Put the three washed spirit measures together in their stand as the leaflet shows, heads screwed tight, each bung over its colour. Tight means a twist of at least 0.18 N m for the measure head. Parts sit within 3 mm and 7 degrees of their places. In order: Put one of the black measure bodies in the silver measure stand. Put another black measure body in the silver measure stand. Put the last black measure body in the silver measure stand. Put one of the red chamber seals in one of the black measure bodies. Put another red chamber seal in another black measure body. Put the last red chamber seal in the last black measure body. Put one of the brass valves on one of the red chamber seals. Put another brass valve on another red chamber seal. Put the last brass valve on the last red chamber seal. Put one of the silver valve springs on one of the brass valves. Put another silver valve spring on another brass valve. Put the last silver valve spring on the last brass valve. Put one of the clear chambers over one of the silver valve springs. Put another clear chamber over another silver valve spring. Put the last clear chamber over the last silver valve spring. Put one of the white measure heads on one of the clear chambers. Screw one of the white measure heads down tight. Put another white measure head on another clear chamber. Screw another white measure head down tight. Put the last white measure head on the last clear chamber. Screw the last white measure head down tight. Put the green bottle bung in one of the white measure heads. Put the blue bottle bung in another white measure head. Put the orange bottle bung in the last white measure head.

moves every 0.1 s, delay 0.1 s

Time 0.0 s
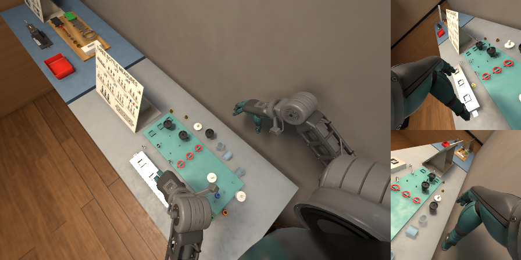C564 R551651334500600500431500572096t515488623i521606624m504606625r487607622e623628250 L481658272499600499570500428096t515512623i521394624m504394625r487393622e478652177 E456564

hold
R497505492494502503500 L495499497500504500500
R492512479485506508500 L488498492500509500500
R487518465476510512500 L475495484500518500500
R483520456469513514500 L464493477500527500500
R481517450463515515500 L455490471500533500500
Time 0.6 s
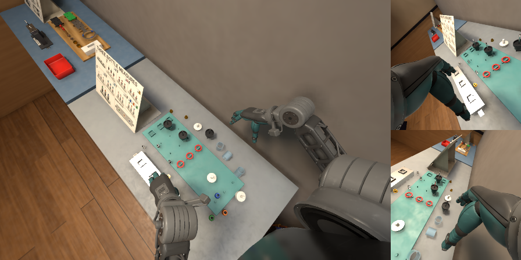C564 R547656324487597478437509577096t515488623i521606624m504606625r487607622e620630246 L475657268500600499556500417096t515512623i521394624m504394625r487393622e473652172 E456564

R479513445459516515500 L452489468500536500500
R480508442455518514500e497495477 L451489468500538500500
R480502441451518513500e511484482 L451489468500539499500
R482495444448518511500e513482485 L453489469500537499500
R482489448447518510500e512482485 L455489471500535499500
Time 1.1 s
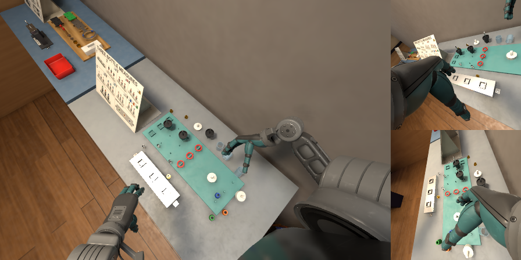C564 R536659296456558431452549573096t515488623i521606624m504606625r487607622e617629235 L453652254499600499501499400096t515512623i521394624m504394625r487393622e444643150 E456564

R484484453446516508500e510483485 L462491476500529499500
R487481458446514507500e512481488 L473493483500521499500
R490478465448512506500e506485486 L486497490500512499500
R492478471450509505500e503488485 L494499496
R494477477454506505500e508486493
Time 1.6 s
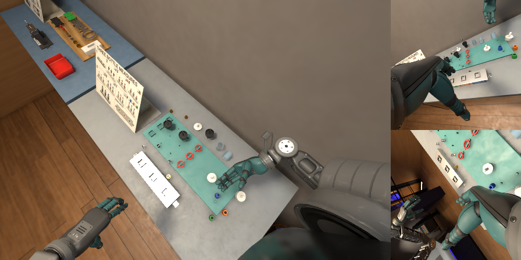C564 R527647272431473433455589511096t515488623i521606624m504606625r487607622e622620227 L436648243500600500457500409096t515512623i521394624m504394625r487393622e430630139 E456564

R496479482458504504500e509486496 L500500501500500500500
R499482487464503503500e505489494
R499485490470502503500
R500490494480501503500
R500495498491500502500
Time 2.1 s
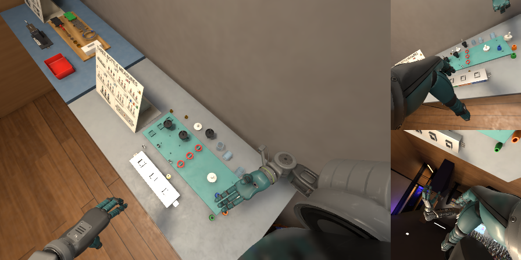C564 R526636265430435469449575458096t515488623i521606624m504606625r487607622e624615223 L436648243500600500457500410096t515512623i521394624m504394625r487393622e429629139 E456564

hold
R500500500500500500500
hold
B500500499
B500500493
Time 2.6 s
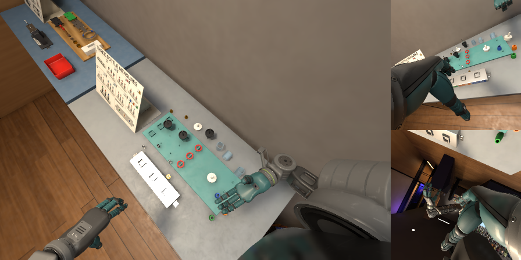C564 R526635265431433472448573455096t515488623i521606624m504606625r487607622e624614222 L436648243500600500457500410096t515512623i521394624m504394625r487393622e429630139 E456564

B500500483
B499500471
B499500459
B499500448
B499500438
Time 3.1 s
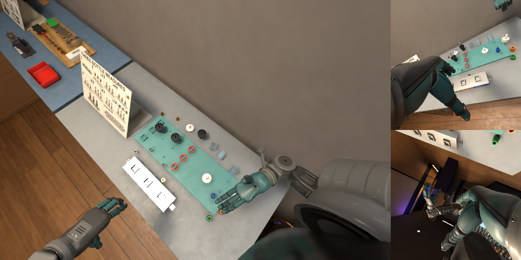C564 R525632263431433472448573455096t515488623i521606624m504606625r487607622e623611220 L436644241500600500457500410096t515512623i521394624m504394625r487393622e429626137 E456564

B499500430
B499500424
B498500420
B498499417
R500500500 B498499415
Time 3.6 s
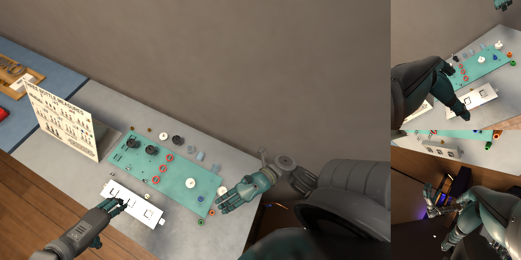C564 R527633263431433471448573455096t515488623i521606624m504606625r487607622e626612221 L437645241500600500458500409096t515512623i521394624m504394625r487393622e432627136 E456564

B499500415
B499500418
B499499422
B499499429
B499499436
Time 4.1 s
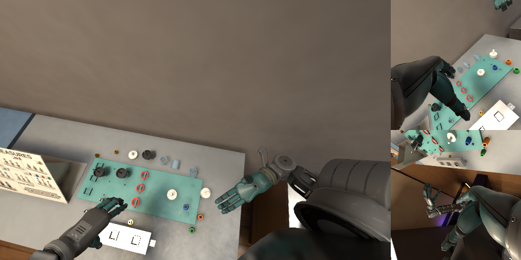C564 R525627261430433474447573457096t515488623i521606624m504606625r487607622e621607218 L434640242500600500455500411096t515512623i521394624m504394625r487393622e426622135 E456564

B499499445
B499499455
B499500467
B500500479
hold
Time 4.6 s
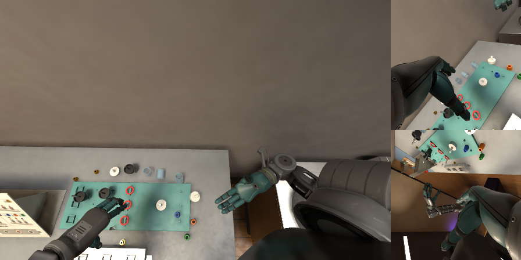C564 R525633262431433473447573456096t515488623i521606624m504606625r487607622e623612219 L435646242500600500456500410096t515512623i521394624m504394625r487393622e427628137 E456564

hold
hold
hold
hold
hold
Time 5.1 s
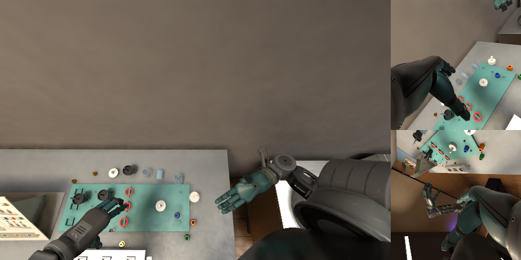C564 R525633263431433472448573456096t515488623i521606624m504606625r487607622e623612219 L435646241500600500457500410096t515512623i521394624m504394625r487393622e428628137 E456564

R500505500e500505500 L500505500e500505500
R500511500e500511500 L500511500e500511500
R500516500e500516500 L500516500e500516500
R500512500e500513500 L500513500e500514500
R500506500
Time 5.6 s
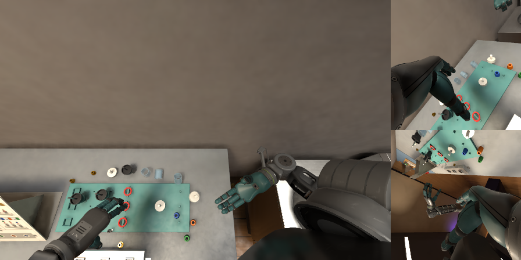C564 R526631265431433472447573456096t515488623i521606624m504606625r487607622e623610221 L436644244500600500457500410096t515512623i521394624m504394625r487393622e428625139 E456564

hold
hold
hold
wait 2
Lr500504501
Li501500500m501500500r500524499
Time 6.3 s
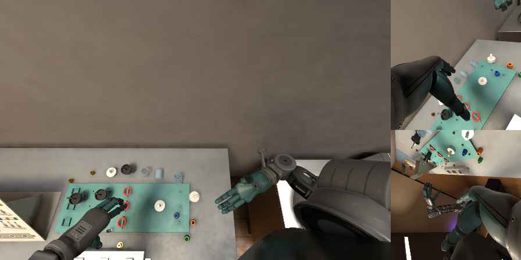C564 R524633264431433471448573455096t515488623i521606624m504606625r487607622e622612222 L434646242500600500458500409096t515512623i521394624m504394625r487393622e429627137 E456564

Li502500500m502500500r501558481
Li503500500r502561455
Lr503540449
hold
Lr501501484
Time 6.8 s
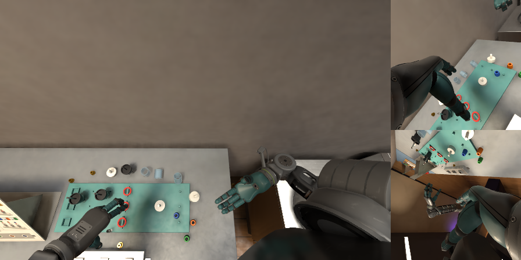C564 R524633264431433471448573455096t515488623i521606624m504606625r487607622e622612222 L434646242500600500458500409096t515512623i524394624m506394625r490460576e429627137 E456564

hold
Lr500500497 E504501
E521506
E544513
E559518
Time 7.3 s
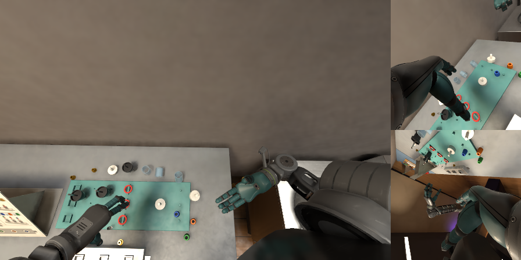C564 R524633264431433472447573456096t515488623i521606624m504606625r487607622e622612220 L434646243500600500457500410096t515512623i524394624m506394625r490460567e427627138 E458564

E552516
hold
hold
hold
hold
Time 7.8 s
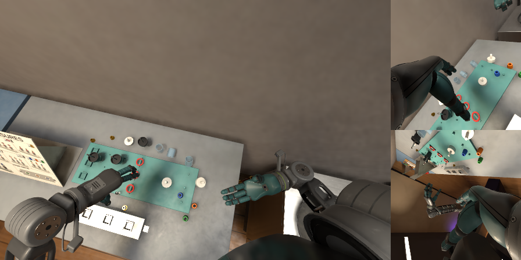C568 R532629258426433489439573469096t515488623i521606624m504606625r487607622e617609192 L439642257500600500437500422096t515512623i524394624m506394625r490460566e408624158 E470568

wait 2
L499501501t500499500i500501500m500501500
L495504505t500488501i500515501m500512500
L489509511500501500500i500515501
L481517521t500486501i500513500m500512500
L474523529500502500500t500496500m500505500
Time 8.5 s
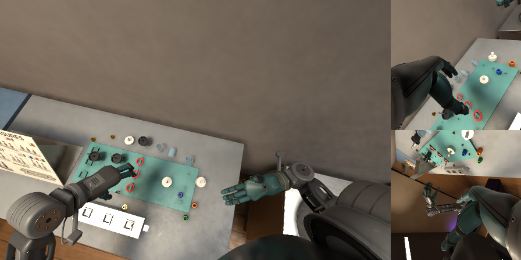C568 R532629257426433489439573469096t515488623i521606624m504606625r487607622e617609192 L436645261500600500436500423080t515501624i524408625m506404625r490460566e408624159 E470568

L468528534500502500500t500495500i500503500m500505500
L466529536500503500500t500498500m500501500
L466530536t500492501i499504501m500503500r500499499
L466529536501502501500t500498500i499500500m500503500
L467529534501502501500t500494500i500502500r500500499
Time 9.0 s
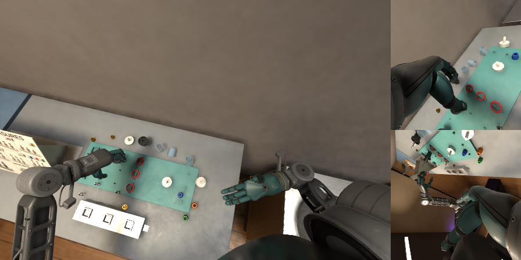C568 R532629257426433489439573469096t515488623i521606624m504606625r487607622e617609192 L422657276501600499433500425069t515495625i524413625m506409625r490460566e407626173 E470568

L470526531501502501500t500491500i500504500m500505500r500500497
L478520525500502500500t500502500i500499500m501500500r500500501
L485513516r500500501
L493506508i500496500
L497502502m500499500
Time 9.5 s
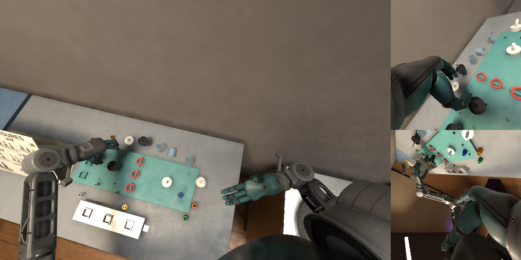C568 R532629257426433489439573469096t515488623i521606624m504606625r487607622e617609192 L409669290501600499431500428065t515493625i523413626m507412625r490460566e408626188 E470568

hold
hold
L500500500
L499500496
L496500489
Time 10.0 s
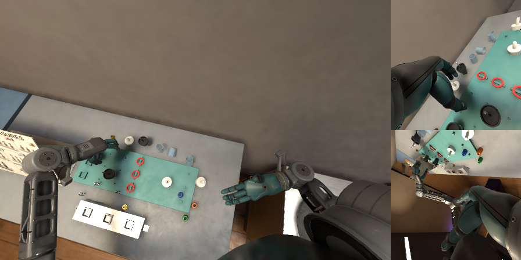C568 R532629257426433489439573469096t515488623i521606624m504606625r487607622e617609192 L408669290500600500431500428068t515494625i523412626m507412625r490460566e408626189 E470568

L491501478501500501500
L487501469
L487500467e497499469
L489500473
L494501484
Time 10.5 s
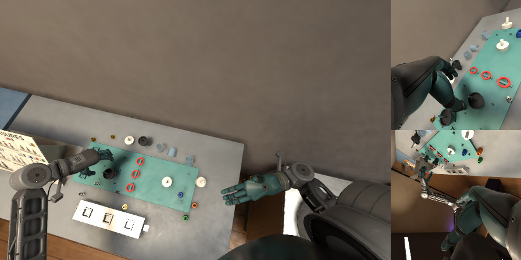C568 R532629257426433489439573469096t515488623i521606624m504606625r487607622e617609192 L403669278499600501431500428068t515494625i523412626m507412625r490460566e406626178 E470568

L497500493
hold
hold
hold
L500509498
L500518496499500500500
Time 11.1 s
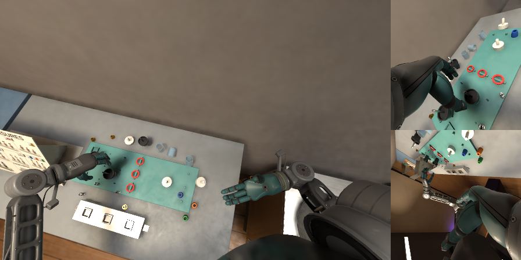C568 R532629257426433489439573469096t515488623i521606624m504606625r487607622e617609192 L402669275499600501431500428068t515494625i523412626m507412625r490460566e406625174 E470568

L500528495
L500532498
L499532500
L500529500
L500522500
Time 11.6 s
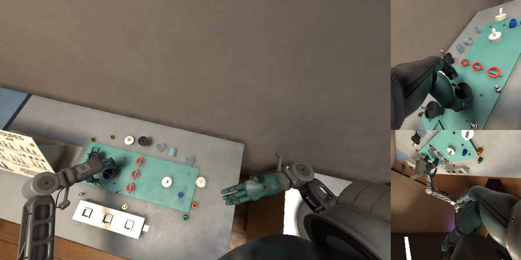C568 R532629257426433489439573469096t515488623i521606624m504606625r487607622e617609192 L402684274500600500431500428068t515494625i523412626m507412625r490460566e408628174 E470568

L500516500
L500508500
hold
hold
hold
Lt500489500i500511500m500512500
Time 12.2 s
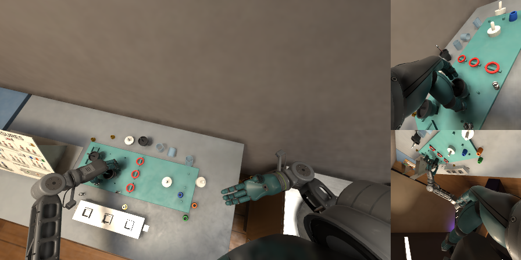C568 R532629257426433489439573469096t515488623i521606624m504606625r487607622e617609192 L402689274499600500431499428068t515494625i523412626m507412625r490460566e410629175 E470568

L500501500
Lt500490500i500511500m500512500
L500501501t500490500i500512500m500512500
Lt500491500i500513500m500512500
Lt500501500i500504500m500503500
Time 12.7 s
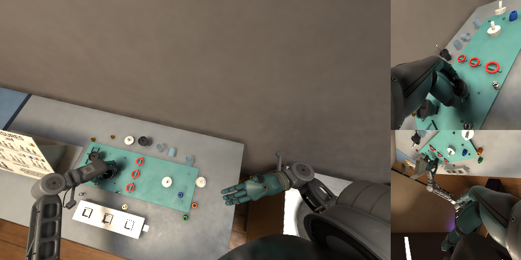C568 R532629257426433489439573469096t515488623i521606624m504606625r487607622e617609192 L402689274500600500431499428042t515483625i524426626m507427626r490460566e410629175 E470568

Lt500495499i500500499m500500499r500500499
Lt501489498i499501499m500500498r500500497
Lt501486497m500502498
Lt501489498i499505499m499504498r500500497
Lt501488498i499509498m499508498r500500497
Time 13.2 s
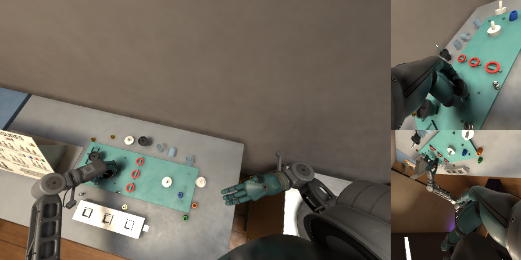C568 R532629257426433489439573469096t515488623i521606624m504606625r487607622e617609192 L402690274499600500431499428042t515482624i524425626m507426625r490460563e410629175 E470568

L500498499
L499489498r500500497
L497479494r500500497
L492473483
L487473468500501499500i500507499r500499498
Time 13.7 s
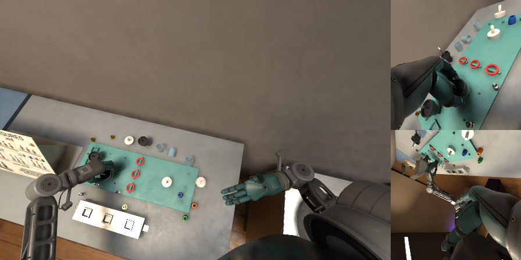C568 R532629257426433489439573469096t515488623i521606624m504606625r487607622e617609192 L401684272499600500431499428041t515483624i523427625m506428625r490460559e409628174 E470568

L481482452500502499500
L476491443500503500500
L475497440500503500500r500499499
L477497444
L482498456500502500500
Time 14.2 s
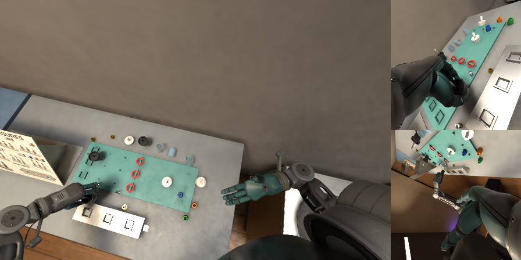C568 R532629257426433489439573469096t515488623i521606624m504606625r487607622e617609192 L391677247500600500428500430041t515483624i524427625m506428625r490458557e405619153 E470568

L487499470r499499499
L493500486
L497500495
L500500499499500500500
hold
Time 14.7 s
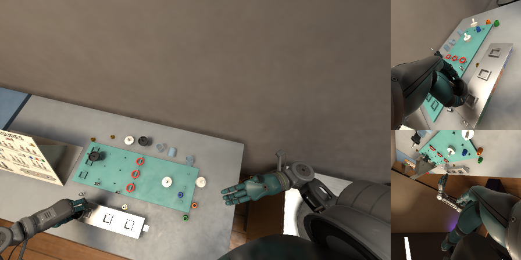C568 R532629257426433489439573469096t515488623i521606624m504606625r487607622e617609192 L387677236500600501427500431041t515483624i524427625m506428625r489457556e405613144 E470568

hold
L499501500500497500500
L499501500499493500500
L499502499499490499500
L498502500500489500500
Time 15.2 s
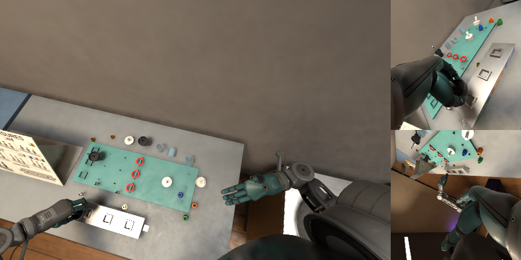C568 R532629257426433489439573469096t515488623i521606624m504606625r487607622e617609192 L386677236499600499430499428041t515483624i524427625m506428625r489457556e405613143 E470568

L497502499500489500500
L498502499500489500500
L498502499499488500500
L498502499499488500500
L497502499500489500500i498508499m501506499
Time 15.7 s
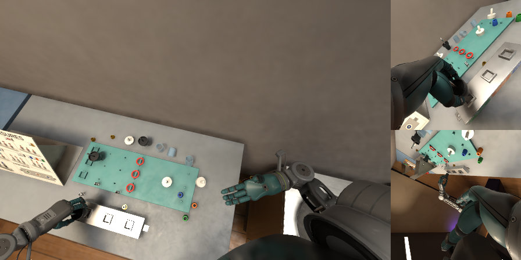C568 R532629257426433489439573469096t515488623i521606624m504606625r487607622e617609192 L385678236500600498447499415041t515483624i524427625m506428625r489457556e408614140 E470568

L497502499500489500500
L498502499500489500500
L498501500500489500500
L498502499499489500500
L498502499499488500500
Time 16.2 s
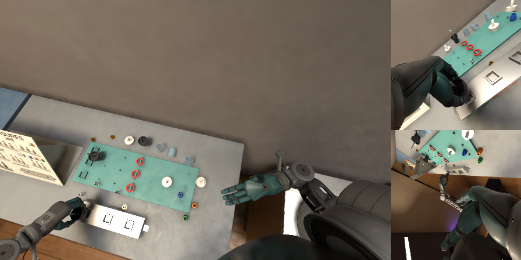C568 R532629257426433489439573469096t515488623i521606624m504606625r487607622e617609192 L384679235501600498465499406041t515483624i523427626m507428626r489457556e411614136 E470568

L498502499499490500500
L499502499500492500500
L499504500500495500500
L500506500
L500508500
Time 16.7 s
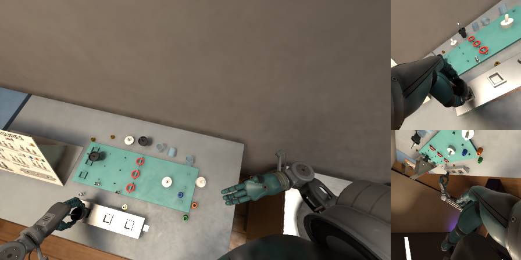C568 R532629257426433489439573469096t515488623i521606624m504606625r487607622e617609192 L383681235501600497478498402041t515483624i523427626m507428626r489457556e414615135 E470568

L500508500
L500508500
L500507500
L500505500
hold
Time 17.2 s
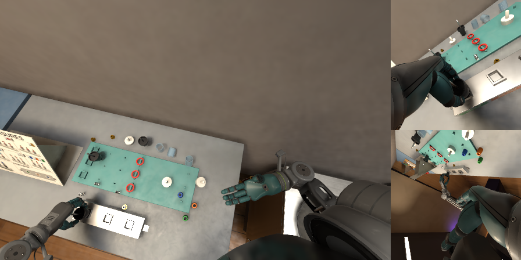C568 R532629257426433489439573469096t515488623i521606624m504606625r487607622e617609192 L383685235501600497478498402041t515483624i523427626m507428626r489457556e414617135 E470568

hold
hold
Lt500494499i500504499m500503499
L500500500t500499500i500501500m500501500
Lt500502500i500498500m500498500
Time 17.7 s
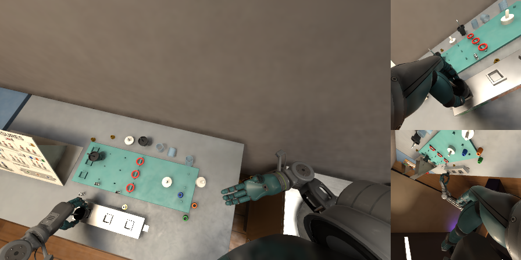C568 R532629257426433489439573469096t515488623i521606624m504606625r487607622e617609192 L383685235501600497478498402041t515484624i523427626m507428625r489457556e414617136 E470568

Lt500504500i500495500m500495500
Lt500510500i500488500m500487500r500501502
L500498500t500513500i500486500m500485500r501502506
L500490500t500507500i500490500m500489500r501503507
L500479500r501502506
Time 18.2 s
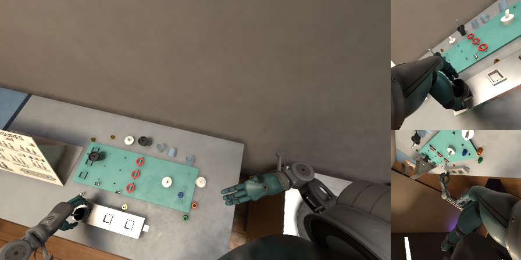C568 R532629257426433489439573469096t515488623i521606624m504606625r487607622e617609192 L383685235501600497478498402062t515493624i524416626m507416626r489458558e414617136 E470568

L500467500r500501505
L500459501r500500503
L499457508
L499461518
L499475535e481501525
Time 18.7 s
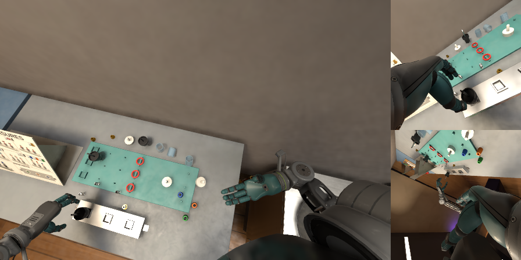C568 R532629257426433489439573469096t515488623i521606624m504606625r487607622e617609192 L383667237501600497478498402068t515495624i523412626m507412626r490460566e411611133 E470568

L499491550501501500500e480510540
L499503560e483519552
L499508563e489523558
L499510564501501501500e496523562
L499510565
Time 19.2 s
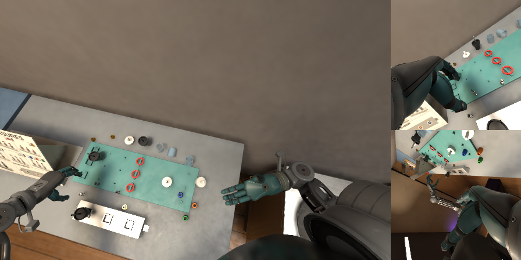C568 R532629257426433489439573469096t515488623i521606624m504606625r487607622e617609192 L383664260501600498478498403068t515495624i523412626m507412626r490460566e403617153 E470568

L499509563502501501500
L498509558
L499507545
L499505530
L499502514
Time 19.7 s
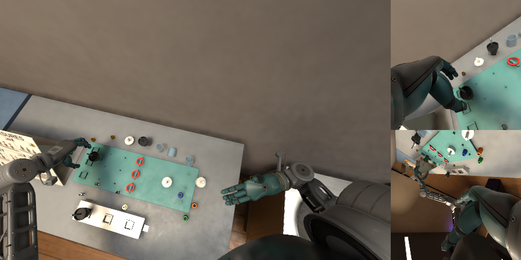C568 R532630257426433489439573469096t515488623i521606624m504606625r487607622e617609192 L382669291500600499476499403068t515495624i523412626m507412626r490460566e404623183 E470568

L499501505
hold
hold
hold
hold
hold
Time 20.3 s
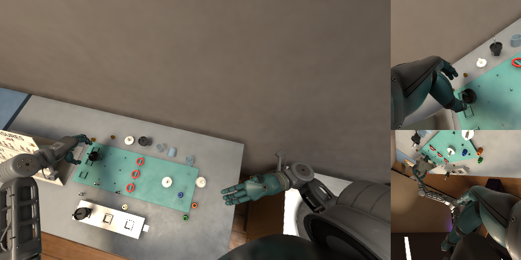C568 R532630257426433489439573469096t515488623i521606624m504606625r487607622e617609192 L382670293500600500477500403068t515495624i523412626m507412626r490460566e404623187 E470568

L500500499
hold
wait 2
L498508501
L497518502
L498528502
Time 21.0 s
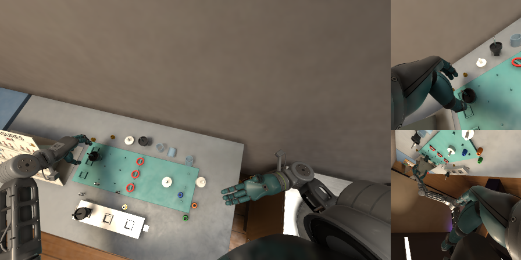C568 R532630257426433489439573469096t515488623i521606624m504606625r487607622e617609192 L381671293500600500477500403068t515495624i523412626m507412626r490460566e404624187 E470568

L500531501
L501532500
L500529500501500500500
L500522501
L500515500
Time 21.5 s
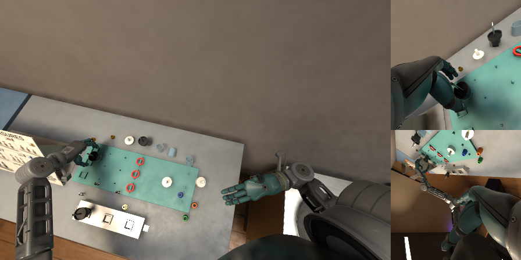C568 R532630257426433489439573469096t515488623i521606624m504606625r487607622e617609192 L381684293500600500476500403068t515495624i523412626m507412626r490460566e408626190 E470568

L500507500
hold
hold
L499501500t500494500i500504500m499506500
Lt500488500i500510500m499512500
Lt500488500i500510500m500512500
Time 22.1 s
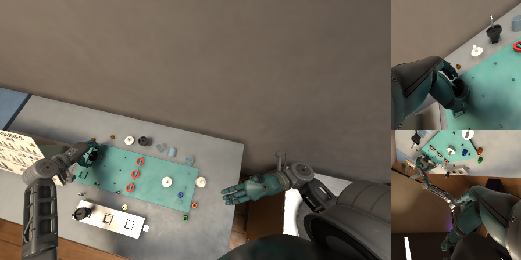C568 R532630257426433489439573469096t515488623i521606624m504606625r487607622e617609192 L381689293500600500476500403067t515494624i523412626m507412626r490460566e409627190 E470568

Lt500489500i500511500m500512500
Lt500490500i500512500m500513500
Lt500491500i500513500m500513500
Lt500499499i500501499m500501499
Lt501493499i499501499m500500498r500500499
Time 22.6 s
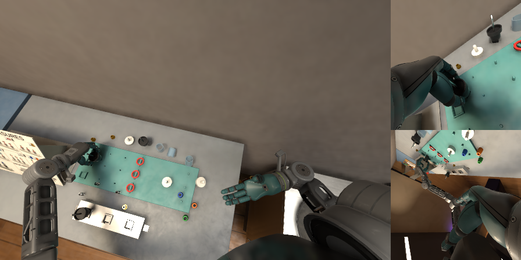C568 R532630257426433489439573469096t515488623i521606624m504606625r487607622e617609192 L381689294500600500476500403041t515483625i524427626m506429627r490460566e409627191 E470568

Lt501487497i499501498m500501497r500500497
Li499504499m500504498
Lt501487498i500507499m500507498r500500497
L500498500t501489498r500500497
L501489498500501500500
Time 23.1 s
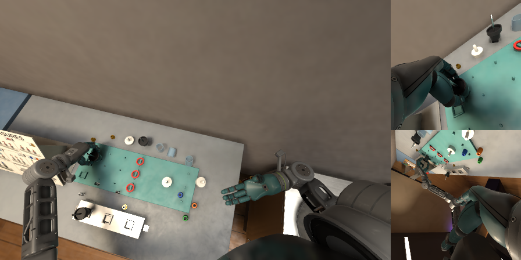C568 R532630257426433489439573469096t515488623i521606624m504606625r487607622e617609192 L381690293500600500476500403040t515481624i524425625m506427625r490460563e409627191 E470568

L503479494500502500500i499507499r500500497
L508473482500505500500
L514475467500508500500m500506499r500499497
L521484451499511500500
L526493442499514500500
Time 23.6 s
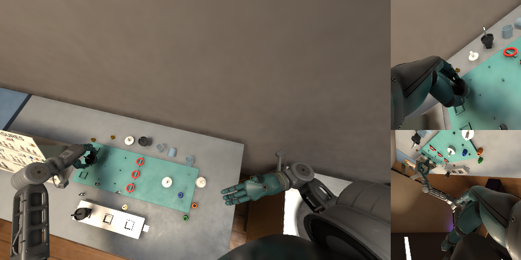C568 R532630257426433489439573469096t515488623i521606624m504606625r487607622e617609192 L384680287500600501470501404040t515482624i524426626m506428625r490460559e406626181 E470568

L528498438500515499500t500488498r500499499
L528499437500516499500
L528499437500516499500
L528499438500516499500r500499499
L527499439500515499500e503472450
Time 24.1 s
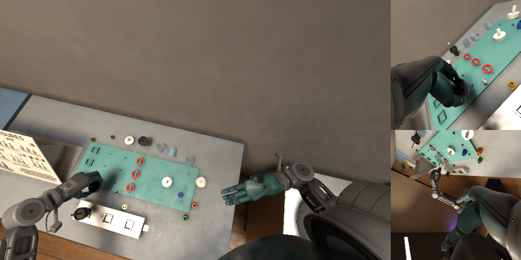C568 R532630257426433489439573469096t515488623i521606624m504606625r487607622e617609192 L397678257499600501447500415040t515482624i524426626m506428626r490458557e405619152 E470568

L525499443499514500500e505472456
L520499455499511500500
L514499469499508499500
L507500485500504499500
L502500494
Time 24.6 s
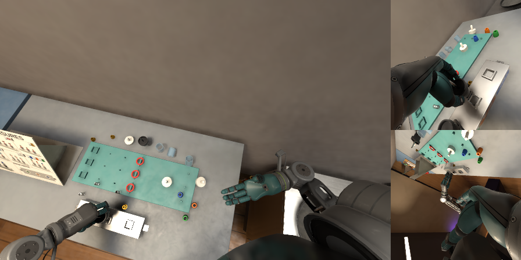C568 R532629257426433489439573469096t515488623i521606624m504606625r487607622e617609192 L409677232500600500431500428040t515482624i524426626m506428626r490457556e407606133 E470568

hold
hold
hold
L497503499500501500500
L493506497500502500500
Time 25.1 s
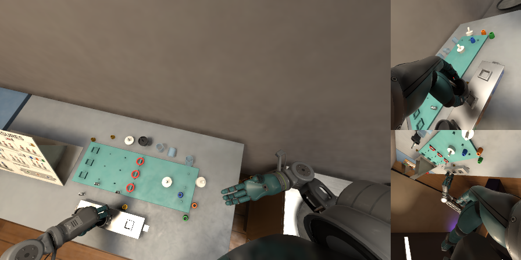C568 R532629257426433489439573469096t515488623i521606624m504606625r487607622e617609192 L409677231500600500430500429040t515482624i524426626m506428626r490457556e408606132 E470568

L491507496500502500500
L492507497500502500500t502488498
L495507498
L498507499
L500508500
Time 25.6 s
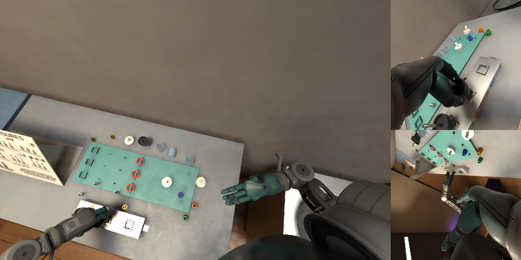C568 R532629257426433489439573469096t515488623i521606624m504606625r487607622e617609192 L406680229500600501427501431040t516482624i524426626m506428626r490457556e407606133 E470568

L501509500
L500508501
L500507500
L499505500
L500503499
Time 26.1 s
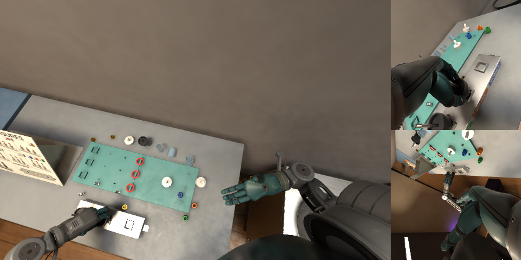C568 R532629257426433489439573469096t515488623i521606624m504606625r487607622e617609192 L406684229500600501427501431040t516482624i524426626m507428626r490457556e408608133 E470568

hold
hold
hold
Lt500494499i499503499m500503499
L499499500t501500500i500501500m500501500
Lt500502500i500498500m500498500
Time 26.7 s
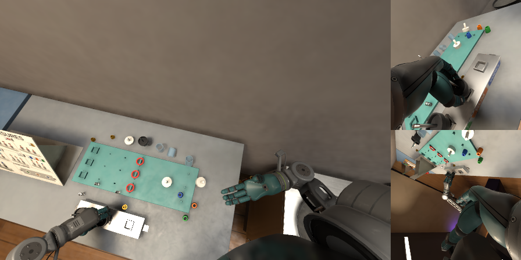C568 R532629257426433489439573469096t515488623i521606624m504606625r487607622e617609192 L406685229500600501427501431041t516482624i524426625m507428626r490457556e408609133 E470568

Lt500504500i500496500m500496500
Lt500510500i500489500m500487500r500501502
L500498500t500513500i500487500m500484499r500501505
L500490500t500509500i500490500m500488499r500503506
L500479500t500504500i500496500m500495500r500502506
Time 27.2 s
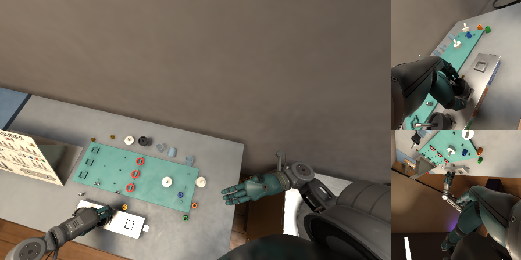C568 R532629257426433489439573469096t515488623i521606624m504606625r487607622e617609192 L406684229500600500427501431065t516493624i524413626m507414625r490458559e408608133 E470568

L500466499r500501505
L501458501m500501500r500500504
L504457509500501500500
L507462520
L511477533500502500500
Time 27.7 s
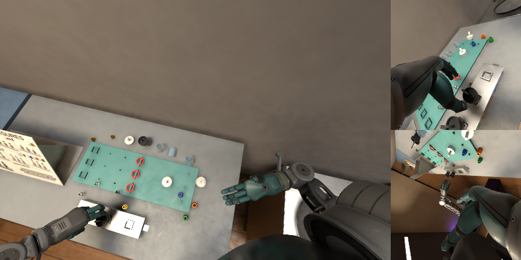C568 R532629257426433489439573469096t515488623i521606624m504606625r487607622e617609192 L406668230500600501427500431069t516495624i524412626m507412625r490460566e405601131 E470568

L514493541e491524534
L517503549500502500500e500541544
L522506556500502499500e505546553
L522507561500503500500
L522508562501503500500
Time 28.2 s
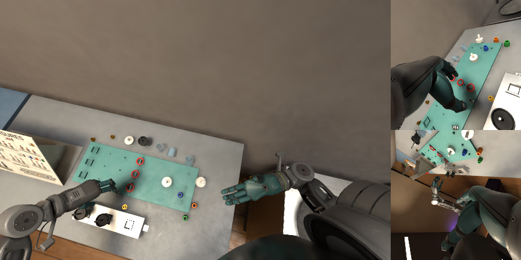C568 R532629257426433489439573469096t515488623i521606624m504606625r487607622e617609192 L415664254500600500425500434069t516495624i524412626m507412625r490460566e402613149 E470568

L522508562501503500500
L522509562501502500500
L522508563500502500500
L522508562500503500500
L522508561
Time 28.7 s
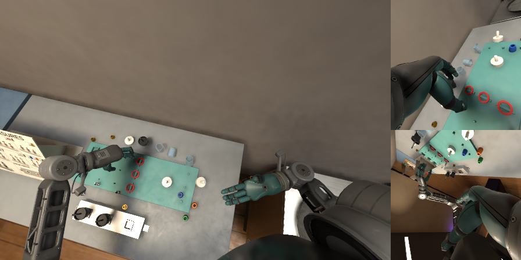C568 R532629257426433489438573469096t515488623i521606624m504606625r487607622e617609192 L426669286501600500422500438069t516495624i524412626m507412625r490460566e407626182 E470568

L521508559501502501500
L519507552501502501500
L514505539
L508504523501501500500
L503502509
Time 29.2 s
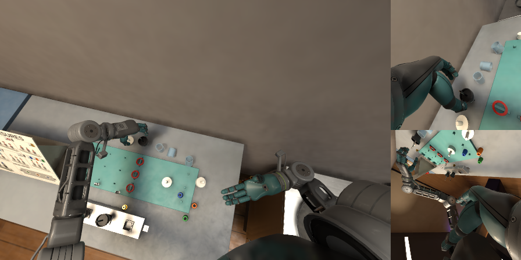C568 R532629257426433489439573469096t515488623i521606624m504606625r487607622e617609192 L435672311500600500420500441069t516495624i524412626m507412625r490460566e416626209 E470568

hold
hold
L500500500
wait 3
L500500501
hold
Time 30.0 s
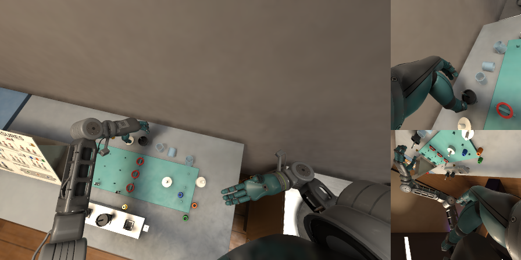C568 R532629257426433489439573469096t515488623i521606624m504606625r487607622e617609192 L436672312500600500419500441069t516495624i524412626m507412625r490460566e417625212 E470568

hold
hold
L498509501
L497518502499500501500
L497528502
L499531501
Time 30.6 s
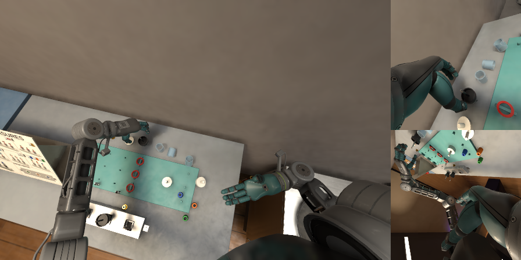C568 R532629257426433489439573469096t515488623i521606624m504606625r487607622e617609192 L435676313500600500419500441069t516495624i524412626m507412625r490460566e418626213 E470568

L500533500
L501530500
L500523500
L499516500
L500508500
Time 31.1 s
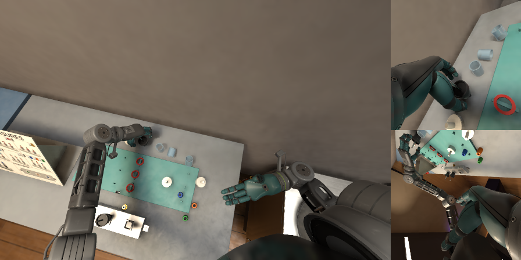C568 R532629257426433489439573469096t515488623i521606624m504606625r487607622e617609192 L435690313500600499419499441069t516495624i524412626m507412625r490460566e422627215 E470568

hold
L500500500
hold
hold
Lt499487500i500511500m500512500
L500501500
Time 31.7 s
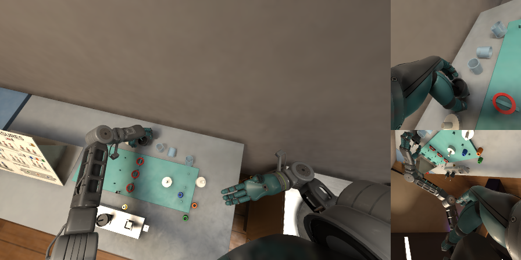C568 R532629257426433489439573469096t515488623i521606624m504606625r487607622e617609192 L435692313499600500419499441068t516495624i524412626m507412625r490460566e423627215 E470568

Lt500488500i500511500m500512500
Lt500490500i500513500m500512500
Lt500491500i500513500m500512500
Lt500502500i500504500m500501500
Lt501495499i499500499m499500499
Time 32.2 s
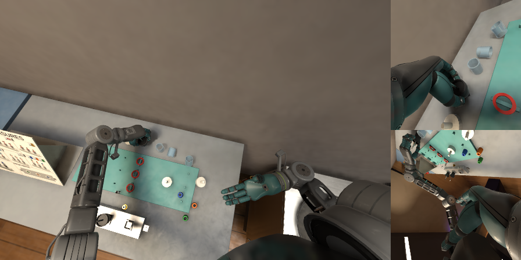C568 R532629257426433489439573469096t515488623i521606624m504606625r487607622e617609192 L435692313500600500419499441041t514484625i525428626m507428626r490460566e423627215 E470568

Lt502489498i499500498m499501498r500500497
Lt502486498i499502499
Lt501489498i499505499m500504498r500500497
Lt500488498i499508499m500507498r500500497
L500498500r500500497
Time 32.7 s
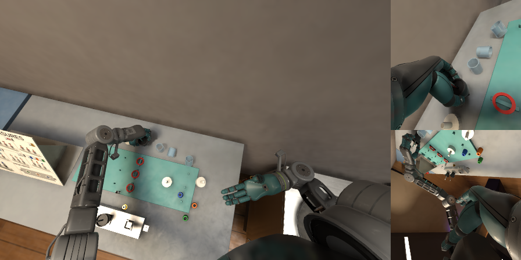C568 R532629257426433489439573469096t515488623i521606624m504606625r487607622e617609192 L434693313499600500419499441041t516481624i524425625m506426625r490460563e423627215 E470568

L500490499m500507499
L499480495500501500500m500506499r500500497
L499472483500503500500
L498471468500506499500
L497479452500510499500r500499498
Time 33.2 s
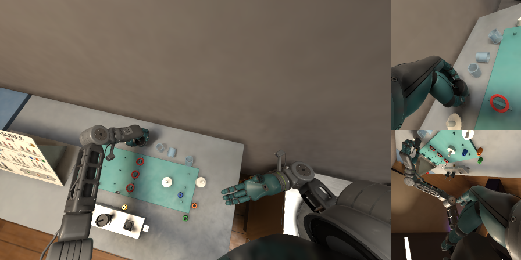C568 R532629257426433489439573469096t515488623i521606624m504606625r487607622e617609192 L434686311499600500418499442041t515482624i524426625m506427625r490460559e420628211 E470568

L496488441500512500500
L497494435499513500500
L497495434499513500500r500499499
L497495435499513499500
L496495435500513499500
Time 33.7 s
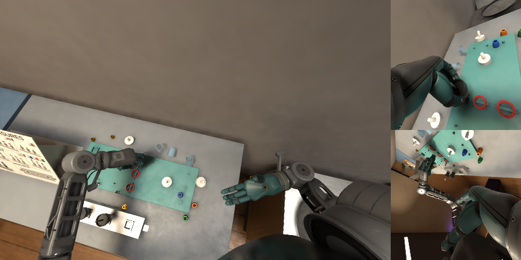C568 R532629257426433489439573469096t515488623i521606624m504606625r487607622e617609192 L433679279499600500408499461041t515482624i524426625m506427625r490459556e410629187 E470568

L496495434500513499500r499498499
L496495434499513500500
L496495434499513500500
L497495435499513499500
L497495436499513499500
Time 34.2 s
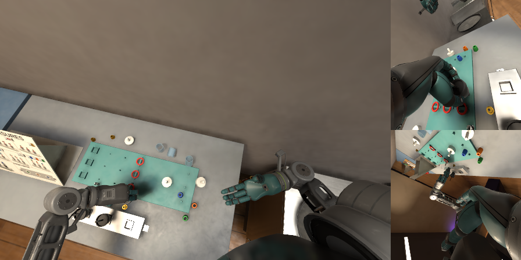C568 R532629257426433489439573469096t515488623i521606624m504606625r487607622e617609192 L431676246499600500402499482040t515482624i524426625m506427625r489456555e402619160 E470568

L497495441500512500500
L497496454500510500500
L498497469499507500500
L499499486
hold
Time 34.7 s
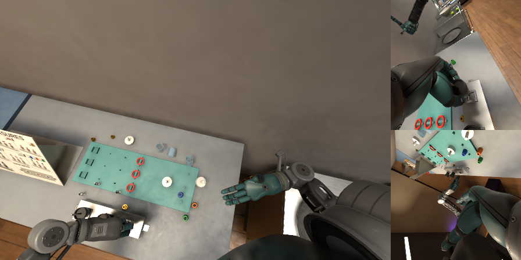C568 R532629257426433489439573469096t515488623i521606624m504606625r487607622e617609192 L430674223499600500400499499040t515482624i524426625m506427625r489456555e396601143 E470568

L500500499
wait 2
L499506501500499500500
L499512502
L500515503500498500500t499489498i499506499
L500514502
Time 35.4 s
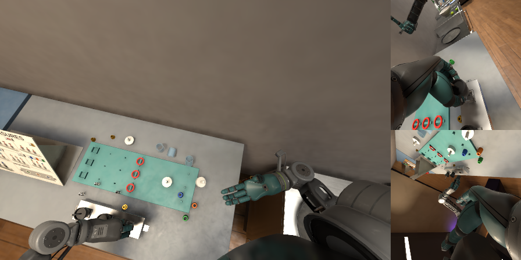C568 R532629257426433489439573469096t515488623i521606624m504606625r487607622e617609192 L430676223500600499400500499040t515482624i524426625m506427625r489456555e397601142 E470568

L500511501
L500509501
L500508501
L499508500
L499508500t501488498
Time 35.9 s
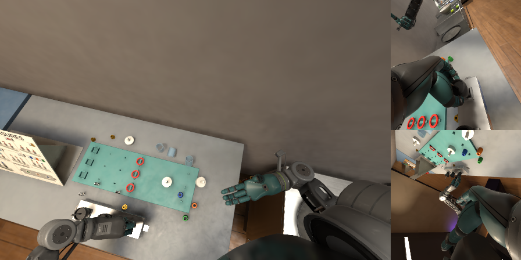C568 R532629257426433489439573469096t515488623i521606624m504606625r487607622e617609192 L430682223500600499400500497041t514482624i524426625m506427625r489456555e399605143 E470568

L500507500
L500506500
Lt504489499m500507498
hold
hold
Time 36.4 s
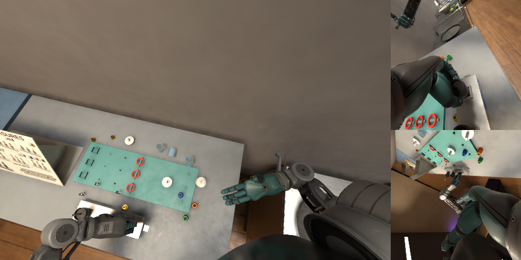C568 R532629257426433489439573469096t515488623i521606624m504606625r487607622e617609192 L430684224499600500400499498040t511482624i524427625m506426625r489456555e399606144 E470568

L500494498t506488498
L499485499
L499478499
L500477500t500488498
L501482498500501500500
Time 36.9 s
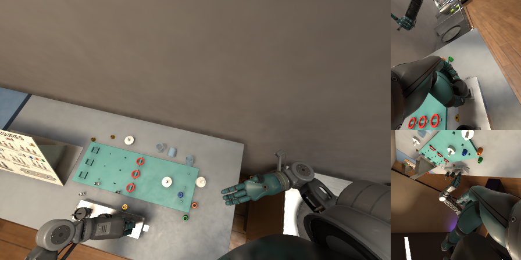C568 R532629257426433489439573469096t515488623i521606624m504606625r487607622e617609192 L430679223499600499400499497041t517482624i524427625m506427625r489456555e398603143 E470568

L501488497500502500500
hold
L500498499500501499500
hold
hold
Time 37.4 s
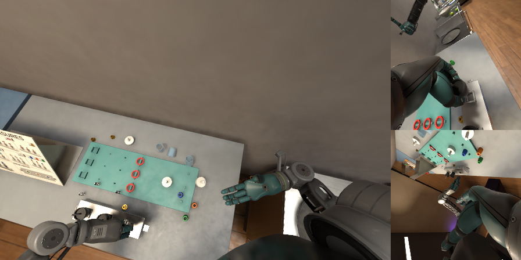C568 R532629257426433489439573469096t515488623i521606624m504606625r487607622e617609192 L430674222500600500400500499041t516482624i524427625m506427625r489456555e396599142 E470568

L500500500
L500502500500501501500
L500506500501503501500
L501509501502505502500t499488498
L501512501502507502500
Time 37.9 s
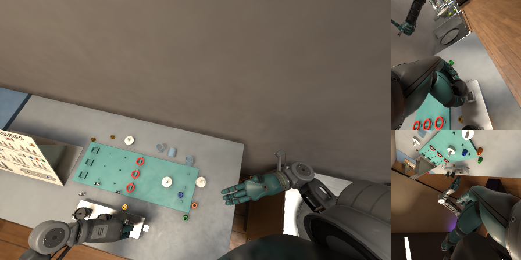C568 R532629257426433489439573469096t515488623i521606624m504606625r487607622e617609192 L430675222499600501400499502041t516482624i524427625m506427625r489456555e396600143 E470568

L501512502502507503500
L500511501502506503500
L500509500501505502500
L500508500
L500508501
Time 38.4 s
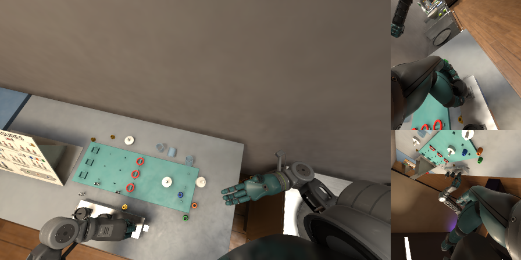C568 R532629257426433489439573469096t515488623i521606624m504606625r487607622e617609192 L430681223495600503401495513041t514482624i524427625m506427625r489456555e398604144 E470568

L500508500
L500508500
L500508500
L500507500
hold
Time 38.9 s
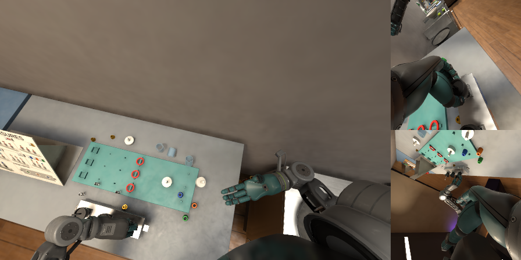C568 R532629257426433489439573469096t515488623i521606624m504606625r487607622e617609192 L430685223495600503401495513041t514482624i524427625m506427625r489456555e399607145 E470568

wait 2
Lt500494500i500503500m500503500
L500499500t500501500i500501500m500501500
Lt500502500i500498500m500498500
Lt500504500i500496500m500496500
Lt500509500i500488500m500488500r500501503
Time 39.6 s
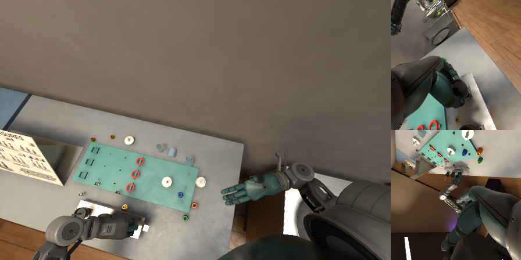C568 R532629257426433489439573469096t515488623i521606624m504606625r487607622e617609192 L430685223495600503401495513044t514485624i524425626m506426625r489456555e399607145 E470568

L499498500t500512500i500487500m500486500r501503506
L500489500t501508500r501503507
L500479500m500495500r501502507
L500466500
L500459501r500500503
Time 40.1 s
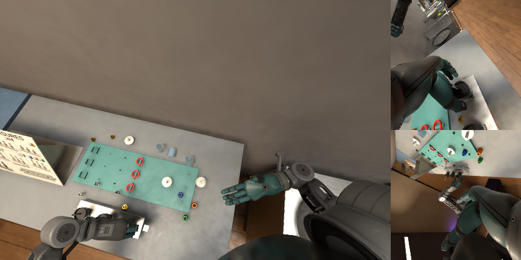C568 R532629257426433489439573469096t515488623i521606624m504606625r487607622e617609192 L430680223495600503401495513068t515495624i524412626m506412625r490460563e398605145 E470568

L499460507t500499500
L498470514500501499500
L496493527499502498500r500500501
L494515538498504498500
L494532548498504498500
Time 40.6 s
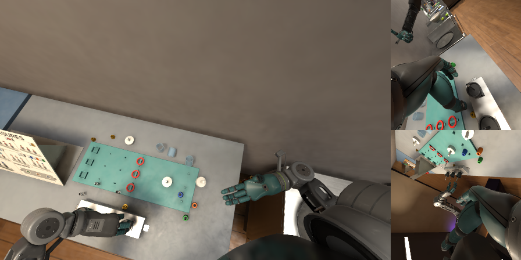C568 R532629257426433489439573469096t515488623i521606624m504606625r487607622e617609192 L429667230497600503401496514068t515495624i524412626m506412625r490460566e395603148 E470568

L494538551499505499500
L494540549499505499500
L494537546499504499500
L495530537499503500500
L496520525499502500500
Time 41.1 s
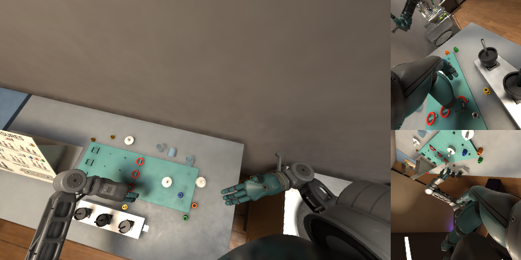C568 R532629257426433489439573469096t515488623i521606624m504606625r487607622e617609192 L426685254500600500402500522068t515494624i524412626m506412625r490460566e403623174 E470568

L498510512
hold
L500501500
hold
hold
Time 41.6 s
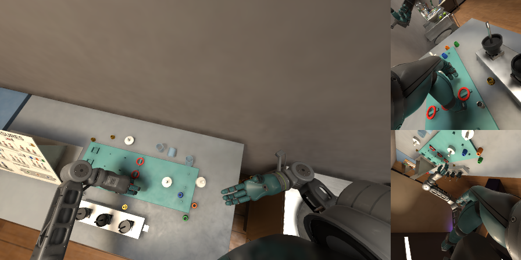C568 R532629257426433489439573469096t515488623i521606624m504606625r487607622e617609192 L425689259500600499403500523068t515494624i524412626m506412625r490460566e406625183 E470568

L499506501501500500500t500494500i500504500m500505500
L498513502
L499518502i500505500m500505500
L499518502t500495500i500505500m500505500
L500515501i500505500m500505500
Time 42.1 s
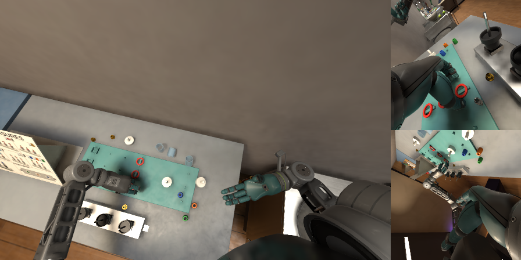C568 R532629257426433489439573469096t515488623i521606624m504606625r487607622e617609192 L425693259500600500403500523058t515489624i524416626m506416626r490460566e407626183 E470568

L500511501i500501500m500502500
L500506500t500493500i500503500m500504499r500500498
Lt500498500i500502500m500502500r499500500
Lt500501500i500501500m500501500
Lm500499500r500500501
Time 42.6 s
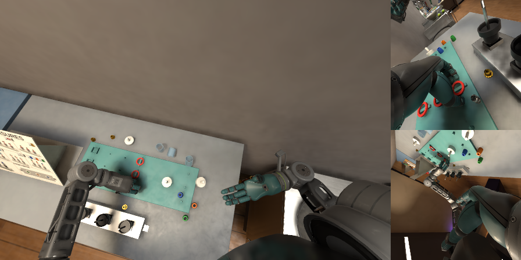C568 R532629257426433489439573469096t515488623i521606624m504606625r487607622e617609192 L424698260500600500403500523046t515483624i524421626m506422625r490460565e408627185 E470568

hold
Lt500488500i500512500m500512500
L500501500t500488500m500512500
Lt500488500i500513500m500512500
Lt500496500i500509500m500508500
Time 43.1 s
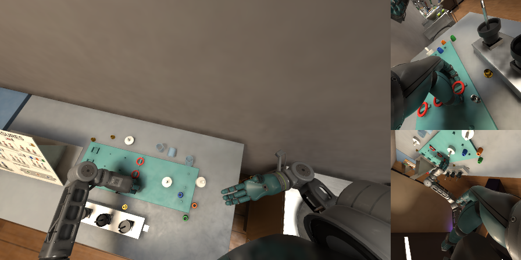C568 R532629257426433489439573469096t515488623i521606624m504606625r487607622e617609192 L424699260500600500403500523032t515477625i524430626m506431626r490460566e408627185 E470568

Lt500497499i499502499m500501499r500500499
Lt501493498i499502498m500501498r500500497
hold
Lt501489498i500506499m500505499r500500497
Lr500500497
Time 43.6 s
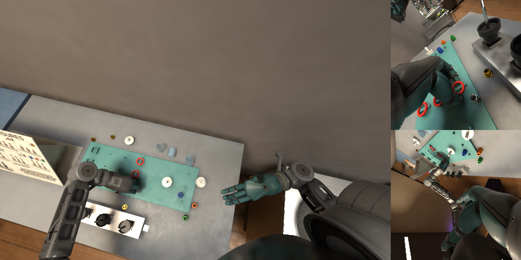C568 R532629257426433489439573469096t515488623i521606624m504606625r487607622e617609192 L424699260500600500403500523031t515477624i524430625m506431625r490460563e408627185 E470568

hold
Lt500491499r500500497
hold
L499494500
L499485499r500499498
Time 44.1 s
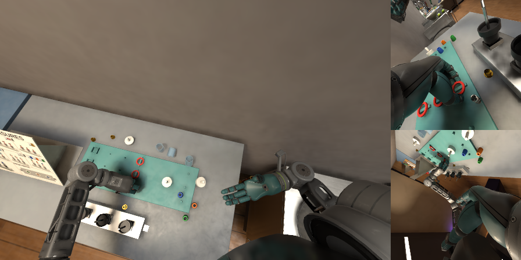C568 R532629257426433489439573469096t515488623i521606624m504606625r487607622e617609192 L425698260500600500403500523031t515477625i525432626m506432626r490460559e408627185 E470568

L497473494
L494464486
L490458476500501500500
L485457466t501490498r500499499
L481458458
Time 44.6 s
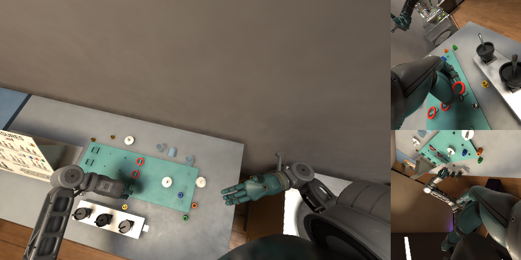C568 R532629257426433489439573469096t515488623i521606624m504606625r487607622e617609192 L422682253499600501403499524031t515478625i525432626m506432626r490459558e403623177 E470568

L479459454
L480463457
L484472463
L489487474
L493503485
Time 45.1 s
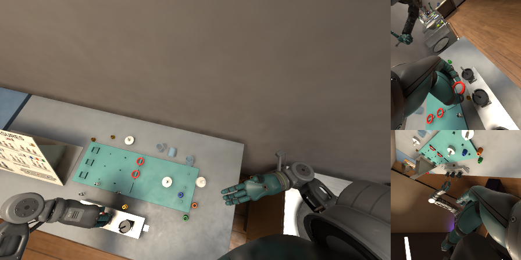C568 R532629257426433489439573469096t515488623i521606624m504606625r487607622e617609192 L412665233499600501403499524031t515477625i525432626m506432626r490458557e394607156 E470568

L497511494
hold
hold
L499500500
hold
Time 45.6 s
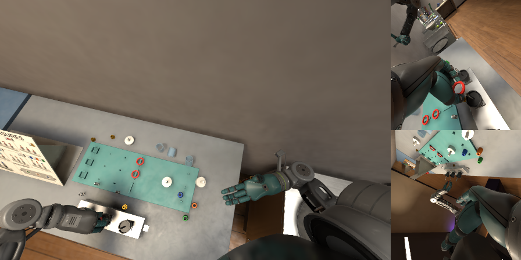C568 R532629257426433489439573469096t515488623i521606624m504606625r487607622e617609192 L411667230500600500403500524031t515477625i525432626m506432626r490458557e394604153 E470568

hold
L496501499t502490498i498506499
L491502498
L488503497
L489504497
L494510499
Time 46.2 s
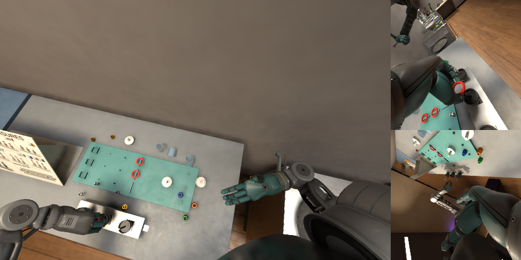C568 R532629257426433489439573469096t515488623i521606624m504606625r487607622e617609192 L408668229500600500403500524031t516477625i523431626m506432626r490458557e393604153 E470568

L498517500
L501524500501500500500
L500525500
L500521500
L500515501
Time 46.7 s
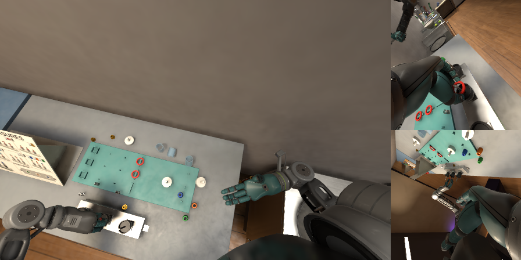C568 R532629257426433489439573469096t515488623i521606624m504606625r487607622e617609192 L407677229500600501403500524031t516477625i523431626m506432625r490458557e395607154 E470568

hold
hold
L500500500
Lt499490498i500506499
hold
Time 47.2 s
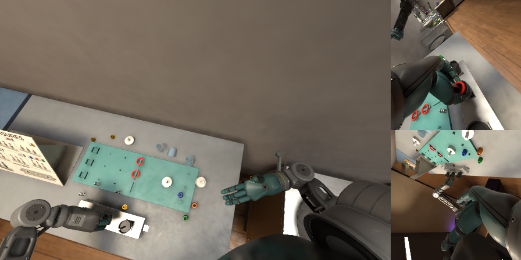C568 R532629257426433489439573469096t515488623i521606624m504606625r487607622e617609192 L407681229500600501403500524031t516477625i523431626m506432625r490458557e396609155 E470568

hold
L501500499
hold
hold
hold
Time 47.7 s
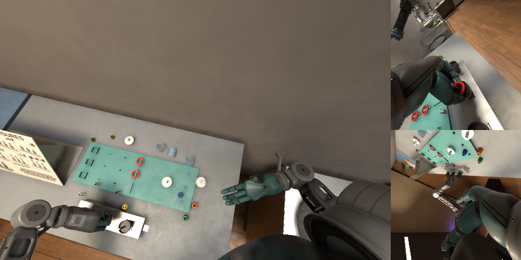C568 R532629257426433489439573469096t515488623i521606624m504606625r487607622e617609192 L407681229500600501403500524030t515477625i524432626m506432626r490458557e396609154 E470568

Lt501493499i499504499m500503499
L500499500t500498500i500501500m500501500
Lt500501500i500499500m500499500
Lt500503500i500497500m500497500
Lt500505500i500495500m500495500
L500498500t500507499i500491499m500492499r500501504
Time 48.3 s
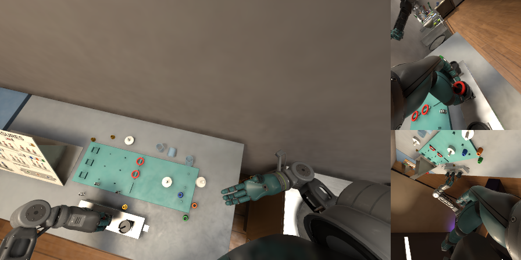C568 R532629257426433489439573469096t515488623i521606624m504606625r487607622e617609192 L407680229500600501403500524035t515480625i524429626m506430626r490458557e396609154 E470568

L500489500t500503499i500494499r500502506
L500478500m500497500r500502506
L501466502t500498500i499500500r500501505
L503461507
L509474519500498500500i500501500r500500503
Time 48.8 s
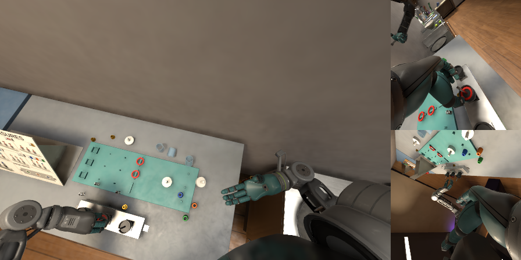C568 R532629257426433489439573469096t515488623i521606624m504606625r487607622e617609192 L407670229500600501403499524045t515483624i524423625m506424626r490460564e394605153 E470568

L515494532499496500500
L523516544499495499500r500500501
L525527551500494500500
L526533554500494500500
L526534554500494500500
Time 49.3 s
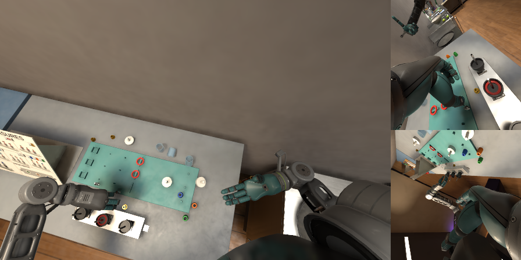C568 R532629257426433489439573469096t515488623i521606624m504606625r487607622e617609192 L416673248500600500401500517044t515482624i524424625m506424626r490460566e397615166 E470568

L526534553501494500500
L524531550501494501500
L519524539501495501500
L513517527
L506509513501498500500
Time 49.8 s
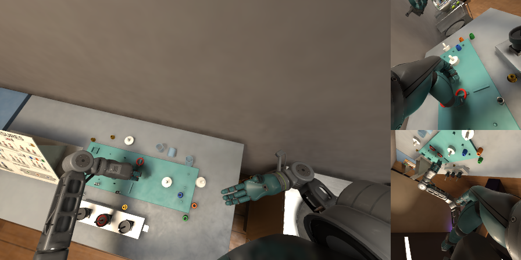C568 R532629257426433489439573469096t515488623i521606624m504606625r487607622e617609192 L428688272500600500400500508044t515482624i524424625m506424626r490460566e408627189 E470568

L502503504500499500500
hold
hold
hold
L499507501t500503500i500497500m500497500
L498513502
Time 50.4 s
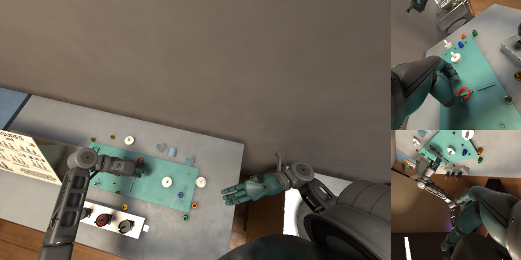C568 R532629257426433489439573469096t515488623i521606624m504606625r487607622e617609192 L429689274500600500400500506044t515482624i524424625m506424626r490460566e410627193 E470568

L498517502
L498517501
L499515501
L500512500
hold
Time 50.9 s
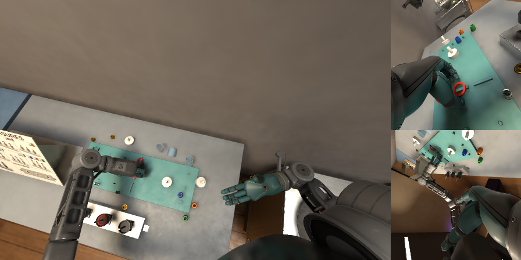C568 R532629257426433489439573469096t515488623i521606624m504606625r487607622e617609192 L428696275500600500400500506049t515485624i524421625m506421626r490460566e412629195 E470568

L500502500
hold
hold
hold
L500501499t500494500i500506500m500507500
Lt500488500i500512500m500513500
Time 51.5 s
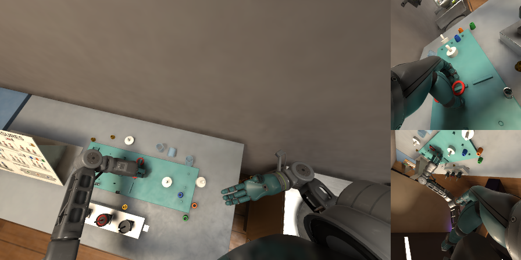C568 R532629257426433489439573469096t515488623i521606624m504606625r487607622e617609192 L428698275500600500400500507049t515485624i524421625m506421626r490460566e412629195 E470568

Lt500488500i500512500m500513500
Lt500489500i500512500m500513499
Lt501500500i499500500m500501499
Lt501494498i499501499m500502498r500500498
Lt501492498r500500497
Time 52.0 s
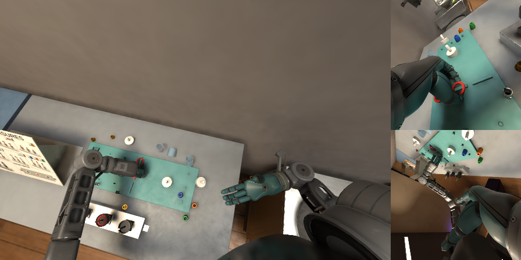C568 R532629257426433489439573469096t515488623i521606624m504606625r487607622e617609192 L428698275500600500400500507031t514478625i525432626m507433626r490460566e412629195 E470568

Lt501490498i500504499m500505499
Lr500500497
Lt500492499i499506500m500506499r500500497
Li499505499
L500498500r500500497
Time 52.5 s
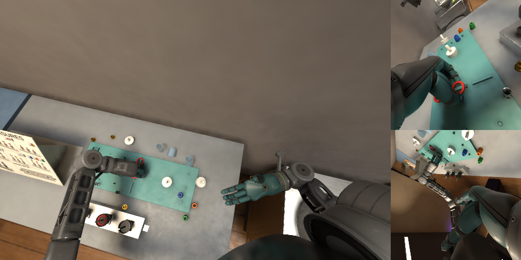C568 R532629257426433489439573469096t515488623i521606624m504606625r487607622e617609192 L428699275500600500400500506031t515477624i524431626m507432626r490460562e412629195 E470568

L500490499
L500479496500501500500
L501469487500503500500i499503499r500499499
L503463476500505500500
L505463460500507500500
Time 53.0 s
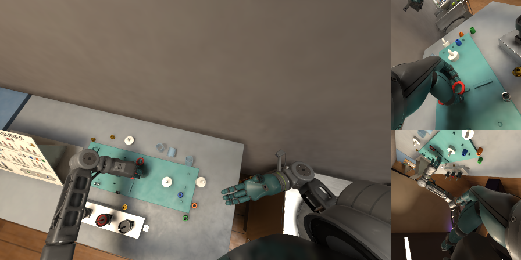C568 R532629257426433489439573469096t515488623i521606624m504606625r487607622e617609192 L428691273500600501400500508031t515478625i524432625m507432626r490460559e410628192 E470568

L506466449500510499500r500499499
L507469442499511499500
L507470441499512499500
L507470440499512500500
L507471442499512500500
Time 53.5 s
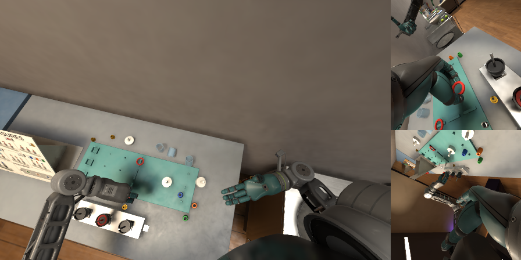C568 R532629257426433489439573469096t515488623i521606624m504606625r487607622e617609192 L431675251500600501402499522031t515478625i524431625m507432626r490458558e401621170 E470568

L506477448499510500500
L505485457499508499500
L503499472499505499500
L502511485500503499500
L501512495
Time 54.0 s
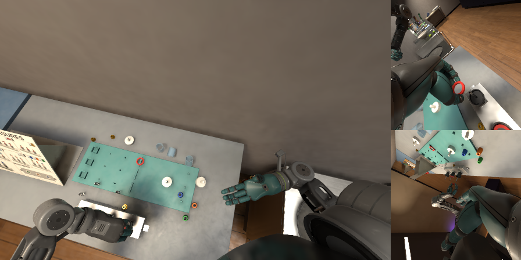C568 R532629257426433489439573469096t515488623i521606624m504606625r487607622e617609192 L434664225500600500408499539031t515478625i524431625m507432626r490458558e395606152 E470568

hold
L499500500499500500500
hold
hold
L496502500
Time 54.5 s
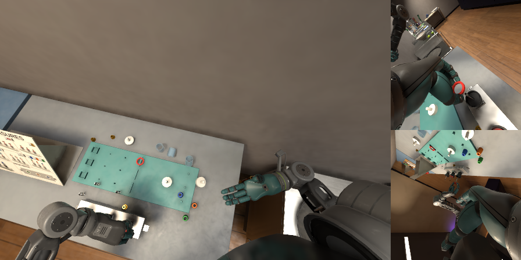C568 R532629257426433489439573469096t515488623i521606624m504606625r487607622e617609192 L434667224500600500408500540031t515478625i524431625m507432626r490458558e396607152 E470568

L491503499501500500500
L488503499
L488504498
L493510499
L497518500
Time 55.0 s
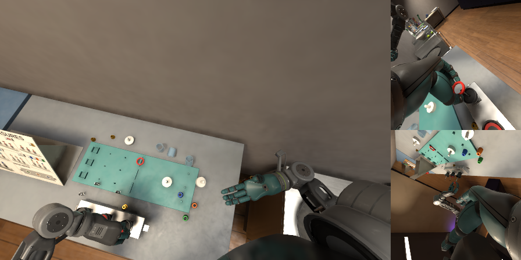C568 R532629257426433489439573469096t515488623i521606624m504606625r487607622e617609192 L431668223500600501408500540031t515478625i524431625m507432626r490458558e395605151 E470568

L501524500
L501525501
L500520500
L500514500
L500507500
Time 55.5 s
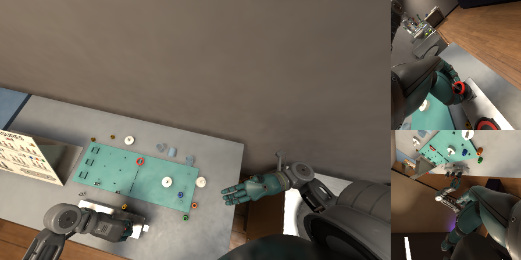C568 R532629257426433489439573469096t515488623i521606624m504606625r487607622e617609192 L430679223500600501408500540031t515478625i524431625m507432626r490458558e397609152 E470568

L500503500
hold
hold
hold
L501500500
Lt500491498i500503500r500499500
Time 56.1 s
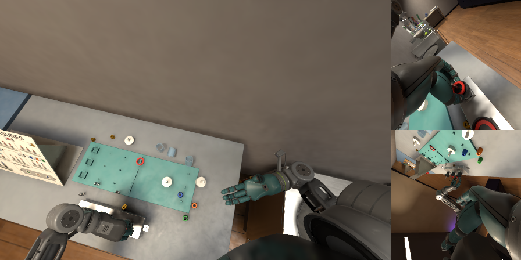C568 R532629257426433489439573469096t515488623i521606624m504606625r487607622e617609192 L430681223500600501408500540031t515478625i524431625m507432626r490458558e398610152 E470568

hold
hold
Lt500496499i500502499m500502499
Lt500501500i500500499m500501500r500501500
L500499500t500502500i500498500m500498500
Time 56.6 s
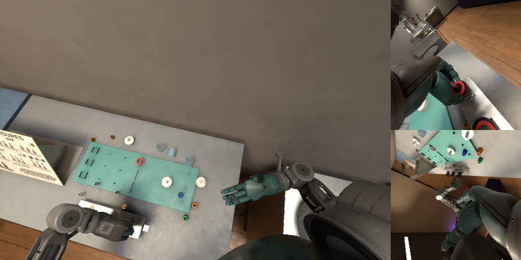C568 R532629257426433489439573469096t515488623i521606624m504606625r487607622e617609192 L430681223500600501408500540031t515478624i524431625m507432626r490457558e398610152 E470568

Lt500504500i499495500m500496500
Lt500506500i499492500m500490499r500501502
L500498500t500504500i500495500m500492499r500501505
L500489500t501502500m500495500r500501506
L500478500t501499500r500501506
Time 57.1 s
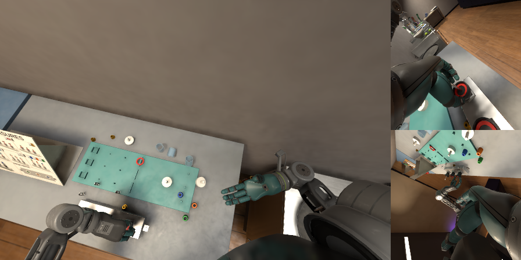C568 R532629257426433489439573469096t515488623i521606624m504606625r487607622e617609192 L430680223500600501408500540045t514484624i524424625m507423625r490459561e398610152 E470568

L500466503500499500500m500501500
L500461508500498500500t500499500
L501472523500493500500r500500501
L501490538500488500500
L503510553499484499500
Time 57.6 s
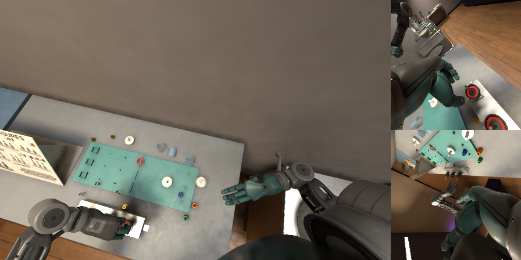C568 R532629257426433489439573469096t515488623i521606624m504606625r487607622e617609192 L430665229500600501406499534044t515483624i524424625m507424625r490460566e395606153 E470568

L503521560500482499500
L503527563500481500500
L503527563500481501500
L503528564500481500500
L503528564501481500500
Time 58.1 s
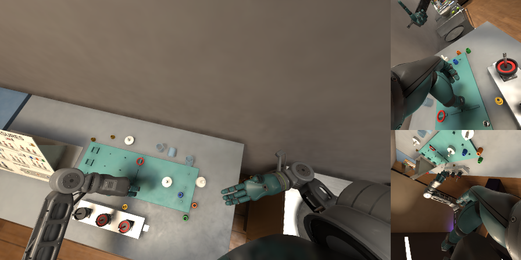C568 R532629257426433489439573469096t515488623i521606624m504606625r487607622e617609192 L431676259500600500400500504044t515483624i524424625m507424625r490460566e403622173 E470568

L502527562501481500500
L502525558501482501500
L502520546501486501500
L501514532501490501500
L500508516
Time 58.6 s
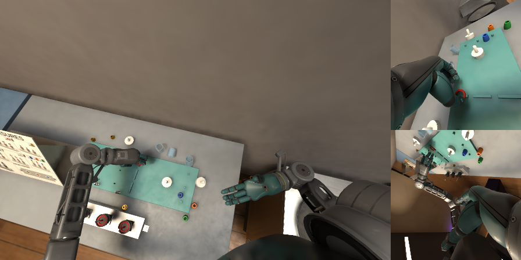C568 R532629257426433489439573469096t515488623i521606624m504606625r487607622e617609192 L433688287500600500403500475044t515483624i524424625m507424625r490460566e413629195 E470568

L500504505500498500500
L500501500
hold
hold
L499507501501499501500t500503500i500497500m500497500
L498513502
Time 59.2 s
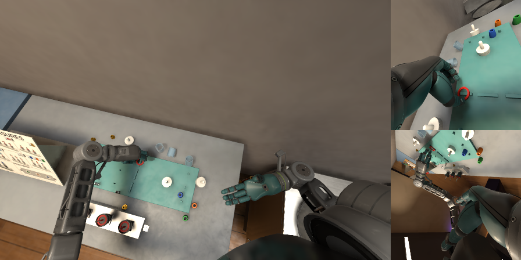C568 R532629257426433489439573469096t515488623i521606624m504606625r487607622e617609192 L433689289500600500404500472044t515483624i524424625m507424625r490460566e414629199 E470568

L499517501i500497500
L499516501
L499515501
L500512500
L500506501
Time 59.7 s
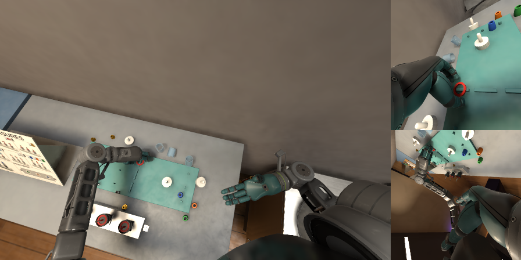C568 R532629257426433489439573469096t515488623i521606624m504606625r487607622e617609192 L432697290500600501404500472050t515485624i524421625m507421625r490460566e416630200 E470568

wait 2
L500500500
hold
Lt500487500i500512500m500512500
hold
L501501500t500488500i500512500m500512500
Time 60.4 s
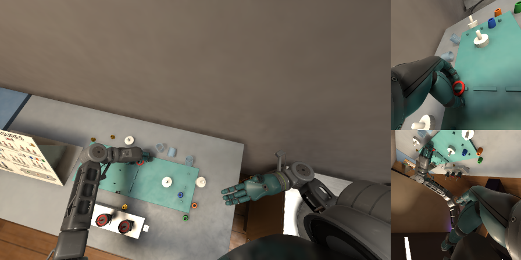C568 R532629257426433489439573469096t515488623i521606624m504606625r487607622e617609192 L432698290500600501404500472046t515484625i524423625m507423625r490460566e417630200 E470568

Li500507500m500509500
Lt501496499i499502499m499501499r500500499
L500501499t501492498i499502499m499501499r500500497
Lm499500498
Lt501489498i499505499m500504499r500500497
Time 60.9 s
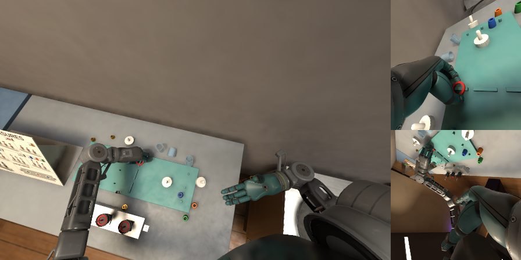C568 R532629257426433489439573469096t515488623i521606624m504606625r487607622e617609192 L432698290500600501404500472032t515477625i524431625m506431626r490460565e417630200 E470568

Li499506499m500505499r500500497
hold
Lt501491498r500500497
hold
L499495499
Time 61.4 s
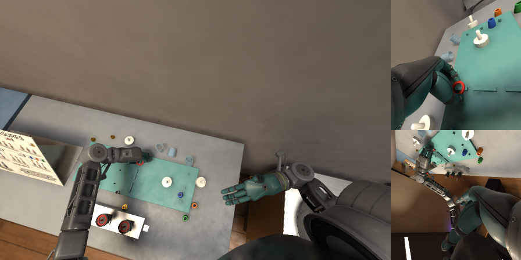C568 R532629257426433489439573469096t515488623i521606624m504606625r487607622e617609192 L432699290500600501404500472031t515477625i524431626m506431626r490460560e417631200 E470568

L498484498r500499498
L493473492
L486465484
L476465472r500498499
L467469462
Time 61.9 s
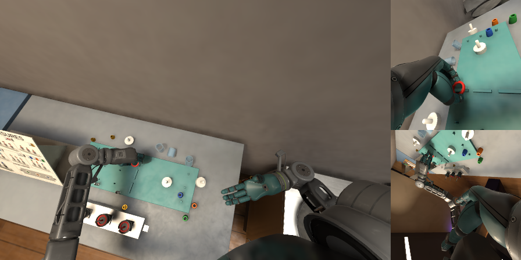C568 R532629257426433489439573469096t515488623i521606624m504606625r487607622e617609192 L428687285499600501404500472031t515477624i524431626m506431626r490459558e413629195 E470568

L461474455
L458476452
L458476452
L458476452
L459476452
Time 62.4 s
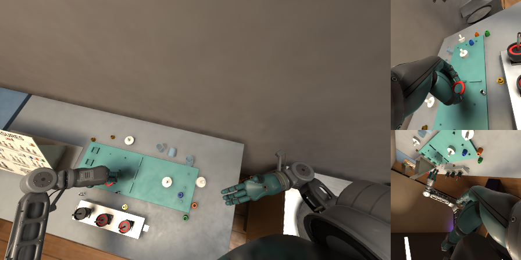C568 R532629257426433489439573469096t515488623i521606624m504606625r487607622e617609192 L409674263499600501404500471031t515477624i524431626m506431626r490457557e402621174 E470568

L458476452t500491499
L461479455
L465484460
L475495471
L485508483
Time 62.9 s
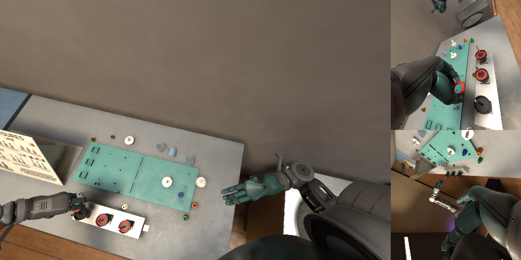C568 R532629257426433489439573469096t515488623i521606624m504606625r487607622e617609192 L390664240500600501404500472031t515477625i524431626m506432626r490457557e395607155 E470568

L494514493
L498509498
hold
hold
hold
L497501497499500501500
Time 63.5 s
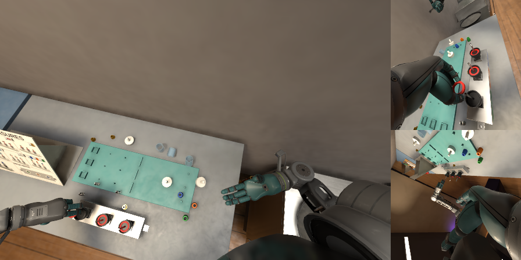C568 R532629257426433489439573469096t515488623i521606624m504606625r487607622e617609192 L387667237500600501404500472031t515477625i524431626m506432626r490457557e395606153 E470568

L494502494
L492503492499500501500
L493504493
L496510496499500500500
L499517499
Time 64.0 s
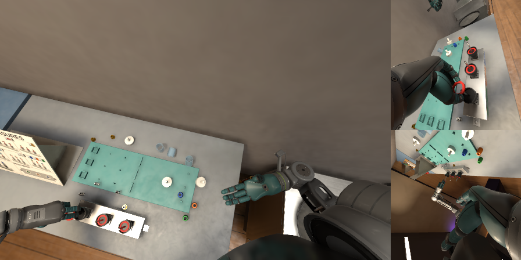C568 R532629257426433489439573469096t515488623i521606624m504606625r487607622e617609192 L384668235499600500404498472031t515477625i524431626m506432626r490457557e395605152 E470568

L501523500
L500525500
L500521500
L500515501t499490498
L500507500
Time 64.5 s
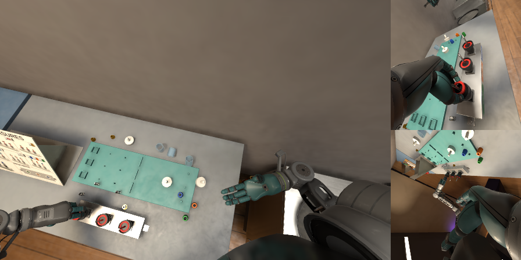C568 R532629257426433489439573469096t515488623i521606624m504606625r487607622e617609192 L384678234499600499404499472031t515477625i524431626m506432626r490457557e397610154 E470568

hold
hold
hold
Lt501493499i500504500m500503499
Lt500498500i500501500m500501500
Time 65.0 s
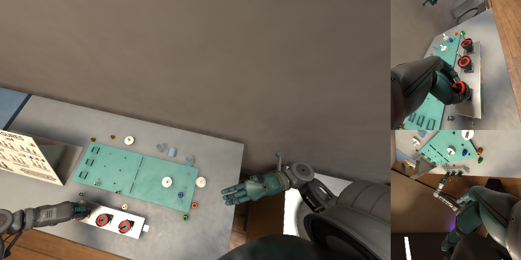C568 R532629257426433489439573469096t515488623i521606624m504606625r487607622e617609192 L384680234499600499404498472031t513477625i524431626m506431626r490457557e397610155 E470568

L500499500t500501500i500499500m500499500
Lt500503500i500497500m500497500
Lt500505500i500495500m500495500
L500499500t501507499i500493499m500493499r500502504
L500491500t501504499i500495499r500502506
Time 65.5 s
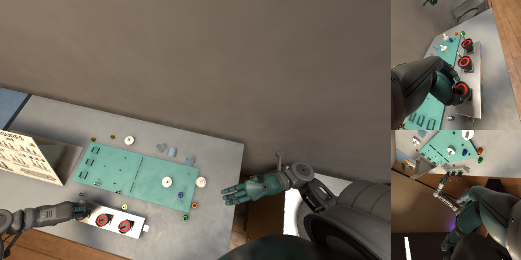C568 R532629257426433489439573469096t515488623i521606624m504606625r487607622e617609192 L384680234499600499404498472039t513481625i524427626m506427626r490457557e397610155 E470568

L500481500t502501500i500498500m500497500r500502507
L500469500t501499500r500501505
L501463500
L505463501500501500500m500501500r500500502
L512471502500503500500
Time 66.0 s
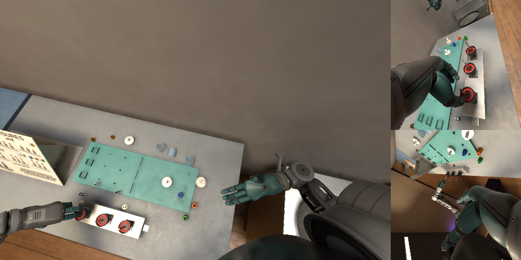C568 R532629257426433489439573469096t515488623i521606624m504606625r487607622e617609192 L384667234498600499404498472045t515483624i524424626m506423626r490460565e395605152 E470568

L523491504500506499500
L533512505500508499500
L541529507500510499500
L544537508501511500500
L546540509501511500500
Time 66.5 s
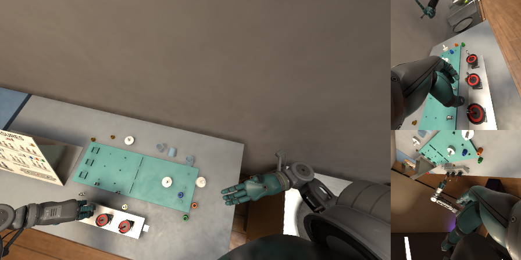C568 R532629257426433489439573469096t515488623i521606624m504606625r487607622e617609192 L399669237499600499401499484044t515483624i524424626m506424626r490460566e396607152 E470568

L546540509501511500500
L544538508500511499500
L540536507500510499500
L531528506501508500500
L521519504501505500500
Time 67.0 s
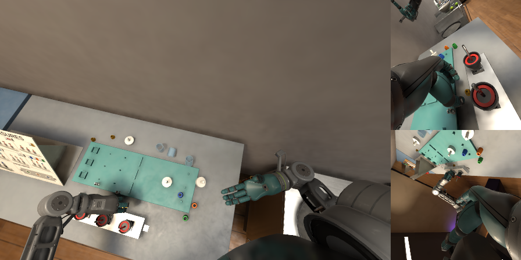C568 R532629257426433489439573469096t515488623i521606624m504606625r487607622e617609192 L420689241500600500400500503044t515483624i524424626m506424626r490460566e403620159 E470568

L510509502
L503503500500501500500
L500500500
hold
hold
L495505498t500495500i500506500m500506500
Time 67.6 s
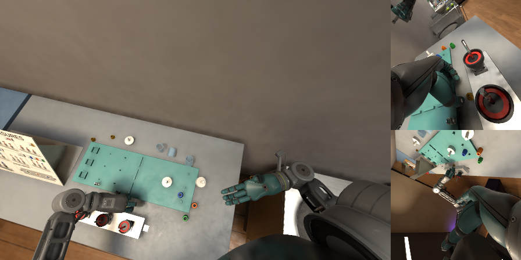C568 R532629257426433489439573469096t515488623i521606624m504606625r487607622e617609192 L424692242499600501400499506044t515483624i524424626m506424626r490460566e405623161 E470568

L490510495
L488515494499500499500t500495500i500506500m500506500
L491517495t500496500i500504500m500503500
L495516498t500498499i500503499m500502499
L498513499t501493499i499505499m500504499r500500498
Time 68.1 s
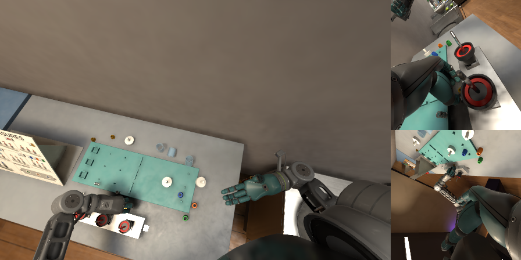C568 R532629257426433489439573469096t515488623i521606624m504606625r487607622e617609192 L420698240501600500400501506031t515477624i524431626m506431626r490460566e406623162 E470568

L500507500t500499500i500501500m500502500r499500500
Lt500495500i500502500m500503500r500500499
Lt500501500i500498500m500498500r500500501
Lt500501500i500498500
hold
Lt500497500i500504500m500504500
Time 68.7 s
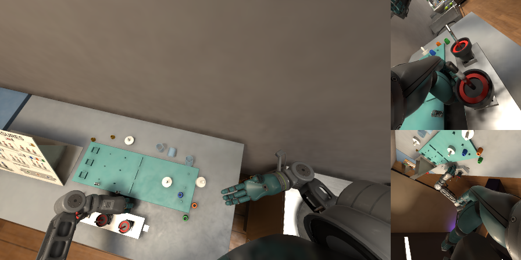C568 R532629257426433489439573469096t515488623i521606624m504606625r487607622e617609192 L420701240500600500400500506026t515473624i524433625m506432625r490460566e407624163 E470568

L499501500
hold
Lt500497500i500504500m500504500
Lt500497500i500504500m500504500
Li500504500m500504500
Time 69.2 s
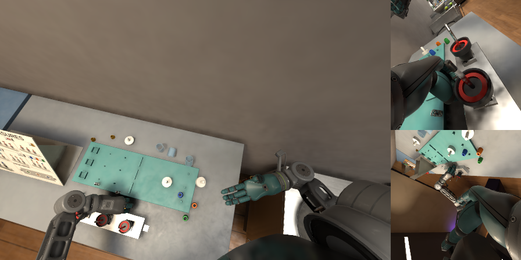C568 R532629257426433489439573469096t515488623i521606624m504606625r487607622e617609192 L420701239500600500400500506020t515471624i524437625m506436625r490460566e407624163 E470568

Lt500497500i500505500m500504500
Lt500497500i500504500m500504500
Li500505500m500504500
Lt500497500i500505500m500505500
Lt500501500i500500499m500505500
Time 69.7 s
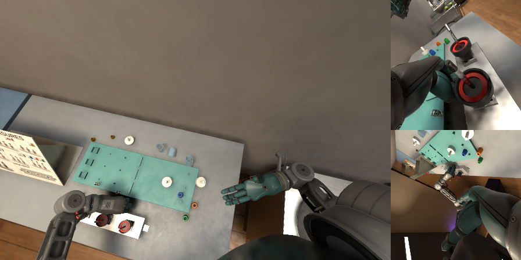C568 R532629257426433489439573469096t515488623i521606624m504606625r487607622e617609192 L420701240500600500400500506009t515467624i524443626m506443625r490460566e407624163 E470568

Lt500497499i499501499m500500499
L500496500t500492498i499502499m500501499r500500498
L500488500m500500499r500500497
L500478500t500494498
L499473499t500496499i499504499m500503499r500500497
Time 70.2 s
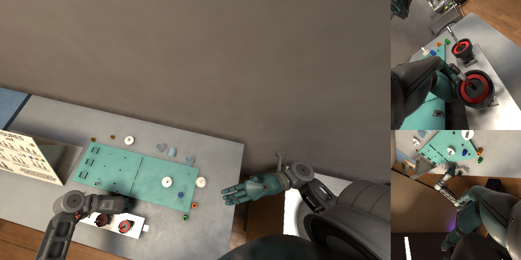C568 R532629257426433489439573469096t515488623i521606624m504606625r487607622e617609192 L420699240500600500400500506007t515465624i524444626m506443625r490460564e406624162 E470568

L497467498r500500497
L495462496
L490457491t501494499r500499497
L484453485t501493498
L480451482t501492498r500499498
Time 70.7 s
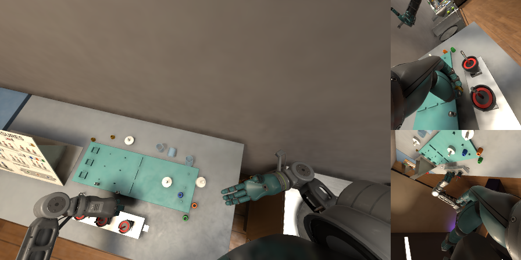C568 R532629257426433489439573469096t515488623i521606624m504606625r487607622e617609192 L418682238500600500400500506007t515466624i523444626m506444625r490459560e401616157 E470568

L479451481i500504498m500503498r500499498
L481459484r500499498
L485471486
L490487491r500499499
L494503495
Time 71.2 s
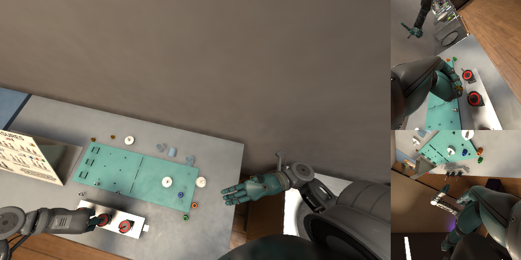C568 R532629257426433489439573469096t515488623i521606624m504606625r487607622e617609192 L409660230500600500400500506006t515466624i524445625m506444625r490458557e394601148 E470568

L497510498
hold
hold
hold
L500504501499500500500
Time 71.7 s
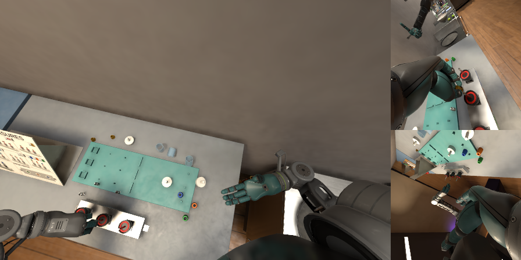C568 R532629257426433489439573469096t515488623i521606624m504606625r487607622e617609192 L407662228500600500400500506006t515466624i524445625m506444625r490457556e394600147 E470568

L500509501497500499500
L500511502497500499500
L499510502497500499500
hold
L500503500
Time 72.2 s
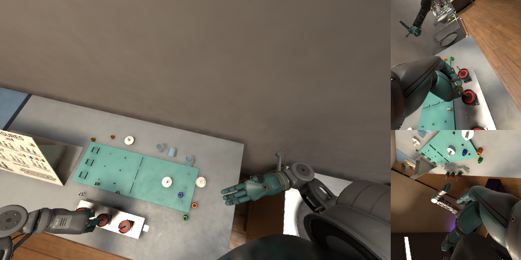C568 R532629257426433489439573469096t515488623i521606624m504606625r487607622e617609192 L407666229502600496400502506006t515466624i524445625m506444625r490457556e395604150 E470568

L500504500
L500509500
L500515500
L500521500
L500525500
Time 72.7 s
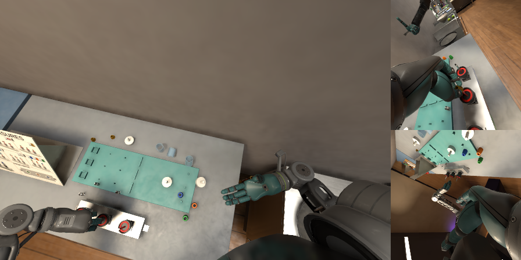C568 R532629257426433489439573469096t515488623i521606624m504606625r487607622e617609192 L407670229502600495400502506006t515466624i524445625m506444625r490457556e395606151 E470568

L500526501
L500521500
L500515500
L500507500
hold
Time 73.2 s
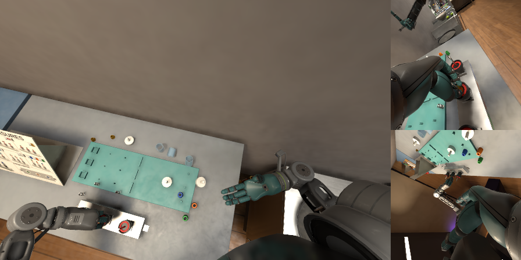C568 R532629257426433489439573469096t515488623i521606624m504606625r487607622e617609192 L407681229502600495400502506006t515466624i524445625m506444625r490457556e398611153 E470568

L500500500
hold
hold
L500499500t501496499i499502500m500502499
Lt500501500i500501500m500501500
L500499500t500502500i500498500m500498500
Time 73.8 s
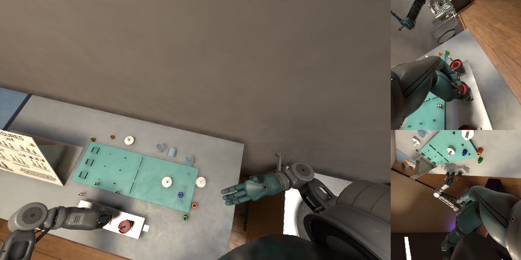C568 R532629257426433489439573469096t515488623i521606624m504606625r487607622e617609192 L407681229502600496400502506007t516466624i524444625m506444625r490457556e398611153 E470568

Lt500504500i500496499m500495500
Lt500505500i500492500m500492500r500501502
L500498500i500493500r500501505
L500489500t500501500r500501505
L500478500r500501506
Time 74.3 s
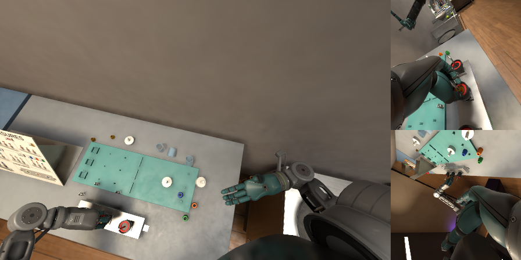C568 R532629257426433489439573469096t515488623i521606624m504606625r487607622e617609192 L407680229502600495400502506020t515472624i524437625m506436625r490458559e398611153 E470568

L499465503500499500500r500501505
L498459508500496500500r500502504
L496468522500488500500r500501502
L494485537500479500500
L492503553500472500500
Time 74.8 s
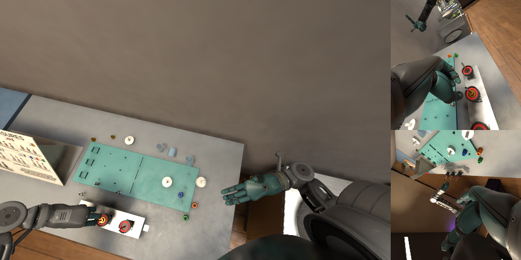C568 R532629257426433489439573469096t515488623i521606624m504606625r487607622e617609192 L406665234502600496400501495020t516471624i524436625m506436625r490460566e395606152 E470568

L490515561500468501500
L490521564501466501500
L490522565501465501500
L490523565501464502500
L489522565501464502500
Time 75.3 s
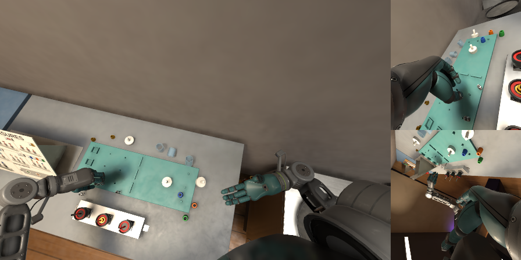C568 R532629257426433489439573469096t515488623i521606624m504606625r487607622e617609192 L401672265503600497418501442020t516471624i524436625m506436625r490460566e400618168 E470568

L490523564501465502500
L489522565501465502500
L490523565501465502500
L490522565501465502500
L490522563501466502500
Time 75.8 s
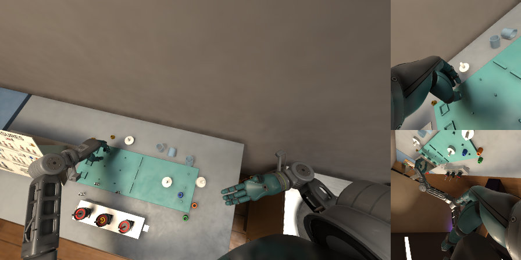C568 R532629257426433489439573469096t515488623i521606624m504606625r487607622e617609192 L395684297502600498466499406020t516471624i524436625m506436625r490460566e408626189 E470568

L490520560501468502500
L492517547501474502500
L495512532500482502500
L497507515500490502500
hold
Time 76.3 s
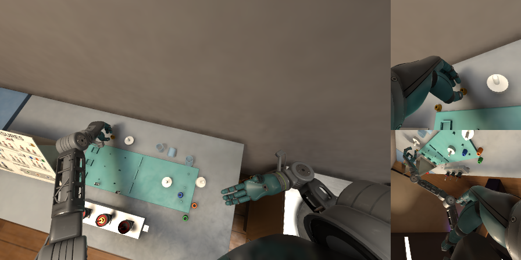C568 R532629257426433489439573469096t515488623i521606624m504606625r487607622e617609192 L392692321501600499510499400020t516471624i524436625m506436625r490460566e418626212 E470568

hold
L500501500
hold
hold
L498506501t499504500i499496500m500496500
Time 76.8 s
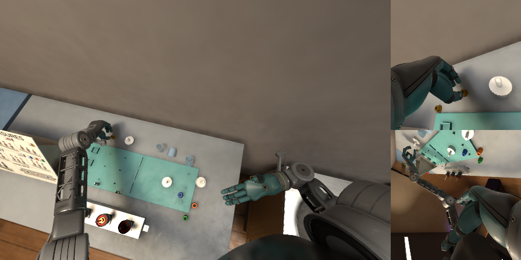C568 R532629257426433489439573469096t515488623i521606624m504606625r487607622e617609192 L392692322500600500511500401020t516471624i524436625m506436625r490460566e419626214 E470568

L497513502
L498518502
L499518502t500502500
L500516501
L499512500
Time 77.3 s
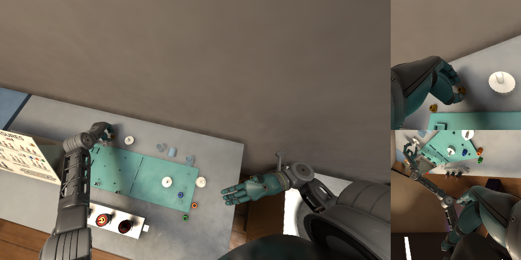C568 R532629257426433489439573469096t515488623i521606624m504606625r487607622e617609192 L391699322500600500511500401028t515475624i523432625m506432625r490460566e420625217 E470568

L500506500
L500503500
hold
L500500500
hold
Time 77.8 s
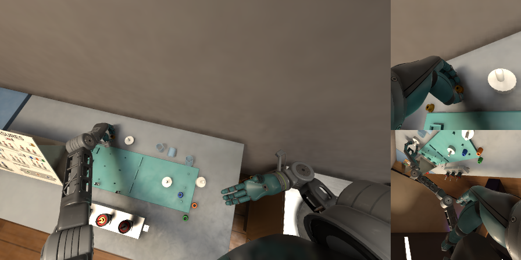C568 R532629257426433489439573469096t515488623i521606624m504606625r487607622e617609192 L391701323500600500511500401028t515475624i523432625m506432625r490460566e421624219 E470568

hold
Lt500495500i500504500m500505500
L500501500
Lt500495500m500505500
Lt500496500i500504500m500505500
Lt500496500i500504500m500505500
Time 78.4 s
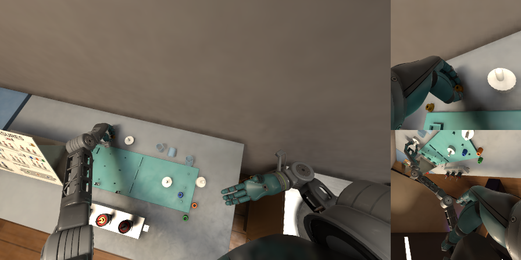C568 R532629257426433489439573469096t515488623i521606624m504606625r487607622e617609192 L391702322500600500511500401020t515471624i523435625m506436625r490460566e421624219 E470568

Lt500496500m500505500
Lt500496500i500504500m500505500
Lt500496500i500504500m500505500
Lt499500500i500504500m500501500
Lt500497499i500500499m500501499
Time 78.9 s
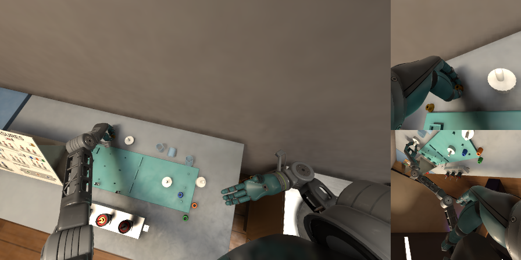C568 R532629257426433489439573469096t515488623i521606624m504606625r487607622e617609192 L391702322500600500511500401010t515466625i523441625m506443626r490460566e421624219 E470568

Lt501492498i500501499m500503498r500500499
L500499499t501491497r500500497
L500490498t501494499
L499479494i499503499r500500497
L498469485i499504499r500500497
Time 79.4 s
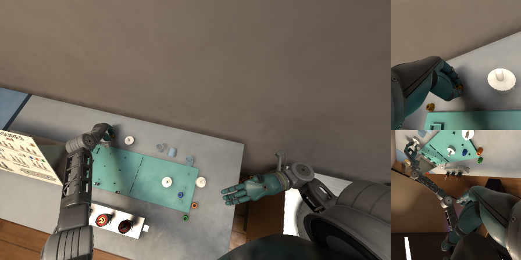C568 R532629257426433489439573469096t515488623i521606624m504606625r487607622e617609192 L391700322500600500511500401007t515464624i524440625m507443625r490460563e421625218 E470568

L496466471
L496469455
L495475443t501494498i499504499r500499498
L495479437t501493498r500499498
L495480435500501499500t501492497i499505499m499503499r500499497
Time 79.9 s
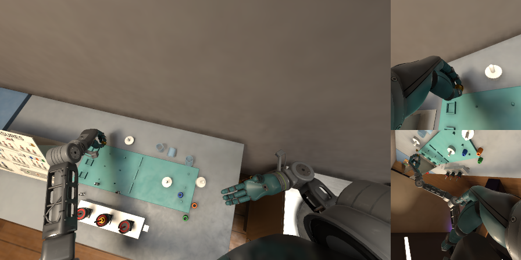C568 R532629257426433489439573469096t515488623i521606624m504606625r487607622e617609192 L389685306499600500511500401007t515464625i524441625m507444625r490460560e414630195 E470568

L495480435
L495480435t501493498i499505498r500499498
L494480436
L494480436
L493480435e495466436
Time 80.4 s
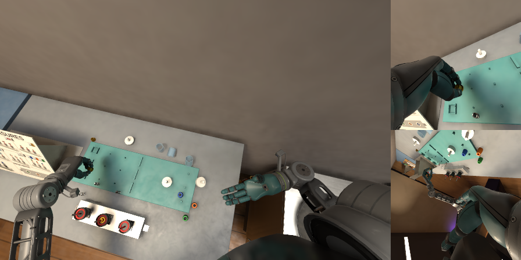C568 R532629257426433489439573469096t515488623i521606624m504606625r487607622e617609192 L387675273500600500511501401006t515464624i523441625m506445625r490458557e408625161 E470568

L494480435e499462438
L495481439e505462443
L495482444t500493498r500499499e512467450
L495485455e516477462
L496490467e516488474
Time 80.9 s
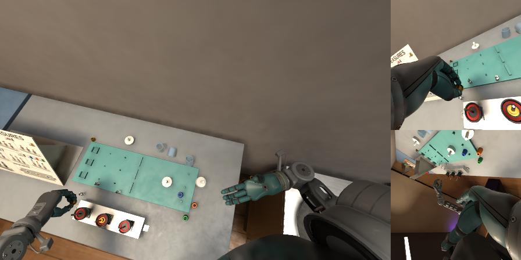C568 R532629257426433489439573469096t515488623i521606624m504606625r487607622e617608192 L385665243500600501510501401006t515464624i523441625m506445625r490458556e409607132 E470568

L498495482e510495487
L499498493t500494498i499504499m501501499e504498495
Lt500496498i500503499r500500501e500499499
Lr500501502
Lm500501500
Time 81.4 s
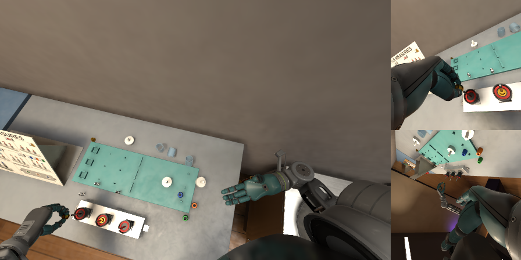C568 R532629257426433489439573469096t515488623i521606624m504606625r487607622e617609192 L384662234500600500510500401007t515464624i523441625m506444625r490457556e413604125 E470568

L500503500500500501500i499503499
L500507500502500502500
L500511500503500503500
L500512500504500503500
L500509500503500503500
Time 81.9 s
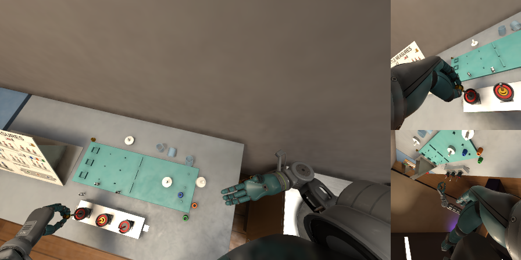C568 R532629257426433489439573469096t515488623i521606624m504606625r487607622e617609192 L384664234498600502510503401007t515465624i524441625m506444625r490458558e415605124 E470568

L500505500
L500503500
L499506500
L499511500
L500518500
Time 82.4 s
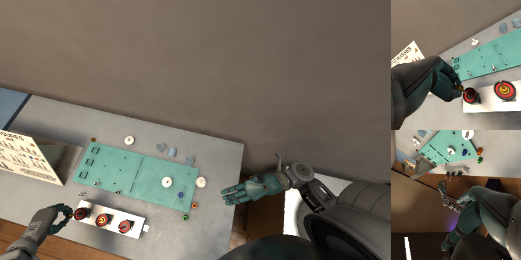C568 R532629257426433489439573469096t515488623i521606624m504606625r487607622e617609192 L383668234495600505510505401007t515465624i524441625m506444625r490458558e417607124 E470568

L500522500
L500526500
L500524500
L500519500
L500512500t501495499r500500501
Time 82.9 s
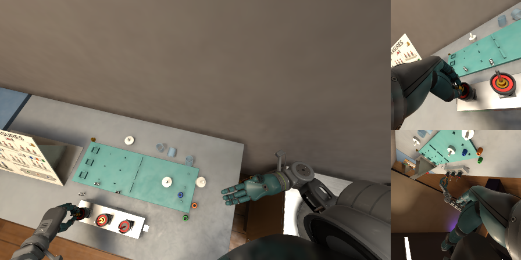C568 R532629257426433489439573469096t515488623i521606624m504606625r487607622e617609192 L383679234496600505510505401007t515465624i524441625m506444625r490458558e417610126 E470568

hold
hold
hold
L500500500t501496499
L500499500t500499500i500501500
Lt500501500i500499500m500499500
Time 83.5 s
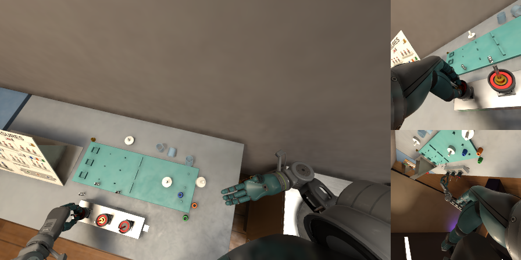C568 R532629257426433489439573469096t515488623i521606624m504606625r487607622e617609192 L383682234495600505510505401007t515464624i524441625m506444625r490458558e417611127 E470568

Lt500503500i500497500m500497500
Lt500504500i500495500m500495500
L500498500i500496500
L500491500i500499500m500495500r500500501
L500480500
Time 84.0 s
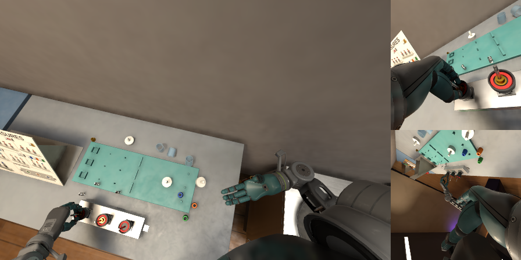C568 R532629257426433489439573469096t515488623i521606624m504606625r487607622e617609192 L383681234495600505510505401015t515468624i524436625m506440625r490458558e417611127 E470568

L500468501r500501502
L499461505501498500500t500501500i500499500r500502504
L496466515501494499500r500501505
L494478528501488497500t500501500r500501505
L490496542501482496500
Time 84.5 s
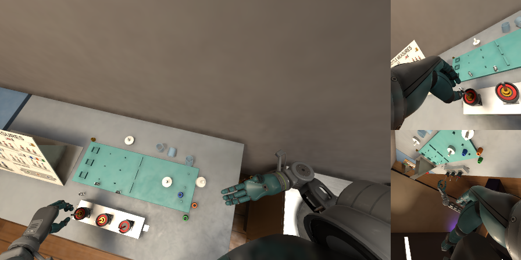C568 R532629257426433489439573469096t515488623i521606624m504606625r487607622e617609192 L383668235495600506512506401018t515469624i524437625m506436625r490459562e416608125 E470568

L488512552502478496500
L487521558502475496500
L488522560503475496500
L489522560503475496500
L488523559502475496500
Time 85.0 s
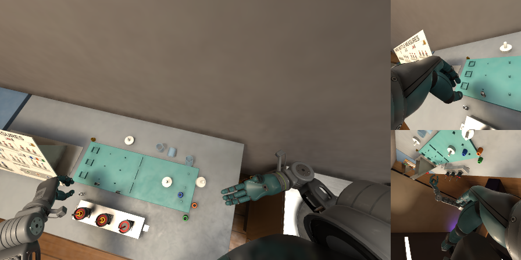C568 R532629257426433489439573469096t515488623i521606624m504606625r487607622e617609192 L377671261500600508549507413019t515470624i524436625m506436625r490460566e416627150 E470568

L488524559502474496500
L488524559502474496500
L489524559502475496500
L488523559502475496500
L490523558502476496500e508486574
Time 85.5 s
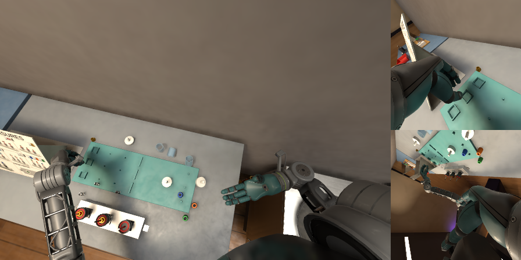C568 R532629257426433489439573469096t515488623i521606624m504606625r487607622e617609192 L371681288504599512580504440019t515470624i524436625m506436625r490460566e425638187 E470568

L492522554502477497500e497475567
L493517540501482498500e491472552
L494512526501488499500e494477538
L497507512501494499500
hold
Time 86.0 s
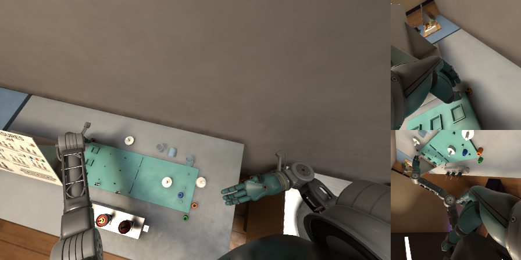C568 R532629257426433489439573469096t515488623i521606624m504606625r487607622e617609192 L366691314504599517597500474019t515470624i524436625m506436625r490460566e425627217 E470568

L500501500
hold
hold
L501506504t500505500i500496500m500495500
L502512507499499500500
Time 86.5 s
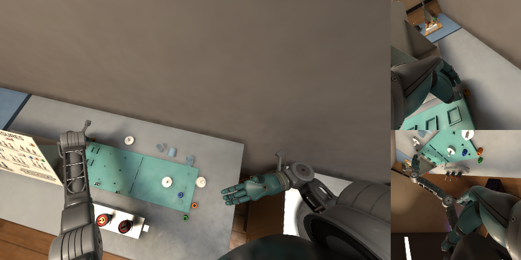C568 R532629257426433489439573469096t515488623i521606624m504606625r487607622e617609192 L366692315504598517597500476019t515470624i524436625m506436625r490460566e425626219 E470568

L503516509m500496500
L502517506
L501516503
L500512501
L500507500
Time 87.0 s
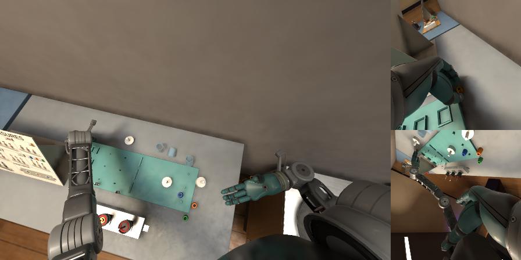C568 R532629257426433489439573469096t515488623i521606624m504606625r487607622e617609192 L367699318504599516597500477028t515475624i524432625m506432625r490460566e426622226 E470568

hold
hold
hold
hold
L499500500t500495500i500504500m500505500
L499501501
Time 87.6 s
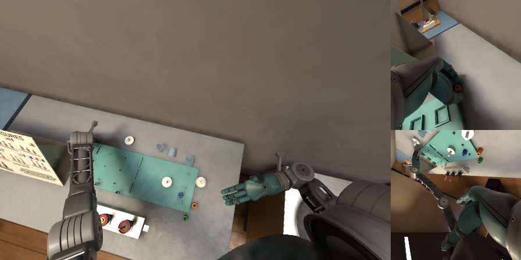C568 R532629257426433489439573469096t515488623i521606624m504606625r487607622e617609192 L367701318504599517597500477028t515475624i524432625m506432625r490460566e426621227 E470568

Li500504500m500505500
Lt500496500i500504500m500505500
Li500504500m500505500
Lt500497500i500504500m500505500
Lt500497500i500504500m500505500
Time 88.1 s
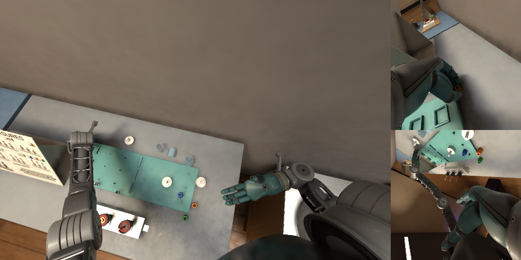C568 R532629257426433489439573469096t515488623i521606624m504606625r487607622e617609192 L367701318504599517597500477015t515469624i524438625m506439625r490460566e426620228 E470568

Lt500496500i500504500m500505500
Lt500501500i500504500m500500499
Li500505500m500500499
Li500505500
Li500505500
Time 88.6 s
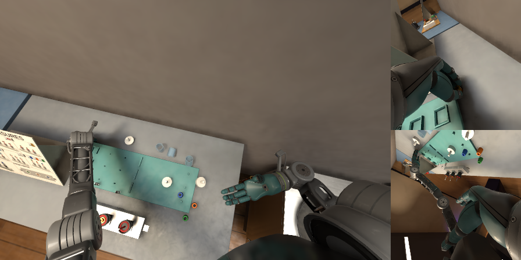C568 R532629257426433489439573469096t515488623i521606624m504606625r487607622e617609192 L366701318504599517597500477011t515468624i524444625m507442625r490460566e426620228 E470568

L501498501t500496499i499501499
L503495501t501494499i499501499m500502499r500500498
L503486500500501501500r500500497
L503479496500503500500
L506473488500509500500t500496499i500502499m499503499r500500497
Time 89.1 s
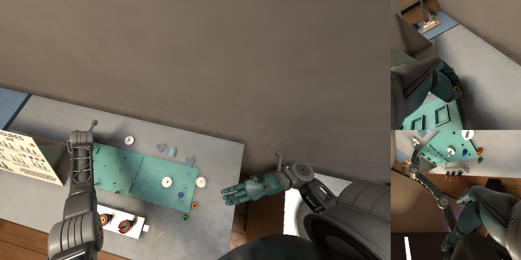C568 R532629257426433489439573469096t515488623i521606624m504606625r487607622e617609192 L367699319504599517597500476008t515467624i523446625m507442625r490460564e426622226 E470568

L510472481500515500500i500503499r500499498e490524453
L517474471500522500500t500495499r500499498e486523442
L525478461500531500500t500494498i499503499m500504498r500499498e482518431
L532481452500539499500t500492498r500500497
L535483447500544499500t500493498r500499497
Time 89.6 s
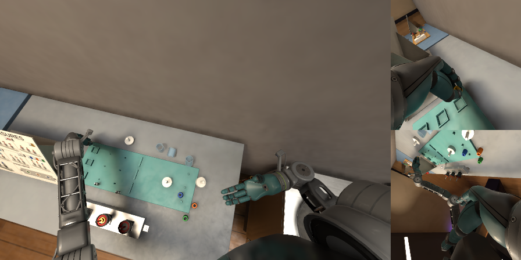C568 R532629258426433489439573469096t515488623i521606624m504606625r487607622e617609192 L374686308508599515586501449007t515466624i524447625m506442625r490459561e421633201 E470568

L536482446500545499500
L536482446500545499500r500499498
L536482446500545499500
L536482446500545499500
L536482447500545499500
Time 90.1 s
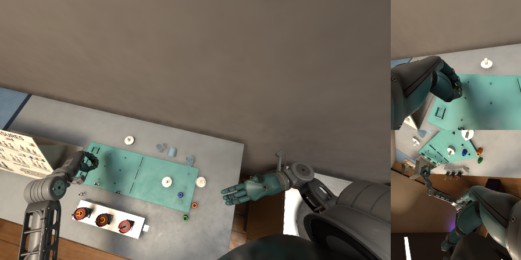C568 R532630257426433489439573469096t515488623i521606624m504606625r487607622e617609192 L393677281515599504526500404007t515466624i523447625m506442625r490458557e408626166 E470568

L536482446500545499500
L536482446499545499500
L536482446499545499500
L535482447499544498500
L535482447500544498500
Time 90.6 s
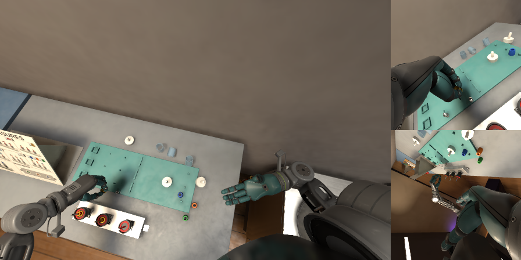C568 R532629257426433489439573469096t515488623i521606624m504606625r487607622e617609192 L412668253513599491451499413007t515466624i523447625m506442625r490458557e398608150 E470568

L535484448500543499500
L532488453499539500500
L525496463499531500500
L514508477499519499500
L506515489499509499500
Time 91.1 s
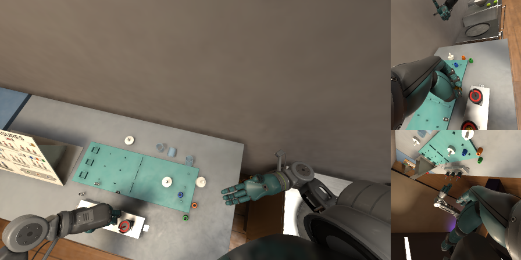C568 R532629257426433489439573469096t515488623i521606624m504606625r487607622e617609192 L428661229505599484407499464007t515466624i523447625m506442625r490458557e394597144 E470568

hold
L500503500
L499500500
Lt499493498m500505498r500499499
hold
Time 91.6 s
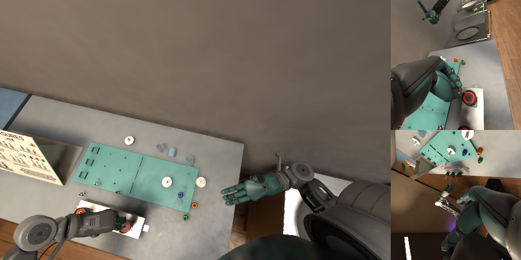C568 R532629257426433489439573469096t515488623i521606624m504606625r487607622e617609192 L430665226505598483404500472007t515466624i523447625m506442625r490458557e395599144 E470568

L501502495502500501500
L502504490503500501500t499496499i500501500m500504499
L502504490503500501500r500501501
L501502495r500501502
L501503500
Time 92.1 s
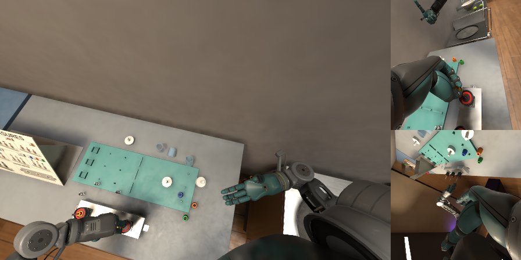C568 R532630257426433489439573469096t515488623i521606624m504606625r487607622e617609192 L430666223504599486404499472007t514466624i524447625m507442625r490457556e394595142 E470568

L500507500
L500514500
L500520500
L500525500
L500526500
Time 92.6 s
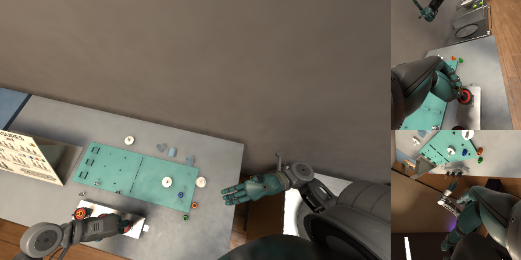C568 R532629257426433489439573469096t515488623i521606624m504606625r487607622e617609192 L430671223504599486404500472007t514466624i524447625m507442625r490458558e396598142 E470568

L500522500
L500516500
L500509500
hold
hold
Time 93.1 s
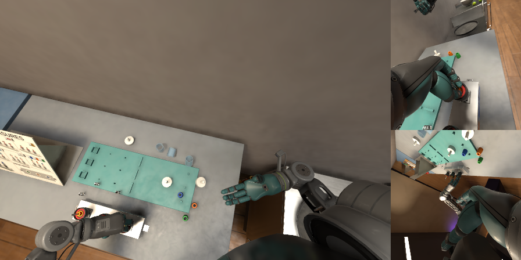C568 R532629257426433489439573469096t515488623i521606624m504606625r487607622e617609192 L430681223504599486404500472007t514466624i524447625m507442625r490458558e398604143 E470568

Lt501495499m499504498r500500501
hold
Lt501497500i500500499m500503499
L500499500t500499500i500501500m501500500r500500499
Lt499502500i500498500m501498500r500500499
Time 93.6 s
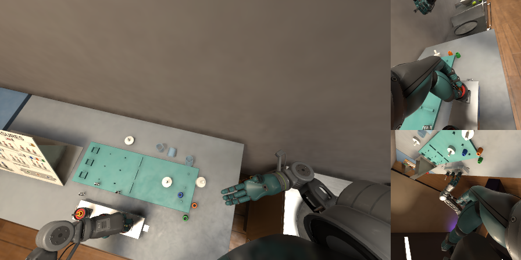C568 R532629257426433489439573469096t515488623i521606624m504606625r487607622e617609192 L430681223503599487404500472007t514467624i524446625m506442625r490458558e399604143 E470568

Lt499504499i500496500m500496500
Lt500506499i501490500m500494500r500501501
Li500491500r500501505
L500497500t501501500m500497500r500502506
L500489500r500501506
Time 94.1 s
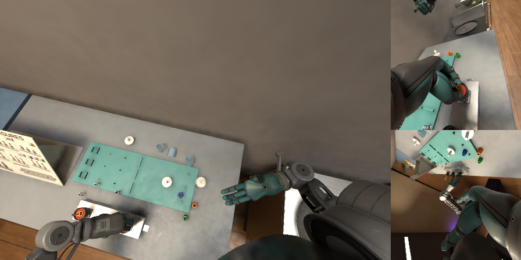C568 R532629257426433489439573469096t515488623i521606624m504606625r487607622e617609192 L430681223503599487404500472020t514472624i524438625m507437625r490459559e398604143 E470568

L500478500r500501504
L499467501
L497464504
L493471511501500500500r500500501
L489487520503500500500
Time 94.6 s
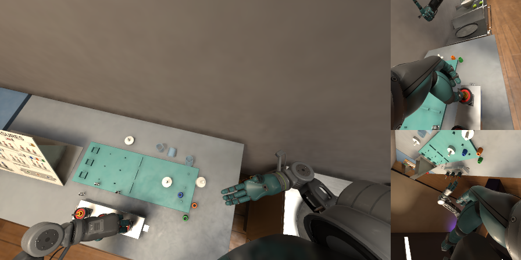C568 R532629257426433489439573469096t515488623i521606624m504606625r487607622e617609192 L430669223503599487404499472021t515471624i524436625m507436625r490460565e395597142 E470568

L484507530504500501500
L480523537504500501500
L477531541505500501500
L477533541505500502500
L477532539505500502500
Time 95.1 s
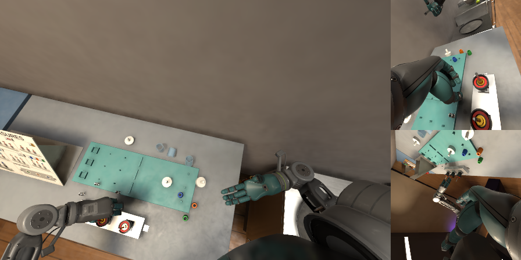C568 R532629257426433489439573469096t515488623i521606624m504606625r487607622e617609192 L423671236503600492404500472021t515471624i524436625m507436625r490460566e398609152 E470568

L480528535505500502500
L485521526504500502500
L491514516
hold
L499502502
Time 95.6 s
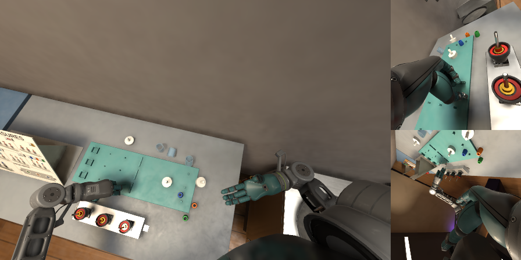C568 R532629257426433489439573469096t515488623i521606624m504606625r487607622e617609192 L413686254500600499404500472021t515471624i524436625m507436625r490460566e401620166 E470568

hold
hold
L499507501t500503501i500497501m500497500
L498514501501500500500
L499519501t500502500i500497500
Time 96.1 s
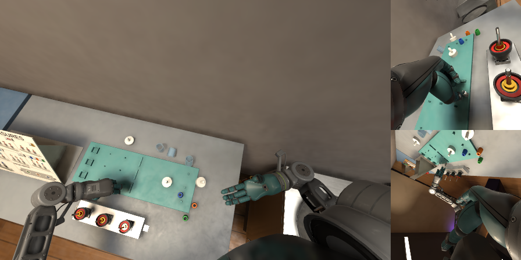C568 R532629257426433489439573469096t515488623i521606624m504606625r487607622e617609192 L412687255500600499404500472021t515472624i524436625m507435625r490460566e402620166 E470568

L500519501
L500516501
L499512501
hold
L500502499
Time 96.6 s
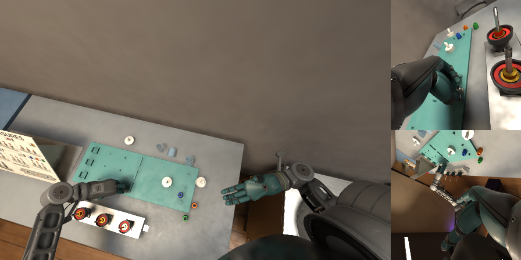C568 R532629257426433489439573469096t515488623i521606624m504606625r487607622e617609192 L412695255500600500404500472026t515474624i524433625m507433625r490460566e404623168 E470568

hold
hold
hold
L500501501t500495500i500504500m500505500
hold
Li500504500m500505500
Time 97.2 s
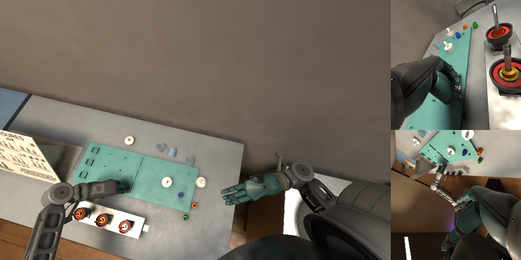C568 R532629257426433489439573469096t515488623i521606624m504606625r487607622e617609192 L412696255500600500404500472025t515473624i524433625m507433625r490460566e404623168 E470568

Lt500496500i500505500m500506500
Lt500497500m500506500
Lt500497500i500505500m500506500
Lt500496500i500505500m500506500
Lt500496500i500505500m500506500
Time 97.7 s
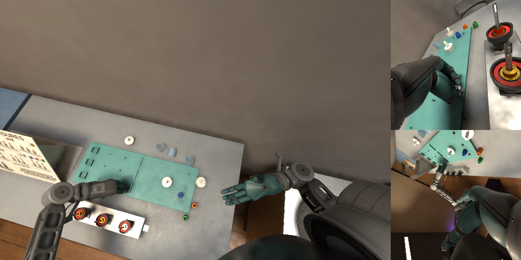C568 R532629257426433489439573469096t515488623i521606624m504606625r487607622e617609192 L412696255500600500404500472010t515467624i524440625m507443626r490460566e404623169 E470568

Lt500498500i500505500m500505500
Lt501497499i499502499m500501499r500500499
Lt501493497i499503498m499501498r500500497
L500499499t501494498i499501499m499500499
L500490499t501496499r500500497
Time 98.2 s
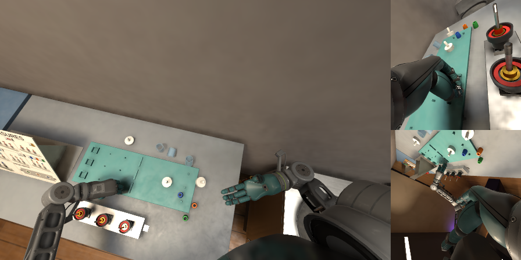C568 R532629257426433489439573469096t515488623i521606624m504606625r487607622e617609192 L412696255500600500404500472005t515465624i524443626m507447625r490460565e404623169 E470568

L499479497i499503499r500500497
L498468492t501496499i499505498m500501499
L497460485
L495455473r500499498
L493454464t501494499m500501500
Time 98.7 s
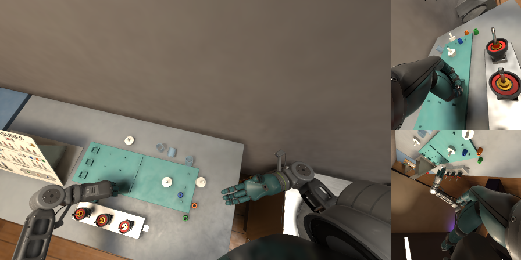C568 R532629257426433489439573469096t515488623i521606624m504606625r487607622e617609192 L411684252500600500404500472005t515464624i524443625m506447625r490460561e401618163 E470568

L492455458
L493456458t501494498i499505499r500499498
L493464463m500502499
L495476471
L497495482
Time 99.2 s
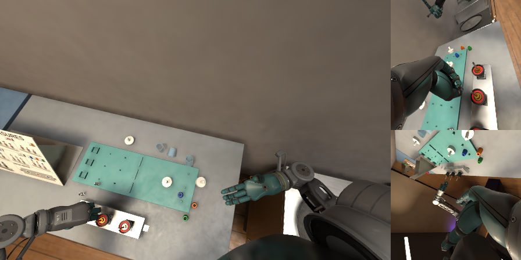C568 R532629257426433489439573469096t515488623i521606624m504606625r487607622e617609192 L408662233499600501404499472004t515464624i524442626m506447625r490458558e393595144 E470568

L499508491
L500510497
L500505499
Lt500494499m501500500r500499499
hold
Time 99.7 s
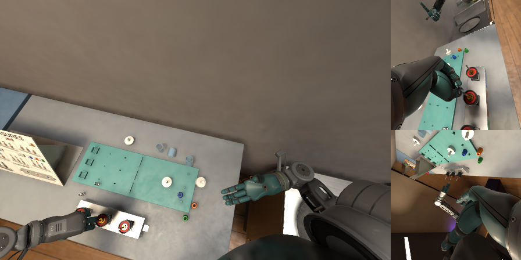C568 R532629257426433489439573469096t515488623i521606624m504606625r487607622e617609192 L407663228500600501404500472004t515464624i524443626m506448625r490458558e392589140 E470568

L500500500
L499500501499500499500
L498502502497500497500t501496499r500501501
L498503504496500496500
L498503504496500495500m499500500r500501502
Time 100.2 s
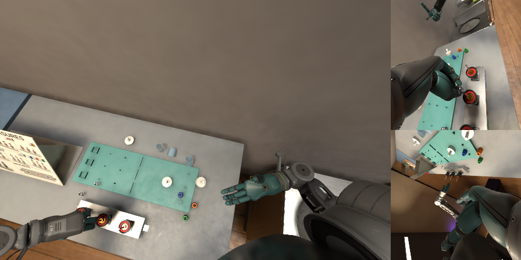C568 R532629257426433489439573469096t515488623i521606624m504606625r487607622e617609192 L407663228501600499404501472004t514464624i524443626m507447625r490457557e393591141 E470568

L498504503497500496500
L499507502
L500511501
L500514500
L500518500
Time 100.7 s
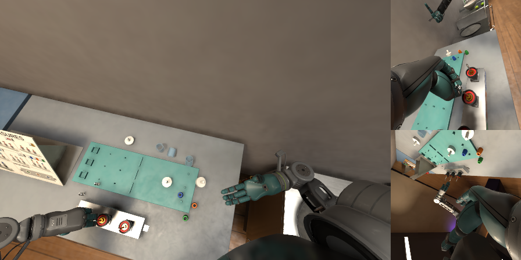C568 R532629257426433489439573469096t515488623i521606624m504606625r487607622e617609192 L406665229507600495404505472004t514464624i524443626m506447625r490458559e394598145 E470568

L500520500
L500519500
L500515500
L500509500t502495498
L500504500
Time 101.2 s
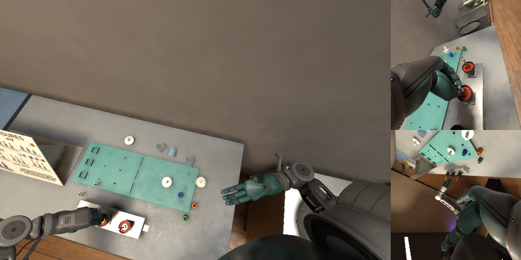C568 R532629257426433489439573469096t515488623i521606624m504606625r487607622e617609192 L406674229507600494404505472004t514464624i524443626m506447625r490458559e396603146 E470568

hold
Li499506498
L500500500r500500499
Lt501496499i499504498
Lt500499500i499501500r500499500
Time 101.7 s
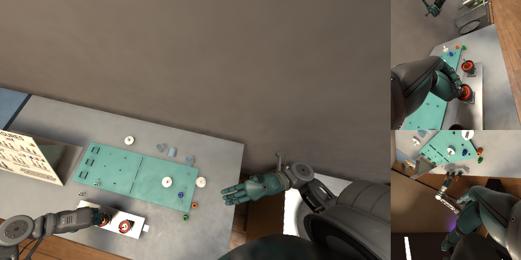C568 R532629257426433489439573469096t515488623i521606624m504606625r487607622e617609192 L406676229507600495404505472004t514464624i524443626m506447625r490458559e396603146 E470568

L500499500t500501500i500498500m500499500r500500501
Lt500503500i500497500m500496500
Lt500505500i500495500m500494500
Lt501507500i500493500m500490500r500501503
L500498500t501504500i500496500r500501505
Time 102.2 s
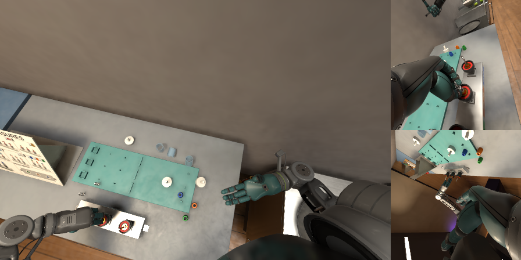C568 R532629257426433489439573469096t515488623i521606624m504606625r487607622e617609192 L406676229507600495404505472010t514467624i524440626m506444625r490458559e396603146 E470568

L500491500r500501505
L500481500r500501504
L500469500
L498461501
L493463504500498501500
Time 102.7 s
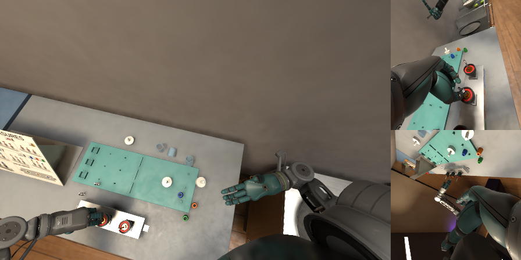C568 R532629257426433489439573469096t515488623i521606624m504606625r487607622e617609192 L406669229507600495404505472020t515471624i524435626m506436625r490460565e395599145 E470568

L486474508500496501500
L476495515501493501500
L466514522501491501500
L461528526501489502500
L459533528502488503500
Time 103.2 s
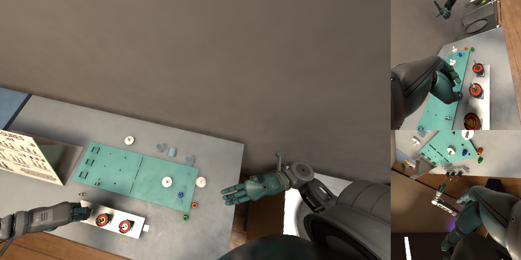C568 R532630257426433489439573469096t515488623i521606624m504606625r487607622e617609192 L397661235505600496407503463020t515471624i524436626m506436625r490460566e393598147 E470568

L457536528502488503500
L457537527502488503500
L461538526502489503500
L466538522501491503500
L478533514501494503500
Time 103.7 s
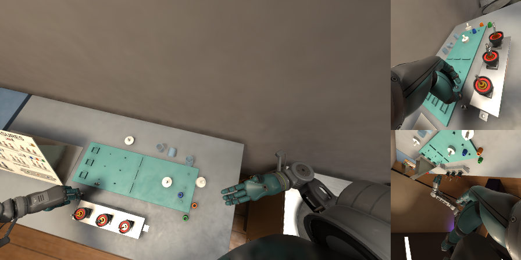C568 R532629257426433489439573469096t515488623i521606624m504606625r487607622e617609192 L376678248502600499416502445020t515471624i524436626m506436625r490460566e396612164 E470568

L489525507
L497515501
hold
hold
hold
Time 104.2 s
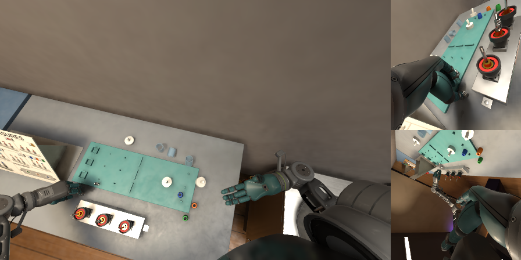C568 R532629257426433489439573469096t515488623i521606624m504606625r487607622e617609192 L370689252500600500419500441020t515471624i524436626m506436625r490460566e398616172 E470568

L499506499500499500500t500503501i500497500m500497501
L498513499
L498518500m500497500
L499518501t500501500
L500516500
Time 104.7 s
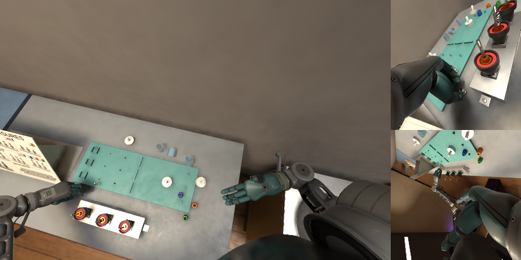C568 R532629257426433489439573469096t515488623i521606624m504606625r487607622e617609192 L370693252500600500420500440026t515474625i524433626m506433626r490460566e398618174 E470568

L500512499
L500506500
hold
hold
hold
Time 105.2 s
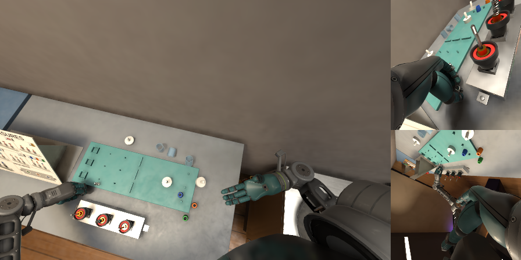C568 R532629257426433489439573469096t515488623i521606624m504606625r487607622e617609192 L370698252500600500420500440026t515474625i524433626m506433625r490460566e400619176 E470568

L500501500t500494500i500506500m500505500
hold
L500501500t500494500i500506500
Lt500495500i500507500m500505500
Lt500495500i500506500m500505500
Lt500495500i500507500
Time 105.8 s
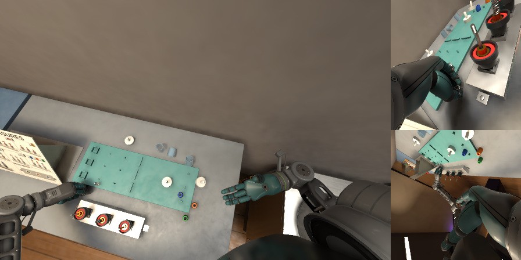C568 R532629257426433489439573469096t515488623i521606624m504606625r487607622e617609192 L370698252500600500420500440014t515467625i524440626m506438625r490460566e400619176 E470568

Lt500495500i499507500m500505500
Lt500498500i499506499m500505500
Lt500497499i499504499m500501500
Lt501492497i499504498m500501498r500500499
Lt501489496m500501498r500500497
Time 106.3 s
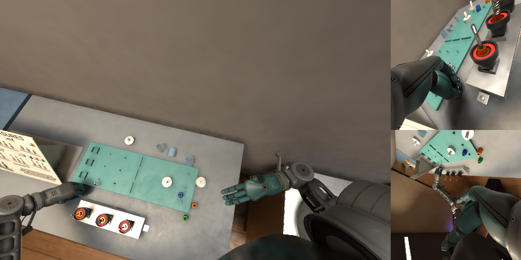C568 R532629257426433489439573469096t515488623i521606624m504606625r487607622e617609192 L370698252500600500420500440005t515465625i524447626m506444626r490460566e400619176 E470568

L500499500i499505498m500503498
L500490500t501492498m500504499r500500497
L500479499i498506498m500505498r500500497
L501468497
L505461493r500500497
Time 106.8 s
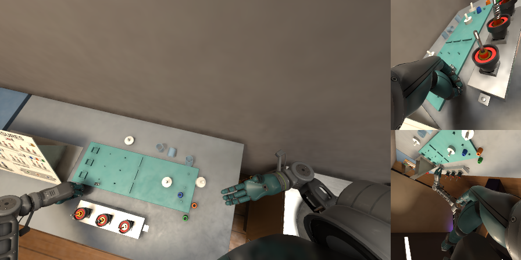C568 R532629257426433489439573469096t515488623i521606624m504606625r487607622e617609192 L370694252500600500420500440003t515462624i524447626m506442625r490460562e399618174 E470568

L511455485e490479463
L517451477
L522450470i499504499r500499499
L524451468
L522460471
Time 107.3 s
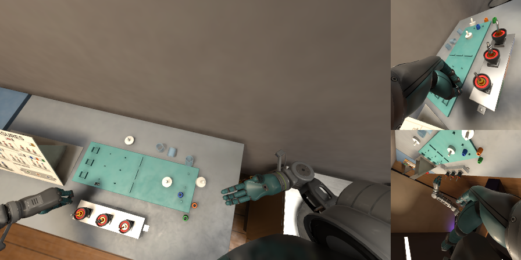C568 R532629257426433489439573469096t515488623i521606624m504606625r487607622e617609192 L375674245499600500420500440003t515462624i524447626m506442625r490460559e394607155 E470568

L518472476r500499499
L512492485
L507506492
L503509497
hold
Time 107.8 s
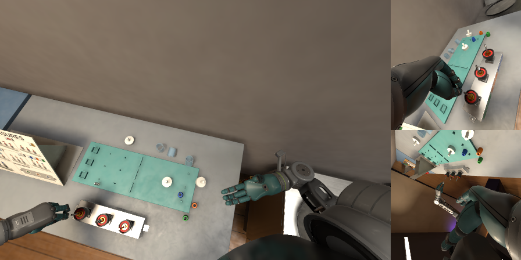C568 R532629257426433489439573469096t515488623i521606624m504606625r487607622e617609192 L384661234500600501420500440003t515462624i524447626m506442625r490458557e393593142 E470568

L499501500
hold
hold
Lt502494498i500501499m500504498r500499500
Lt501505501i502487502m499510492
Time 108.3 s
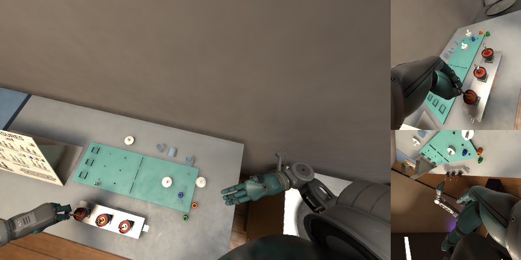C568 R532629257426433489439573469096t515488623i521606624m504606625r487607622e617609192 L384663234500600500420500440003t515462624i524447626m506442625r490458557e394594142 E470568

Lt500525503i498467503m499517476r500500503
Lt498537501i494458500m500514461r500501505
Lt500538499i491462496m501505460r500503507
Lt501527496m501499475r500502506
Lt501517497i496486496
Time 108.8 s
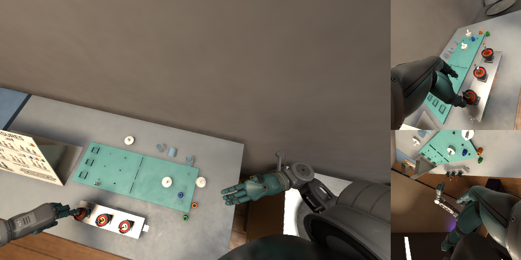C568 R532629257426433489439573469096t515488623i521606624m504606625r487607622e617609192 L384663234500600500420500440047t514495627i520409628m506458587r490459562e394594142 E470568

Lm500499496
Lm500499497
hold
L498501501500496500500t499486501i499512501
L495504503500489499500t499485501i499511501
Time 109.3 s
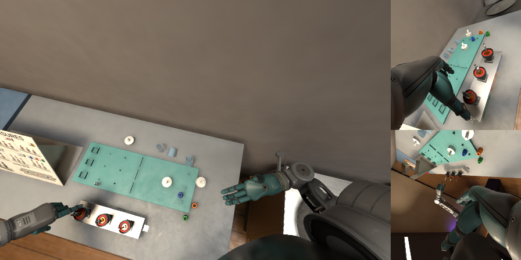C568 R532629257426433489439573469096t515488623i521606624m504606625r487607622e617609192 L384663234500600500420500440071t516511623i516395624m506456575r490460566e394594142 E470568

L489508507500478498500t500485501i500513501e503499494
L484512510501467497500t500488500i500512500
L480515512502459497500t500487500i500513500
L479517513502455497500t500487500i500511500
L479517514502455497500t500499500i500503500
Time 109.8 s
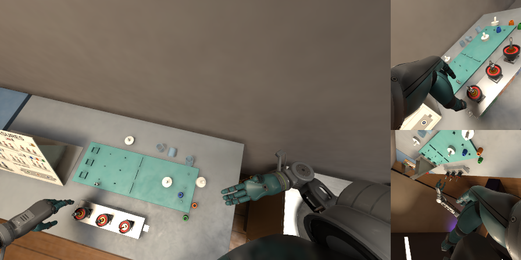C568 R532629257426433489439573469096t515488623i521606624m504606625r487607622e617609192 L378667237503600502452503413040t515490624i515415625m506456574r490460566e396594138 E470568

L480515513502457497500t500496500i500504500m500500499r500499499
L481514512503460497500t500498500i500505500m500501500r500499500e508513497
L482514512503461497500t500497500e516529499
L483515513502460497500t500501500i500501500m500500501r500500501e526546503
L482515514501458498500t500495499i500505499m500500499r500500499e535558512
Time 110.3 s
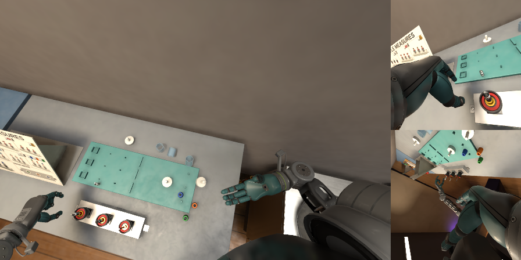C568 R532629257426433489439573469096t515488623i521606624m504606625r487607622e617609192 L368675244505599508522507403028t515483625i515424625m506457574r490459565e400600137 E470568

L479516514502455498500t500499500i500501500m500499500r500501500e544567523
L478517515502453497500t500495499i500505499m500500499r500500499
L478517515502452497500t500500501i500499500m500500501r500500501
L478517515501452497500
L478517515501452497500t500501500
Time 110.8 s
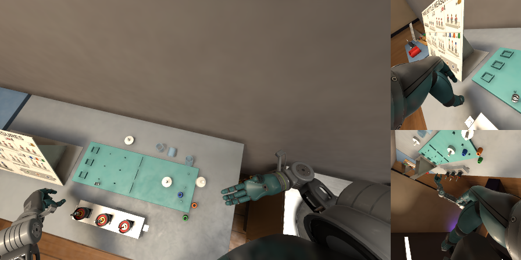C568 R532629257426433489439573469096t515488623i521606624m504606625r487607622e617608192 L358683251503599515584506446023t515480624i515427625m506457574r490460565e419629150 E470568

L479517515501454497500
L481515515501456497500e514513566
L484512512500463498500e506504556
L488509509500473499500e501500542
L494505505500485500500
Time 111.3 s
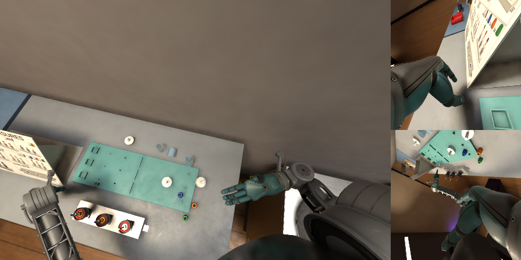C568 R532629257426433489439573469096t515488623i521606624m504606625r487607622e617609192 L348691258496598517598500518025t515481624i515425625m506457574r490459566e430641181 E470568

L498502502
L500500500499498500500
hold
hold
hold
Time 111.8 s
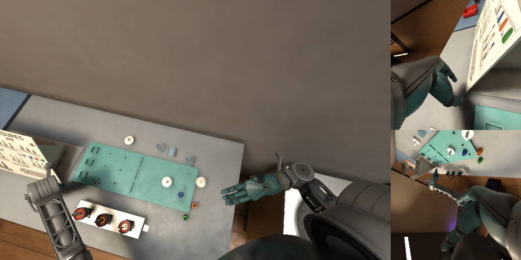C568 R532629257426433489439573469096t515488623i521606624m504606625r487607622e617608192 L346692259494598516595500532025t515481624i515425625m506457574r490459566e430640187 E470568

Lt500505501i501495501m500499503
Lt500513502i502484502m499495524
Lt500525500i506475500m498471545
Lt501524499i507476499m500448545
Lt501516498i506485498m501447527
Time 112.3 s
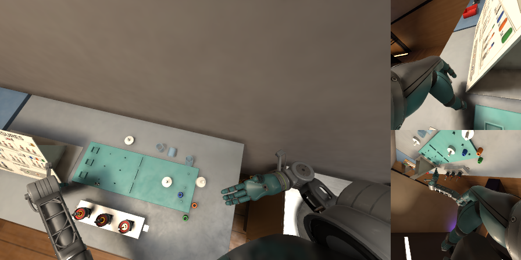C568 R532629257426433489439573469096t515488623i521606624m504606625r487607622e617609192 L346692259494599516595500532058t515498626i519406626m505444609r490459566e430640187 E470568

Lt500510498
Li501497500m501484500
Lm500491500
Lm500494500
L502500500500502500500t500492502i500509501m500510500
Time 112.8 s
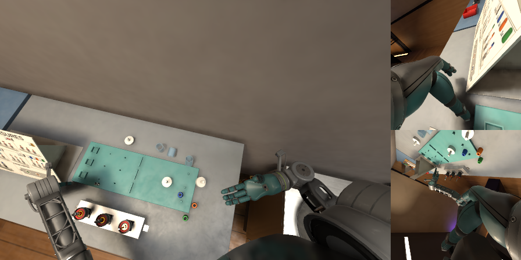C568 R532629257426433489439573469096t515488623i521606624m504606625r487607622e617609192 L346692259494599516595500532096t515512623i523396625m506395626r490459566e430640187 E470568

L510498501499506500500t500484502i500512501m500511500
L521497502498511500500t500485501i500512500m500511500
L535494504496518500500t500489500i500509500m500511500
L547493505494524500500t500492500i500510500m500512500
L554491506493528500500t500489500i500511500m500512500
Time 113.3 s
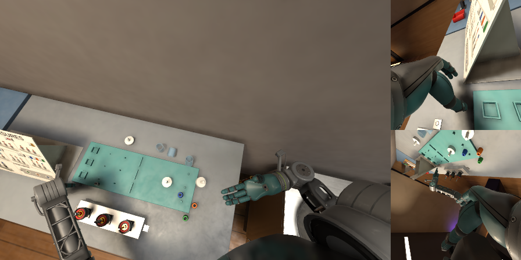C568 R532629257426433489439573469096t515488623i521606624m504606625r487607622e617609192 L354691260496599514598501518073t515496625i523409626m506407626r490459566e433642182 E470568

L556491506493529500500t500489500i501510500m500512500e506500468
L554491506493528500500t500491500i501511500m500512500e501497471
L548492505494525500500t500491500i500512500m500513500
L536494505496519500500t500491500i500506500m500506500
L523496503497513499500t500491500i500506500m500505500
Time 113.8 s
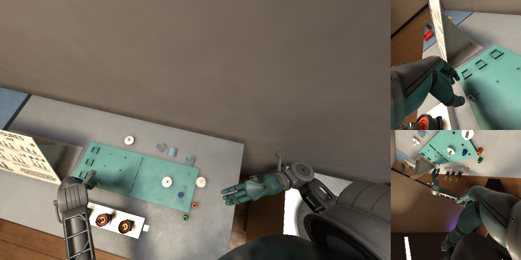C568 R532629257426433489439573469096t515488623i521606624m504606625r487607622e617609192 L383686262499600502595501467038t515481625i524428626m506429626r490459566e436642167 E470568

L510498501t500497499i500504499m500503499r500500499
Lt500499500i500503500m500502500r500501500
Lt500497499i500502499m500502499
Lt500499500m501500500r500500501
Lt500498500
L499506501i500499500
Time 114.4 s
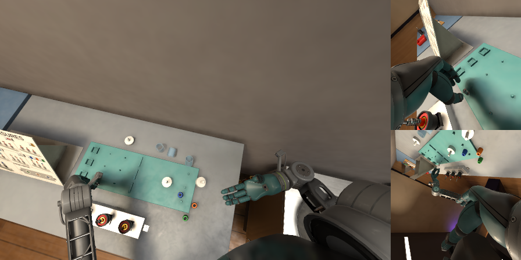C568 R532629257426433489439573469096t515488623i521606624m504606625r487607622e617609192 L387686263500600500592500460026t515474624i524433625m506433625r490460566e435641165 E470568

L498514502
L498521502
L498524502
L499521501
L499516501
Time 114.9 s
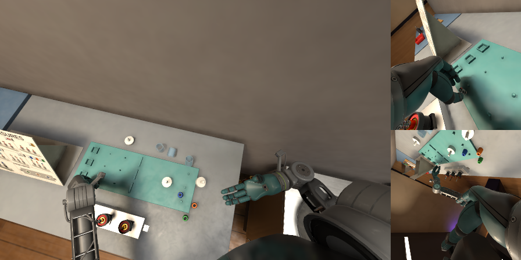C568 R532629257426433489439573469096t515488623i521606624m504606625r487607622e617609192 L386692263500600500592500460026t515474625i524432625m507433625r490460567e436642166 E470568

L499509500
L500504500
hold
hold
hold
L500501500t500495500i500503501m499505500
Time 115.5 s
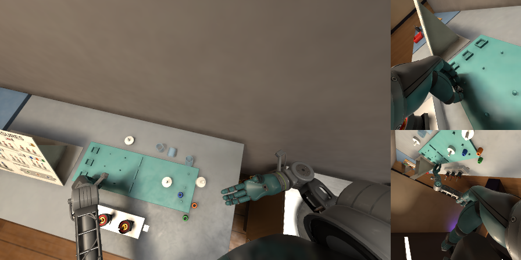C568 R532629257426433489439573469096t515488623i521606624m504606625r487607622e617609192 L386698264500600500592500460026t515474625i524432625m507433625r490460567e437642167 E470568

hold
L500501499t500495500i500504500m500505500
Lt500495500i500506500m500505500
Lt500495500i500506500m500505500
Lt500495500i500505500m500505500
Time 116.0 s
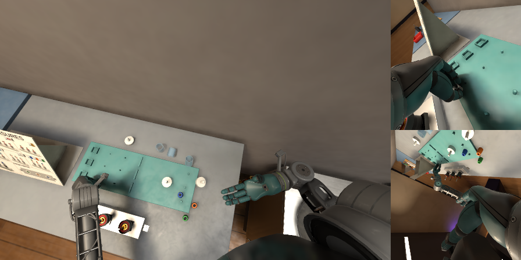C568 R532629257426433489439573469096t515488623i521606624m504606625r487607622e617609192 L386698263500600500592500460014t515467625i524438626m506439625r490460567e437642167 E470568

Lt500495500i500506500m500505500
Lt500495500i500507500m500505500
Lt500500499i500501500m500505500
Lt500498499i499502499m500503500
Lt501492498i498506498m500501499r500500499
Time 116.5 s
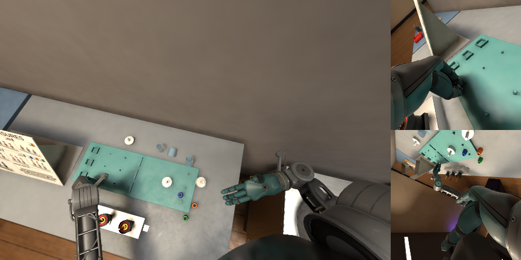C568 R532629257426433489439573469096t515488623i521606624m504606625r487607622e617609192 L386698263500600500592500460006t515465625i525442627m506446626r490460567e437642167 E470568

L500499500500501500500t501490498r500500497
L500490500501502500500t501492498
L502480498501504500500r500500497
L506470493500512501500r500500497
L513467487500523501500t503495498r500500497
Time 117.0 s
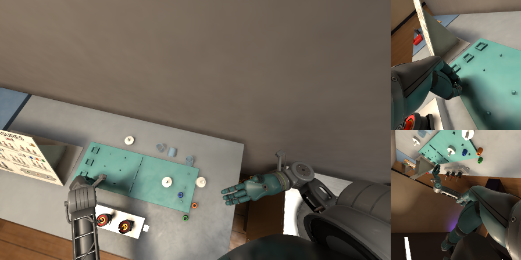C568 R532629257426433489439573469096t515488623i521606624m504606625r487607622e617609192 L386693263500600501590500456003t514462624i524442627m506446625r490460563e436642165 E470568

L520471480500535500500e468472450
L525479476500543500500t503493498i499507497m500501499r500499498e459460445
L527483474500547500500i499508497
L528484474500547500500t503492498m500501499r500499498
L528484474500547499500i498507498m500501500r500499498
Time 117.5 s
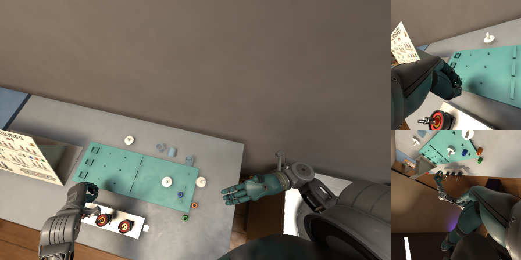C568 R532629257426433489439573469096t515488623i521606624m504606625r487607622e617609192 L396681254499600500551501414003t514463624i525443626m506447624r490459560e421626142 E470568

L528485475500547499500
L527485475500547499500
L527486475500546499500
L524486476500544499500
L523487477500542500500
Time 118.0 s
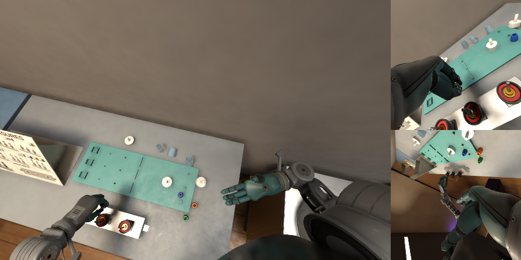C568 R532629257426433489439573469096t515488623i521606624m504606625r487607622e617608192 L412673240499600500465500406003t514462624i525442627m506447625r490458558e395588137 E470568

L524487477500543500500
L527486476500545499500
L527485476500546499500
L526485476500545499500
L521488479500538500500
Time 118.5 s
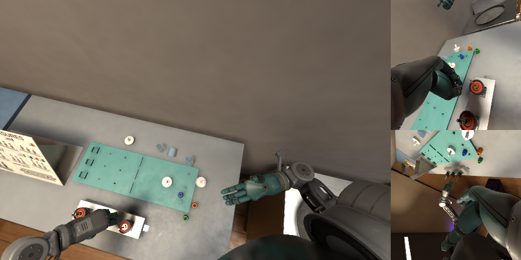C568 R532629257426433489439573469096t515488623i521606624m504606625r487607622e617608192 L423667229499600501414500449003t514462624i525442627m506447625r490458558e389578141 E470568

L515491485500528500500
L508495492499516500500
L503498496499507500500t503493498
Lt503495499m500499500
L499500500r500500501
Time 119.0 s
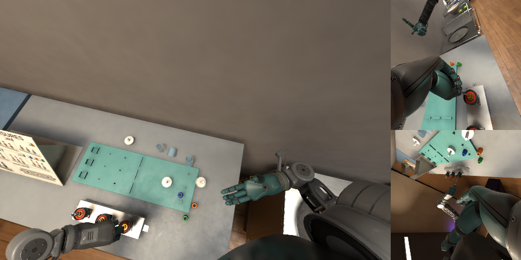C568 R532629257426433489439573469096t515488623i521606624m504606625r487607622e617608192 L430663222500600501401500490003t514462624i525442627m506447625r490458558e391584141 E470568

hold
hold
L499502501497500499500
L498504502494500499500
L498505504492500499500
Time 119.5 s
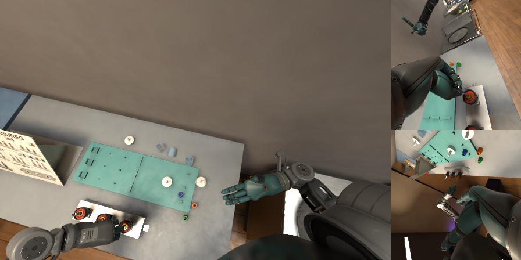C568 R532629257426433489439573469096t515488623i521606624m504606625r487607622e617608192 L430663222500600499401500489004t515463625i525443626m506446625r490458559e391586141 E470568

L498505504493500499500t503493498
L499506502495501499500
L500509501
L500513500
L500516500t503493498i498508497
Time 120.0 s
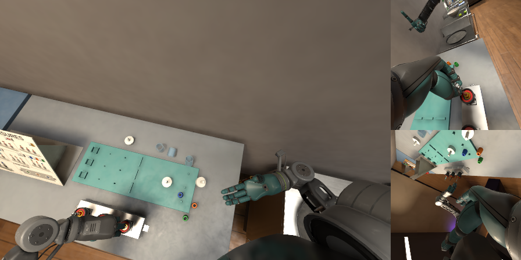C568 R532629257426433489439573469096t515488623i521606624m504606625r487607622e617608192 L429666223502599489401501490004t515463625i525443626m506446625r490458559e394597145 E470568

L500519500t503492498m500501500
L500520500r500500499
L500517500
L500512500
L500506500
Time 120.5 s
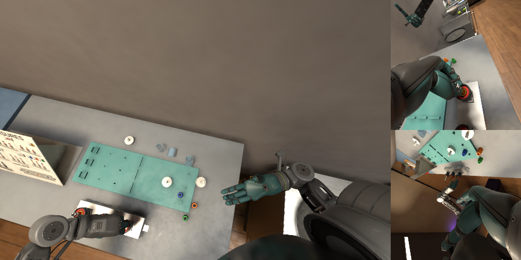C568 R532629257426433489439573469096t515488623i521606624m504606625r487607622e617608192 L429675223502599489400501490004t515463625i525443626m506446625r490458558e396602145 E470568

L500503500
hold
hold
hold
L500499500t502496499i499504499
Lt500499500i500501500
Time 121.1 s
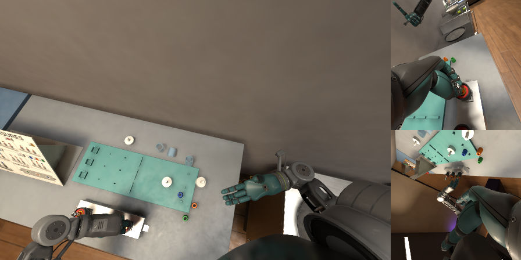C568 R532629257426433489439573469096t515488623i521606624m504606625r487607622e617608192 L429677223502599489400501490004t515463625i525443626m506446625r490458558e397603146 E470568

L500499500t500502500i500498500m500498500
Lt500504500i500496500m500495500
Lt500509499i500490499m500489500r500501502
L500498500i499493499r500501505
L500489500t500504500i499497499r500501505
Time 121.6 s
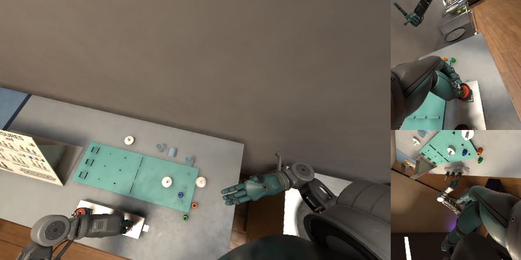C568 R532629257426433489439573469096t515488623i521606624m504606625r487607622e617608192 L429676223502599489400501490012t515467625i525438626m506442625r490458558e396603146 E470568

L501479501r500501505
L503470506502501500500r500501503
L508468515504502500500i500501500r500501503
L516481530507504499500
L524498543509506499500t500499500
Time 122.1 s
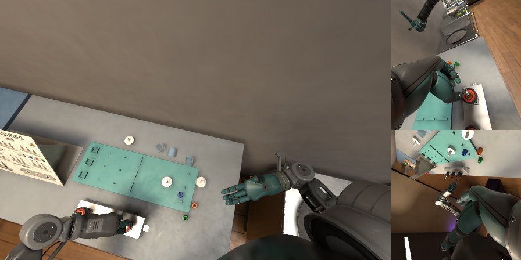C568 R532629257426433489439573469096t515488623i521606624m504606625r487607622e617608192 L430666226501600492400501491021t515471625i524435625m506435625r490460565e394600146 E470568

L529512552511507499500
L530517555512507499500
L530519555513507499500
L530519555513507500500
L531519555513507500500
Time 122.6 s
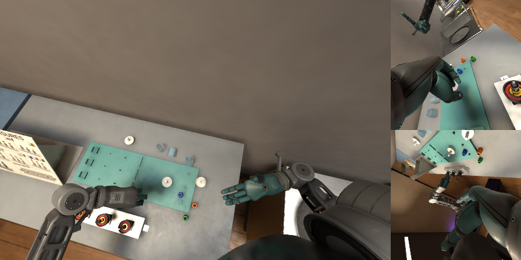C568 R532629257426433489439573469096t515488623i521606624m504606625r487607622e617608192 L444670252503599510400503503020t515470625i524436625m506435625r490460566e403621164 E470568

L530519555513507499500
L530519555513507499500
L529520554513507500500
L529519553512507500500
L527518550512507499500
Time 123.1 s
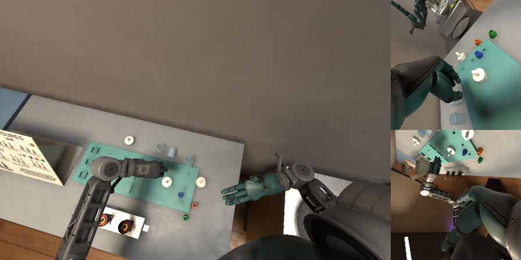C568 R532629257426433489439573469096t515488623i521606624m504606625r487607622e617608192 L459680280507595530401502517020t515470625i524436625m506435625r490460566e414632187 E470568

L521514540510505499500
L514510526507503500500
L506505512
L502502504501501500500
hold
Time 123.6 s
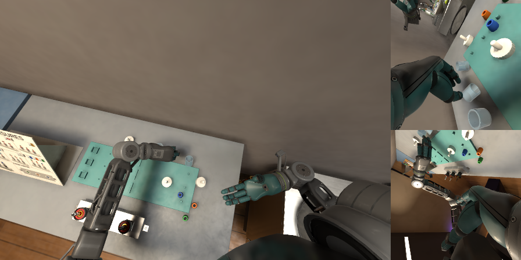C568 R532629257426433489439573469096t515488623i521606624m504606625r487607622e617608192 L469686298511590542403500525020t515470625i524436625m506435625r490460566e423634201 E470568

hold
L499504500t500506500i500495500m500495501
L498509501t500517500i500483500m500483501
L498512501499500500500
L498511501
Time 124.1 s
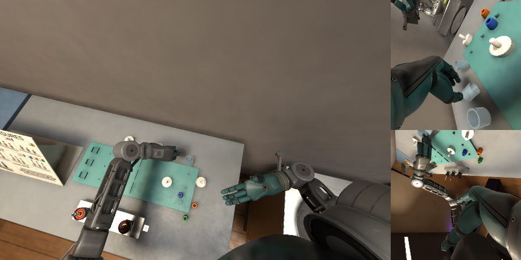C568 R532629257426433489439573469096t515488623i521606624m504606625r487607622e617608192 L469688298511590542403500525031t515476625i524430626m506430626r490460566e424634201 E470568

L499506501
L500504501
L500511501
L499521500
L500522500
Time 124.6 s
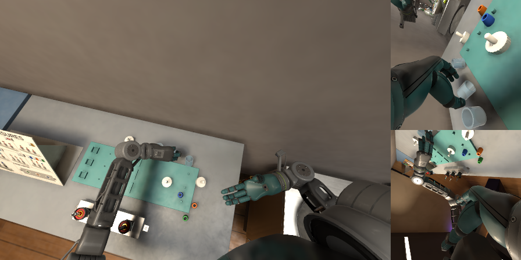C568 R532629257426433489439573469096t515488623i521606624m504606625r487607622e617608192 L468691299511590542403500525054t515487625i524419625m506418626r490460566e425635202 E470568

L500516500
L500508500
hold
L500500500
hold
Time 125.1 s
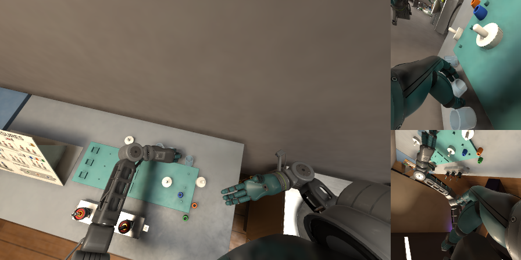C568 R532629257426433489439573469096t515488623i521606624m504606625r487607622e617608192 L468699299511590542403500525054t515487625i524419625m506418626r490460566e427635203 E470568

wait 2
L500500500t500493500i500506500m500507500
L500501500t500487500i500512500m500513500
Lt500487500i500512500m500513500
Lt500488500i500513500m500513500
Lt500497499i500505500m500504499
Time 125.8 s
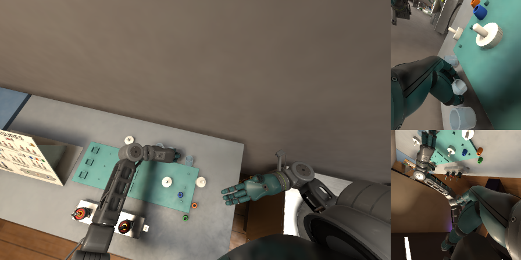C568 R532629257426433489439573469096t515488623i521606624m504606625r487607622e617608192 L468699299511590542403500525034t515478625i524428626m506429626r490460566e427635203 E470568

Lt501495498i499502499r500500499
Lt502489497i499502498m500503497r500500497
Lt502486497i499503499m500504498
Lt501488498i499505499m500505498r500500497
Lt501488498i499506499m499507498r500500497
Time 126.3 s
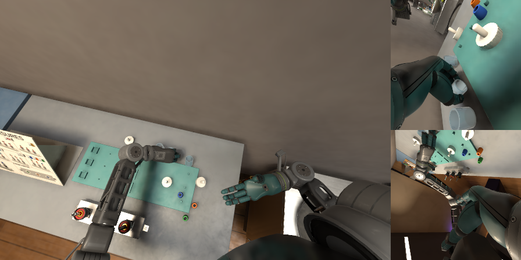C568 R532629257426433489439573469096t515488623i521606624m504606625r487607622e617608192 L468699299511590542403500525033t515477624i524430625m507430626r490460564e427635203 E470568

Lr500500497
L500498500r500500497
L499489499499499500500
L496479497498498499500m500506498r500499497
L486470492494493495500
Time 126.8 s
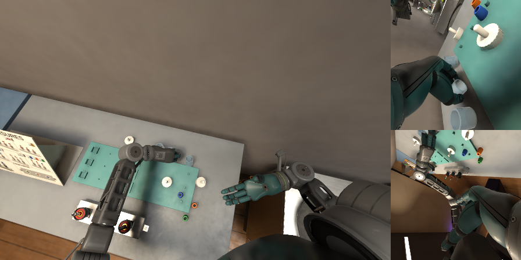C568 R532629257426433489439573469096t515488623i521606624m504606625r487607622e617608192 L468698299511590541403500525032t515477624i524429625m506430625r490460560e427635203 E470568

L474467485489488490500
L459471476483482485500t500488497r500499498
L450478470478477481500
L444483466475474478500
L443484466475473478500r499498499
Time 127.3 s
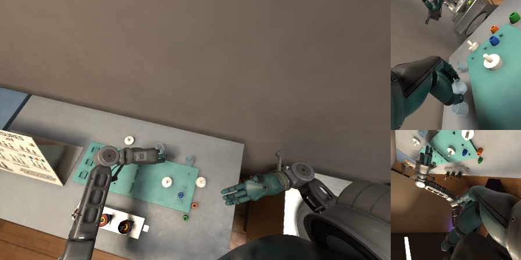C568 R532629257426433489439573469096t515488623i521606624m504606625r487607622e617609192 L454684289520595525402521499032t515477624i524429625m506430625r490458556e418633193 E470568

L442485466475473478500
L443486465476473478500
L443486464476474478500
L443486464475474478500
L442486464475474478500
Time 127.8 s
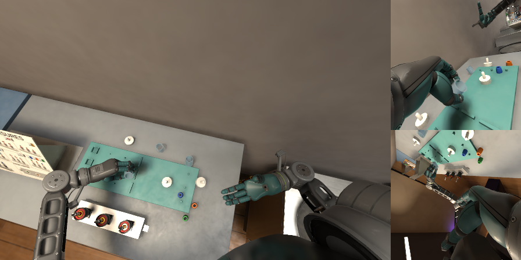C568 R532629257426433489439573469096t515488623i521606624m504606625r487607622e617608192 L429676273547588504426542448032t514477624i524430625m506430625r489457555e411630176 E470568

L443486464475473478500
L444487463476474479500
L444487463476474479500
L445487463476475479500
L449487465477476480500e490480475
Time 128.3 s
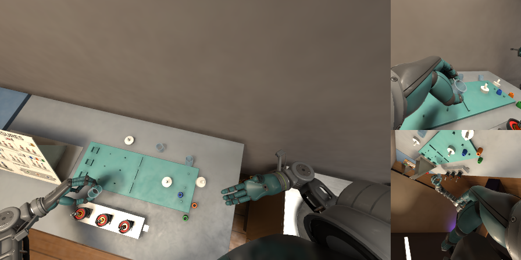C568 R532629257426433489439573469096t515488623i521606624m504606625r487607622e617608192 L399667253579561500480526406032t514477624i524430625m506430625r489457555e405623162 E470568

L461490473482481484500e492483481
L473494481488487490500e495488487
L487497491494494495500e498494494
L496499497498498498500
hold
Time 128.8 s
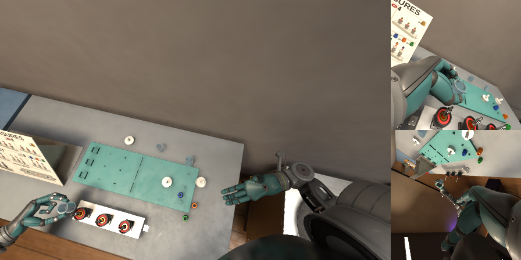C568 R532629257426433489439573469096t515488623i521606624m504606625r487607622e617609192 L381662241590543511512500401032t514477624i524430625m506430625r489457555e402616154 E470568

hold
hold
L501501493
L502503486
L502504482
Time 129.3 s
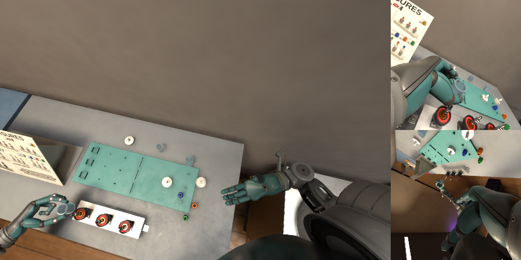C568 R532629257426433489439573469096t515488623i521606624m504606625r487607622e617609192 L382662240590542511512500401032t514477624i524430625m506430625r489457555e402616153 E470568

L502505485
L501508491
L500514496
L500521500
L500524501
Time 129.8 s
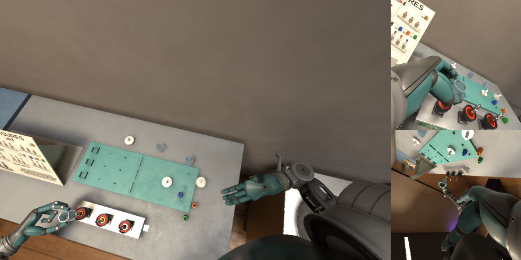C568 R532629257426433489439573469096t515488623i521606624m504606625r487607622e617609192 L382667234590542511512500401032t514477624i524430625m506430625r489457555e404616150 E470568

L501524501
L500521500
L500517500
L500512500
L500506500
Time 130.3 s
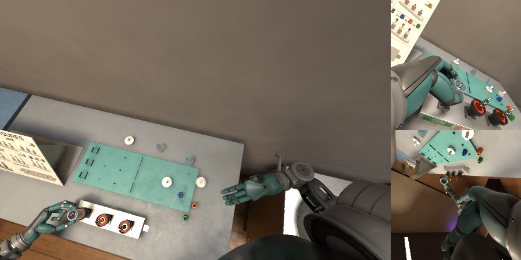C568 R532629257426433489439573469096t515488623i521606624m504606625r487607622e617609192 L382677234590542511512500401032t514477624i524430625m506430625r489457555e405621157 E470568

hold
Lt500489498i500506499
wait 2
L500500500500499500500t500494499i499503499m500503499
Lt500499500i499500500m500500501
Lt500502500i500497500m500498500
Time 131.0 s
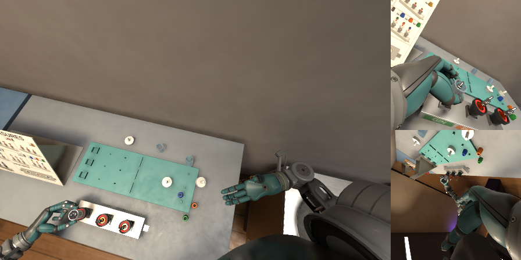C568 R532629257426433489439573469096t515488623i521606624m504606625r487607622e617609192 L382678234590542512513500401032t514477624i524430625m506430625r489457555e405621158 E470568

Lt500504500i500496500m500496500
Lt500510500i500489500m500489499r500501503
L500498500t500510500i500491500r501503506
L500488500t501507500r501503507
L501477501500501500500m500498500r500502507e496490485
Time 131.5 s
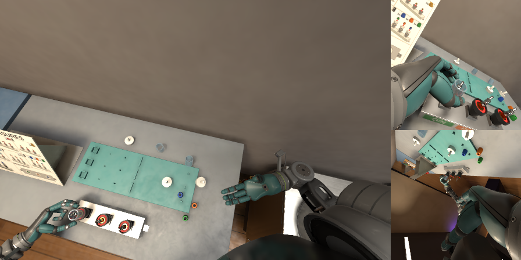C568 R532629257426433489439573469096t515488623i521606624m504606625r487607622e617609192 L382678234590542512513500401050t514486624i524420626m506421625r490458558e405621157 E470568

L505466505501503502500e494485481
L512463512503505505500r500500503
L525474525506510510500
L537492537508515515500t500499500r500500501
L546505547510519518500
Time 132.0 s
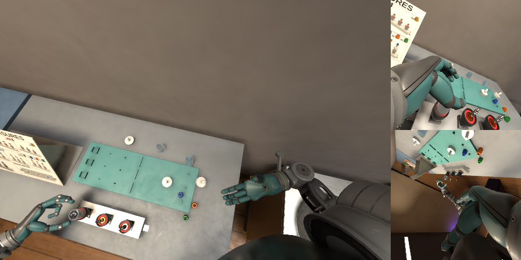C568 R532629257426433489439573469096t515488623i521606624m504606625r487607622e617609192 L387664238587548507505505400055t515488624i524418625m506419625r490460565e403616151 E470568

L549510549511520520500
L551513549511521520500
L551514548511521520500e503513536
L551514549511520520500
L550514548511520521500
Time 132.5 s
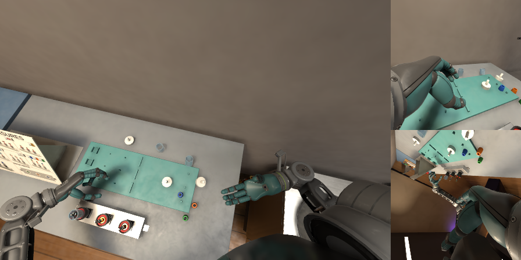C568 R532629257426433489439573469096t515488623i521606624m504606625r487607622e617609192 L411670262566575490467518407054t515488624i524418625m506419625r490460566e405623166 E470568

L551514548511520521500
L552514548511520520500
L552515547511520520500
L551515546511521520500
L550515545511520520500
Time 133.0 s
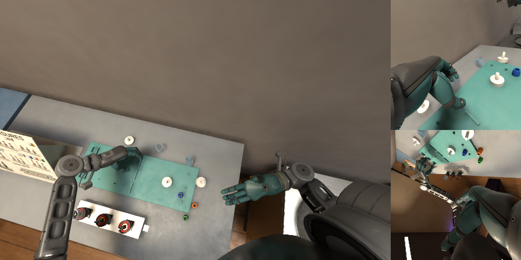C568 R532629257426433489439573469096t515488623i521606624m504606625r487607622e617609192 L435679286532594489431515429054t515488624i524418625m506419625r490460566e410629189 E470568

L547514542511519519500
L538511533509515515500
L526507522506510510500
L512504511503505505500
hold
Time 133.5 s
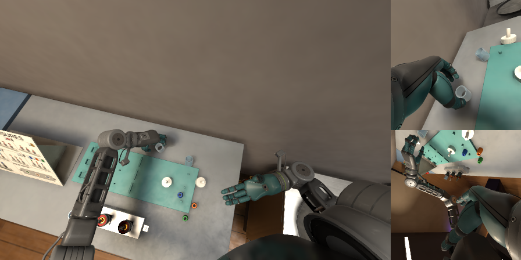C568 R532629257426433489439573469096t515488623i521606624m504606625r487607622e617609192 L454685305502600499411501454054t515488624i524418625m506419625r490460566e420629209 E470568

hold
hold
hold
L499508501
L498516502
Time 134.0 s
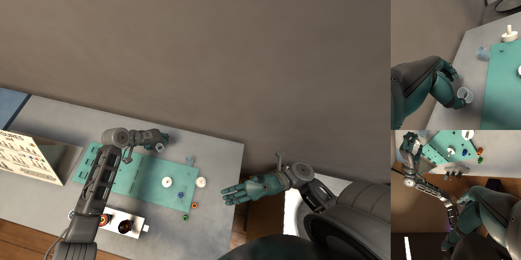C568 R532629257426433489439573469096t515488623i521606624m504606625r487607622e617609192 L455685306500600500410500456054t515488624i524418625m506419625r490460566e421629210 E470568

L498522502
L499523502500500501500
L500520501
L500514500
L499507500
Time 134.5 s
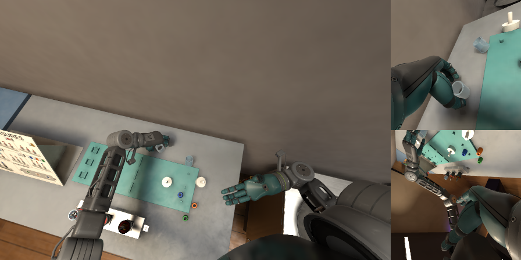C568 R532629257426433489439573469096t515488623i521606624m504606625r487607622e617609192 L454696307500600500410500456054t515488624i524418625m506419625r490460566e424630212 E470568

hold
L500500500
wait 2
L500501500t500488500i500512500m500512500
hold
Lt500489500i500512500m500512500
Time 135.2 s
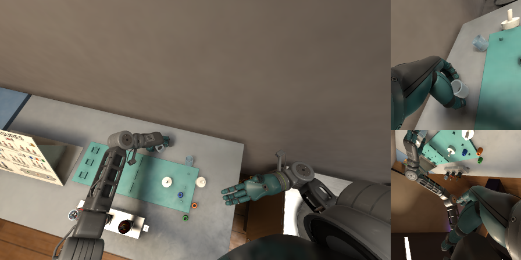C568 R532629257426433489439573469096t515488623i521606624m504606625r487607622e617609192 L454697307499600500410500456051t515486624i524420626m506420625r490460566e424630212 E470568

Lt500490500i500513500m500512500
Lt500500499i500501500m500501500
Lt500495499i499501499m500501499r500500499
L500501500t501489497i499501498m500501497r500500497
Lt501488498i499504499m500503498
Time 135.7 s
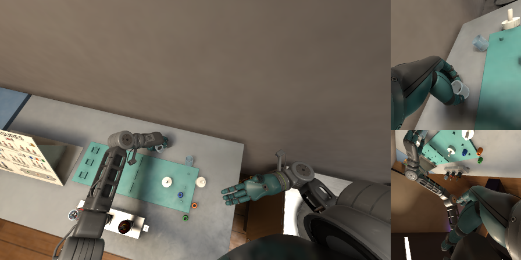C568 R532629257426433489439573469096t515488623i521606624m504606625r487607622e617609192 L454697307499600500410500456033t515479625i524431626m506431626r490460566e424630212 E470568

Lt501488497i499507498m500506498r500500497
Lt501489498r500500497
hold
L500498500i499507499r500499497
L499490498
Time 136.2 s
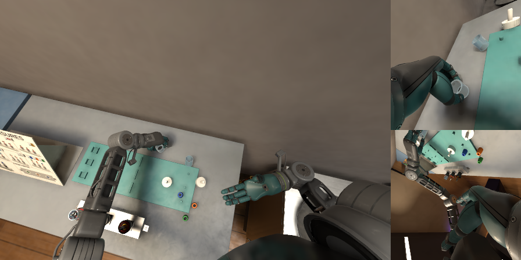C568 R532629257426433489439573469096t515488623i521606624m504606625r487607622e617609192 L454697307499600500410500456031t515477624i524431625m506431625r490460561e424630213 E470568

L497480496i499506499r500499497
L492470488
L486466478
L478468463r500499498
L472474453
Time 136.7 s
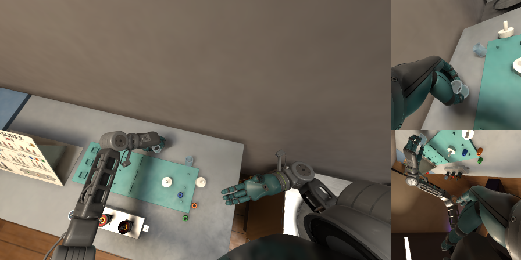C568 R532629257426433489439573469096t515488623i521606624m504606625r487607622e617609192 L453688304499600501410500456031t515477624i524431625m506431625r490459558e418629206 E470568

L469478447
L468479447e470485447
L468479447499500499500
L468479446
L468479446
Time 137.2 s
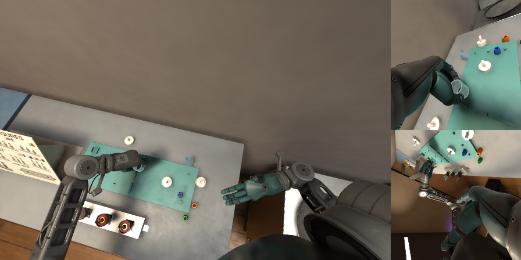C568 R532629257426433489439573469096t515488623i521606624m504606625r487607622e617609192 L437674277499600501411500455031t515477624i524431625m506431625r490458556e404623181 E470568

L468479446
L468479447
L468479447
L468480447
L469480449
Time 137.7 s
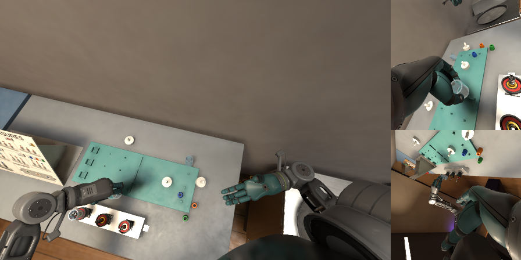C568 R532629257426433489439573469096t515488623i521606624m504606625r487607622e617608192 L421663250500600500411500455031t515477624i524431625m506431625r490458556e394605154 E470568

L473485455
L478490463
L484501475t500489498m500504499r500499500e490432506
L489511486t500492498i500504499m500503499e496476505
L497514493e500506498
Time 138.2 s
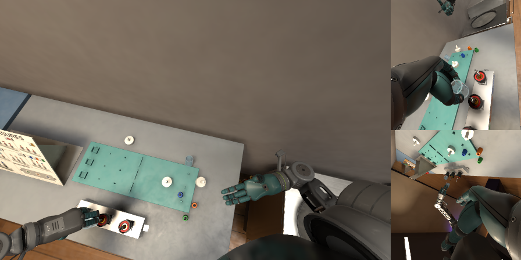C568 R532629257426433489439573469096t515488623i521606624m504606625r487607622e617608192 L408657230499600500410500456031t515477624i524431625m506431625r490458556e386564145 E470568

Le501506499
hold
hold
hold
L499502502499500500500
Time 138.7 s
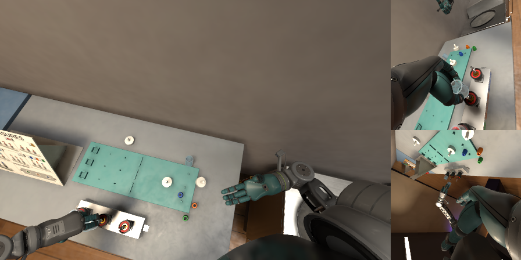C568 R532629257426433489439573469096t515488623i521606624m504606625r487607622e617609192 L408660228500600500410500456031t515477624i524431625m506431625r490457556e387566144 E470568

L498505504498500500500
L498510503
L499515501e505526497
L500520500499500500500
L500523501
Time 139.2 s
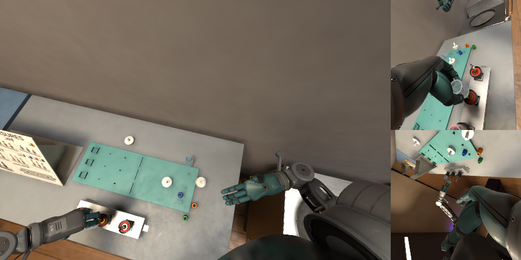C568 R532629257426433489439573469096t515488623i521606624m504606625r487607622e617608192 L407664229500600498410499456031t515477624i524431625m506431625r490457556e388577142 E470568

L501524500
L500522500
L500516500
L500511500
L499506499
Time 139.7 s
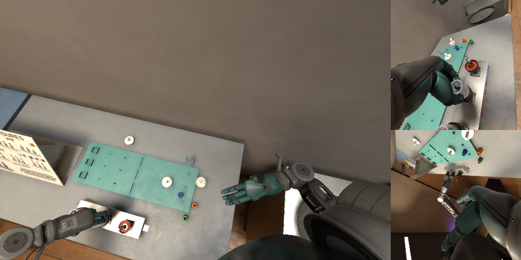C568 R532629257426433489439573469096t515488623i521606624m504606625r487607622e617609192 L407674229500600497410499456031t515477624i524431625m506431625r490457556e392589142 E470568

hold
hold
hold
L501499500t501496500i500502500m500502500
Lt501500500i500501500m500501500
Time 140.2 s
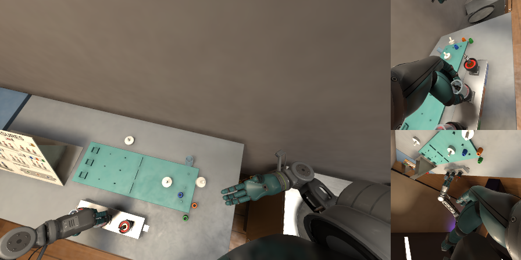C568 R532629257426433489439573469096t515488623i521606624m504606625r487607622e617609192 L407677229500600498410499456031t515477624i524431625m506431625r490457556e392590142 E470568

L500499500t500502500i500498500m500498500
Lt500504500i500496500m500496500
Lt500510500i500488500m500488500r500501502
L500498500m500489500r500502506
L500490500t500506500r500503507
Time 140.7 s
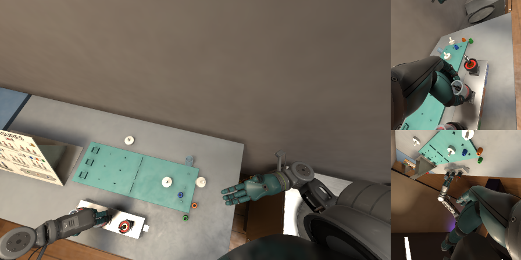C568 R532629257426433489439573469096t515488623i521606624m504606625r487607622e617609192 L407676229500600497410499456041t515482624i524426626m507426625r490457556e392590142 E470568

L501480501r500502507
L505470504i499500500
L513465510499500500500r500500503
L526476520497501501500
L538492530495502501500
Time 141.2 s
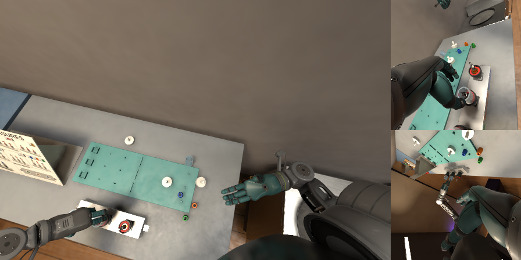C568 R532629257426433489439573469096t515488623i521606624m504606625r487607622e617609192 L409665230500600497410499456054t515488624i524419626m507419625r490460565e390582142 E470568

L548505538494503500500
L550510541494503501500
L551512541494503501500
L551513540494503501500
L551513540494503501500
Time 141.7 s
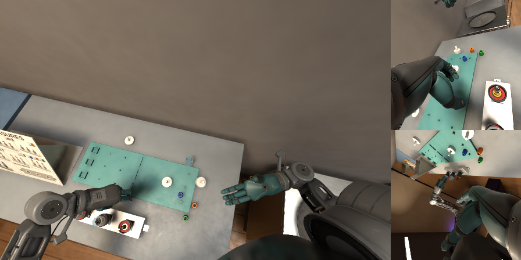C568 R532629257426433489439573469096t515488623i521606624m504606625r487607622e617609192 L429666246498599488409493459054t515488624i523419626m507418625r490460566e396611159 E470568

L551514540495503502500
L551514539495503501500
L551513539494503501500
L551513540494503501500
L551513540495503501500
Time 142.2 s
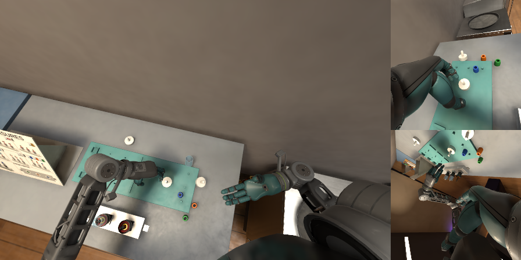C568 R532629257426433489439573469096t515488623i521606624m504606625r487607622e617609192 L457673267495597477407487466054t515488624i523419626m507418625r490460566e409627189 E470568

L551514539495503501500
L550513539495503501500
L549512539495503501500
L546511536495502501500
L536510527496502501500
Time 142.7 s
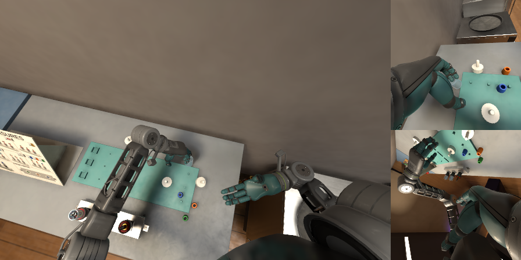C568 R532629257426433489439573469096t515488623i521606624m504606625r487607622e617609192 L482680287492594467406482473054t515488624i523419626m507418625r490460566e429630217 E470568

L524507519
L511504509
L504501503
L500500500500500500500
hold
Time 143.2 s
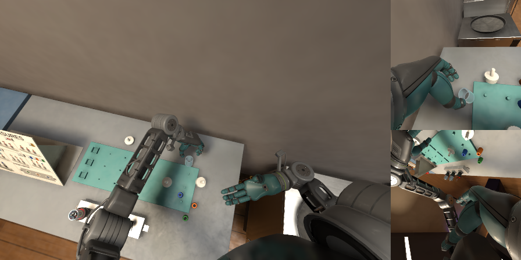C568 R532629257426433489439573469096t515488623i521606624m504606625r487607622e617609192 L493683295490593464405480475054t515488624i523419626m507418625r490460566e440627228 E470568

L500500500
L499505499
L496514498501500499500
L495522495
L495526492501500499500
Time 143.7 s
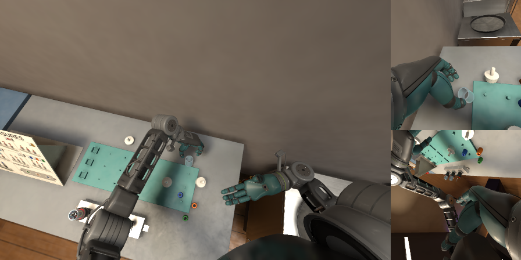C568 R532629257426433489439573469096t515488623i521606624m504606625r487607622e617609192 L493685295490593464405480475054t515488624i523419626m507418625r490460566e440627228 E470568

L497524492
L498520494
L499512496
hold
hold
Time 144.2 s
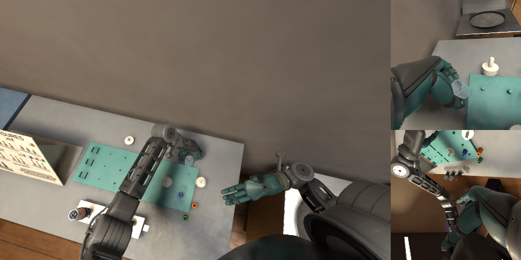C568 R532629257426433489439573469096t515488623i521606624m504606625r487607622e617609192 L491696292491593464405482475054t515488624i523419626m507418625r490460566e441630224 E470568

hold
L500501500t500494500i500506500m500506500
Lt500488500i500512500m500512500
Lt500488500i500512500m500512500
Lt500489500i500513500m500512500
Lt500490500i500512500m500512500
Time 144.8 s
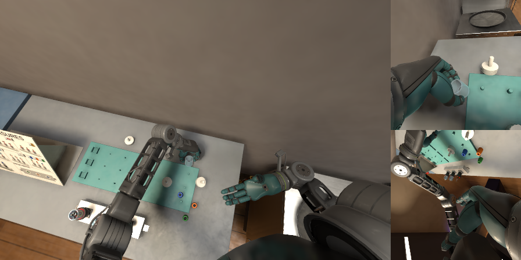C568 R532629257426433489439573469096t515488623i521606624m504606625r487607622e617609192 L491696292491593465405481475039t515481624i523427626m507426625r490460566e441630224 E470568

Lt500498499i500502499m500500499
Lt501492498i499502498m500500498r500500498
Lt502487496i499502497m499501497r500500497
Lt501489497i499504498
Lt501489498i499508499m500506499r500500497
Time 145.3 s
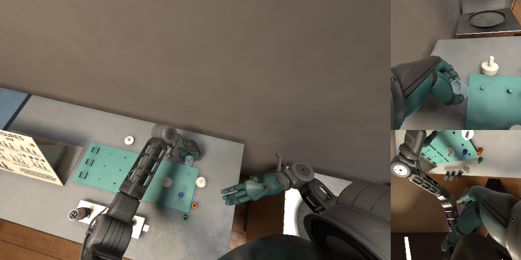C568 R532629257426433489439573469096t515488623i521606624m504606625r487607622e617609192 L491696292491593465405481475032t515477624i524430625m507431625r490460564e441630224 E470568

Li499509499m500506499r500500497
L500499500
L499490499r500499497
L497479496501501500500
L490470489502503499500
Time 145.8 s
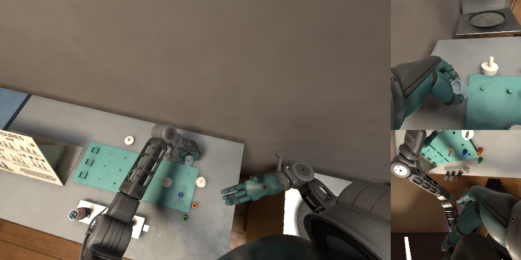C568 R532629257426433489439573469096t515488623i521606624m504606625r487607622e617609192 L491695291491593465405481475031t515478624i524432626m506432625r490460560e440630224 E470568

L482466480502506498500t501488498m500504499r500499497
L472469468503509497500
L464474459505512496500
L459478453506514496500
L458479452505514496500
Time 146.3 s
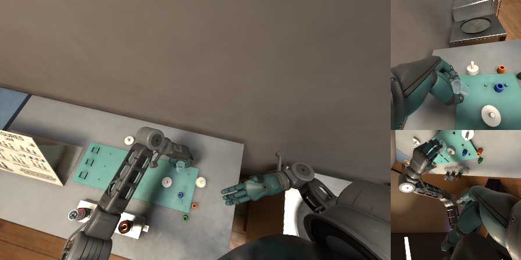C568 R532629257426433489439573469096t515488623i521606624m504606625r487607622e617609192 L481680280491595472402486486031t515477624i524432626m506432625r490458556e426631212 E470568

L458479452505514496500
L458480452505514496500
L458480451505514496500
L458480452505514495500
L458479452505514495500
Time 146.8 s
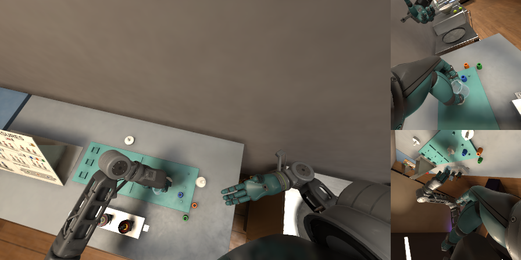C568 R532629257426433489439573469096t515488623i521606624m504606625r487607622e617609192 L460670256492598484401493509031t515477624i524432626m506432625r490458556e407626188 E470568

L457480452505514496500
L458480452505514496500
L459481454505514496500
L463485459505513496500
L469492466504510497500
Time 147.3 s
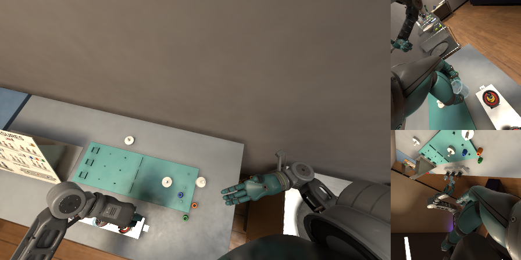C568 R532629257426433489439573469096t515488623i521606624m504606625r487607622e617609192 L439659233497600496405498532031t515477624i524432626m506432625r490458556e393607162 E470568

L480504478502506498500
L490513488501503499500
L497512496
L499505499500501500500
hold
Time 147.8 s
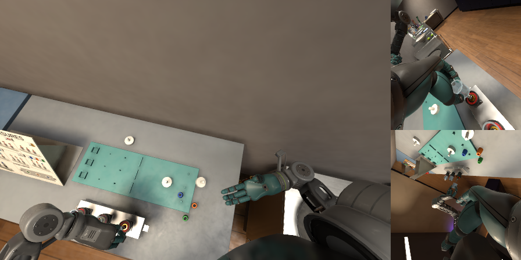C568 R532629257426433489439573469096t515488623i521606624m504606625r487607622e617609192 L430661222500600500409500542031t515477624i524432626m506432625r490458556e390596152 E470568

hold
hold
L500502502
L500505503
L500511503
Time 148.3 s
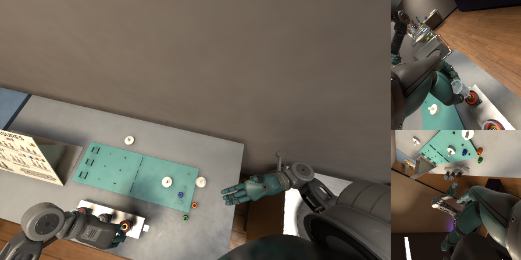C568 R532629257426433489439573469096t515488623i521606624m504606625r487607622e617609192 L430661223500600500409500542031t515477624i524432626m506432625r490458556e390596152 E470568

L500515501
L500521500
L500524500
L501524500
L500521500
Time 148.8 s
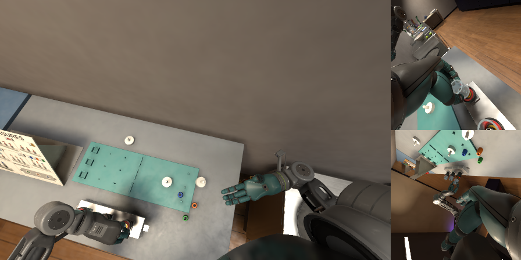C568 R532629257426433489439573469096t515488623i521606624m504606625r487607622e617609192 L430671223500600500409500542031t515477624i524432626m506432625r490458556e392601154 E470568

L500516500
L500511500
L500506500
L500502500
hold
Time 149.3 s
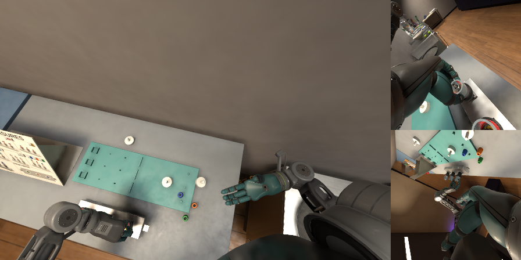C568 R532629257426433489439573469096t515488623i521606624m504606625r487607622e617609192 L430677223500600500409500542031t515477624i524432626m506432625r490458556e393604154 E470568

hold
L500499500t500494499i500504499m500502499
Lt500499500i500501500m500501500
Lt500502500i500498500m500498500
Lt500504500i500496500m500496500
Lt500510500i500488500m500488500r500501502
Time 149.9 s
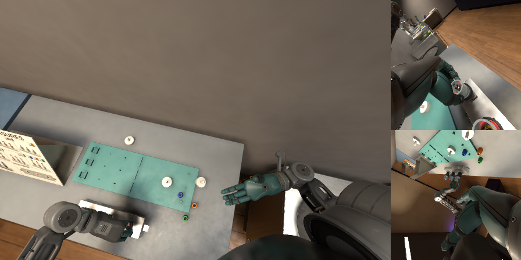C568 R532629257426433489439573469096t515488623i521606624m504606625r487607622e617609192 L430677223500600500409500542034t515479625i524430626m506431625r490458556e393604154 E470568

L500498500t500510500i500488500m500488500r500501505
L500492500t500506500r500502507
L500484500i500497500m500497500
L499480500r500500505
L499480500r500500503
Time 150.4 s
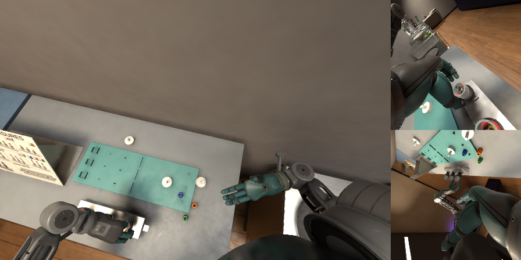C568 R532629257426433489439573469096t515488623i521606624m504606625r487607622e617609192 L430672223500600500409500542055t515488625i524418626m506419625r490460563e393603154 E470568

L500488500
L500495500r500500501
hold
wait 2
R500498500 L500498500
R500493500e500493500 L500493500e499492500
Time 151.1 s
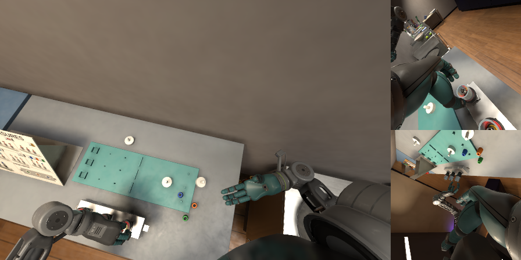C568 R532629257426433489439573469096t515488623i521606624m504606625r487607622e617609192 L430668223500600500409500542055t515488625i524418626m506419625r490460566e391600153 E470568

R500485500e500484500 L500485500e499483500
R500477500e500477500 L500477500e500477500
R500472500e501475499 L500472500e499474500
R500472500e501475499 L501472500e499475500
R500475500e501476499 L500475500e500476500
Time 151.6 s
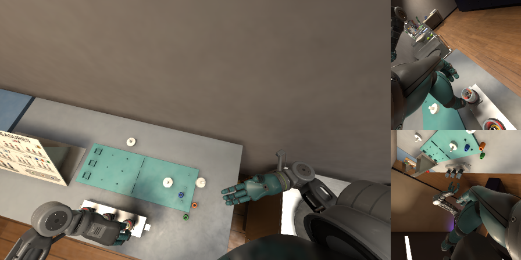C568 R533627257426433489439573469096t515488623i521606624m504606625r487607622e618607191 L432666223500600500409500542055t515488625i524418626m506419625r490460566e392599154 E470568

R500477500e500477500 L500477500e500478500
R500478500e500478500 L500479500e500478500
R500479500e500479500 L500479500e500478500
R500480500e499479500 L500480500e500479500
R500484500e499481501 L500484500e501481500
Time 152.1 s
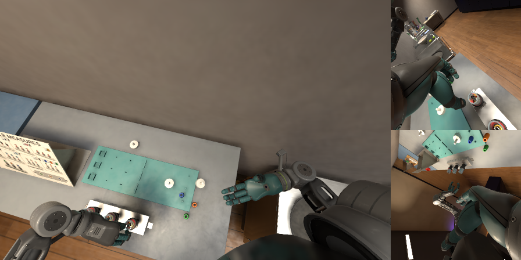C568 R532628258426433491438573470096t515488623i521606624m504606625r487607622e616608190 L429667226500600500410500544055t515488625i524418626m506419625r490460566e389599157 E470568

R500491500e499487501 L500491500e502488500
hold
L500500500
hold
hold
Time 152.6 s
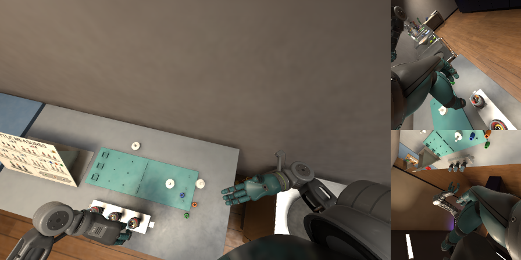C569 R530632257426433491438573470096t515488623i521606624m504606625r487607622e614611190 L428670225500600500410500544055t515488625i524418626m506419625r490460566e388602156 E470568

hold
L499504510500493500500t500504500i500496500m500496500
L497509522500484500500
L494516538500471500500
L492521549500462500500
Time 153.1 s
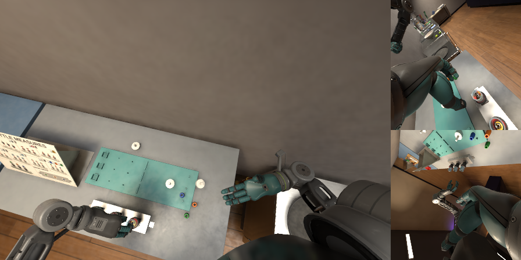C569 R530631257426433491438573470096t515488623i521606624m504606625r487607622e614610190 L427672231500600500405500531061t515491625i524415626m506415625r490460566e389604157 E470568

L491524557500457500500
R500500500 L490525560500455500500
L490525561501453500500
L490526560501453500500
L490526560501453500500
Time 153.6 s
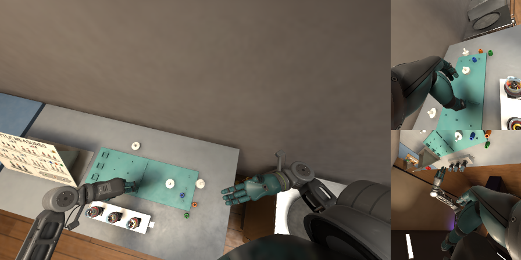C569 R530631257426433491438573470096t515488623i521606624m504606625r487607622e614610190 L423685259500600499410500456062t515492625i524414626m506415625r490460566e395617165 E470568

L490525561501454500500
L490525562501454501500
L491526561500453501500
L491526561501453501500
L491525561501453501500
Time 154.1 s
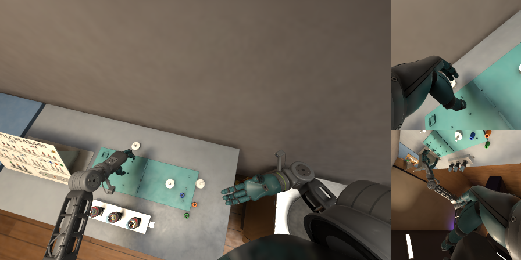C569 R530631257426433491438573470096t515488623i521606624m504606625r487607622e614610190 L419698289501600499469499405062t515492625i524414626m506415625r490460566e407631178 E470568

L490524560501455501500
L491523556500458501500
L494518543500467501500e538504550
L497512530500477502500e521497537
L497506515501487502500e508496519
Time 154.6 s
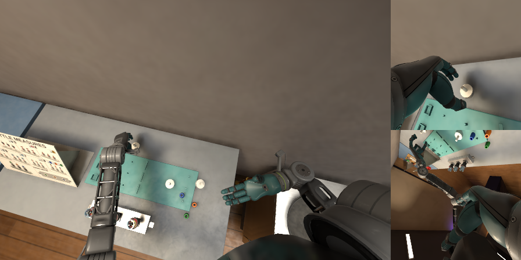C569 R530631257426433491438573470096t515488623i521606624m504606625r487607622e614610190 L415709315502600500536499407062t515492625i524414626m506415625r490460566e430640203 E470568

hold
L499500500500499501500
hold
hold
L499508501
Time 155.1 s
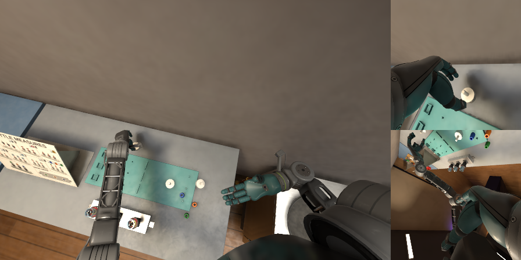C569 R530631257426433491438573470096t515488623i521606624m504606625r487607622e614610190 L415710318500600500543500410062t515492625i524414626m506415625r490460566e432639208 E470568

L497517501
L497525502
L498529501500501501500
L500529500
L500525500
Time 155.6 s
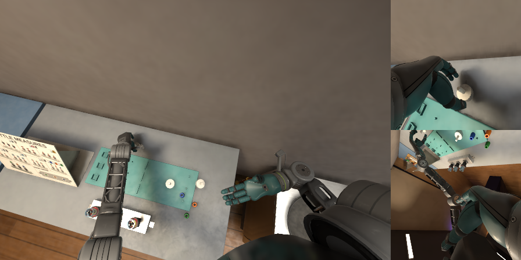C569 R530631257426433491438573470096t515488623i521606624m504606625r487607622e614610190 L414721318500600500542500409062t515492625i524414626m506415625r490460566e434638212 E470568

L500519500
L500514501
L500508500
hold
hold
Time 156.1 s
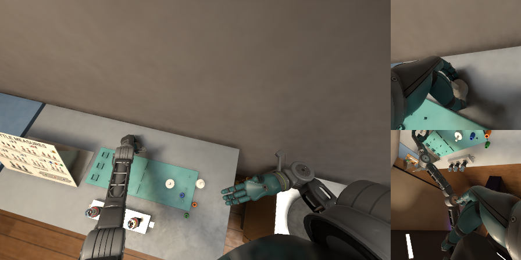C569 R530631257426433491438573470096t515488623i521606624m504606625r487607622e614610190 L414728318499600500542500409062t515492625i524414626m506415625r490460566e436635218 E470568

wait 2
Lt500488500i500510500m500512500
L500501500
Lt500489500i500510500m500512500
Lt500490500i500508500
Lt500502500i500507500m500501500
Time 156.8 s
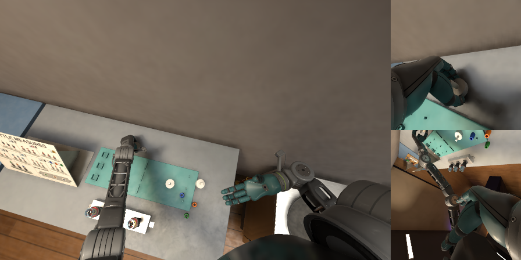C569 R530631257426433491438573470096t515488623i521606624m504606625r487607622e614610190 L414729318499600500542500409041t515482625i524425626m506426626r490460566e436635219 E470568

Lt500500499i500503499m500502499
Lt501493498i499505498m500505498r500500499
Lt502484497i499506498m500507498r500500497
Lt501488498i499504499m500504499
Lt501488498i499505499m500505499r500500497
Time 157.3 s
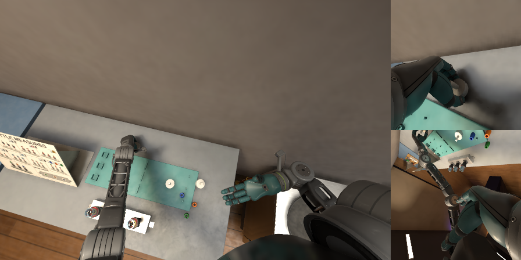C569 R530631257426433491438573470096t515488623i521606624m504606625r487607622e614610190 L414728318499600500542500409039t515482624i524427625m506428625r490460564e436635219 E470568

Lt501488498r500500497
L500498499t501487498i499506499
L500490498500499500500m500506498r500499497
L499480495500497500500r500499497
L498470486500493500500i499507499
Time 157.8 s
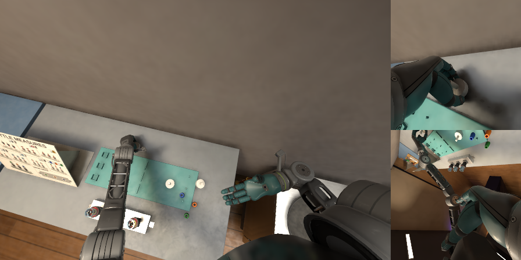C569 R530631257426433491438573470096t515488623i521606624m504606625r487607622e614610190 L414726318499600500543500410039t515481624i524427625m506428625r490459560e436636217 E470568

L497466473500487500500t501486497r500499497e492516455
L496469456500479500500t501485497m500507498e493516447
L495474445500474499500t501483497i499508499m500508498r500499498
L494478439500470499500r500499499
L494479437499469500500
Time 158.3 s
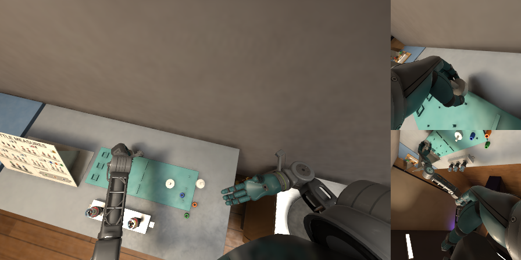C569 R530631257426433491438573470096t515488623i521606624m504606625r487607622e614610190 L412711299500600501568500427038t515481624i524427626m506428625r490458556e434643195 E470568

L493479437499469500500
L493479436499469500500
L493480436499469500500
L494480437499469500500e522500465
L493480437499469500500e521498468
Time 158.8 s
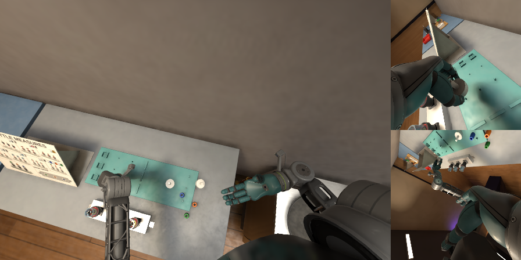C569 R530631257426433491438573470096t515488623i521606624m504606625r487607622e614610190 L408700268500600500596500472038t515481624i524427626m507428625r490457556e444647172 E470568

L493479437499469500500e516496469
L494480437499469500500e509494469
L494480438499469500500e510493472
L494485444499472500500e515494477
L495492454499477500500
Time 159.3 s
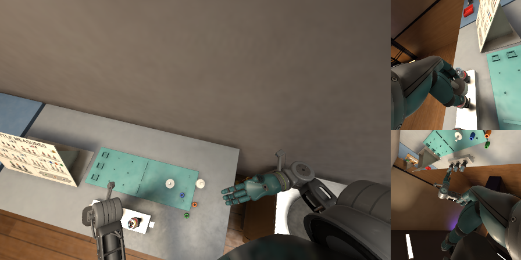C569 R530631257426433491438573470096t515488623i521606624m504606625r487607622e614610190 L404689237500600501597500524038t515481624i524427626m507428625r490457556e451645155 E470568

L497505470499485500500
L498513484499492500500
L500513494
L500506498500499500500
L500501500
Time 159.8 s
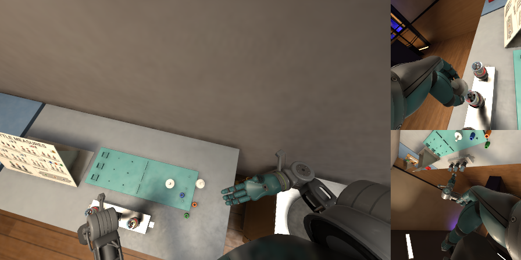C569 R530631257426433491438573470096t515488623i521606624m504606625r487607622e614610190 L403691226499600500591501542038t515481624i524427626m507428625r490457556e457643150 E470568

hold
hold
L502501505e495501502
L505503509e491501504
L506503511e489501505
L506504509e491501504
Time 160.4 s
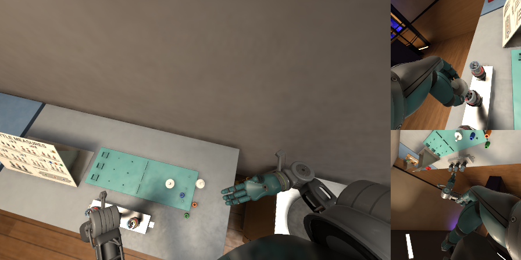C569 R530631257426433491438573470096t515488623i521606624m504606625r487607622e614610190 L403692228499600500591500542038t515481624i524427626m507428625r490457556e455643151 E470568

L503505506e494501503
L501507502
L500508500
L500509499
L500508500
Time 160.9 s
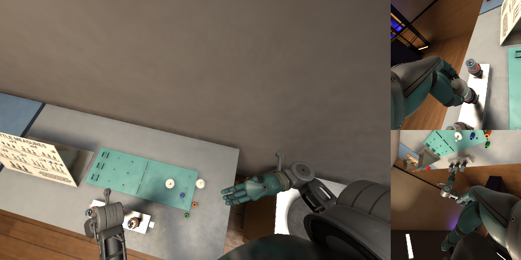C569 R530631257426433491438573470096t515488623i521606624m504606625r487607622e614610190 L405696230499600500591500542038t515481624i524427626m507428625r490457556e453644152 E470568

L500507500
L500504500
hold
hold
L499500500500514500500
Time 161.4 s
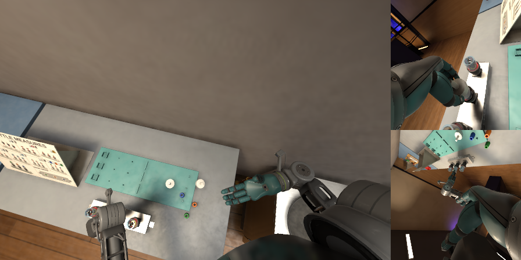C569 R530631257426433491438573470096t515488623i521606624m504606625r487607622e614610190 L405698230499600500591500542038t515481624i524427626m507428625r490457556e453644153 E470568

L498500500500529500500
L498500499500545500500e461473453
L498500500500556500500
L498499500500563501500e434447451
L499499500500564500500
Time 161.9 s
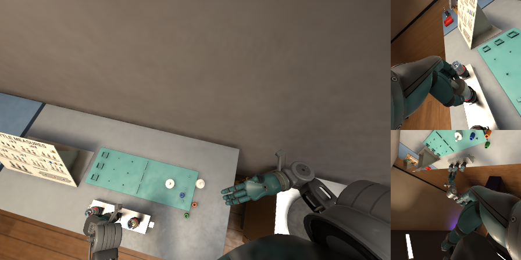C569 R530631257426433491438573470096t515488623i521606624m504606625r487607622e614610190 L404698230499600499597500477038t515481624i524427626m506428625r490457556e439634137 E470568

L499499501501563500500e420431481
L499499502501560499500
L500499502501552499500
L500499502501542499500
L500499501500536499500
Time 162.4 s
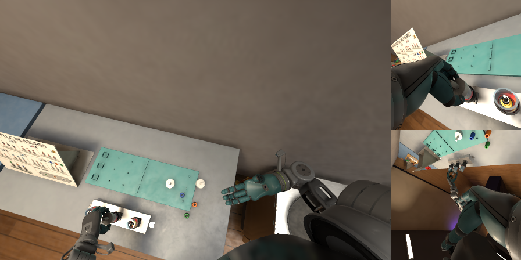C569 R530631257426433491438573470096t515488623i521606624m504606625r487607622e614610190 L404698231499600500533500406038t516481624i524427626m506428625r490457556e403603131 E470568

L499499501500532500500
L498499501500524500500
L499500501500517500500
L499500500500514499500
L499500500500513499500t499487498i499507499m500506498
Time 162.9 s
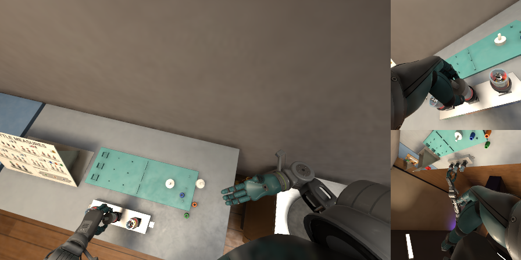C569 R530631257426433491438573470096t515488623i521606624m504606625r487607622e614610190 L404698231499600500492500400038t516481624i524427626m506429625r490457556e389589142 E470568

L499499500500513500500t499489498
L500499500500513500500
L500500500500513500500
L499500501500513500500t500486497
L500500501500514500500i499508498m500507498
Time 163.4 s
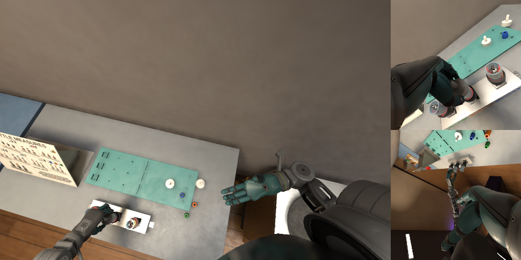C569 R530631257426433491438573470096t515488623i521606624m504606625r487607622e614610190 L403698231500600500468500405038t515481624i524427626m506429625r490457556e385585147 E470568

L500500500500518500500t500489498i499506498m500505498
L501499500500523500500
L501499501500527500500i499506499
L501499501500528500500
L500499501500532500500t500487498i499507499m500506499
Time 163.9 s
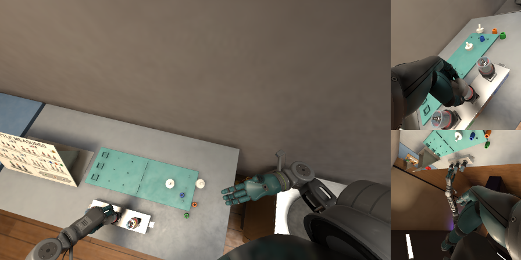C569 R530631257426433491438573470096t515488623i521606624m504606625r487607622e614610190 L404698231500600500436500423038t515481624i524427625m506429625r490457556e384587150 E470568

L500500501500543501500t500489498m500505499e499519519
L501500502500555501500t500487498m500506499
L501500501500562500500t500485497i499508499m500507498
L501500500500564500500t500483497i499509499m500508498e500525540
L500500500499564501500
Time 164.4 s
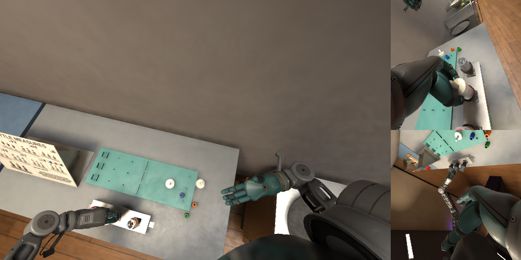C569 R530631257426433491438573470096t515488623i521606624m504606625r487607622e614610190 L404698231500600501401500487038t515481624i524427625m506429625r490457556e385598160 E470568

L500500500499564502500t500484497i499509498
L500500500499564502500m500508497
L500500499500564501500
L500500499500564501500e501504527
L500500499500561502500
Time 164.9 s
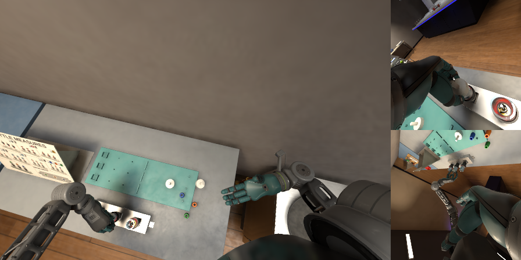C569 R530631257426433491438573470096t515488623i521606624m504606625r487607622e614610190 L405698231501600500453500588038t515480624i525427625m506429625r490457556e386606178 E470568

L499500500500552502500
L500500500500539501500
L500500500500521501500
L500500500500508501500t500485497m500506498
Lt500489498i499506499m500504499
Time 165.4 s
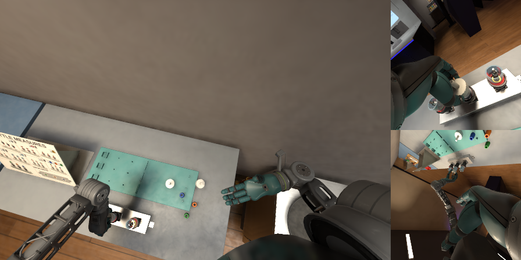C569 R530631257426433491438573470096t515488623i521606624m504606625r487607622e614610190 L405698231500600500519500598037t515481624i525427625m506429624r490457556e386606184 E470568

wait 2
Lt500495499i499503499m500502499
L500499500t500501500i500499500m500500499
Lt500502500i500498500m500498500
Lt500504500i500496500m500496500
L500500501500492500500t500510500i500489500m500488501r500501503
L500500501500480500500t500509500m500488501r500501505
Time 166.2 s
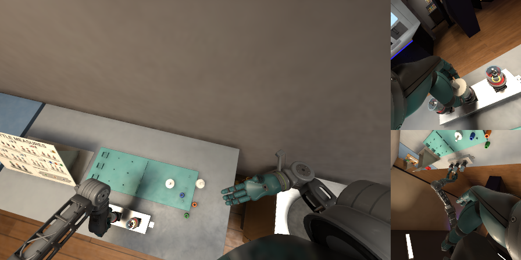C569 R530631257426433491438573470096t515488623i521606624m504606625r487607622e614610190 L405697231499600500519500598045t515484624i524424625m506426624r490457556e386606184 E470568

L500501501500464500500t500506500i499494500m500492501r500501506
L499501500501451500500t500501500r500501506
L499500500500443499500r500501505
L499499500500441499500r500501504e497494478
L500500501500441499500
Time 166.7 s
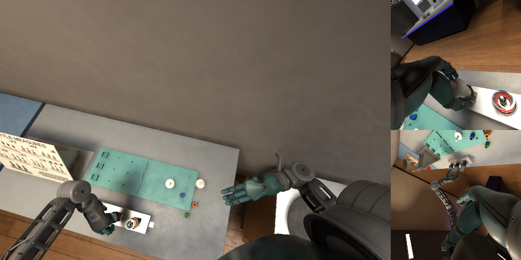C569 R530631257426433491438573470096t515488623i521606624m504606625r487607622e614610190 L405698231500600500447500585061t515491624i523416625m506416625r490459564e386606180 E470568

L499500501501441500500
L499500500501441500500
L498499500501440500500
L499500499500440499500
L499500499501441499500e499472465
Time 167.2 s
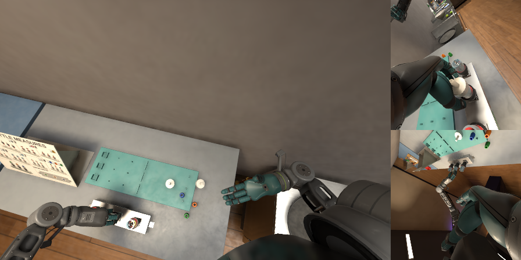C569 R530631257426433491438573470096t515488623i521606624m504606625r487607622e614610190 L404698232499600499400499498060t515491624i523416625m506416625r490459566e385601164 E470568

L499500499501441500500
L498500499501441500500
L500500498501452499500
L501500499501469500500
L501499500501482500500
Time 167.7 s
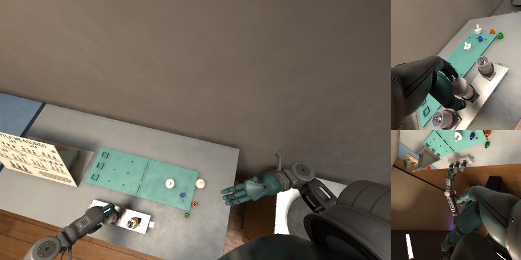C569 R530631257426433491438573470096t515488623i521606624m504606625r487607622e614610190 L403698231500600499442499419060t515491624i523416625m506416625r490459566e384588150 E470568

L502500500501487500500
L501500499500488500500
L501500500500488500500
L500500500500488500500
L501500500500487500500
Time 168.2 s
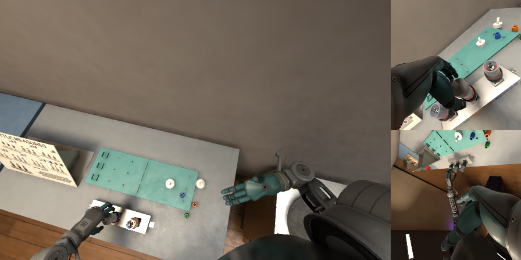C569 R530631257426433491438573470096t515488623i521606624m504606625r487607622e614610190 L403698231500600500463500407060t515491624i523416625m506416625r490459566e384585149 E470568

L501500500500487500500
L501500499500487500500
L501500499500485500500
L501500500500483500500
L500500500500482500500
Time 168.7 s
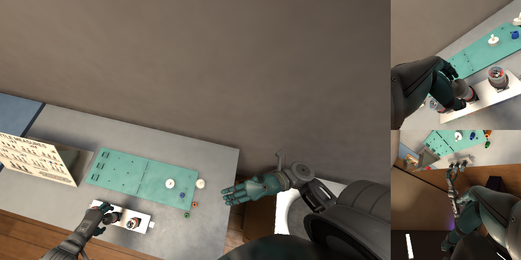C569 R530631257426433491438573470096t515488623i521606624m504606625r487607622e614610190 L404698231500600499486499401060t515491624i523416625m506416625r490459566e386586145 E470568

L499500500501482500500
L499500500501482500500
L500500500500483500500e514515486
L500500500500475500500
L501501499500462500500
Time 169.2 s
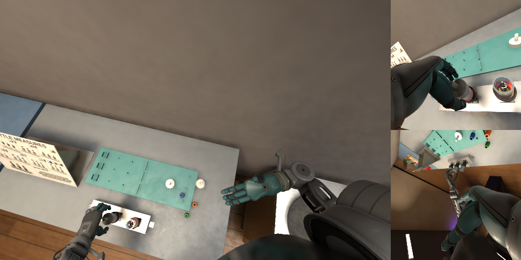C569 R530631257426433491438573470096t515488623i521606624m504606625r487607622e614610190 L404698231500600500516500401060t515491624i523416625m506416625r490459566e391592139 E470568

L501501498500450500500
L501500499500444501500
L501500499500441501500e571569500
L502500500500440500500
L502500501500444500500
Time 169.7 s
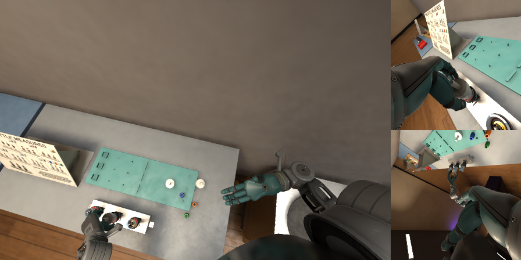C569 R530631257426433491438573470096t515488623i521606624m504606625r487607622e614610190 L404698230500600500582501443060t515491624i523416625m506416625r490459566e417617130 E470568

L503500502499454500500e548544534
L503501502499468500500
L501500503499484500500
hold
hold
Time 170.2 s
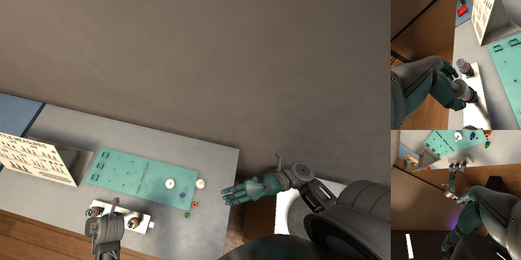C569 R530631257426433491438573470096t515488623i521606624m504606625r487607622e614610190 L404698230500600500600500510060t515491624i523416625m506416625r490459566e439637141 E470568

hold
L501499500t500491500i500509500m500510500
Lt500488500i500512500m500512500
Lt500488500i500512500m500512500
L500501501t500490500i500510500m500506500
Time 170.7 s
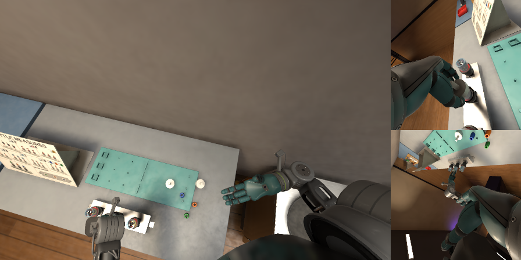C569 R530631257426433491438573470096t515488623i521606624m504606625r487607622e614610190 L405698230500600500600500509043t515483625i523425625m506425626r490459566e439637142 E470568

Lt500502500i501500500m500505500
Lt501497499i500502499m500502499
Lt501488497i499505498m500505498r500500498
L500501500500502500500t502479495i499510498m500507497r500500497
L500500500500512500500
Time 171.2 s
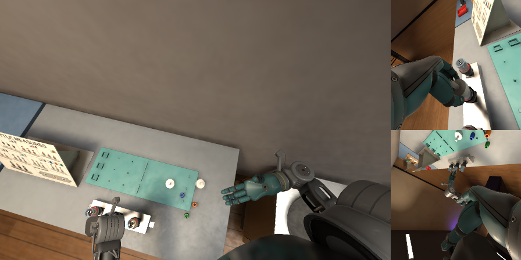C569 R530631257426433491438573470096t515488623i521606624m504606625r487607622e614610190 L405698230500600500600500509038t515481624i524427625m506429625r490459565e439637142 E470568

L499500500500526500500t502480496i499511498m500509497r500500497
L499500500500542500500r500500497e457463469
L499500500501553500500t501481496
L499499500501559500500r500499497e432437477
L499499501500560500500
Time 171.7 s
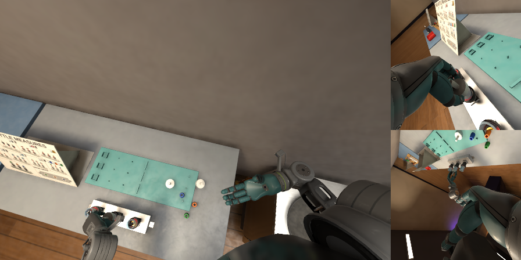C569 R530631257426433491438573470096t515488623i521606624m504606625r487607622e614610190 L404698230499600500586500449037t515480624i524427625m506430625r490459560e424624132 E470568

L500500502500560500500
L500500502500557499500r500499497
L499499501500544499500
L498499500501529499500
L500500500501520499500
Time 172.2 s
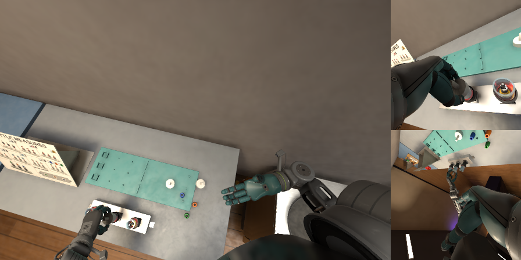C569 R530631257426433491438573470096t515488623i521606624m504606625r487607622e614610190 L404698231499600499513499401037t515480624i524427625m506430625r490458556e394594137 E470568

L500500500500518500500
L499500501500518500500
L500500501500518499500e490490513
L500500501500517500500
L501500501500516500500
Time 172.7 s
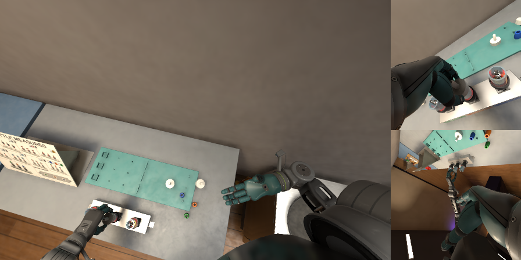C569 R530631257426433491438573470096t515488623i521606624m504606625r487607622e614610190 L404698231500600500482500402036t515480624i524427625m506430625r490458556e387587144 E470568

L499500500500514500500
L499500500500514500500
L500500500500514500500
L501500501500515500500
L501500501500514500500
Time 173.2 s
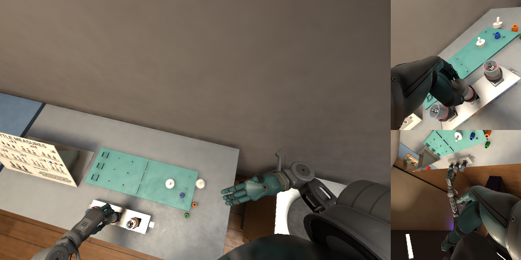C569 R530631257426433491438573470096t515488623i521606624m504606625r487607622e614610190 L404698231499600500461500408036t515480624i524427625m506430625r490458556e384585148 E470568

L501500500500514500500e499504505
L500500500500515500500
L499500501500529500500
L501500501500546500500
L501500501500557500500
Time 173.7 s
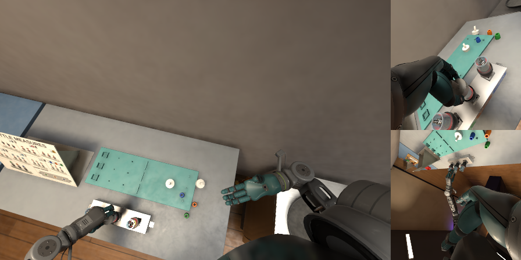C569 R530631257426433491438573470096t515488623i521606624m504606625r487607622e614610190 L404698231500600500428500430036t515480624i524427625m506430625r490458556e384588151 E470568

L501500501500560501500e499526532
L501500501500560501500
L500500501500560501500
L500500500499560501500
L500500500499560501500e501515538
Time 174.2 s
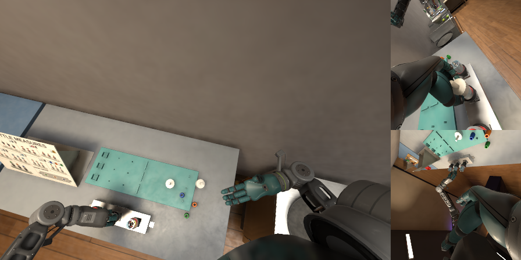C569 R530631257426433491438573470096t515488623i521606624m504606625r487607622e614610190 L405698231500600501403500525036t515480624i524427625m506430625r490458556e385601166 E470568

L500501500499560502500
L499500500500561502500
L500501499500561502500
L499501500500560501500t500481496m500508498r500499500
L499500500500551501500
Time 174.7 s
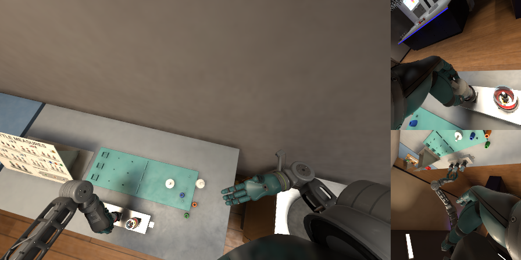C568 R533630257426433489439573469096t515488623i521606624m504606625r487607622e618609191 L409697228501600500461500592036t515480624i524427625m506430625r490458556e390605178 E470568

L500500500500541501500e499497510
L500501500501525502500
L500501501501511501500
hold
hold
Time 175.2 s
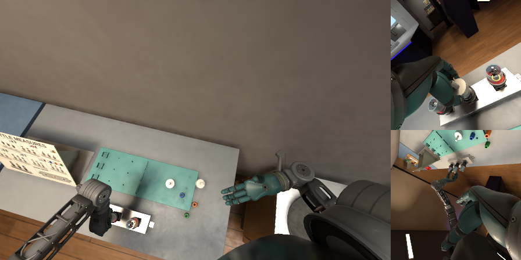C569 R530631257426433491438573470096t515488623i521606624m504606625r487607622e614610190 L405698231500600500522500598036t515480624i524427625m506430625r490457556e386605185 E470568

L500500501t501484496i499510498m500507498
Lt500493499i500504499m500503499
Lt500501500i500499500m500499500
L500500501500498500500t500503500i500497500m500497500
L500500501500487500500t500504500i500495500m500495500
L500501500500474500500t500511500i499488500m500486500r500502504
L499500500500459500500t500509500i499490500m500488500r500501505
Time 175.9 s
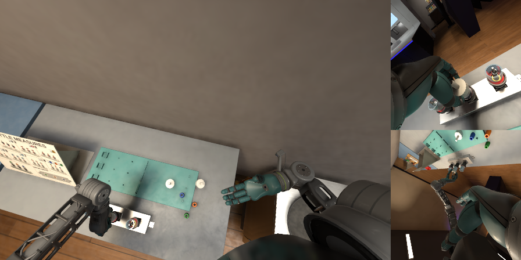C569 R530631257426433491438573470096t515488623i521606624m504606625r487607622e614610190 L405698231500600500516500599042t514483624i524424625m506427625r490457556e386606185 E470568

L499500500500448500500i499494500m500492500r500501505
L499500501500442500500t501501500r500501505
L499500501500440500500r500501505
L499499501500440500500r500501504e497490471
L499499500501441500500
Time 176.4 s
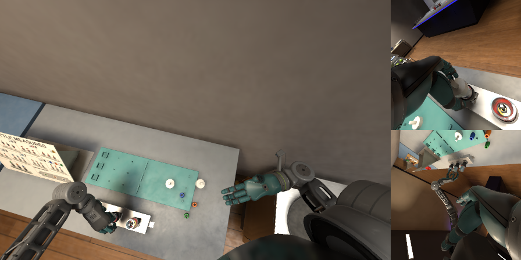C569 R530631257426433491438573470096t515488623i521606624m504606625r487607622e614610190 L405698231499600500434500576061t515491624i523415625m506415625r490459564e386606178 E470568

L498500500501441499500
L499500500501441499500
L499500500501441499500
L499500499501441500500e499471464
L499500498501440500500
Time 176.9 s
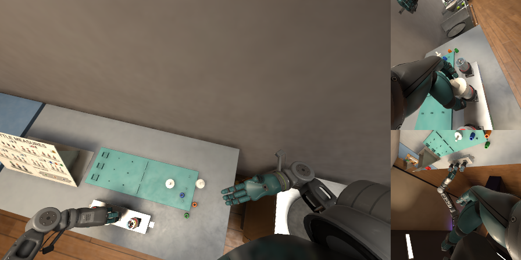C569 R530631257426433491438573470096t515488623i521606624m504606625r487607622e614610190 L404698232499600499402499483061t515491624i523415625m506415625r490459566e385598160 E470568

L499500499501443500500
L500500499501459499500
L501499500501476500500
L501499500501485500500
L501500499500487500500
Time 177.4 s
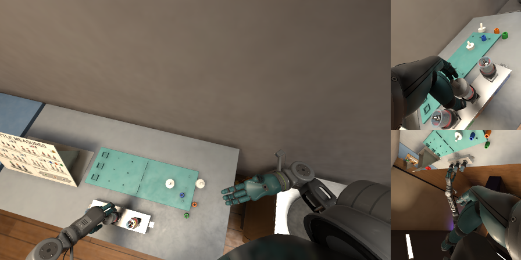C569 R530631257426433491438573470096t515488623i521606624m504606625r487607622e614610190 L403698231500600500442500419061t515491624i523415625m506415625r490459566e384587150 E470568

L501501499500488500500
L501500500500488500500
L501500500500488500500
L500500500500488500500
L501500500500488500500
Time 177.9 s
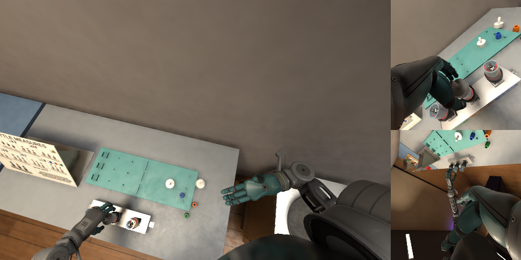C569 R530631257426433491438573470096t515488623i521606624m504606625r487607622e614610190 L404698231500600499464499407061t515491624i523415625m506415625r490459566e384585149 E470568

L501500499500487500500
L501500499500485500500
L501500499500484500500
L500500500500484500500
L499500500500484500500
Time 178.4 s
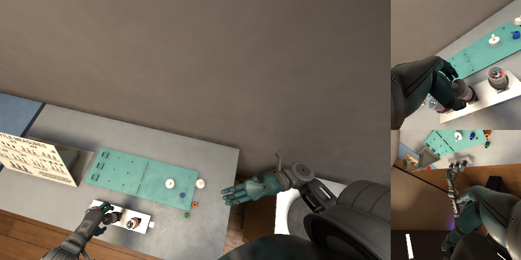C569 R530631257426433491438573470096t515488623i521606624m504606625r487607622e614610190 L404698231500600499487499401061t515491624i523415625m506415625r490459566e387587144 E470568

L499500500501484500500
L500500500501484500500
L500500500500482500500
L500500500499468500500
L501500499500452500500e537543479
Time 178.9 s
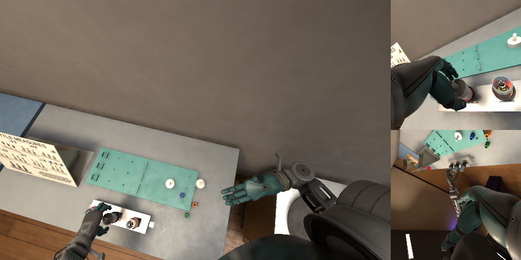C569 R530631257426433491438573470096t515488623i521606624m504606625r487607622e614610190 L404698231500600500515500401061t515491624i523415625m506415625r490459566e391592139 E470568

L501500498500442500500
L500500499500440501500
L501500500500440501500e565569506
L503501500500442500500
L503500501499451500500
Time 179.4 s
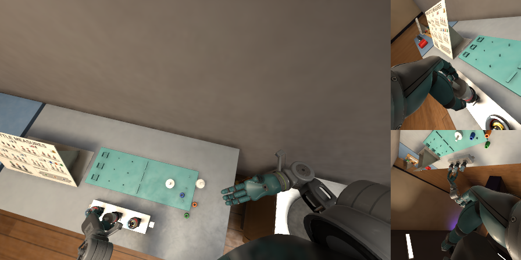C569 R530631257426433491438573470096t515488623i521606624m504606625r487607622e614610190 L404698230500600500589500454061t515491624i523415625m506415625r490459566e416619132 E470568

L502501501499463500500
L502500502499479500500
hold
hold
hold
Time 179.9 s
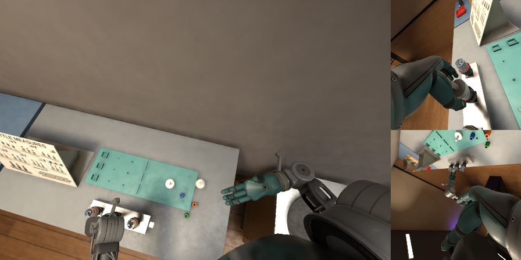C569 R530631257426433491438573470096t515488623i521606624m504606625r487607622e614610190 L405698230500600500600500507061t515491624i523415625m506415625r490459566e433635141 E470568

L500500500t500494500i500506500m500506500
L500499500t500488500i500512500m500512500
Lt500488500i500512500m500512500
L500500501t500489500i500512500m500512500
L500501500t500501500i501500500m500499500
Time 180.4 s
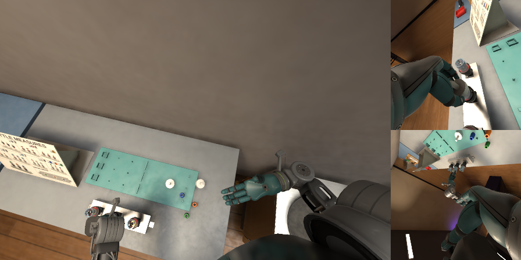C569 R530631257426433491438573470096t515488623i521606624m504606625r487607622e614610190 L405698230500600500600500507041t515481625i524426625m506426625r490459566e433635141 E470568

L500501500t500493498i500502499m500501499r500500499
Lt501484497i499505499m500503498r500500497
L500501500500502500500t501481496i499508499m500507498
L500500500500513500500i499509499m500508498r500500497e485488490
L499500500500526500500t501482496i499512498m500511497r500500497
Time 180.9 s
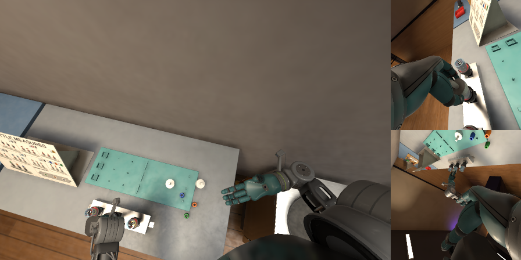C569 R530631257426433491438573470096t515488623i521606624m504606625r487607622e614610190 L405698230500600500600500505038t515479624i524426626m506426625r490459563e433635141 E470568

L498500499500542501500t501482496
L499500500500553500500t501483497m500509498r500500497e445445475
L499500500500559500500t501481496m500509498r500499497
L499500501500560500500e435432499
L500500502501560499500t502480495r500499497
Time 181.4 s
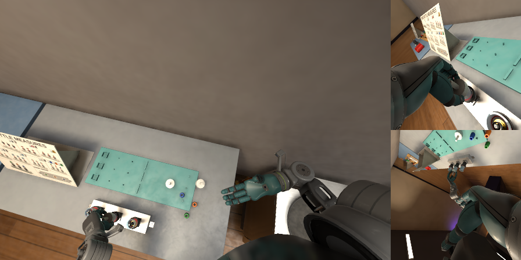C569 R530631257426433491438573470096t515488623i521606624m504606625r487607622e614610190 L404698230499600499579500438038t515480624i524427626m506428625r490459559e411614132 E470568

L500500502500557499500r500499498
L499500501500543499500
L499500500501527499500
L500500500501518499500t501483497i498509498m500507498r500499499
L500500500500516500500t500485497i498508498
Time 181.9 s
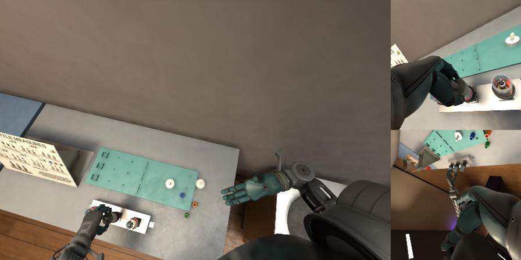C569 R530631257426433491438573470096t515488623i521606624m504606625r487607622e614610190 L404698231500600500506500400037t516480624i524427626m506428625r490457556e390591140 E470568

L499500501500515500500t500486497m500506498
L500500501500515500500
L500500501500516500500
L500500501500516500500e494495510
L499500500500514500500
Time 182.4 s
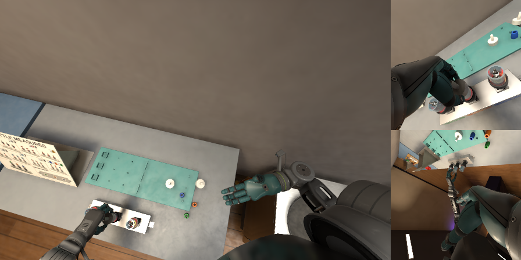C569 R530631257426433491438573470096t515488623i521606624m504606625r487607622e614610190 L404698231499600500479499402038t516480624i524427625m506428625r490457555e386586146 E470568

L501501500500513500500
L499500500500513500500t500485497
L500501500500514500500
L501501500500514500500t500484497i499509499e498502506
L501500501500514500500t500485497i499508499
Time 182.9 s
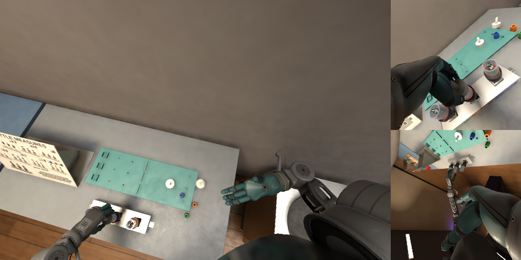C569 R530631257426433491438573470096t515488623i521606624m504606625r487607622e614610190 L404698231499600500457499410038t516480624i524427625m506428625r490457555e384585149 E470568

L500500501500513500500t500483496i499509498m500507498
L500501500500513500500
L500501500500520500500t500485497i499508498m500506498
L501501501500537500500t500486498m500505499
L501500502500552500500t500484497i498509499m500506499e498521523
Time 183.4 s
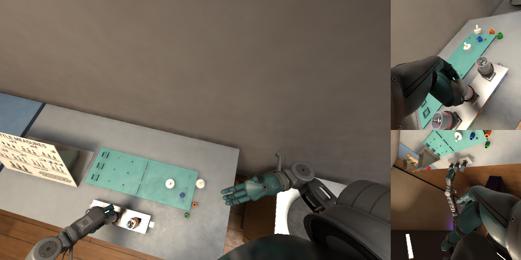C569 R530631257426433491438573470096t515488623i521606624m504606625r487607622e614610190 L404698231500600500433500426038t516480624i524427625m506428625r490457555e384587151 E470568

L501500502500559500500t501482496i498510498m500507498
L501501501500560500500t501480495i498511498m500509497
L501501500499560501500
L501501500499560501500
L500501500499561501500e501515539
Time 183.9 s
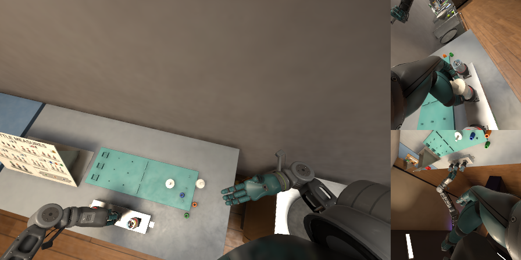C569 R530631257426433491438573470096t515488623i521606624m504606625r487607622e614610190 L405698231500600501402500517037t516480624i523427625m506428625r490457555e384599165 E470568

L500501500500561501500
L500501500500560502500
L500501499500560502500
L500501500500560502500
L500501500500557501500e500500518
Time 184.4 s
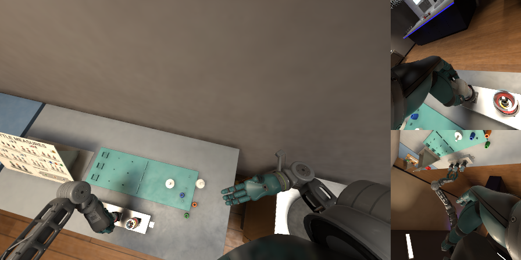C569 R530631257426433491438573470096t515488623i521606624m504606625r487607622e614610190 L405698231501600500465500594037t516480624i523427625m506428625r490457555e385605181 E470568

L500501500500547501500
L499501500500533501500
L500501501501517501500
L500501501501506501500
hold
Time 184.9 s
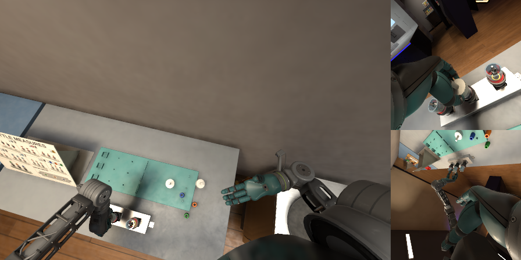C568 R533630257426433489439573469096t515488623i521606624m504606625r487607622e618609191 L409697228500600500522500597037t516480624i523427625m506428625r490457555e390603183 E470568

hold
L500500501t500483496i499510498m501507498
Lt500493499i500504499m500503499
Lt500501500i500499500m500499500
L499500501500498500500t500503500i500497500m500497500
L499500501500487500500t500505500i499495500m500496500
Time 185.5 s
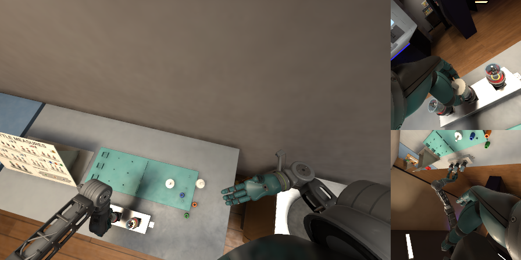C568 R533630257426433489439573469096t515488623i521606624m504606625r487607622e618609191 L409697228500600500523500597039t516480624i524426625m506427625r490457555e390603183 E470568

L500501501500473500500t500511500i499489500m500488500r500502504
L500501500500457500500t500509500i500491500r500503506
L500500500500446500500i500495500m500493500r500503507
L499499501500440500500r500501506
L499500501500438500500t499500500r500500505e497493475
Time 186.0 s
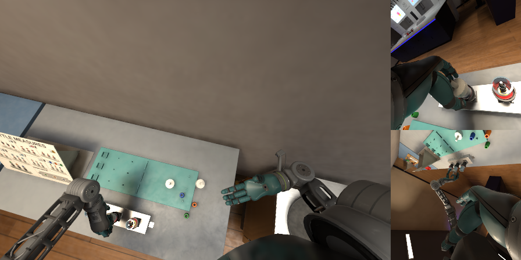C568 R533630257426433489439573469096t515488623i521606624m504606625r487607622e618609191 L409697228499600500469500595061t516491624i523415625m506415625r490460561e390604180 E470568

L498500501501438500500
L498500500501438500500
L499500500501439499500
L499500500501439499500
L499499500501439499500e499474462
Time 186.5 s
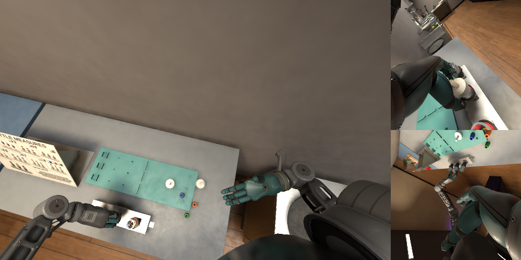C569 R530631257426433491438573470096t515488623i521606624m504606625r487607622e614610190 L405698232499600500402499521061t515491624i523415625m506415625r490460566e384600168 E470568

L498500499500439500500
L499500499501441500500
L500500498501445500500
L500500498501458500500
L501500499501474500500
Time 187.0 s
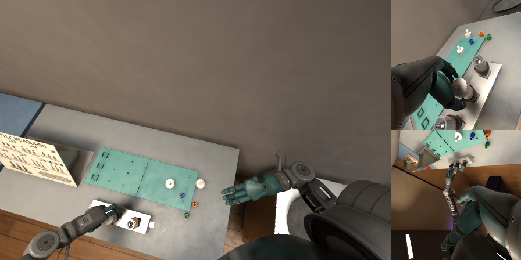C569 R530631257426433491438573470096t515488623i521606624m504606625r487607622e614610190 L404698231499600499432499427061t515491624i523415625m506415625r490460566e384588152 E470568

L501500501501485500500
L501500500501488500500
L500499500500488500500
L501499499500488500500
L501500500500489500500
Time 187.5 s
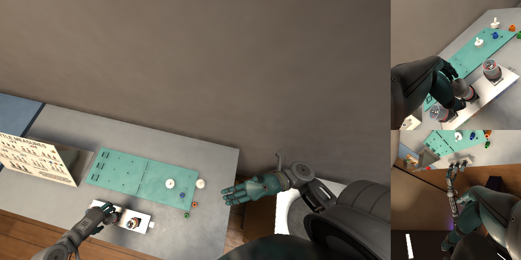C569 R530631257426433491438573470096t515488623i521606624m504606625r487607622e614610190 L404698231499600500460499408061t515491624i523415625m506415625r490460566e384585149 E470568

L502501499500489499500
L501500500500488499500
L500500500500488500500
L500500499500487500500
L500500500500484500500
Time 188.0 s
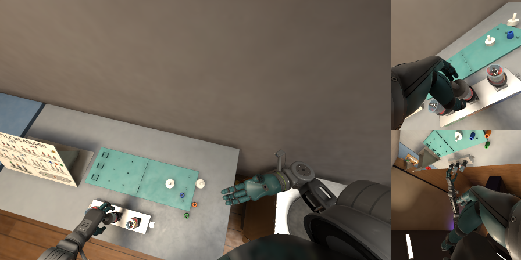C569 R530631257426433491438573470096t515488623i521606624m504606625r487607622e614610190 L404698231500600499479499402061t515491624i523415625m506415625r490460566e385586147 E470568

L500500500500481500500
L500500500500479501500
L500500500500479501500
L499499500501479500500
L500500500501474500500e520522484
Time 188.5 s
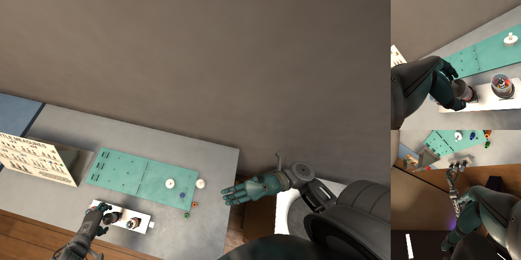C569 R530631257426433491438573470096t515488623i521606624m504606625r487607622e614610190 L404698231499600499510499401061t515491624i523415625m506415625r490460566e390591140 E470568

L501500499500462500500e535538477
L501501498500450500500
L501501498500443500500
L501500499500440500500e566569502
L502501500499438500500
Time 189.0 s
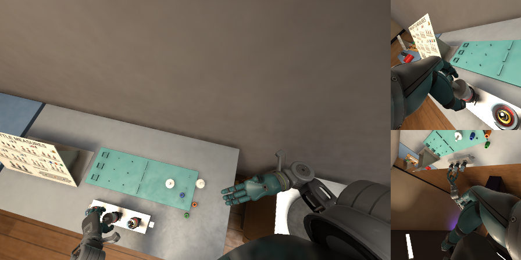C569 R530631257426433491438573470096t515488623i521606624m504606625r487607622e614610190 L404698230500600500572500431061t515491624i523415625m506415625r490460566e409611131 E470568

L502500501499441500500e561561533
L504501502499450500500
L503500502500463500500
L502500502500480500500
L501500502
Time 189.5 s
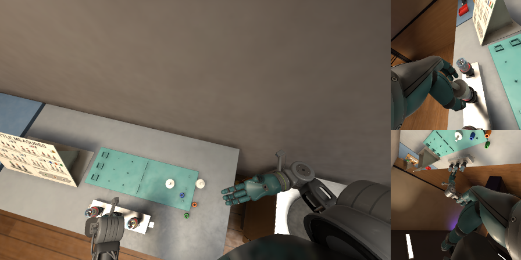C569 R530631257426433491438573470096t515488623i521606624m504606625r487607622e614610190 L405698230500600501599500516061t515491624i523415625m506415625r490460566e437637143 E470568

hold
hold
hold
hold
Lt500492500i500507500m501507500
L500499501t500488500i500512500m501512500
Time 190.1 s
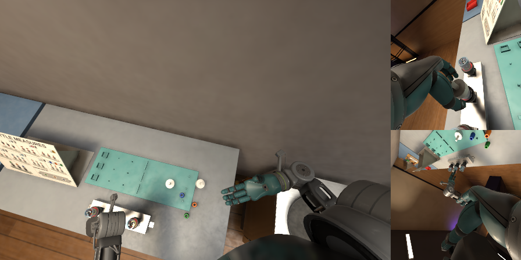C569 R530631257426433491438573470096t515488623i521606624m504606625r487607622e614610190 L405698230500600500598500521061t515491624i523415625m506415625r490460566e438638145 E470568

Lt500488500i500512500
L500500500t500489500i500511500m500511500
Lt501496500i500502500m500501500
Lt502483496i499507498m499506498r500500498
Lt503469490i499512496m499511495r500500497
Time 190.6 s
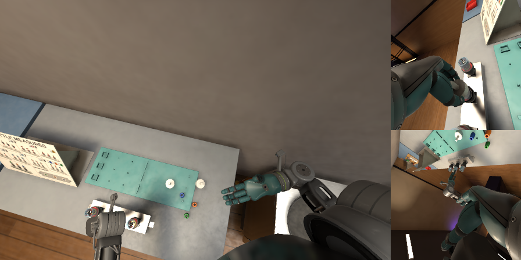C569 R530631257426433491438573470096t515488623i521606624m504606625r487607622e614610190 L405698230500600500598500521040t515482625i524427626m507427625r490460566e438638145 E470568

Lt503467489i498516496m499514495
Lt503466488i498520495m500518494r500500497
L500500500500502500500t502467489r500500497
L500500500500513500500e486490489
L499500500500528501500r500499497
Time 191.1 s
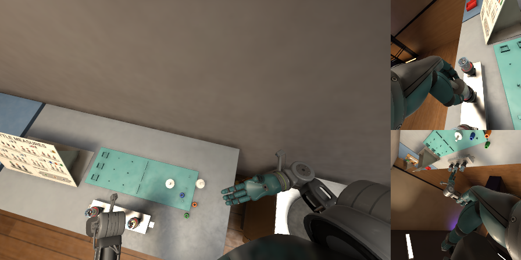C569 R530631257426433491438573470096t515488623i521606624m504606625r487607622e614610190 L405698230500600500598500520037t515479624i524427625m506427625r490460562e438638144 E470568

L498500499500545501500
L498500500500556500500e443446467
L498500500500562500500t503466488i498518495r500499497
L498500501500564500500e429428491
L500500502500565500500
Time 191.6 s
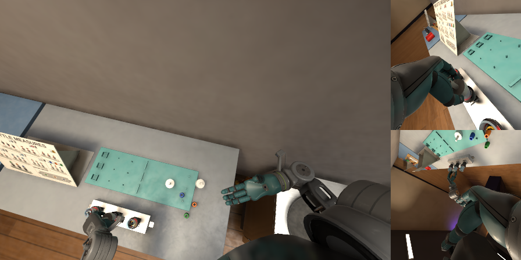C569 R530631257426433491438573470096t515488623i521606624m504606625r487607622e614610190 L404698230499600500585500447037t515479624i524428625m507427625r490458558e416618132 E470568

L500500502500562500500
L499500501501546499500
L499500500501529499500
L500500500501519499500
L500500501500517500500
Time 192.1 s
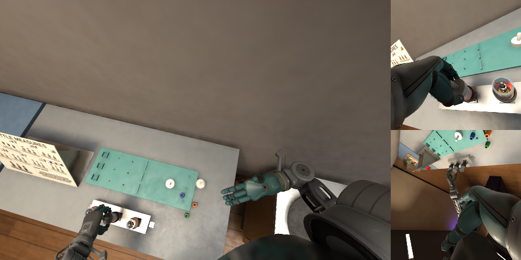C569 R530631257426433491438573470096t515488623i521606624m504606625r487607622e614610190 L404698231499600499513500401037t515479624i524427625m507427625r490458556e392592139 E470568

L499500501500517500500
L500500501500517500500
L500500501500517500500e492493511
L500500501500516500500
L500500501501515500500
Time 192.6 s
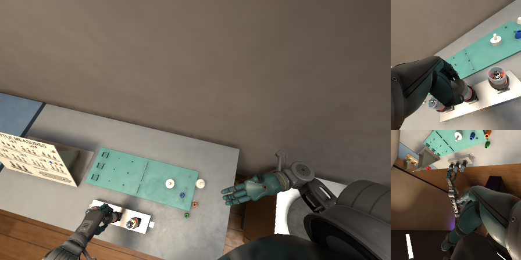C569 R530631257426433491438573470096t515488623i521606624m504606625r487607622e614610190 L404698231499600499486499401037t515479624i524427625m507427625r490458556e387587145 E470568

L499500501501514500500
L500501500500513500500
L500501501500513500500
L501501500500514500500
L501500501500514500500
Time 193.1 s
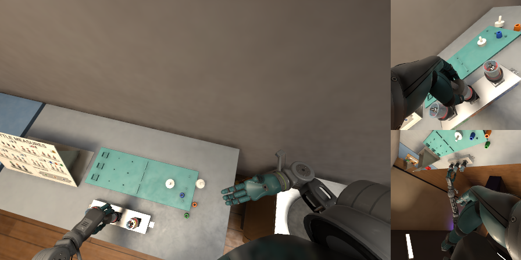C569 R530631257426433491438573470096t515488623i521606624m504606625r487607622e614610190 L404698231499600500461499408037t515479624i524427625m507427625r490458556e384585149 E470568

L501500501500513500500
L501501501500513500500e502508500
L500501500500515500500
L501501500500528500500
L501501501500546500500
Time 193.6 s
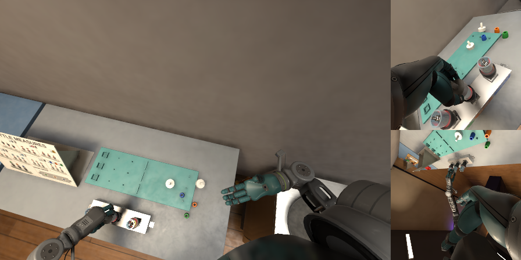C569 R530631257426433491438573470096t515488623i521606624m504606625r487607622e614610190 L404698231499600500440499420037t515479624i524427625m507427625r490458556e385588150 E470568

L501500502500558500500
L501501501500563500500
L501501501500564500500
L501501500499564501500
L501501500499564501500
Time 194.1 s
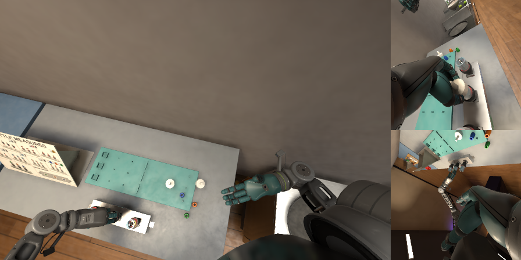C569 R530631257426433491438573470096t515488623i521606624m504606625r487607622e614610190 L405698231500600501400500501037t515479624i524427625m507427625r490458556e386601162 E470568

L500501500499564501500
L500501500499557501500e500506534
L500501500499546502500
L499501500500529502500
L499501500500513501500t498466488m500515495r500499500
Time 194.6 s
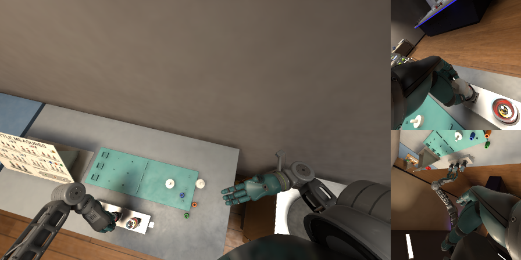C569 R530631257426433491438573470096t515488623i521606624m504606625r487607622e614610190 L405698231500600500447500585036t518479624i524427625m506429624r490458556e386607179 E470568

hold
hold
hold
L500501500500517501500t496466488m500514495
L500501500500530501500
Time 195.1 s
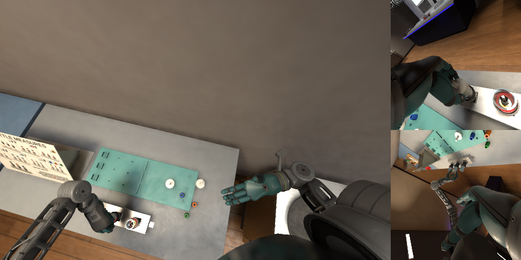C569 R530631257426433491438573470096t515488623i521606624m504606625r487607622e614610190 L405698231500600500456500590036t519479624i523427625m506429624r490457556e387607180 E470568

L500501500500526501500
hold
L499501500501503500500t495467488i499520495m500512496
hold
hold
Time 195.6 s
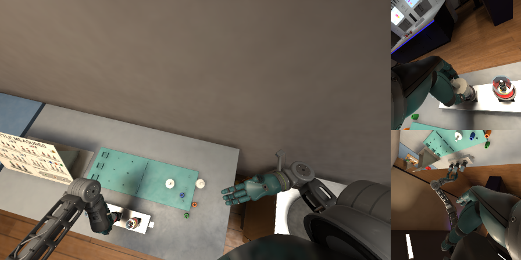C569 R530631257426433491438573470096t515488623i521606624m504606625r487607622e614610190 L405698231500600500484500599035t518478624i523427625m506430624r490457556e387608182 E470568

L499501500500506501500
L499501500500510501500
Lt494467488
L499501500501504501500
hold
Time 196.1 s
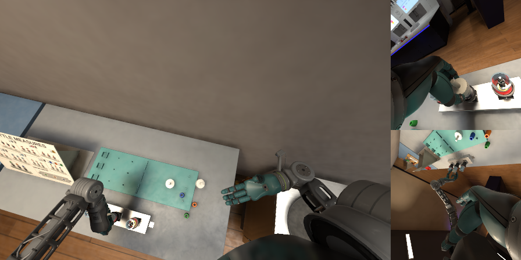C569 R530631257426433491438573470096t515488623i521606624m504606625r487607622e614610190 L405698231500600499492501600035t517478624i524427625m506430624r490457556e387608183 E470568

hold
L498500501t497475493i499515497m500509497
Lt498491498i500505499m500503499
Lt500501500i500499500m500499500
L499500500t500503500i500497500m500497500
Lt499505500i500495500m500495500
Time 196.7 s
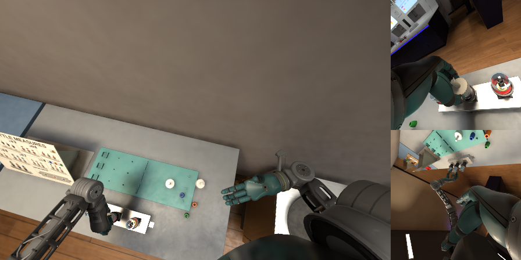C569 R530631257426433491438573470096t515488623i521606624m504606625r487607622e614610190 L405698231499600500493500600038t517480624i524425625m506429624r490457556e387608183 E470568

L500498500t499514500i500486500m500485501r500502504
L500489500t498512500i500489500r500501505
L500478500t499508500i500495500m500491501r500501505
L503466501500498500500r500501505
L509460503501494500500t499499500r500501505
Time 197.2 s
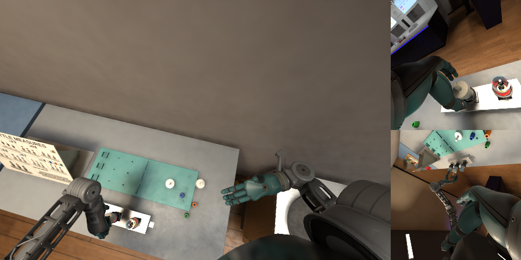C569 R530631257426433491438573470096t515488623i521606624m504606625r487607622e614610190 L405692231499600500493500600064t516493624i524413625m506415625r490458561e386606182 E470568

L524469508502485500500r500501504
L540486513504475500500e501502502
L555503517505467500500
L560512519506463500500
L564517520506461500500
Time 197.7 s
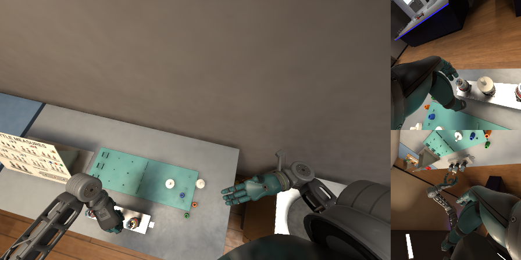C569 R530631257426433491438573470096t515488623i521606624m504606625r487607622e614610190 L422684237497600506457493590062t515492624i524414625m506415625r490459566e385605181 E470568

L565518520506460500500
L564518520506460501500
L564518521507460501500
L565518521508460500500
L565518521508460500500
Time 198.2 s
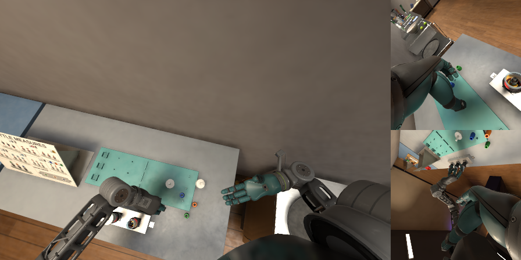C569 R530631257426433491438573470096t515488623i521606624m504606625r487607622e614610190 L454692247488599512410484541062t515492624i524414625m506415625r490459566e393617182 E470568

L565518521507460500500
L565518522507460500500
L565518521507460501500
L565518521507461501500
L564517521508461501500
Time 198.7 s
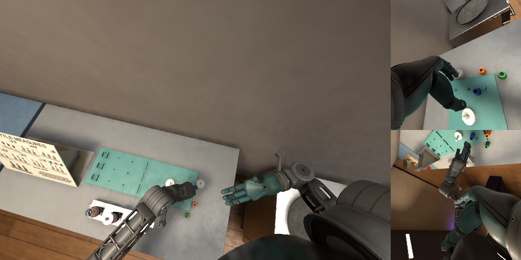C569 R530631257426433491438573470096t515488623i521606624m504606625r487607622e614610190 L486701257478597511405482473062t515492624i524414625m506415625r490459566e411634181 E470568

L560516521508463501500
L547513516506471501500
L532509511504480501500
L515504505503490501500
L506502501
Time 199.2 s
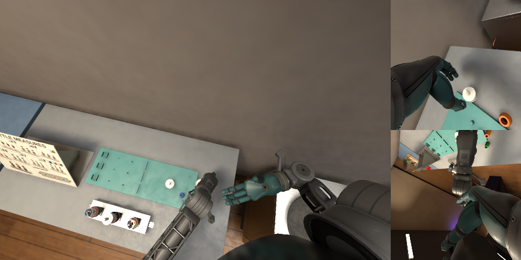C569 R530631257426433491438573470096t515488623i521606624m504606625r487607622e614610190 L509708264472596507431485429062t515492624i524414625m506415625r490459566e444647178 E470568

hold
L500500500500500500500
L501500500
hold
L499505501
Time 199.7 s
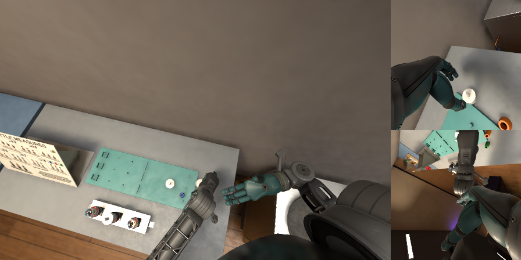C569 R530631257426433491438573470096t515488623i521606624m504606625r487607622e614610190 L510708264472596508432486429062t515492624i524414625m506415625r490459566e446648177 E470568

L496513502500500501500
L493522502500500502500
L492528503
L491530503
L491528503
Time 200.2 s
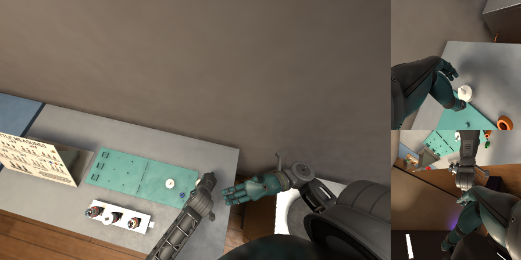C569 R530631257426433491438573470096t515488623i521606624m504606625r487607622e614610190 L507717265470595508432484429062t515492624i524414625m506415625r490459566e447648178 E470568

L492523502
L494517501
L497511500
L499505500
hold
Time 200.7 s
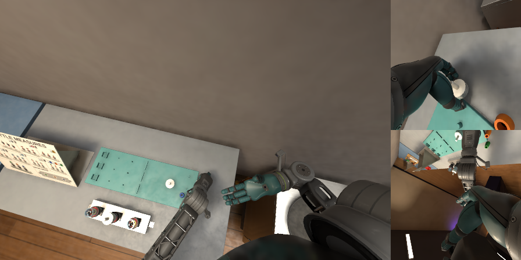C569 R530631257426433491438573470096t515488623i521606624m504606625r487607622e614610190 L504726266470595508432485429062t515492624i524414625m506415625r490459566e447648180 E470568

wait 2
Lt500488500i500512500m500512500
L499501500
Lt500488500i500512500m500512500
Lt500490500
Lt500503500i500501500m500505500
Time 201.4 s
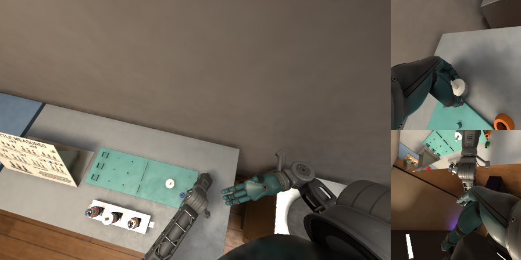C569 R530631257426433491438573470096t515488623i521606624m504606625r487607622e614610190 L504727266470595508432485429041t515481624i524425626m506426625r490459566e447648180 E470568

Lt501498499i499503499m500502499
Lt501491498i499506499m500505498r500500498
Lt502482497i499508499m500506498r500500497
Li499508499m500506498
Lt501482496i499510498m500508498r500500497
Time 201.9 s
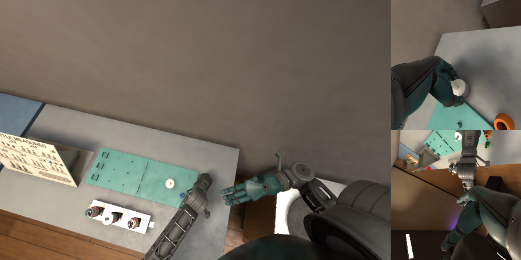C569 R530631257426433491438573470096t515488623i521606624m504606625r487607622e614610190 L504727266470595508432485429038t515481624i524427625m506429625r490459564e447648180 E470568

Lr500500497
L500499500
L499489499501498500500r500499497
L496478497501495500500
L486469491502487499500
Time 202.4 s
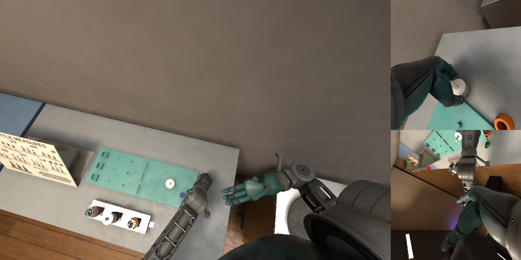C569 R530631257426433491438573470096t515488623i521606624m504606625r487607622e614610190 L504725266470595508432485428037t515480624i524427625m506429625r490459560e446648179 E470568

L474465486503476498500r500499497
L461469477505464497500
L453476473506455497500
L448480470506451497500e520487445
L447480469507450497500e522485452
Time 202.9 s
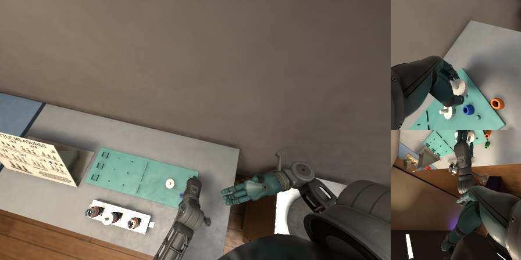C569 R530631257426433491438573470096t515488623i521606624m504606625r487607622e614610190 L492711259472596502464491407037t515480624i524427625m506429625r490458556e448645159 E470568

L446480469507450497500
L447481469507450497500
L447481469507450497500
L447481469507450497500
L446480468506450497500e529489487
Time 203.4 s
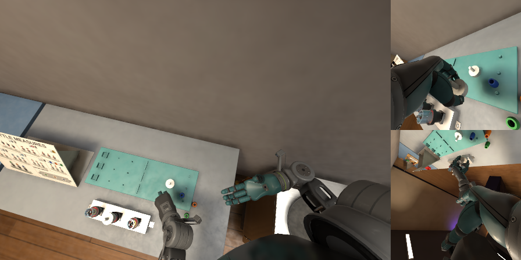C569 R530631257426433491438573470096t515488623i521606624m504606625r487607622e614610190 L463700243483598493554503416037t515480624i524427625m506429625r490458556e460637138 E470568

L447480468506450497500e515494494
L447480468506450497500e499499499
L448482468506450497500e498502503
L453485472506455497500e496504505
L461492476505462497500e495505506
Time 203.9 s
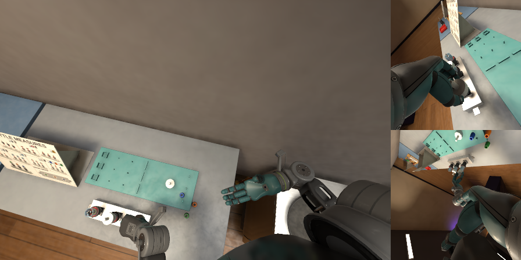C569 R530631257426433491438573470096t515488623i521606624m504606625r487607622e614610190 L437690227496600495599503486037t515480624i524427625m506429625r490458556e465634134 E470568

L473504484503474498500e493504506
L486513491501486499500e492503504
L496513497500495500500e492502502
hold
hold
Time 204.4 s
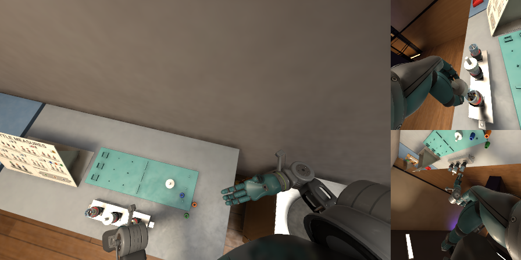C569 R530631257426433491438573470096t515488623i521606624m504606625r487607622e614611190 L425692220500600500597500526037t515480624i524427625m506429625r490458556e462636136 E470568

hold
L503501504
L506502508501500500500
L508502510502500501500
L507502509502500501500
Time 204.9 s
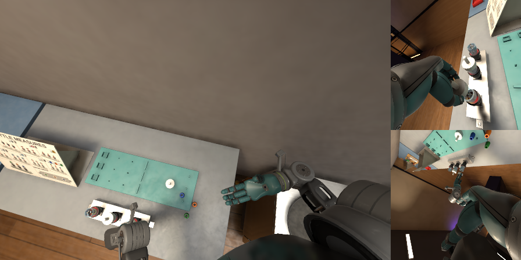C569 R530631257426433491438573470096t515488623i521606624m504606625r487607622e614610190 L426692222500600500597500526037t515480624i524427625m506429625r490458556e463637137 E470568

L504504505
L502506502
L501508500
L500509500
L500509500
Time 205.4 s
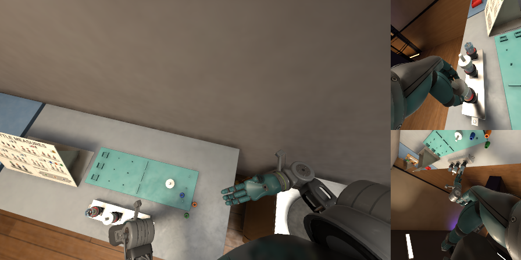C569 R530631257426433491438573470096t515488623i521606624m504606625r487607622e614610190 L428695224499600502597500526037t515480624i524427625m506429625r490458556e464637139 E470568

L500507500
L500504500
L500502500
hold
hold
L500500500499513499500
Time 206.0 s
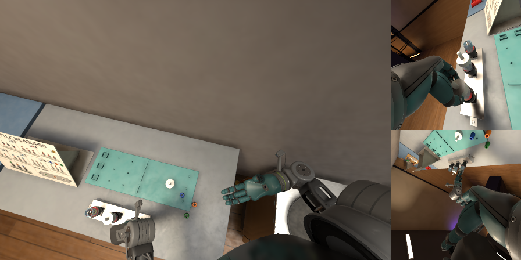C569 R530631257426433491438573470096t515488623i521606624m504606625r487607622e614610190 L428698224499600502597501526037t515480624i524427625m506429625r490458556e464638139 E470568

L499500500498527499500e469488478
L499501499498543500500
L499500501499553500500e432465463
L500500500500558499500
L499500500501560499500e413447480
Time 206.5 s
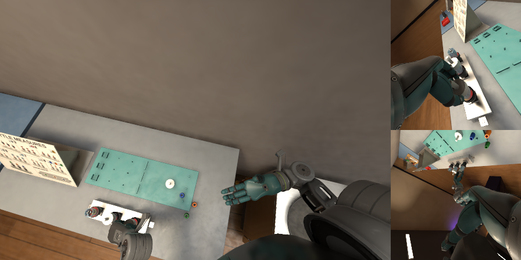C569 R530631257426433491438573470096t515488623i521606624m504606625r487607622e614610190 L428698224499600500599501484037t515480624i524427625m506429625r490458556e446629128 E470568

L500500501501560499500
L500500501501560499500
L501500502500560499500
L501500501500558499500
L499500500500545499500
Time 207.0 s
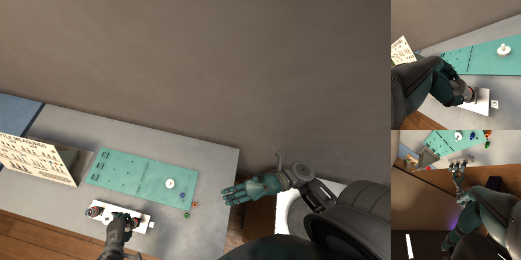C569 R530631257426433491438573470096t515488623i521606624m504606625r487607622e614610190 L428697224500600500527500404037t515480624i524427625m506429625r490458556e405603128 E470568

L498500500501530499500
L500500500501521499500
L500500500500520499500
L500500501500520500500
L499500501500520500500
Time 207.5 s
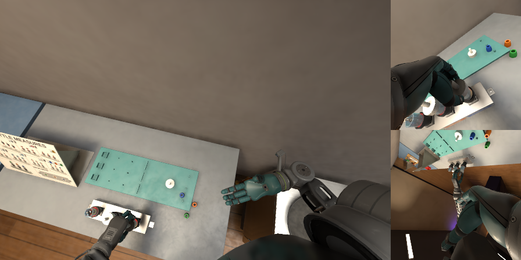C569 R530631257426433491438573470096t515488623i521606624m504606625r487607622e614610190 L428697224500600500471500404037t515480624i524427625m506429625r490458556e390590141 E470568

L500500500500519500500
L499500501500518500500
L500500500500518500500
L500500500500518500500
L501500500500519500500
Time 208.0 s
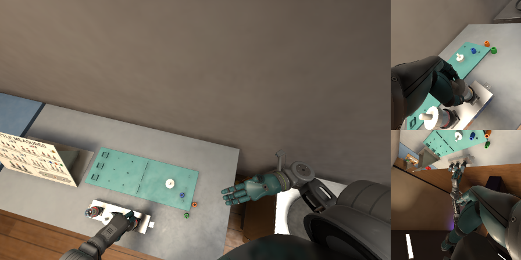C569 R530631257426433491438573470096t515488623i521606624m504606625r487607622e614610190 L427698225500600500442500419037t515480624i524427625m506429625r490458556e385587148 E470568

L501500500500519500500
L500501500500524500500
L501501501500536500500e497511516
L501500501500548500500
L501500501500556500500
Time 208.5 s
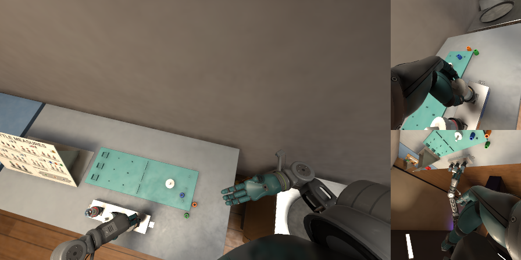C569 R530631257426433491438573470096t515488623i521606624m504606625r487607622e614610190 L427698225500600500414500449037t515480624i524427625m506429625r490458556e384589153 E470568

L501501500500559500500
L501501500500560500500
L500501500500560501500
L500501500500560501500e503518543
L500501500500560501500
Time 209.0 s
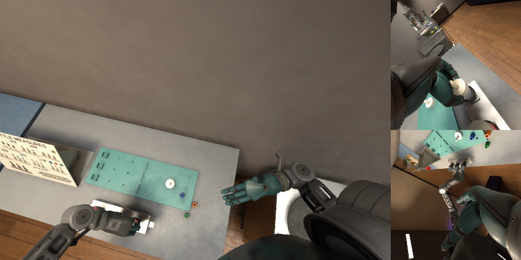C569 R530631257426433491438573470096t515488623i521606624m504606625r487607622e614610190 L428698225501600500410501544037t515480624i524427625m506429625r490458556e384601169 E470568

L500501500500561501500
L500501500500561501500
L500501500501560502500
L500501500501560502500e504503527
L500501500501560501500
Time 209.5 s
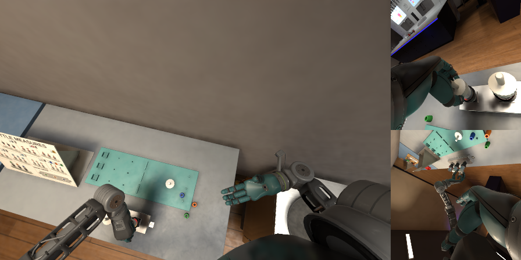C569 R530631257426433491438573470096t515488623i521606624m504606625r487607622e614611190 L428698225501600500493500600037t515480624i524427625m506429625r490458556e387607187 E470568

L500501501501558501500
L501501500501549501500e498489524
L501501500501537500500e496482528
L500500502501520500500
hold
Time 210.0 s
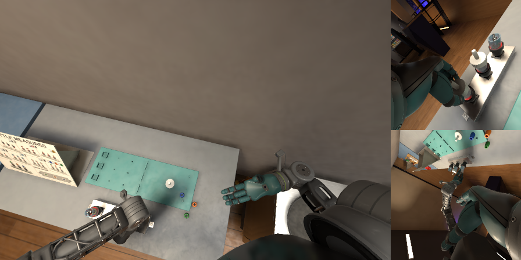C569 R530631257426433491438573470096t515488623i521606624m504606625r487607622e614610190 L428698224500600500573500568037t515480624i524427625m506429625r490458556e387603199 E470568

L501501500500501500500
hold
Lt500484497i500510498r500499500
Lt500492499i500505499m500503499
L500500500t500501500i500499500m500499500r500501500
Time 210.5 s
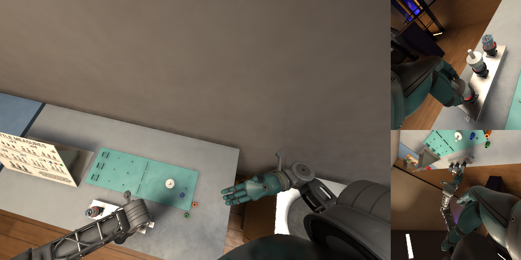C569 R530631257426433491438573470096t515488623i521606624m504606625r487607622e614610190 L428698224500600499578500563037t515480624i524427625m506429625r490457556e387602201 E470568

Lt500502500i499497500m500497500r500501500
Lt500504500i499495500m500496500
L500500501500492500500t500511500i499489500m500487500r500501503
L500500501500479500500t501509500r500501505
L500501500500462500500i500494500m500492500r500502506
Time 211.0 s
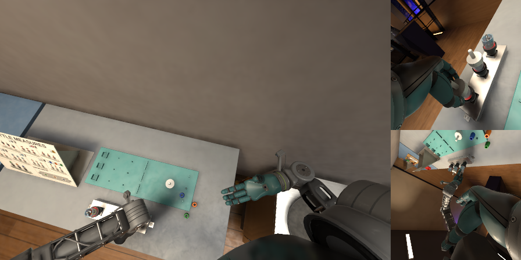C569 R530631257426433491438573470096t515488623i521606624m504606625r487607622e614610190 L428698224500600500575500566048t514485624i523422625m506424625r490458556e387602200 E470568

L500501500500448500500t500501500r500501506
L500500501500440500500r500500505
L500499502500438500500e495497476
L499500501500438499500r500500502
L499500501500438499500
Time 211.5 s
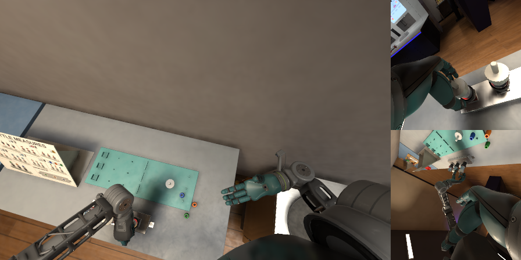C569 R530631257426433491438573470096t515488623i521606624m504606625r487607622e614610190 L428698225499600500499500600060t515491624i523416625m506416625r490459565e386603192 E470568

L499500500500438499500
L499500500500438499500e494486460
L499500500500438499500
L499500500500437500500
L499500499500437500500
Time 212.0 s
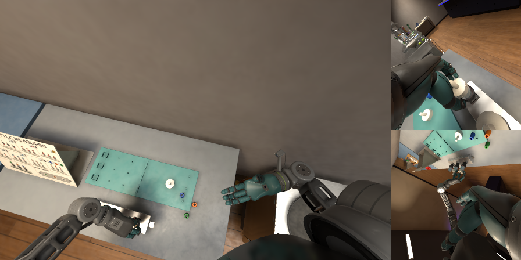C569 R530631257426433491438573470096t515488623i521606624m504606625r487607622e614610190 L428698225500600500416500555060t515491624i523416625m506416625r490460566e382598173 E470568

L499500499500438500500
L499499499501446499500
L500499499501459499500
L501500500501468500500
L501501500501472501500
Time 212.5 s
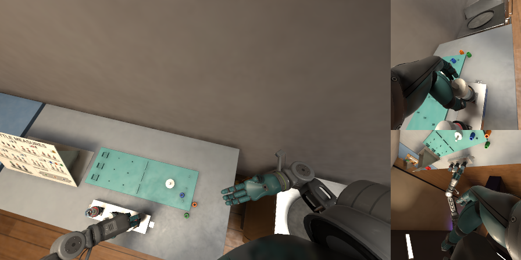C569 R530631257426433491438573470096t515488623i521606624m504606625r487607622e614610190 L427698225500600499412500453060t515491624i523416625m506416625r490460566e383589155 E470568

L501500499501474500500
L501499499500478500500
L501499500500481500500
L502500500500483499500
L501500499500483499500
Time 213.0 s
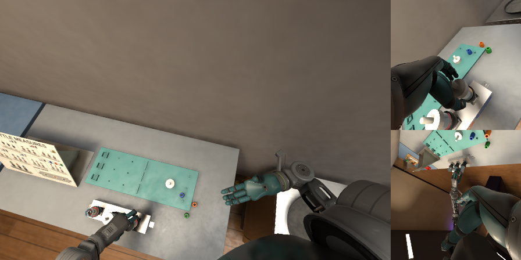C569 R530631257426433491438573470096t515488623i521606624m504606625r487607622e614610190 L427698225500600499439499421060t515491624i523416625m506416625r490460566e384586151 E470568

L500500499500483500500
L500500500500483500500
L500500500500483500500
L499500500500479500500
L499500500500474501500
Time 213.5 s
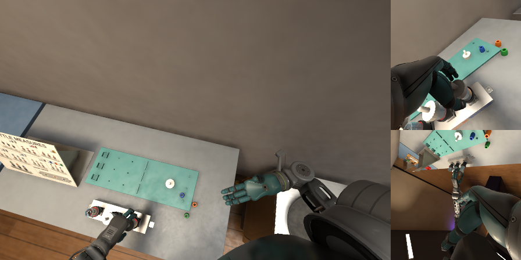C569 R530631257426433491438573470096t515488623i521606624m504606625r487607622e614610190 L428698225501600499464500407060t515491624i523416625m506416625r490460566e387588145 E470568

L500500500500470500500e516515482
L500499500500468500500
L501500499500460500500
L501500500500449501500
L501501499500448500500
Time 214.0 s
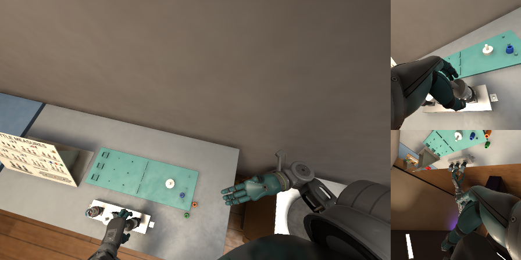C569 R530631257426433491438573470096t515488623i521606624m504606625r487607622e614610190 L427698224500600500517500401060t515491624i523416625m506416625r490460566e395596136 E470568

L501500499500456500500e540542489
L500500499499472501500
hold
hold
L500501500500500500500
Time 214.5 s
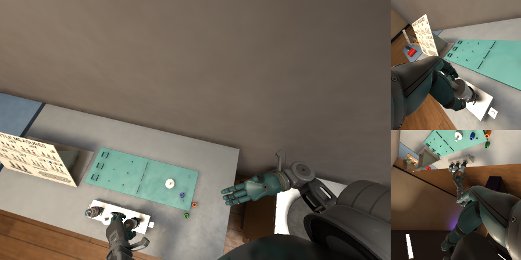C568 R533630257426433489439573469096t515488623i521606624m504606625r487607622e618609191 L431696222500600500573500431060t515491624i523416625m506416625r490460566e416611128 E470568

hold
hold
L500499500t500491500i500508500m500508500
Lt500488500i500512500m500512500
Lt500488500i500512500m500512500
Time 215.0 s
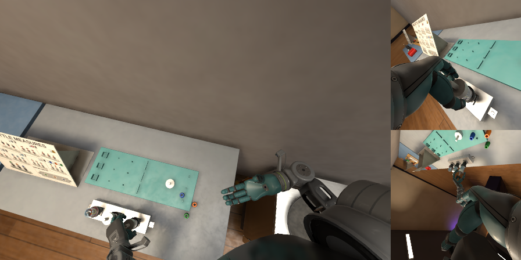C568 R533630257426433489439573469096t515488623i521606624m504606625r487607622e618609191 L431696222500600500573500432058t515489624i523417625m506417625r490460566e416611128 E470568

L500501500t500490500i500511500m500511500
Lt501498500i500501500m500501500
Lt501490498i499504499m500503499r500500498
Lt502481495i499507498m500505497r500500497
L501501500500502500500t502481495i499509498m500507497
L500500500500513500500t502480495i499512497m500510497r500500497
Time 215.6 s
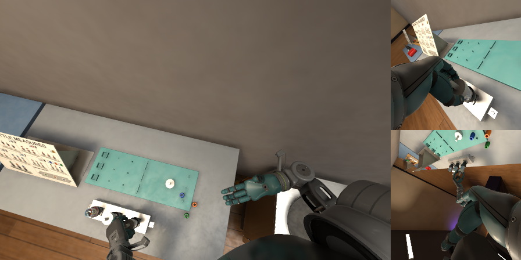C568 R533630257426433489439573469096t515488623i521606624m504606625r487607622e618609191 L431696222500600500573500432038t515480624i523426626m506427625r490460564e416611128 E470568

L500500500500527500500t501481496r500500497
L499500500500543500500
L499500501500552500500i499512498r500499497
L499500501500549499500
L500500501501541499500
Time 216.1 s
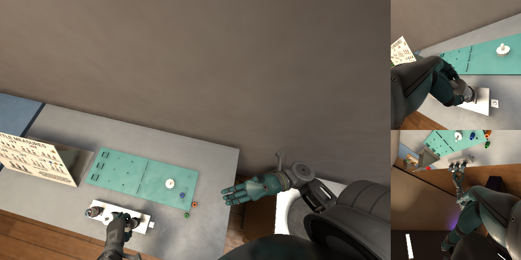C568 R533630257426433489439573469096t515488623i521606624m504606625r487607622e618609191 L431696222499600499528500404037t515480624i524427625m506428625r490460560e402597132 E470568

L501501501500536499500r500499497
L501501500500531499500
L499500501500524500500
L500501500501519500500r500499499
L501501501500517500500
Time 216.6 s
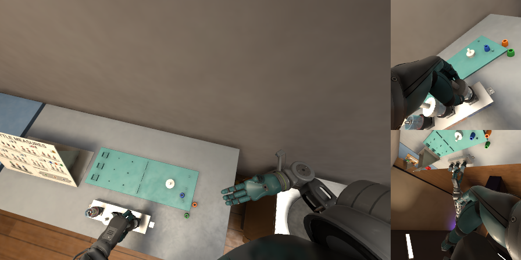C569 R530631257426433491438573470096t515488623i521606624m504606625r487607622e614610190 L428698224500600499471500404037t515480624i524427625m506428625r490458557e388588143 E470568

L500500501500517500500
L500501501500517500500
L500501500500517500500
L500501500500518500500e493496514
L501501500500520500500
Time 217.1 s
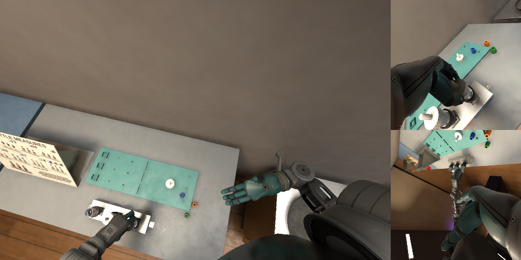C568 R533630257426433489439573469096t515488623i521606624m504606625r487607622e618609191 L431697223500600500443499418037t515480624i524427625m506429625r490457556e389585147 E470568

L501501501500522500500
L502501500500524499500
L501500500500525499500
L501500500500527500500
L501501501500539500500
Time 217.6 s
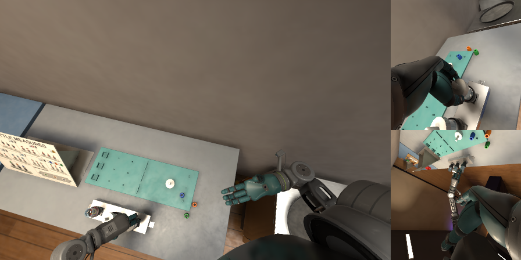C569 R530631257426433491438573470096t515488623i521606624m504606625r487607622e614610190 L427698225500600500416500446037t515480624i524427625m506429625r490457556e382587155 E470568

L501501501500552500500
L501501501500559500500e498521539
L501501500500561500500
L501501500500562500500
L501501500500562501500e503516545
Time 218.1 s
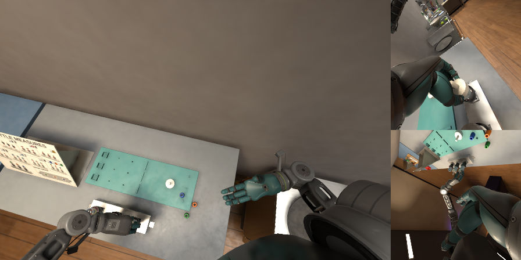C569 R530631257426433491438573470096t515488623i521606624m504606625r487607622e614610190 L428698225500600500404500528037t515480624i524427625m506429625r490457556e382595170 E470568

L501501500500561501500
L500501500500561501500
L501501499500561501500e506506540
L500501499500562501500
L500501500501562501500e506500533
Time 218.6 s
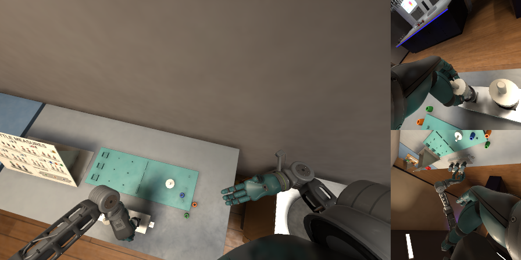C569 R530631257426433491438573470096t515488623i521606624m504606625r487607622e614610190 L428698225501600500478500597037t515480624i524427625m506429625r490457556e384601190 E470568

L500502500501560501500
L500501500501550501500
L500501500500538501500
L501501500500522500500
hold
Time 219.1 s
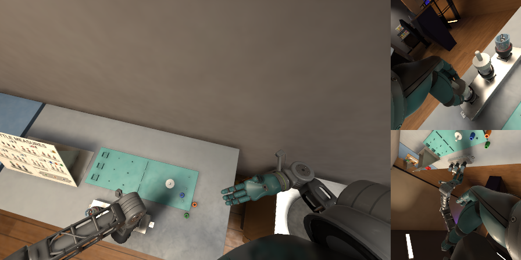C569 R530631257426433491438573470096t515488623i521606624m504606625r487607622e614610190 L428698224500600500560500580037t515480624i524427625m506429625r490457556e387601201 E470568

hold
L501501500501500500500
hold
hold
Lt500490498i499506499m500504499
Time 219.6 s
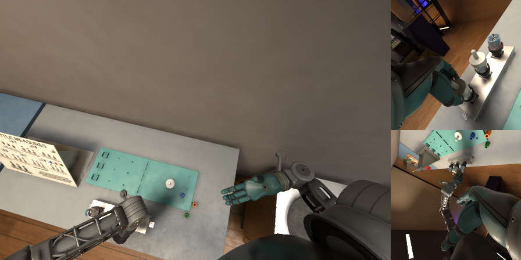C569 R530631257426433491438573470096t515488623i521606624m504606625r487607622e614610190 L428698224500600500570500572037t515480624i524427625m506429625r490457556e387601202 E470568

L500500501t501500500i500501500m500501500
Lt500502500i500498500m500498500
L500500501500498500500t500504500i500496500m500496500
L500501500500487500500t500509500i500489500m500488500r500501502
L500501500500472500500t500511500i500489500m500488500r500501505
L500501500500455500500t500507500i500493500m500492500r500501505
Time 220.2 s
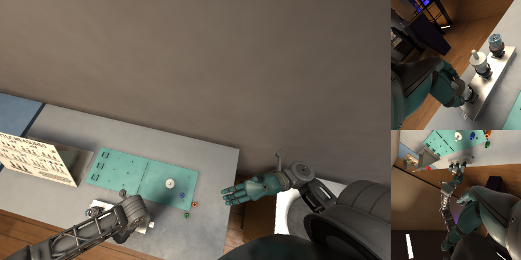C569 R530631257426433491438573470096t515488623i521606624m504606625r487607622e614610190 L428698225500600500565500576047t515484624i524423626m506424625r490457556e387601201 E470568

L500500501500444500500r500501506e496501481
L500500501500438500500r500501505
L499500501500437499500t500499500r500501504
L499500500500437499500r500501503
L499500501500437499500e493490461
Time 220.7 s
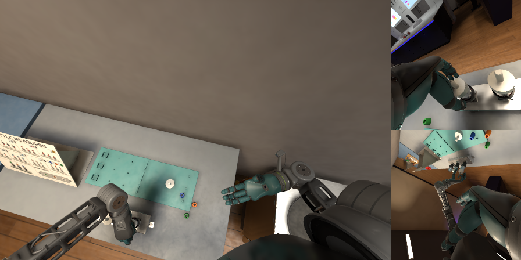C569 R530631257426433491438573470096t515488623i521606624m504606625r487607622e614610190 L428698225500600500477500597061t515491624i524415626m506416625r490459564e384601190 E470568

L499500501500437499500
L499500501500437500500
L499500499500437500500
L499500499500436499500
L499499499501436499500e501476459
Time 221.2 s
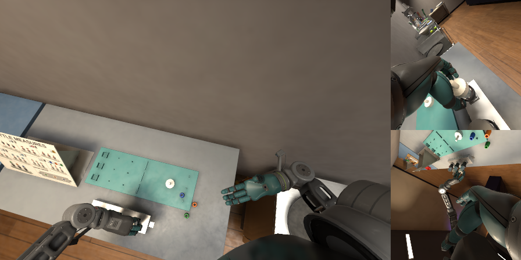C569 R530631257426433491438573470096t515488623i521606624m504606625r487607622e614610190 L428698225499600499403499524060t515491624i524415626m506416625r490460566e382595170 E470568

L499499499501440500500
L500499499501455500500
L502500499501471499500
L502500500501481500500
L501500500500484500500
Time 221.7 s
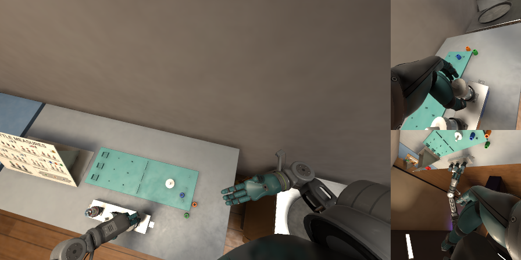C569 R530631257426433491438573470096t515488623i521606624m504606625r487607622e614610190 L427698225500600499419500441060t515491624i524415626m506416625r490460566e382586155 E470568

L500500499500484500500
L500500499500484500500
L501500499500484500500
L501500500500483500500
L501500499500483500500e508505485
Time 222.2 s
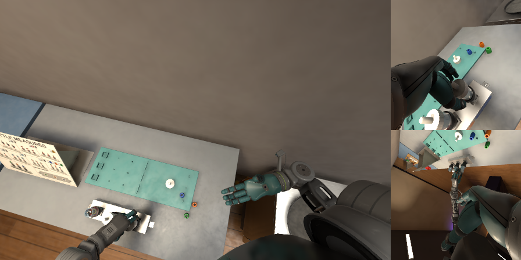C569 R530631257426433491438573470096t515488623i521606624m504606625r487607622e614610190 L427698225500600500439499421060t515491624i524415626m506416625r490460566e383585152 E470568

L501499499500483500500
L500500499500483500500
L499500500500483500500
L499500500500483500500
L499500500500483500500
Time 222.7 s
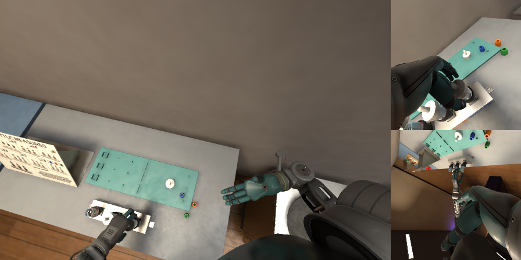C569 R530631257426433491438573470096t515488623i521606624m504606625r487607622e614610190 L428698224500600499462500408060t515491624i524415626m506416625r490460566e387588145 E470568

L501500500500481500500
L501500500500471500500
L500500499500459500500
L501500500500449500500
L500500500500442501500
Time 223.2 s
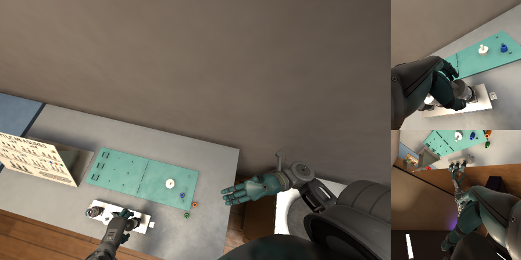C569 R530631257426433491438573470096t515488623i521606624m504606625r487607622e614610190 L427698224501600499509499400060t515491624i524415626m506416625r490460566e392594139 E470568

L501500500500443501500e545552487
L502500499500452500500
L501500500499467500500
L501501499499483500500
hold
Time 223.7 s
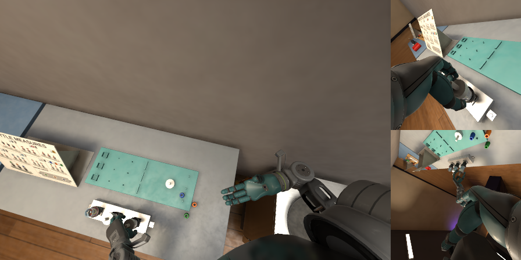C569 R530631257426433491438573470096t515488623i521606624m504606625r487607622e614610190 L428698224501600500580500441060t515491624i524415626m506416625r490460566e411614132 E470568

hold
hold
Lt500495500i500504500m500505500
L500499500t500488500i500512500m500512500
Lt500488500m500512500
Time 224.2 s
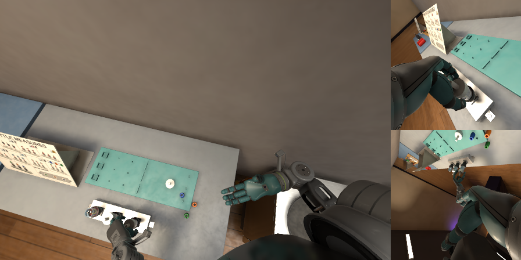C569 R530631257426433491438573470096t515488623i521606624m504606625r487607622e614610190 L428698224500600500583500444056t515489624i524417626m506418625r490460566e413616132 E470568

L500500500t500489500i500512500m500512500
L500501500t500496500i500506500m500501500
Lt500497499i499502499m500501499
Lt501488497i499504498m500504498r500499498
L500501500500502500500t501481496i499508498m500508498r500500497
L500500500500513500500t501481496i499510498m500509498
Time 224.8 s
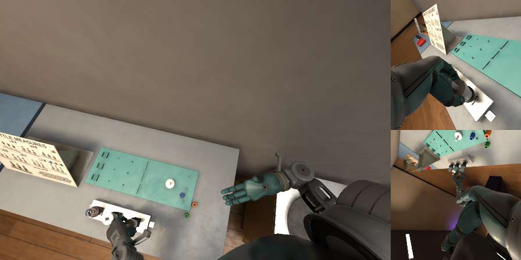C569 R530631257426433491438573470096t515488623i521606624m504606625r487607622e614611190 L428698224500600500583500444040t515481624i524427625m506427625r490460566e413616132 E470568

L500500500500526500500t501481496i499511498m499510497r500500497
L499500500500542500500r500500497
L499500501500552500500
L499500500501557500500r500500497
L500501500501556499500
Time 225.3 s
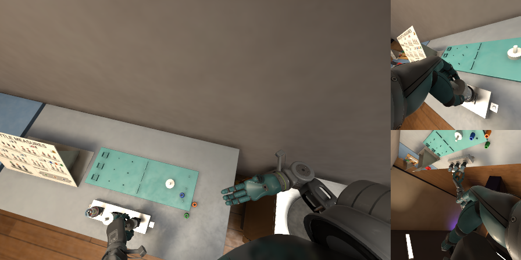C569 R530631257426433491438573470096t515488623i521606624m504606625r487607622e614610190 L427698224500600499544499410038t516480624i524427625m506427625r490460561e399602135 E470568

L500500501500545499500
L499500501500530500500r500499497
L501501501501521500500
L501500501501519499500
L500500501500519499500t500481496r500499499
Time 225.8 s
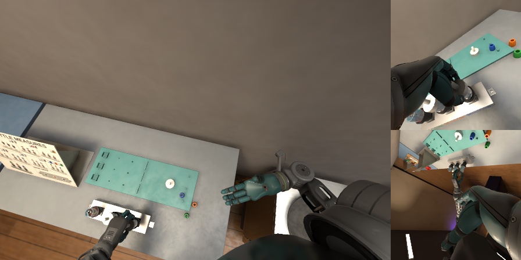C569 R530631257426433491438573470096t515488623i521606624m504606625r487607622e614610190 L427698224499600500477500403038t516480624i524427625m506428625r490459557e389590142 E470568

L500501501500519500500
L500501501500519500500
L500501501500518500500
L499501501500517500500
L500501500500516500500
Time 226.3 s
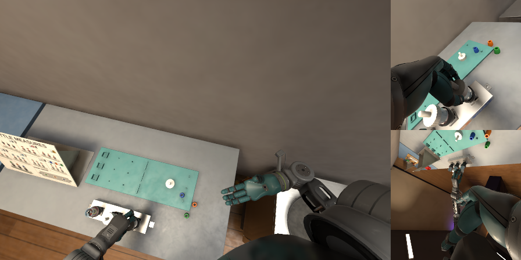C569 R530631257426433491438573470096t515488623i521606624m504606625r487607622e614610190 L427698225500600499447499415038t515480624i524428625m506428625r490458556e384586149 E470568

L500501500500516500500
L501501500500517500500
L501501500500517500500
L502501500500522499500
L502501501500536500500
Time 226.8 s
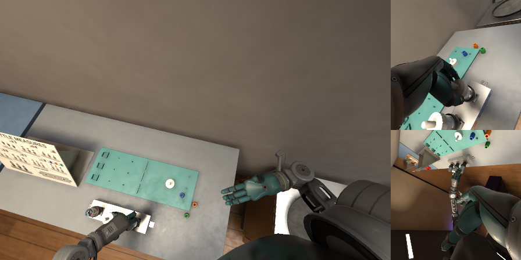C569 R530631257426433491438573470096t515488623i521606624m504606625r487607622e614610190 L427698225499600500426499433038t515480624i524428625m506427625r490458556e383586153 E470568

L501501501500549500500e496515526
L502501501500556500500
L501501501500559499500
L502501501500560500500
L501501500500561500500e501518545
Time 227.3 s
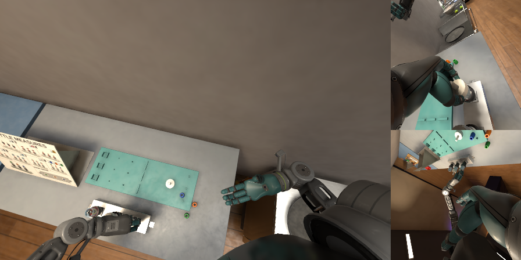C569 R530631257426433491438573470096t515488623i521606624m504606625r487607622e614610190 L428698225500600500400500506038t515480624i524428625m506427625r490458556e382593166 E470568

L501501499500561501500
L501501500500561501500
L502501500499560501500
L501501500499560501500e507509539
L501501499500561501500
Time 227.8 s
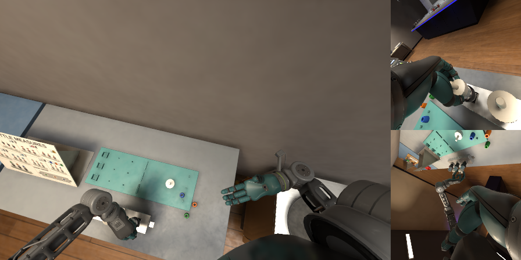C569 R530631257426433491438573470096t515488623i521606624m504606625r487607622e614610190 L428698225501600500455500589038t515480624i524428625m506427625r490458556e383600186 E470568

L500501499501561501500
L501502499501560501500e506501527
L501501500501558501500
L501501500500549501500
L501501500500537501500
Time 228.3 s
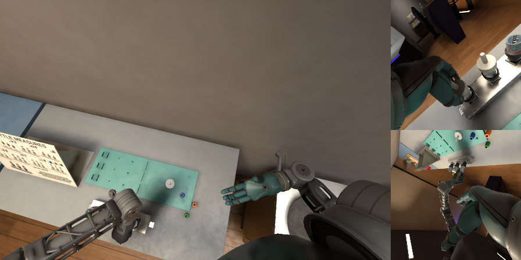C569 R530631257426433491438573470096t515488623i521606624m504606625r487607622e614610190 L428698224501600500553500585037t515480624i524428625m505428624r490458556e386600200 E470568

L501501500500520501500
hold
L501501500501501500500
hold
hold
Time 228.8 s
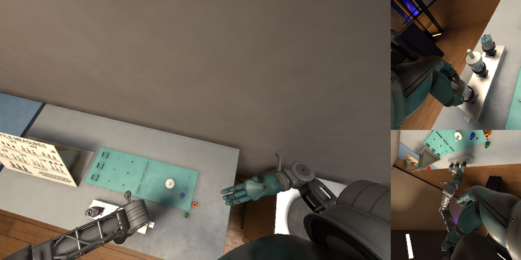C569 R530631257426433491438573470096t515488623i521606624m504606625r487607622e614610190 L428698224500600500579500562037t515480624i524428625m505428624r490458556e387600203 E470568

Li498510498m501509498r500499500
Lt500491498i499505499m501504499
L501500500t500501500i500499500m499500500r500501500
Lt500502500i500498500m499498500r500501500
L501500500500498500500t500504500i500496500m499496500
L501501501500487500500t500510500i500489500m500489500r500501503
L501501501500474500500m501490500r500501505
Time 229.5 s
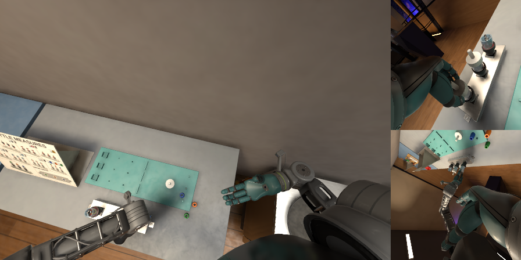C569 R530631257426433491438573470096t515488623i521606624m504606625r487607622e614610190 L428698224500600500578500562043t515483624i524425625m505425625r490458556e387600203 E470568

L500501501500459500500t500506500r500501507
L500500501500448500500r500501506
L499500501500442500500r500500505
L500500501500441499500r500500503
L500500500500441499500e493494472
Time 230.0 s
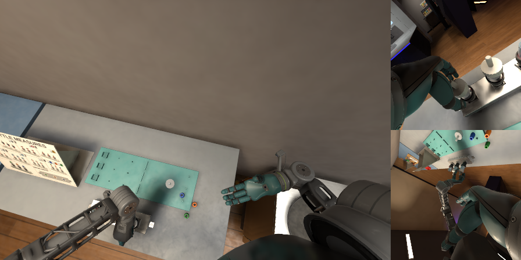C569 R530631257426433491438573470096t515488623i521606624m504606625r487607622e614610190 L428698225500600500518500598061t515491624i524415625m506416625r490460564e386602196 E470568

L499500501499441499500
L499499501500442500500
L499500500500442500500
L499500499500442500500
L499500500500441499500
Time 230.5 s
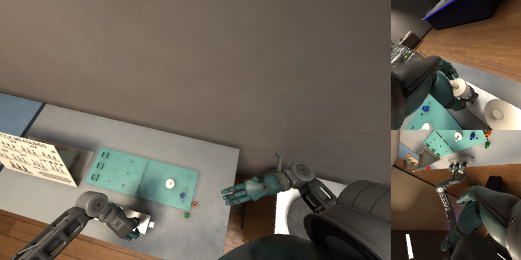C569 R530631257426433491438573470096t515488623i521606624m504606625r487607622e614610190 L428698225499600500425500566061t515491624i524415625m506415625r490460566e382599179 E470568

L499500500501441499500e499480458
L499500499501441500500
L499500499501441500500
L500500499500444500500
L501500499501458500500
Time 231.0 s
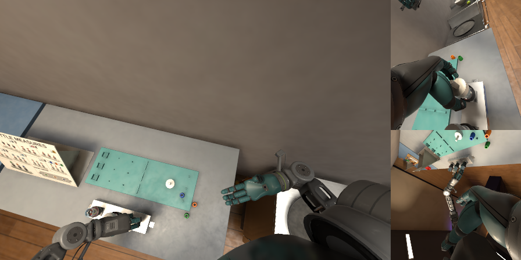C569 R530631257426433491438573470096t515488623i521606624m504606625r487607622e614610190 L427699225500600499405499470061t515491624i524415625m506415625r490460566e382590159 E470568

L502499500501473500500
L501500499501482500500
L501500499500484500500
L501500499500485500500
L502499500501484500500
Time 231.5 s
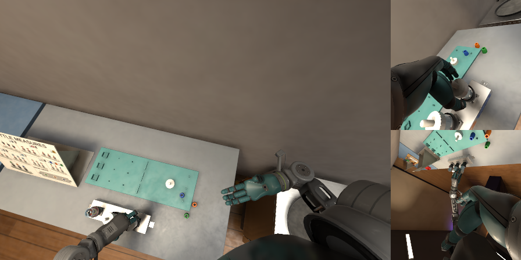C569 R530631257426433491438573470096t515488623i521606624m504606625r487607622e614610190 L427699224500600499432499426061t515491624i524415625m506415625r490460566e383586153 E470568

L501500500501484500500
L501500499500483499500
L500500500500483499500
L499500499500483500500
L500500499500483500500
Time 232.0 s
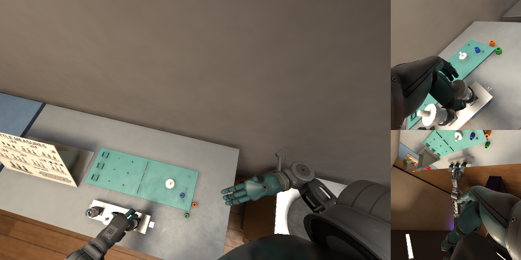C569 R530631257426433491438573470096t515488623i521606624m504606625r487607622e614610190 L427698225501600500455500411061t515491624i524415625m506415625r490460566e385587147 E470568

L500500500500482500500
L500500500500482500500
L500500500500480500500
L500500500500469500500
L500500500499455500500
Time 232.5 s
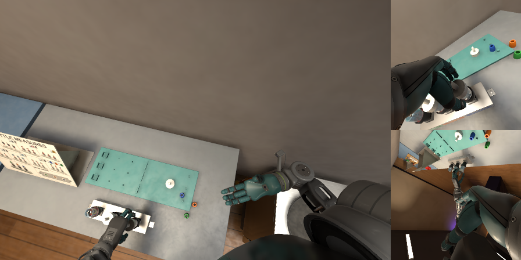C569 R530631257426433491438573470096t515488623i521606624m504606625r487607622e614610190 L427698224501600500485500401061t515491624i524415625m506415625r490460566e389590142 E470568

L501500500500446500500
L501500500500443501500
L501500499499449501500
L502500499499460500500
L501500499499476500500
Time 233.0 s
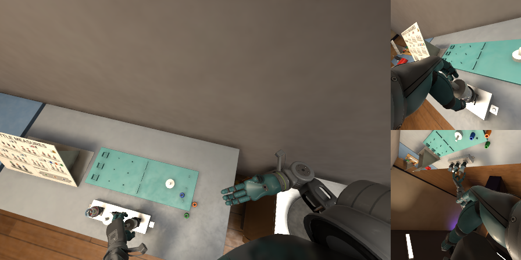C569 R530631257426433491438573470096t515488623i521606624m504606625r487607622e614610190 L428698224500600500565500424061t515491624i524415625m506415625r490460566e405608133 E470568

hold
L500500500500498501500
hold
hold
Lt500490500i500510500m500509500
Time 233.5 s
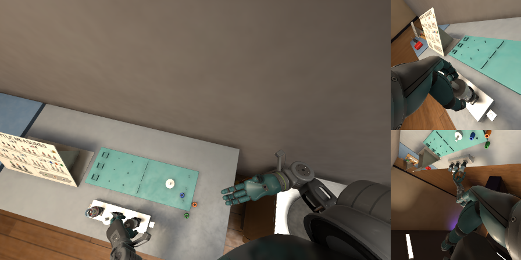C569 R530631257426433491438573470096t515488623i521606624m504606625r487607622e614610190 L428698224500600500580500440061t515491624i524415625m506415625r490460566e411615132 E470568

L500499501t500487500i500512500m500512500
Lt500488500i500512500m500512500
L500500500t500490500i500507500m500510500
L500501500t500503500i499500500m500504500
Lt501490498i499505499m500504499r500500499
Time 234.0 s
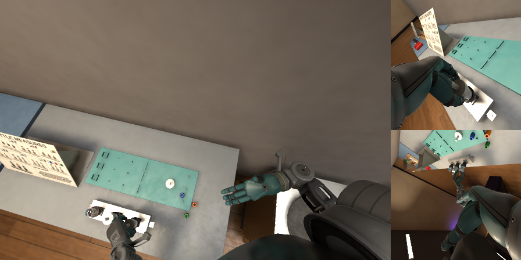C569 R530631257426433491438573470096t515488623i521606624m504606625r487607622e614610190 L428698224500600500580500439039t515481625i524426625m506427625r490460566e411615132 E470568

Lt502476493i498512497m500509496r500500497
Lt503469491i499514497m500511496
Li499514497m500512496r500500497
L500500500500502500500t503470491i498517496m499514495r500500497
L500500500500513500500m499515495
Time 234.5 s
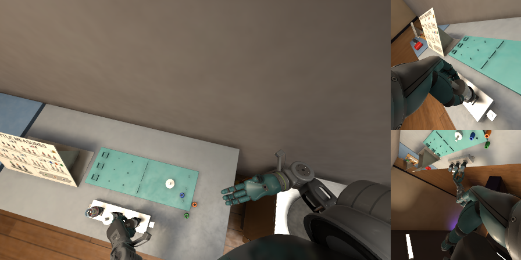C569 R530631257426433491438573470096t515488623i521606624m504606625r487607622e614610190 L428698224500600500580500439036t515479624i524427625m506428625r490460563e411615132 E470568

L500501500500527500500t503469490i498518496r500500497
L499501500500542500500
L499501500500553500500t503466489i498519496m500515495r500499497
L499501500500554499500i498519495
L500501500500551499500r500499498
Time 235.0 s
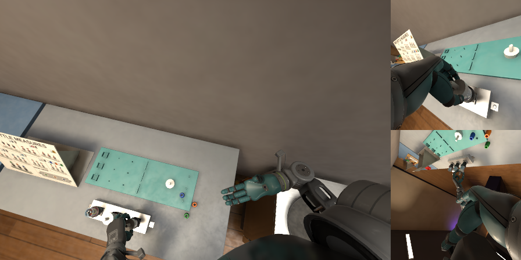C569 R530631257426433491438573470096t515488623i521606624m504606625r487607622e614610190 L427698224499600500538500408036t515479624i524427625m506429625r490459559e398601135 E470568

L501501500500542499500r500499498
L500501500501531500500
L500501500500521499500
L501501500500517499500
L500501501500516500500
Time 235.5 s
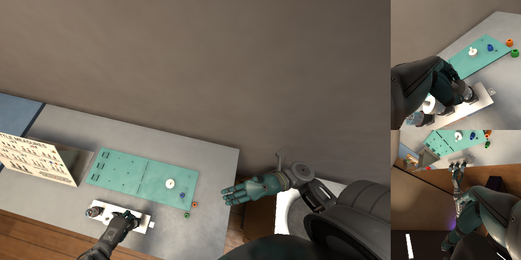C569 R530631257426433491438573470096t515488623i521606624m504606625r487607622e614610190 L427698224500600500474500404036t514479624i524428625m506429625r490458556e388589143 E470568

L500501501500517500500
L500501501500517500500
L500501501500517500500
L500501500500516500500
L500501501500516500500
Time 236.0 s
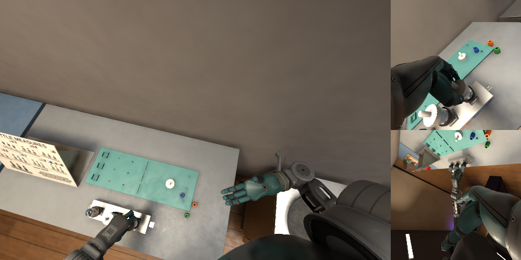C569 R530631257426433491438573470096t515488623i521606624m504606625r487607622e614610190 L427698225500600500447500415036t514479624i524428625m506429625r490458556e384586149 E470568

L501501500500517500500t503467489i498518495m500514495r500499500
L501501500500517500500
L501501500500517500500
L501501501500517500500
L501501501500517500500
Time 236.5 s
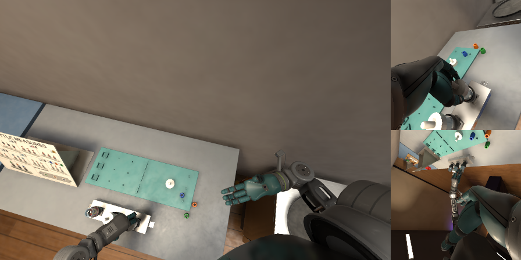C569 R530631257426433491438573470096t515488623i521606624m504606625r487607622e614610190 L427698225500600500426500433036t514479624i525428625m506429625r490457556e383586154 E470568

L501501501499529500500
L501502501500546500500
L501501501500558500500e496519535
L501501500500561500500
L501501501500562500500
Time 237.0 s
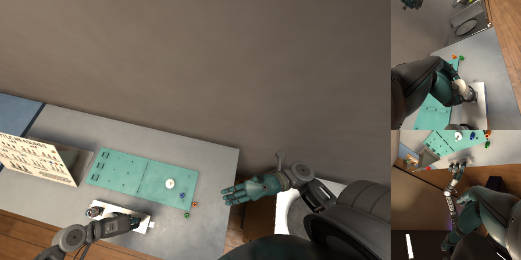C569 R530631257426433491438573470096t515488623i521606624m504606625r487607622e614611190 L428698225500600501401500487036t514479624i525428625m506429625r490457556e382591162 E470568

L501502500499562500500
L501502500499561501500e503516546
L501502500500561501500
L501501500500562501500t504468489
L501502500500562501500
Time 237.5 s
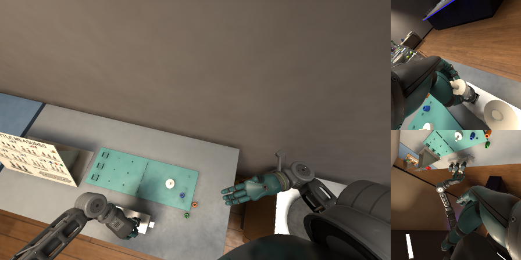C569 R530631257426433491438573470096t515488623i521606624m504606625r487607622e614610190 L428698225501600500432500573036t514479624i525428625m506429625r490457556e383599183 E470568

L500502500500554502500e506505532
L500501500500543501500
L499501501500527501500t501467489i497519495m500514495
L500501501500513501500
hold
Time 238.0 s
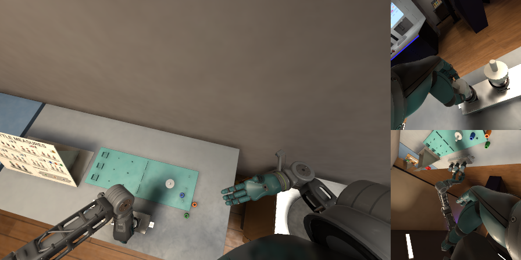C568 R533630257426433489439573469096t515488623i521606624m504606625r487607622e618609191 L432697222501600499515500599036t519479624i524427625m506430624r490457556e390600193 E470568

Lt497466489i498520495
hold
L500502501501506501500t496466489
L500502500501522500500
L500502500501532500500t495466489
L500502501500524501500
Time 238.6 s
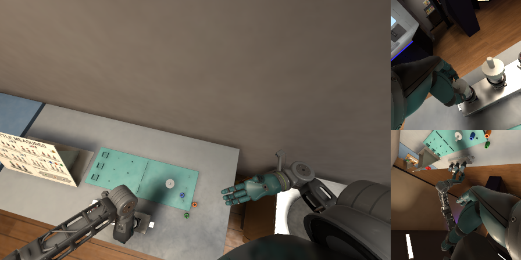C569 R530631257426433491438573470096t515488623i521606624m504606625r487607622e614610190 L428698224501600500530500595036t520479624i523427625m506430624r490457556e386601197 E470568

Lt493466489
L500502501501503501500
L500501501501502500500t491467488
hold
Lt496470490i499518495m500511496
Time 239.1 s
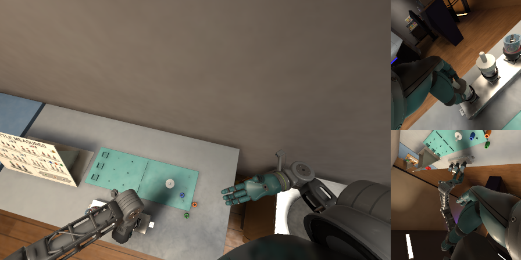C569 R530631257426433491438573470096t515488623i521606624m504606625r487607622e614610190 L428698224500600500549500587036t521479624i522426625m505431624r490457556e386601199 E470568

Lt495486497i500509499m500505499
Lt500501500i500499500m500499500
L500501501t500503500i500498500m500497500
Lt500504500i500496500m500495500
Lt497513500i500488500m501486501r500501503
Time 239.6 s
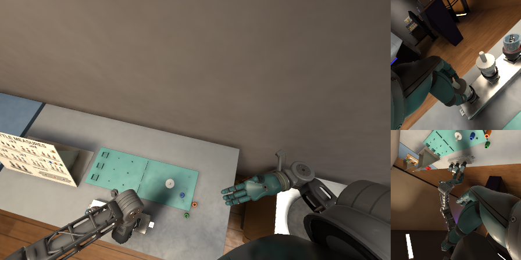C568 R533630257426433489439573469096t515488623i521606624m504606625r487607622e618609191 L432697222501600500547500588040t521481624i522424626m505428624r490457556e390600196 E470568

L500499501t496513500i501487500m501485501r500502506
L500492501t495509500i501493500m501490501r500503507
L500482500t496502500i501500500m501497500r500502506
L500469500r500501504
L501460501500499500500r500500503
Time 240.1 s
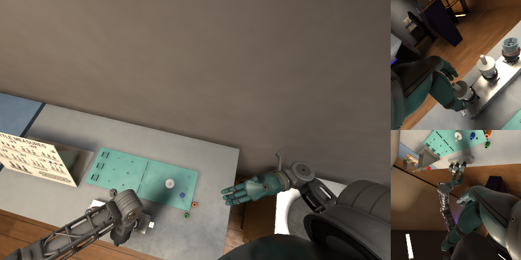C568 R533630257426433489439573469096t515488623i521606624m504606625r487607622e618609191 L432692222500600500548500588064t516493624i523414626m506414626r490460564e390599196 E470568

L506462508500494500500
L513472515499487500500t500499500
L522493526499477500500e509507523
L530514536500469500500
L536528542500463500500
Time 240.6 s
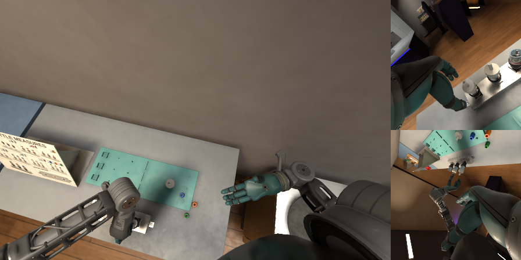C569 R530631257426433491438573470096t515488623i521606624m504606625r487607622e614610190 L434681232500600500529500596063t515492624i524414626m507415625r490460566e384596201 E470568

L539532543500461500500
L538533544500461500500
L538533544500461500500
L537532543501461499500
L536531541501463499500e528522515
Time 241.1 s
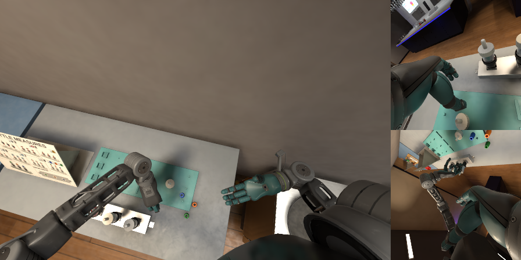C569 R530631257426433491438573470096t515488623i521606624m504606625r487607622e614610190 L452696251500600499469501595063t515492624i524414626m507415625r490460566e398611214 E470568

L529526534501469500500
L521519526501478500500
L511511514501487500500
L504505505
hold
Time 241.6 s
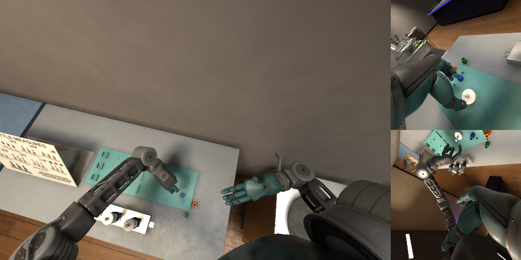C569 R530631257426433491438573470096t515488623i521606624m504606625r487607622e614610190 L465707266500600499429501570063t515492624i524414626m507415625r490460566e410619220 E470568

hold
L498508501
L498517502501501500500
L498525502
L499529501
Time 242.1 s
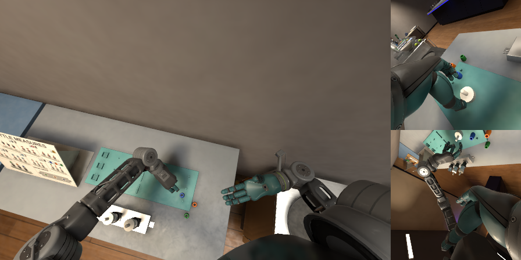C569 R530631257426433491438573470096t515488623i521606624m504606625r487607622e614610190 L465712267500600500429500571063t515492624i524414626m507415625r490460566e411620220 E470568

L499529501
L500525501
L500519500
L500513500
L500507500
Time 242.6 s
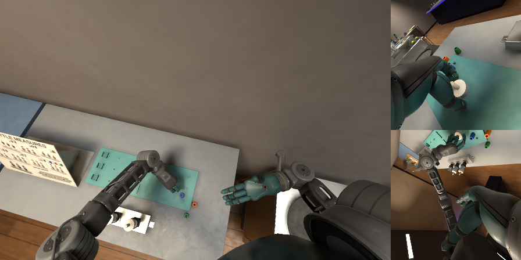C569 R530631257426433491438573470096t515488623i521606624m504606625r487607622e614610190 L464724267500600500429500571063t515492624i524414626m507415625r490460566e419625221 E470568

hold
L500500500
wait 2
L500501500t500488500i500510500m500512500
hold
Lt500489500i500511500m500512500
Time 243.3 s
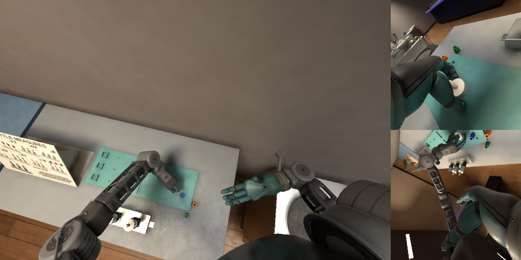C569 R530631257426433491438573470096t515488623i521606624m504606625r487607622e614610190 L464725267500600500430500571059t515490625i524416626m507417626r490460566e420626222 E470568

Lt500490500i500508500
Lt500502500i500506500m500501500
Lt500499499i500503499m500502499
Lt500492498i499505498m500506498r500500499
Lt501483497i499506499m500508498r500500497
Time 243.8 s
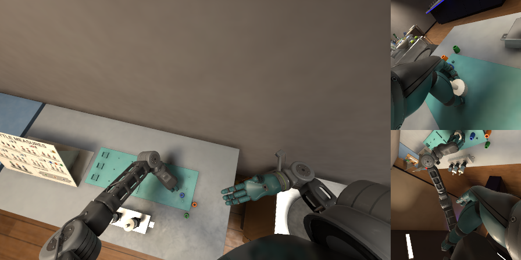C569 R530631257426433491438573470096t515488623i521606624m504606625r487607622e614610190 L465725267500600500430500571041t515482625i524427626m507426626r490460566e420626222 E470568

Lt501487498i499505499m500505499
Lt501487498m499506499r500500497
Li500506499r500500497
L500499500m500507498
L499491499500499500500t501487498i500507499m500507498r500500497
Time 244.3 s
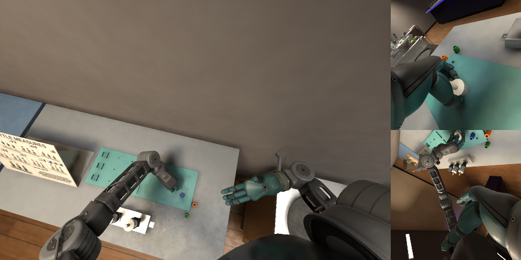C569 R530631257426433491438573470096t515488623i521606624m504606625r487607622e614610190 L464725267500600500429500571038t515481624i523428625m506428626r490460562e420626222 E470568

L496480498500497500500r500499497e481491494
L487471496500491500500t501486498e468486485
L476467493500483500500m500507498r500499498
L461470487500473500500t501485497m500508498r500499498
L451475483500465500500t501483496i499508498m500509497
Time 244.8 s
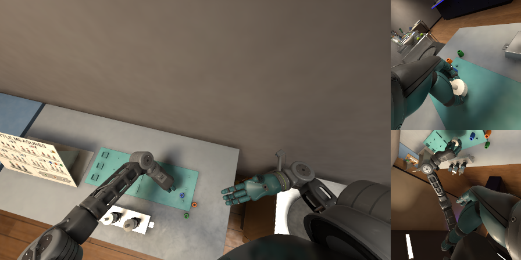C569 R530631257426433491438573470096t515488623i521606624m504606625r487607622e614610190 L460715266500600501421499562038t515481624i524428626m506428625r490459558e409621216 E470568

L444479480499461499500r500499499
L443480481500459499500r500499499e465476439
L442481481500459499500e472472440
L442481481500459499500e478470442
L442481481500459499500e484469445
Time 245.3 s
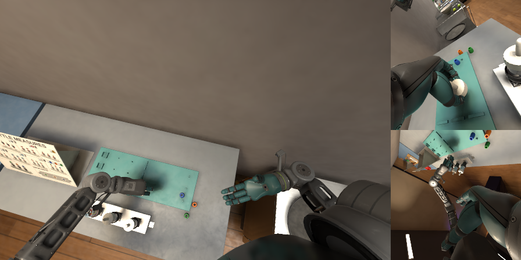C569 R530631257426433491438573470096t515488623i521606624m504606625r487607622e614610190 L436704258499600501400499507038t515481624i524428625m507428625r490457556e389610187 E470568

L442481481500459500500e488468449
L442481481500459500500e492467454
L443481481500459499500e495466458
L443481481500459499500e497465464
L444482482500460500500
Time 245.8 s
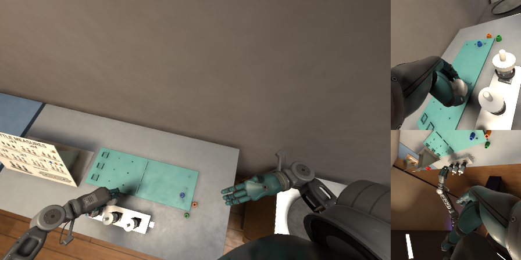C569 R530631257426433491438573470096t515488623i521606624m504606625r487607622e614610190 L407695249500600500420500440038t515481624i524428625m507428625r490457556e383594162 E470568

L450487484500465500500
L460494486500471500500
L474505491500481500500
L487513496500490500500
L496512499
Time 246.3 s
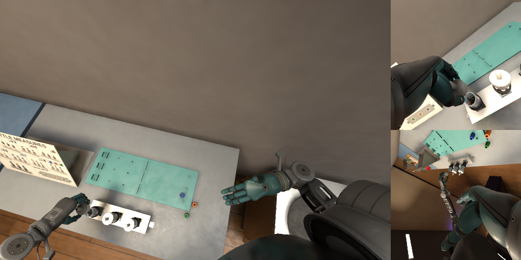C569 R530631257426433491438573470096t515488623i521606624m504606625r487607622e614610190 L381689241500600500472500404038t515481624i524428625m507428625r490457556e383582152 E470568

hold
hold
L500500500
hold
L501501498
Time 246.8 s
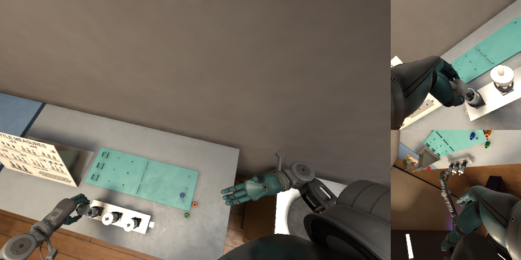C569 R530631257426433491438573470096t515488623i521606624m504606625r487607622e614610190 L380692241500600500474500403038t515481624i524428625m507428625r490457556e383584152 E470568

L502502495
L503503492
L503503491
L503504493
L502506496501500500500
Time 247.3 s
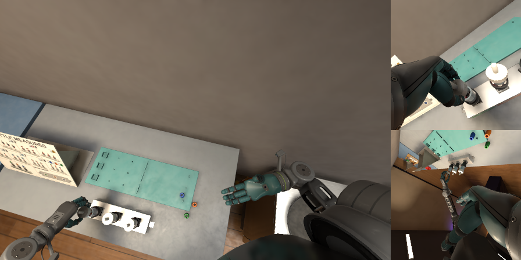C569 R530631257426433491438573470096t515488623i521606624m504606625r487607622e614610190 L381693237500600500474500403038t515481624i524428625m507428625r490457556e383583151 E470568

L501508499
L500509500t502483496
L500508501
L500507500
L500506500
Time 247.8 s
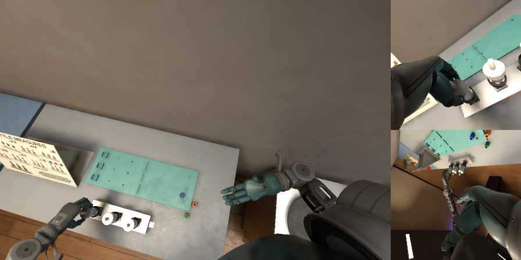C569 R530631257426433491438573470096t515488623i521606624m504606625r487607622e614610190 L381697237500600501474501403038t516481624i524428625m507428625r490457556e383586152 E470568

hold
hold
hold
hold
L500501500500513500500
L499502501499528501500
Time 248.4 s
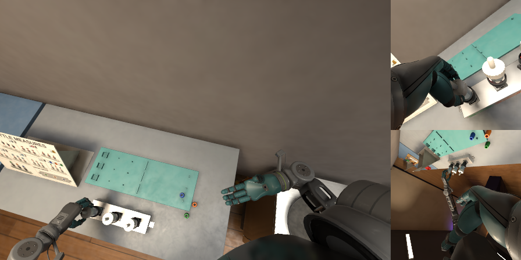C569 R530631257426433491438573470096t515488623i521606624m504606625r487607622e614610190 L381698237500600501474501403038t516481624i524428625m507428625r490457556e383587152 E470568

L500502501500545501500e499519519
L501501501500555500500
L501501500500561500500
L500502500500562501500t499483497i498508499
L500502499500563501500e500520545
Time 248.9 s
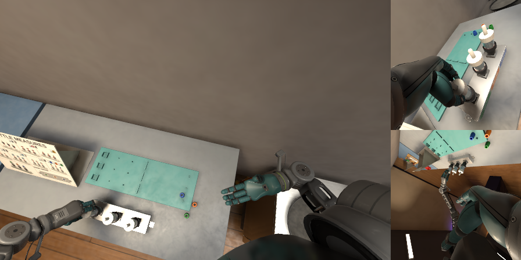C569 R530631257426433491438573470096t515488623i521606624m504606625r487607622e614610190 L381698237500600501415500447037t517481624i524428625m507428625r490457556e383596162 E470568

L500502499499563501500
L499502500499563501500
L499502500499563501500
L499502500499563502500e502503532
L499502500500561502500
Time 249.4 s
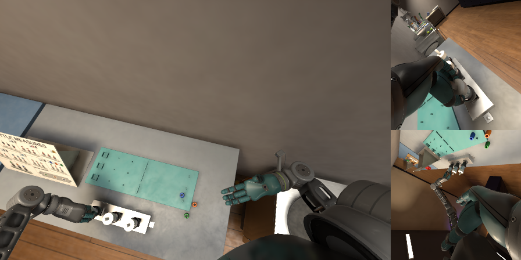C569 R530631257426433491438573470096t515488623i521606624m504606625r487607622e614610190 L381698237501600501408500540038t517481624i523428625m506428625r490457556e385603182 E470568

L499502500500552501500
L499502500500539501500t498483497
L500502501500523501500
hold
L500502501500502501500
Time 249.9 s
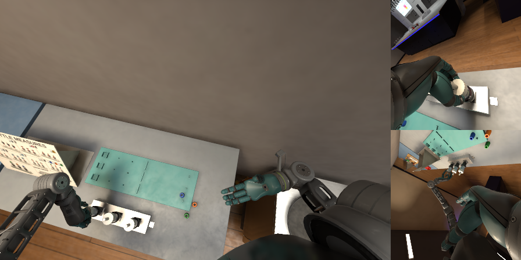C569 R530631257426433491438573470096t515488623i521606624m504606625r487607622e614610190 L381698237501600501473500596038t516481624i523428625m506428625r490457556e385602188 E470568

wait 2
Lt500491498i500504499m500504499
L500501501t501500500i500501500m500501500
Lt500502500i500498500m500498500
L500501501501498500500t500504500i500496500m500496500
L500501500500487500500t500510500i500488500m500489500r500501502
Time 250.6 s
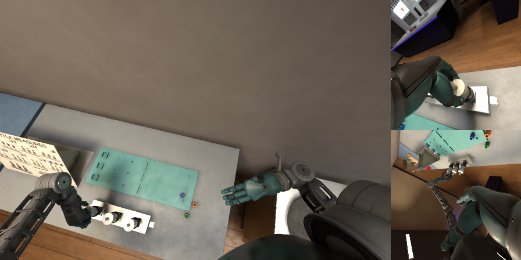C569 R530631257426433491438573470096t515488623i521606624m504606625r487607622e614610190 L381698237500600500474500597041t515483624i523427626m506427625r490457556e385603189 E470568

L500501500500472500500t500510500i500488500m500488500r500501505
L500501500500456500500t500506500i500492500m500492500r500501505e500500492
L500500500500444499500r500501505
L499499500500438499500r500501505
L499500499500437499500r500501505
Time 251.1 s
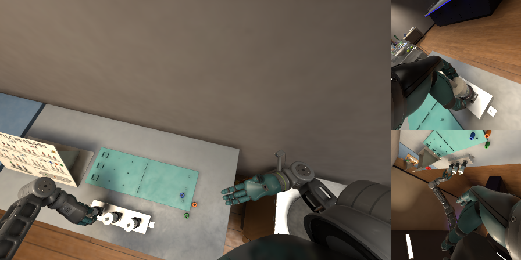C569 R530631257426433491438573470096t515488623i521606624m504606625r487607622e614610190 L381699237500600500420500560062t515492624i523415626m506415625r490459562e385603186 E470568

L500500499500437499500e497490460
L500500500501437499500
L499499500501437499500
L500499500500437499500
L500499500500437499500
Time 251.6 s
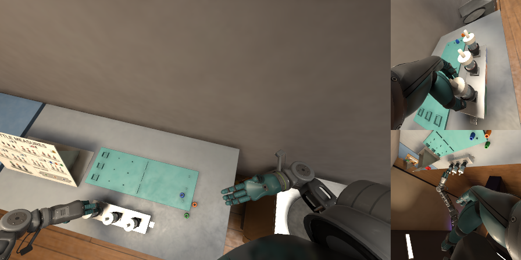C569 R530631257426433491438573470096t515488623i521606624m504606625r487607622e614610190 L381699237500600500410500457061t515491624i523415626m506415625r490460566e384599166 E470568

L500500500501440500500
L500500499501458500500
L501499500501478500500
L501499501501490500500
L501500500501492500500
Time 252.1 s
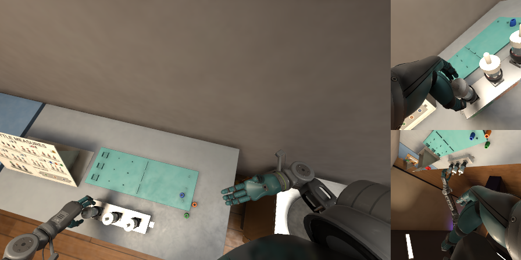C569 R530631257426433491438573470096t515488623i521606624m504606625r487607622e614610190 L381698237500600500462500408061t515491624i523415626m506415625r490460566e384589153 E470568

L501501499500492500500e498494500
L501500500500492500500
L499499501500493500500
L500500499500493500500
L500500500500493500500
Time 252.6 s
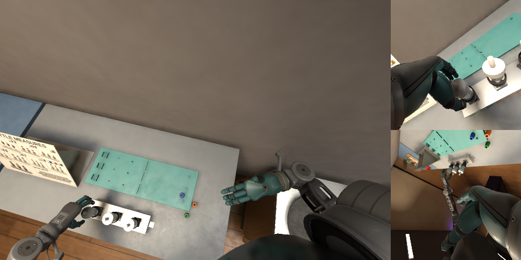C569 R530631257426433491438573470096t515488623i521606624m504606625r487607622e614610190 L381698237500600500474500403061t515491624i523415626m506415625r490460566e383587153 E470568

L500500500500492500500
L500500500500492500500
L500500500500492500500
L500501500500492500500
L500500500500493500500
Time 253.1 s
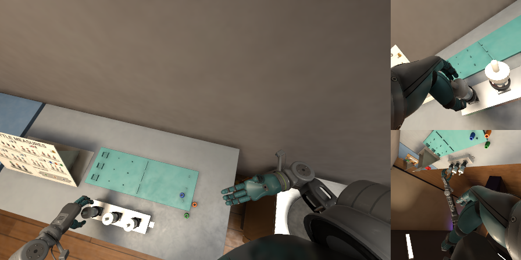C569 R530631257426433491438573470096t515488623i521606624m504606625r487607622e614610190 L381698237500600500487500401061t515491624i523415626m506415625r490460566e383585152 E470568

L501500500500493500500
L501500500500492500500e500500498
L501501500500491499500
L501500500500489500500
L500500499500487500500e505506491
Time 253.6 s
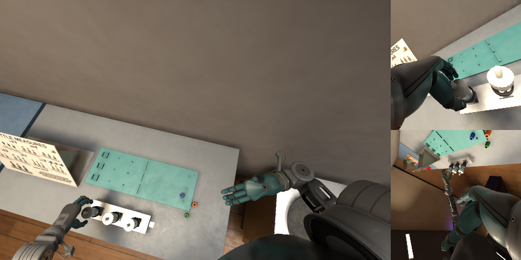C569 R530632257426433491438573470096t515488623i521606624m504606625r487607622e614611190 L381699237500600501502500400061t515491624i523415626m506415625r490460566e383585152 E470568

L500500499500487500500
L498498502500487500500
L500500501500487500500
L500500500500487500500
L500500499500488500500
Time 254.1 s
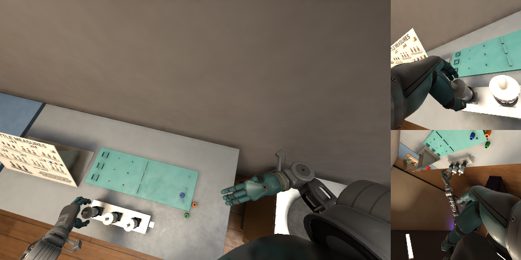C569 R530631257426433491438573470096t515488623i521606624m504606625r487607622e614610190 L381699237500600500524500403061t515491624i523415626m506415625r490460566e385588148 E470568

L499499500500488500500
L499500500500487500500
L500500500500474500500
L500500500500455500500
L501500500500441500500
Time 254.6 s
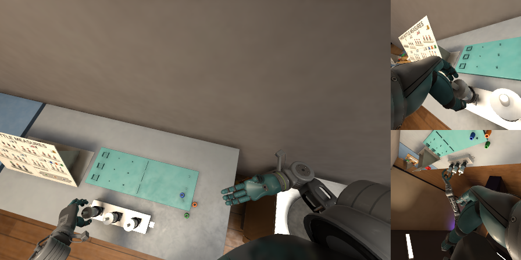C569 R530631257426433491438573470096t515488623i521606624m504606625r487607622e614610190 L381698237500600501555500416061t515491624i523415626m506415625r490460566e387591146 E470568

L500500500500437500500e519549511
L501500500499445499500
L501500500499456500500
L501501500499472500500
L501501500
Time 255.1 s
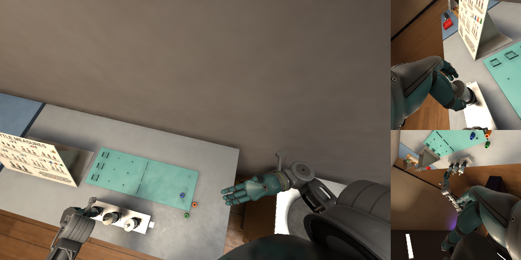C569 R530631257426433491438573470096t515488623i521606624m504606625r487607622e614610190 L381698237500600501599500487061t515491624i523415626m506415625r490460566e396612150 E470568

L499500500499497500500
hold
hold
L501501500t500491500i500508500m500508501
L501501500t500488500i500511500m500512501
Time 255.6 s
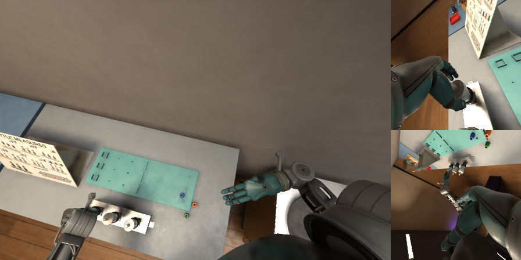C569 R530631257426433491438573470096t515488623i521606624m504606625r487607622e614610190 L381698237500600500600500498061t515491624i523415626m506415625r490460566e398615152 E470568

Lt500488500i500512500m500512500
L501500500t500490500i500511500m500511500
Lt500499500i500506500m500503500
Lt500497499i500502499m500502499
Lt501488498i499504499m500504498r500500498
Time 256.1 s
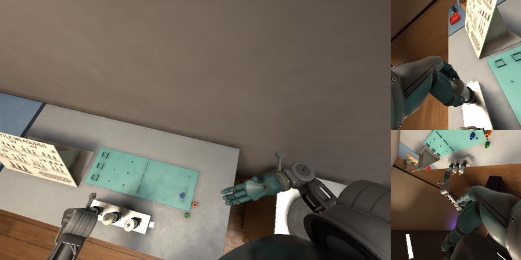C569 R530631257426433491438573470096t515488623i521606624m504606625r487607622e614610190 L381698237500600500600500498040t515483625i524428626m506428626r490460566e398615152 E470568

L500500500500502500500t502479495i499507498m500508497r500500497
L500499500500513500500i499508498
L500499499500528500500t501479496i499511498m500511497r500500497
L499499499500544500500t501480496i499512498r500500497
L499500500501555500500
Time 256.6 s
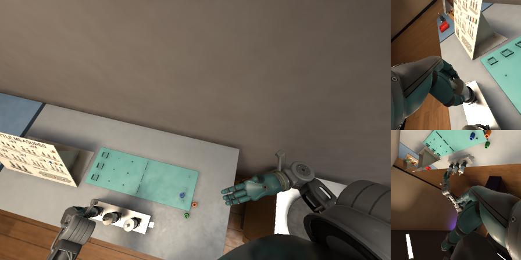C569 R530631257426433491438573470096t515488623i521606624m504606625r487607622e614610190 L381698237500600500596500473038t516480624i524427625m506428625r490459562e396611150 E470568

L500500500501562500500r500500497
L501500500501560500500
L500499500501544500500
L500500500501527500500t500479495r500499498
L501500500500517500500
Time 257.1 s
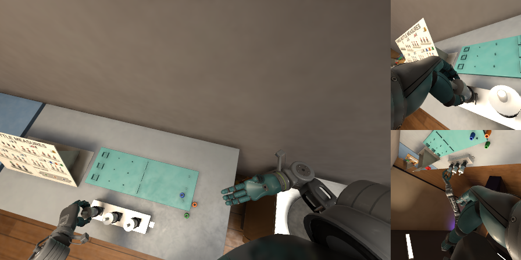C569 R530631257426433491438573470096t515488623i521606624m504606625r487607622e614610190 L382698237500600500539500408037t516481624i524428626m506428625r490459559e387591146 E470568

L500500500500514500500
L500500500500514500500r500499498
L500500500500514500500
L500500501500514500500
L500500501500514500500
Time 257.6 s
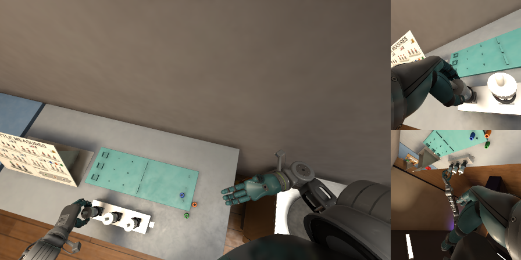C569 R530631257426433491438573470096t515488623i521606624m504606625r487607622e614610190 L382699237500600500515500401037t516480624i524428626m506428625r490458556e385588148 E470568

L500500500500513500500
L501500500500511500500
L500500500500509500500
L499500500500508500500
L499500500500507500500
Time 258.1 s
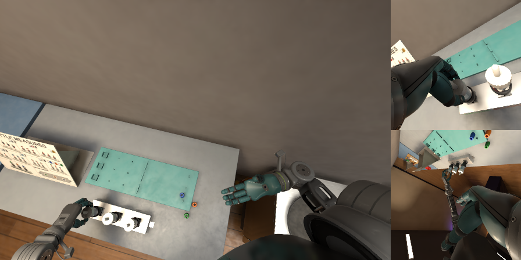C569 R530631257426433491438573470096t515488623i521606624m504606625r487607622e614610190 L382699237500600500496500400037t516480624i524428626m506428625r490458556e382584153 E470568

L500500500500507500500e498499505
L501501500500508500500
L500500500500508500500
L501500500500508500500
L500500500500507500500
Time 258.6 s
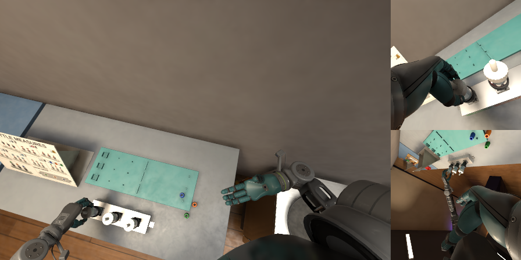C569 R530631257426433491438573470096t515488623i521606624m504606625r487607622e614610190 L381699237500600500483500401037t516480624i524428626m506428625r490458556e382584154 E470568

L500500500501507500500
L500500500500507500500
L500500500500507500500
L500500501500507500500
L500500500500507500500
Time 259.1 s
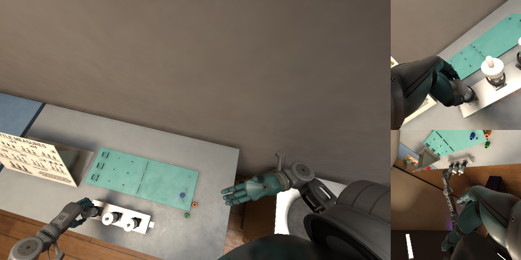C569 R530631257426433491438573470096t515488623i521606624m504606625r487607622e614610190 L381699237500600501471500404037t516480624i524428626m506428625r490458556e382585154 E470568

L500500500500508500500
L500500500500507500500
L500500500500507500500
L500500500500519500500
L500501501500539501500
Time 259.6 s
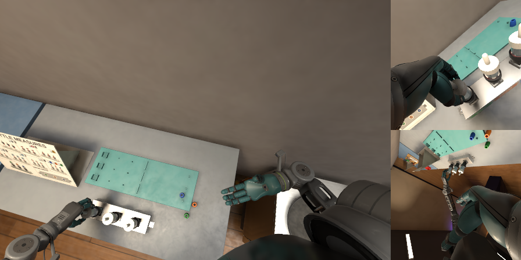C569 R530631257426433491438573470096t515488623i521606624m504606625r487607622e614610190 L382699237500600500459500409037t516480624i524428626m506428625r490458556e382587155 E470568

L500500501500555501500
L500500501500562501500
L500501500500563500500
L500501500500563500500
L499501500499563501500e501513546
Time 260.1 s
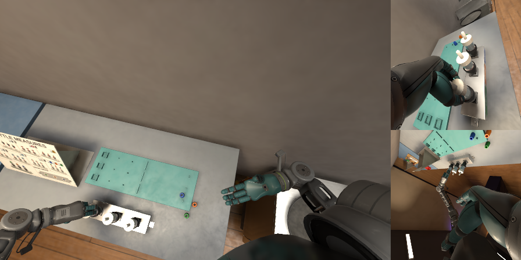C569 R530631257426433491438573470096t515488623i521606624m504606625r487607622e614610190 L382699237500600501402501482037t516480624i524428626m506428625r490458556e383597168 E470568

L499501500499563502500
L499500500500563502500
L499501500500563502500
L499501501499558502500e501498524
L499500502499547502500
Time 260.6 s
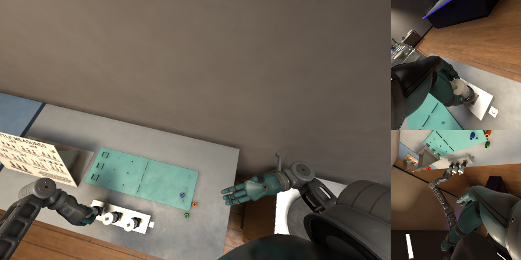C569 R530631257426433491438573470096t515488623i521606624m504606625r487607622e614610190 L382699237501600501438499578037t516480624i524428626m506428625r490458556e384601186 E470568

L499500501500531501500e498493511
L499501500500515501500
L499500501
hold
L500500501501500500500
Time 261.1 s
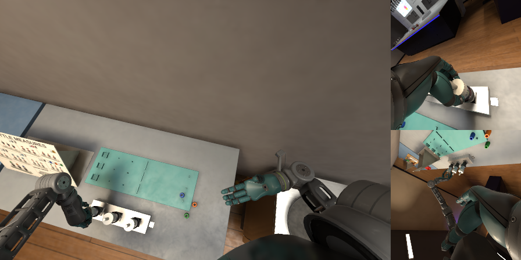C569 R530631257426433491438573470096t515488623i521606624m504606625r487607622e614610190 L381699237500600500471500596037t516480624i524428626m506428625r490458556e384599191 E470568

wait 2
Lt500484497i499508498m500507498r500499500
Lt500495499i500503499m500502499r500499500
L500499501t500501500i500499500m500499500r500501500
L500499501500498500500t500503500i500497500m500497500r500501500
L500500500500487500500t500505500i500495500m500495500
L500501500500473500500t500512500i499487500m500487500r500501504
L500501499500456500500t500509500i499490500m500490500r500501506
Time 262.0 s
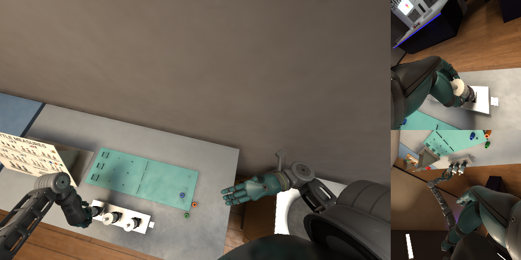C569 R530631257426433491438573470096t515488623i521606624m504606625r487607622e614610190 L382698237500600500465500594044t515483624i524425626m506425625r490458556e384599191 E470568

L500501499500444500500t500505500r500500507
L500500499500438499500i500499500m500499500r500501506e497497472
L500500499500437499500r500501504
L499499500500437499500r500501503
L500500500500437499500
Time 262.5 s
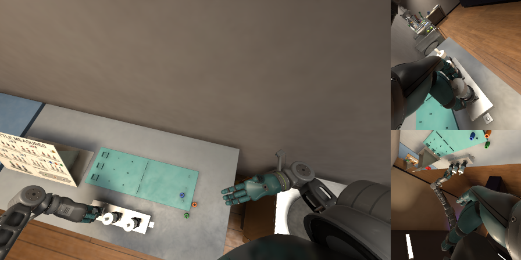C569 R530631257426433491438573470096t515488623i521606624m504606625r487607622e614610190 L382699237500600500404499528062t515492624i524415626m506415625r490460564e383599180 E470568

L500500500501437499500e499481456
L500500500501437499500
L500500499500437500500
L500500499500439500500
L501499499501449500500
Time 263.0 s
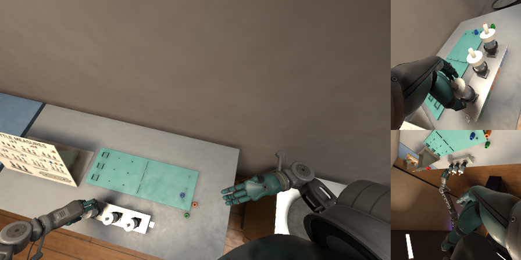C569 R530631257426433491438573470096t515488623i521606624m504606625r487607622e614610190 L381699237500600499431499428061t515491625i524415626m506415625r490460566e382591160 E470568

L500499499501461500500
L501499500501477500500
L501499501501490500500
hold
hold
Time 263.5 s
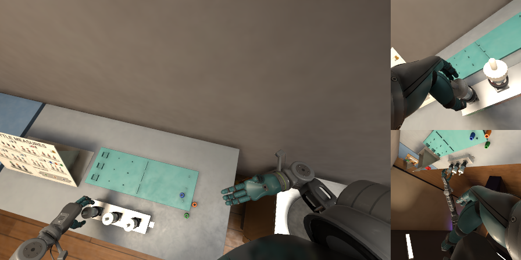C569 R530631257426433491438573470096t515488623i521606624m504606625r487607622e614610190 L381699237499600500482500402061t515491625i524415626m506415625r490460566e382585154 E470568

hold
hold
L500501500t500498500i500501500m500502500e499499502
Lt500488500i500511500m500512500e499500503
Lm500512500
Lt500489500i500511500m500512500
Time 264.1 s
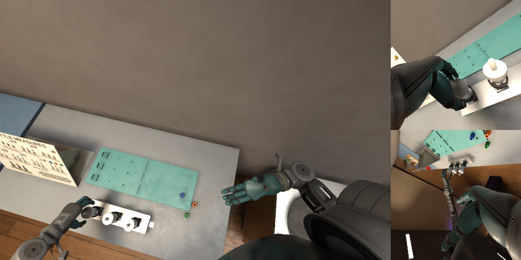C569 R530631257426433491438573470096t515488623i521606624m504606625r487607622e614610190 L381699237500600500482500402060t515491625i524416626m506416625r490460566e382584154 E470568

Lt500490500i500506500
L500499500t500502500i500502500m500501500
Lt500494499i499504499m500503499r500500499
L500500500500502500500t501486497i499508498m500507497r500500497
L500500500500510500500t501479495i499510498m499509497
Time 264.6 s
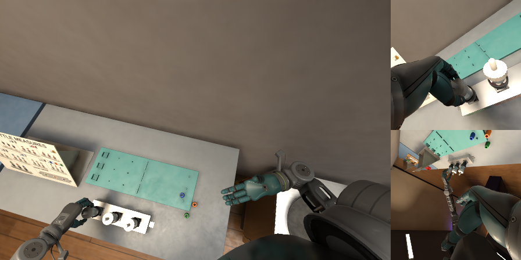C569 R530631257426433491438573470096t515488623i521606624m504606625r487607622e614610190 L381699237500600500482500402040t515482625i524427626m506428626r490460566e382584154 E470568

L500500500500521500500r500500497
L501500500500535500500t501479495i499512498m500510497r500500497
L501500501500547500500m500511497e498515519
L500500501501553500500i499513497r500500497
L499500501501555500500r500499497
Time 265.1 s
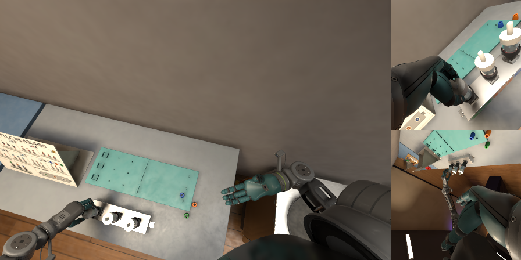C569 R530631257426433491438573470096t515488623i521606624m504606625r487607622e614610190 L382699237500600500441500419037t516480624i524427626m506429625r490460561e382589157 E470568

L500500499500555501500
L500500500499556501500
L500500500499556501500i499511497m500509497r500499498e500513541
L499500500499555501500
L498500500500555502500
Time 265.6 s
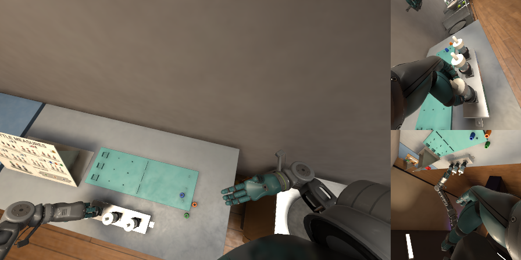C569 R530631257426433491438573470096t515488623i521606624m504606625r487607622e614610190 L382699237501600501400501501037t516480624i524428626m506430625r490459558e382598175 E470568

L499500500500555502500i498511498r500499499
L499500500500556502500e502501527
L498500500499555502500
L498500500500548502500
L499501501500538502500
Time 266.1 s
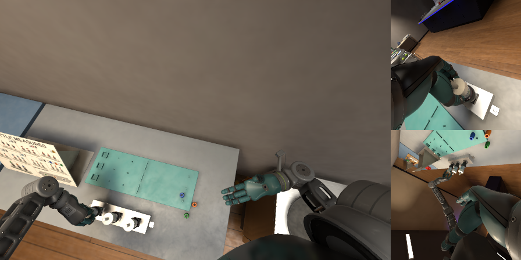C569 R530631257426433491438573470096t515488623i521606624m504606625r487607622e614610190 L382699237501600501436500576037t516480624i524428626m506430625r490457556e384600189 E470568

L498500501500523502500e499495506
L499500502500510501500
hold
hold
L499500500501500501500t501482496i499510498m500508498
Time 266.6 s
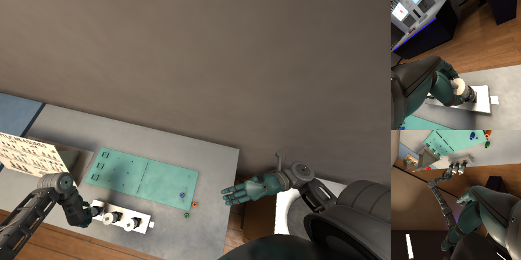C569 R530631257426433491438573470096t515488623i521606624m504606625r487607622e614610190 L382699237501600500476500597037t516480624i524428626m506430625r490457556e384599192 E470568

L499499500t500492499i500504499m500503499
Lt500501500i500499500m500499500
L500500501501498500500t500503500i500497500m500497500
L500500501500487500500t500505500i500495500m500495500
L500501500500472500500t500511500i500488500m500486500r500501504
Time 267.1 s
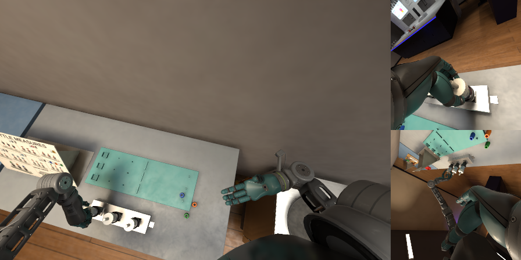C569 R530631257426433491438573470096t515488623i521606624m504606625r487607622e614610190 L381699237500600501474499597041t516483625i524425626m506427625r490457556e383599191 E470568

L500501500500456500500t500509500i500490500r500502506
L500500499500445499500t500505500i500494500m500492500r500503507
L500500499500439499500r500501505e497498474
L500500499500437499500r500500504
L500500500500437499500r500500503
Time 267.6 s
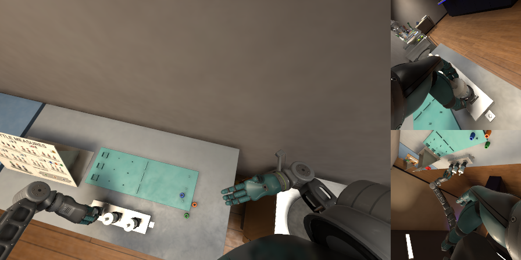C569 R530631257426433491438573470096t515488623i521606624m504606625r487607622e614610190 L382699237499600500410499544061t515491625i524415626m506415625r490460563e383600185 E470568

L500499500500437499500
L500499500501437499500e499482455
L500499500501437499500
L500500499501437499500
L500500500500439499500
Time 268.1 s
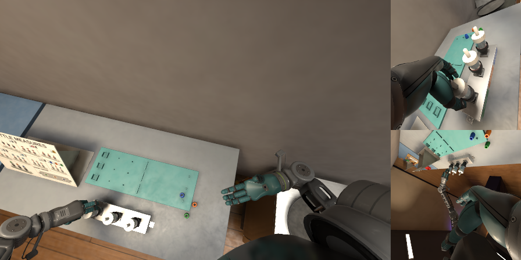C569 R530631257426433491438573470096t515488623i521606624m504606625r487607622e614610190 L381699237500600500420500440061t515491625i524415626m506415625r490460566e382594164 E470568

L500500499500448500500
L501499500501460500500
L502500500501477500500
hold
hold
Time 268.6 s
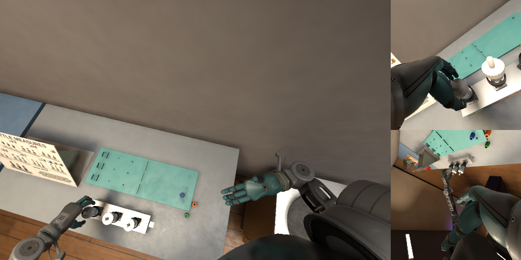C569 R530631257426433491438573470096t515488623i521606624m504606625r487607622e614610190 L381699237500600500477500403061t515491625i524415626m506415625r490460566e383586154 E470568

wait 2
Lt500489500i500511500m500512500
L500501500
Lt500489500i500512500m500512500
L500500500t500490500m500505500
L500499500t500502500i500501500m500505500
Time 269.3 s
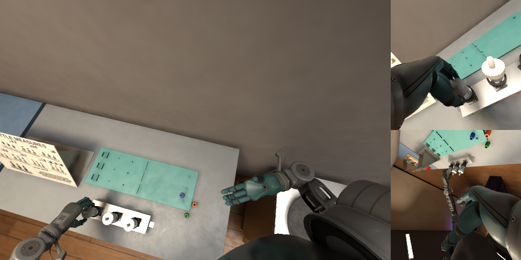C569 R530631257426433491438573470096t515488623i521606624m504606625r487607622e614610190 L382699237500600500476500403041t515482625i524426626m506426625r490460566e383586154 E470568

Lt500497499i499503499m500502499
Lt500490497i499508498m500505498r500499498
L500500500500502500500t501479495i499510498m500507497r500500497
L500499500500513500500t501479495i499510498m500508497
L500499500500527500500t502479496i499511498m500509498r500500497e499507508
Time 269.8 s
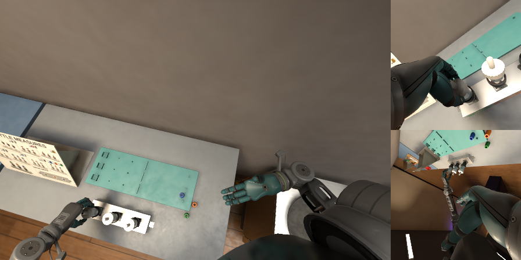C569 R530631257426433491438573470096t515488623i521606624m504606625r487607622e614610190 L382699237500600500476500403038t515481624i524428625m506429625r490459564e383586154 E470568

L500500500500543501500i499512498r500500497
L500499501501554501500
L500500500500560500500r500500497
L500500500500562500500e498521541
L500500500500563501500
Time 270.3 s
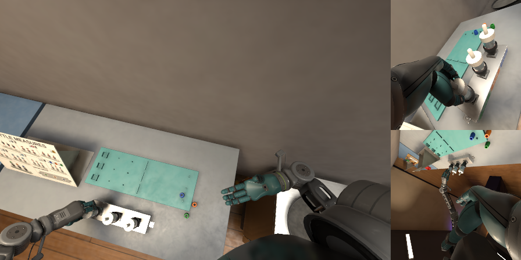C569 R530631257426433491438573470096t515488623i521606624m504606625r487607622e614610190 L382699237500600501423501436037t516480624i524428626m507429625r490460561e382594162 E470568

L499500500500563502500t501480495m499509497r500499498
L500500500499562502500
L499500500499562502500e502506540
L499500500499562502500i498512497r500499498
L498500500499560502500
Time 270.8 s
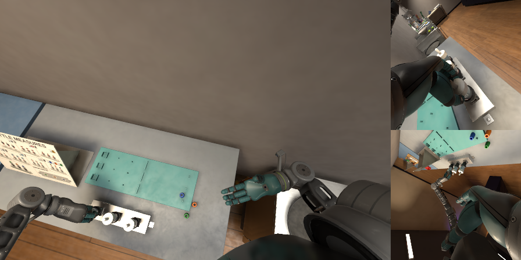C568 R533630257426433489439573469096t515488623i521606624m504606625r487607622e618609191 L386698234501600502411500546037t516480624i524428626m506429625r490459557e388599180 E470568

L499500501500551502500
L499500501500540502500
L499500501500523501500
L499500502500509501500
L499500501
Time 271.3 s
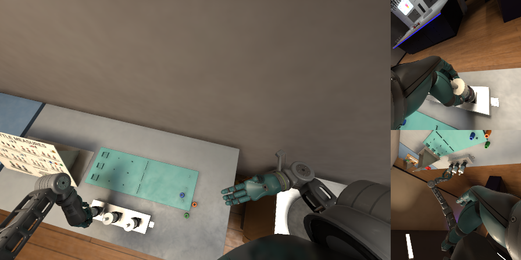C569 R530631257426433491438573470096t515488623i521606624m504606625r487607622e614610190 L382699237501600500471500596037t516480624i524428626m506429625r490458556e384600190 E470568

hold
hold
Lt500490498i499506499m500504499
L499499501t501500500i500501500m500501500
Lt500502500i500498500m500498500
L500499500501498500500t500504500i500496500m500496500
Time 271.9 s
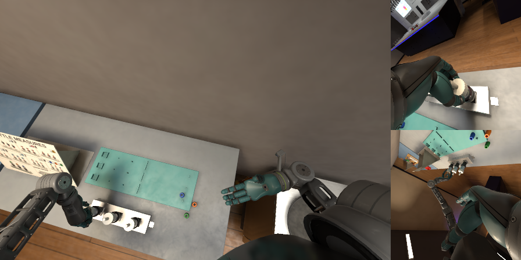C569 R530631257426433491438573470096t515488623i521606624m504606625r487607622e614610190 L382699237500600500472500596039t516482625i524427626m506429625r490458556e384600191 E470568

L500500500501487500500t499509500i500489500m500488500r500501503e499498499
L500501499500472500500t499510500i500488500m500487500r500501505
L500501500500455500500t499506500i500492500m500491500r500500507
L501501499500444499500r500501506
L500500499500438499500m501500500r500501505
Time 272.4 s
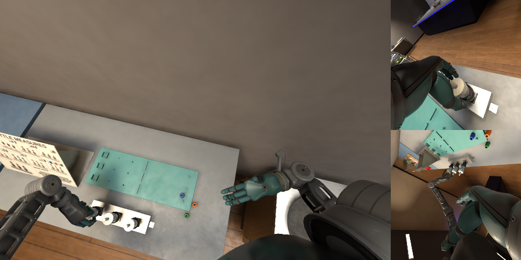C569 R530631257426433491438573470096t515488623i521606624m504606625r487607622e614610190 L382699237499600501440499580061t515491625i524415626m506416625r490459560e384601189 E470568

L500499500500437499500e496494467
L500500500500437499500r500500502
L500500500501437499500r500500501
L500500499501436499500
L500499499501436499500e500477457
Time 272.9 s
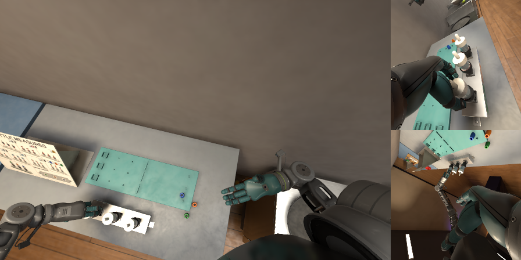C569 R530631257426433491438573470096t515488623i521606624m504606625r487607622e614610190 L382699237499600500403499474061t515491625i524415626m507416625r490460566e382598172 E470568

L500499500501436499500
L500500499500439499500
L501500499501450499500
L500500500501463500500
L501499500501476500500
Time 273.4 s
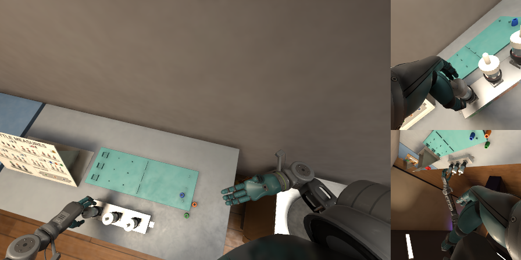C569 R530631257426433491438573470096t515488623i521606624m504606625r487607622e614610190 L381699237500600500469500405061t515491625i524415626m507416625r490460566e383587155 E470568

L501499501
L501500500500497500500
hold
L501500500
hold
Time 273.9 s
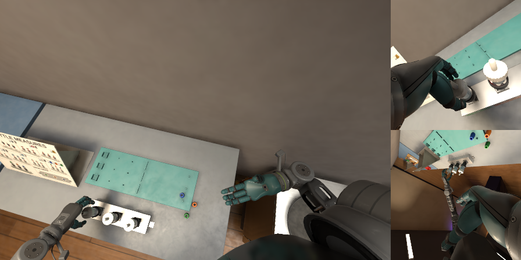C569 R530631257426433491438573470096t515488623i521606624m504606625r487607622e614610190 L381699237500600500483500401061t515491625i524415626m507416625r490460566e382585154 E470568

Lt500494500i500505500m500506500
Lt500488500i500511500m500512500
L500501500i500511500m500512500
Lt500489500i500512500m500512500
L500500500t500491500i500506500m500505500
L500499500t500500499i500501500m500501500
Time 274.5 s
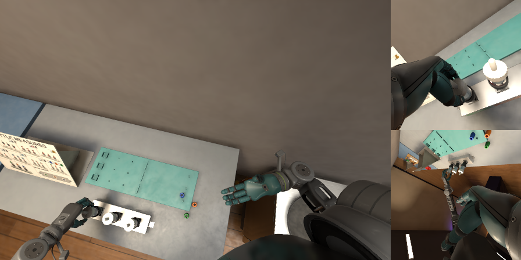C569 R530631257426433491438573470096t515488623i521606624m504606625r487607622e614610190 L381699237500600500483500401040t515482625i524426626m507428626r490460566e382585154 E470568

Lt501492498i499503499m499503498r500500499
Lt502484496i499508498m499507497r500500497
L500500500500502500500t502479496i499510498m499509497
L500500500500510500500i499510498r500500497
L500500500500520500500t501479495i499512497m500510497r500500497
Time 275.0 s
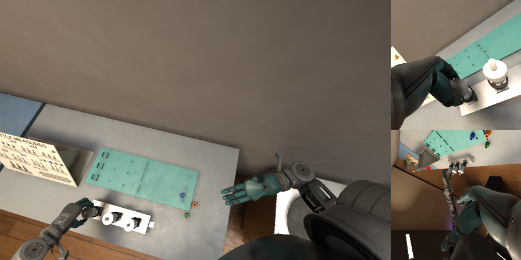C569 R530631257426433491438573470096t515488623i521606624m504606625r487607622e614610190 L381699237500600500482500402037t515480624i524428626m506429625r490460563e382585154 E470568

L500500500500533500500e499510510
L500500501500545501500r500500497
L500499501501553501500r500499497
L501500500500555500500
L500500500500555500500
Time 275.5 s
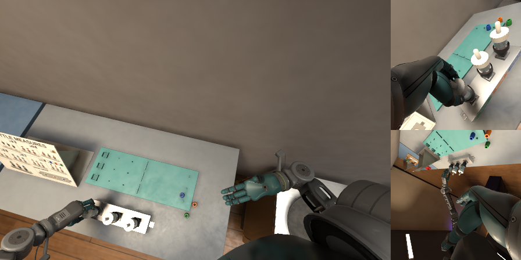C569 R530631257426433491438573470096t515488623i521606624m504606625r487607622e614610190 L382699237499600501429500429037t515480624i524428625m506429625r490459559e382591160 E470568

L500500501500555501500r500499498e499516539
L499500500500556501500
L499500500499556501500
L499500500499555501500
L499500500499555502500e502503533
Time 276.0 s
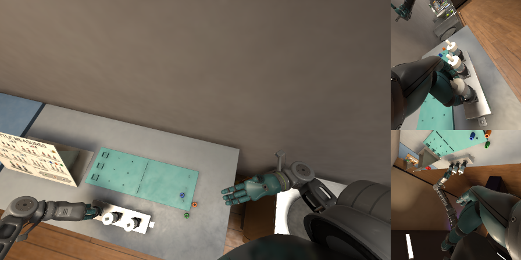C569 R530631257426433491438573470096t515488623i521606624m504606625r487607622e614610190 L382699237501600501401501517037t515480624i524428625m506429625r490458556e383599178 E470568

L499500500500556502500
L499500501500556502500
L499500500500549502500
L498500501500539502500
L499500501500524501500
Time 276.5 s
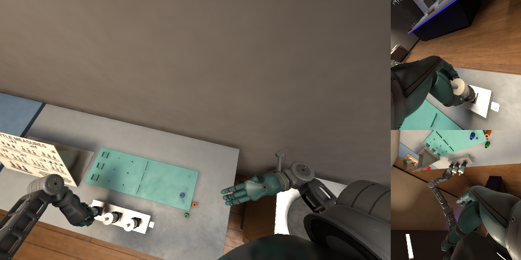C569 R530631257426433491438573470096t515488623i521606624m504606625r487607622e614610190 L382699237501600501455500589037t515480624i524428625m506429625r490458556e384600190 E470568

L499500501500511501500
hold
Lt500480496r500499499
L500500501
hold
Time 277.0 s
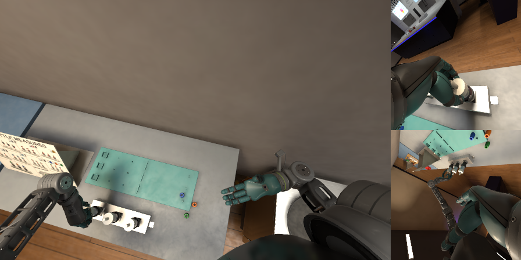C569 R530631257426433491438573470096t515488623i521606624m504606625r487607622e614610190 L382699237500600500475500597037t515480624i524428625m506429625r490458556e384600191 E470568

Lt500481496i499510498m500508498
Lt500491498i499504499m500504499
L500499500t500501500i500499500m500499500
Lt500503500i500497500m500497500
Lt500504500i500496500m500496500
L500500500500490500500t500511500i500488500m500487500r500502504e499498500
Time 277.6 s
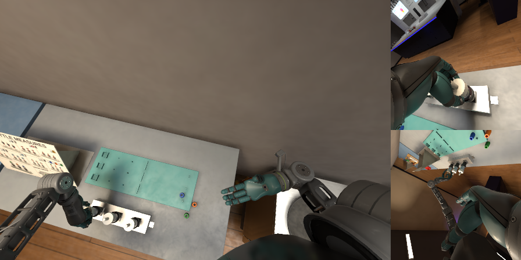C569 R530631257426433491438573470096t515488623i521606624m504606625r487607622e614610190 L382699237500600500475500597041t514483625i524426625m506428625r490457555e384600191 E470568

L500501500500477500500t501509500i500490500r500501505
L499501500500460500500t501506500m500492500r500501505
L500500499500447499500r500501506
L500500500500439499500t500499500r500501505e498499476
L500500500500437499500r500501504
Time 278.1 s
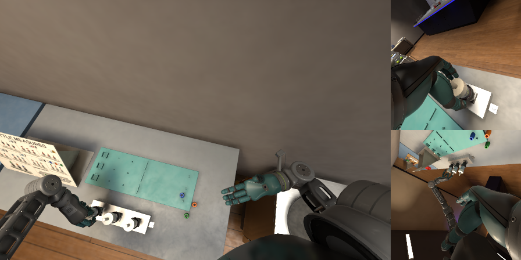C569 R530631257426433491438573470096t515488623i521606624m504606625r487607622e614610190 L382699237499600500440499580061t515492625i524416625m506416625r490458560e384601188 E470568

L500500500501437499500r500500502
L500500499501437499500
L500499499500437499500r500500501e498482456
L500499500500437499500
L500499500501436499500
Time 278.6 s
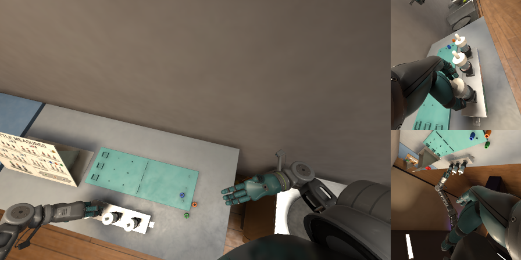C569 R530631257426433491438573470096t515488623i521606624m504606625r487607622e614610190 L382699237500600500404500474060t515491625i524415625m506416625r490459566e382597169 E470568

L500500499501437500500
L500500499501445500500
L501500500501457500500
L501500500501472500500e498487496
L501499501501487500500
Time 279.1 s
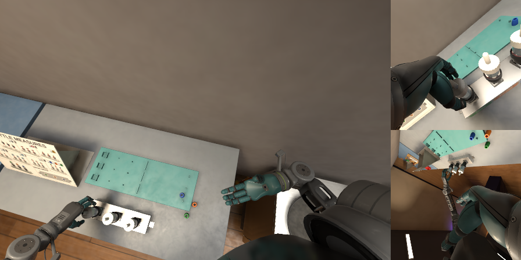C569 R530631257426433491438573470096t515488623i521606624m504606625r487607622e614610190 L381699237500600500469500405060t515491625i524415625m506416625r490459566e383587154 E470568

hold
hold
hold
hold
hold
Lt500488500i500512500m500512500
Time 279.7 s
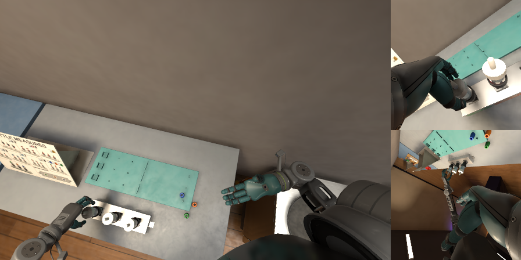C569 R530631257426433491438573470096t515488623i521606624m504606625r487607622e614610190 L381699237500600501480500402060t515491625i524415625m506416625r490459566e382585154 E470568

L501501500
Lt500489500i500512500m500512500
L500500500t500491500m500505500
Lt500499500i499501500m500501500
Lt501490498i499504499m500503499r500500498
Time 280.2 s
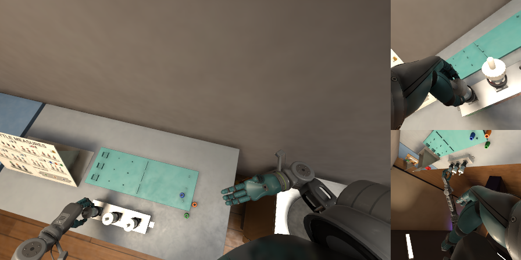C569 R530631257426433491438573470096t515488623i521606624m504606625r487607622e614610190 L382699237500600501480500402040t515481625i524427626m506427625r490459566e382585154 E470568

Lt501483496i499508498m500507497r500500497
L500500500500502500500t502480495i499510498m500509497
L500499500500513500500t501480495i499513498m500511497r500500497
L500499501500527500500t501480495r500500497
L500500501500543500500
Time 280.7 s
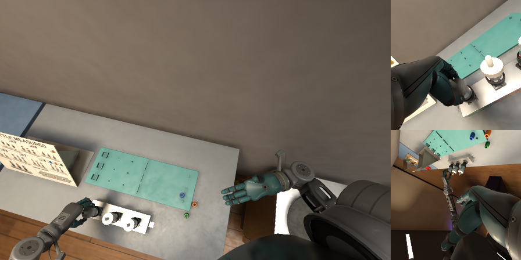C569 R530631257426433491438573470096t515488623i521606624m504606625r487607622e614610190 L382699237500600500469500405037t516479624i524427626m506428625r490459562e382585154 E470568

L500500501500554500500r500500497
L500500500500561501500e498521533
L500500500500562501500
L500500500500562501500i499511497r500499497
L499500500499562501500e500514546
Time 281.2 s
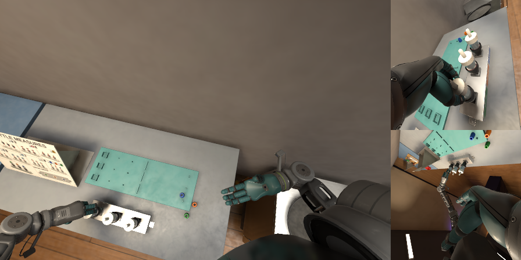C569 R530631257426433491438573470096t515488623i521606624m504606625r487607622e614610190 L382699237500600501404500471037t515480624i524428626m506429625r490459559e382595166 E470568

L499500500499562501500
L499500500499562502500r500499499
L499501499499562502500
L498500500500561502500e501499528
L498500501500552501500
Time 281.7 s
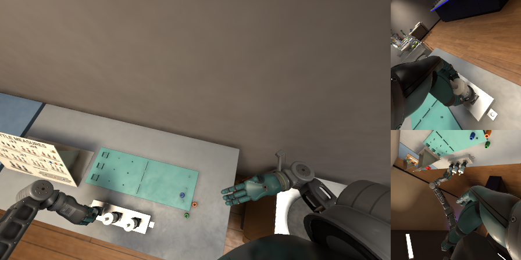C569 R530631257426433491438573470096t515488623i521606624m504606625r487607622e614610190 L382699237501600501429500570037t515480624i524428625m506429625r490458556e383600185 E470568

L498500501500540502500
L499500500499522502500
L500500501500509501500
L499500501
hold
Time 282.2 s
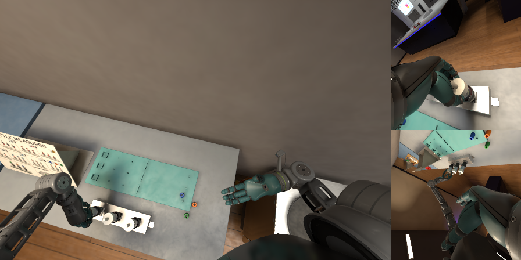C569 R530631257426433491438573470096t515488623i521606624m504606625r487607622e614610190 L382699237501600500469500595037t515480624i524428625m506429625r490458556e384599191 E470568

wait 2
Lt500489498i499505499m500505499
L500499500t500499500i500501500m500501500
Lt500502500i500498500m500498500
L500499500500498501500t500504500i500496500m500496500
L499500501500488500500t500509500i500489500m500488500r500501502
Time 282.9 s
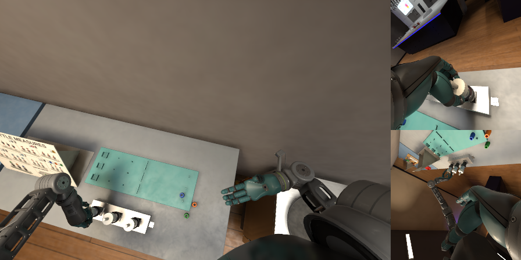C569 R530631257426433491438573470096t515488623i521606624m504606625r487607622e614610190 L382699237500600500469500595039t515482625i524427625m506428625r490458556e384599191 E470568

L500501500500476500500t500510500i500489500m500487500r500501505
L500501499500462500500t500507500i499492500m500491500r500501505
L501501499500451500500t500502500i499498500m500497500r500501506
L500500500500446499500r500501505e498498478
L500500500500445499500r500501504
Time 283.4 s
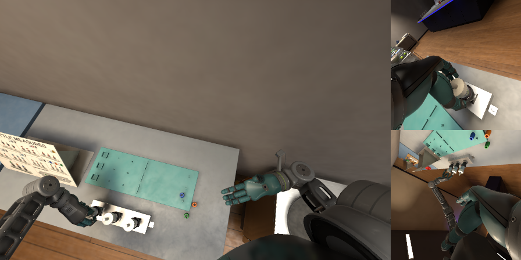C569 R530631257426433491438573470096t515488623i521606624m504606625r487607622e614610190 L382699237499600500435499576062t515491625i524415625m506415625r490459561e384601187 E470568

L500499500501445499500
L500500499501445499500r500500501
L500500499500445499500r500500501e498486461
L500500500500445499500
L500499500501445499500
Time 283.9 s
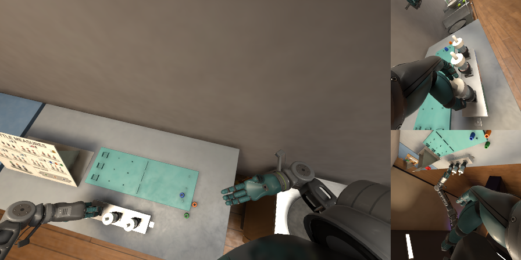C569 R530631257426433491438573470096t515488623i521606624m504606625r487607622e614610190 L382699237500600500402500481061t515491625i524416625m506415625r490460566e382597171 E470568

L500500499501445500500
L500500500501445500500
L500500500501447500500
L501499499501460499500
L501499500501475500500
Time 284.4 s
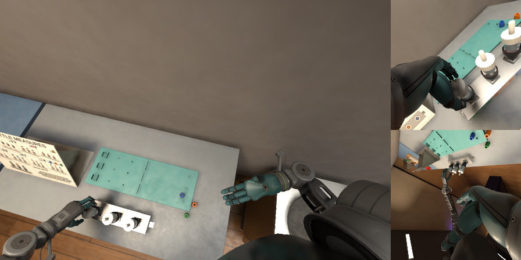C568 R533630257426433489439573469096t515488623i521606624m504606625r487607622e618609191 L385698234500600500460500408061t515491625i524416625m506415625r490460566e388587152 E470568

L501500501500484500500
L501500500500486500500e496490505
L501500500500491500500
L500499501501496500500
hold
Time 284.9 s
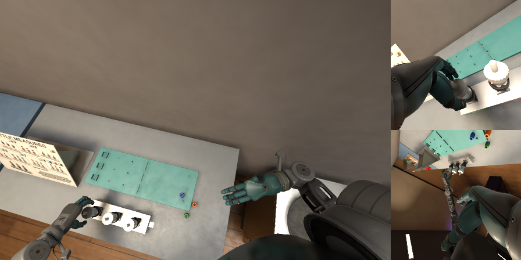C569 R530631257426433491438573470096t515488623i521606624m504606625r487607622e614610190 L381699237500600501489501401061t515491625i524416625m506415625r490460566e382583155 E470568

hold
hold
L500501500t500491500i500509500m500509500
Lt500489500i500512500m500512500
Lt500489500i500512500m500512500
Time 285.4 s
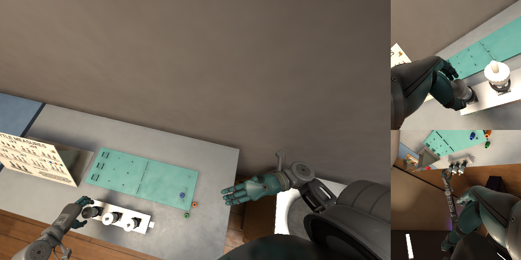C569 R530631257426433491438573470096t515488623i521606624m504606625r487607622e614610190 L381699237500600501490501401060t515491625i524416625m506415625r490460566e382583155 E470568

L500499500t500489500i500507500m500511500
Lt500502500i500500499m500505500
Lt500494499i500504499m500502499
Lt501480495i499510498m500508497r500500498
Lt503466490i498516497m499513495r500500497
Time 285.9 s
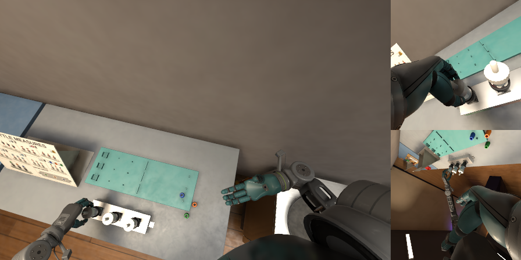C569 R530631257426433491438573470096t515488623i521606624m504606625r487607622e614610190 L382699237500600501490501401041t515483625i524427625m506428626r490460566e382583155 E470568

Lt503465488i498517496m499516494
L500500500499501500500t503464488i498520495m499518493r500500497
L500500500499506500500i498521494m500519493r500500497
L499500500500511500500
L500500499500514500500r500500497
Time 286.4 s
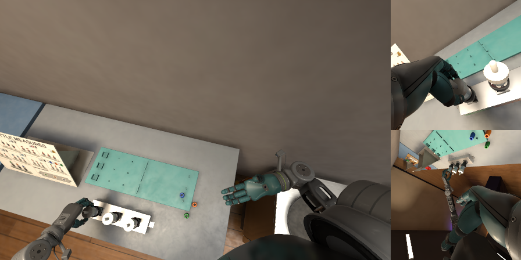C569 R530631257426433491438573470096t515488623i521606624m504606625r487607622e614610190 L382699237500600500487500401037t515480624i524428625m506428625r490460562e382584155 E470568

L500500500500515500500t503466489i498519495m500517494
L500500500500522501500t502469491i498517496m500514495r500499497
L500500500500536501500t501477494i498513497m500510497r500499497
L500500500500548501500t501478495
L500500501500557500500t501477494r500499499
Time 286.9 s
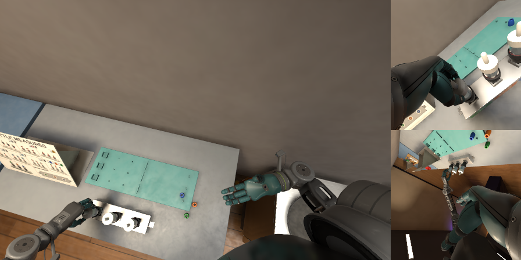C569 R530631257426433491438573470096t515488623i521606624m504606625r487607622e614610190 L382699237499600500452500412037t516480625i524428625m506429625r490459558e383588156 E470568

L500500500500561500500t502474493i498515497m500512496r500498499
L499500500500563501500t502470491i498517496m500514495
L499500500500564502500t503466489i498519495m499516494
L499501500499564502500t502465489e501512546
L499501500499562502500
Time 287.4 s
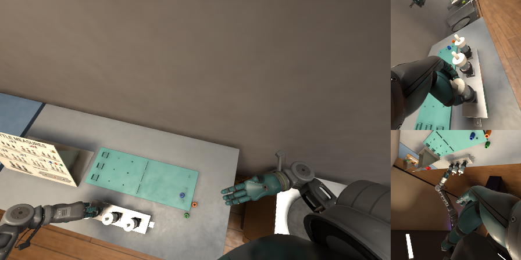C569 R530631257426433491438573470096t515488623i521606624m504606625r487607622e614610190 L382699237500600502400500497037t516480625i524428626m506429625r490457556e383599173 E470568

L498500500499553502500t502466489
L498500500499541501500
L498500500499524501500t500468490i498518495m501514495
hold
Lt496469490m501512495
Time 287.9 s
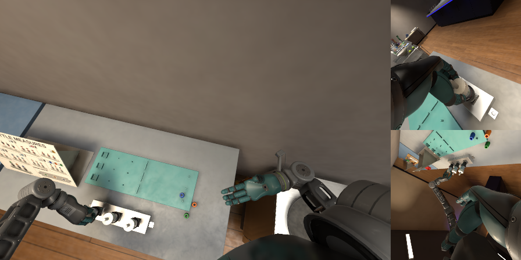C569 R530631257426433491438573470096t515488623i521606624m504606625r487607622e614610190 L382699237501600500428501569036t520480625i524428625m505431625r490457556e384602186 E470568

hold
Lt495470491m500512496
L499501500501510501500
L499501500501528501500
L499501501501533501500
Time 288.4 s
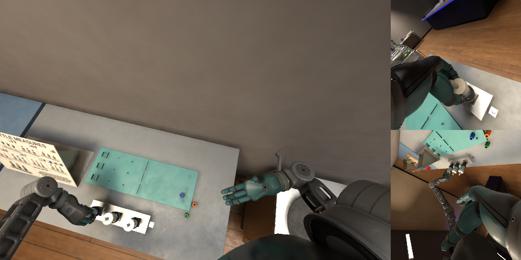C569 R530631257426433491438573470096t515488623i521606624m504606625r487607622e614610190 L382699237501600500435500576036t518480625i524428625m506431625r490457556e384602187 E470568

L499500501500521501500
Lt494471491i499518496m500510497
hold
Li499517496
L499501500501502501500t493472492e498495502
L499501500501509501500e498495503
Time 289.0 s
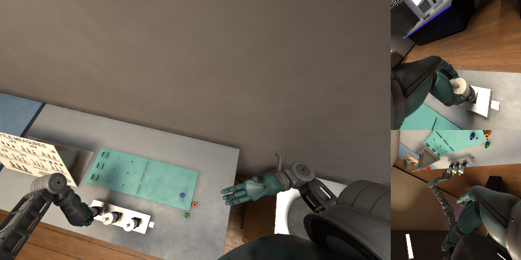C569 R530631257426433491438573470096t515488623i521606624m504606625r487607622e614610190 L382699237501600500455500589036t518480625i524428626m506431625r490457556e384602189 E470568

L498501500501515501500m501509497
L499501500501513501500t492473492
hold
hold
Lt496480495i499513497m500506498
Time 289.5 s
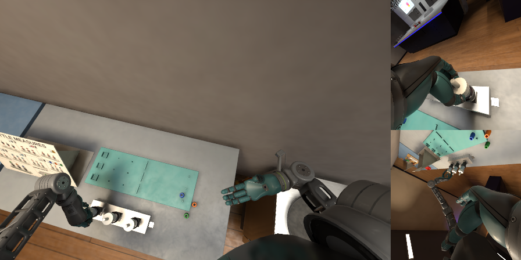C569 R530631257426433491438573470096t515488623i521606624m504606625r487607622e614610190 L382699237500600500468500595036t518480625i524428626m506432625r490457556e384600190 E470568

L498500501t498493499i500504499m500502499
Lt500501500i500499500m500499500
Lt500503500i500497500m500497500
L499500500500501500500t499505500i500495500m500494500
L500499500t498513499i500486499m500482500r500502504
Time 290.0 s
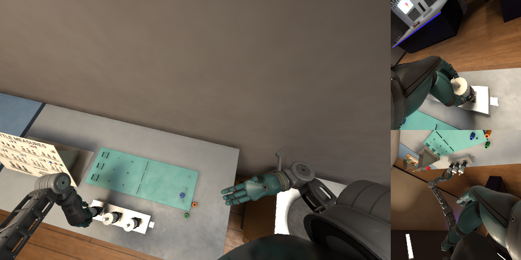C569 R530631257426433491438573470096t515488623i521606624m504606625r487607622e614610190 L381699237500600501468499595041t519483625i524425626m506429625r490457556e384600190 E470568

L501490500t497511499i500489499m500485500r500501505
L500479500t498507500i500493500r500501506
L499465499t498501500m500498500r500501506
L500457499i500501500r500501505
L501453499t499499500i500501500
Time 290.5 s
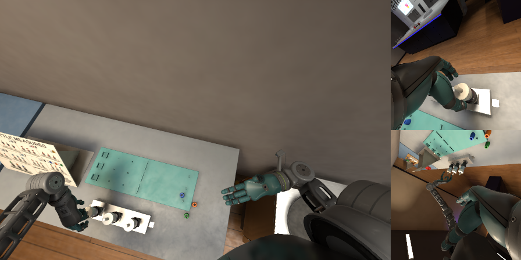C569 R530631257426433491438573470096t515488623i521606624m504606625r487607622e614610190 L381689237500600501469499595065t516493624i524413625m506414625r490459563e382597187 E470568

L503454500
L512461499500497500500t500499500
L525473498500493500500
L541494497499488500500
L554512497499485499500
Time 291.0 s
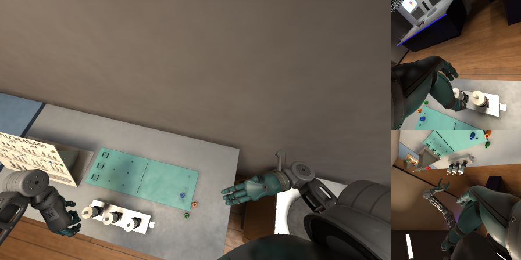C569 R530631257426433491438573470096t515488623i521606624m504606625r487607622e614610190 L386671236499600501465499594063t515492624i524414625m506414625r490459565e379589180 E470568

L561523497500484499500e504512502
L562525497500483499500e504513503
L561526497500483499500e505515504
L563526496500483499500
L563526496500483499500
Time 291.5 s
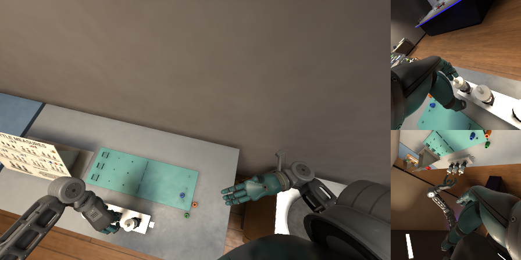C569 R530631257426433491438573470096t515488623i521606624m504606625r487607622e614610190 L418681234499600500438499579063t515492624i524414625m506414625r490459565e381595180 E470568

L562526496500483499500
L561525497500483499500
L561525496501483499500
L562525496501483500500
L562525496500483500500
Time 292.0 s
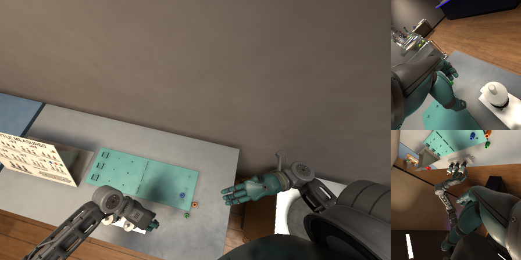C569 R530631257426433491438573470096t515488623i521606624m504606625r487607622e614610190 L446693232500600500420500559063t515492624i524414625m506414625r490459565e386606183 E470568

L562525497500483499500e519527509
L561526497501484499500
L557527496501485499500
L551528497500486500500
L533527498500490500500
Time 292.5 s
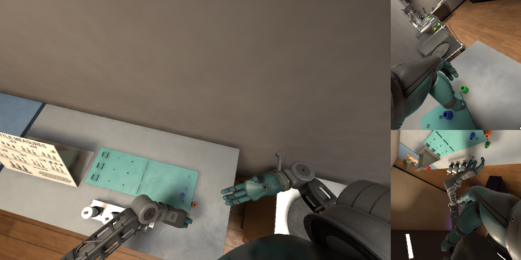C569 R530631257426433491438573470096t515488623i521606624m504606625r487607622e614610190 L480708229500600500405500532063t515492624i524414625m506414625r490459565e397621186 E470568

L516524500
L503515500
L500506500
hold
hold
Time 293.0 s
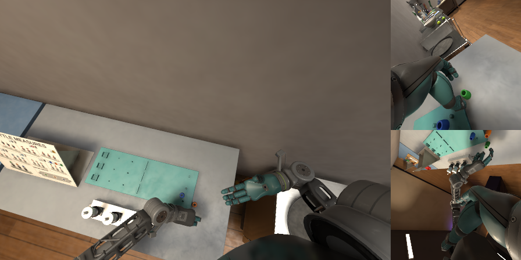C569 R530631257426433491438573470096t515488623i521606624m504606625r487607622e614610190 L486716229500600500403500526063t515492624i524414625m506414625r490459565e403627187 E470568

L499508501t500489500i500511500m500511500
L498517502500499500500t500491500i500504500m500504500
L498524501t500496500i500503500m500503500
L498525501t500497500i500505500m500504500
L499521500t500495500i500504500m500504500
L500515500t501481497i499510499m500510498r500500498
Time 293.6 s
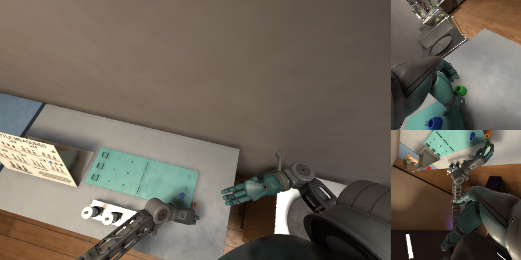C569 R530631257426433491438573470096t515488623i521606624m504606625r487607622e614610190 L485724229500600500403500525050t515485624i524420625m506420625r490459565e406630188 E470568

L500508500t500497500i500502500m500502500r500500501
Lt501487498i499509499m500508499r500500499
Lt499508501i500498500m500498501r500501502
hold
Lr500500501
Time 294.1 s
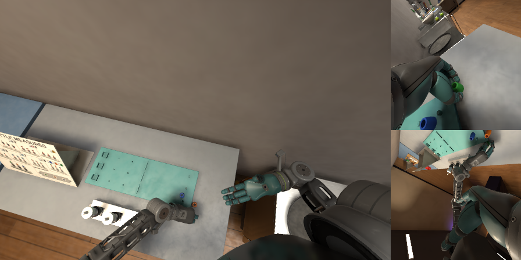C569 R530631257426433491438573470096t515488623i521606624m504606625r487607622e614610190 L485728229500600500403500525027t516472623i523430625m506430624r490459565e408631188 E470568

hold
Lt500488500i500511500m500511500
L500501500t500488500
Lt500488500i500511500m500512500
Lt501498500i500503500m500502500
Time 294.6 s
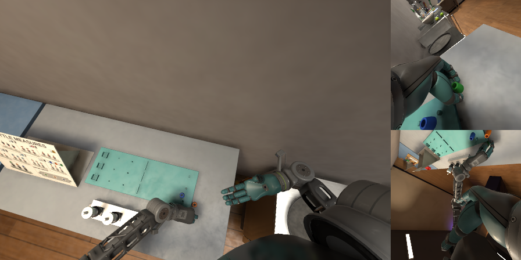C569 R530631257426433491438573470096t515488623i521606624m504606625r487607622e614610190 L485728229500600500403500525023t515472624i523434625m506434625r490460566e408631189 E470568

Lt501496498i500501499m500501499r500500499
Lt501490497i499503499m500502498r500500497
Lt501487496i499505498m500505498
Lt501489497r500500497
Lt501489497i499508498m500506498r500500497
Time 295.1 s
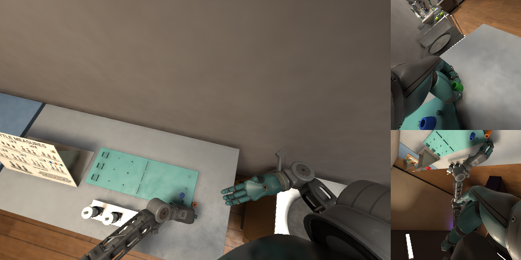C569 R530631257426433491438573470096t515488623i521606624m504606625r487607622e614610190 L485729229500600500403500525018t515468624i523435625m506436625r490459564e408631189 E470568

hold
Lr500500497
Li499506498r500500497
L499495500
L498485500r500499497
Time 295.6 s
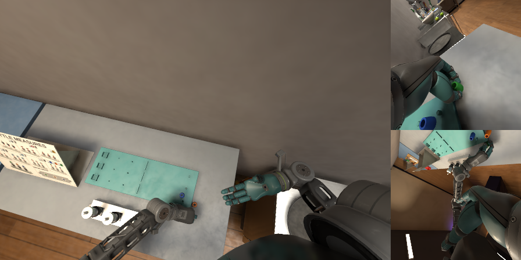C569 R530631257426433491438573470096t515488623i521606624m504606625r487607622e614610190 L485729229500600500403500525017t515469624i523436625m506437625r490459559e408631189 E470568

L491474500
L483465501
L469464501r500499499
L455466502
L445469502
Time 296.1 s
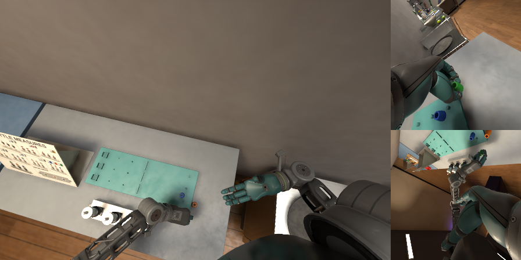C569 R530631257426433491438573470096t515488623i521606624m504606625r487607622e614610190 L479716230500600501403499525017t515469624i523436625m506437625r490458556e400625185 E470568

L441470502e472465483
L441472502
L441472503
L441472503
L442471503
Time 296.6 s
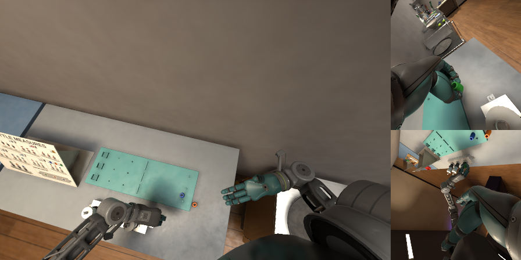C568 R533630257426433489439573469096t515488623i521606624m504606625r487607622e618609191 L454699230500600501403500523017t515469624i523436625m506437625r490458556e392607173 E470568

L441471503
L441471502
L441472503
L441472503
L441472503
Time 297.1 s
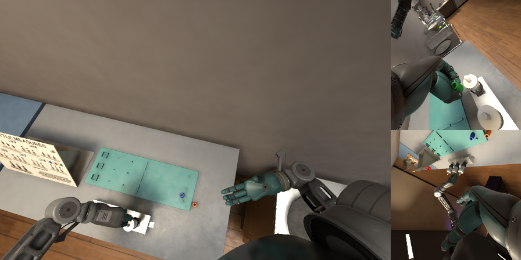C568 R533630257426433489439573469096t515488623i521606624m504606625r487607622e618609191 L424684231500600501403500523017t515469624i523436625m506437625r490458556e386593164 E470568

L441471503
L442474502e496485500
L445477503
L453491502
L467512502
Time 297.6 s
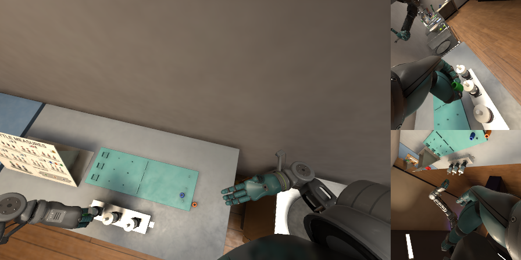C569 R530631257426433491438573470096t515488623i521606624m504606625r487607622e614610190 L391672235500600500403500525017t515469624i523436625m506437625r490458556e380587166 E470568

L481526501
L492528501
L498521500
hold
L501503500
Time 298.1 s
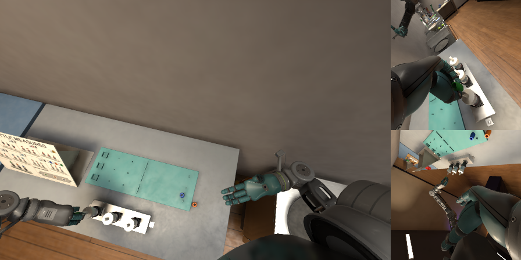C569 R530631257426433491438573470096t515488623i521606624m504606625r487607622e614610190 L382681236500600500403500525017t515469624i523436625m506437625r490458556e380592171 E470568

L500500500
hold
L500501500
L499504501
L499508502
L499510502
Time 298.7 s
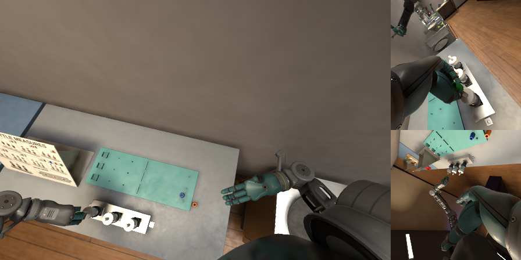C569 R530631257426433491438573470096t515488623i521606624m504606625r487607622e614610190 L382682236500600500403500525017t515469624i523436625m506437625r490458556e381592172 E470568

L499510502
L499510501
L500511501
L500515500
L500519500
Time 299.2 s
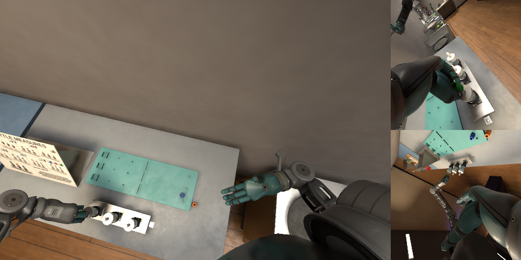C569 R530631257426433491438573470096t515488623i521606624m504606625r487607622e614610190 L381687237500600500403500525017t515469624i523436625m506437625r490458556e381595174 E470568

L500518500
L500514500
L500507500
hold
hold
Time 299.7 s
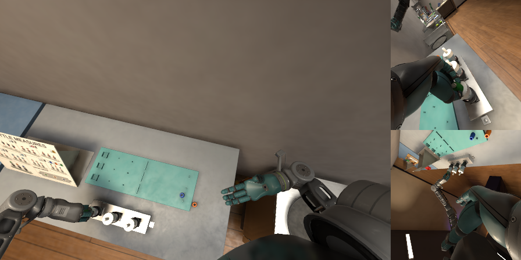C569 R530631257426433491438573470096t515488623i521606624m504606625r487607622e614610190 L381694237500600500403500525017t515469624i523436625m506437625r490458556e383599177 E470568

Lt500491498i500505499m500504499r500499500
Lt500497500i500502500m500501500r500499500
L500499500t500501500i500499500m500499500r500501500
Lt500503500i499497500m500497500r500501500
Lt500505500i500495500m500495500
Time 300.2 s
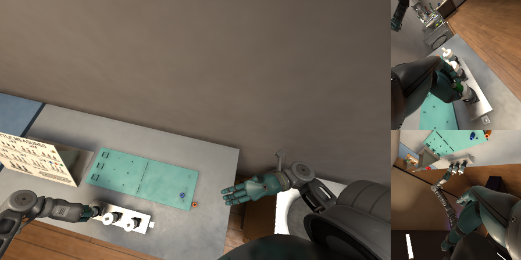C569 R530631257426433491438573470096t515488623i521606624m504606625r487607622e614610190 L381694237500600500403500525019t514470624i524436625m506436625r490457556e383599177 E470568

L500498500t501511500i500489500m500489500r500501504
L500489500i500492500m500491500r500502506
L501478500m500495500r500501508
L508469502500499500500t500502500m500499500r500501506e494482488
L519469504r500500504
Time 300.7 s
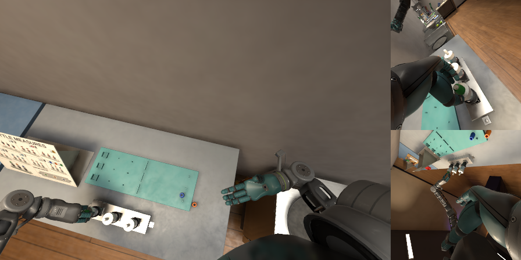C569 R530631257426433491438573470096t515488623i521606624m504606625r487607622e614610190 L381690237500600500403500525040t515480624i524426625m506425625r490460562e382597175 E470568

L537484506500498499500
L552503508500497499500
L562516510500497499500
L564520512500497500500
L565522512500497500500
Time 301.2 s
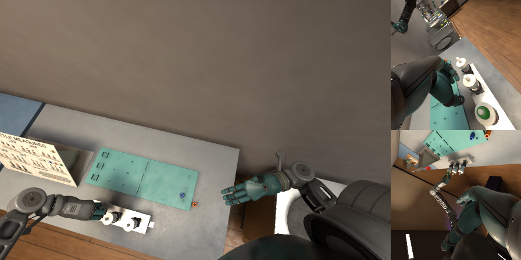C568 R533630257426433489439573469096t515488623i521606624m504606625r487607622e618609191 L401683236500600500402500520040t515481624i523426625m506426625r490460566e386593169 E470568

L565522511500497499500e507519515
L565522511501497499500e508520518
L564522511501497500500e510522520
L565522511500497500500
L565522511500496500500
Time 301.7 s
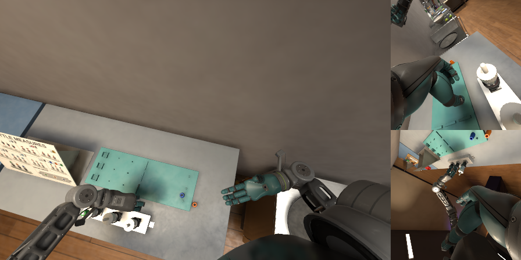C569 R530631257426433491438573470096t515488623i521606624m504606625r487607622e614610190 L430695244500600500401500517040t515481624i523426625m506426625r490460566e385605180 E470568

L564521512
L564522511500497499500
L563521511501497499500
L559520510500496500500e526524524
L546515508
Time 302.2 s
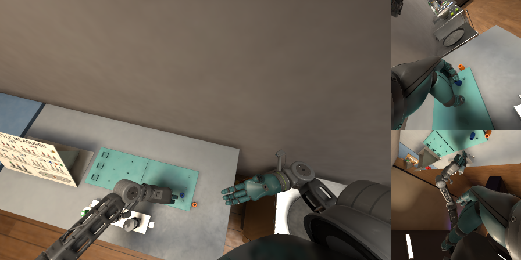C568 R533630257426433489439573469096t515488623i521606624m504606625r487607622e618609191 L469707249500600500400500509040t515481624i523426625m506426625r490460566e401619189 E470568

L531510506
L516505502501499500500
hold
L500500500
hold
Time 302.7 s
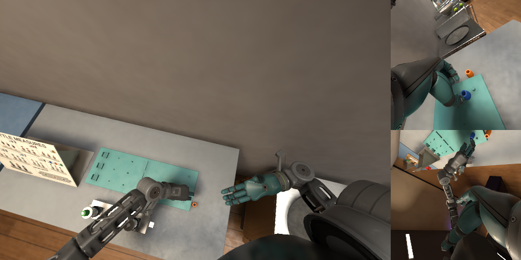C569 R530631257426433491438573470096t515488623i521606624m504606625r487607622e614610190 L481713252500600500400500508040t515481624i523426625m506426625r490460566e404626198 E470568

hold
L498509502
L497518503500501499500
L498525502
L499526501
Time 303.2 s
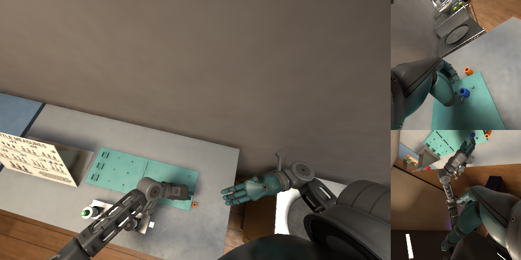C569 R530631257426433491438573470096t515488623i521606624m504606625r487607622e614610190 L480715253500600500400500508040t515481624i523426625m506426625r490460566e405627198 E470568

L500522500
L500515500
L500508500
hold
hold
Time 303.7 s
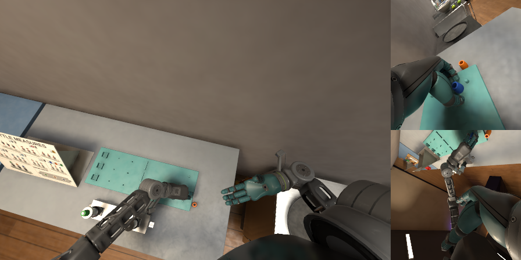C569 R530631257426433491438573470096t515488623i521606624m504606625r487607622e614610190 L480726253501600500400501509040t515481624i523426625m506426625r490460566e410630199 E470568

hold
hold
Lt500488500i500511500m500511500
L500501500
Lt500489500i500511500m500512500
Lt500492500i500508500m500507500
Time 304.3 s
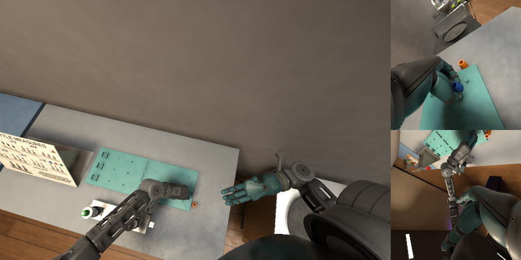C569 R530631257426433491438573470096t515488623i521606624m504606625r487607622e614610190 L480726253501600500400501509022t515471624i524435625m506435625r490460566e410630199 E470568

Lt500497499i500501500m500501500
Lt501491497i499503499m500502498r500500497
Lt501486495i499504498m500504497
Lt501488496i499505498r500500497
Lt501487497i499508498m500507498r500500497
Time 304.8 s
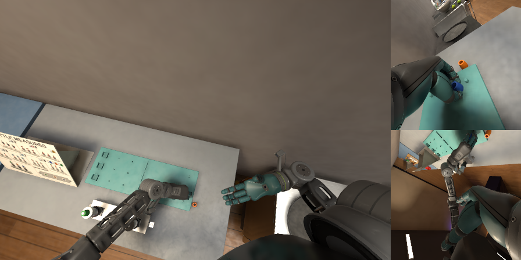C569 R530631257426433491438573470096t515488623i521606624m504606625r487607622e614610190 L480726253501600500400501509017t515469624i524436625m506437625r490460563e410630199 E470568

Lt501488497
Lr500500497
L500498500r500500497
L498489499
L495478498t501487496r500499498
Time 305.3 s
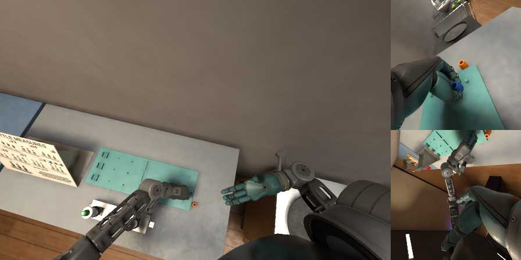C569 R530631257426433491438573470096t515488623i521606624m504606625r487607622e614610190 L480726253501600500400501509017t515469624i524437625m507438625r490460559e410630199 E470568

L487467493
L477461487e470477483
L464461479r500499499e465470474
L454464474499500500500
L449466470
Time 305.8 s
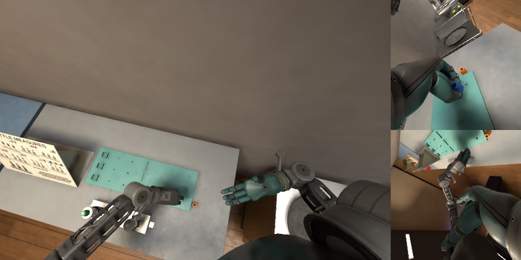C569 R530631257426433491438573470096t515488623i521606624m504606625r487607622e614610190 L469708247500600501400500509017t515469624i524437625m507438625r490458557e398621192 E470568

L447466469r499499499
L447467469
L447467470
L448468471
L451469473
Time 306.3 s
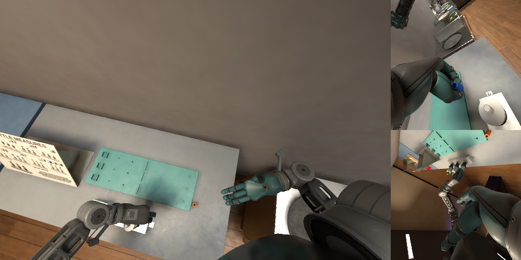C569 R530631257426433491438573470096t515488623i521606624m504606625r487607622e614610190 L442691232500600500400500509017t515469624i524437625m507438625r489457556e384602171 E470568

L462476478
L474484485
L487492492
hold
hold
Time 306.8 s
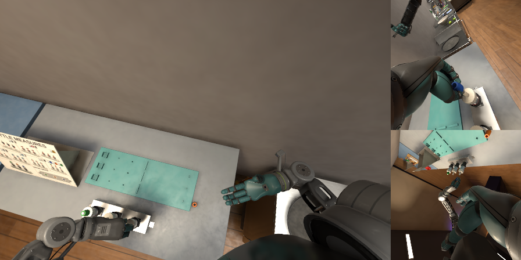C569 R530631257426433491438573470096t515488623i521606624m504606625r487607622e614610190 L428681224501600500400501509017t515469624i524437625m507438625r489457556e382587158 E470568

hold
hold
L499505501
L498509501
L498511502
L499510502
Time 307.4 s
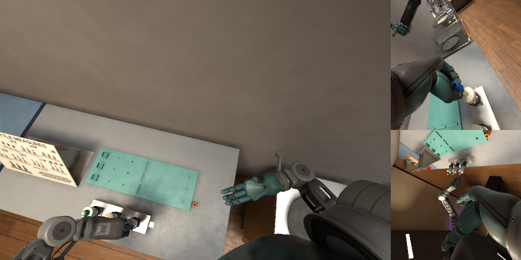C569 R530631257426433491438573470096t515488623i521606624m504606625r487607622e614610190 L427683224501600500400501509017t515469624i524437625m507438625r489457556e382588158 E470568

L499510501
L500511500
L500515500
L500519500
L500518500e500507508
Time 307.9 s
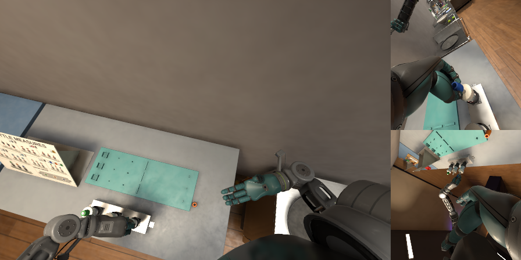C569 R530631257426433491438573470096t515488623i521606624m504606625r487607622e614610190 L427689225501600500400501509017t515469624i524437625m507438625r489457556e382592160 E470568

L500514500
L499507501
hold
hold
hold
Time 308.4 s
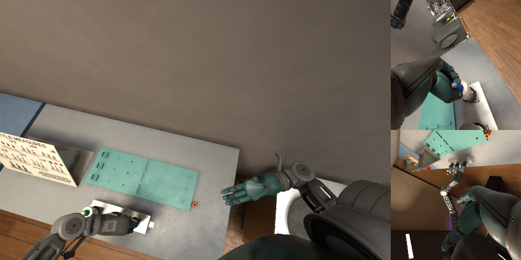C568 R533630257426433489439573469096t515488623i521606624m504606625r487607622e618609191 L430694223501600500400501507017t515469624i524437625m507438625r489457556e387593160 E470568

Lt501494499i499504499m500503499
L500499500500500499500t500499500i500501500m500501500
Lt500502500i500498500m500498500
Lt500504500i500495500m500495500
Lt500510500i500489500m500489500r500501502
L500499500t500511500i500489500m500488500r500501505
L500491500t500507500i500493500m500493500
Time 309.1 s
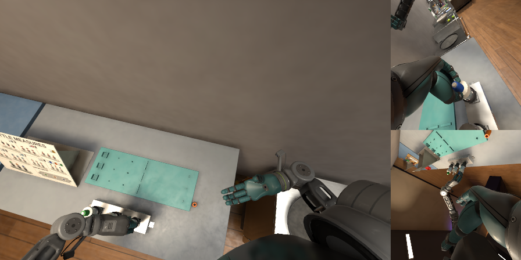C568 R533630257426433489439573469096t515488623i521606624m504606625r487607622e618609191 L431693223502600500400502507027t515474625i524432626m507432625r489457556e387593159 E470568

L501482500500501500500i500498500r501501505
L505473502500504500500r501501505
L513471503500509500500
L527484507500517500500r500501503
L539502510500525500500
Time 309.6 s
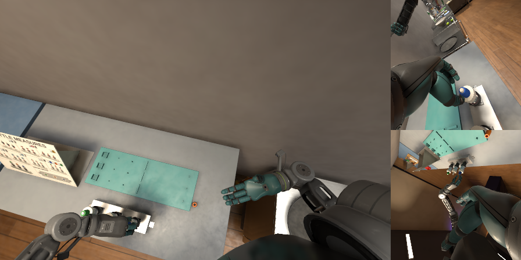C568 R533630257426433489439573469096t515488623i521606624m504606625r487607622e618609191 L432685223501600500401501510041t515481624i524425626m507425625r490459564e387589158 E470568

L549518513500531500500
L552525513501534500500r500500501
L554528513501535500500e522542561
L554528513500535501500e529539564
L554528514500535501500e536535564
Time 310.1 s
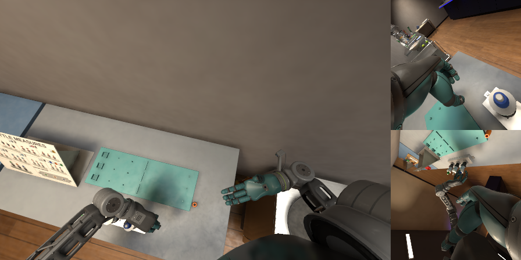C568 R533630257426433489439573469096t515488623i521606624m504606625r487607622e618609191 L456692229502600500420501560041t515481624i524425626m507425625r490460566e392607181 E470568

L554528514501534500500e544533562
L555528513501535500500
L554528513501535500500
L553527512500533500500
L548524512500530500500
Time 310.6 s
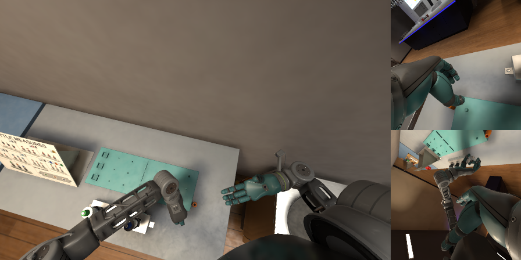C569 R530631257426433491438573470096t515488623i521606624m504606625r487607622e614610190 L480707237501600500472500596041t515481624i524425626m507425625r490460566e411624214 E470568

L537518509501524500500
L525512506501517500500
L512507502
L505502501500503500500
hold
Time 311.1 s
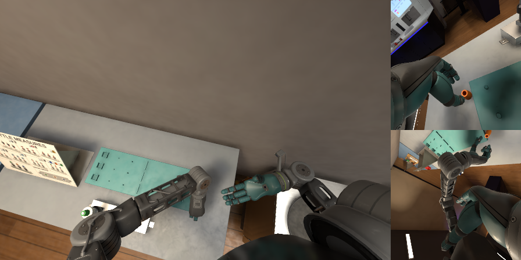C569 R530631257426433491438573470096t515488623i521606624m504606625r487607622e614610190 L496716241500600500508500600041t515481624i524425626m507425625r490460566e434629226 E470568

hold
hold
L498509501501499500500
L497518503
L498525502500499501500
L500525502
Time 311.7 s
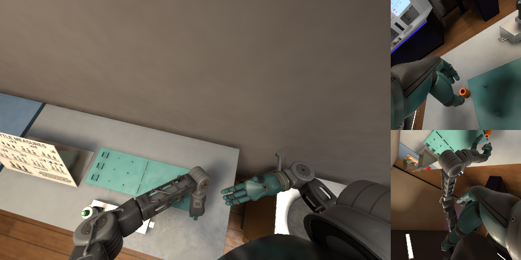C569 R530631257426433491438573470096t515488623i521606624m504606625r487607622e614610190 L496718241500600500508500600041t515481624i524425626m507425625r490460566e435630226 E470568

L500521500
L500515500
hold
hold
L500500500
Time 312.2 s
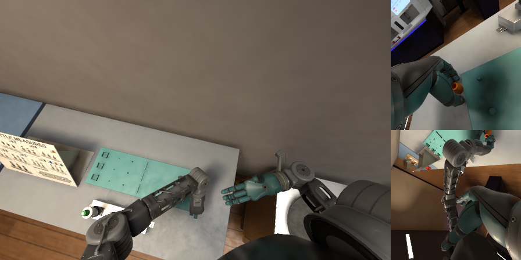C569 R530631257426433491438573470096t515488623i521606624m504606625r487607622e614610190 L496728242500600500508500600041t515481624i524425626m507425625r490460566e441632225 E470568

hold
hold
Lt500488500i500513500m500512500
L500501500
Lt500488500i500514500m500512500
Lt500490500
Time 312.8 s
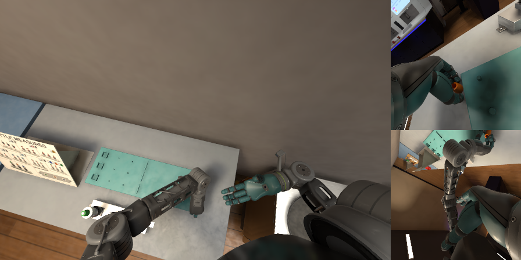C569 R530631257426433491438573470096t515488623i521606624m504606625r487607622e614610190 L496728242500600500508500600024t515473625i524434626m507434626r490460566e440632225 E470568

Lt500498499i499503499m500501499
Lt501493497i499504498m499503498r500500498
Lt501488495i498507497m499506497r500500497
Lt502485495
Lt501488497m500506498r500500497
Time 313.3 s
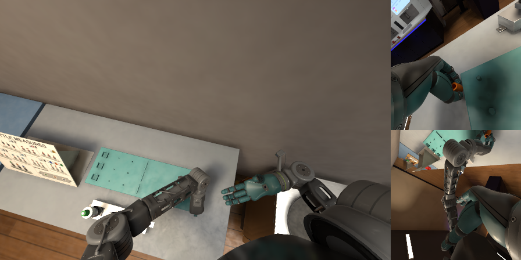C569 R530631257426433491438573470096t515488623i521606624m504606625r487607622e614610190 L495728242500600500508500600018t515470624i524438626m506437625r490460565e441632225 E470568

Lr500500497
Li499507498
L500498500m500506498r500500497
L499490500
L496480499t501487496r500499497
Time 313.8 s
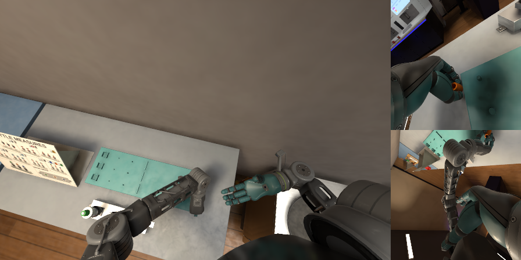C569 R530631257426433491438573470096t515488623i521606624m504606625r487607622e614610190 L496728242500600500508500600017t515470624i524438625m506437625r490460561e440632225 E470568

L488471498500498500500r500499497e472489501
L479466497500496500500i499507498m500506498
L465465495500494500500r500499498
L454468492500493500500
L446470491499491500500
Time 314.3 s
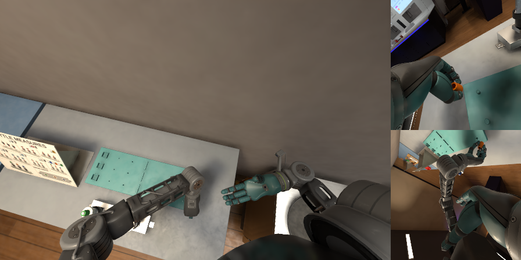C569 R530631257426433491438573470096t515488623i521606624m504606625r487607622e614610190 L488714241500600501503499600017t515470624i524438625m506437625r490459557e425627224 E470568

L443472492499491500500
L443472492499491500500
L444472491500491500500
L444472491500490500500
L444472491500490500500e464469466
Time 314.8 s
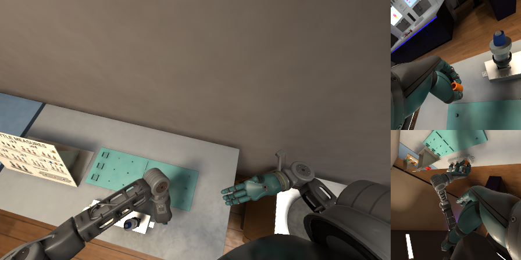C569 R530631257426433491438573470096t515488623i521606624m504606625r487607622e614610190 L460699237500600501488499599017t515470624i524438626m506437625r490458556e400616210 E470568

L444472492499491500500e469468466
L444472492499491500500e474469465
L445472491499491500500e478470463
L444473491500491500500e482470464
L445473492500491500500
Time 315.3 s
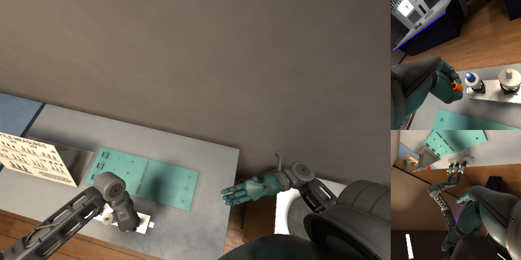C569 R530631257426433491438573470096t515488623i521606624m504606625r487607622e614610190 L432685233500600500471500596017t515470624i524438626m506437625r490458556e384600192 E470568

L447476492500491501500
L454487493500492501500
L464501494499494500500
L479513497
L491518499500499500500t500487496m500507497r500499500
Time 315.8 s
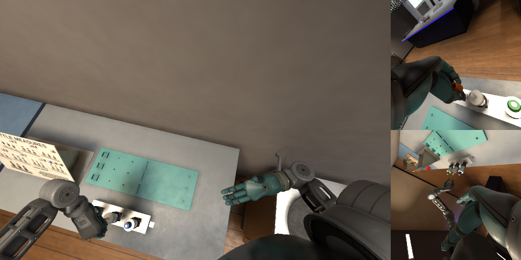C569 R530631257426433491438573470096t515488623i521606624m504606625r487607622e614610190 L407676230500600501458500591017t515470624i524438626m506437625r490458556e379590178 E470568

L498514500
hold
hold
hold
L499504501
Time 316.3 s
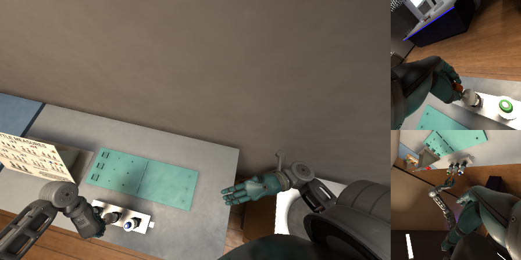C569 R530631257426433491438573470096t515488623i521606624m504606625r487607622e614610190 L405682229500600500457500590017t515470624i524439625m506437625r490457556e380591179 E470568

L499508501
L499510501
L499509501
L499510501500499500500
L500511501
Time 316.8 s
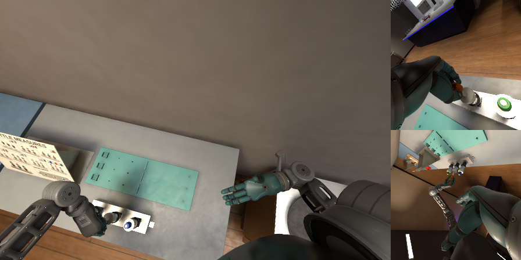C569 R530631257426433491438573470096t515488623i521606624m504606625r487607622e614610190 L404685230500600501457500590017t515470624i524439625m506437625r490457556e380593180 E470568

L501515500
L500519500
L500518500
L500514500
L500508500
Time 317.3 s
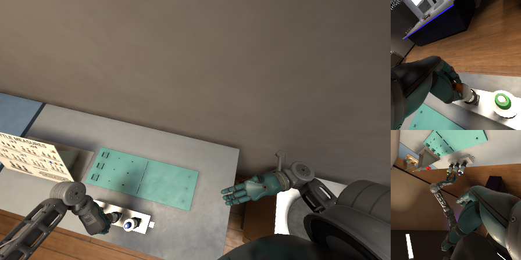C569 R530631257426433491438573470096t515488623i521606624m504606625r487607622e614610190 L404693230500600500456500590017t515470624i524439625m506437625r490457556e382596182 E470568

hold
hold
hold
L500499500t500493499i499504499m500503499
Lt500501500i500501500m500501500
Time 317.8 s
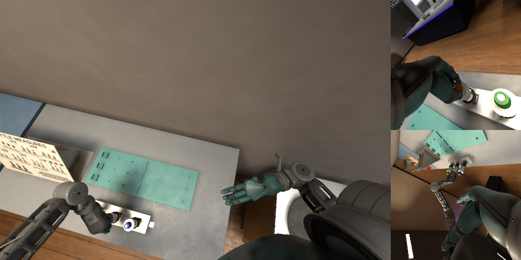C569 R530631257426433491438573470096t515488623i521606624m504606625r487607622e614610190 L404695230500600501456500590017t515470624i524439625m506437625r490457556e382597183 E470568

Lt500502500i500498500m500498500
Lt500504500i500495500m500495500
Lt500509500i501487500m500489500r500501502
L500498500t500521500i500479500m500479500r500501505
L500491500t500516500m500483500r500501505
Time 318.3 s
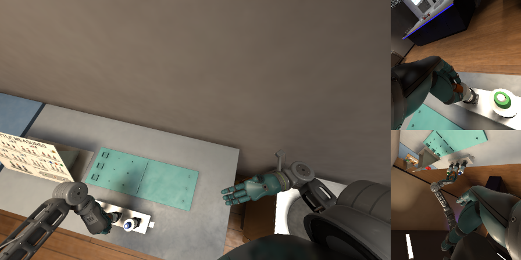C569 R530631257426433491438573470096t515488623i521606624m504606625r487607622e614610190 L404694230500600501456500590027t515475624i525433626m506432625r490457556e382597183 E470568

L501481500r500501505e496489496
L506468500i499496500r500501505
L513461500r500501505
L529463501
L543470502
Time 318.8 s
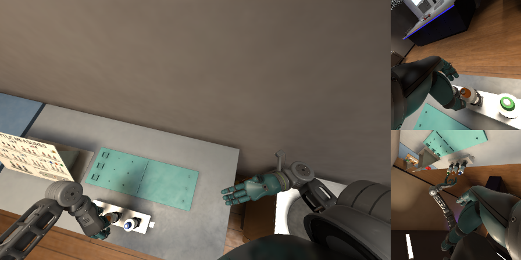C569 R530631257426433491438573470096t515488623i521606624m504606625r487607622e614610190 L407683230500600501456499590060t515491624i524415626m506415625r490459564e380592180 E470568

L554477503
L558481502
L560483502e503508522
L559483502
L557483503
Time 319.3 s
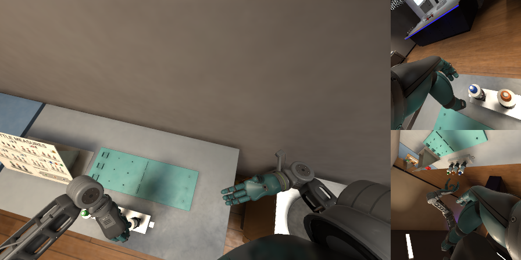C569 R530631257426433491438573470096t515488623i521606624m504606625r487607622e614611190 L433671231500600501456499590061t515491624i524415626m506415625r490459566e381594185 E470568

L553485502
L541488502
L527492501
L513496500
L505499500
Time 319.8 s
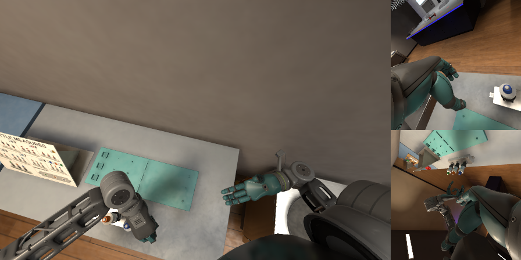C569 R530631257426433491438573470096t515488623i521606624m504606625r487607622e614610190 L456664231500600501456499590061t515491624i524415626m506415625r490459566e385599197 E470568

hold
hold
hold
hold
hold
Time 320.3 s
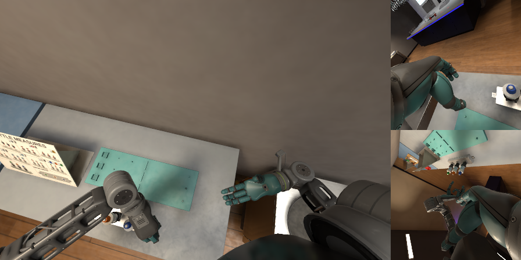C569 R530631257426433491438573470096t515488623i521606624m504606625r487607622e614610190 L457664231500600501456499590061t515491624i524415626m506415625r490459566e385599198 E470568

hold
hold
hold
hold
hold
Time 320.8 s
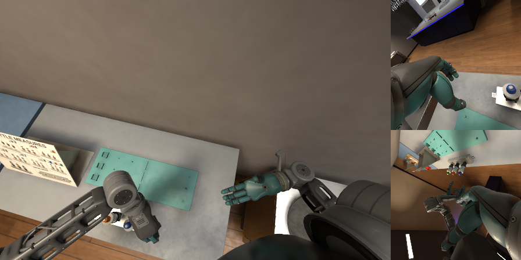C569 R530631257426433491438573470096t515488623i521606624m504606625r487607622e614610190 L457664231500600501456499590061t515491624i524415626m506415625r490459566e385599198 E470568

done
